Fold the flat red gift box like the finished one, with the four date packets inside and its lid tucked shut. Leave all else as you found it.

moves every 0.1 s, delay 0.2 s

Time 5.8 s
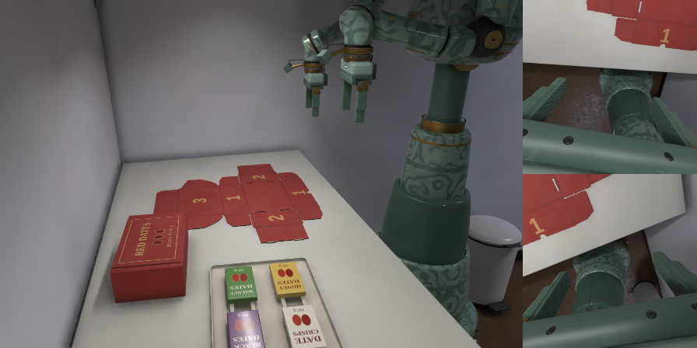C523 R545580579500600500494500600110e593501627 L558560490501600501494499600110e629514490

hold
Re505504497
Re512510491
Re517513487
Re518513484
Re518512482
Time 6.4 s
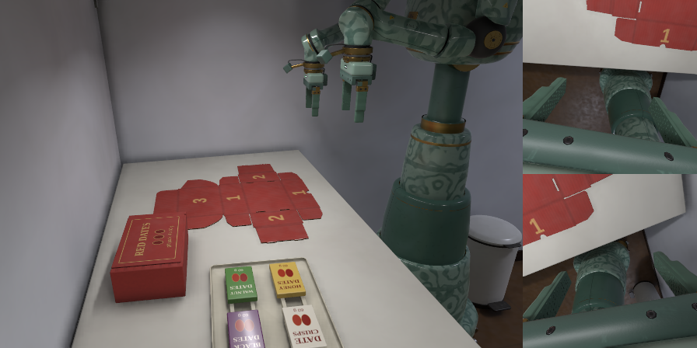C523 R544580579501600499494501600110e597505624 L558560490501600501494499600110e629514490

Re518511480
R501500500e514508483
Re507504491
hold
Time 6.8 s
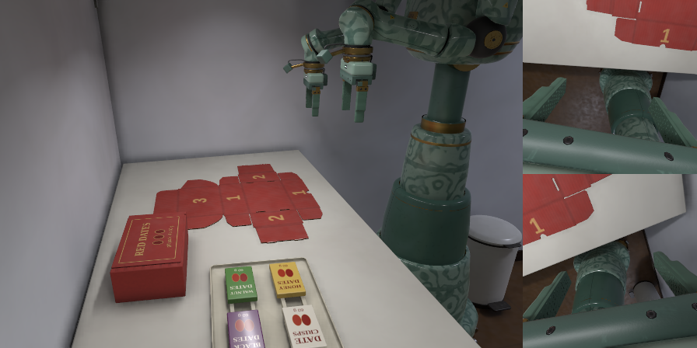C523 R545580579501600499494501600110e604509616 L558560490501600501494499600110e629514490

hold
R484489506500500503460 L483494505500500503460
R468479511500499505460 L466490509499499505460
R460475514499499506460 L458488511499499506460
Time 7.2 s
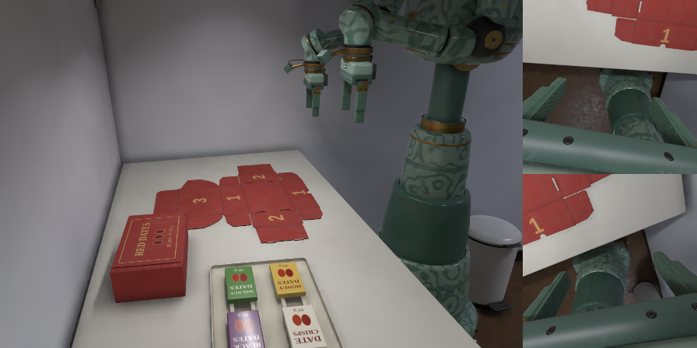C523 R542579579499600500494500600099e604509616 L555559491499600501494499600102e627514490

R460476514499499506460 L458488511500499506460
R461475513500499506460 L459488510500499507460
R462475513500499506469 L460488510499499507467
R462475513500499506500 L460488510499499507500
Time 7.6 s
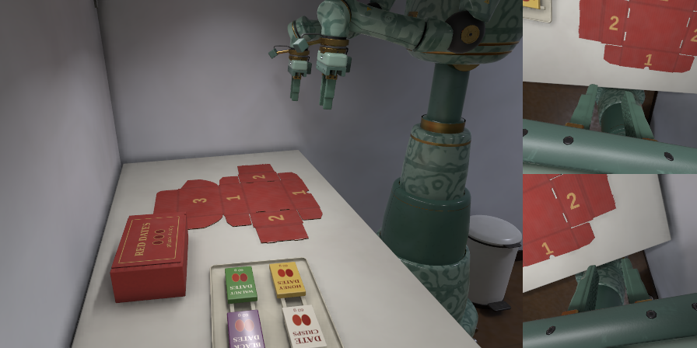C523 R525568585490599499492500600019e595504618 L537554496490600500493499600022e614510490

R461475513499499506500 L459487511500499507500
R461475513499499506500 L459488511500499506500
R461475513500499507500 L459488511499499506500
R462474512500499507500 L459487511499499507500
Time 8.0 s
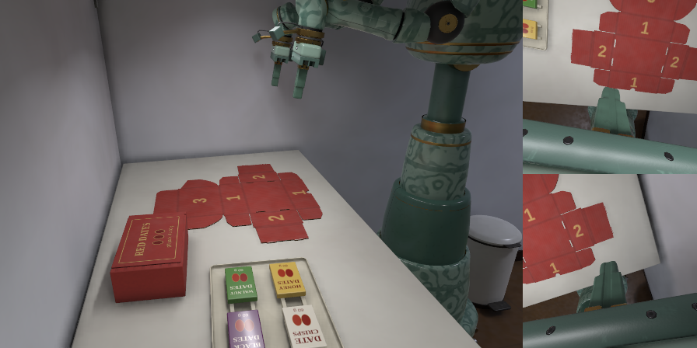C523 R508558591482598498491501600000e586498619 L520550500482598498491500600000e601504491

R462474513500499506500 L460487511500499507500
R462474513499499506500 L460487510500499507500
R464477512499499506500 L462488509499499507500
R478486507500500504500 L476493506
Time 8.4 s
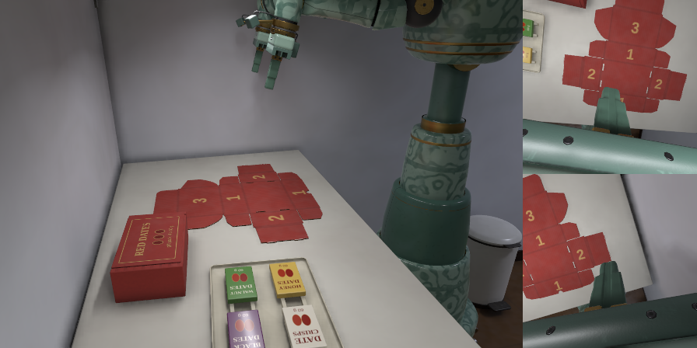C523 R491547597473596497489500599000e576489618 L502544505473596497489500599000e588495492

R493494502 L492497503
hold
hold
hold
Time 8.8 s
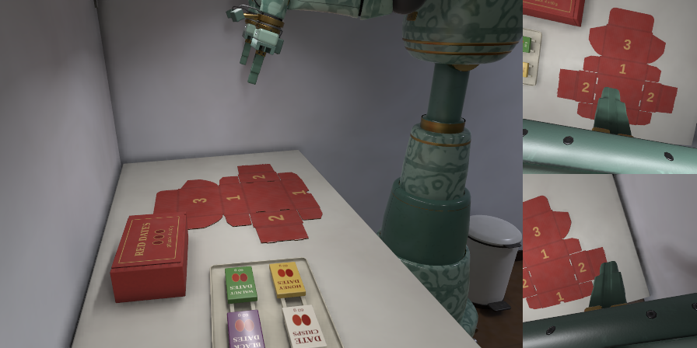C523 R486543599469595497489500599000e572485617 L496543506470595496489501599000e583490493

hold
B500503501
B499513506
B498526511
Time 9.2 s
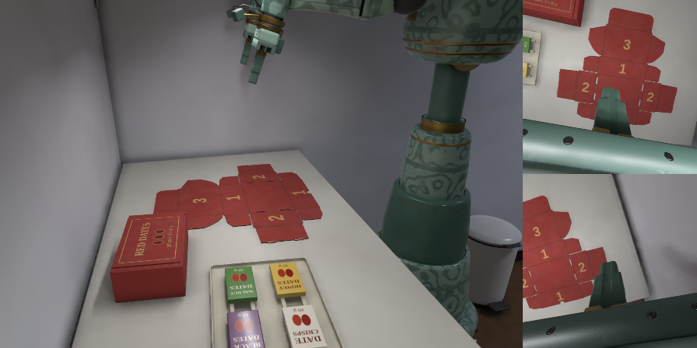C523 R485543598469595497489500599000e573485617 L496543506469595496489501599000e584490492

B498535515
B497538516
B497535515
B498525511
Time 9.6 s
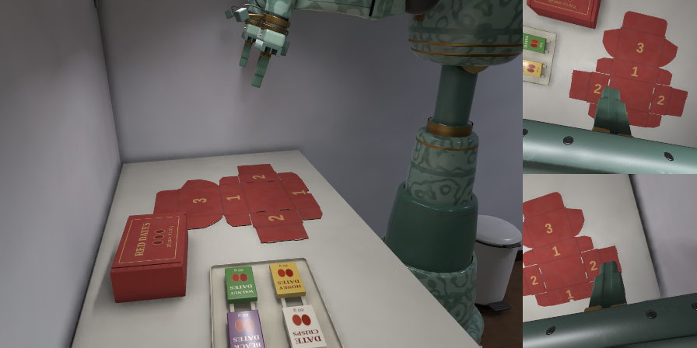C523 R486543578470595496485500599000e572485601 L500543486470595495485500599000e588490477

B500511505
hold
hold
hold
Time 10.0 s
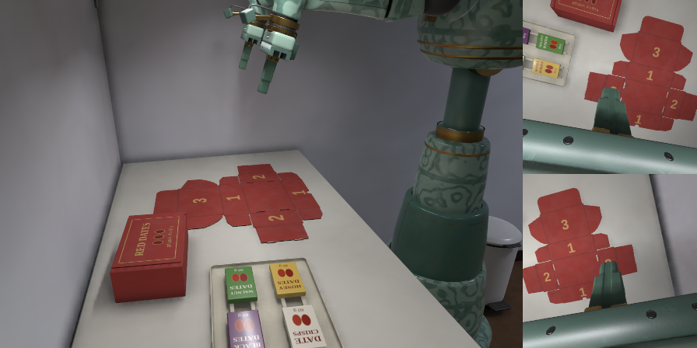C523 R486543569470595495483500599000e571485593 L502543477470595495483500599000e590490469

hold
hold
hold
hold
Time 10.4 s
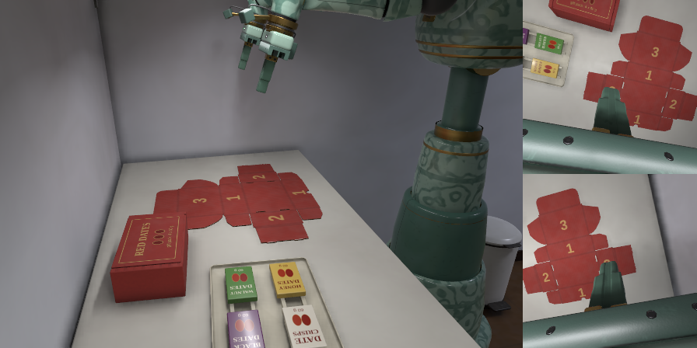C523 R486543569470595495483500599000e571485593 L502543477470595494483500599000e590490469

hold
R501501500 L501501500
R501504499e500506499 L501505499e500505502
R501509499e501512498 L501509499e500511504
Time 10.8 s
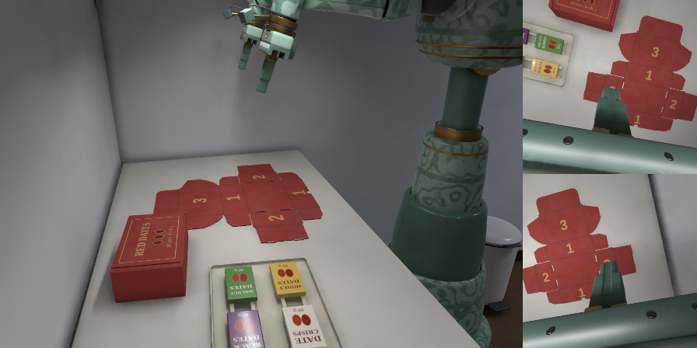C523 R486543569470595495483500599000e571485593 L502543478470595494483500599000e590490469

R500513500e501516498 L500513500e500515504
R500516501e500519498 L500516501e500518503
R500520501e501521498 L500520500e500520503
R501523500e501522497 L501523500e500521503
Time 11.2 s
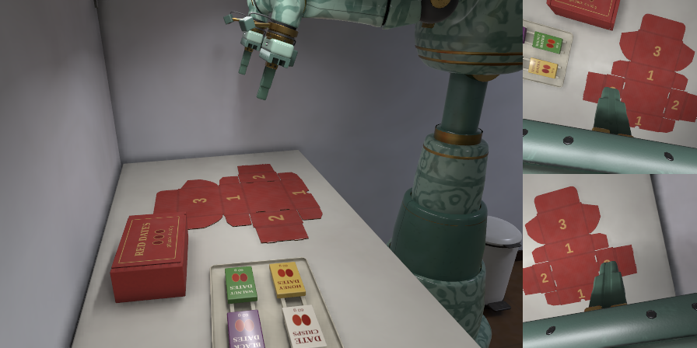C523 R486549569470595495483500599000e572492592 L502549478470595494483500599000e590496471

R501525499e500521497 L501524500e500521503
R500523500e500521498 L500522500e500521502
R500521500e500522499 L500521500e500521502
R501520500e500522499 L500520500e500521502
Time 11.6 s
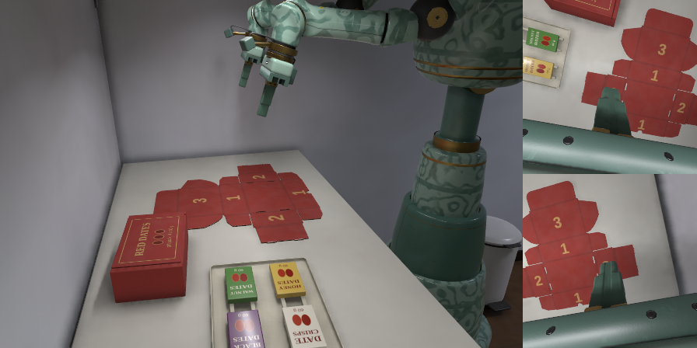C523 R486559569470595495483500599000e572501591 L502559477470595494483500599000e590505472

R501519500e500522500 L501519500e500521502
R501519500e500522500 L501519500e500522502
R500519500e500522500 L501519500e500522502
R500520500e500522499 L500520500e500522502
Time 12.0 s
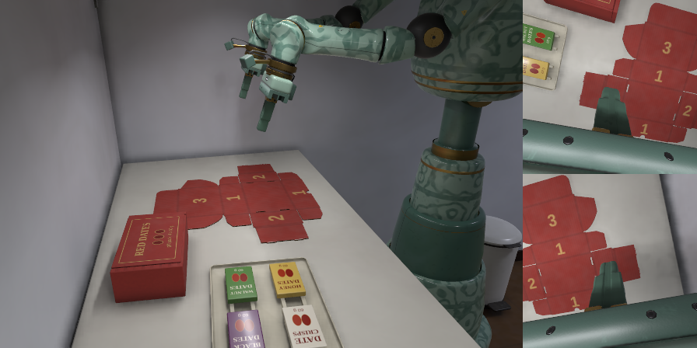C523 R486568569470595495483500599000e572510591 L502568477470595494483500599000e590514473

R500519500e500522499 L500520500e500522502
R501519500e500523500 L501520500e500522502
R500519500e500522500 L501519500e500522502
R500521500e500522499 L500521500e500522502
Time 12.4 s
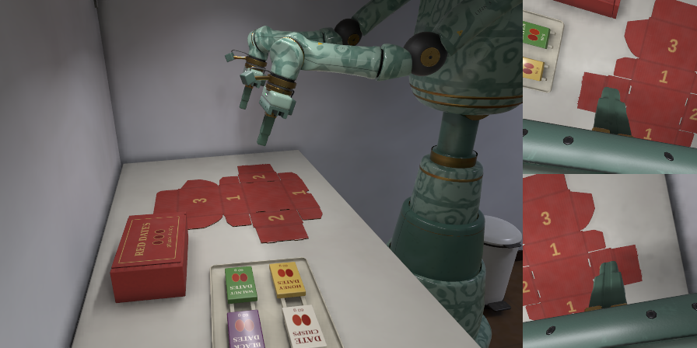C523 R486577569470595495483500599000e572520591 L502577477470595494483500599000e590524473

R500521500e500523499 L500521500e499522502
R501520500e500524500 L501520500e500523502
R501519500e500523500 L501519500e500523502
R501519500e500523500 L501519500e499522502
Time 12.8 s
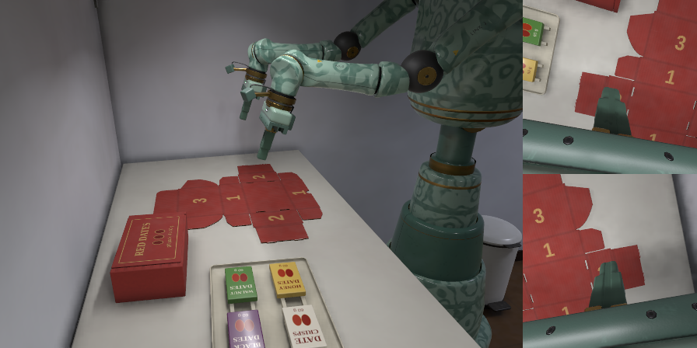C523 R486587569470595495483500599000e572530591 L502587478470595494483500599000e590534474

R501519500e500523500 L500518500e499522502
R500520500e499523500 L500520500e499522502
R500520501e499523500 L500520500e499522503
R501519501e499523500 L500519500e499522503
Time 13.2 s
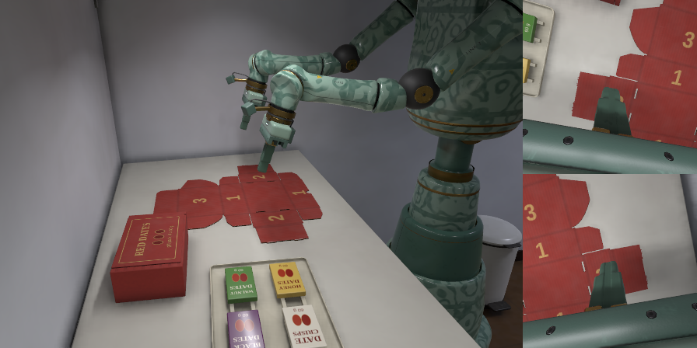C523 R486594569470595495483500599000e572540591 L502594477470595494483500599000e590543475

R501519500e500523500 L501519500e500522503
R500518500500500500500e499522499 L501518500e500522503
R500519500e499523499 L501519500e499522503
R500519500e499524500 L500519500e499523503
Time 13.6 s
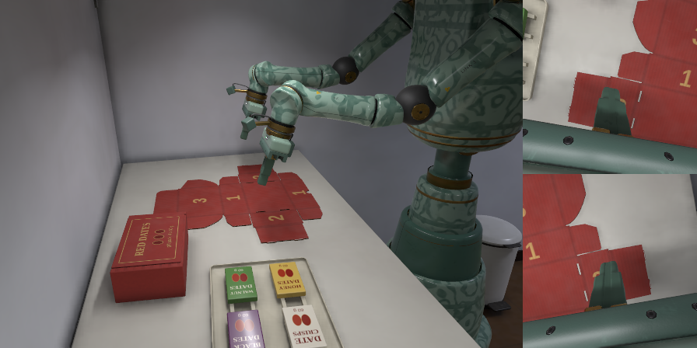C523 R486603569470595495483500599000e572550591 L502602478470595495483500599000e591553476

R500519500e500525500 L501520500e499523503
R501519500e500525500 L501520500e499523504
R501519499e500524499 L500520500e499523504
R501520500e500525499 L500519500e499523504
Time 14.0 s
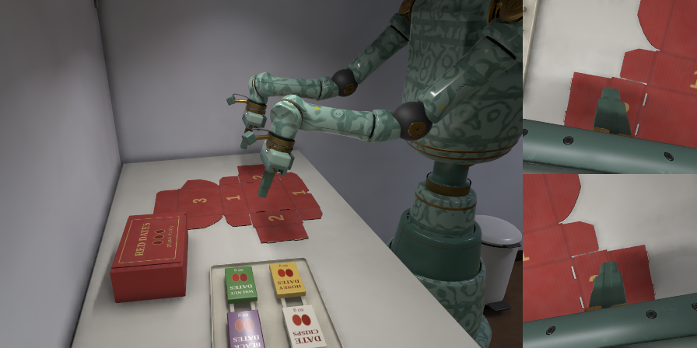C523 R486611569470595495483500599000e572560591 L502611477470595494483500598000e591563478

R500520500e500525499 L500519500e499523505
R500518500e500525499 L501518500e499523506
R500514500e499525499 L501513500e499522507
R500509500e500520498 L500509500e499517507
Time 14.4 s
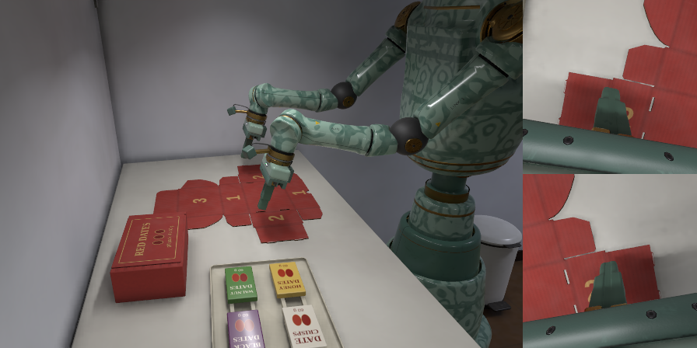C523 R486620569470595495483500599000e572571590 L502619477470595494483500599000e590573480

R501505500e500512498 L500506500e499509506
Re500504498 Le499502504
L501500500
R500500500
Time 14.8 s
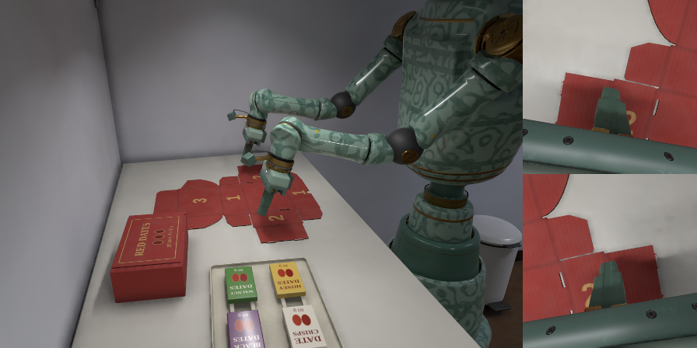C523 R486622569470595495483500599000e572577589 L501622478470595495483500599000e590577483

hold
hold
R489507497500500502500 L489507499e490496486
R478514494499500504500 L478514497e480489477
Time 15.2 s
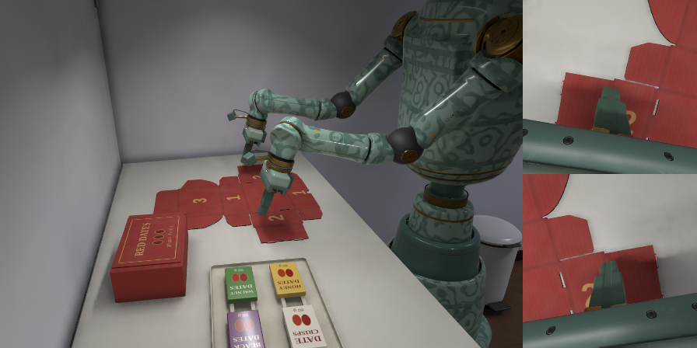C523 R486622569470595495483500599000e572577589 L502622477470595494483500599000e590577483

R475517493499500504500 L475518494
R479515495500500503500 L479517496
R488511497500500502500 L488512498
R495508498 L496508499
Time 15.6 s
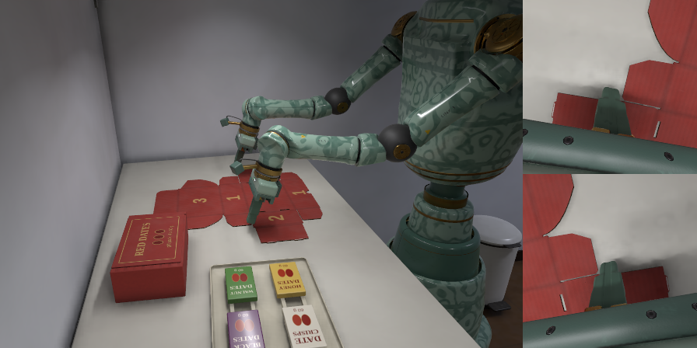C523 R476629567466594494483500599000e565571587 L492629476470595494483501598000e581571475

R499507499 L499507500
R501507500 L501506501
R507504501 L507504502
R514502502500500499500 L514503503500500499500
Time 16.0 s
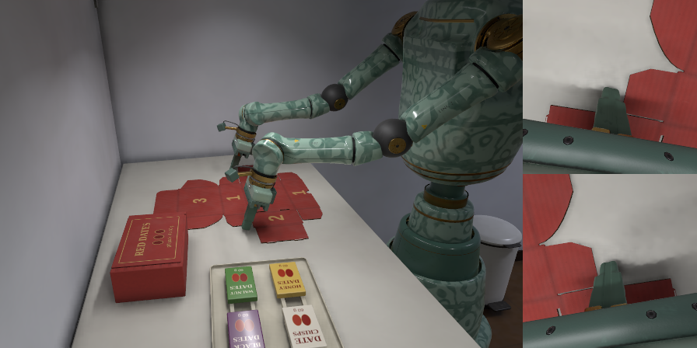C523 R475632566465593494483500599000e564569586 L491632476470595494483500599000e579569473

R521502504501499495500 L524503505501499495500
R526503506502498491500 L532504507502499492500
R531503506502498488500 L538504508502498489500
R534503507502498487500 L541504508502498488500e518513507
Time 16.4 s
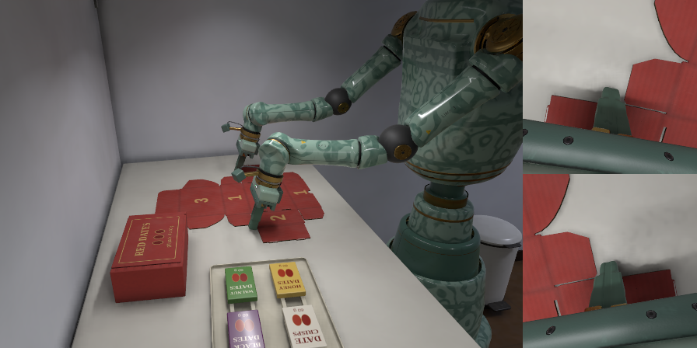C523 R482632567470595495482500598000e568574588 L499632477474596495482500598000e585575477

R536503507503498486500 L543504509503498487500e517513501
R535503507504498486500 L542504508503498487500e516511500
R531503506503498487500 L537504507502499488500e514509501
R527503505502499489500 L532504506502499490500e511507501
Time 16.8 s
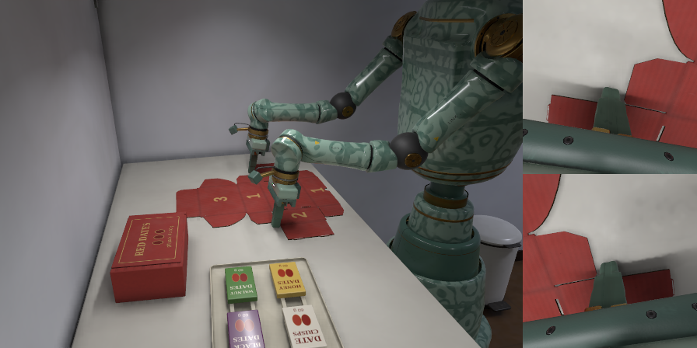C523 R495633570487599498479500598000e573577588 L515632480488599498479500598000e593581478

R520503504502499492500 L525504505502499492500e508505501
R513503502502499494500 L517504503501499494500e504503500
R503503500 L506504501e496499498
R496503498500500497500 L497504499
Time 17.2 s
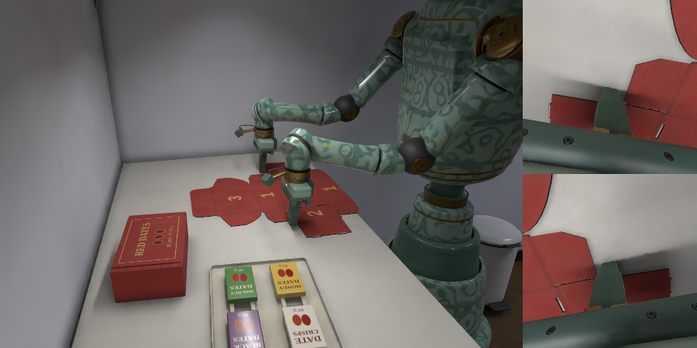C523 R503633572497600500477499597000e575579587 L524633482497600499477500597000e597583478

R494503498 L496504499
L496504499
L496504499500500499500
hold
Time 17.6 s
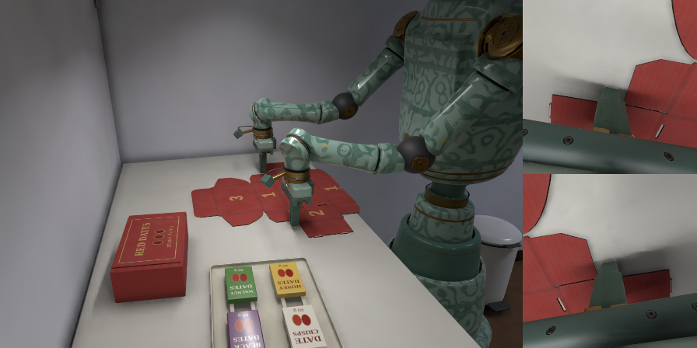C523 R502633571500600500477500597000e572577586 L524633482500600500478500597000e595582478

L497504499
R497501500 L496502499
R494492501 L493492497
R491482502500501501500 L490482495
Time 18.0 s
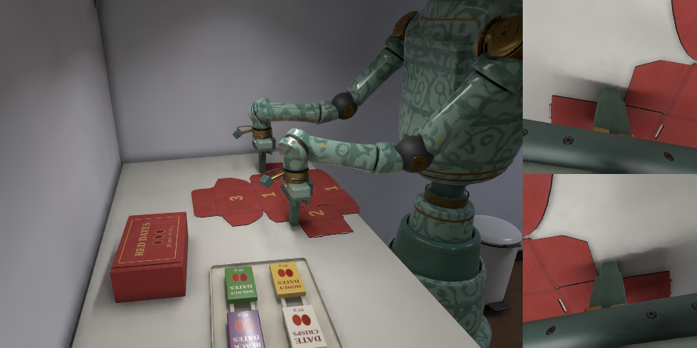C523 R502633571500600500477500597000e572577586 L523633482501600500478500598000e594581478

R495483502 L494483497
L500492499
hold
hold
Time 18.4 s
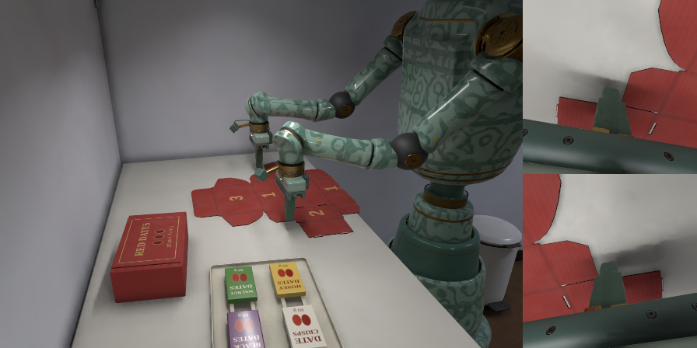C523 R499628572500600500478500598000e570575585 L520627481500600500478500597000e592580479

R500506499 L500507500
R501512498 L500512501
R501512498 L500512501
R501508499 L500508501
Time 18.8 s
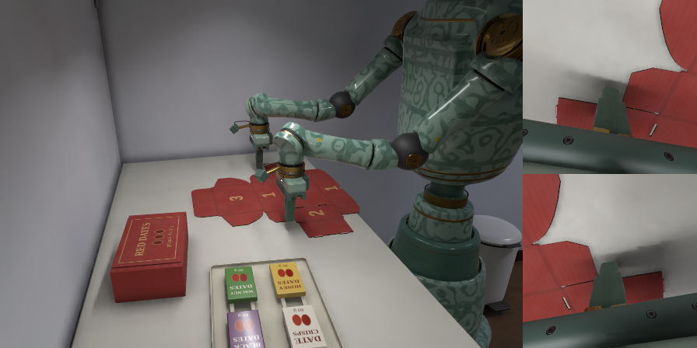C523 R499630571500600500478500598000e570575586 L520630481500600499478501597000e592580478

R501506500 L501506501
R501506500 L501505501
hold
hold
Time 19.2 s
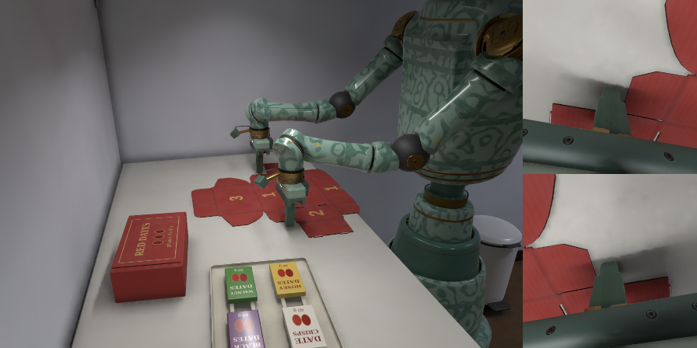C523 R500633571499600500478500598000e571575586 L520633481500600499477501597000e592580477

R502504493 L499503507
R503503488 L497503512
R503501488 L497501512
R501498494 L498498508
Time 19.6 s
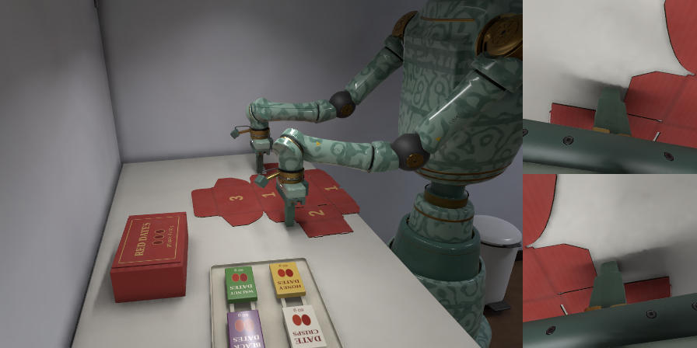C523 R500633569499600501478499598000e571575585 L520633482500600499478501597000e591579478

R500492497 L499492505
R501485496 L500485506e499499501
R503480492 L499480509e498498499
R503481490 L499481509e496498499
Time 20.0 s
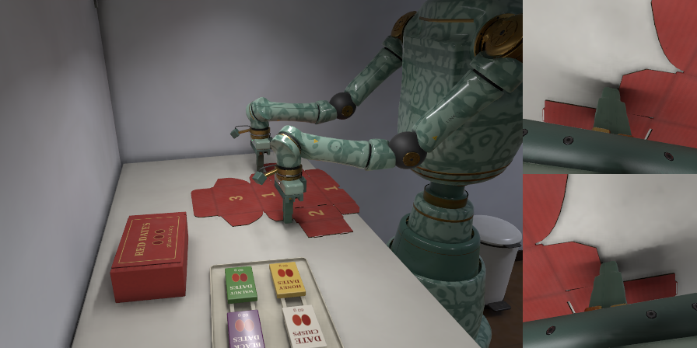C523 R500630568500600501478499598000e571576584 L519630485500600499478501597000e591579479

R500493499 L500493500e500501492
R497509510 L503508490e504505485
R498517512 L503516489
R499517505 L502517495
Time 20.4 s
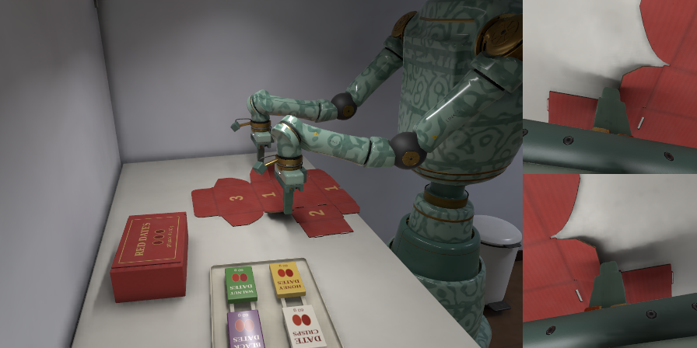C523 R500627569500600500478500598000e571576583 L520627484500600499478501597000e591579476

R500511501 L501511498
hold
hold
hold
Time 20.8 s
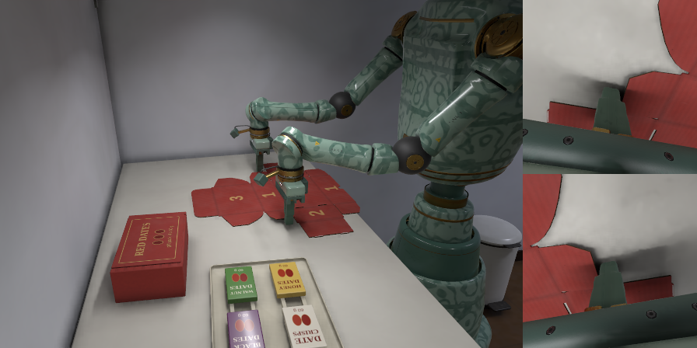C523 R500632570500600500478500598000e571575585 L520632482500600499477501597000e591580473

hold
R501499500
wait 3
L500500501e499500493
Le497500483
Le496498475
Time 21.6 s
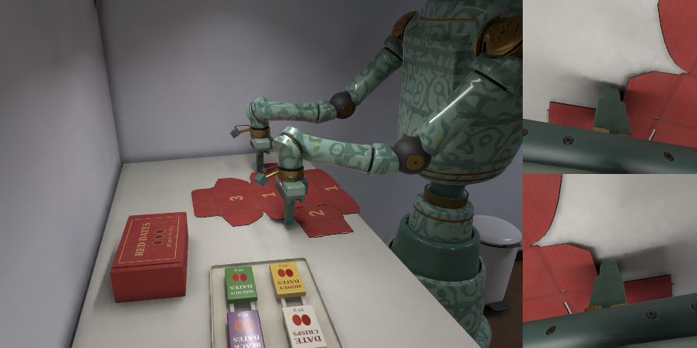C523 R500632570500600500478500598000e571576585 L520632483500600500478500597000e591580472

L500499499e494496472
Le493493472
L500500500501501500500e492491473
Le491489473
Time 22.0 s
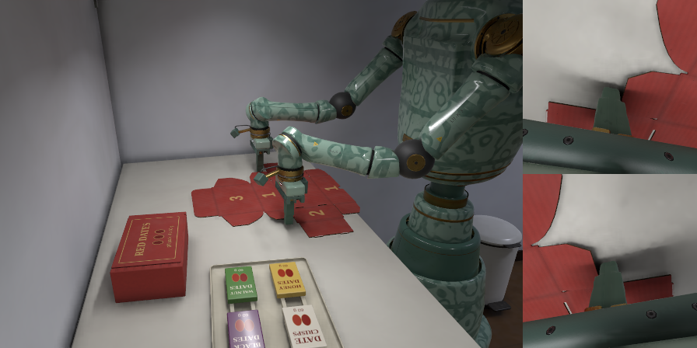C523 R500632570500600500478500598000e571576585 L520632483500600499477501597000e589579461

L501499500e490487474
Le489485476
R501500498 L500500502e490486483
R502502495 L500501504
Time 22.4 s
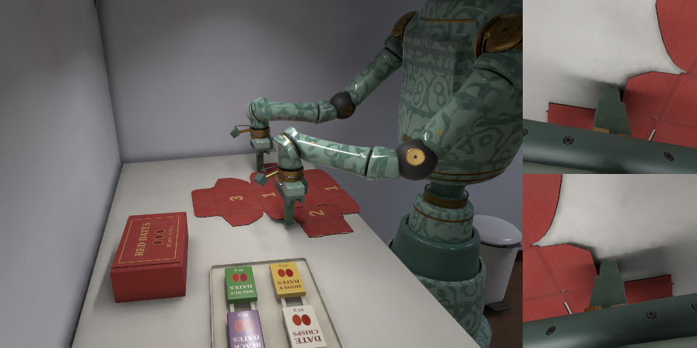C523 R500632570500600500478500598000e571576585 L520632483500600499478501598000e585573450

R502498493 L500498506501500500500
R502489494498500499500 L499491507502500500500
R502482493496500499500 L499485507505500501500
R502482490493499499500 L498483509507500502500
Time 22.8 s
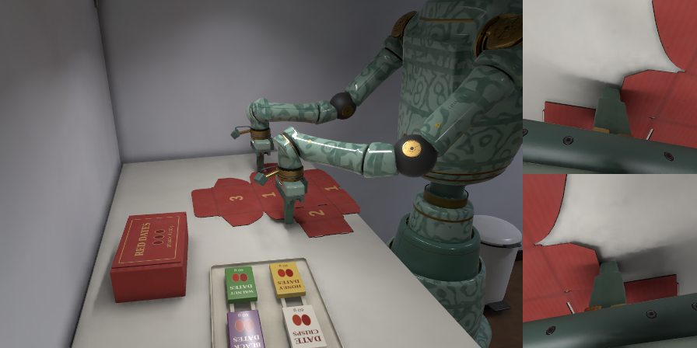C523 R500631568500600500478500598000e571576584 L520631484500600500478500598000e583571449

R503485488491499498500 L498485511509500502500
R503487487491500498500 L497486514509500502500
R504489485491500498500 L497488516509500502500
R504491483490500498500 L496490518510500502500
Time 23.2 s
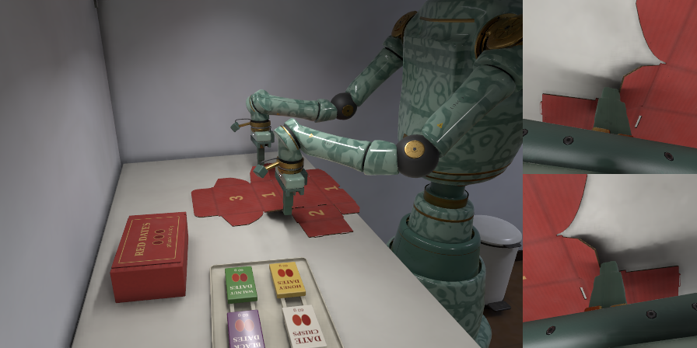C523 R501624565502599490478510597000e571576582 L519625487498599510478490597000e584571447

R504495482492500498500e500500496 L496494520508500502500
R505500479 L495498522
R506504477 L495503523
R506507478501500500500 L495506521499500500500
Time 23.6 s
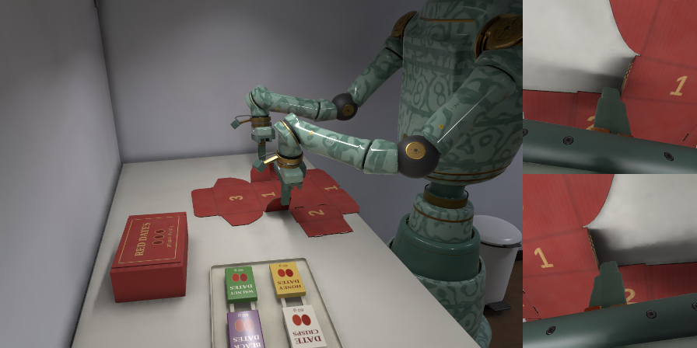C523 R503621557504598479478522595000e571576579 L517622495496598521478478595000e583571449

R505508481502500500500 L496508519498500500500
R504510483504500501500 L497510517496500500500
R504511486504500501500 L497511514496500499500
R503511489503500501500 L497511512497500499500
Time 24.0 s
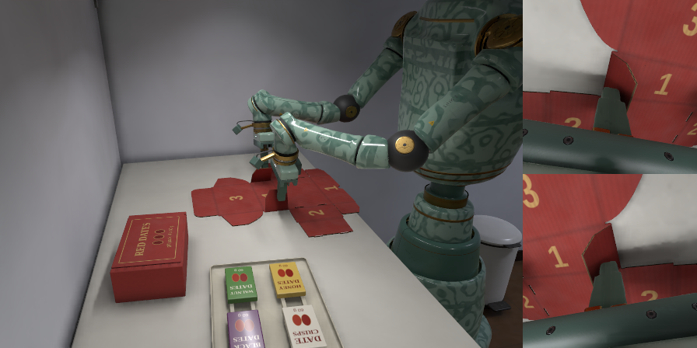C523 R505624548504598481478520596000e573576575 L515624504496598519478480596000e580570458

R502511491502500501500 L498510509498500500500
R502510493502500501500 L499509507498500500500
R502506495 L500506504498500500500
L500503502
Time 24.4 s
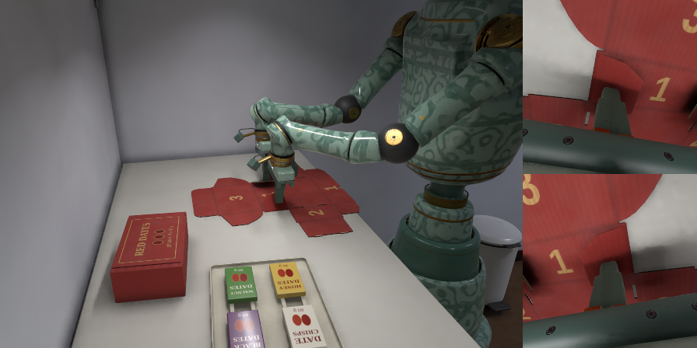C523 R506629544503599486478515596000e573576573 L514629508497599515478485596000e578568464

R500491502501500500500 L501492498499500500500
R500472509503500500500 L503472492497500499500
R502460517505500501500 L509460486495500499500
R506461526507500502500 L516460480494500499500
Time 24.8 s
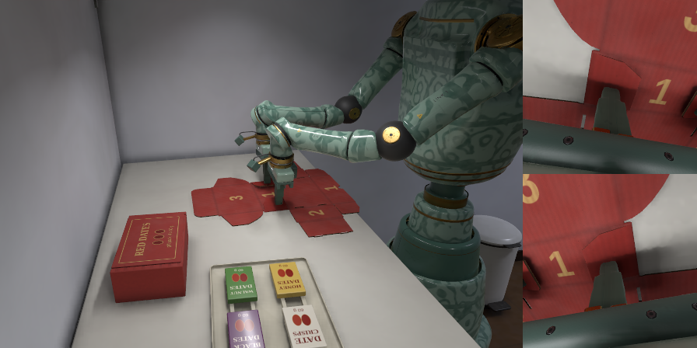C523 R506628544503599487478513597000e573576572 L514628508497599512478488597000e578568463

R512471533507500501500 L525471476494500498500e505501470
R518485540506500501500 L534485472494500498500e511503462
R524497542505500501500 L540497473495500498500
R530504539 L544504479
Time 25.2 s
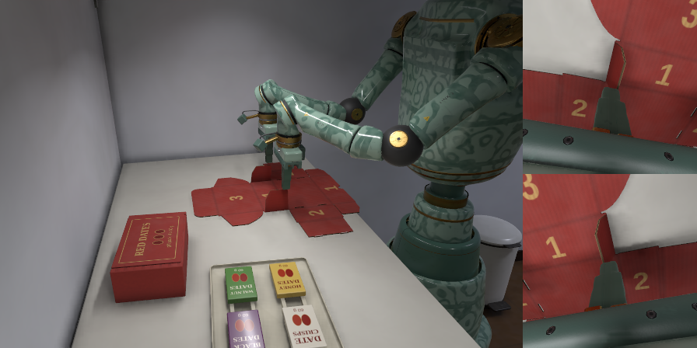C523 R509613555500600496478504597000e578580571 L522613500498600504478496597000e580569451

R535510534502501500500 L547510486498500499500
R539515528e537519508 L548514492
R542517525502500499500e539518512 L549517496
R543517524e541516514 L549518498
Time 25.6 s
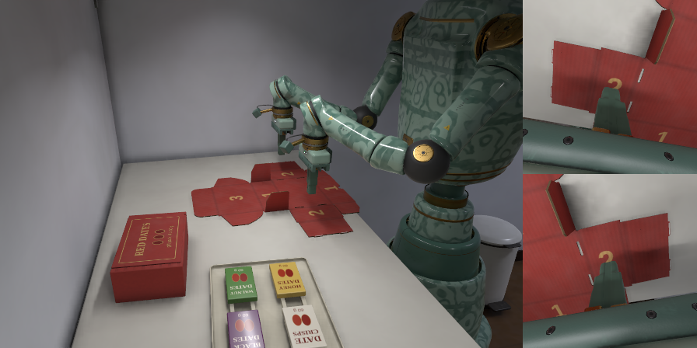C523 R522616571499600499478501598000e592588573 L540616492499600500478500598000e591574438

R539521521 L544521498
R530528516 L533527498
R518527510 L521526500500500499500
R508515505 L510515500e512507502
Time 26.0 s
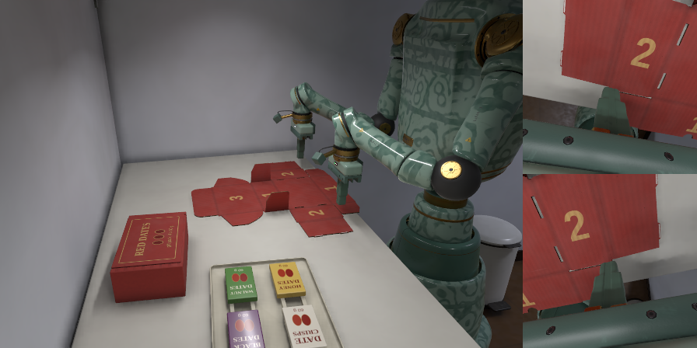C523 R539624580499600500478499598000e609594583 L560624490499600500478500598000e604580432

Le505503502
hold
hold
R501504499 L499504502
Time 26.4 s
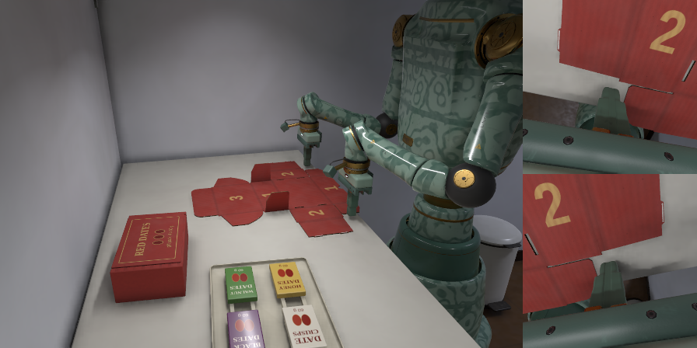C523 R542630581500600501478499598000e612594587 L563630490500600500478500598000e607581433

R501509498 L499509503
R501509497 L500509503
R501506496 L499506504
R502504492 L498504507
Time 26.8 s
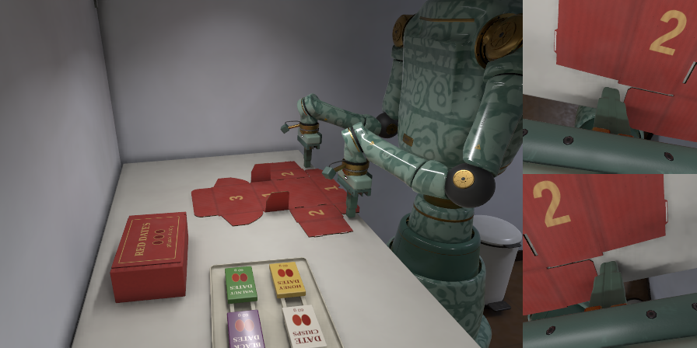C523 R543633581500600501478499598000e612594589 L563632491500600500478500598000e608582434

R503504488 L497503511
R503502490 L497501511
R502499493 L498498507
R501492495 L499492504
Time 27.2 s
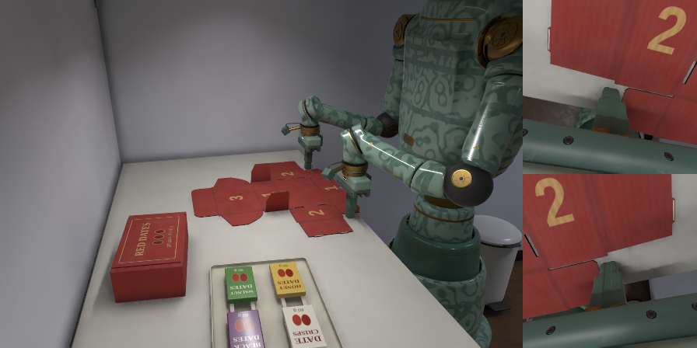C523 R543633579499600502478498598000e613594588 L563632493500600499478501598000e606583436

R502485494 L499485505
R502481491 L499480509
R502481490 L498480510
R500494499e498500496 L501493501
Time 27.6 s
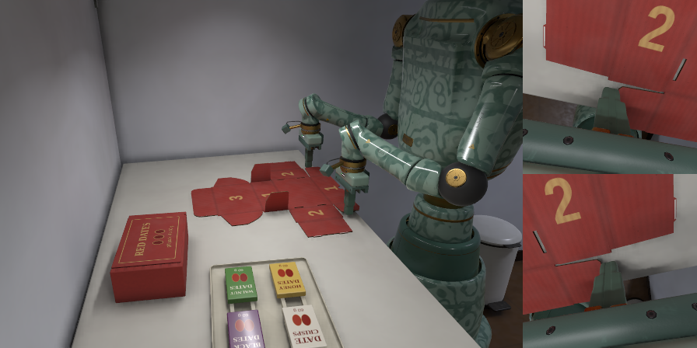C523 R544629578500600502478498598000e612594582 L562629494500600499478501598000e604581437

R497509510 L503508490
R498517511 L503516489
R499517505 L501517495
R500511501 L501511499
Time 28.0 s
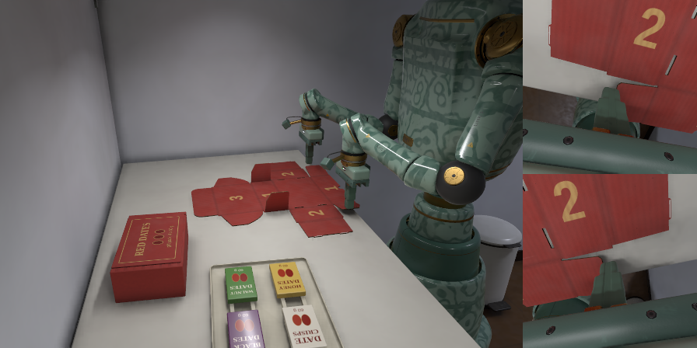C523 R543628579500600501478499598000e612594585 L562628493500600500478501598000e606582435

R500503500
L500500500
hold
Re500500505
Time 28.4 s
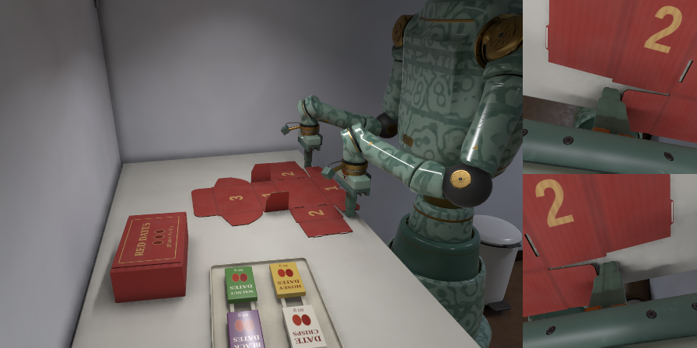C523 R543632580500600501478499598000e613594588 L563632492500600500478500598000e607582435

Re497498520
R499499500e494495536
Re490492544
R500500500499500500500e488488546
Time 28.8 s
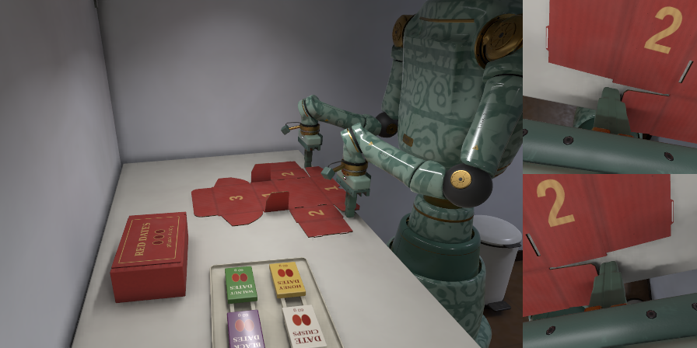C523 R543632580500600501478499598000e611593596 L563632492500600500478500598000e607582435

Re486484546
R500499499e483481544
Re480478540
Re479476536
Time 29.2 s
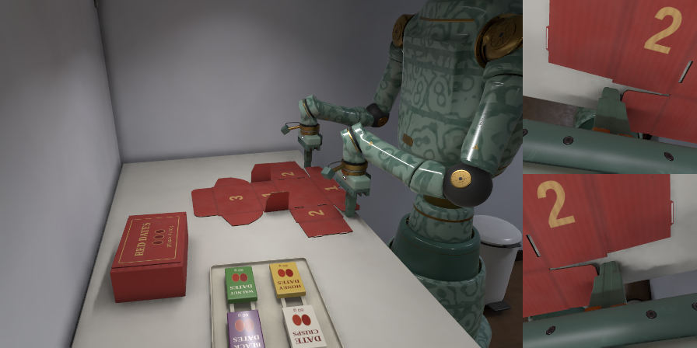C523 R543632580500600501478499598000e605587615 L563632492500600500478500598000e607582435

Re479474532
Re480475527
R501501496 L500500503
R503500492 L499499505
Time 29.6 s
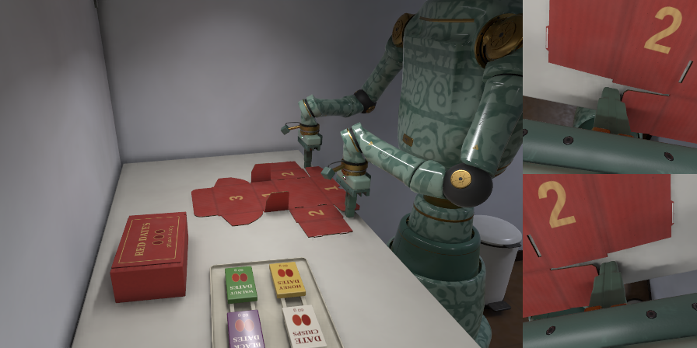C523 R543632580500600501478499598000e596577628 L563632492500600500478500598000e607582435

R503493492498500500500 L498494506501501500500
R502486493496500500500 L499487506504501501500
R502484491494500499500 L499484509507500502500
R503485489492500498500 L498485511508500502500e503501499
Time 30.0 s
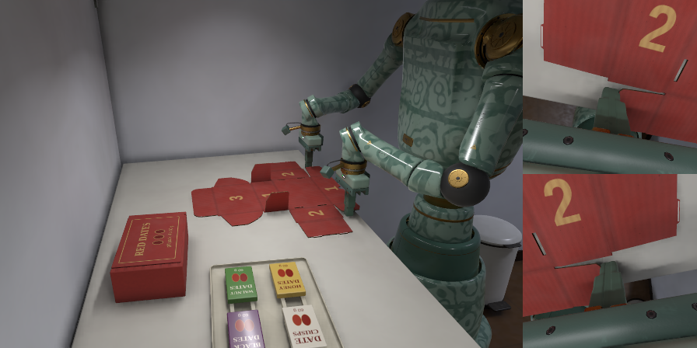C523 R544630577500600499478501598000e595576629 L562630494500600501479499598000e606582435

R503487487491500497500 L498487513509500502500
R504489485490499498500 L497488516509500502500
R504491483490499498500 L497490517509500502500
R504493482491500498500 L496493518509500502500
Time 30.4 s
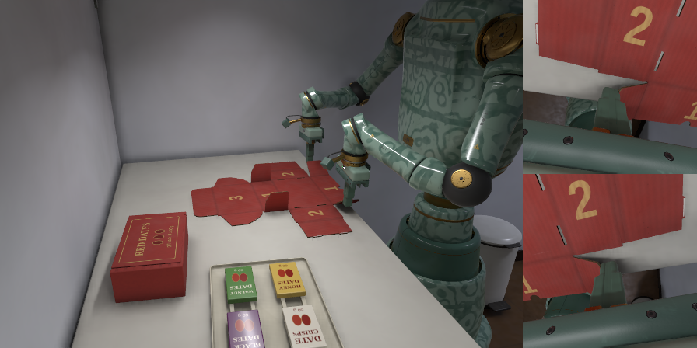C523 R545624573503599488479512597000e594574631 L561624498497599512479488597000e607582435

R504496480 L496497520506500501500
R505501478 L496501522
R505505479 L496505522500500500500
R505507480501500500500 L495507520498500500500
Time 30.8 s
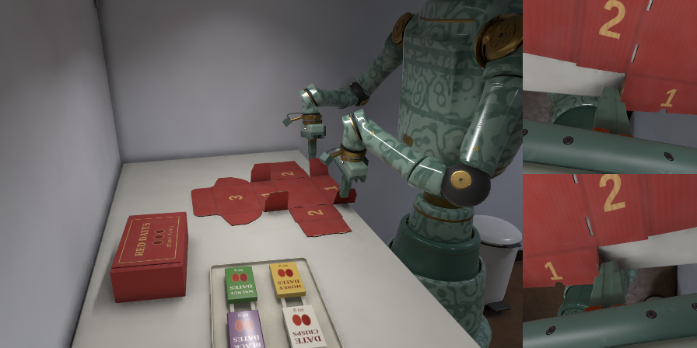C523 R546622565505598479479522595000e594576628 L560622506495598522479478595000e606583439

R504509482503500501500 L496509518497500500500
R504510484504500501500 L497510516496500499500
R503511488504500501500 L497511512496500499500
R502511490 L498511510
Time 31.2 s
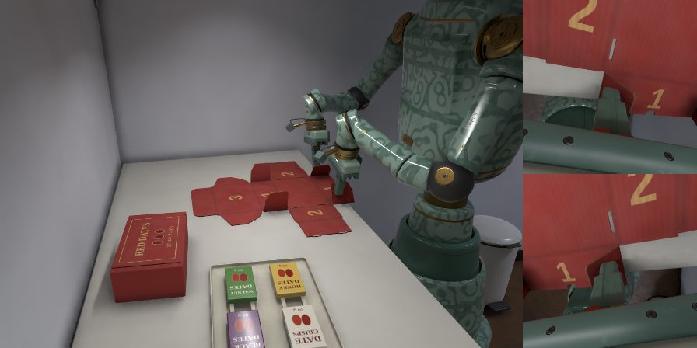C523 R548625557504598482479519596000e592579621 L558625514496598518479481596000e602584448

R502510492502500501500 L499510507498499500500
R502508494 L500508506
R501504497501500500500 L500504503499500500500
R500499500501500500500 L500499501
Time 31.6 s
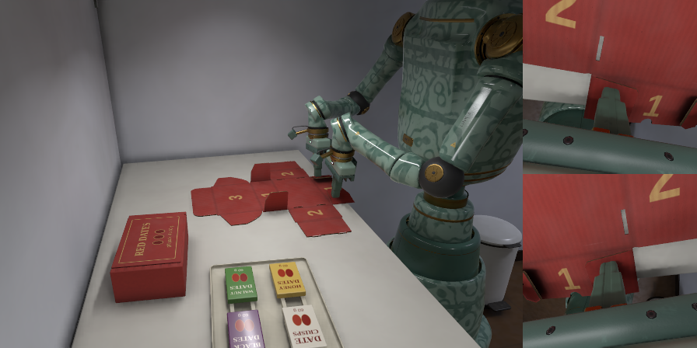C523 R549630553503599486479514597000e592582617 L557630518497599514478486597000e601585452

R499485503 L501485497499500500500
R499472506502500501500 L501472494498501500500
R499472505501496501500 L502474495498504500500
R498480504500492501500 L503482496498508501500
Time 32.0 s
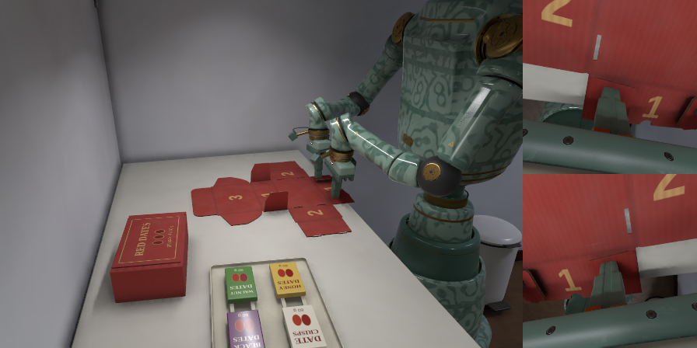C523 R549626553502599487479513597000e590580619 L557626518497599512479487597000e599584452

R498484503500487501500 L505488497497513501500
R498485503500484502500e493495502 L504488497496516502500e494496499
R496486502500482502500e494496501 L504489498496518502500
R495488501499482502500 L505490499497518502500
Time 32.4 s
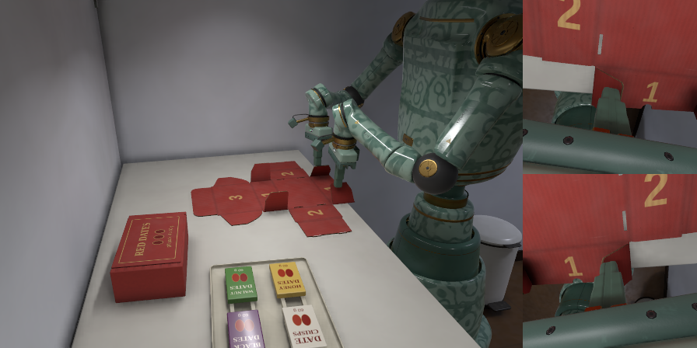C523 R548618555502599488465512593000e586576621 L558619516497600509493491599000e596582451

R492491500499482502500 L506492500497518502500
R490494499500482502500 L507495501496518502500
R488496498500482502500 L508498503496518502500
R486498498499482502500 L509500505496518502500
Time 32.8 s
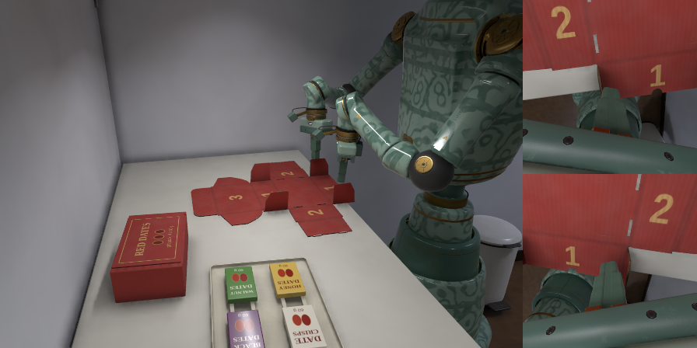C523 R545613556502599487441511580000e583574621 L561615516495600505520496598000e593580450

R486500497499482502500 L508502506496518502500e500502507
R485500497500482503500 L507504506496518502500e502503508
R485500497500482503500 L504505507496517502500e501502508
R486501497499482503500 L502506508497517502500e500501509
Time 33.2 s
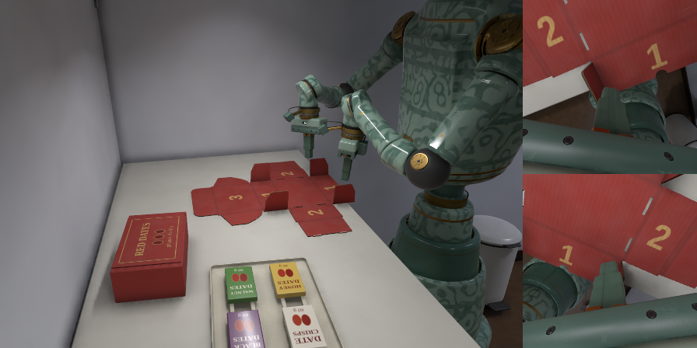C523 R539613554503599487421510561000e580574617 L564615518493600501546503589000e593581452

R487503497499482502500 L499506509497518502500e500501509
R488505497500482502500 L498507509496518502500e499501509
R490507497500482503500 L497507509496518502500e498501509
R492510497499482503500 L497507509497518502500
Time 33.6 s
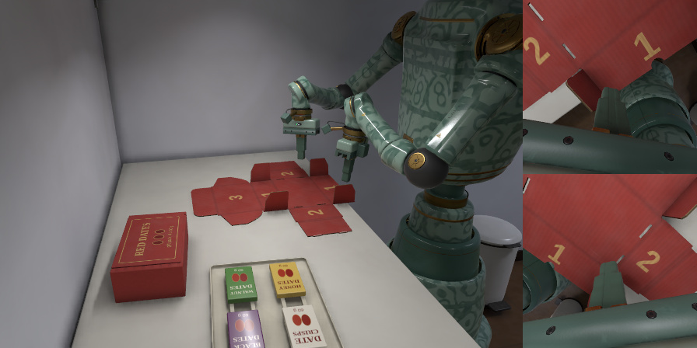C523 R533614553503599487407508537000e577575613 L564618521489599498568509573000e593581456

R494512497499483503500e504507490 L497507509497518502500
R495513496500483503500e504506489 L497507509496518502500
R495513496500482502500e502505491 L497508509496518502500
R495514496499482502500 L497507509497518503500
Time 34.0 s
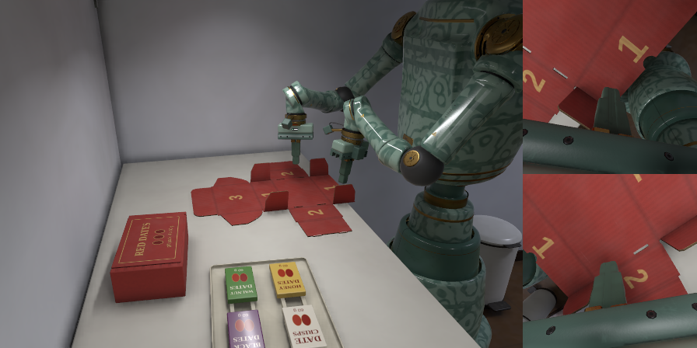C523 R530619552503599487401504512000e578577609 L563621525486599496584514552000e592580460

R495514497499482503500 L497507509497518503500
R496512497499483503500 L497506509497516502500
R498508498500489502500 L499504506498510501500
L500501502
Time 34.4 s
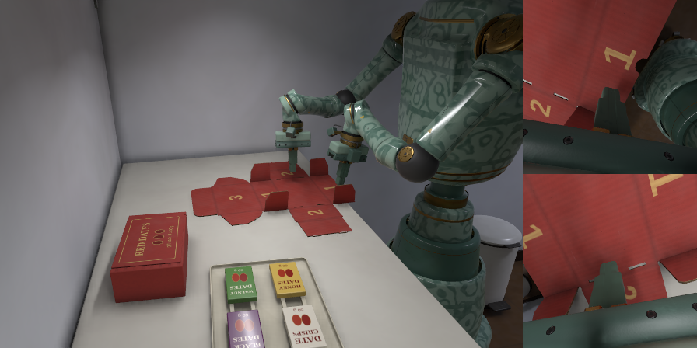C523 R527625550503599486401501485000e578578606 L561625529481598495594520527000e590579462

hold
R500499500
hold
hold
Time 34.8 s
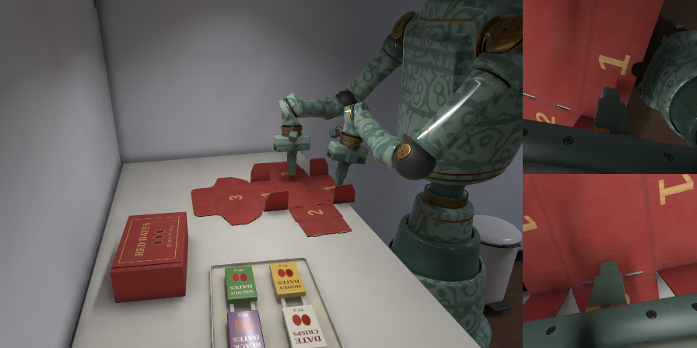C523 R527626550502599487402499478000e578578606 L561625530480598495596521521000e590579463

R501506500500500500540 L500503502500500500540
R501512500500500500540 L500506504500500500540
R501513500500500500540 L501509504500500500540
R500509500500500500538 L500512501500500500531
R500507499 L499513500
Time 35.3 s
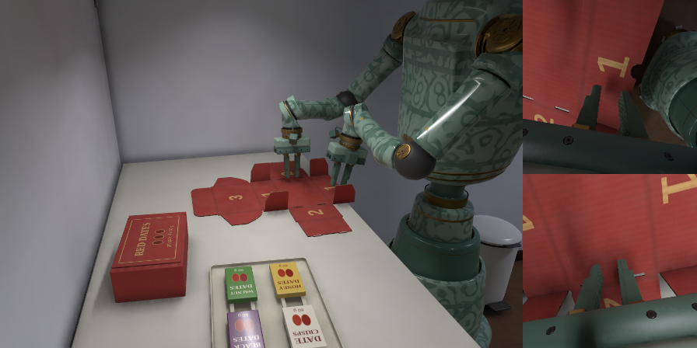C523 R527630550503599487402500478046e579579605 L561627531480598495596521521049e590580464

R500506499 L498512499
R501506500 L494506498
R501508500 L490501497
L491495498
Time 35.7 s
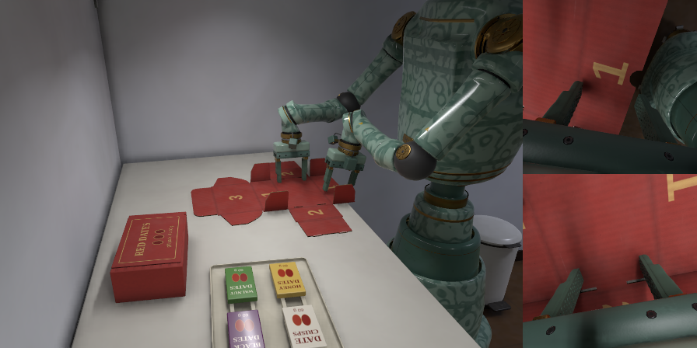C523 R527632550503599487402500478075e580580604 L560632531480598495596521521070e590580464

L494491499
L493486499
L492483499
L490481499
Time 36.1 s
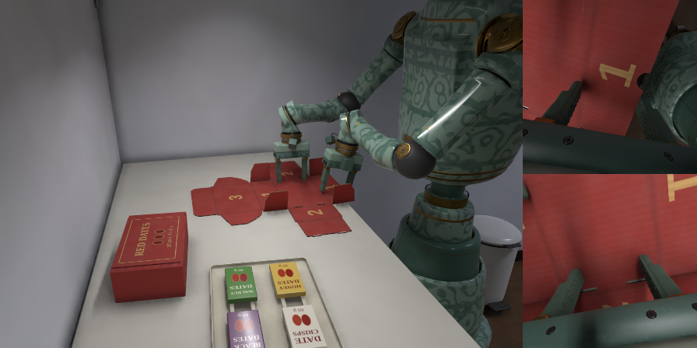C523 R527632550503599487402500479074e579580604 L558629530481598495596520521071e589579463

L488480499
L485480498501499499500
R502508500 L482481497501499497500
L480485496501499495500
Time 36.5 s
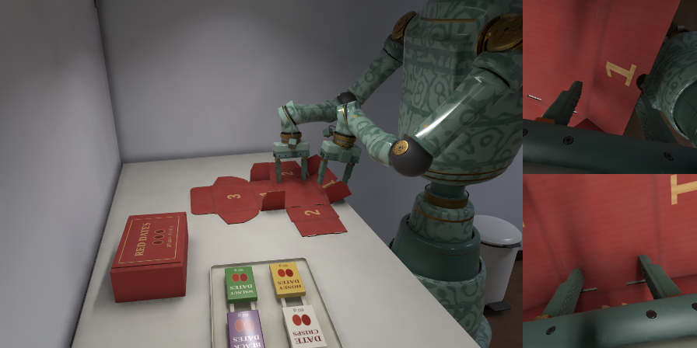C523 R526632550503599487402500479074e579580604 L555623530481598495596519521071e586576463

L478489496502499493500
L478492495502499492500
L479495495502500492500
L482500496502500494500
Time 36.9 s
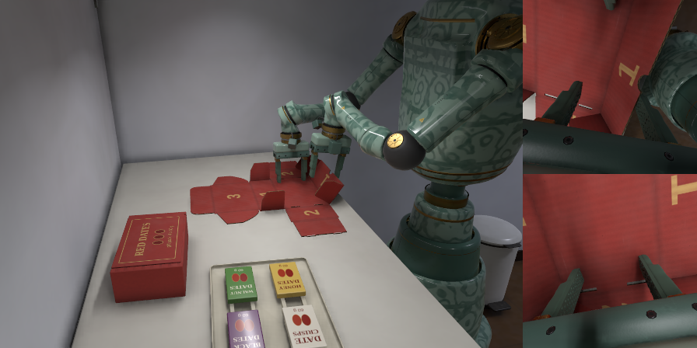C523 R526632550503599487402500479074e579580604 L548617529491600498597509522071e581572464

L487506496501500496500
L492515497500500498500
R502508500 L496523499
L499527500
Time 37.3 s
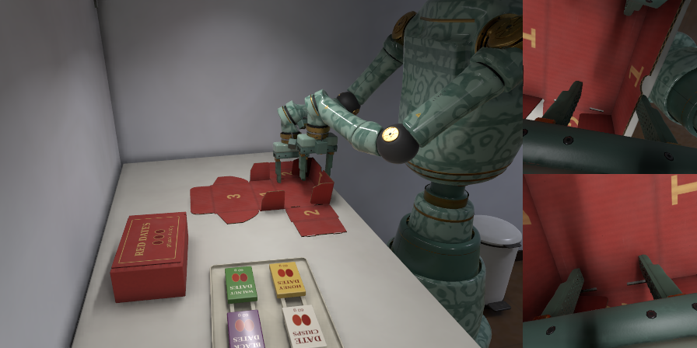C523 R526632550503599487402500479074e579580604 L542618527500600500598500521071e580570466

L499525500
L499515499
hold
L499501500
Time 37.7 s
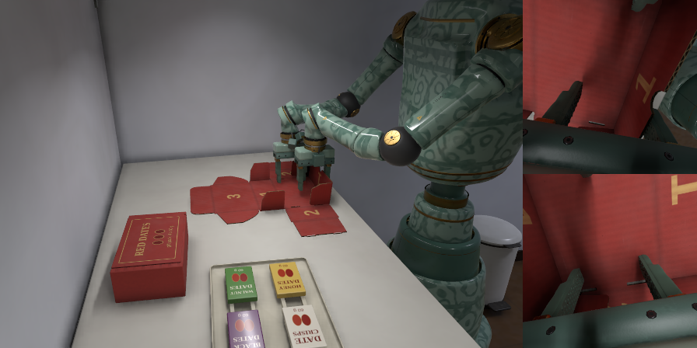C523 R526632550503599487402500479074e579580604 L541629527500600500598500521071e582573467

hold
L501500500500500500460
L512500503500502500460
L522500505500503500460
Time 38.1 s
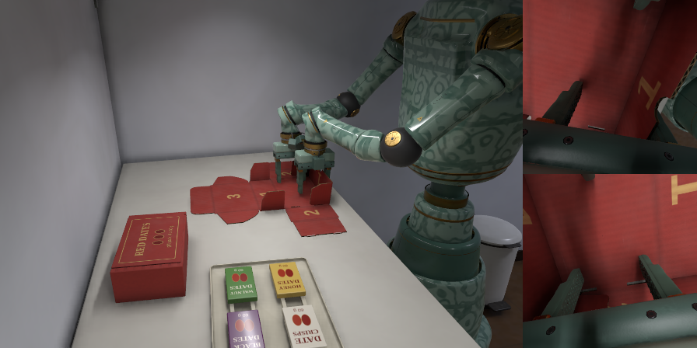C523 R526632550503599487402500479074e579580604 L542629527500600500598500521070e582573467

L517500504
R501506500500500500500 L507500502500501499500
R494493498503505501500 L501499501500501499460
R483481496506509501500 L499501500500500499462
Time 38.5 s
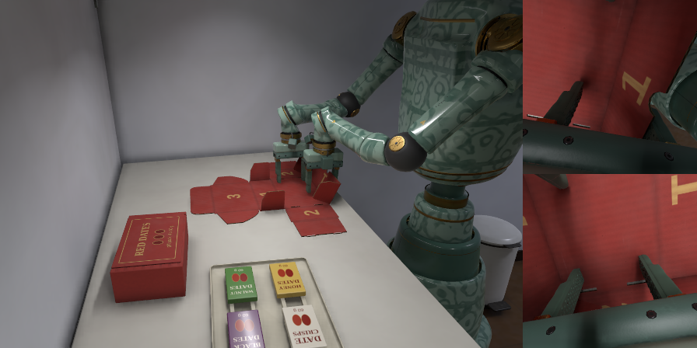C523 R526632550503599487402500479074e579579604 L548629528499600500598501518038e585575465

R467481494506510501500 L499504500
R455491492505509501500 L501507500
R449498492505508501500 L501507500
R451500495504507501500
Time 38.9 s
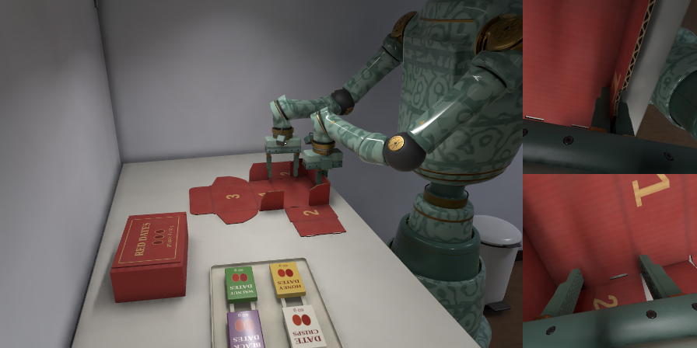C523 R514626547501600495400501492074e569574595 L548630528499600500598501518003e585575466

R466499505503507501500
R482499515501506501500
R493500513
hold
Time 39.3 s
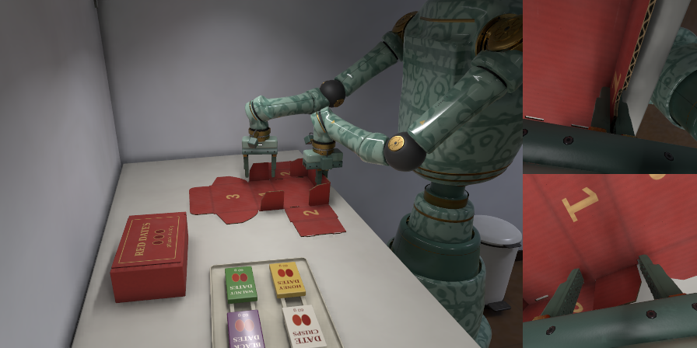C523 R499626549500600500400500502074e561565586 L548630528499600500598501518003e585575466

hold
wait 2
R499501501
hold
hold
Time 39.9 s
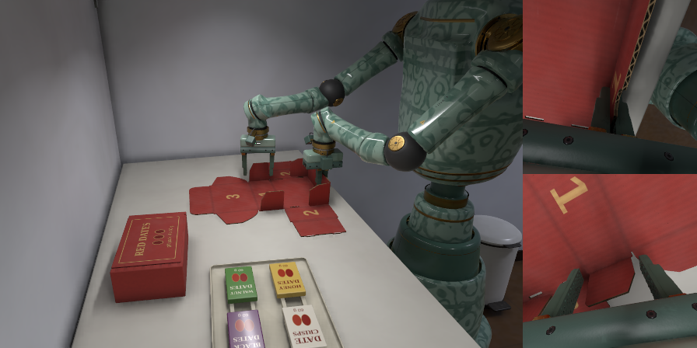C523 R499626550500600500400500503074e561565587 L548630528499600500598501518003e585575466

R499500500
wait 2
R506500502
R512500503
R512497504
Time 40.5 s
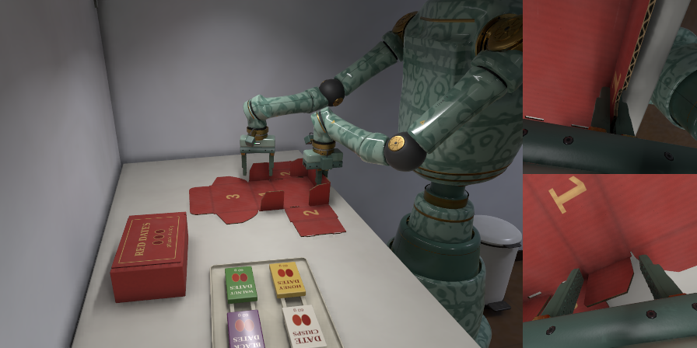C523 R499626551500600500400500503074e561566588 L548630528499600500598501518003e585575466

R510493503
R510491502
R510490502501500499500
R511490502
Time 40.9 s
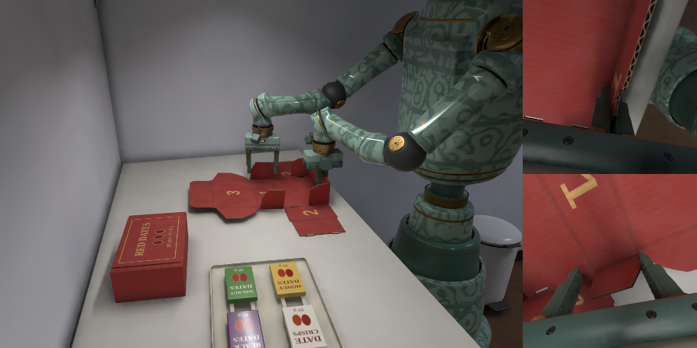C523 R503624552499600500400499503076e564569592 L548630529500600500599500517003e585575466

R512490502
R514490503500499497500
R516490504500498495500
R517491504501497494500
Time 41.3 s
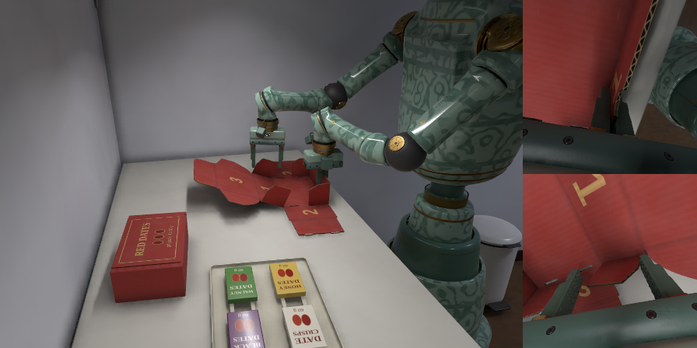C523 R507619552499600500400499502076e566570596 L548630529500600500599500517003e585575466

R517492504501495494500e502502503
R517495505500493494500
R518498506500492495500
R518501506500492497500
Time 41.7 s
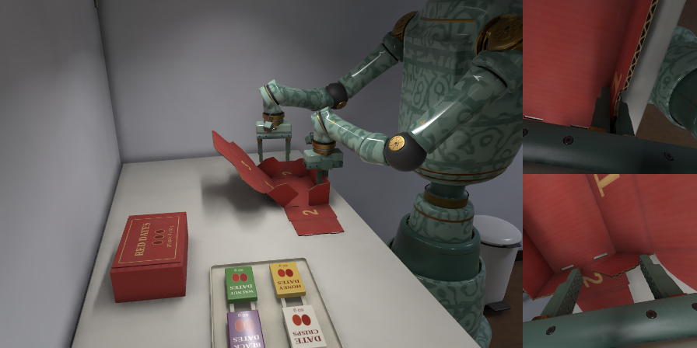C523 R514614554505600501400505496075e567571598 L548630529500600500599500516003e585575466

R518504506500493498500
R517507505500494499500
R516510505499495501500
R513512503499497503500
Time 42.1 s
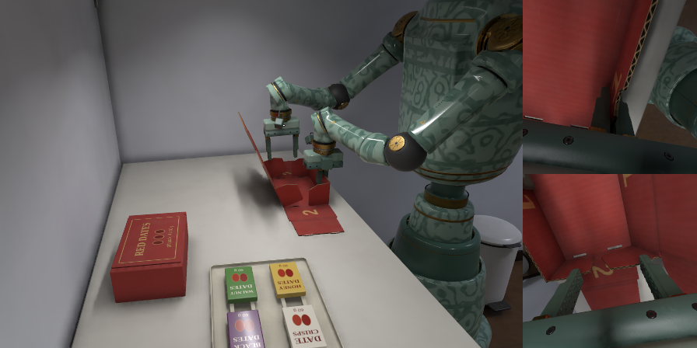C523 R522614557505600502401505485075e571573604 L548630529500600500599500516003e585575466

R510513502499499503500 L499506499
R505511501500500501500 L499504499
L499501499
hold
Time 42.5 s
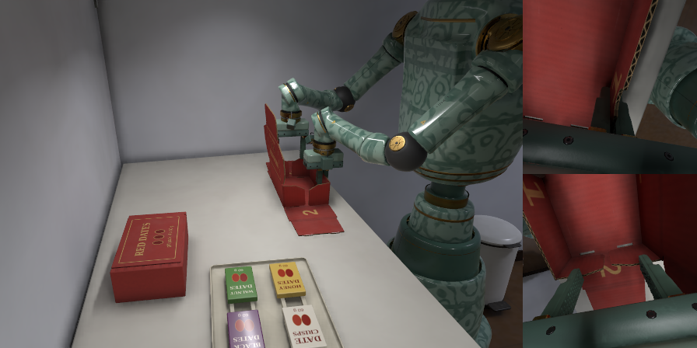C523 R525615558498600500402498482073e576576608 L548630529500600500599500516003e585575466

hold
R505510502500501498492 L499501499499498500540
R507511503500502498500 L499498499499498500540
R506510501500502499500 L500482499499496500530
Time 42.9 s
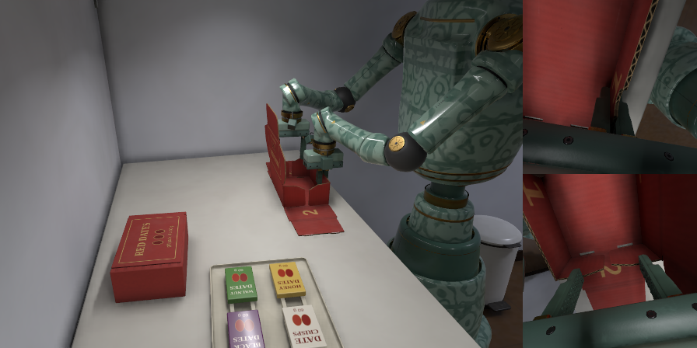C523 R525615558499600500402499482072e576576608 L548630529500600500599500517005e585575466

R506510498 L500466498500493500500
R505510495 L500459495499488500500
R505510494 L499460492498484501500
R505510495 L498467486498482501500
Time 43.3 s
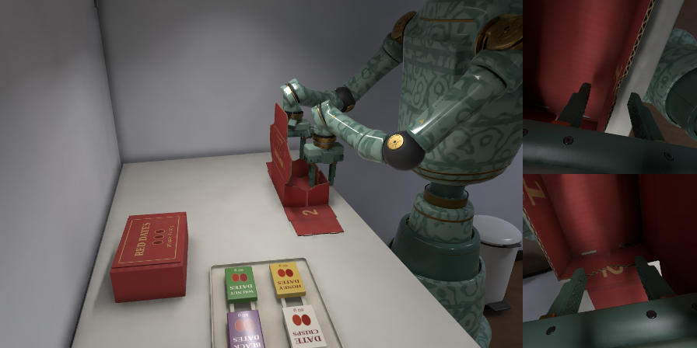C523 R526615558499600500401499484065e576576608 L548621528499600500597501524050e582572463

L497477478498481501500
R504510497 L495487469498481501500e496491475
L494494461498481501500e501494470
L494498458498481501500e504495468
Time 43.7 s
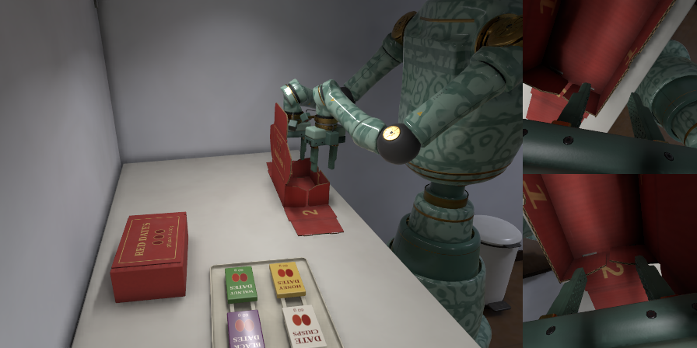C523 R526616557499600501401500484065e575576607 L547608520498600496587504549050e578567455

L493499457498481501500e505495468
L494501458498482501500e507495469
L495503458498482501500e509496471
L496506458497481501500e512498472
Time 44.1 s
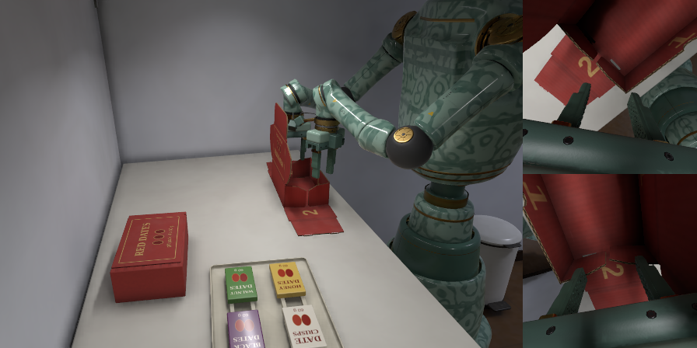C523 R526616557499600501401500484065e575576607 L544607502497600493570507571050e580565441

L498509459497481501500e515500474
L499511459498482501500
L499511458498482501500
L499511458498482501500
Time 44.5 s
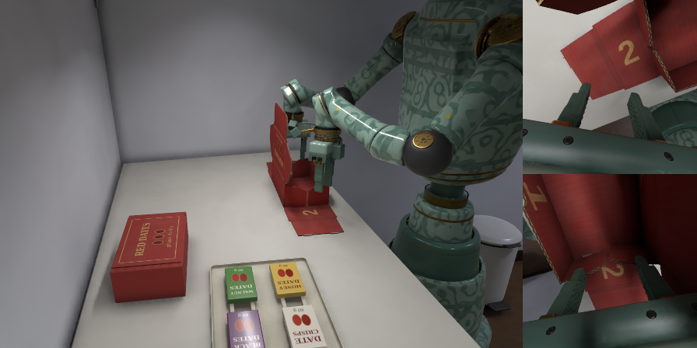C523 R526616557499600501401500484065e575576607 L543610484498599489547510588050e586565430

L498511459498481502500
L498514463498481502500
L499517467498482501500
L500525478498482501500e512510499
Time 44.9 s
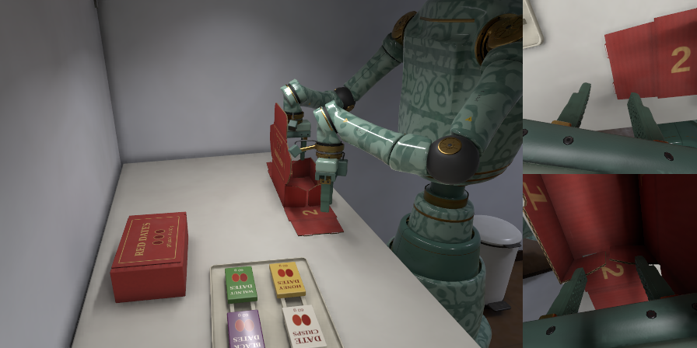C523 R526616557499600501401500484065e575576607 L542615467499599486521514597050e593564421

L500532489498482502500
L500528498498484502500
L500519501498487501500
L499512502499493501500
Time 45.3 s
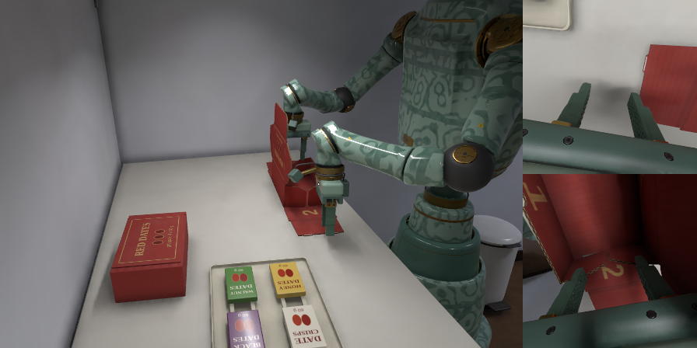C523 R526616557499600501401500484065e575576607 L542627458502599484494516598050e597568422

L500508502
L500504502500500500500
hold
hold
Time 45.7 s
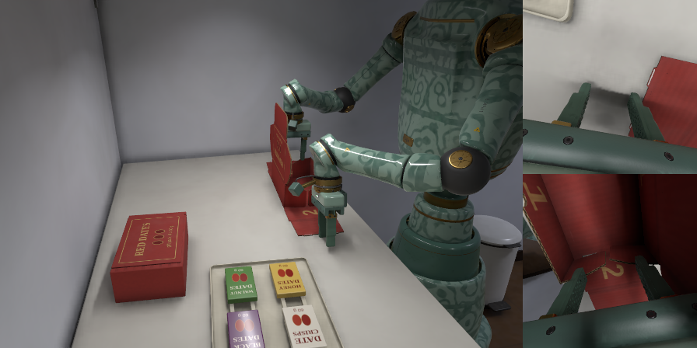C523 R526616557499600501401499484065e575576607 L542631459502598483485518597050e597570424

L498503505
L496502508
L496499508500501500500
L497495506
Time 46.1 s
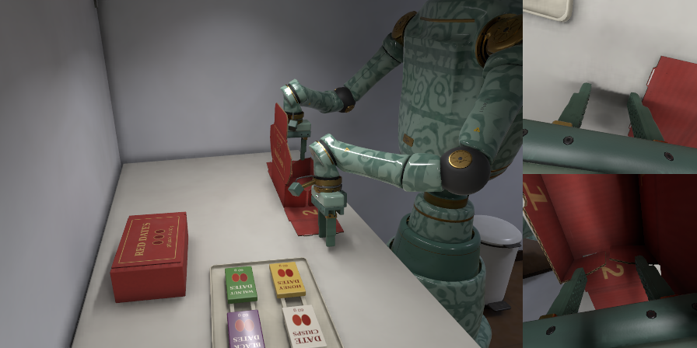C523 R527615557499600501401499484065e575576607 L542631459503598482485518597049e596570425

R504510499 L498485504
L499476507
L498472513
L498475515
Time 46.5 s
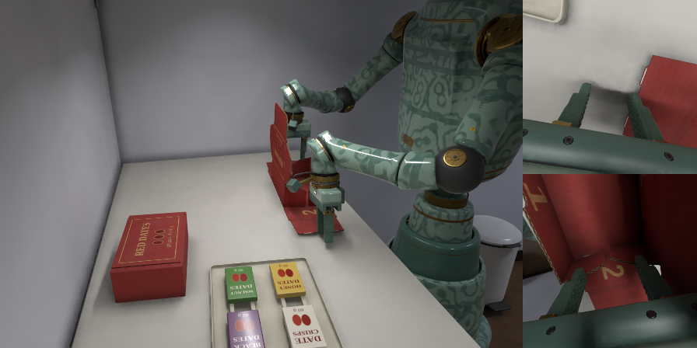C523 R526616556499600501401499484065e575576607 L541627461503598482486518597049e594568424

L500494502
L502515487
L502527485
L501527492
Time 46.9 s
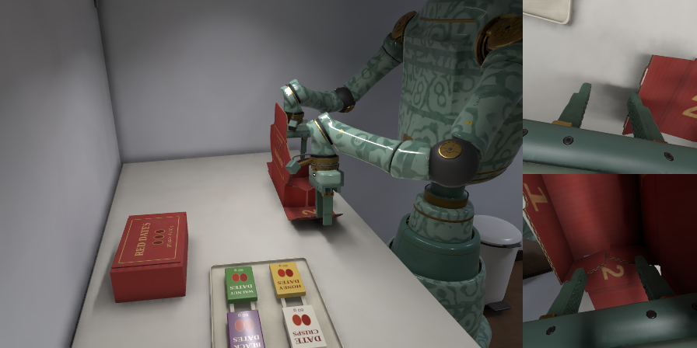C523 R526616556499600501401500484065e575576607 L540622462503598482486518597050e594567424

L500516500
L500500505
L499485508
L498475511501500500500
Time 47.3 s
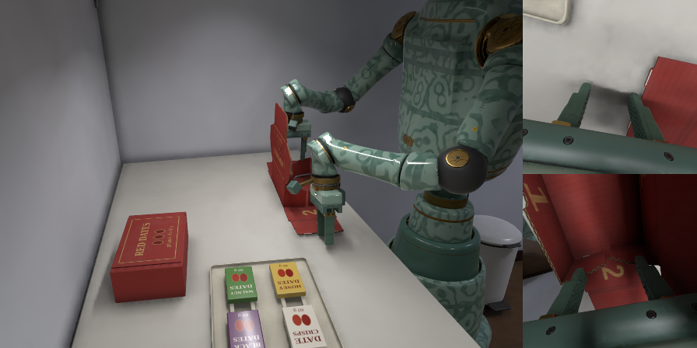C523 R527616556499600501401500484065e575576607 L541630460503598482486518597050e596569425

L497472518508500501500
L496476523515500502500
L496493525518500502500e509507500
L497506524518500502500
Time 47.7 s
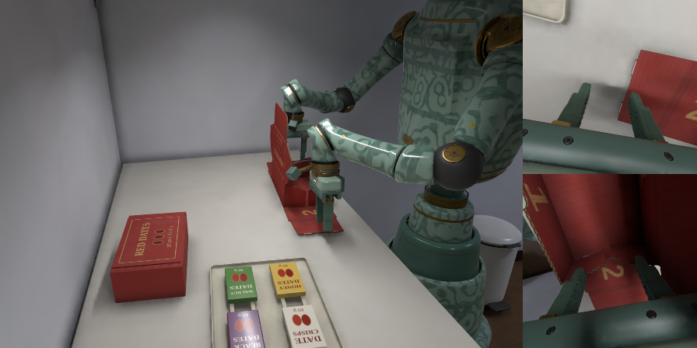C523 R527616556499600500401500484065e575576607 L540620466501599490486510598050e594567423

L497499520513500502500
L497485518508500502500
L496478524506500501500
L495480531507500501500
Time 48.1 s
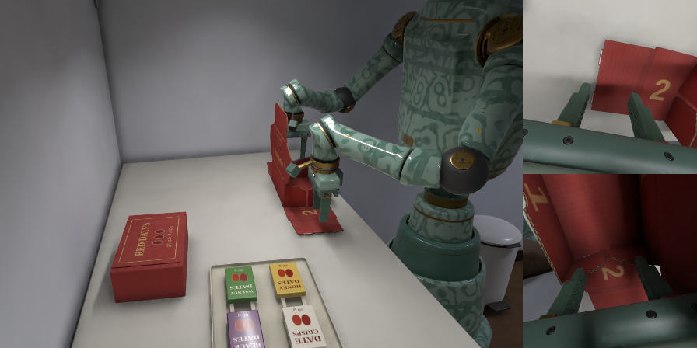C523 R527616556499600501401500484065e576576607 L539619475499599512486488598050e596569424

L494485536509500502500
L494490536511500502500
L496495523508500501500
L499499508
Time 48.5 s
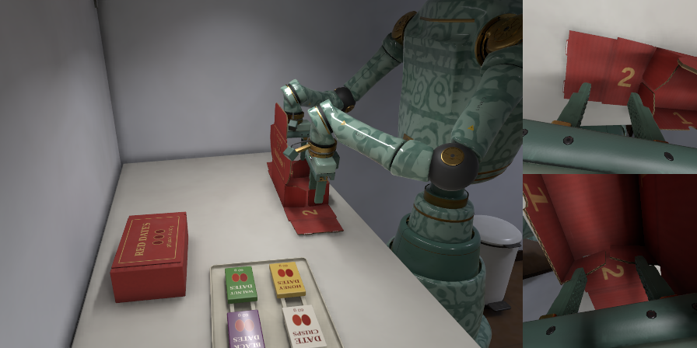C523 R527616556499600501401500484065e576576607 L537611489496597524486476596050e592570429

hold
hold
L504502478496500499500e507499490
L507505455491500499500e513495478
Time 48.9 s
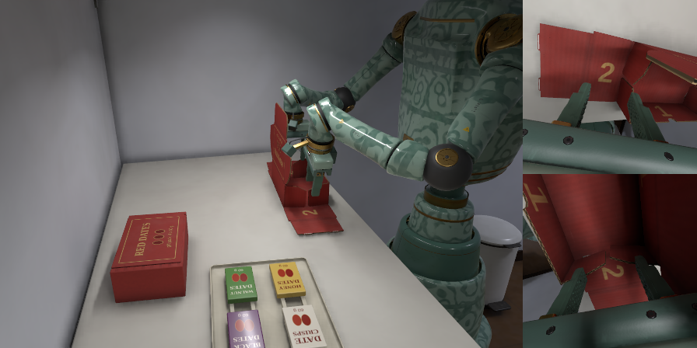C523 R527616556499600501401500484065e576576607 L536610493496596528486471595050e592570430

L509510446488500498500e514492475
L508515447486500497500e512492479
L507521452485500497500e511496486
L507527457484500498500
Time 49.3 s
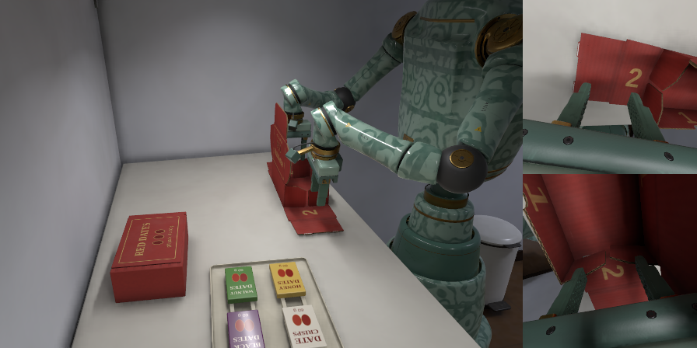C523 R527616556499600501401500484065e576576607 L539613475498599516486484598050e597568421

L505533472485500498500
L502535487485500498500
L500527497488500498500
L499514500491500499500
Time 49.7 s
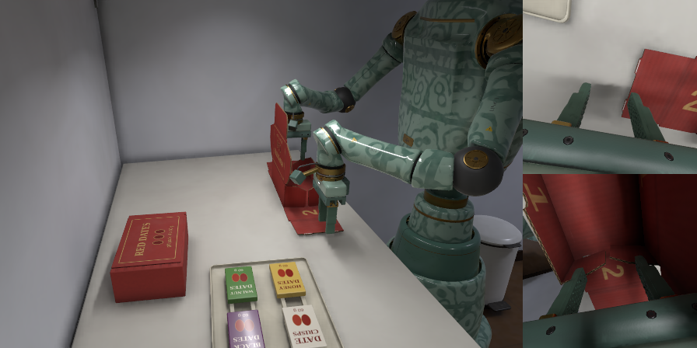C523 R527616556499600501401500484065e576576607 L541626459501600494486506599050e599570422

L499505500
L500501501498500500500
hold
hold
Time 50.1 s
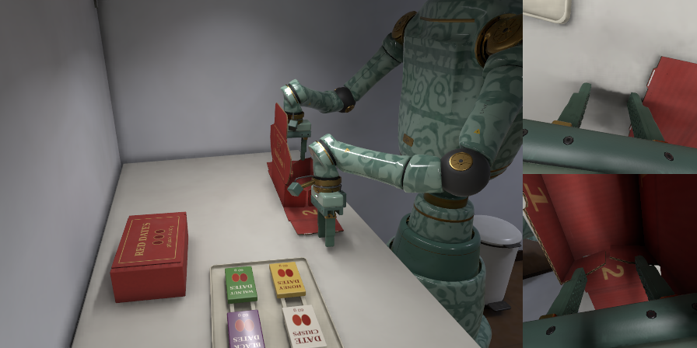C523 R527616556499600501401500484065e576576607 L541631459502599483486517597050e598571425

L498502504
L497501507
L497497508
L497492507
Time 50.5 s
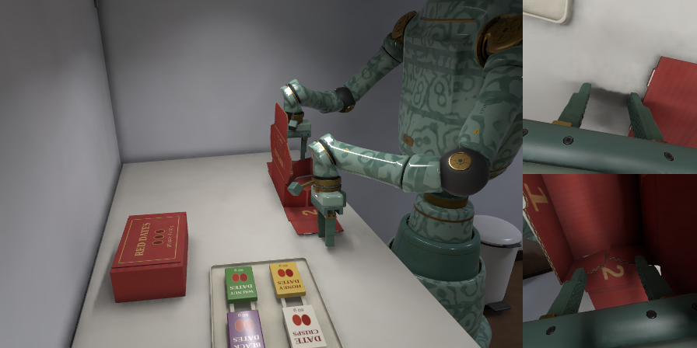C523 R527616556499600501401500484065e575576607 L541631459503598482486518597049e597571426

L498483506
L499477509
L499483508501500500500
hold
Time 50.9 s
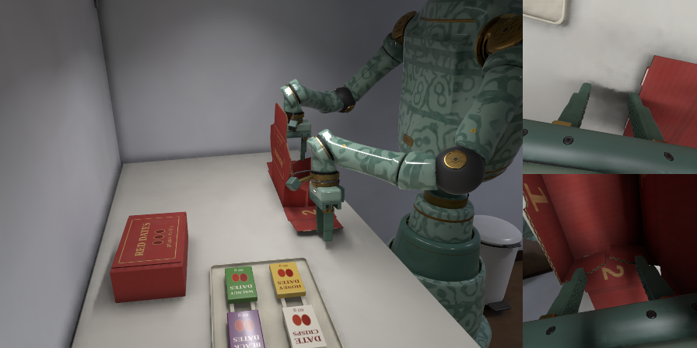C523 R527616556499600501401499484065e576576607 L540626461503598482486519597049e595569426

hold
hold
L497488514509500501500
L496480525516500502500
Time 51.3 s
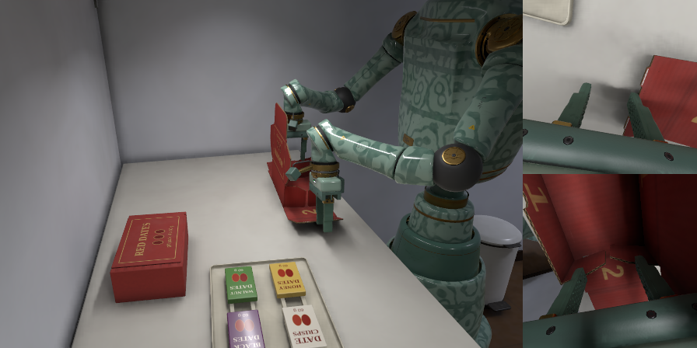C523 R527616556499600501401500484065e576576607 L540623462503598482486519597050e594569426

L495491529519500503500
L496507527519500503500
L497503523514500502500
L497486520509500501500
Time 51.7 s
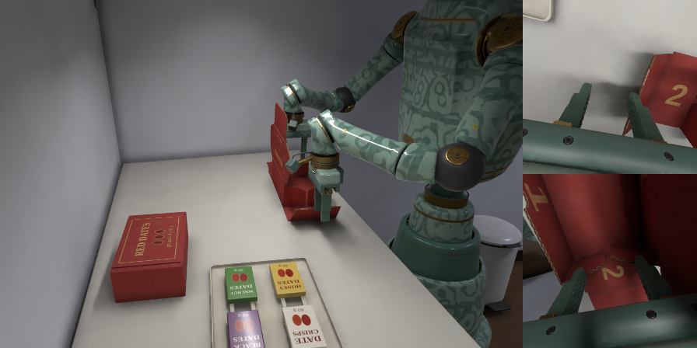C523 R527616556499600501401499484065e576576607 L539619471500600503486497599050e596570425

L496477525507500501500e493499507
L495479532507500501500
L494484537510500502500
L494490537512500502500
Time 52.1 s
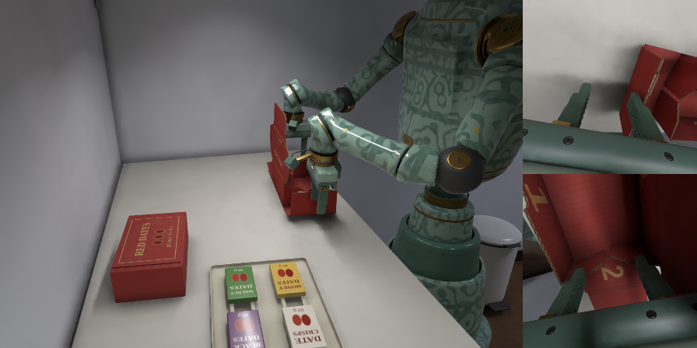C523 R527615556499600500401499484067e576576607 L537614481498599516486484598050e594570428

L496495523508500501500
hold
hold
L500501501
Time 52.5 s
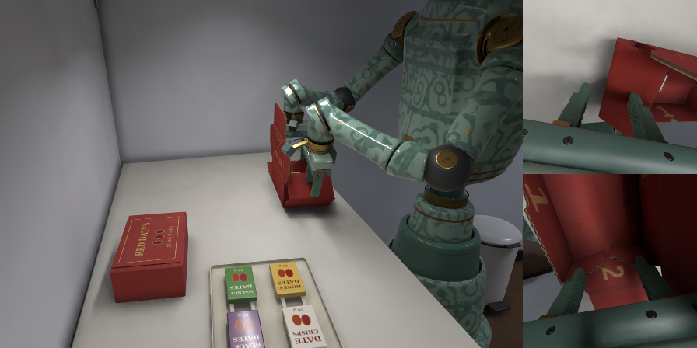C523 R527616556499600500401499485065e576576607 L536610492496596528487472595050e593572432

L499502503501500500516
L498505516506500501500
L497509529510499502500
L496513536509499502500
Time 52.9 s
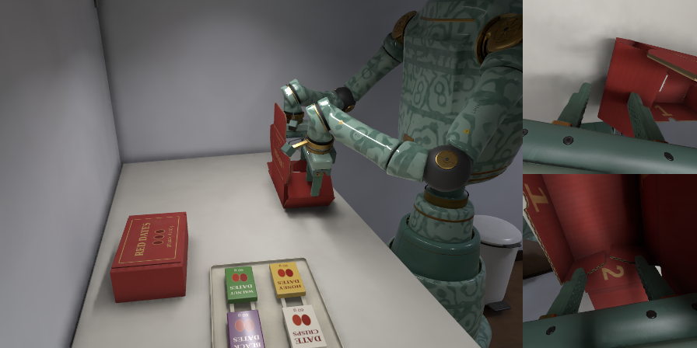C523 R527616556499600501401499485065e576576607 L535610494496595530487470594065e593573433

L495514535505500501500e500513527
L495512530498500499500
L497511523490500498500
L498512514484500498500
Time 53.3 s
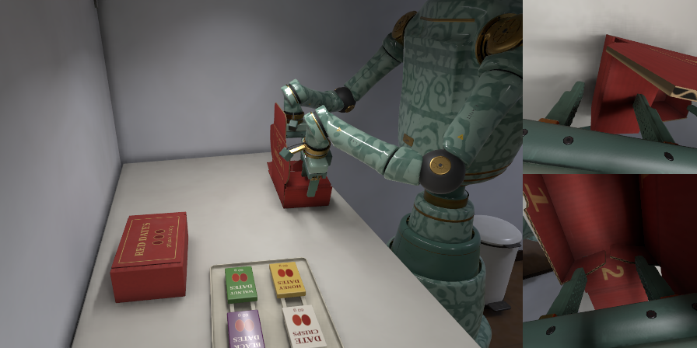C523 R527616556499600500401499484065e576576607 L534615508494591540487460591066e592577443

L499515506482500499500
L498516499483499503500
L498515494484499508500
L499514490485499512500
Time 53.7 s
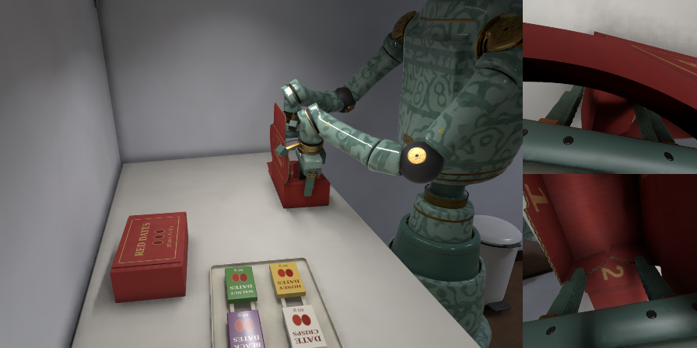C523 R527616556499600500401499484065e576576607 L533621513496598519486481597066e586575452

L500511488487499514500
L499508489489499515500
L498505491490500516500
L497503495492501516500
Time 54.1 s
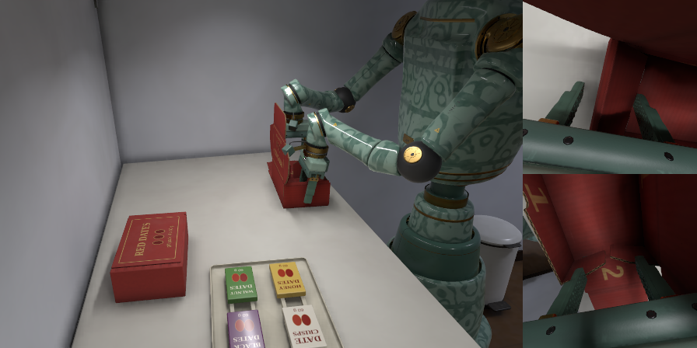C523 R527616556499600500401499484065e576576607 L533626509478597498486499599066e590578452

L498502497495501515500
L499502498497500509500
hold
hold
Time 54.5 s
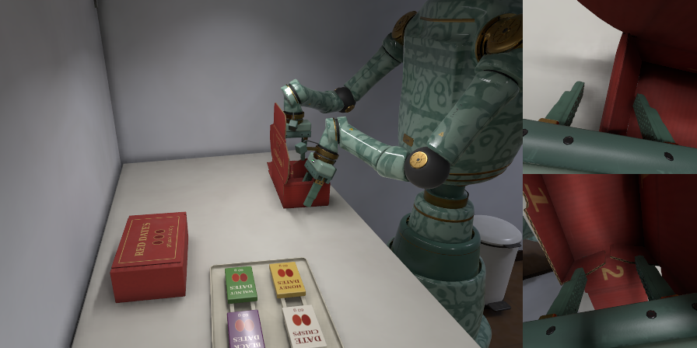C523 R527616556499600500401499484065e576576607 L532627507456589489486505599067e593580450

L499501500500500500460
L499502500500500500460
L499503499500500500463
L499504496
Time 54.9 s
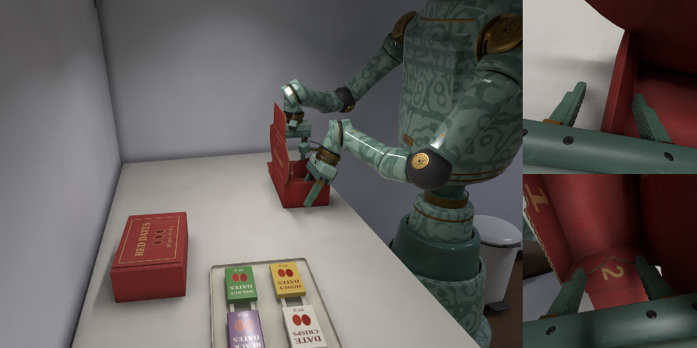C523 R527615556499600500401499484065e576576607 L532627507456589489486505599032e593580450

L499505498
L499505498
L499508498
L499512498497499499495
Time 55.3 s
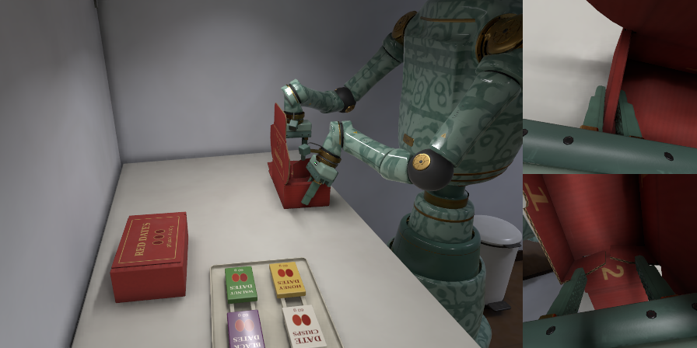C523 R527616556499600500401499485065e576576607 L532628507455589491486503599014e593580449

L499514499
hold
L500509499
L499505499
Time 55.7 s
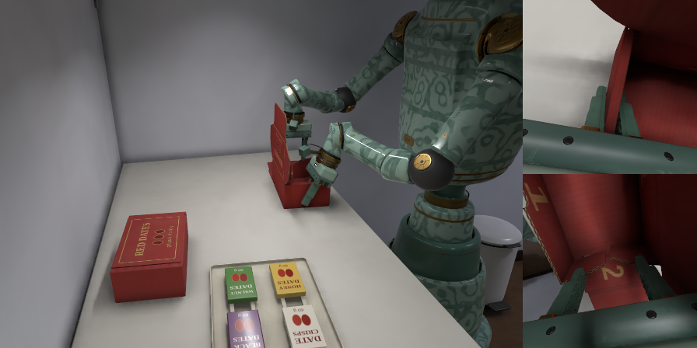C523 R527616556499600500401499485065e576576607 L532629507455589491486503599012e593580449

L499504500
hold
hold
hold
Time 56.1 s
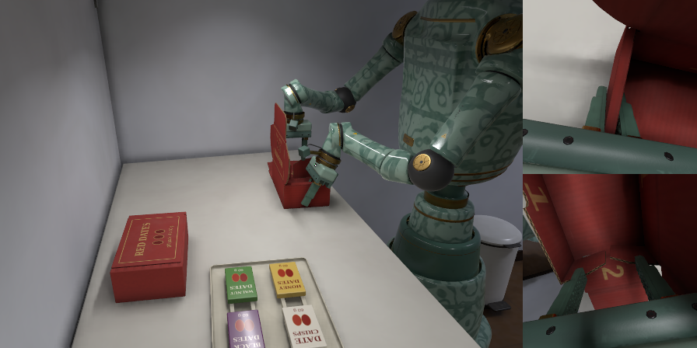C523 R527616556499600500401499485065e576576607 L532629506456589491486504599011e593580449

hold
L499505501498500500504
L499507501
L499510500
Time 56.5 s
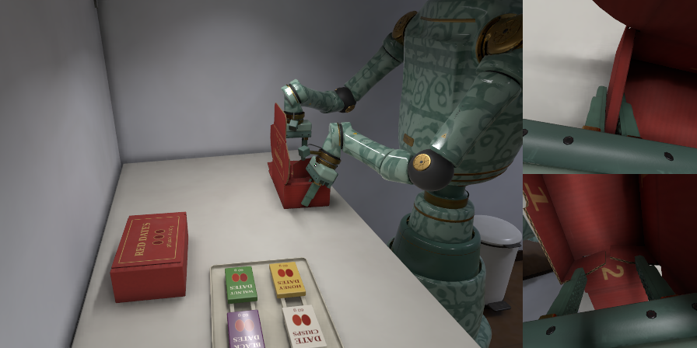C523 R527616556499600500401499485065e576576607 L532629506456589490486504599011e593580450

L499512500
L499513500
hold
hold
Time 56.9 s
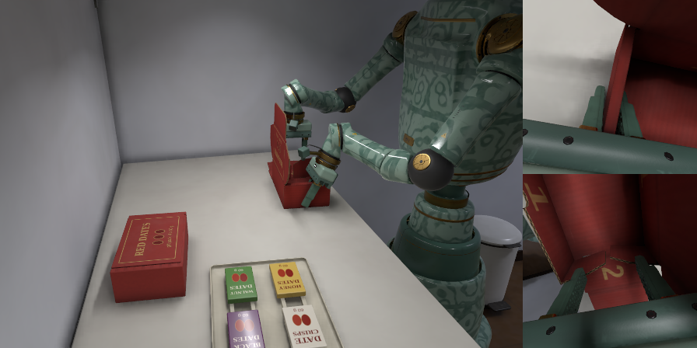C523 R527616556499600500401499485065e576576607 L532630507457590490486504599015e593580450

hold
L498512500
L498513500
L498514500
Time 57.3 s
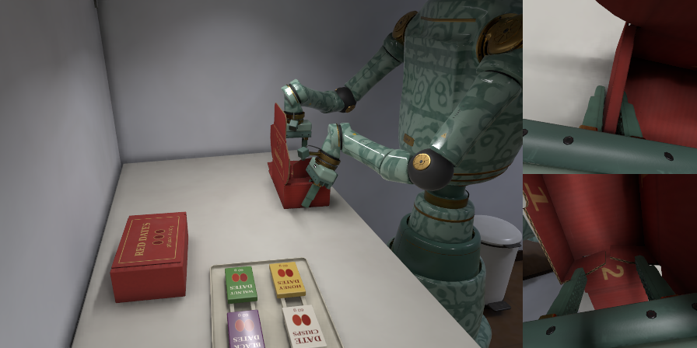C523 R527616556499600500401499485065e576576607 L532630507457590491487504599015e593580450

hold
L498514500
hold
L498514499
hold
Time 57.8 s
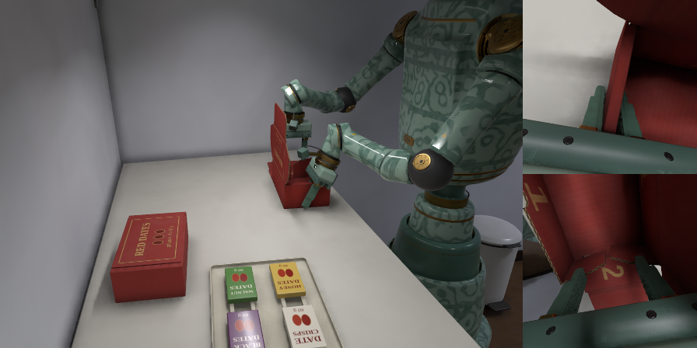C523 R527616556499600500401499485065e576576607 L532631507458590491487504599015e593580450

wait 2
L498506499
L498498500
L498498500
hold
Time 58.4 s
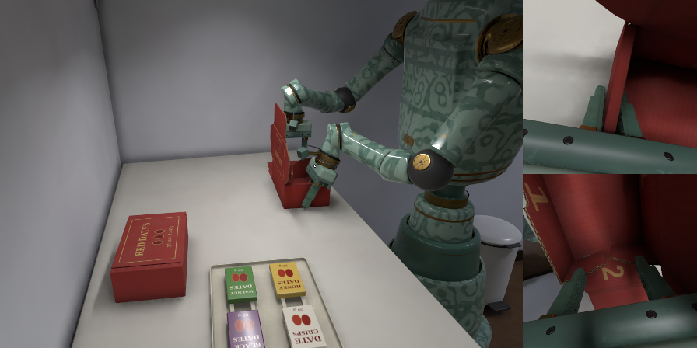C523 R527616556500600500401500485065e576576607 L532630507458590490487504599016e593580450

L499501500
hold
L499501501499499501485
hold
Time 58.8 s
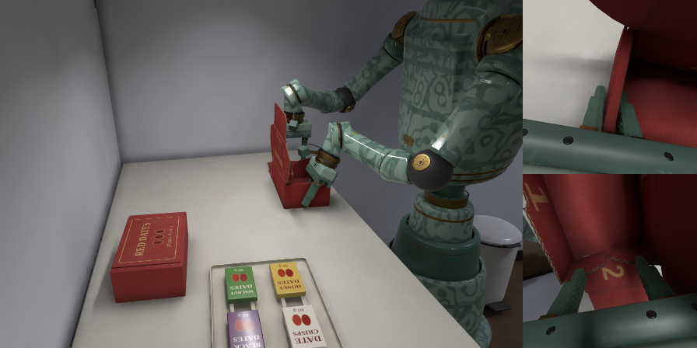C523 R527616556500600500401500485065e576576607 L532629506456589489486505599016e594580450

L500502501
hold
hold
hold
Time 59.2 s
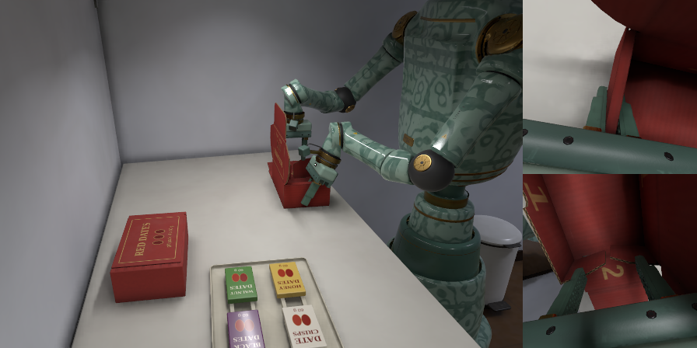C523 R527616556499600500401500485065e576576607 L532629507456589492486503599010e594580449

L500504500
L500507500
L500510500
L500513500
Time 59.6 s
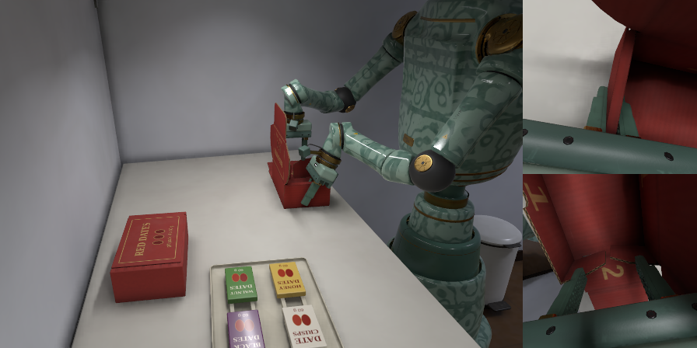C523 R527616556499600500401499484065e576576607 L532629507455589493487502599009e594580449

L500514500
L500510500
L500506499
L500504500
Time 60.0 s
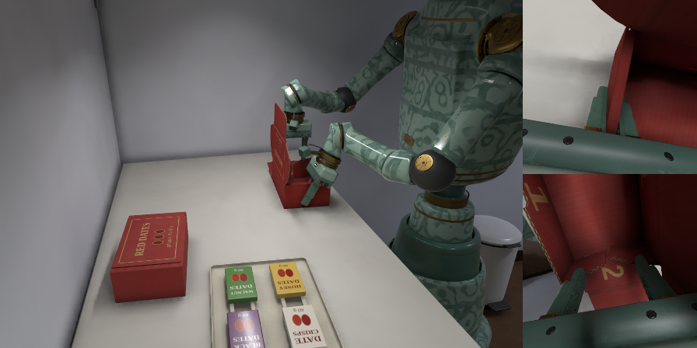C523 R527616556499600500401499484065e576576607 L532629507455589493487502599009e594580449

hold
hold
L499507500495499499510
L499509500495499499506
L499511500
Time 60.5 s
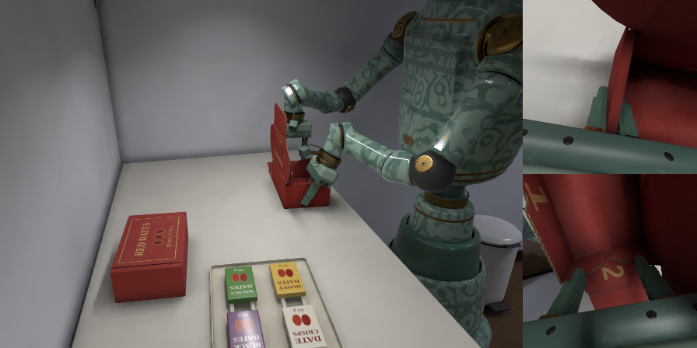C523 R527616556499600500401499484065e576576607 L532629507455589493487502599012e594580449

L499514501
L499514501
L499514501
hold
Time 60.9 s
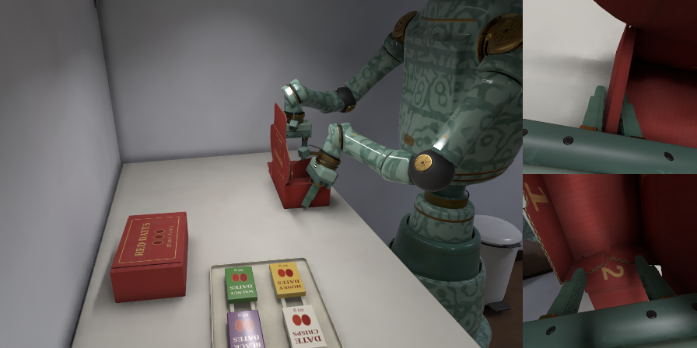C523 R527616556499600500401499484065e576576607 L532630506457590491487504599015e594580450

hold
hold
Re510510493
Re517517483
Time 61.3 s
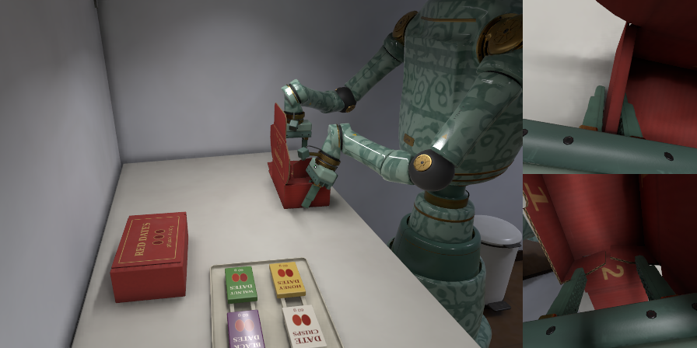C523 R527616556499600500401499484065e576576607 L532631506457590490487504599015e594580450

Re520521477
Re521520474
Re521518473
hold
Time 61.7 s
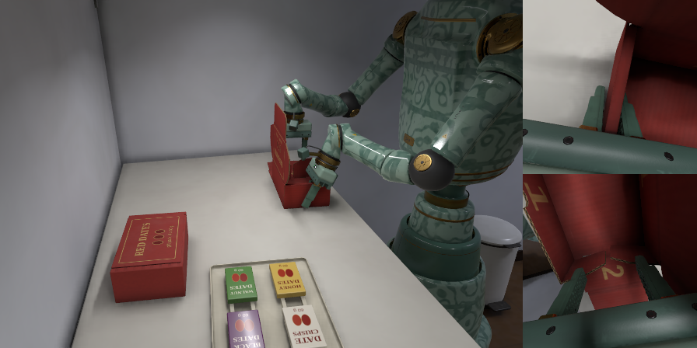C523 R527615556499600500401499484065e581582598 L532631506457590490487504599015e594580450

hold
Re507505498
hold
hold
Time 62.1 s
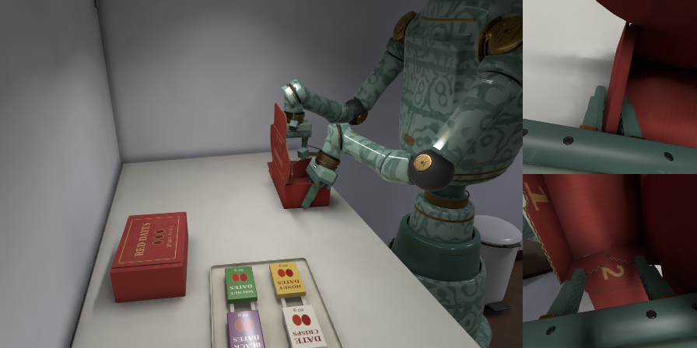C523 R527615556499600500401499484065e583584594 L532631506458590490487504599015e594580450

R502500503499502502485e504500511 L498510500
R503489505499504505500e501496522 L499509499
R503483509499510508500e498492531 L499509499
R503483511499515508500e497489535
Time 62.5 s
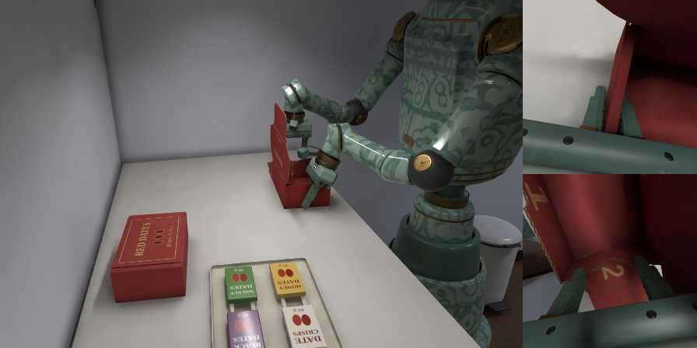C523 R528615557498600500401498486050e584584598 L532631507458590490487504599015e594580450

R505489517498517508500e501488538
R506494521498517507500e507489538
R506498524497517507500e514495531
R504501524497518507500 L499509500499499502500
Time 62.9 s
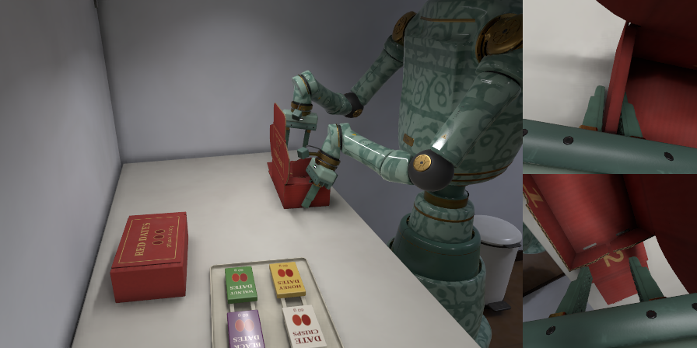C523 R530608563485599500401485508050e584579614 L532631506457590490487505599015e594580450

R501503525497518507500
R498504525497517506500
R495506525497517503500
R492507525498518502500
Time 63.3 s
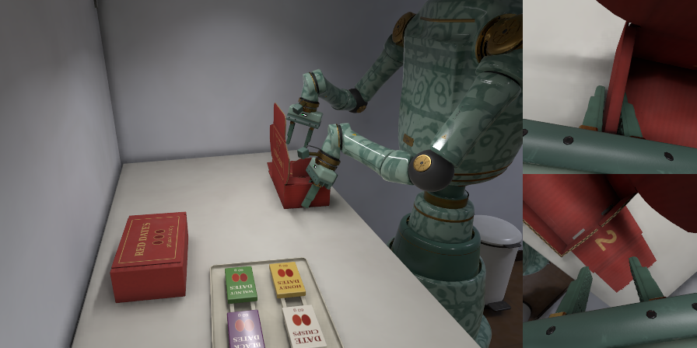C523 R531608573475597501409476534050e593579622 L532630507457590490487504599015e594581450

R490508524498518501500
R490508524497517501500
R491507524497517500500
R491507525498517499500
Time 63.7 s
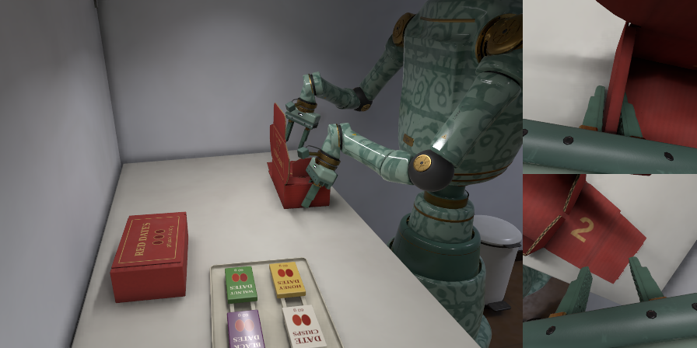C523 R528611584473596505422475557050e596579626 L532630507457590490487504599015e594581450

R491507524499517498500e501501499
R491508524499517497500
R491508524499518497500
R491507524499518497500
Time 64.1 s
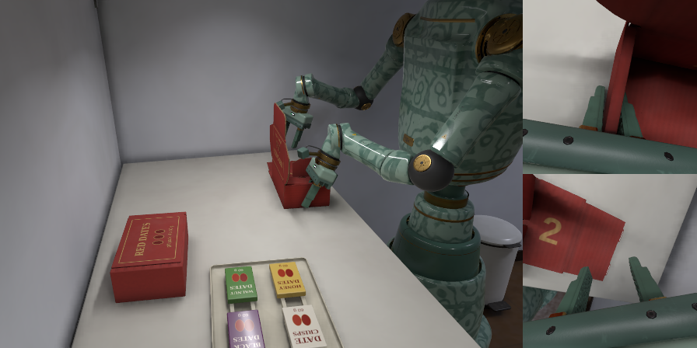C523 R525614594476597508438478576050e597579626 L532630507457590490487504599015e594580450

R492509522499517496500
R493512519500517496500
R494516513501518496500
R496519508501517497500
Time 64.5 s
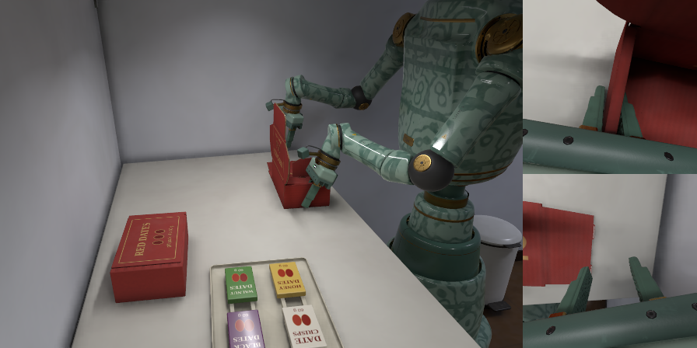C523 R521618605485598513462483591050e594578626 L532631507457590490487504599015e594580450

R498523504501516497500
R499524502501514497500
R500518500501508496500
R500511499
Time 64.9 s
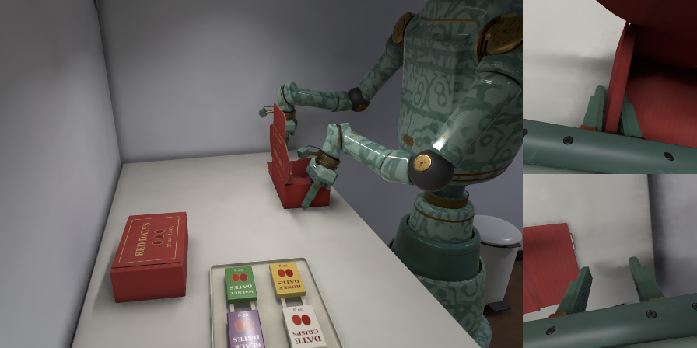C523 R520626607493598516482483597050e591580621 L532631506457590490487504599015e594580450

R499507498500500499500
R499506499500500499500
R499504499
R499504499
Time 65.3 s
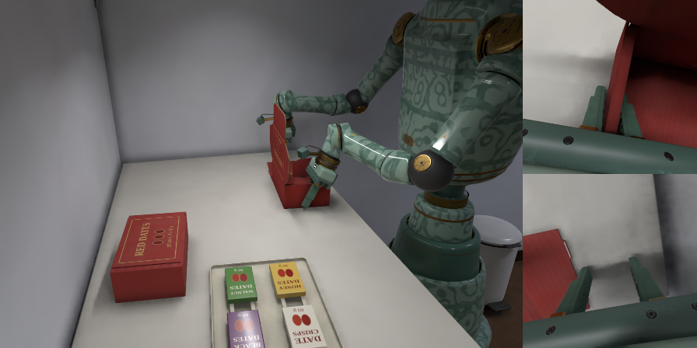C523 R520631607497598517486483598050e590580619 L532630507457590490487504599015e594580450

hold
hold
R500504493
R501503488
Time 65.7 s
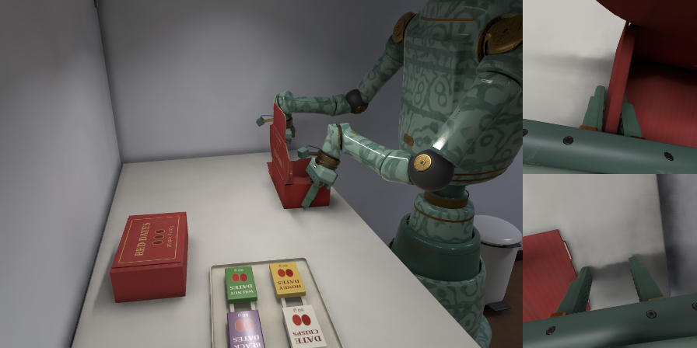C523 R520631607497599517486483598049e590580619 L532631506457590490487505599015e594580450

R501501488500499500500
R500496493
R500487494
R501478491
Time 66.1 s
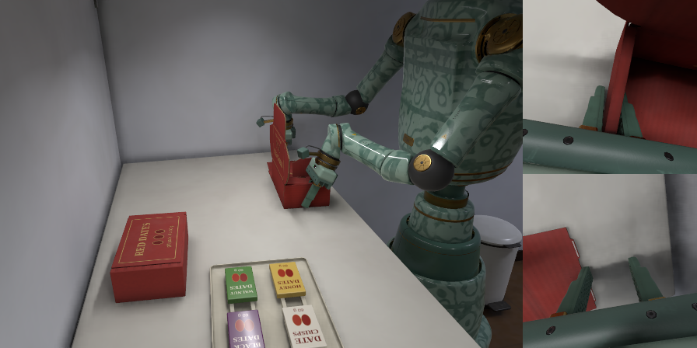C523 R521631604497598518486482597049e590581617 L532631507457590490487504599015e594581450

R501474486
R501476484
R499495498
R497516514
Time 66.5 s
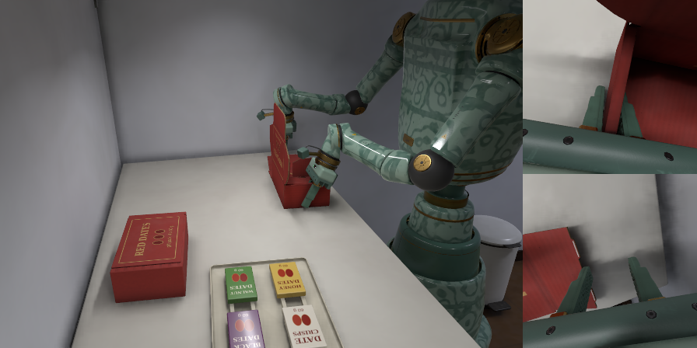C523 R521622601497598519486481597048e588581616 L532630507457590490487504599015e594580450

R497527517
R498527511
R500520501
R501510495
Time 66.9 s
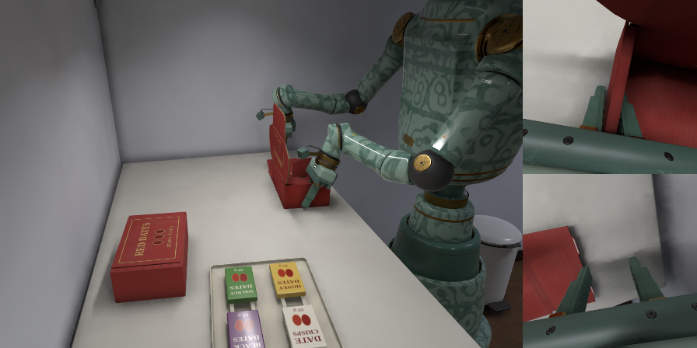C523 R520628605498598518485482597050e590580618 L532630507457590490487504599015e594581450

R500501493
R500494493
R500484491
R501475488498500500500
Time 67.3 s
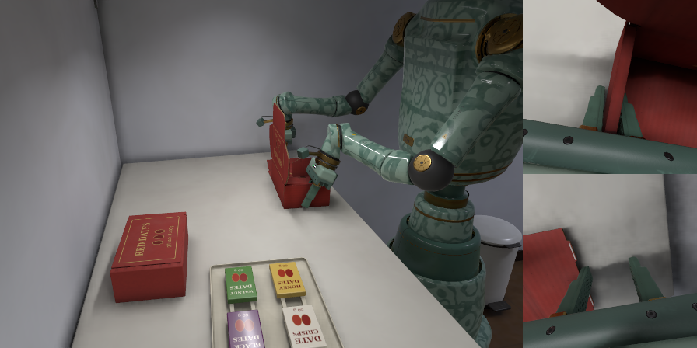C523 R521631605497598518485482597049e590581617 L532630506457590490487505599015e594580450

R502472481491500499500
R503476475484500498500e498502493
R503493473481500497500e501505491
R503507475482499497500e504506491
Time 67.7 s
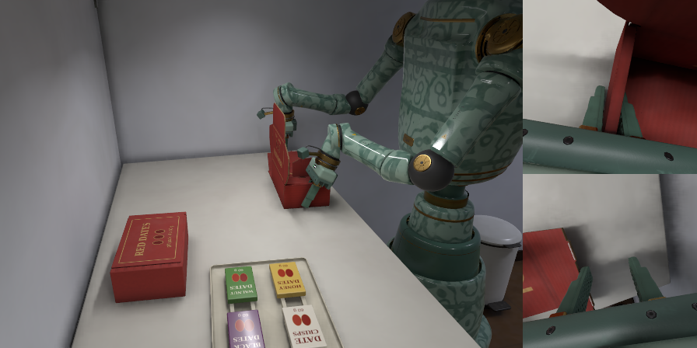C523 R521620599498599510486490598049e589581615 L532630507457590490487504599015e594580450

R503501479487499498500
R503486481492500498500
R503479476494500499500
R503480469493500499500e491492508
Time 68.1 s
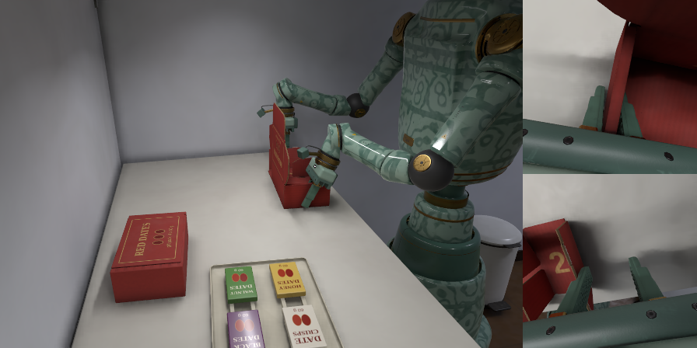C523 R523619589501599488485512598050e589582613 L532630507457590490487504599015e594580450

R504485463490500498500
R504490464488500498500
R503496476491500499500
R501499492496500499500
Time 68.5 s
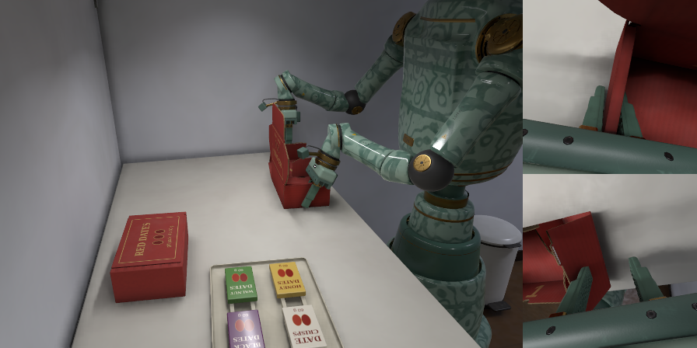C523 R525611576503597477486524596050e586580614 L532630507457590490487504599015e594581450

hold
hold
R500505486494499499516
R502510471489499498500e505511478
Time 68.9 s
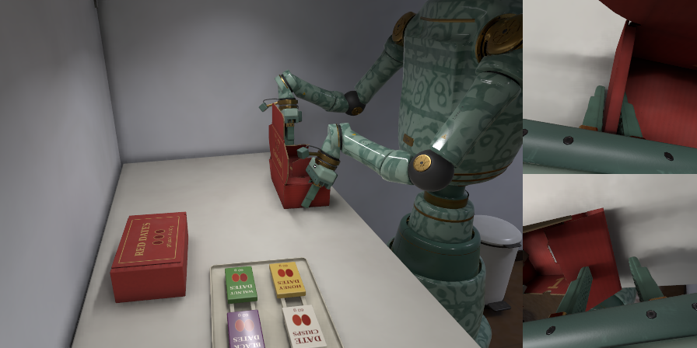C523 R525610572504596471486529595050e586580614 L532630507457590490487504599015e594581450

R503513465491499498500e507513473
R504514466495500499500
R504512471503500501500
R503510478511500502500
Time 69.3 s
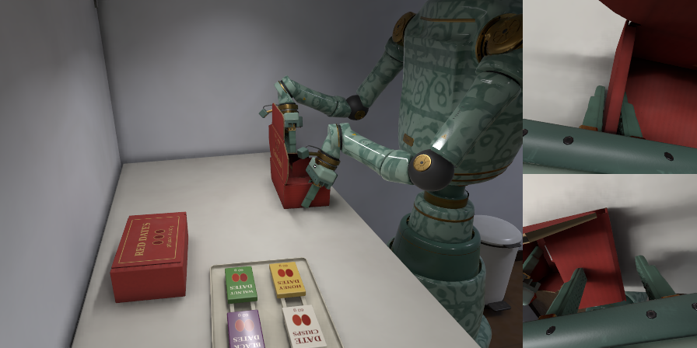C523 R527614561506591460485541590066e588585604 L532630507457590490487504599015e594580450

R501512487516500502500
R500515494517500503500
R498517501515501508500
R496516505513502513500
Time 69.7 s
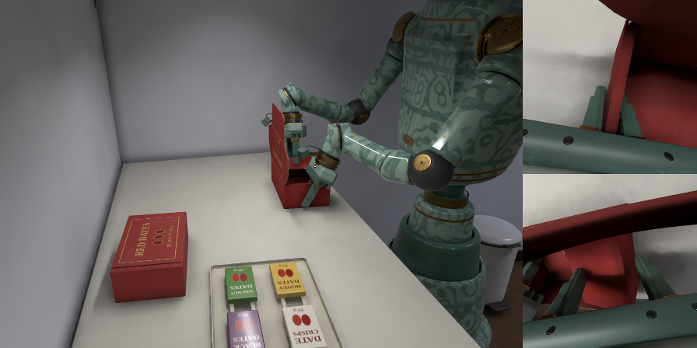C523 R528619552504597475485525596066e587585598 L532630507457590490487504599015e594580450

R496514510510502516500
R495512512508501517500
R495509511506500518500
R495506508505500518500
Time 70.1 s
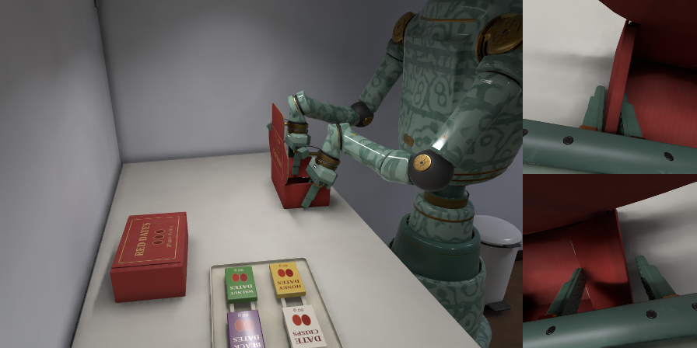C523 R527625555485599492484505599066e593588601 L532630507457590490487504599015e594580450

R495503505503500518500
R496502503501500516500
R497501502500499510500
hold
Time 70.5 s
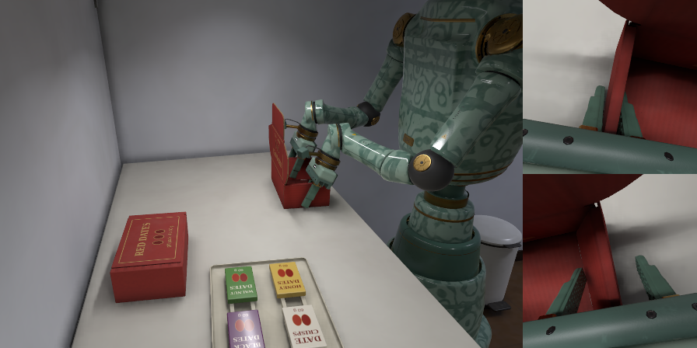C523 R525627557459591498485495599066e600589608 L532630507457590490487504599015e594580450

R499501501500500500500
hold
R499501501500500500460
R498502501500500500460
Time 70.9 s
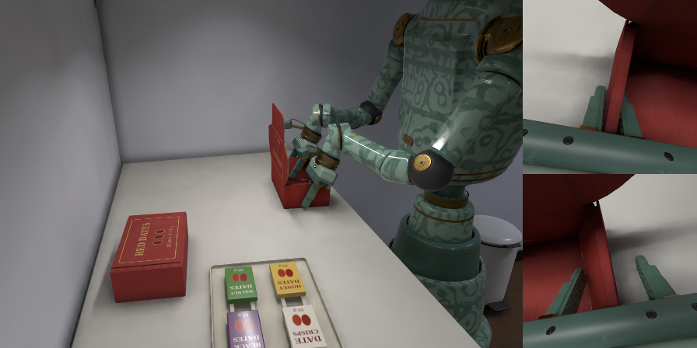C523 R525627558454589497484495599066e601588609 L532630507457590490487504599015e594580450

R498503502500500499460
R497504505501501500462
R497506506
R497507506 L500509497
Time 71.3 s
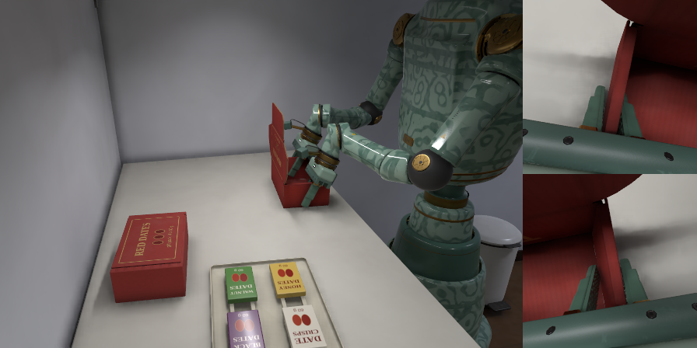C523 R525628557454589495484497599027e601588609 L532630507458590490486505599015e594580451

R498509503
R499512501
R498515501
R498518501
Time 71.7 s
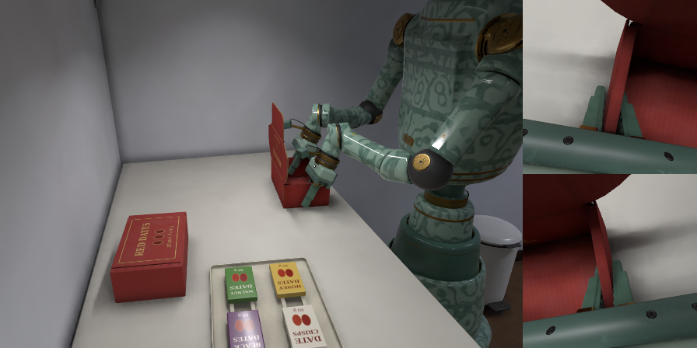C523 R525628558454589495484498599009e602588610 L532631507458590490486505599015e594580451

R499518501
R499511501
R500505501
R500503501
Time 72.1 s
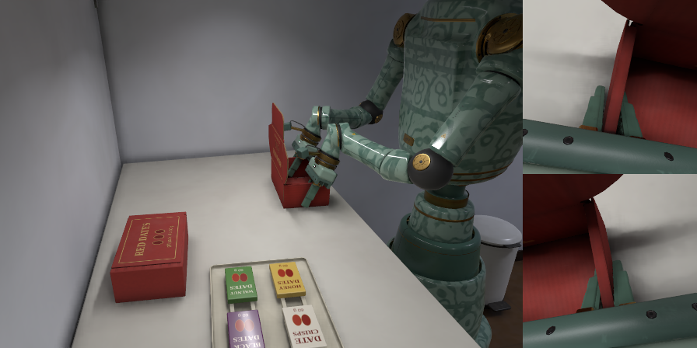C523 R524629558453588494485498599009e602588610 L532631507458590489486505599015e594580451

hold
R499503501504500499500
hold
R499504501504500499510
R499506501504500499506
R499508500
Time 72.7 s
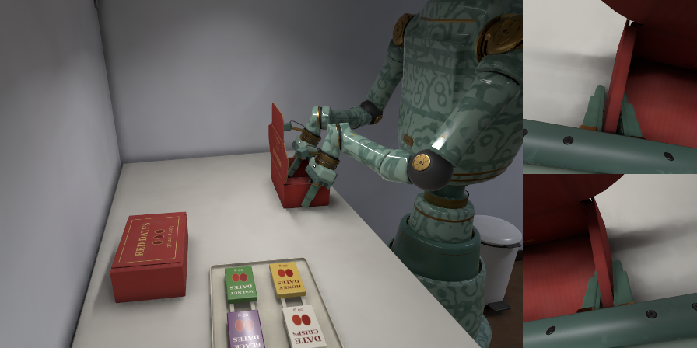C523 R524630558454588495484498599014e602588610 L532631507458590489486505599015e594581451

R499509499
R499511500
R498511500
R498512500
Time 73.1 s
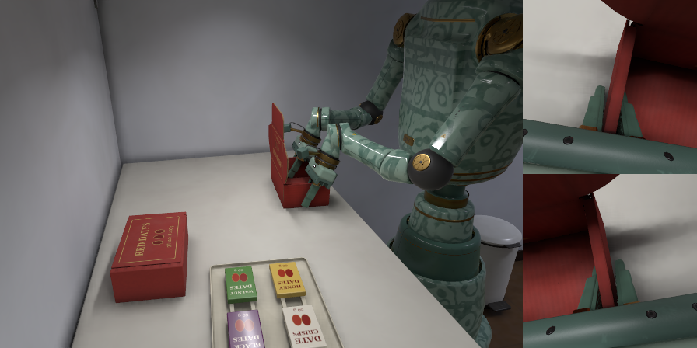C523 R525631558455589497484495599015e601588609 L532630507458590489486505599015e594580451

hold
hold
hold
R498501500500500500500 L498501500500500500500
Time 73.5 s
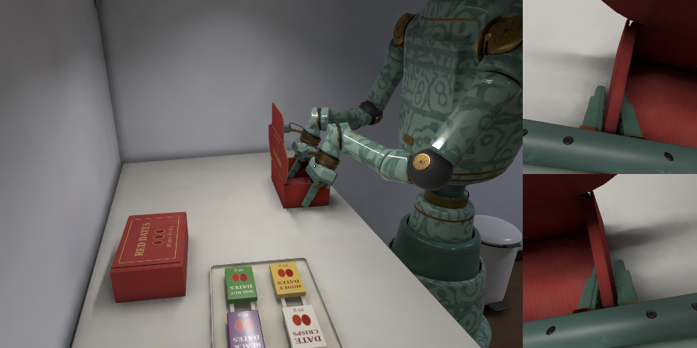C523 R525631558456590497484495599015e601588609 L532631507458590489486505599015e594580451

hold
hold
L500502499
hold
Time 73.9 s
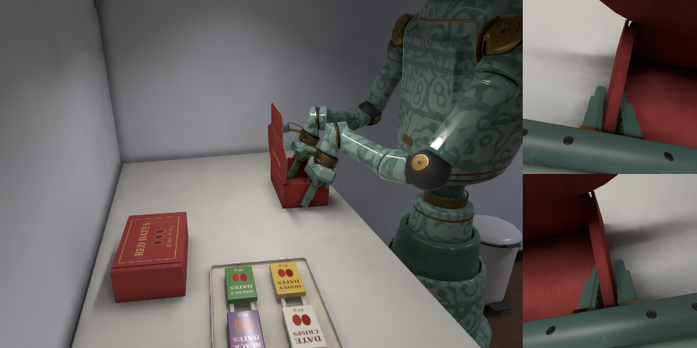C523 R524631558457590497484495599015e601589609 L531630507459590489486505599015e594581451

R500500500500500500500 L500500500500500500500
hold
hold
hold
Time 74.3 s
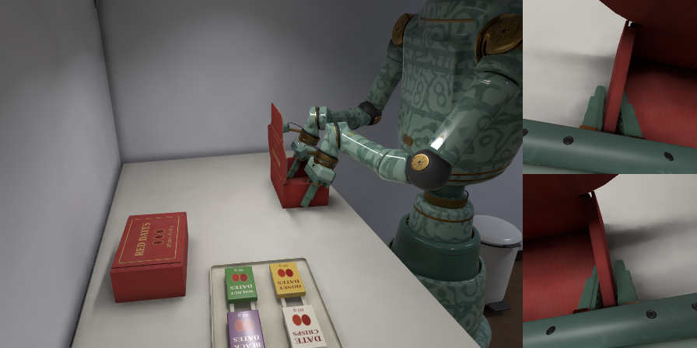C523 R524631558457590497484495599015e601589608 L531630507459590489486505599015e593580451

hold
R500500500500500500515 L500500500500500500540
L500500500500500500540
L500500500500500500540
L501500500500500500527
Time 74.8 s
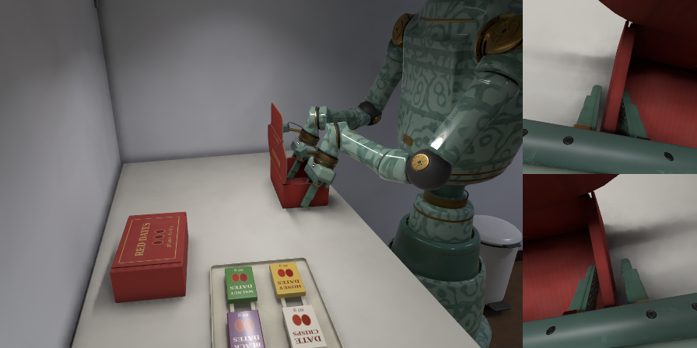C523 R524631558457590498484495599030e601588608 L531630507459590489486505599054e593580451

hold
hold
R500495500500500502500 L500497500499500502500
R500482499500500503500 L501487499499500503500
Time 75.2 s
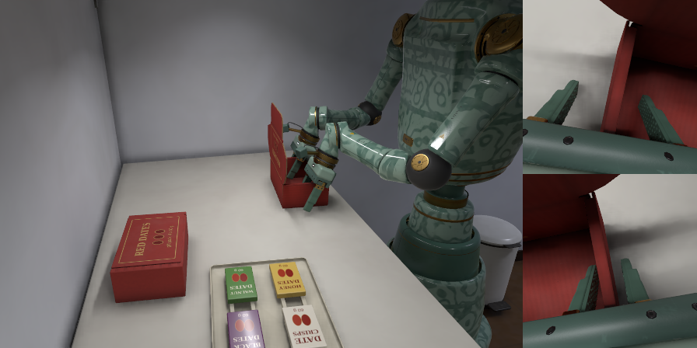C523 R524631558457590497484495599030e601588609 L531630507459590489486505599081e594580451

R501469499 L502477498
R501460500499501500500 L502470498500500501500
R506459500498502499500 L501467498
R517465500498502498500 L501469495e497498499
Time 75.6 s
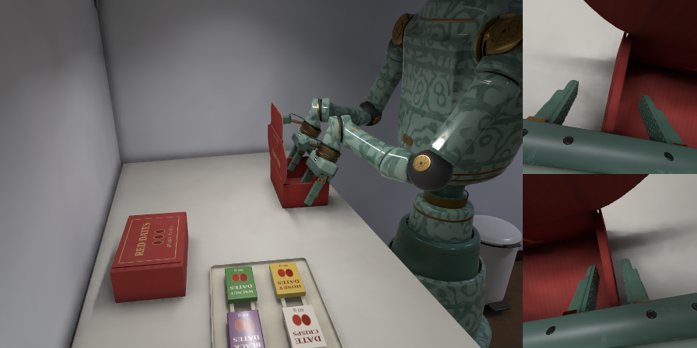C523 R524619558455589497485496599030e600589607 L532621506456589489486505599081e594581451

R529471500498502498500 L504474490
R538477500498502498500e521508490 L507482481
R535483500499502498500e522507490 L509489475
R520491500e513504493 L510494470
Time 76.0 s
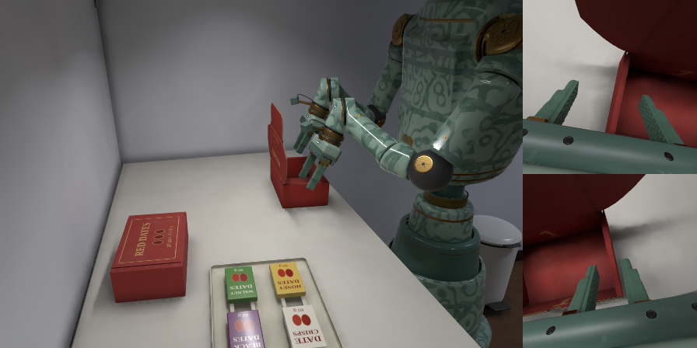C523 R535605558457590495487500599030e606592603 L533610502456589489486505599081e595581448

Re504501497 L511496467500498500500
L512497465502492499500
L512498465503487499500
L512499465504483499500
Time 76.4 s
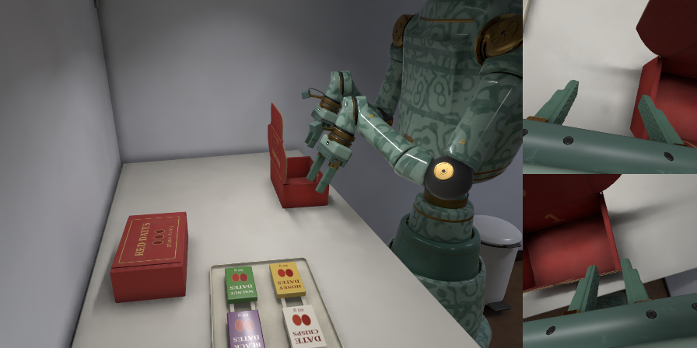C523 R540603558458591495488500599030e609592601 L538608488457589488481504598081e601580437

L512499466505482499500
L513500466505481498500e517499483
L513502465504481498500
L513503465504482499500
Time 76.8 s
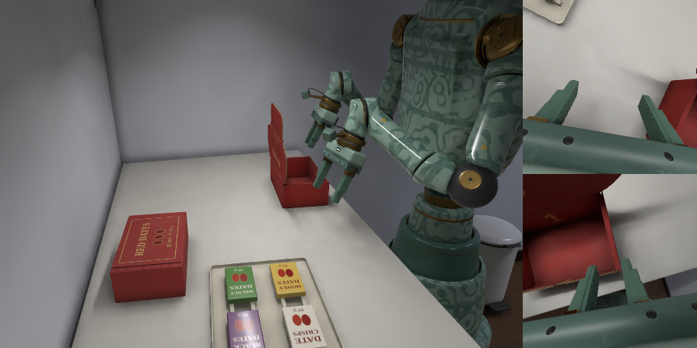C523 R540603558458591495488500599030e609592601 L544608471463591483453497588081e609581430

L513502466505482499500
L512501466505481498500
L512502466505481498500
L513502466504482499500
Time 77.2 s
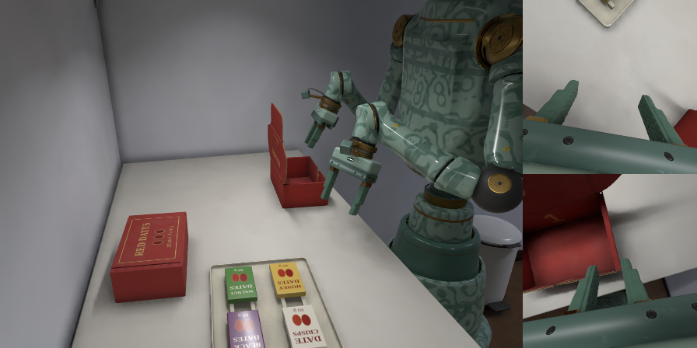C523 R540603558458591495488500599030e609592601 L548609458469593481433493574081e617579422

L513502465504482499500
L513502466505482498500
L512502466505481498500
L512501466505481499500
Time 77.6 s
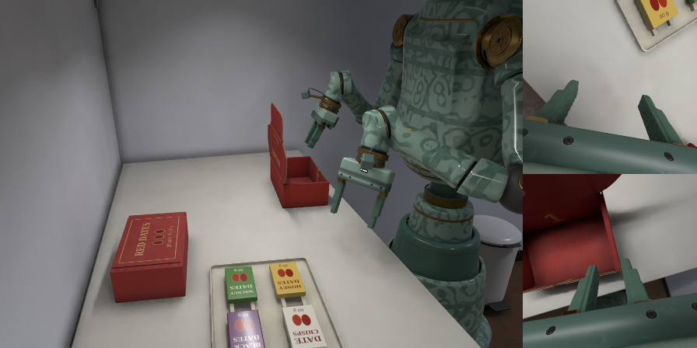C523 R540603558458591495488500599030e609592601 L554610443477595481416490553081e625575415

L513501466504482499500
L513501467504482499500
L513502467505481498500
L512502466505481498500
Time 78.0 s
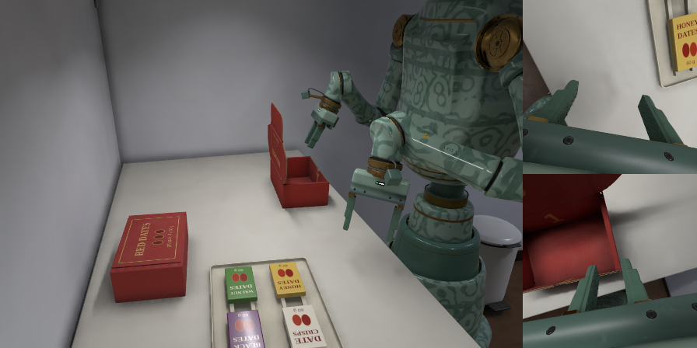C523 R540603558458591495488500599030e609592601 L559610428483597482404489527081e633570408

L512501467505482499500e515490491
L513501467505482499500e515491493
L513502467505482499500e513490493
L512502467504482499500e511490494
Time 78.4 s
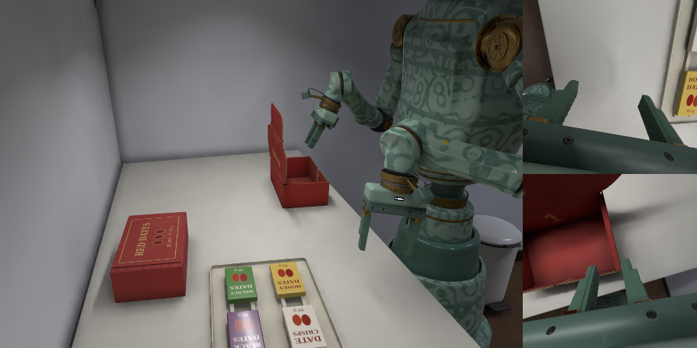C523 R540603558458591495488500599030e609593601 L564611414490599486401490498081e639565404

L512501467504482498500e510491495
L512501467505482498500e508492495
L512501467505481499500e507493496
L512502467504481499500e506494496
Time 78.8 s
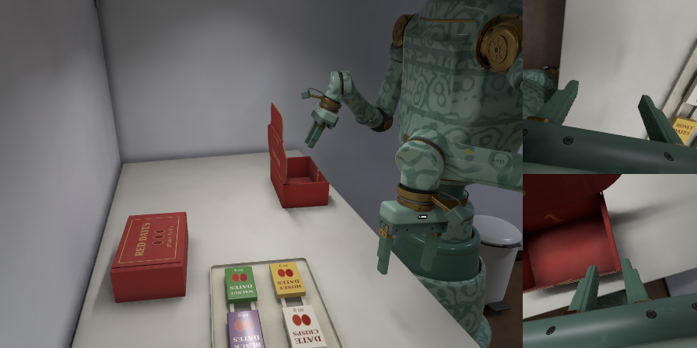C523 R540603558458591495488500599030e609593601 L570612400496600492405494471081e644561401

L512501467504482499500e504494497
L512501467505483498500e502495497
L512501467504485499500
L511501467
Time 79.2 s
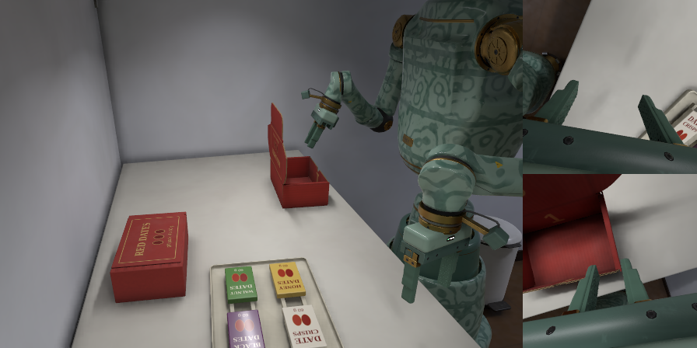C523 R540603558458591495488500599030e609593601 L575613385499600498416499446081e646558400

L510501472500498500500
L506500485
hold
hold
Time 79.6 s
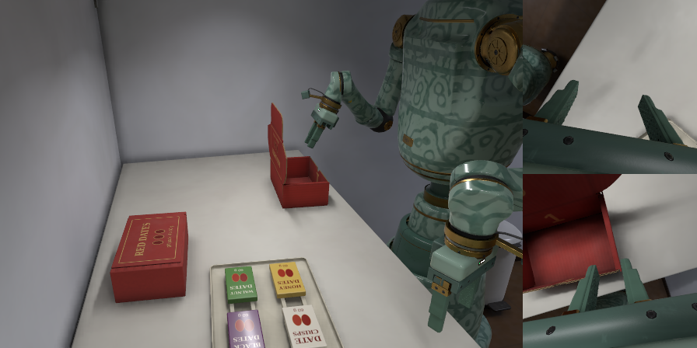C523 R540603558458591495488500599030e609593600 L579614374500600501420500440081e646557399

hold
L500500500
hold
R501499500
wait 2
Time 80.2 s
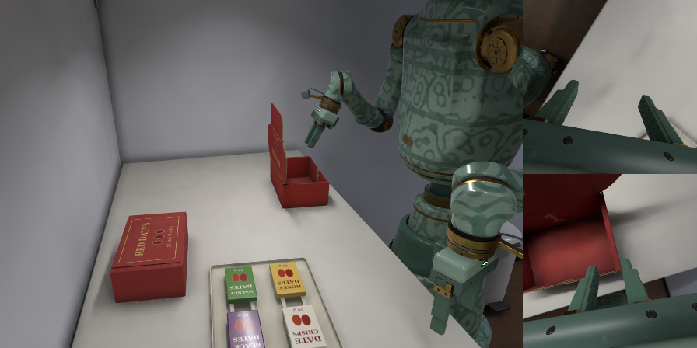C523 R540603558458591495488500599030e609593600 L578614374500600500420500440081e646557399

R501500500
B500501494
B499502482
B499502467
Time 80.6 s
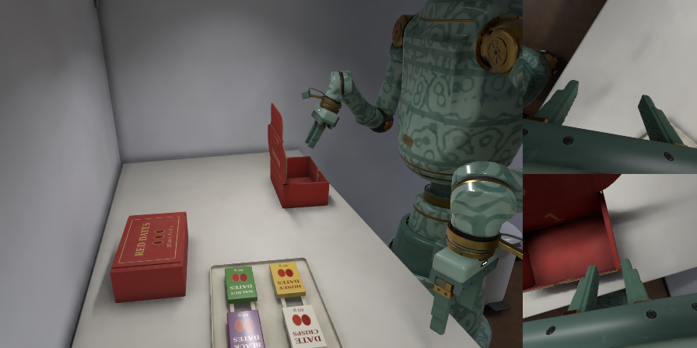C523 R541603558458591495489500599030e610593600 L578614374500600500420500440081e646557399

B499503454
B498505442
B498506434
B498506429
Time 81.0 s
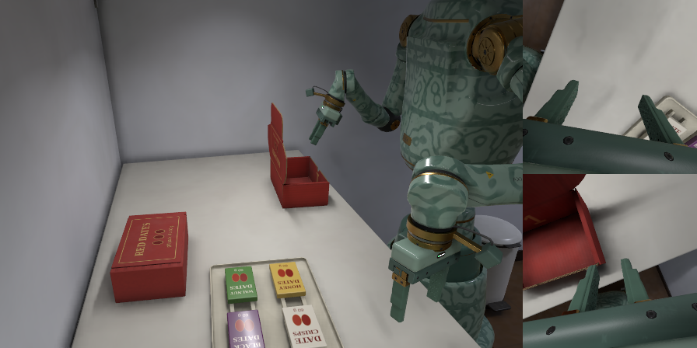C523 R546603570458591501502500600030e620593603 L559614383500600500413500451081e630557399

B498506427
B498506428
B498505434
B498504443
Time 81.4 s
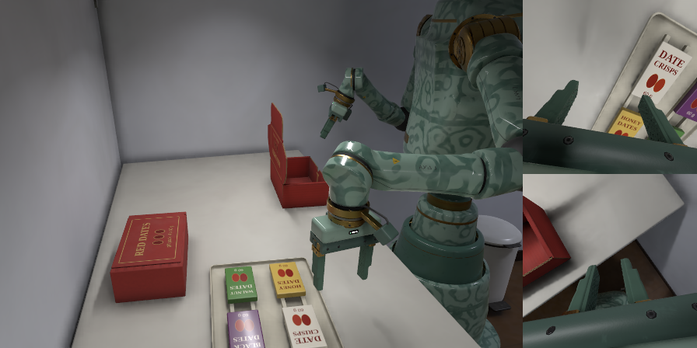C523 R559603588459591510523500597030e638593604 L531614402500600500404500471081e604557402

B498504454
B499503467
B499502482
hold
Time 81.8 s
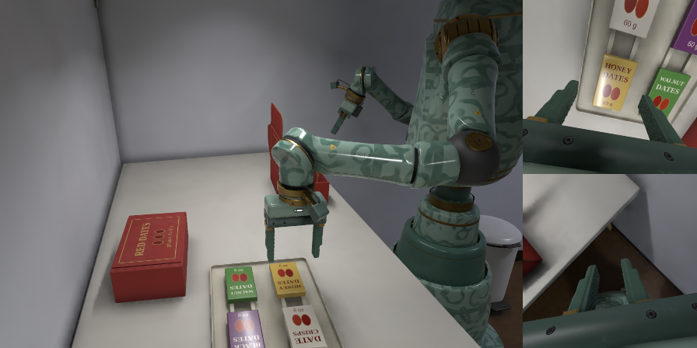C523 R570603598461591516537500593030e650593603 L515614419500600500401500485081e587557408

hold
hold
hold
L501514497
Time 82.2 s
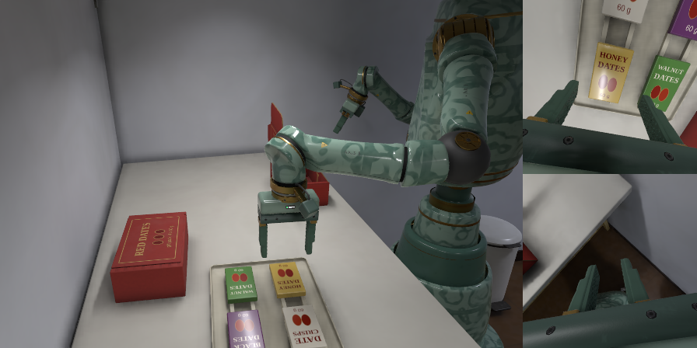C523 R570603598461591516537500593030e651593602 L515614419500600500401500486081e586557408

L502527495
L501528496
L500522498
L500518499
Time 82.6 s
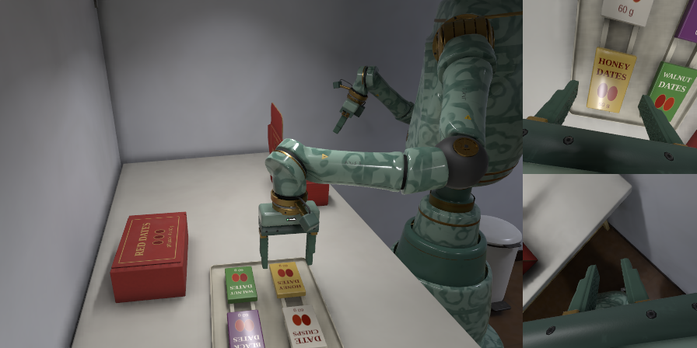C523 R570603598461591516537500593030e651593602 L515622417500600500401500486081e587561411

L501516500
L500509500
L500503500
hold
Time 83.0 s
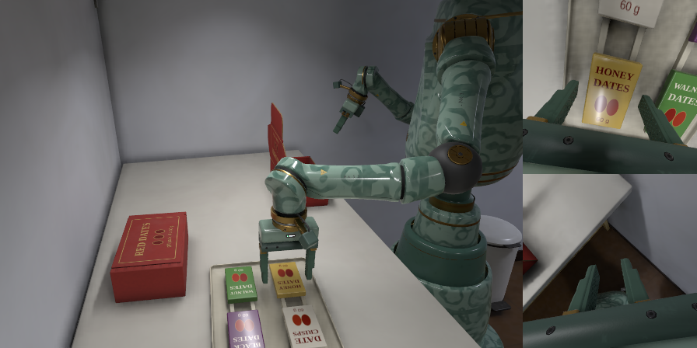C523 R570603598461591516537500593030e651593602 L515629417500600500401500486081e586564413

hold
L500500500500500500474
hold
hold
hold
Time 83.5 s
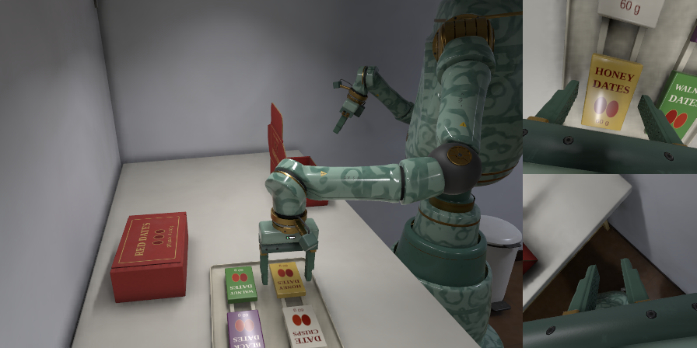C523 R570603598461591516537500593030e651593602 L515629417500600500401500486058e586564413

hold
L501499500500500500496
L501497500
L501484501
L501471503e501489491
L504470510500501500500e503489491
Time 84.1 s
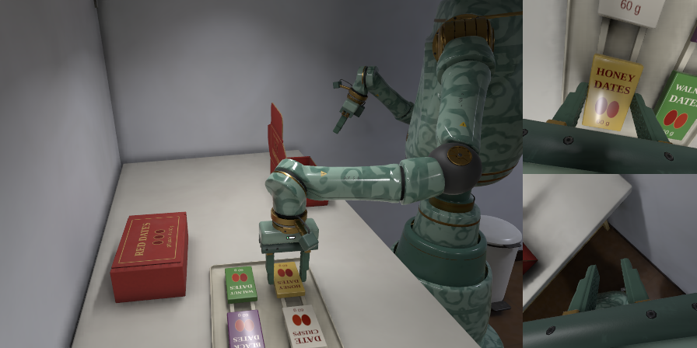C523 R570603598461591516537500593030e651593602 L515628417500600500401500486057e587563412

L508477519500503499500e504491493
L512486527500509499500e505495495
L514492533500515500500e505499497
L516495536500518500500e504500498
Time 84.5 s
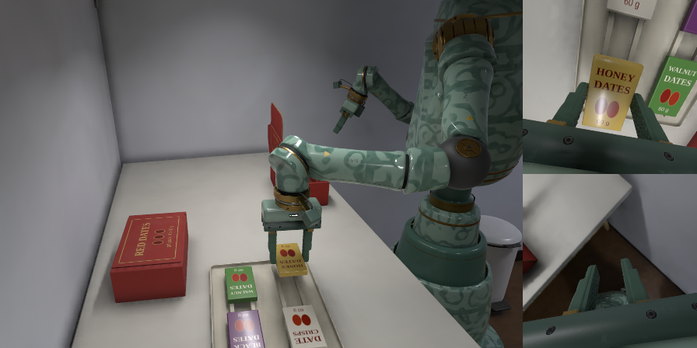C523 R570603598461591516537500593030e651593602 L517617423500600500401500489057e589559409

L516494536500520499500e502500499
L515494536501520499500
L515494536501519499500
L515494535500519500500
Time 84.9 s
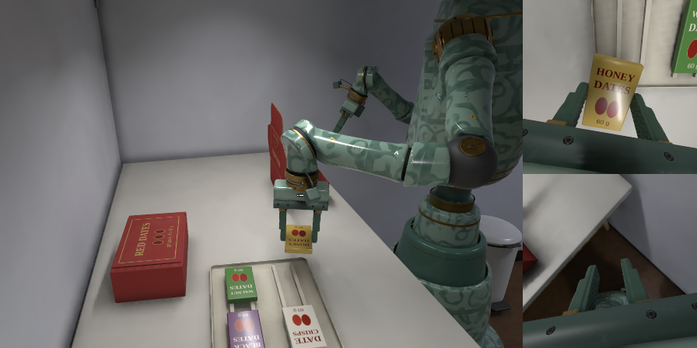C523 R570603598461591516537500593030e651593602 L524614438500600499401500517057e590559408

L515494536500519500500e494502504
L515494536501519500500e493505506
L515494535501519499500e491504506
L515495535500519499500e488504508
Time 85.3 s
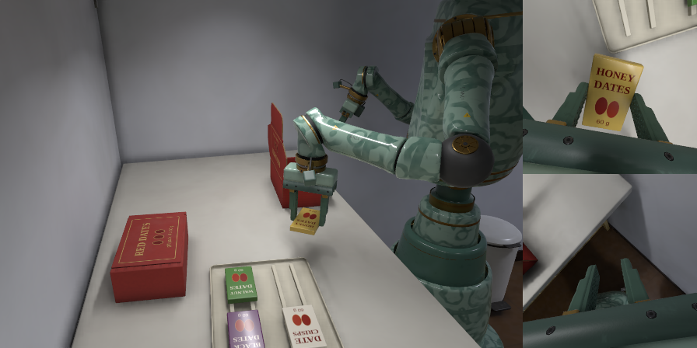C523 R570603598461591516537500593030e651593602 L530612453500600499410500544057e587560410

L514494535500519500500e487506510
L515494535500519500500e486508512
L515495535500519500500e485509514
L511495536501519500500e483511519
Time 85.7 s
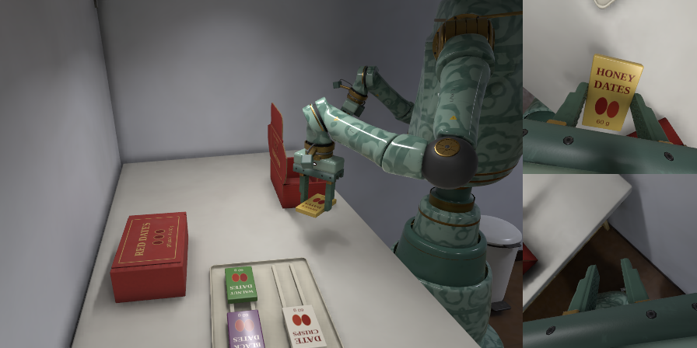C523 R570603598461591516537500593030e651593602 L536610468500600499426500567057e581562414

L506496536501519499500e481512523
L500498537500519499500e480514528
L495500537500519500500
L493501538500519500500
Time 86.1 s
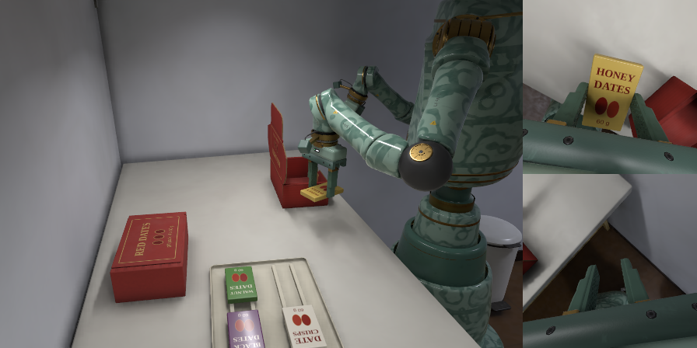C523 R570603598461591516537500593030e651593602 L540608484500600500449500586057e573567424

L491501537500519500500
L490500537501517500500e480506532
L491500538501515500500e481504532
L491501538501509500500
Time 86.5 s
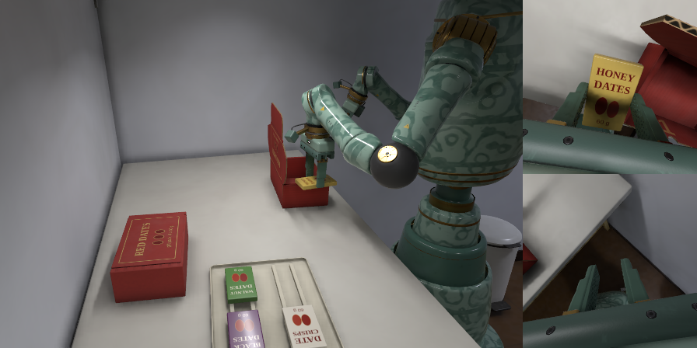C523 R570603598461591516537500593030e651593602 L537608500500600499475501597057e564571438

L491501537
L491501537
L491501538
L491501538e487496534
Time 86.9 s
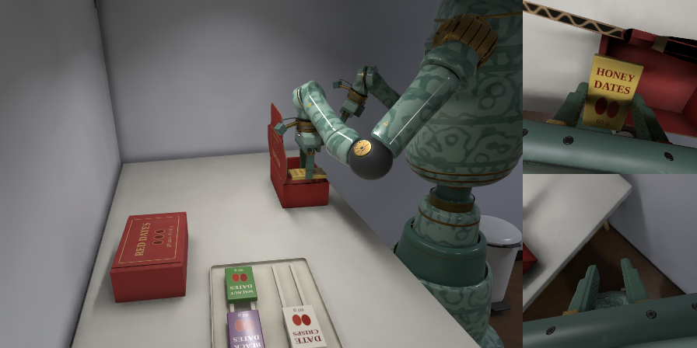C523 R570603598461591516537500593030e651593602 L533609517501600500486500599057e558573453

L491500534
L495499521
L499499508
hold
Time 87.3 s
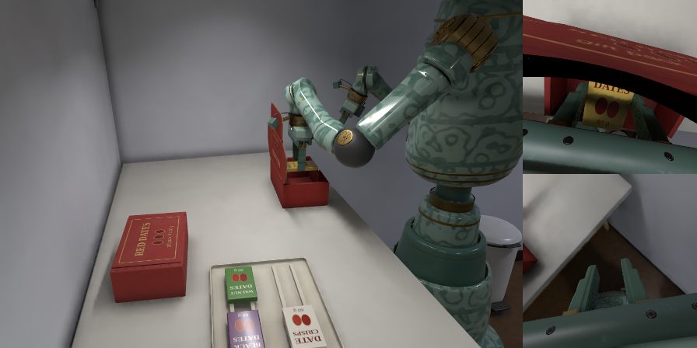C523 R570603598461591516537500593030e651593602 L529610532500600500486500599057e553571466

L500500499
L500500499
L500503499
L500518500
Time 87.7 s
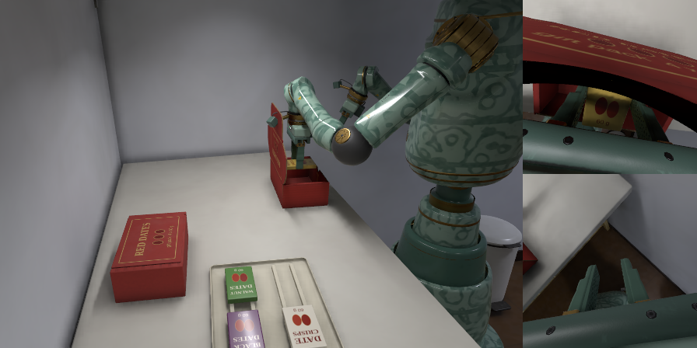C523 R570603598461591516537500593030e651593602 L529610532500600500486500599057e554571466

L500534501
L500541501
L500540501500500501500
L500531500
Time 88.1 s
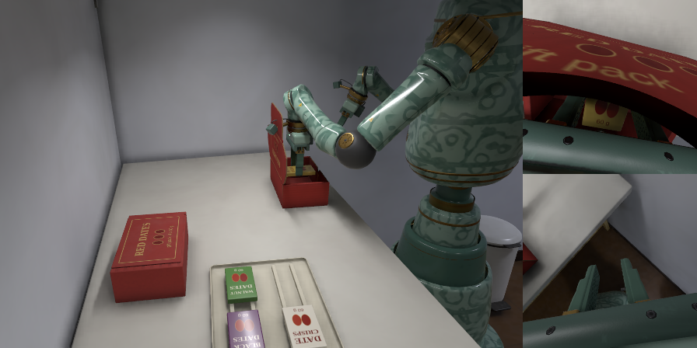C523 R570603598461591516537500593030e651593602 L529619533501600500486500599057e559576467

L500519500
L500509500
hold
hold
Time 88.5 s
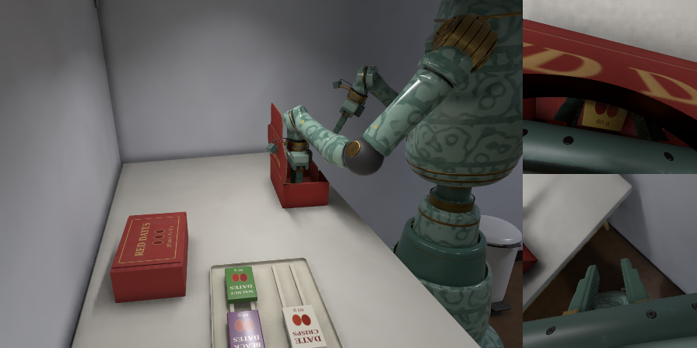C523 R570603598461591516537500593030e651593602 L529631533500600500486500599057e562579468

hold
L500500500
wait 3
L500500500500500500524
hold
hold
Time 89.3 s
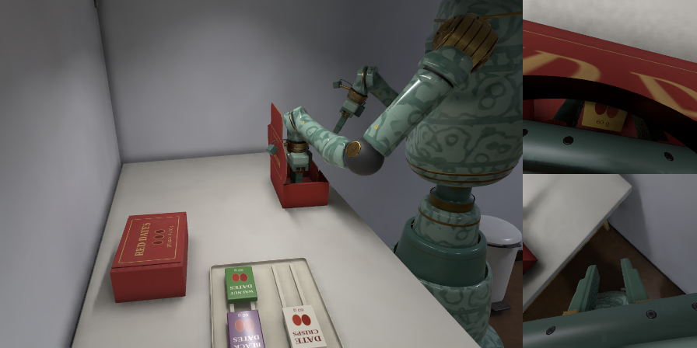C523 R570603598461591516537500593030e651593602 L529631533500600500486500599057e562579468

hold
L501493500
L503478500
L504465500
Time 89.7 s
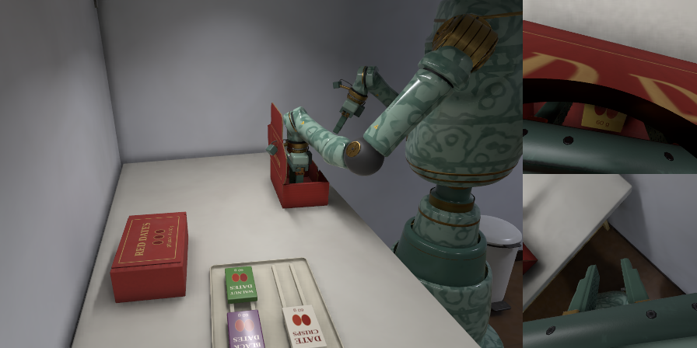C523 R570603598461591516537500593030e651593602 L529631533500600500486500599081e562579468

L504460500
L503462497
L504468490
L506477482
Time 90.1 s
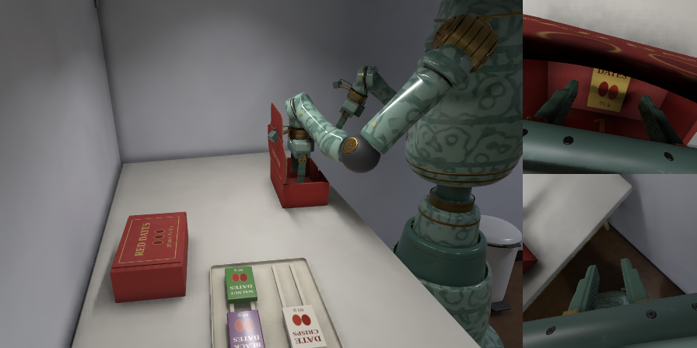C523 R570603598461591516537500593030e651593602 L530616533499600500486500599081e557574466

L508487472
L509494464e505496465
L509498460e510498462
L509499459e512496461
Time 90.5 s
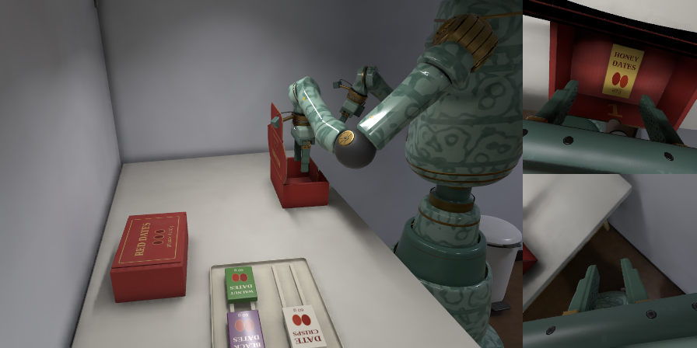C523 R570603598461591516537500593030e651593602 L533608524499600500486500599081e555571454

L510500459e514494461
L509500459499498500500e516492461
L509499460500493500500e517490462
L509499460500488499500e518487462
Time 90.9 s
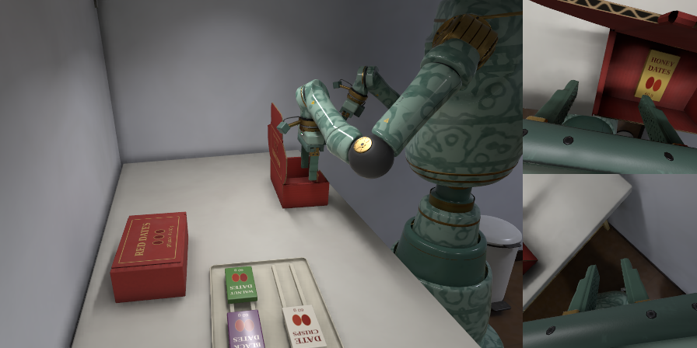C523 R570603598461591516537500593030e651593602 L536608506500600500485500599081e562569437

L509500460500483499500e519484463
L506500460499481500500e519482464
L500500461499481500500e517480468
L492501463500481500500e515480473
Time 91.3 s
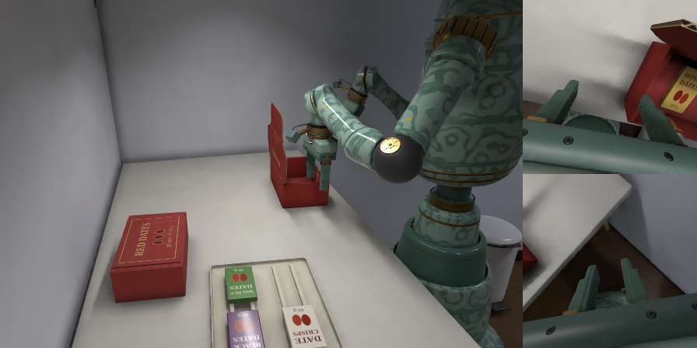C523 R570603598461591516537500593030e651593602 L540608489500600501466499594081e570562421

L484502465500481500500e511482479
L479502466500480500500e508484485
L477502467500480500500e506486488
L476502467500481500500e504488491
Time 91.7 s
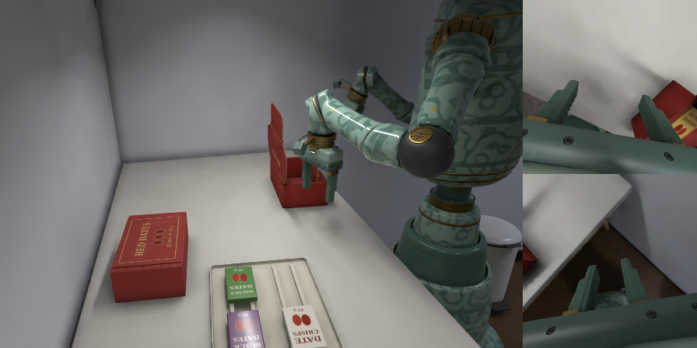C523 R570603598461591516537500593030e651593602 L535608473500600500440500580081e575554412

L476502467500481500500e503490493
L475502467500481500500e502492495
L476502467500481500500e501494496
L476502467499480501500e500496498
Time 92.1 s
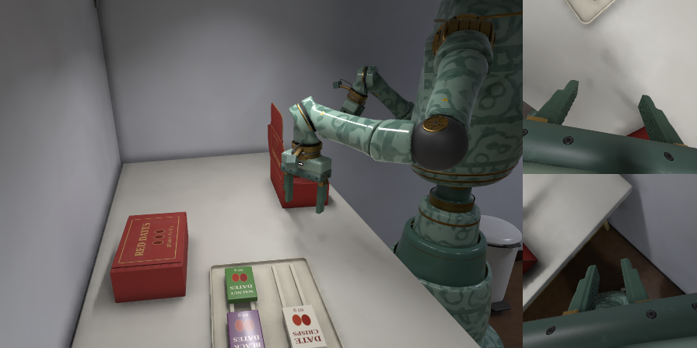C523 R570603598461591516537500593030e651593602 L525610459500600501420500560081e577550408

L476502467499480501500e498497500
L476502467500481501500e497499501
L476502467500481500500e495501503
L476502467500481500500e493503505
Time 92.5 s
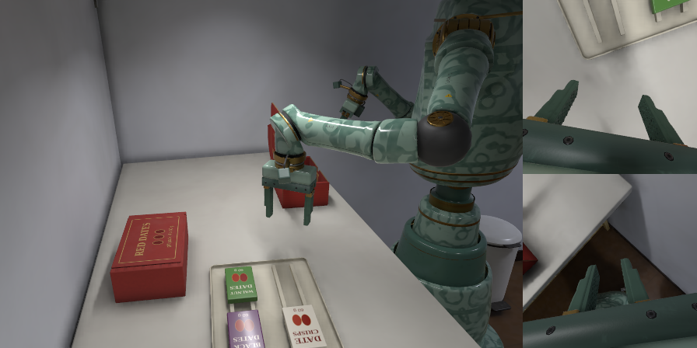C523 R570603598461591516537500593030e651593602 L514611445500600500406500534081e576549408

L476502467499481501500e492504507
L476502467499480501500
L475501467500480501500
L475502467500483501500
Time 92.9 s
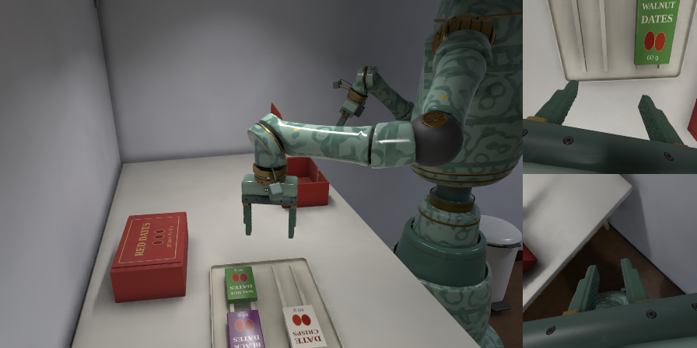C523 R570603598461591516537500593030e651593602 L504612430500600500400500505081e572550411

L476502466499490500500
L480502472
L489501486
L497500496499500501500
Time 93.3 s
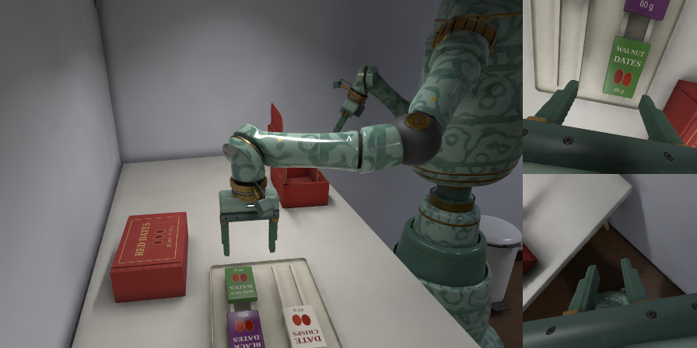C523 R570603598461591516537500593030e651593602 L493613416501600501401501485081e564551417

hold
hold
L498514500500501500500
L497528499
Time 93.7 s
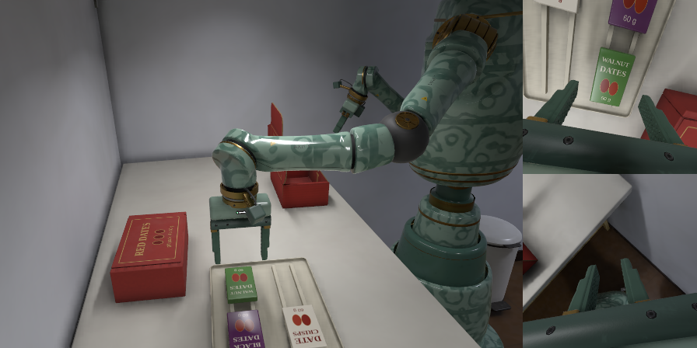C523 R570603598461591516537500593030e651593602 L492614414500600500401500485081e564551418

L498529500
L499523500
L500519500
L500516500
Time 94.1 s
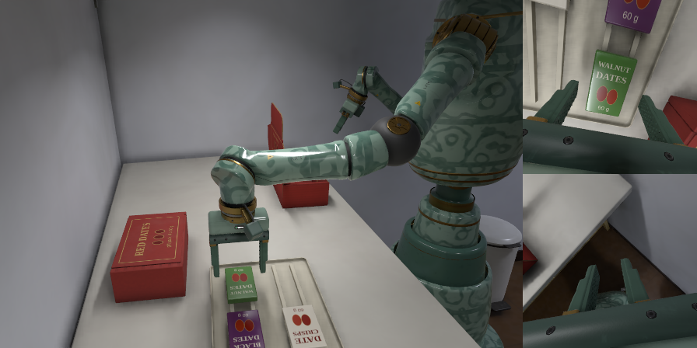C523 R570603598461591516537500593030e651593602 L491623414500600500401500485081e561555423

L500510500
hold
hold
hold
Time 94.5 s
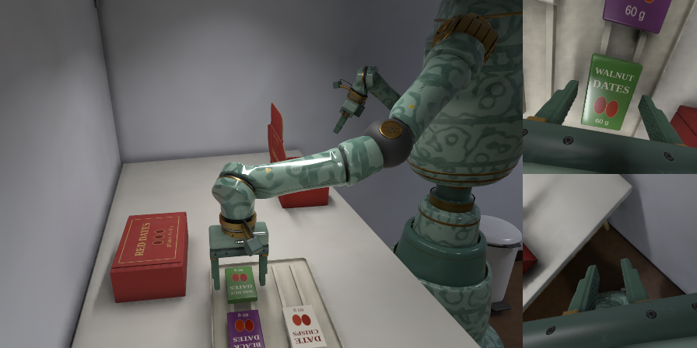C523 R570603598461591516537500593030e651593602 L491629414500600500401500486081e560556425

hold
L501499500500500500474
hold
hold
L500500500500500500495
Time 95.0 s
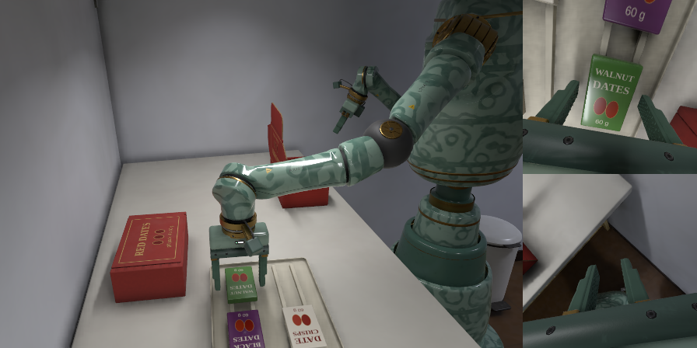C523 R570603598461591516537500593030e651593602 L491629414500600500401500486058e560556425

hold
hold
L500497501
L501485501
L501472501
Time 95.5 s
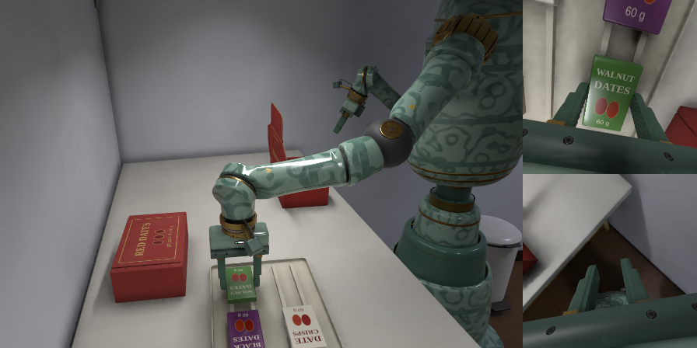C523 R570603598461591516537500593030e651593602 L491629414500600500401500486057e560556425

L502464501
L503467503
L509484511500501500500
L515502521500503500500
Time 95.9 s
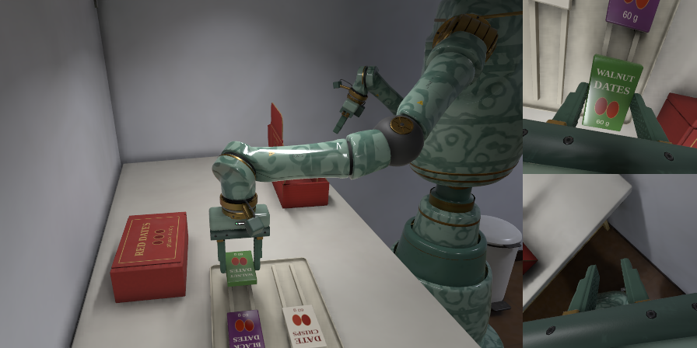C523 R570603598461591516537500593030e651593602 L492616415500600500401500486057e563552419

L521505529500509500500
L524499533501515500500
L526495535501519499500
L527494536501520499500e513497490
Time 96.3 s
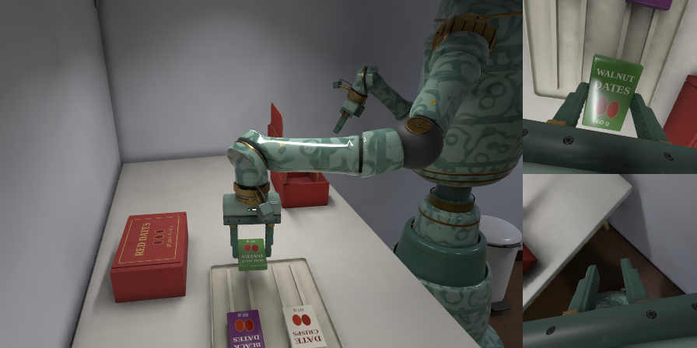C523 R570603598461591516537500593030e651593602 L500616426499600499400499498057e571552413

L526494535500520499500e511498492
L526495535500520499500e508497493
L526495535500519499500e506497495
L526495535500519500500e505499497
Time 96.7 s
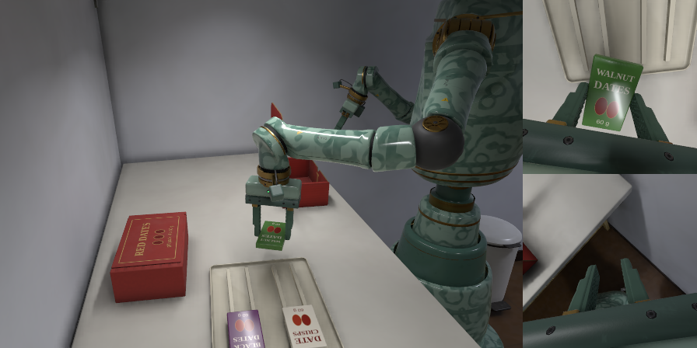C523 R570603598461591516537500593030e651593602 L511614441500600499404500527057e576551409

L526494535501520500500e503500499
L526494535501520499500e500502501
L525494534500519499500e498504503
L526495534500519500500e498507505
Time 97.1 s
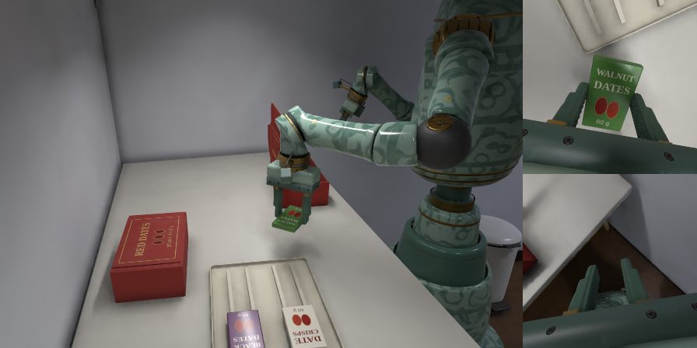C523 R570603598461591516537500593030e651593602 L522611455500600500415500553057e577551408

L526495535500519500500
L526495535500519499500
L524494535500519499500
L522495535501519500500
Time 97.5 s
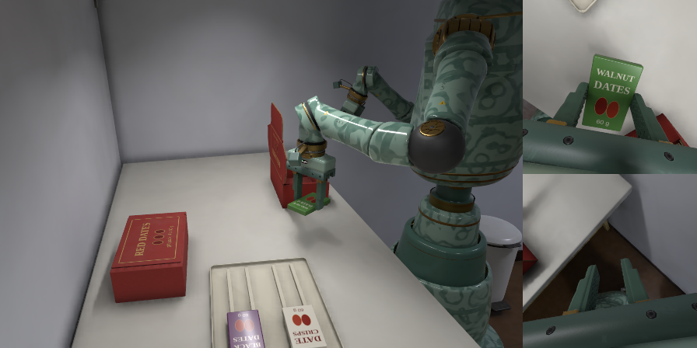C523 R570603598461591516537500593030e651593602 L533609470500600499434500575057e575554411

L515497536501520500500e489520522
L507498538500520499500e485523530
L499500540500519499500e480522536
L493501542500518500500e479519538
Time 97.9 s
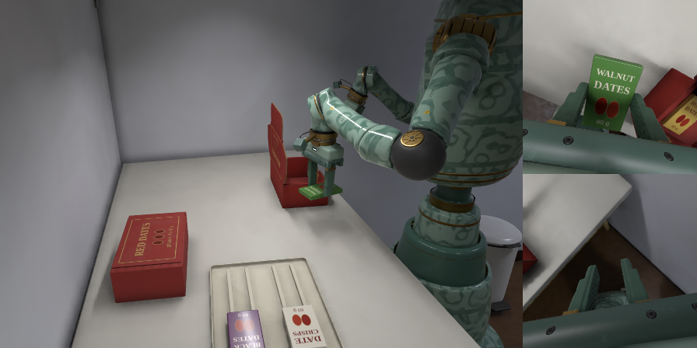C523 R570603598461591516537500593030e651593602 L540608486500600500459500591057e570562421

L490501542500517500500e480516540
L489500542501515500500e482513541
L490501542501509500500e484511541
L490501542e486508541
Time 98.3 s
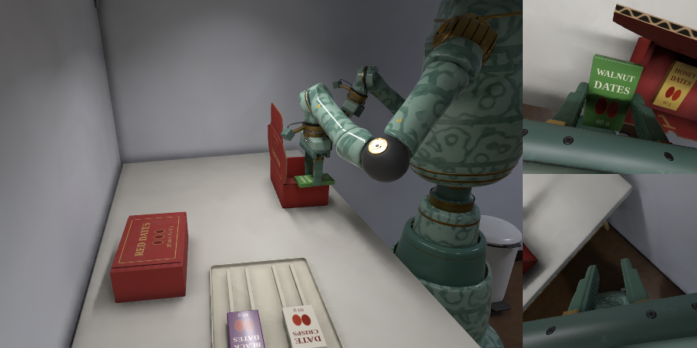C523 R570603598461591516537500593030e651593602 L536608504501600500483500599057e561569438

L489501542e488506541
L489501542e490505542
L490501542
L491501538
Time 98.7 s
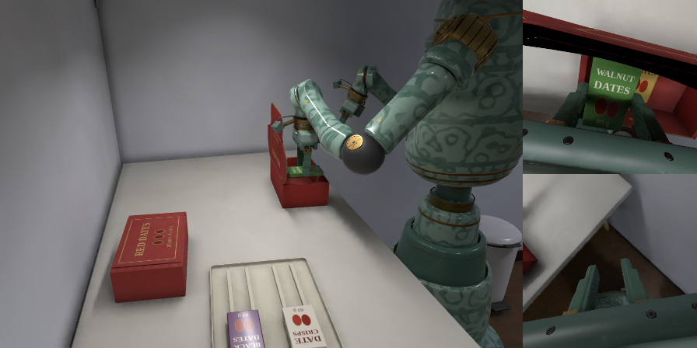C523 R570603598461591516537500593030e651593602 L531609522501600500486500599057e555571456

L495501524
hold
L500499500
hold
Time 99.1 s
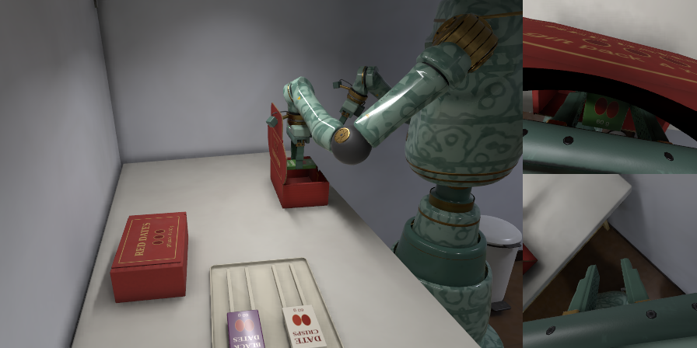C523 R570603598461591516537500593030e651593602 L529610533500600500486500599057e554571467

L500502499
L500516499
L500531499
L500536500500500501500e519518504
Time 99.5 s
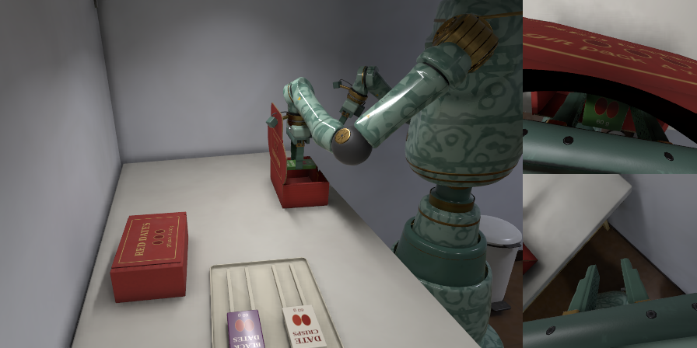C523 R570603598461591516537500593030e651593602 L529612533501600500486500599057e555573467

L500533500e517515504
L500526500
L500517499
L501508499
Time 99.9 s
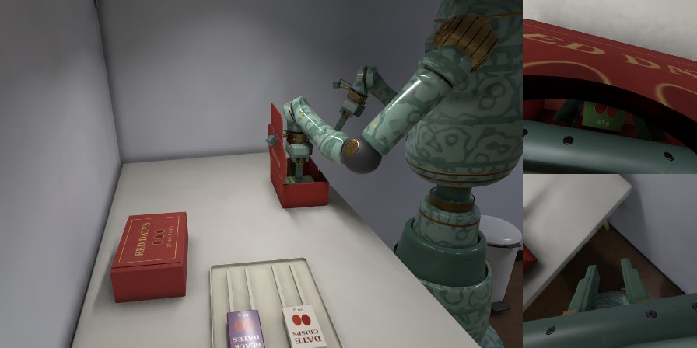C523 R570603598461591516537500593030e651593602 L529626533500600500486500599057e561579468

hold
hold
L500500500
hold
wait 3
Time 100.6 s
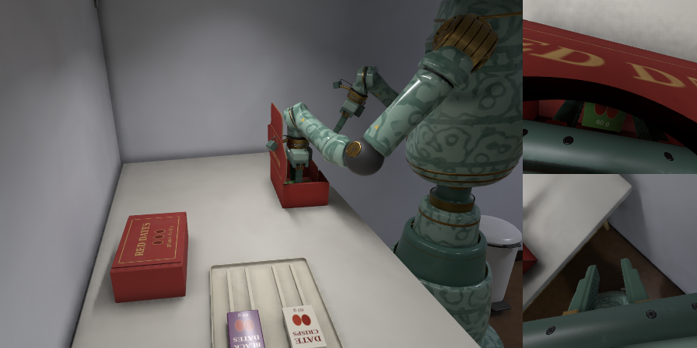C523 R570603598461591516537500593030e651593602 L529628533500600500486500599057e562579468

hold
hold
hold
L500500500500500500524
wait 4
L502488500
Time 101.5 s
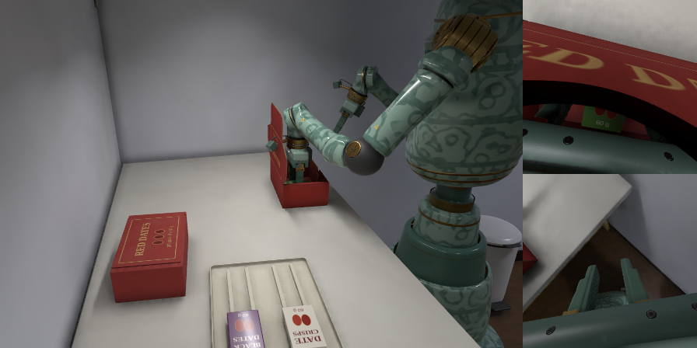C523 R570603598461591516537500593030e651593602 L529628533500600500486500599081e562579468

L504472500
L504462498
L505460496
L506468488
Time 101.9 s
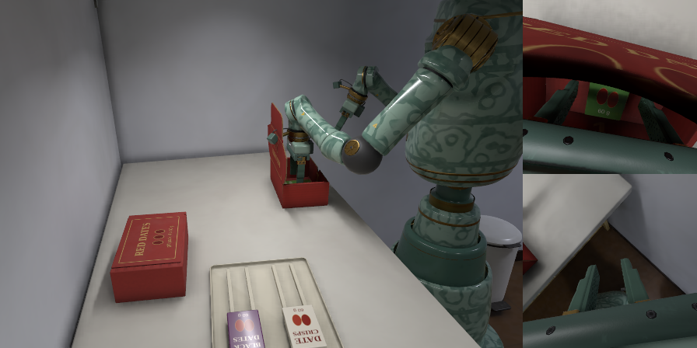C523 R570603598461591516537500593030e651593602 L530618533499600500486499599081e559577467

L507479477
L509489466
L510495460e507496461
L510499456e512497459
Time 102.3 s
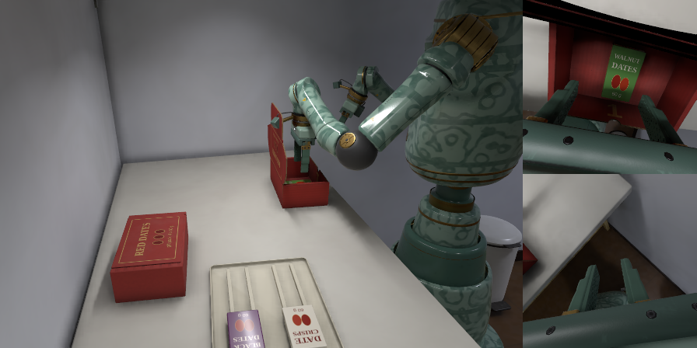C523 R570603598461591516537500593030e651593602 L533608524499600501486499599081e555572457

L510500456e515496458
L510500456e516493459
L510500455e519491459
L510499455499497499500e520488459
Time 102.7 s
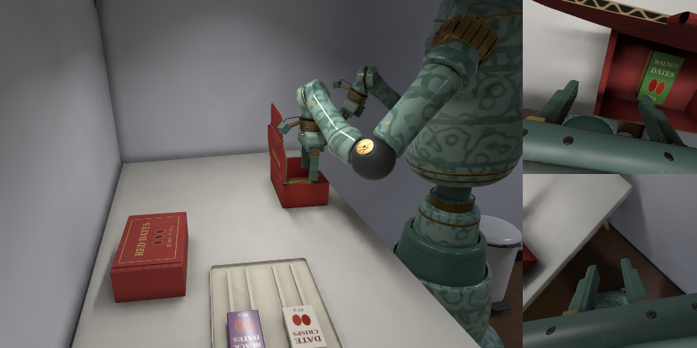C523 R570603598461591516537500593030e651593602 L537608505499600501486499599081e562570439

L509499456499491499500e521485460
L507500457499486500500e522482461
L504501457500483500500e523479463
L500501457500481500500e522476466
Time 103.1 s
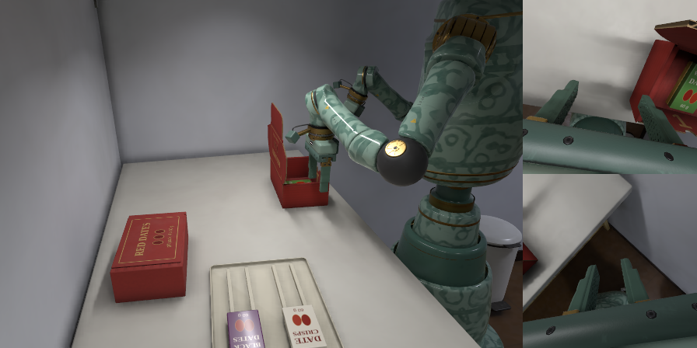C523 R570603598461591516537500593030e651593602 L540608487500600500474500597081e571564422

L495501457500481500500e520475470
L492502457500481500500e519475474
L491502457499481500500e517475478
L490502457499481500500e517479482
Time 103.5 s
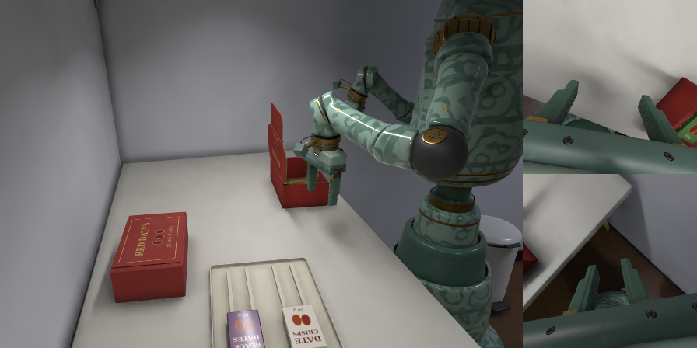C523 R570603598461591516537500593030e651593602 L538608468500600501448499585081e580553408

L490502458500481500500e518484485
L491502458500481500500e519490489
L490502457500480500500e519497493
L490502456500480500500e518502496
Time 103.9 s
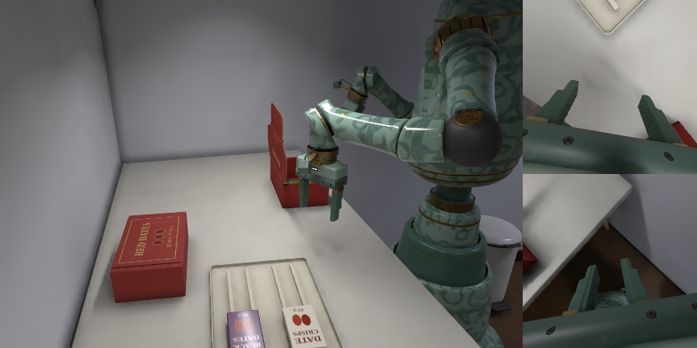C523 R570603598461591516537500593030e651593602 L534610449500600501426500567081e588546402

L491503457499481500500e515504498
L491502457499481500500e512504499
L491502457499481500500e509504500
L490502457499480500500
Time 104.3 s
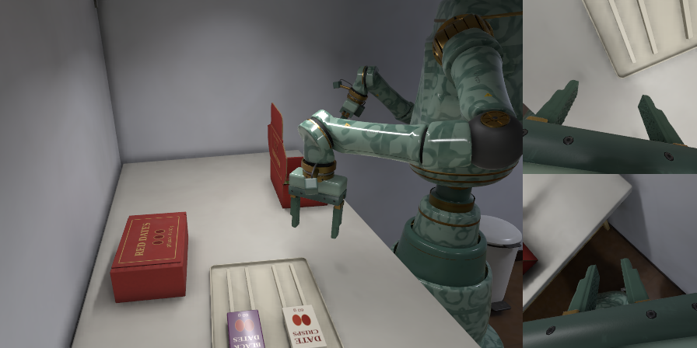C523 R570603598461591516537500593030e651593602 L530611431500600501410500543081e595547400

L490503457500480500500
L490503457500481500500
L490502457499481500500
L490502457499481500500
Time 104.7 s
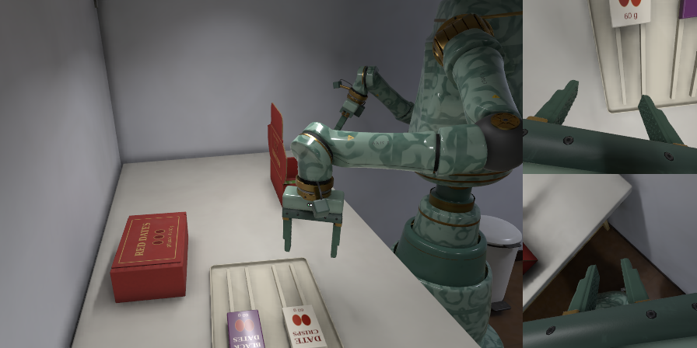C523 R570603598461591516537500593030e651593602 L526612412500600501401500515081e596548400

L490502457499481501500
L490502457499485501500e489501503
L490502457500492500500e485502505
L493502468500497500500e486499503
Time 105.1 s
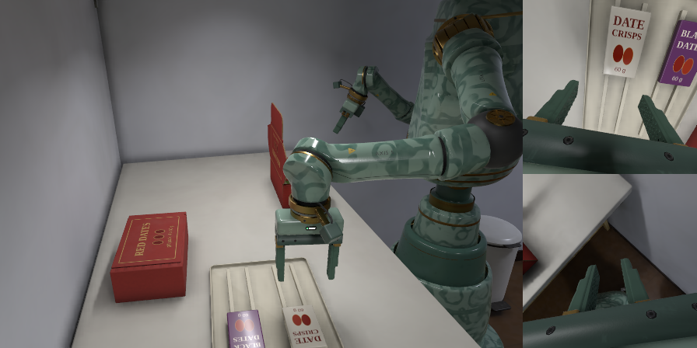C523 R570603598461591516537500593030e651593602 L521613393500600500401500488081e592547401

L497501486
L500500498
hold
hold
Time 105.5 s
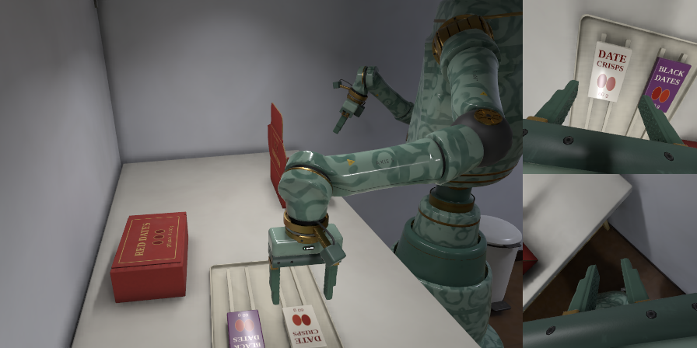C523 R570603598461591516537500593030e651593602 L520613385500600501401500485081e589546402

L501509499499500501500
L503523496499500504500
L504529496499500504500
L502525497500500503500
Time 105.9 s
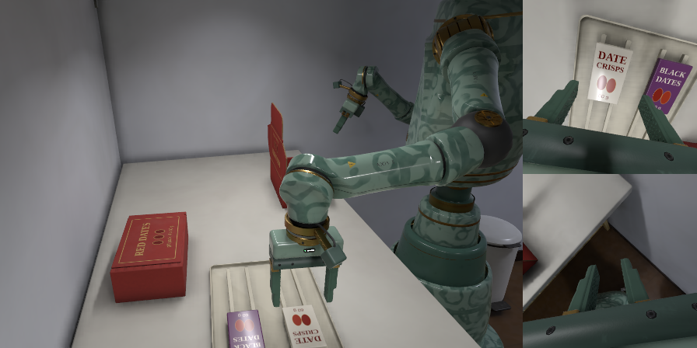C523 R570603598461591516537500593030e651593602 L520618384498600500401497486081e590549402

L500520499
L500519499
L500513499
L500506500
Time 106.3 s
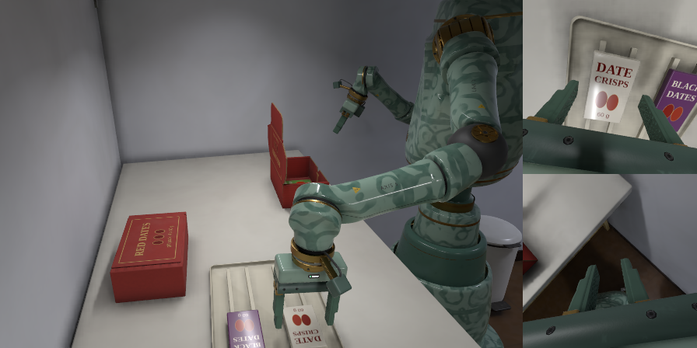C523 R570603598461591516537500593030e651593602 L521628383495600500401495486081e590554405

hold
hold
L500499500499500500474
hold
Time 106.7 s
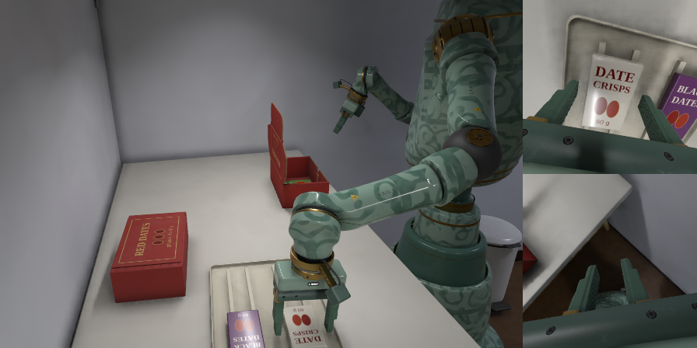C523 R570603598461591516537500593030e651593602 L521629383495600500401495486081e589555406

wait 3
L500499500500500500496
hold
L501488502
L501471504
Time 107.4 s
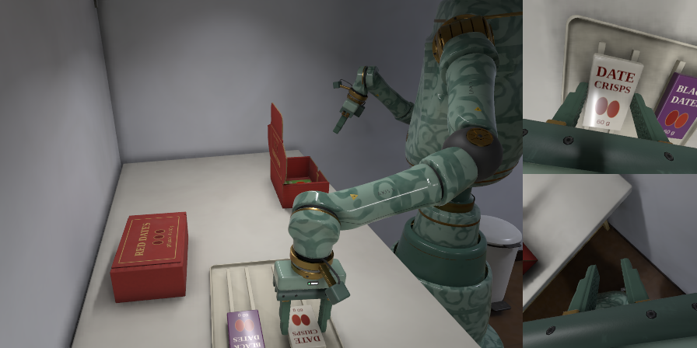C523 R570603598461591516537500593030e651593602 L520629383495600499401495486057e589555406

L503467513501501500500
L506476527501502500500
L509486538500506499500
L510492545500513499500
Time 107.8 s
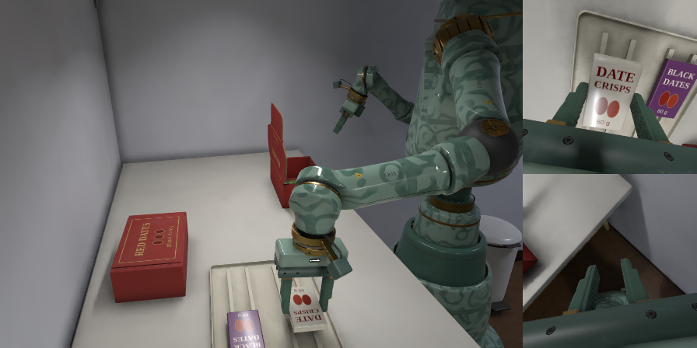C523 R570603598461591516537500593030e651593602 L522618389494600499401494487057e594550402

L510495548500518499500e511503500
L511495548500519499500
L511495548501519499500
L511496547501520499500
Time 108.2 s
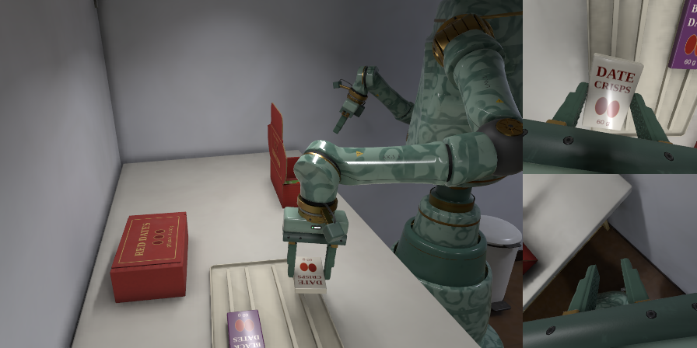C523 R570603598461591516537500593030e651593602 L526615409495600499401495510057e599550401

L510495548500520499500
L511495548500520499500e492497500
L511495548500520499500e489498501
L511495547500519499500
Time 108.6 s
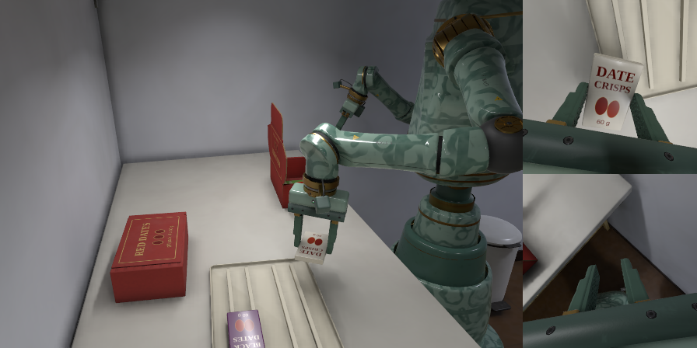C523 R570603598461591516537500593030e651593602 L530613429496600500407496538057e598549400

L510495547500519499500
L510495547500520499500e476495504
L510494547500520499500e475500507
L510494547501519499500e476507511
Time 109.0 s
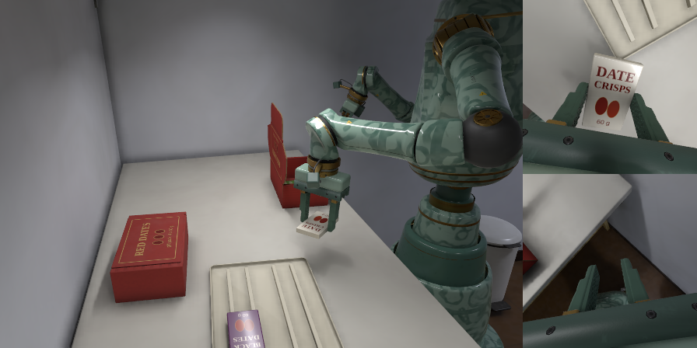C523 R570603598461591516537500593030e651593602 L535611449497600500422498562057e589546401

L510494546501519499500e477516517
L510495547500520499500e478524522
L508495547500520500500e478528527
L506496547500519500500e477528531
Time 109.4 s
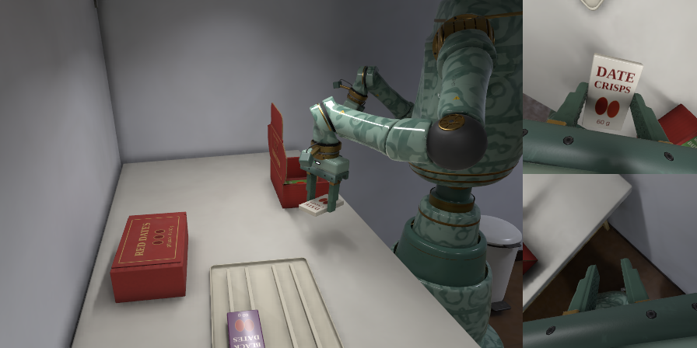C523 R570603598461591516537500593030e651593602 L539609469499600500443499582057e579552408

L502497546500519499500e476527536
L495499546500519499500e475525540
L491501546500518499500e475522543
L490501546500516500500e477518544
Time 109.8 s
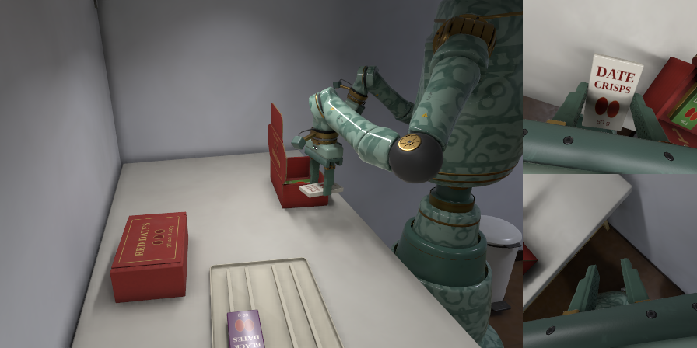C523 R570603598461591516537500593030e651593602 L539608489500600500469500595057e569564423

L489501546500511500500e479514545
L489501547e481510545
L489501546e484508545
L488501546e487506545
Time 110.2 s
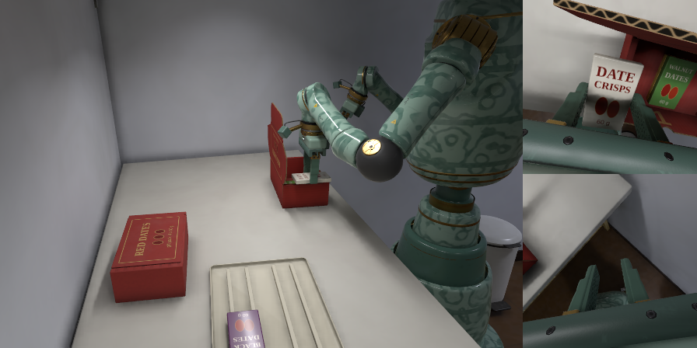C523 R570603598461591516537500593030e651593602 L535609509500600499486501599057e559570443

L488501546e490505546
L489501546
L492501534
L497500515
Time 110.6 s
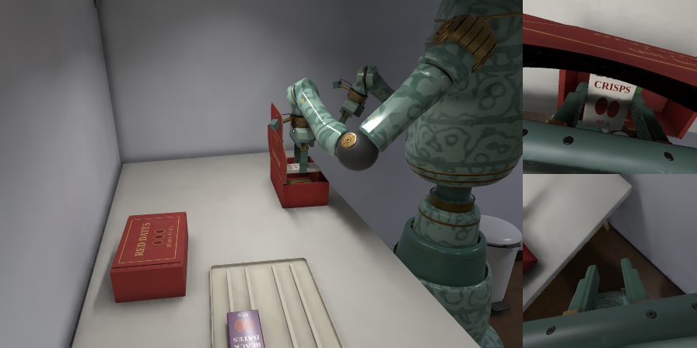C523 R570603598461591516537500593030e651593602 L530609529500600499486501599057e554572463

L500500502
L501500498501500500500
L500500499
hold
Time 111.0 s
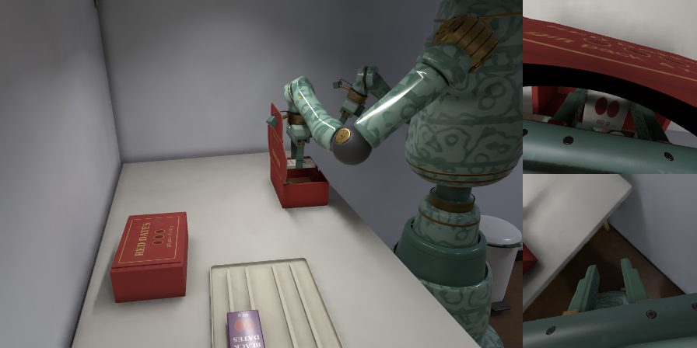C523 R570603598461591516537500593030e651593602 L529610533500600500486500599057e554572467

hold
L500508500
L500522500
L501530500
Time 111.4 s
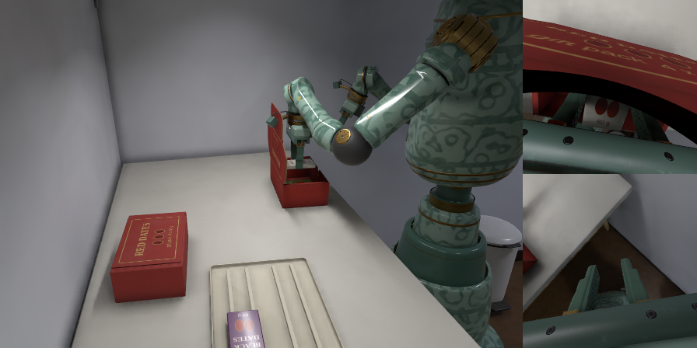C523 R570603598461591516537500593030e651593602 L529611533500600500486500599057e555572467

L501529500
L500523500e512510503
L500516500
L500509500
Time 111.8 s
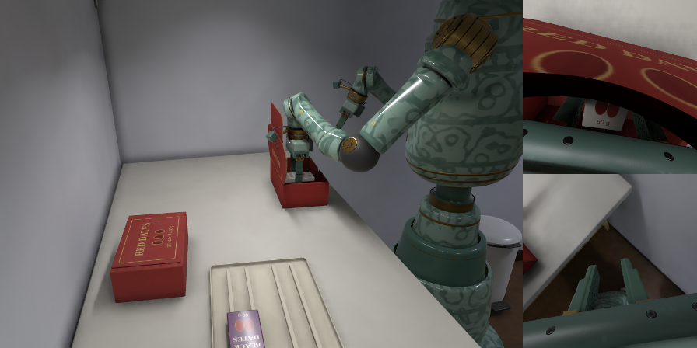C523 R570603598461591516537500593030e651593602 L529623533500600500486500599057e560578468

hold
hold
L501501499499500500523
hold
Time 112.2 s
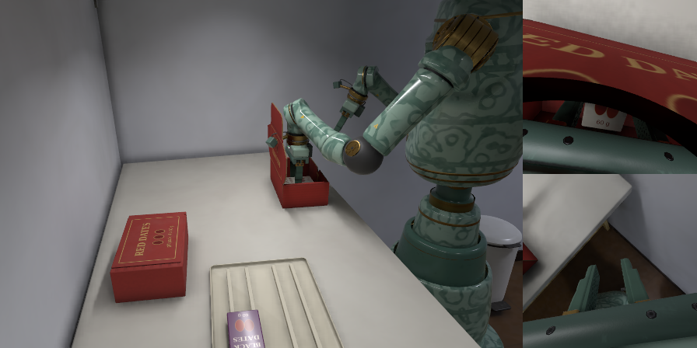C523 R570603598461591516537500593030e651593602 L529625533500600501486499599057e561578468

hold
hold
hold
L501489500
L503472500
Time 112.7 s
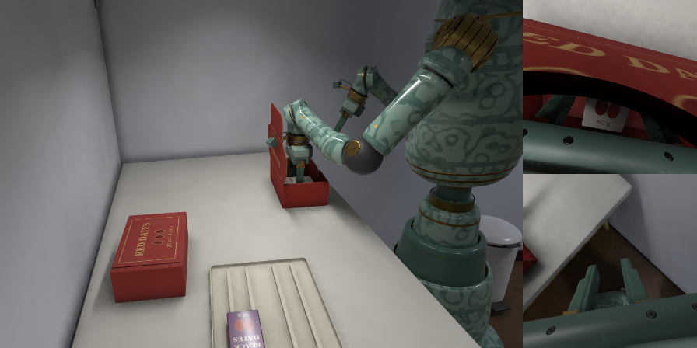C523 R570603598461591516537500593030e651593602 L529625533500600500486500599080e561578468

L504464498
L505465495
L506473486
L508484476
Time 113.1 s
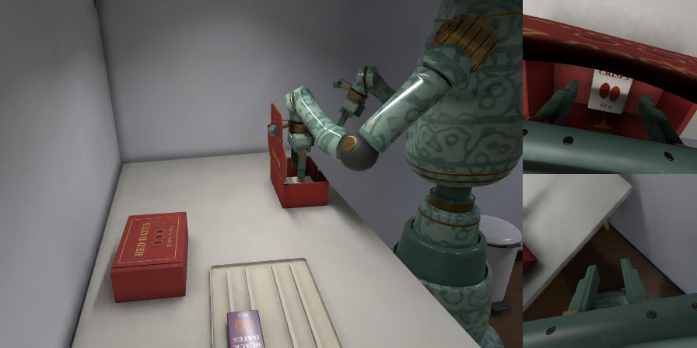C523 R570603598461591516537500593030e651593602 L531611531499600500486500599080e556574466

L509492467e503497467
L509497462e509499463
L509499460e512497461
L509499459e513495460
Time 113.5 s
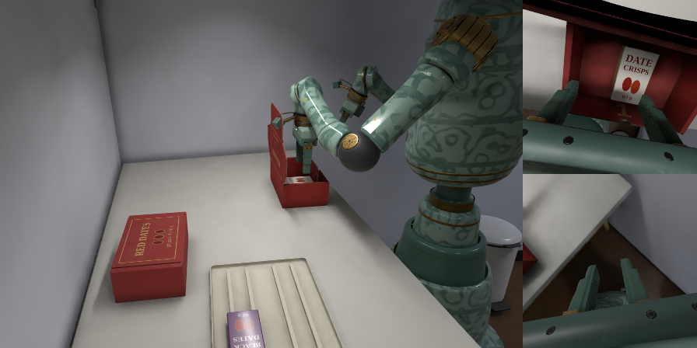C523 R570603598461591516537500593030e651593602 L534608517500600500486500599080e557572453

L509499459
L509500460
L509500460499499500500
L509499459499496501500e520489464
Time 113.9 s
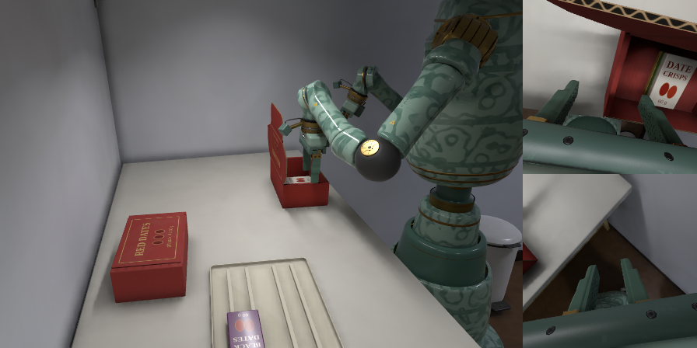C523 R570603598461591516537500593030e651593602 L537608502500600500486500599080e563569436

L507499459497491502500e520487467
L504500460495486503500e516484470
L497501461494483504500e512482474
L490501462494482504500e509482478
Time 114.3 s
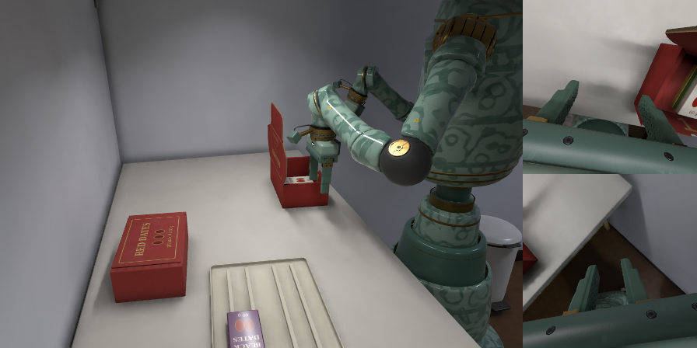C523 R570603598461591516537500593030e651593602 L540608484497600496473503596080e571563421

L484501462495482504500e507483483
L481501462495482504500e506485486
L480502463494482504500e504487489
L480501463494482504500e502488491
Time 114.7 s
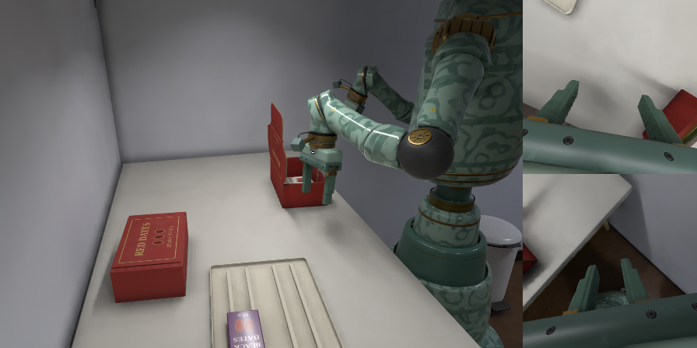C523 R570603598461591516537500593030e651593602 L534608468494599487448508585080e575556413

L480501463494482504500e502489492
L480502463494482504500e502491493
L480501463495482505500e501492495
L481501463495482505500e501494496
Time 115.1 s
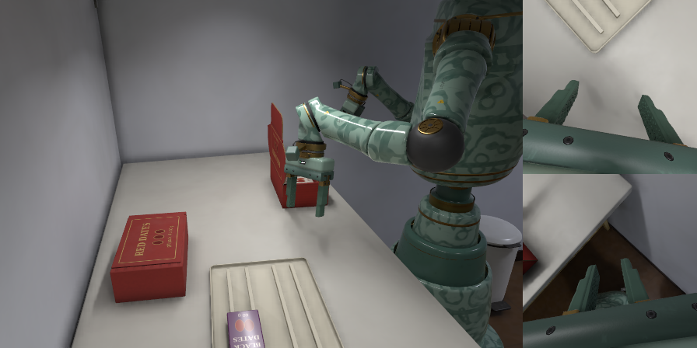C523 R570603598461591516537500593030e651593602 L524610450493597476424511565080e576551410

L480501463494483504500
L480501463494483504500
L481501463494482505500
L481501463494482505500
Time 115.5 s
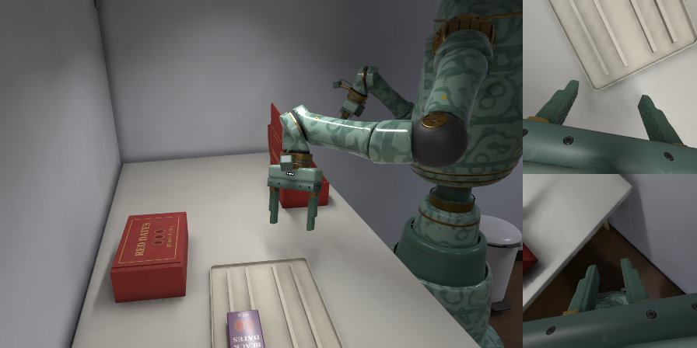C523 R570603598461591516537500593030e651593602 L516610436495594467411511545080e575549409

L481501463494482504500
L482501464495482504500
L481501464495483505500
L481501463494483505500
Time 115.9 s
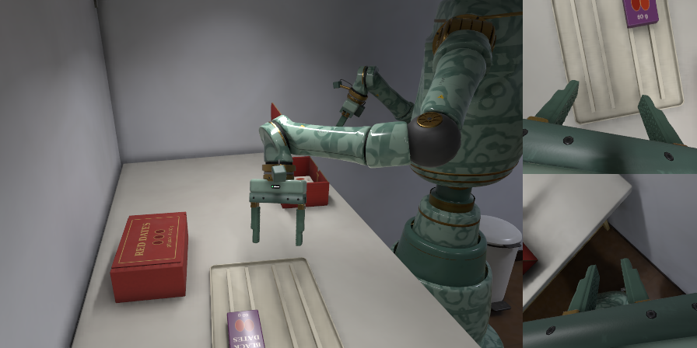C523 R570603598461591516537500593030e651593602 L508611420500591459402508518080e573550411

L481501463494482505500
L481501464494482504500
L481501465496487503500
L481502466498494502500
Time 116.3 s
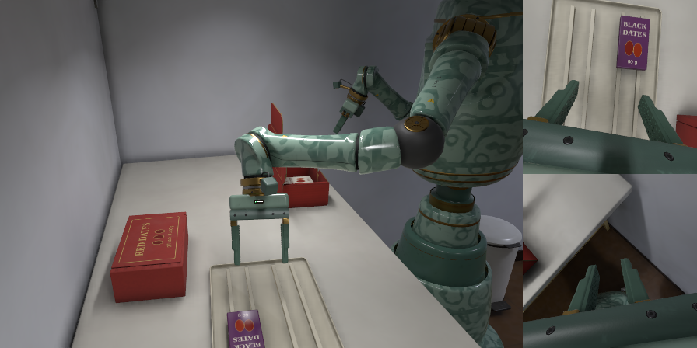C523 R570603598461591516537500593030e651593602 L500612404506588452400502491080e567553416

L486501474
L493500488
L498499498499501501500
hold
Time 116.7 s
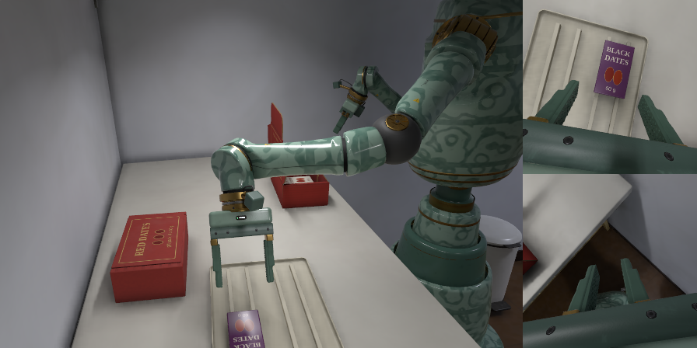C523 R570603598461591516537500593030e651593602 L494613393508587451401501485080e561553421

L500500501500500500530
L500500499501505499500
L500500497501512499500
L501499496502517499500
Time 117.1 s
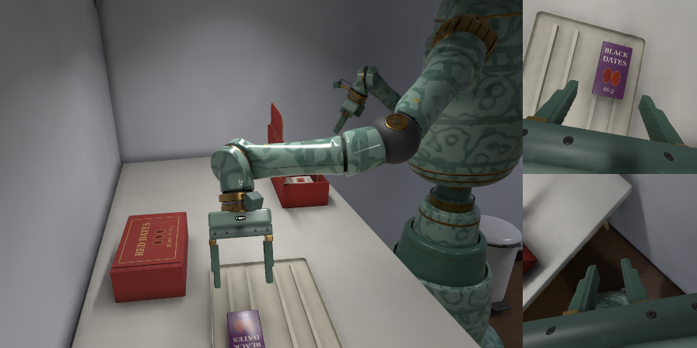C523 R570603598461591516537500593030e651593602 L494613393507587451401501488110e562552420

L501499495503519498500
L500499495503519498500
L501500495503518498500
L501500495503518498500
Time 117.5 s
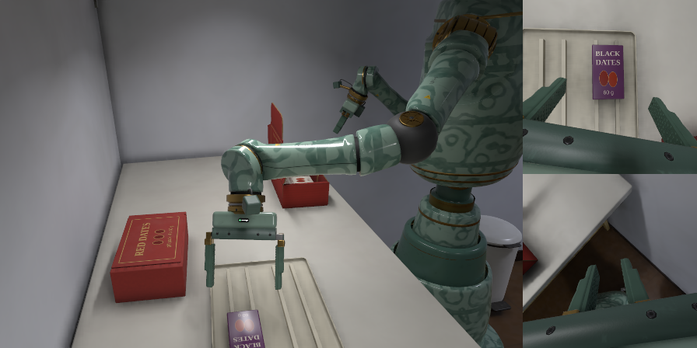C523 R570603598461591516537500593030e651593602 L494613391496589454401503515110e567549414

L501500495503518498500
L501500496503518498500
L501500496502518498500
L502500496502518498500
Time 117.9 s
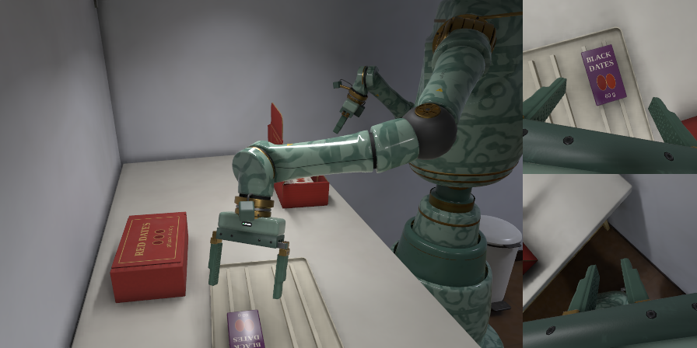C523 R570603598461591516537500593030e651593602 L495613389487591460409505541110e572545408

L502500495503519498500
L501499495503519498500
L501499496503518498500
L502500497503518498500
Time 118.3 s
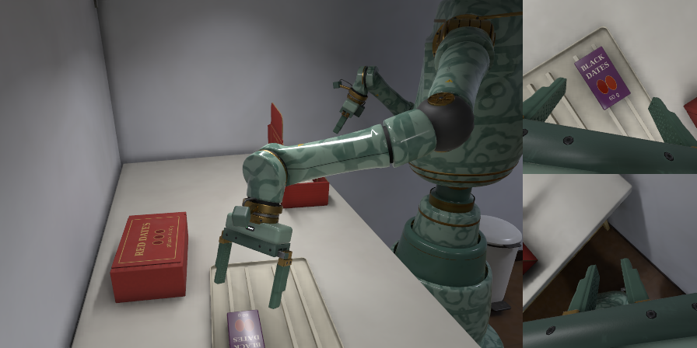C523 R570603598461591516537500593030e651593602 L495613387479592468424505564110e575540404

L502500496503518498500
L502500496502518497500
L502500496502518497500
L503500496503519498500
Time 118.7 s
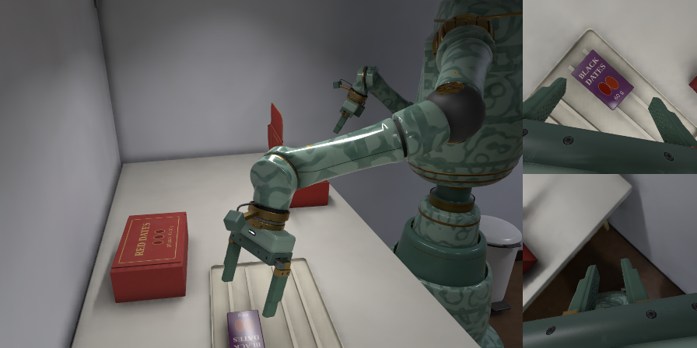C523 R570603598461591516537500593030e651593602 L496613385475594478444504582110e577536402

L503500496503519498500
L503500496502518498500
L503500496502518498500
L503500495502516498500
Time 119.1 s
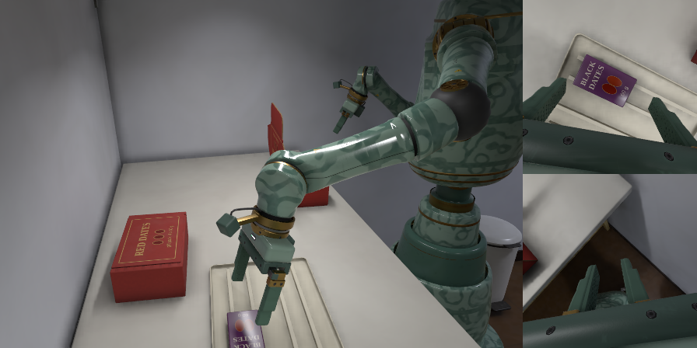C523 R570603598461591516537500593030e651593602 L497613383474596490471502596110e578536402

L503500495502511499500
L503500497501506499500
L502499499
hold
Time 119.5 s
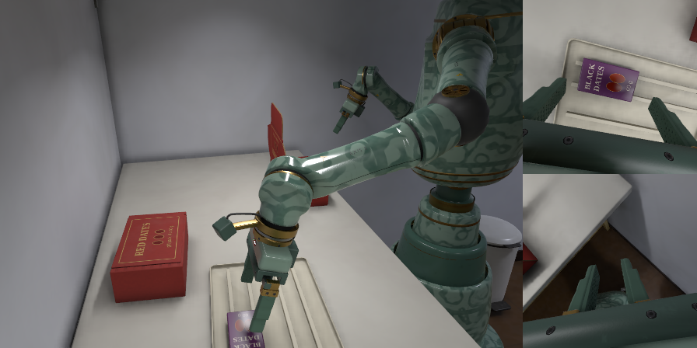C523 R570603598461591516537500593030e651593602 L498614381474597497485500599110e578538402

hold
L500502499
L498514497
L495527497
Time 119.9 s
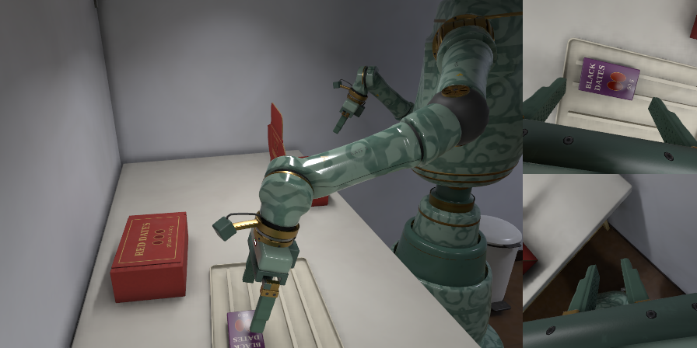C523 R570603598461591516537500593030e651593602 L498614381474597496486500599110e578538403

L494528498500499500500
L495523499
L496519499
L496516499
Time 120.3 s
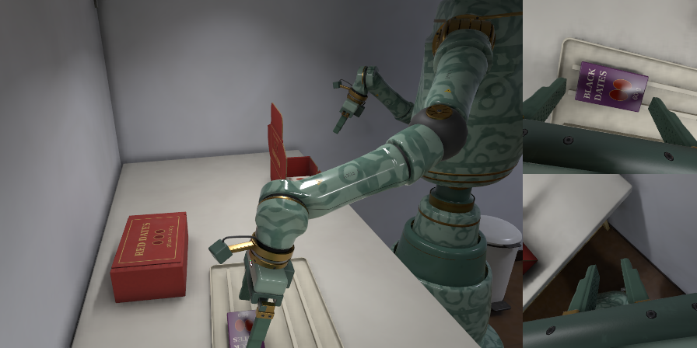C523 R570603598461591516537500593030e651593602 L496625380475597497485500599110e573548409

L497510499
L499503500
hold
hold
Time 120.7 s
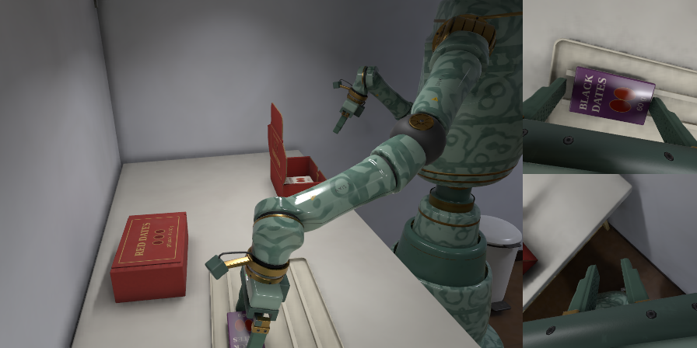C523 R570603598461591516537500593030e651593602 L494629381475597496485500599110e569551413

hold
hold
L500499500500500500486
hold
hold
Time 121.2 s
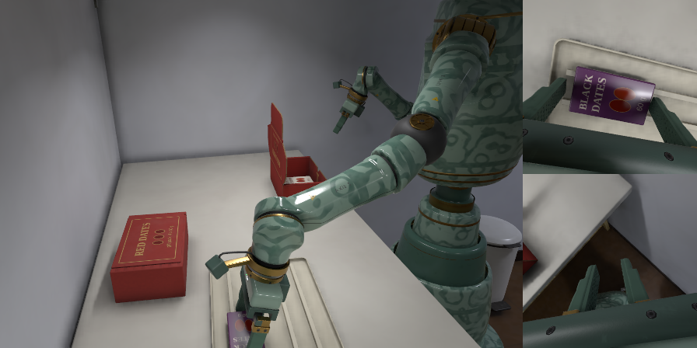C523 R570603598461591516537500593030e651593602 L495629380475597496485500599100e569551413

hold
L500500500500500501497
hold
L502489501500500500500
L504470502
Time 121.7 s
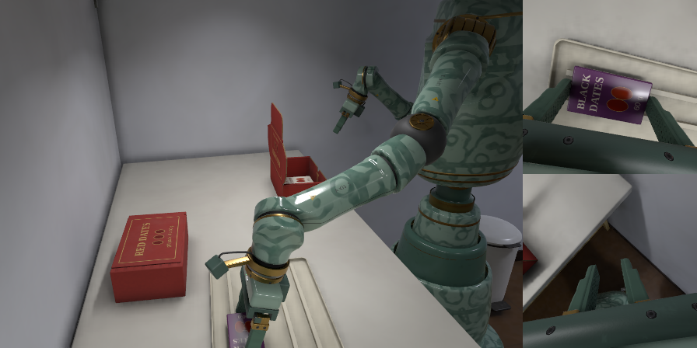C523 R570603598461591516537500593030e651593602 L494629380474596496485500599098e569551413

L509464506
L516476513e523463474
L520489518e520465479
L521495520501501499500e519475485
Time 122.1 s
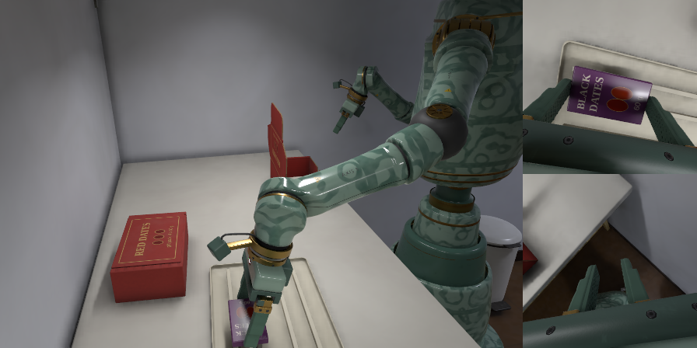C523 R570603598461591516537500593030e651593602 L497619382474596496485500599098e578540403

L524496524e526492488
L530495526501501500500e536504489
L535493525
L539493527
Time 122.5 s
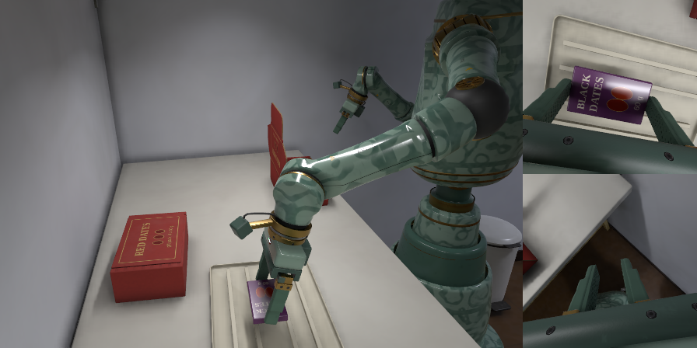C523 R570603598461591516537500593030e650593602 L507616390475597496485500599098e589535398

L542493531e548520500
L544492532e549526506
L544492532e547526510
L544493533e545524513
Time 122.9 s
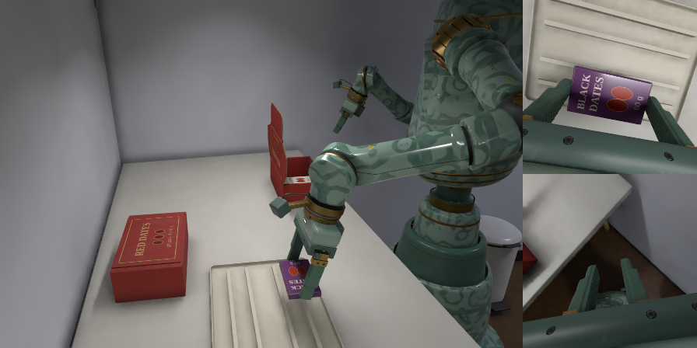C523 R570603598461591516537500593030e651593603 L524613402474596496485500599098e610543397

L544494533e543518514
L544494534e542518518
L542494535e538517520
L534495537e528519521
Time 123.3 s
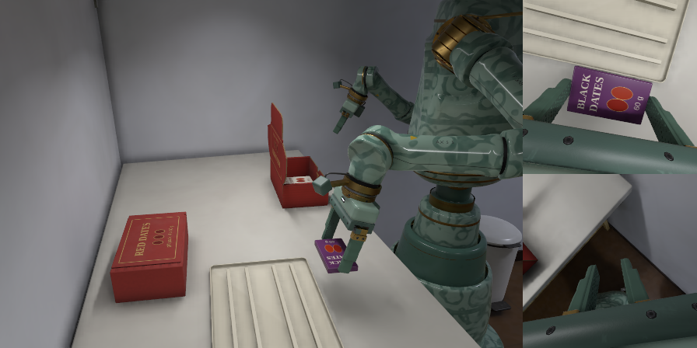C523 R570603598461591516537500593030e651593602 L542609416474596496485500599098e629551403

L522497541e513515514
L505498546e488512503
L491499551e463510493
L484500553502501496500e441505487
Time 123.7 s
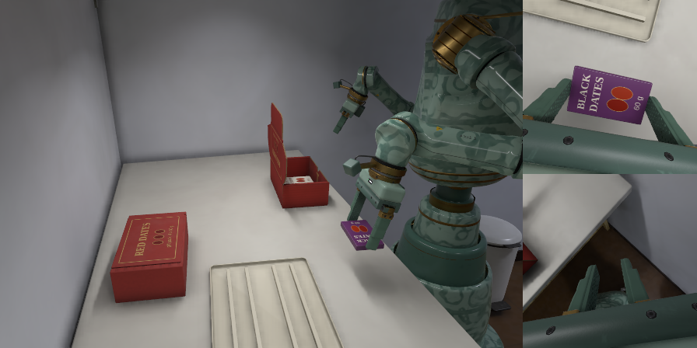C523 R570603598461591516537500593030e651593603 L555607432474596496485500599098e635557409

L483500553502501495500e428498487
L484500552500500499500e431502496
L484500551499500503500e440512510
L484499551500500503500e447522523
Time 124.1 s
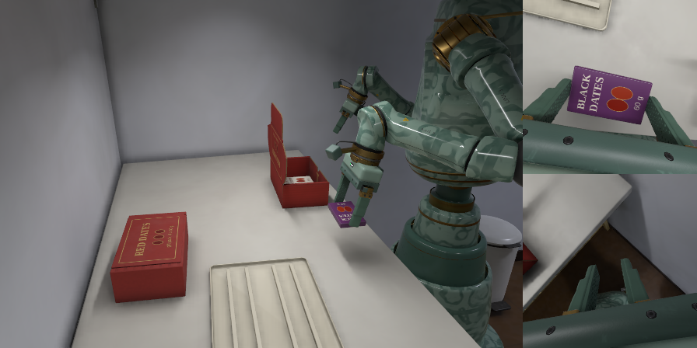C523 R570603598461591516537500593030e651593603 L548608454478597497486500599098e607559405

L483499552e452529534
L484500553501500500500e458533543
L485500554e464531549
L488500554e468527551
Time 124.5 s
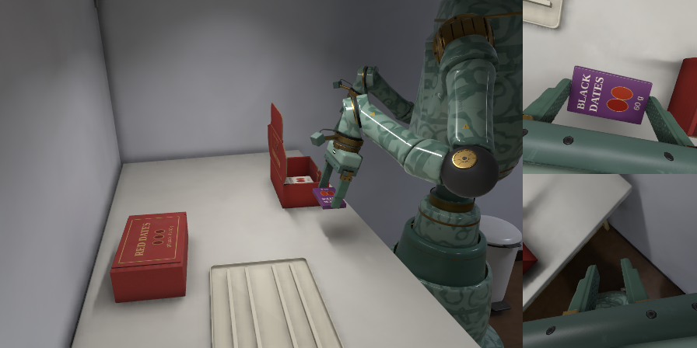C523 R570603598461591516537500593030e651593602 L541608476474597495485501599098e587570419

L489500554e472521552
L489501554e470511548
L489501554e470504546
L490502553
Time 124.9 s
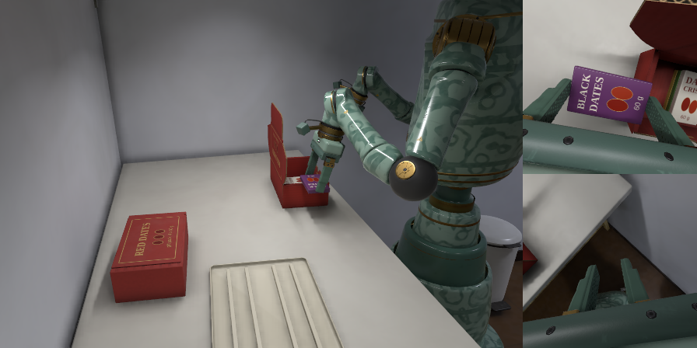C523 R570603598461591516537500593030e651593603 L536608500475597496486501599098e573579441

L490501553
L490501554
L491501549
L495501529
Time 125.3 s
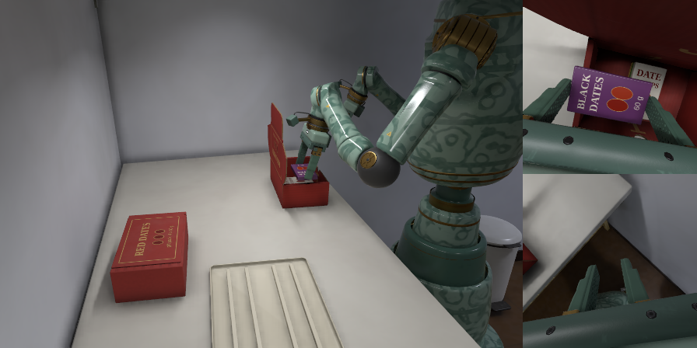C523 R570603598461591516537500593030e651593602 L531609523475597495486501599098e564580463

L499500509
hold
hold
hold
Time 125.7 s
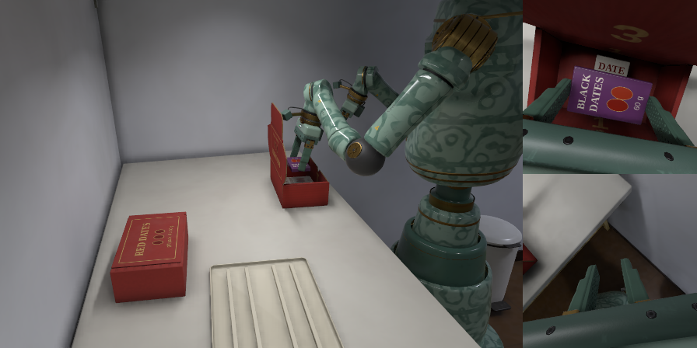C523 R570603598461591516537500593030e651593603 L529609533474597496486501599098e563580470

L500503500
L500518499
L501532499
L501530500
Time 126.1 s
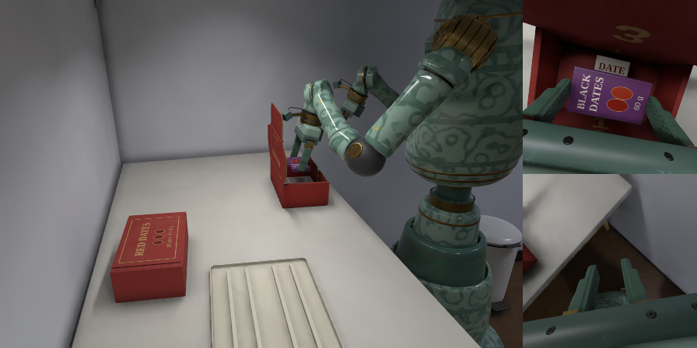C523 R570603598461591516537500593030e651593603 L529611533474597496486500599098e564581469

L501520500
L501509500
hold
hold
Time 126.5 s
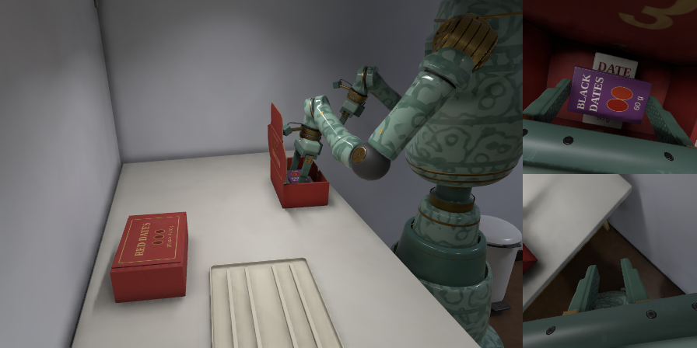C523 R570603598461591516537500593030e651593603 L529622533474597496486500599099e566582467

L500500500
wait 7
L500500500500500500512
hold
hold
L502491500
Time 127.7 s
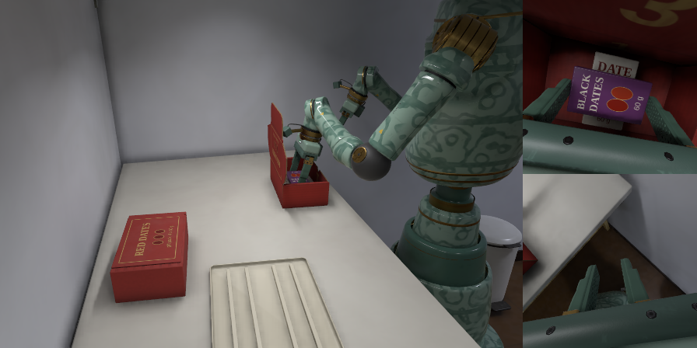C523 R570603598461591516537500593030e651593603 L529622533474597496486500599110e566582468

L505478500
L507470501
L507468501500499500500e495497507
L505475501e491494503
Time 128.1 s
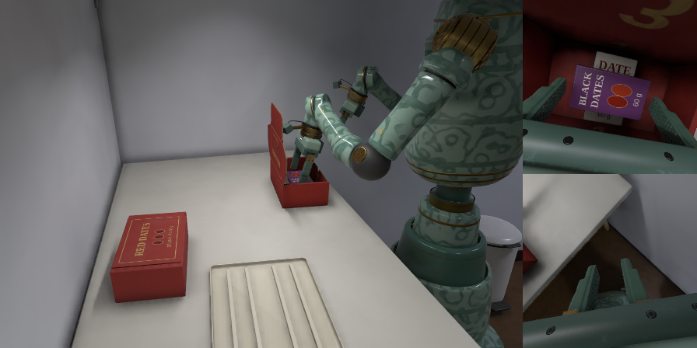C523 R570603598461591516537500593030e651593603 L530616533474597496486500599110e566582469

L502488500500500500500
hold
hold
R499499499500499500520 L501499498500501500460
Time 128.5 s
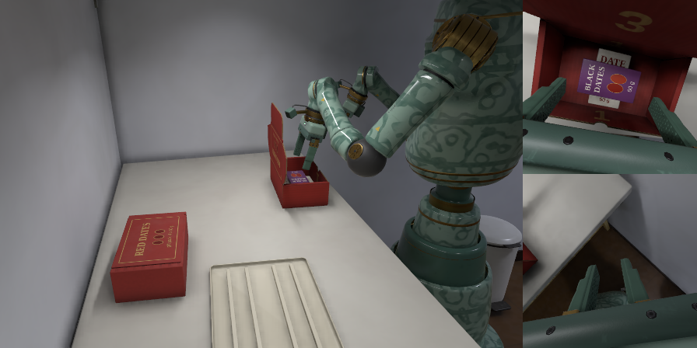C523 R570603598461591516537500593030e651593603 L532607533474597496486500599110e564580470

R489498497499497501500 L502496488500508501460e493493479
R477496494498494501500 L503493476501515501460e492490462
R472496492498492501500 L504491470501518501460
R472496491498491501500 L504490469501519502460
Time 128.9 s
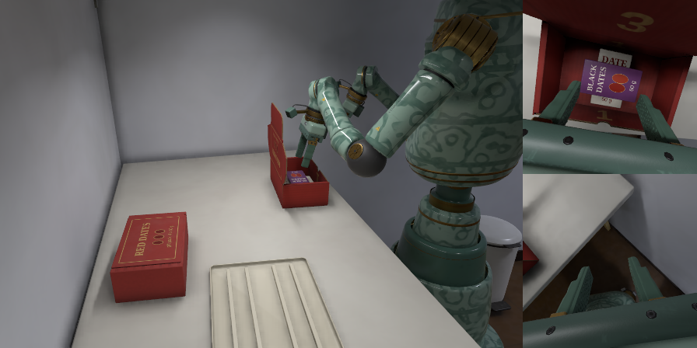C523 R567603598460590514535501594050e646592603 L533606530473596499493500600056e562578462

R472495492497492502500 L505490470501519502470
R472495492497492502500 L505491470501519502500
R472495492497492502500 L504491470501519502500
R472495492498491502500 L504491470501519501500
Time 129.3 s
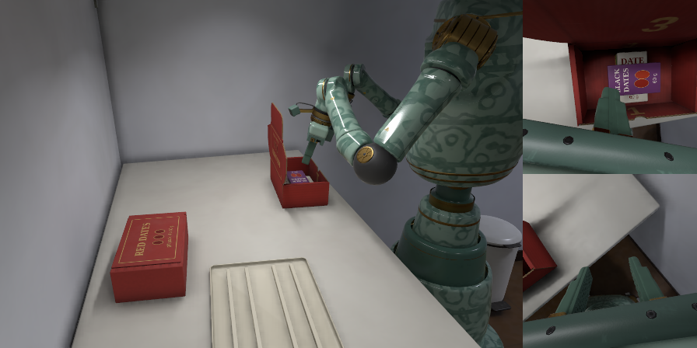C523 R553601594457590505521505598050e636590605 L535602515471595510525497597000e565575443

R473495493498491502500 L505491470501519501500e515483459
R473495493497492502500 L505491470501519502500e518481459
R473495492497492502500 L505491470501519502500e519476460
R472495492498492502500 L505490471501519501500
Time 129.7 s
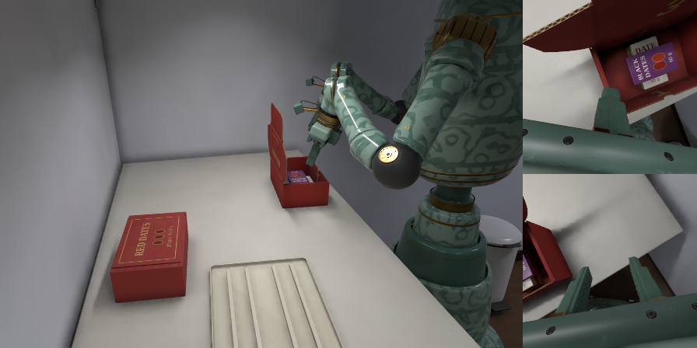C523 R542599591455589497510508599050e627586607 L536598504473594519548496588000e572568425

R472495492498492502500 L502491473501519501500
R473495492497492502500 L499492476501520502500
R473495492497492502500 L494494482501520502500
R473495493498492502500 L491496489501519502500e507488490
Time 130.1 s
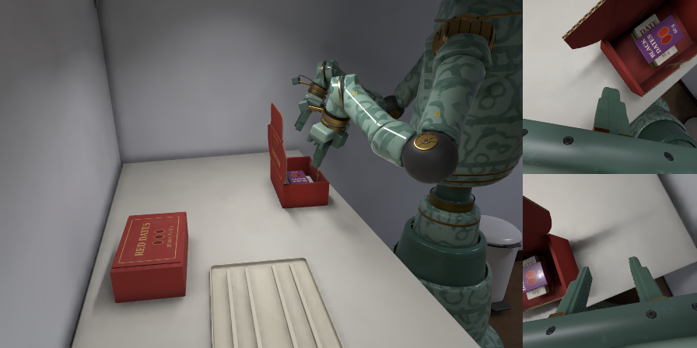C523 R530597587454588488498512599050e617581607 L537595492477593528570496571000e579554409

R473496493498492502500 L487498493501519502500e503497497
R473496493498492502500 L485499495501519502500e498500501
R477497494498492502500 L483499497501519502500e494502504
R481498495497492501500 L482499498501519502500e492504506
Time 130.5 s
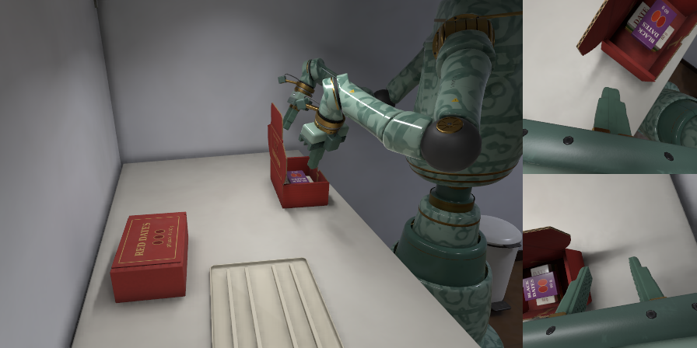C523 R518596584454586480486516598050e608576606 L533593487484592536588497548000e580551407

R483499496498494501500 L482499498501519502500
R483499497499497501500 L482499498501518502500
R484499497 L482500497501511502500
R485499498 L482500497500504501500
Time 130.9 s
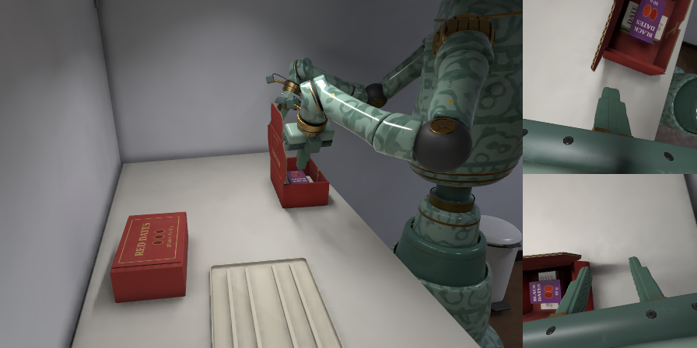C523 R509595582455585472476518595050e602570604 L525593486492591541598499521000e576552410

R491499498 L489499498
hold
R500499500
hold
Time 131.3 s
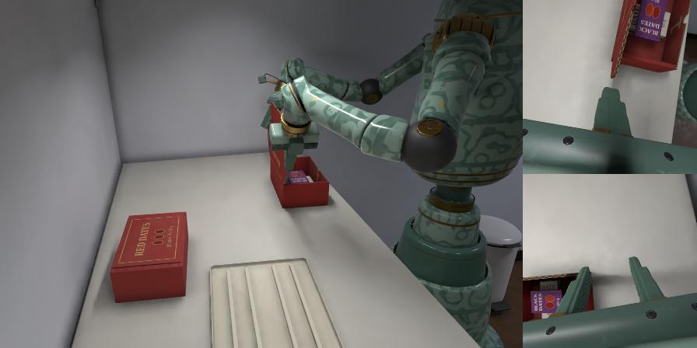C523 R504595581455585472476518595050e599567603 L519593485494591542599500514000e573553412

L500500500
L500500501
R500500495 L499500507
R500500489 L498500512
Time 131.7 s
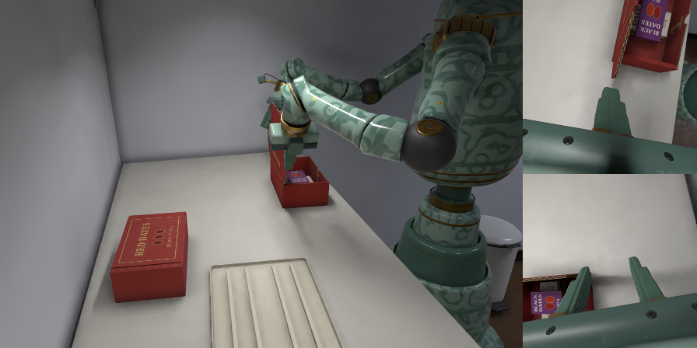C523 R504595581455585472476518595050e598567603 L519593485494591541599500515000e573553412

R501500490 L499500510
R503499494 L501499506
R507499498 L506499504
R511499498 L510499505501500500500
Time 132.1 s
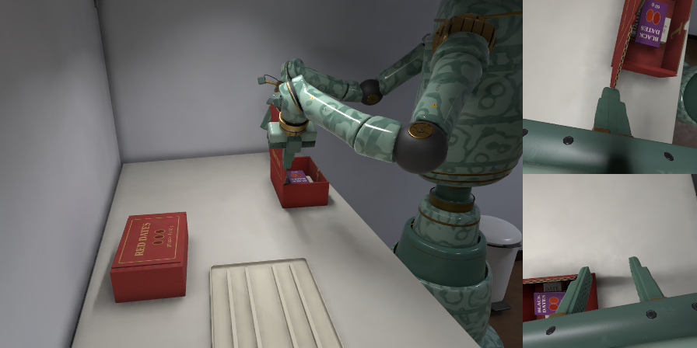C523 R504595578455585473476518595049e599568601 L518593489494591541599500514000e571555415

R515499497 L514499507
R518499496 L517499509e506503498
R521499492 L520499513e504506501
R523499488499499500500 L520499517
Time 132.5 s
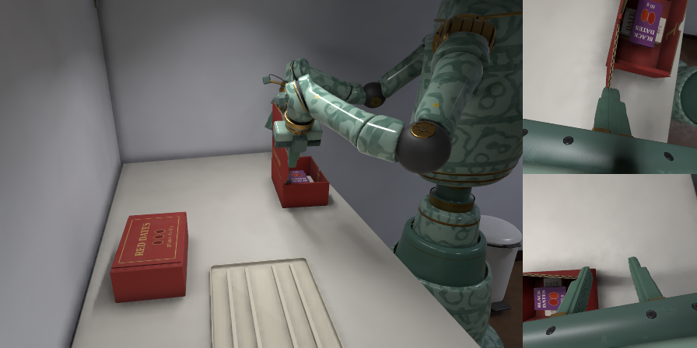C523 R510595578454585473476517596049e603572603 L523593491494591541599500515000e573555413

R523499483 L517499522
R521499479 L514499526501500500500
R516500475 L508500529504500501500
R510500473 L503500529508500501500
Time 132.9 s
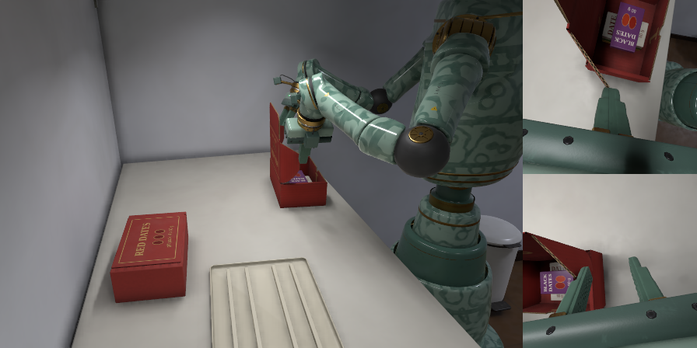C523 R519595572454585473475518595050e609577602 L530593499494591541599500515000e571558416

R505500473 L497501526510500501500
R500500474 L492501523510500501500e503520517
R497500478 L490500520508500501500e503518516
R494500482 L489500515507500502500
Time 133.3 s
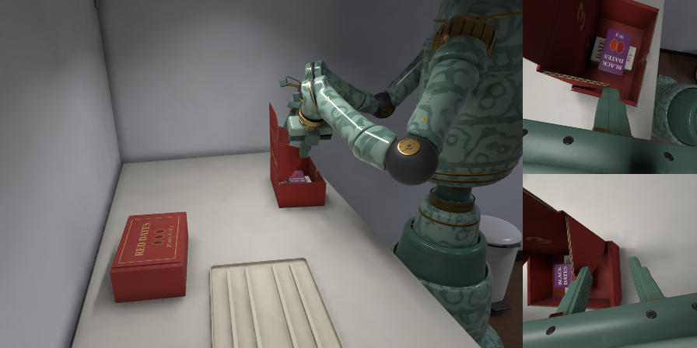C523 R522595561455585472475518595050e609579597 L530593511493585552599500515000e571566423

R494499487 L491500510
R497499494 L494498506502500501500
R503496510 L500486501501500500500
R509493526 L506474496
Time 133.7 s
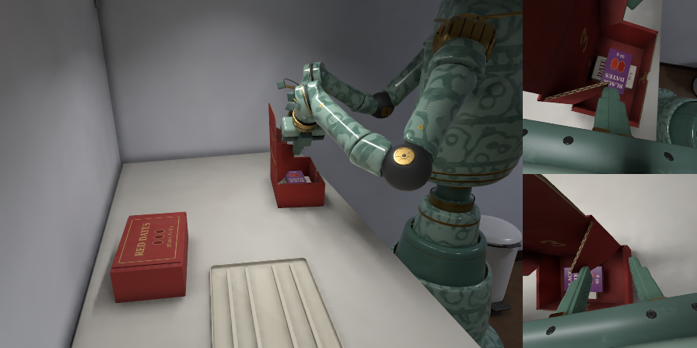C523 R519595555455585472475518595050e606577593 L526593516491581558599500515000e571569428

R507493535 L508468496498500500500
R499495535 L506468499496499501500
R485497526 L501471505490499501500
R474497514 L497472509485499502500e459476523
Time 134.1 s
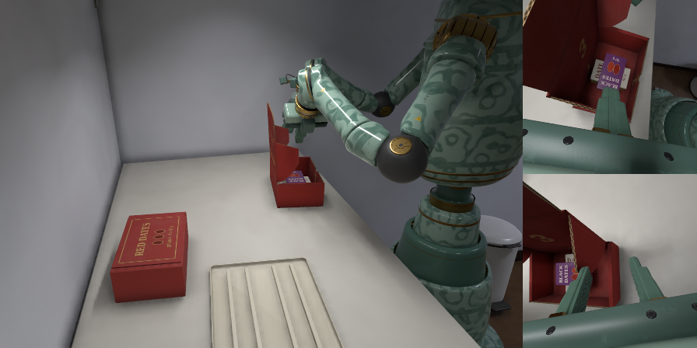C523 R521593568455585472475518595050e609578601 L528581515490582556599501515000e566562424

R467497501 L495472511483498503500e456473531
R468497493 L494473512483498503500
R480497493 L493473512482498502500
L491474510482498503500
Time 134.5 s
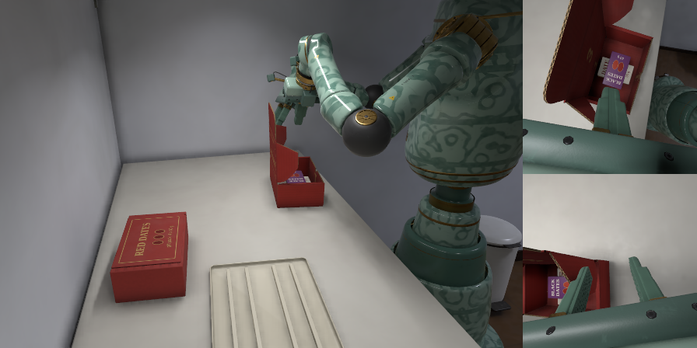C523 R508592570455585472475519595050e600570599 L526570519486593534598509516000e548550436

L486481505483498503500
L481489499483498503500
R500500499 L475496494485498503500
L475499493488499502500
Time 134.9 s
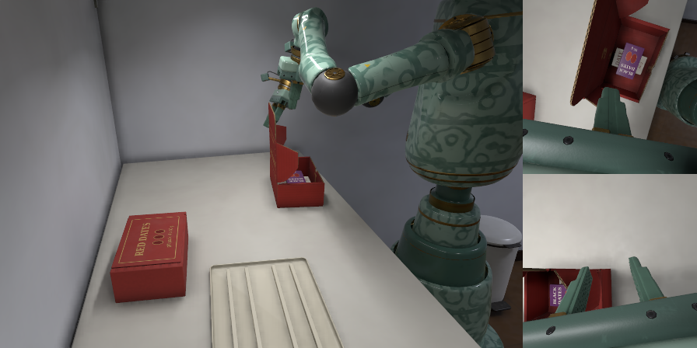C523 R507591570455585472475518595050e598569598 L520562521482598508597517515000e537534449

L484500495493499501500
hold
hold
hold
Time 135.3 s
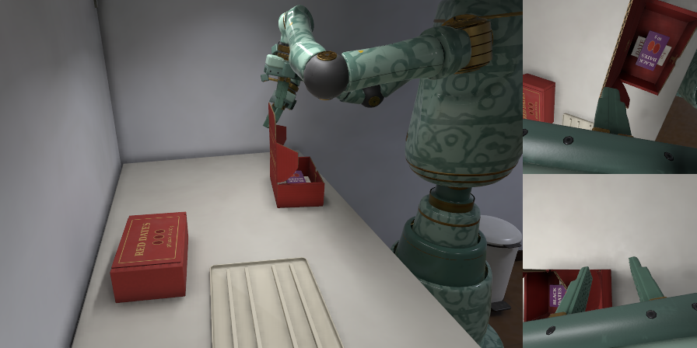C523 R507592570455585472475518595050e598569598 L513562519480598496597520515000e535529453

hold
hold
L493506503500504500500
L487512504500507500500
L491511503500505500500
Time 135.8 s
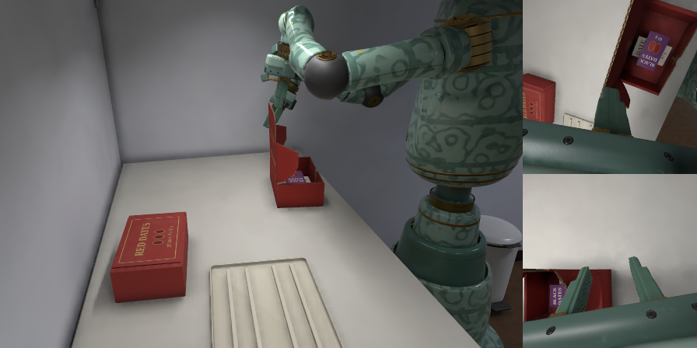C523 R507591570455585472475518595050e598569598 L512563520480598497597521513000e535531453

L499506501e501503498
L507506501e501500497
L511508501
L515511502
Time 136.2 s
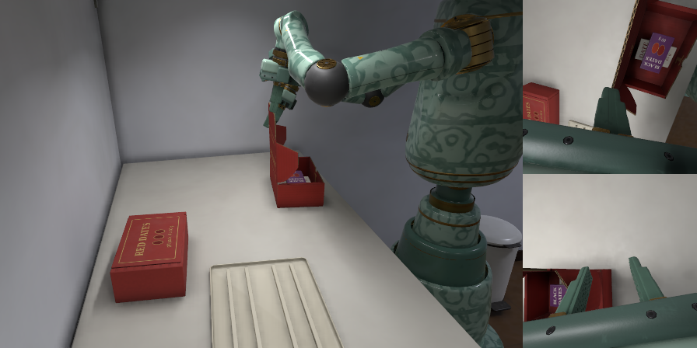C523 R507591569455585472475518595050e598569598 L511565521479598498597521508000e535533453

L519514502500501499500
L524519503
L527523503
L524525503
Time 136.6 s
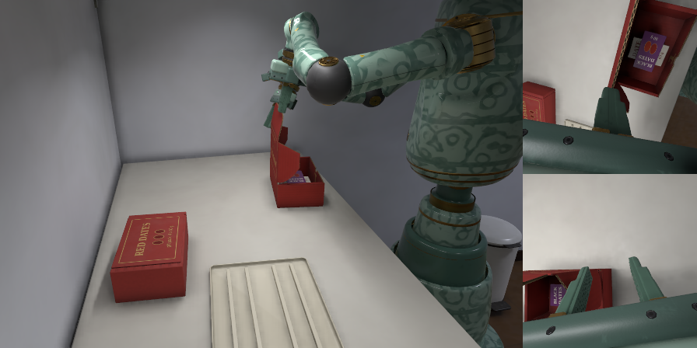C523 R507591569455585472475518595050e598569598 L519567521478598498597522508000e536533452

L521524502
L517527502
L510530501e508525500
L502529500e509526500
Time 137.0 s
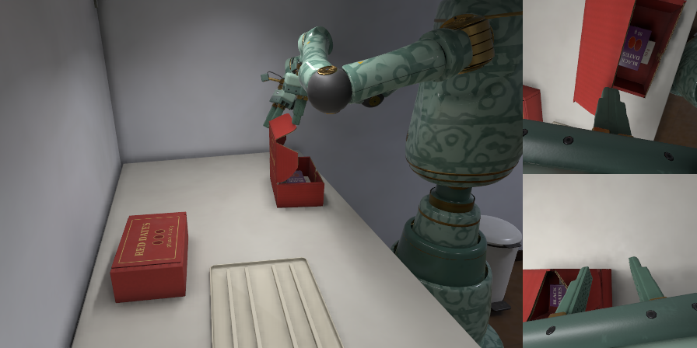C523 R507591570455585472475518595050e598569598 L527577522479598498597521508000e537539452

L496525499
L493519499
L495514499
L514502499
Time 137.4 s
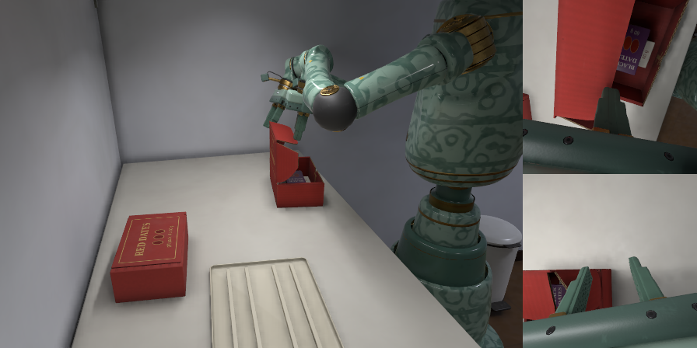C523 R507591570455585472475518595050e598569598 L527588522479598499598521507000e540548452

L532490497
L527488481505500499500
L511492463510501496500e523502448
L501495453512501495500e534502435
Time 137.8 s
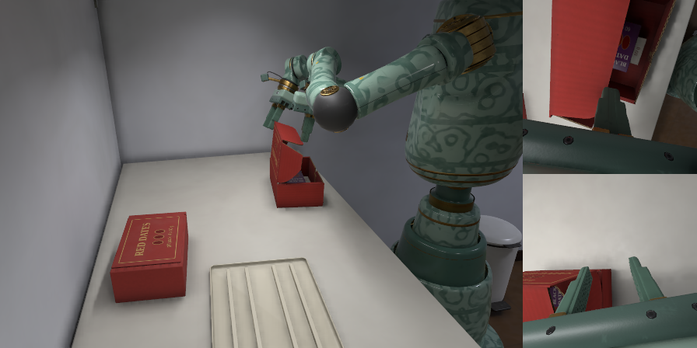C523 R507591570455585472475518595050e598569598 L535586520479598501598520508000e541546447

L496497454512501495500e538493436
L489501459511501495500e539487443
L481506464511502495500
L473509472512502496500
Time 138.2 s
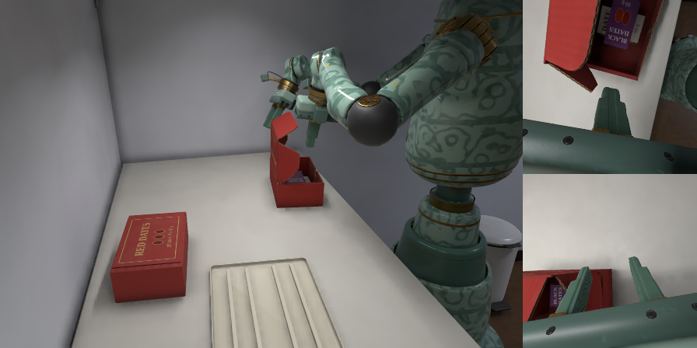C523 R507591569455585472475518595050e598569598 L533585500487597519599511510000e557544420

L468509483512502496500
L463509501512501496500
L463508515511501496500
L476505515507501498500
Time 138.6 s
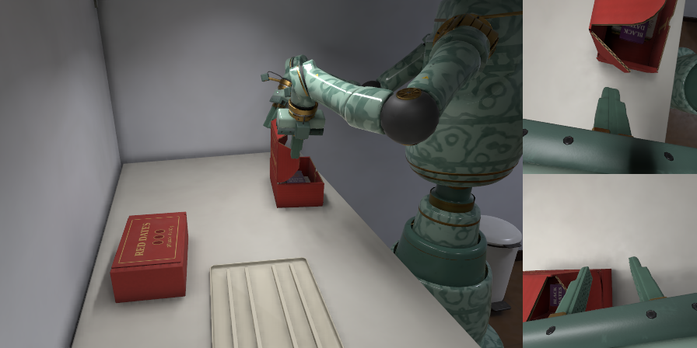C523 R507591569455585472475518595050e598569598 L517590494495592538600501509000e563542413

L492502507
hold
hold
hold
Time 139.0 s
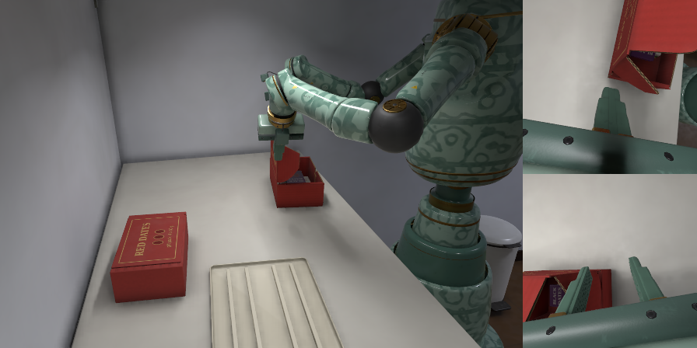C523 R507591569455585472475518595050e598569598 L513591497497591542600500508000e561546418

hold
R503499497500504500500 L502499510
R506499493500507500500 L503499520
R506500489500505500500 L502500521
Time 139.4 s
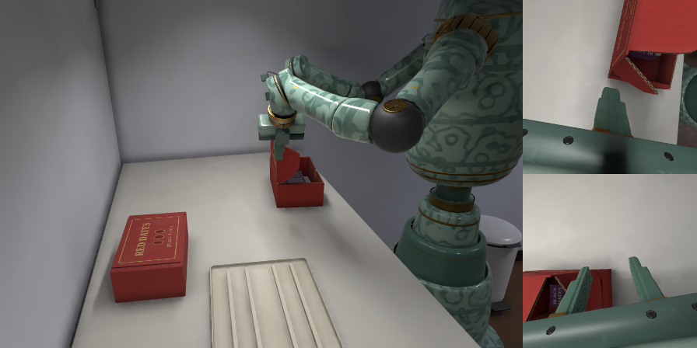C523 R507591569454585473477518596050e599569598 L513591498497591542600500508000e560547419

R503500488500502500500 L500500516
R501500489 L500500511
R501499490 L500499508
R503500494 L503500506
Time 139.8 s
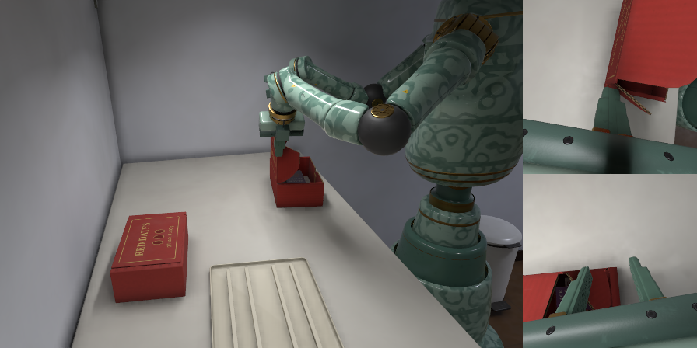C523 R508591565453585476482518597050e600571595 L513591505497591542600500508000e557550424

R506502496 L507502504
R513504498 L513503504
R519506498 L518505505
R522509498 L523506505
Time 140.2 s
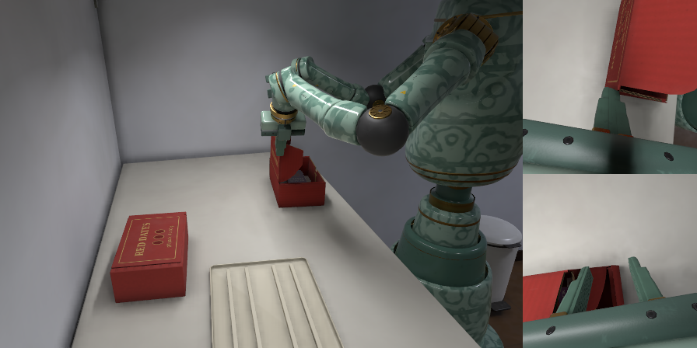C523 R511592564452585476483518597049e602573596 L516592506496591541600500508000e557550423

R524512498 L525509505
R525515498e521518500 L526512505
R525519497 L526515505
R523521497 L523518505
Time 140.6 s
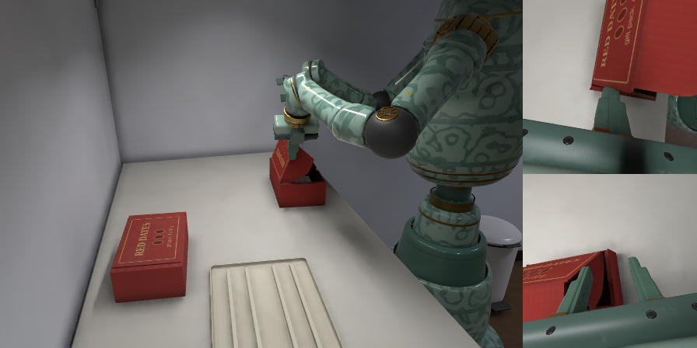C523 R521595565452584476483518597048e610579597 L525595507496591541600501508000e561551420

R520522497 L520519505
R515521497 L516519504
R511517498 L512516502
R510504508500499499500 L508504491500500499500
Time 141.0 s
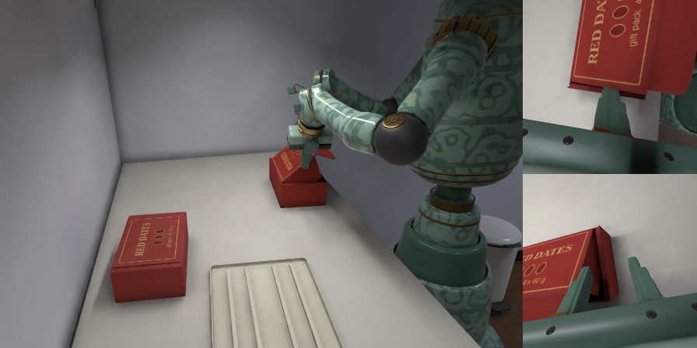C523 R529604566452585476483518597048e619585598 L533603508496591541600501508000e564553418

R513490518501500499500 L505491481498498499500
R523483521502502498500 L504479483492494497500
R533482515503503497500 L504471491487491496500
R537481512504504496500 L503467496485489496500
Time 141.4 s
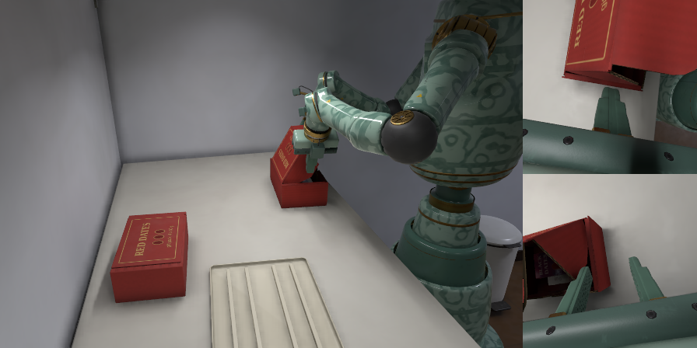C523 R535601571453586478484517597050e623586602 L536600502497593537599499512000e565549415

R538481511505504496500 L503466497484489496500
R537481510505504496500 L503466497484489496500
R535482510505503496500 L502467497485490496500
R522489507503502498500 L501479498490494497500
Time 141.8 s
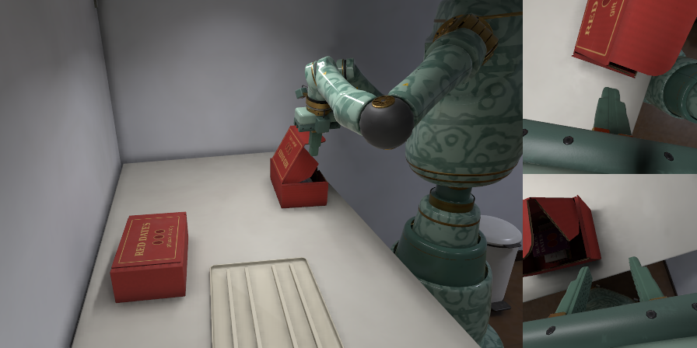C523 R551593576456589486490511599050e629588605 L537586501498599515596498528000e554543423

R508496503
L501499500
R500500500500500499500
R500500500
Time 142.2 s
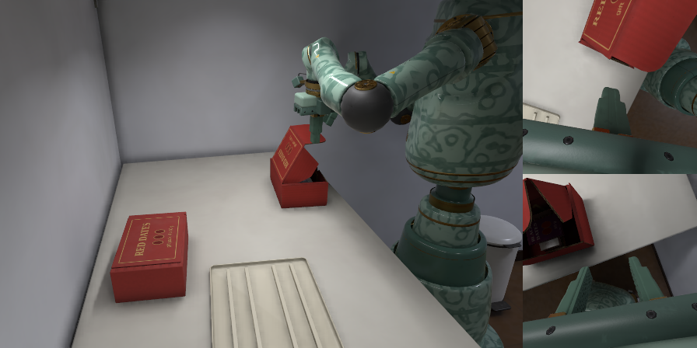C523 R557590578458590489492509599050e630587607 L537581500500600506594498533000e549539427

hold
L500499502499500500540
L498500516499499500540
L496500532499498500540
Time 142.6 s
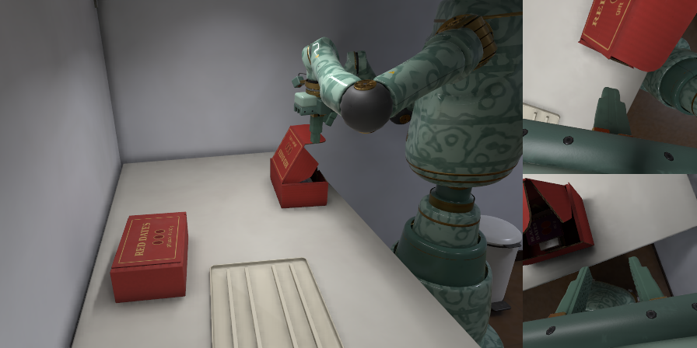C523 R557590578458590489492509599050e630587607 L537581501500600505594498533006e549539427

L496500540498498500533
L496500540498498500500e482505542
L497501539499498500500e486505542
L497501539499498500500e488503541
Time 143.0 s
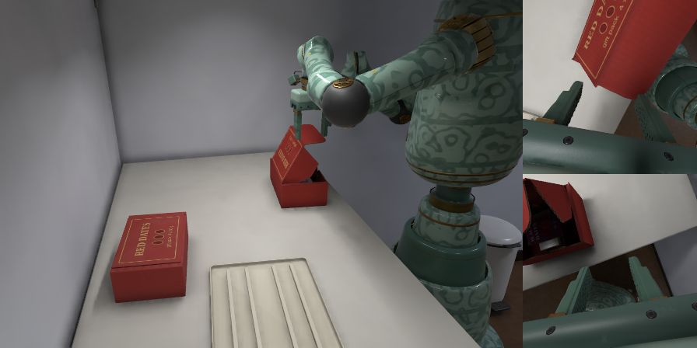C523 R557590578458590489492509599050e630587607 L535581516500600502593499536070e541541443

L496503539e490502541
L496506536499499501500e494505538
L498515522499499501500
L501524508500499500500
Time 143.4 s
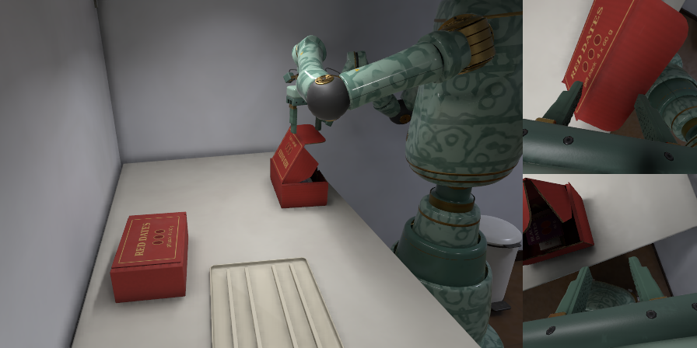C523 R557591578458590489492509599050e630587607 L534583532500600500593500538070e536542461

L500525500
L497521498
L496519499
L496518499500500501500
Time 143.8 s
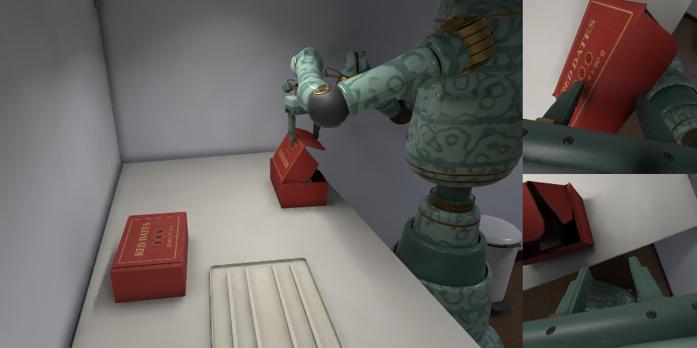C523 R557590578458590489492509599050e630587607 L533593534501600500592500539070e539549463

L497518499500500503500
L497518499499500504500e508515500
L500516499499500506500
L502514500499500507500
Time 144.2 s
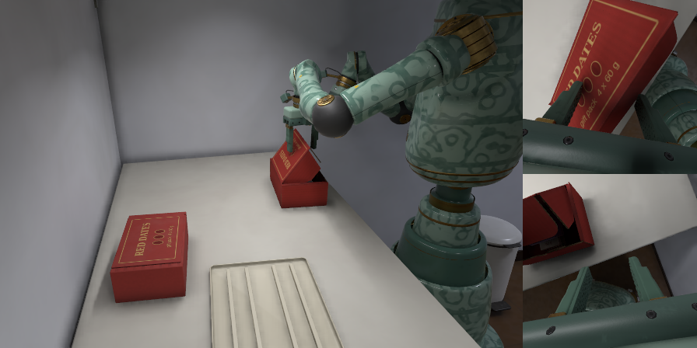C523 R557590578458590489492509599050e630587607 L532600534498600500592502539071e542555462

L504513500499500508500
L504512500499500509500
L504511500499500507500
L504509500499500505500
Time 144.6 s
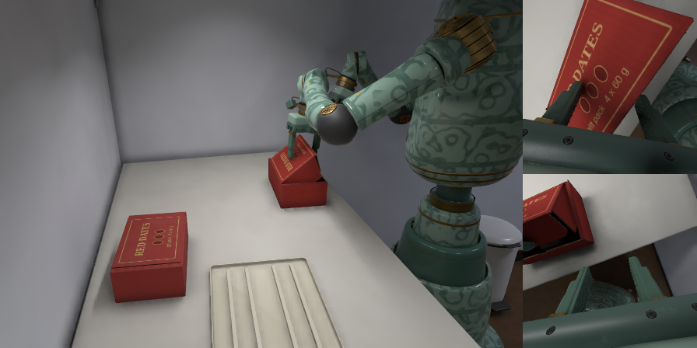C523 R557590578458590489492509599050e630587607 L534605534484599498591516538071e544559463

L504508500500500503500
L504508500500500502500
L503505500
hold
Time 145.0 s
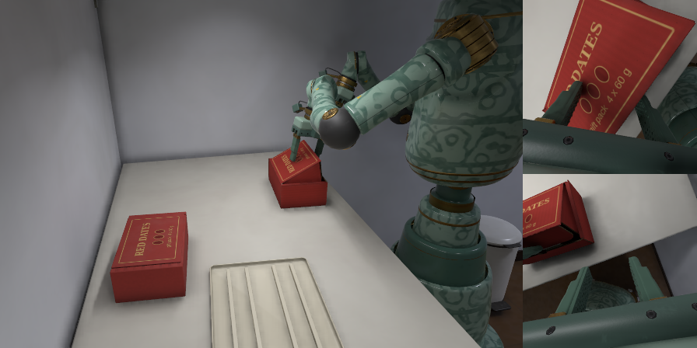C523 R557590578458590489492509599050e630587607 L535608534479598497590521537071e545561463

hold
hold
L505504501501498497529
L509507502501497495500
L509509502501498494500
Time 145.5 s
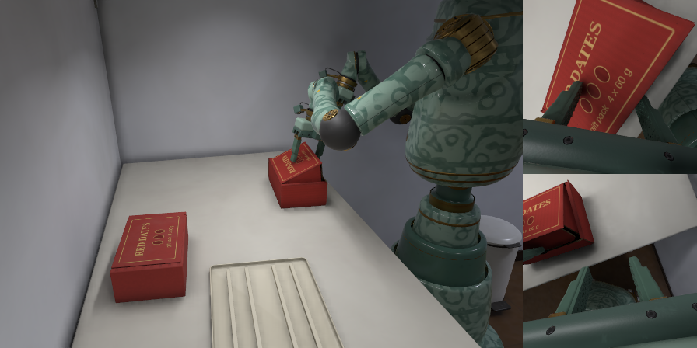C523 R557590578458590489492509599050e630587607 L535608534479598497590521538072e546562464

L507509501502499493500
L506511500502499492500
L504510500501499492500
L503508500501500494500
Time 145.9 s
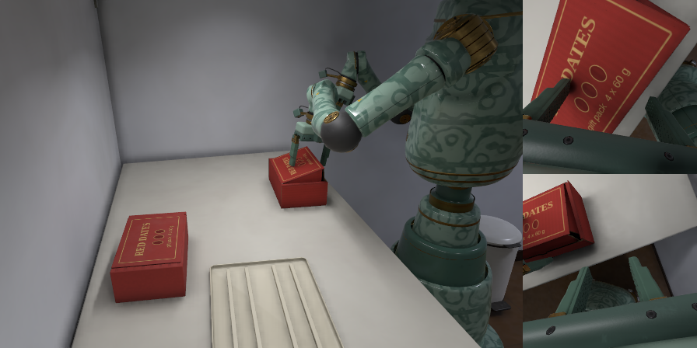C523 R557590578458590489492509599050e630587607 L538612535487599498591513540101e547563463

L503505500501500496500
L502503499
hold
hold
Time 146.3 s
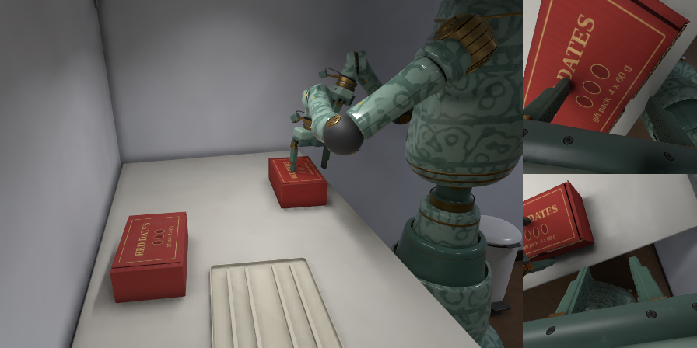C523 R557590578458590489492509599050e630587607 L539615535494600499591506540100e548564463

R501500500500500500540 L505482499
R501500500500500500540 L509464497
R500499500500500500540 L514461489500500500500
R500499499500500500520 L519468479500500502500
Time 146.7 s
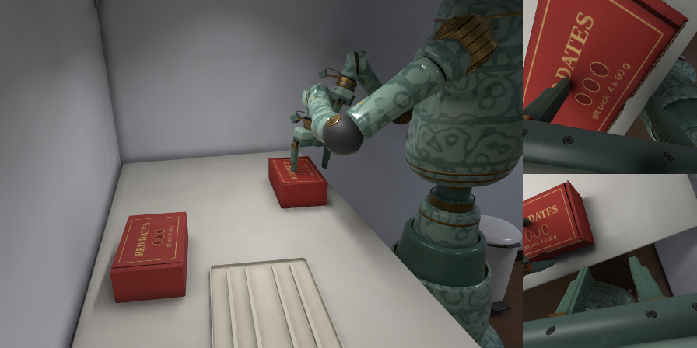C523 R557591578458590489492509599064e630587607 L540610535494600499591506540100e545560462

L521475470499500504500e495483476
L523479464498500505500e498484473
L525480463498500505500
L523482465499500505500
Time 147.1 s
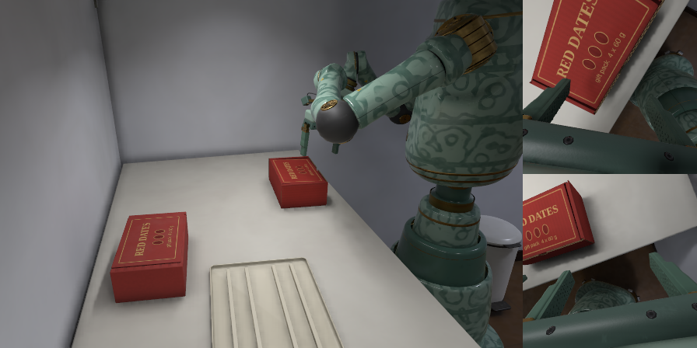C523 R557590578458590489492509599100e630587607 L547598525489599499591510540100e543553453

L515489477
hold
hold
L500499500499500500500
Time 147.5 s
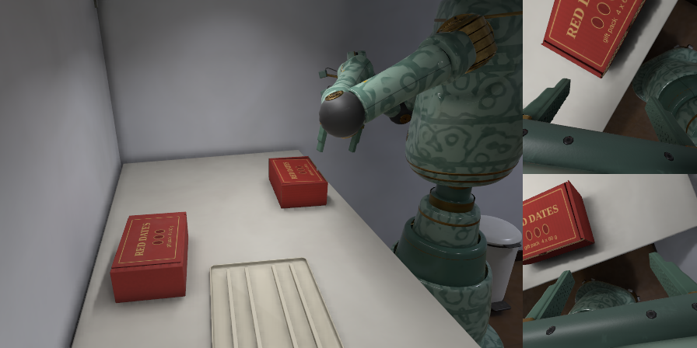C523 R557590578458590489492509599100e630587607 L555592513484599498590516540100e542547446

hold
hold
L501500500
hold
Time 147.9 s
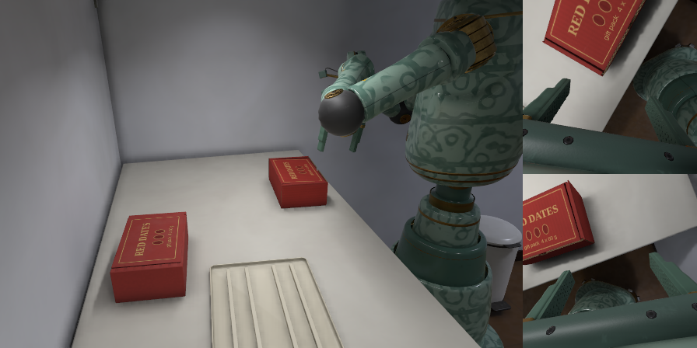C523 R557590578458590489492509599100e630587607 L555592513484599498590516540100e542547446

hold
hold
hold
hold
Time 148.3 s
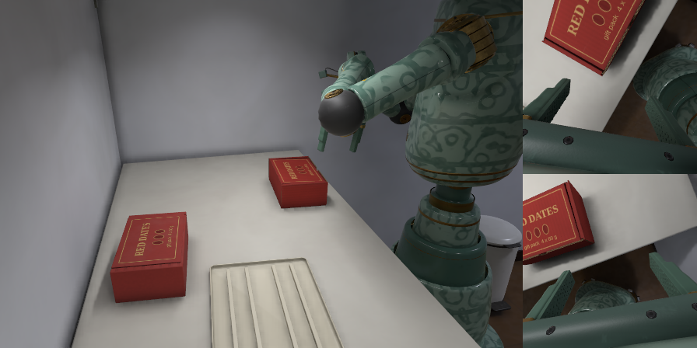C523 R557590578458590489492509599100e630587607 L555592513484599498590516540100e542547446

hold
hold
hold
hold
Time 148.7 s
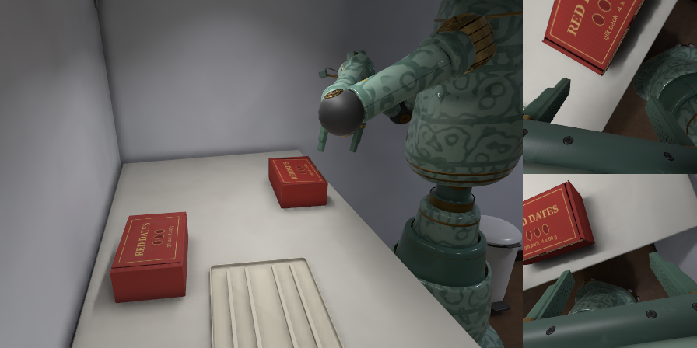C523 R557590578458590489492509599100e630587607 L555592513484599498590516540100e542547446

done
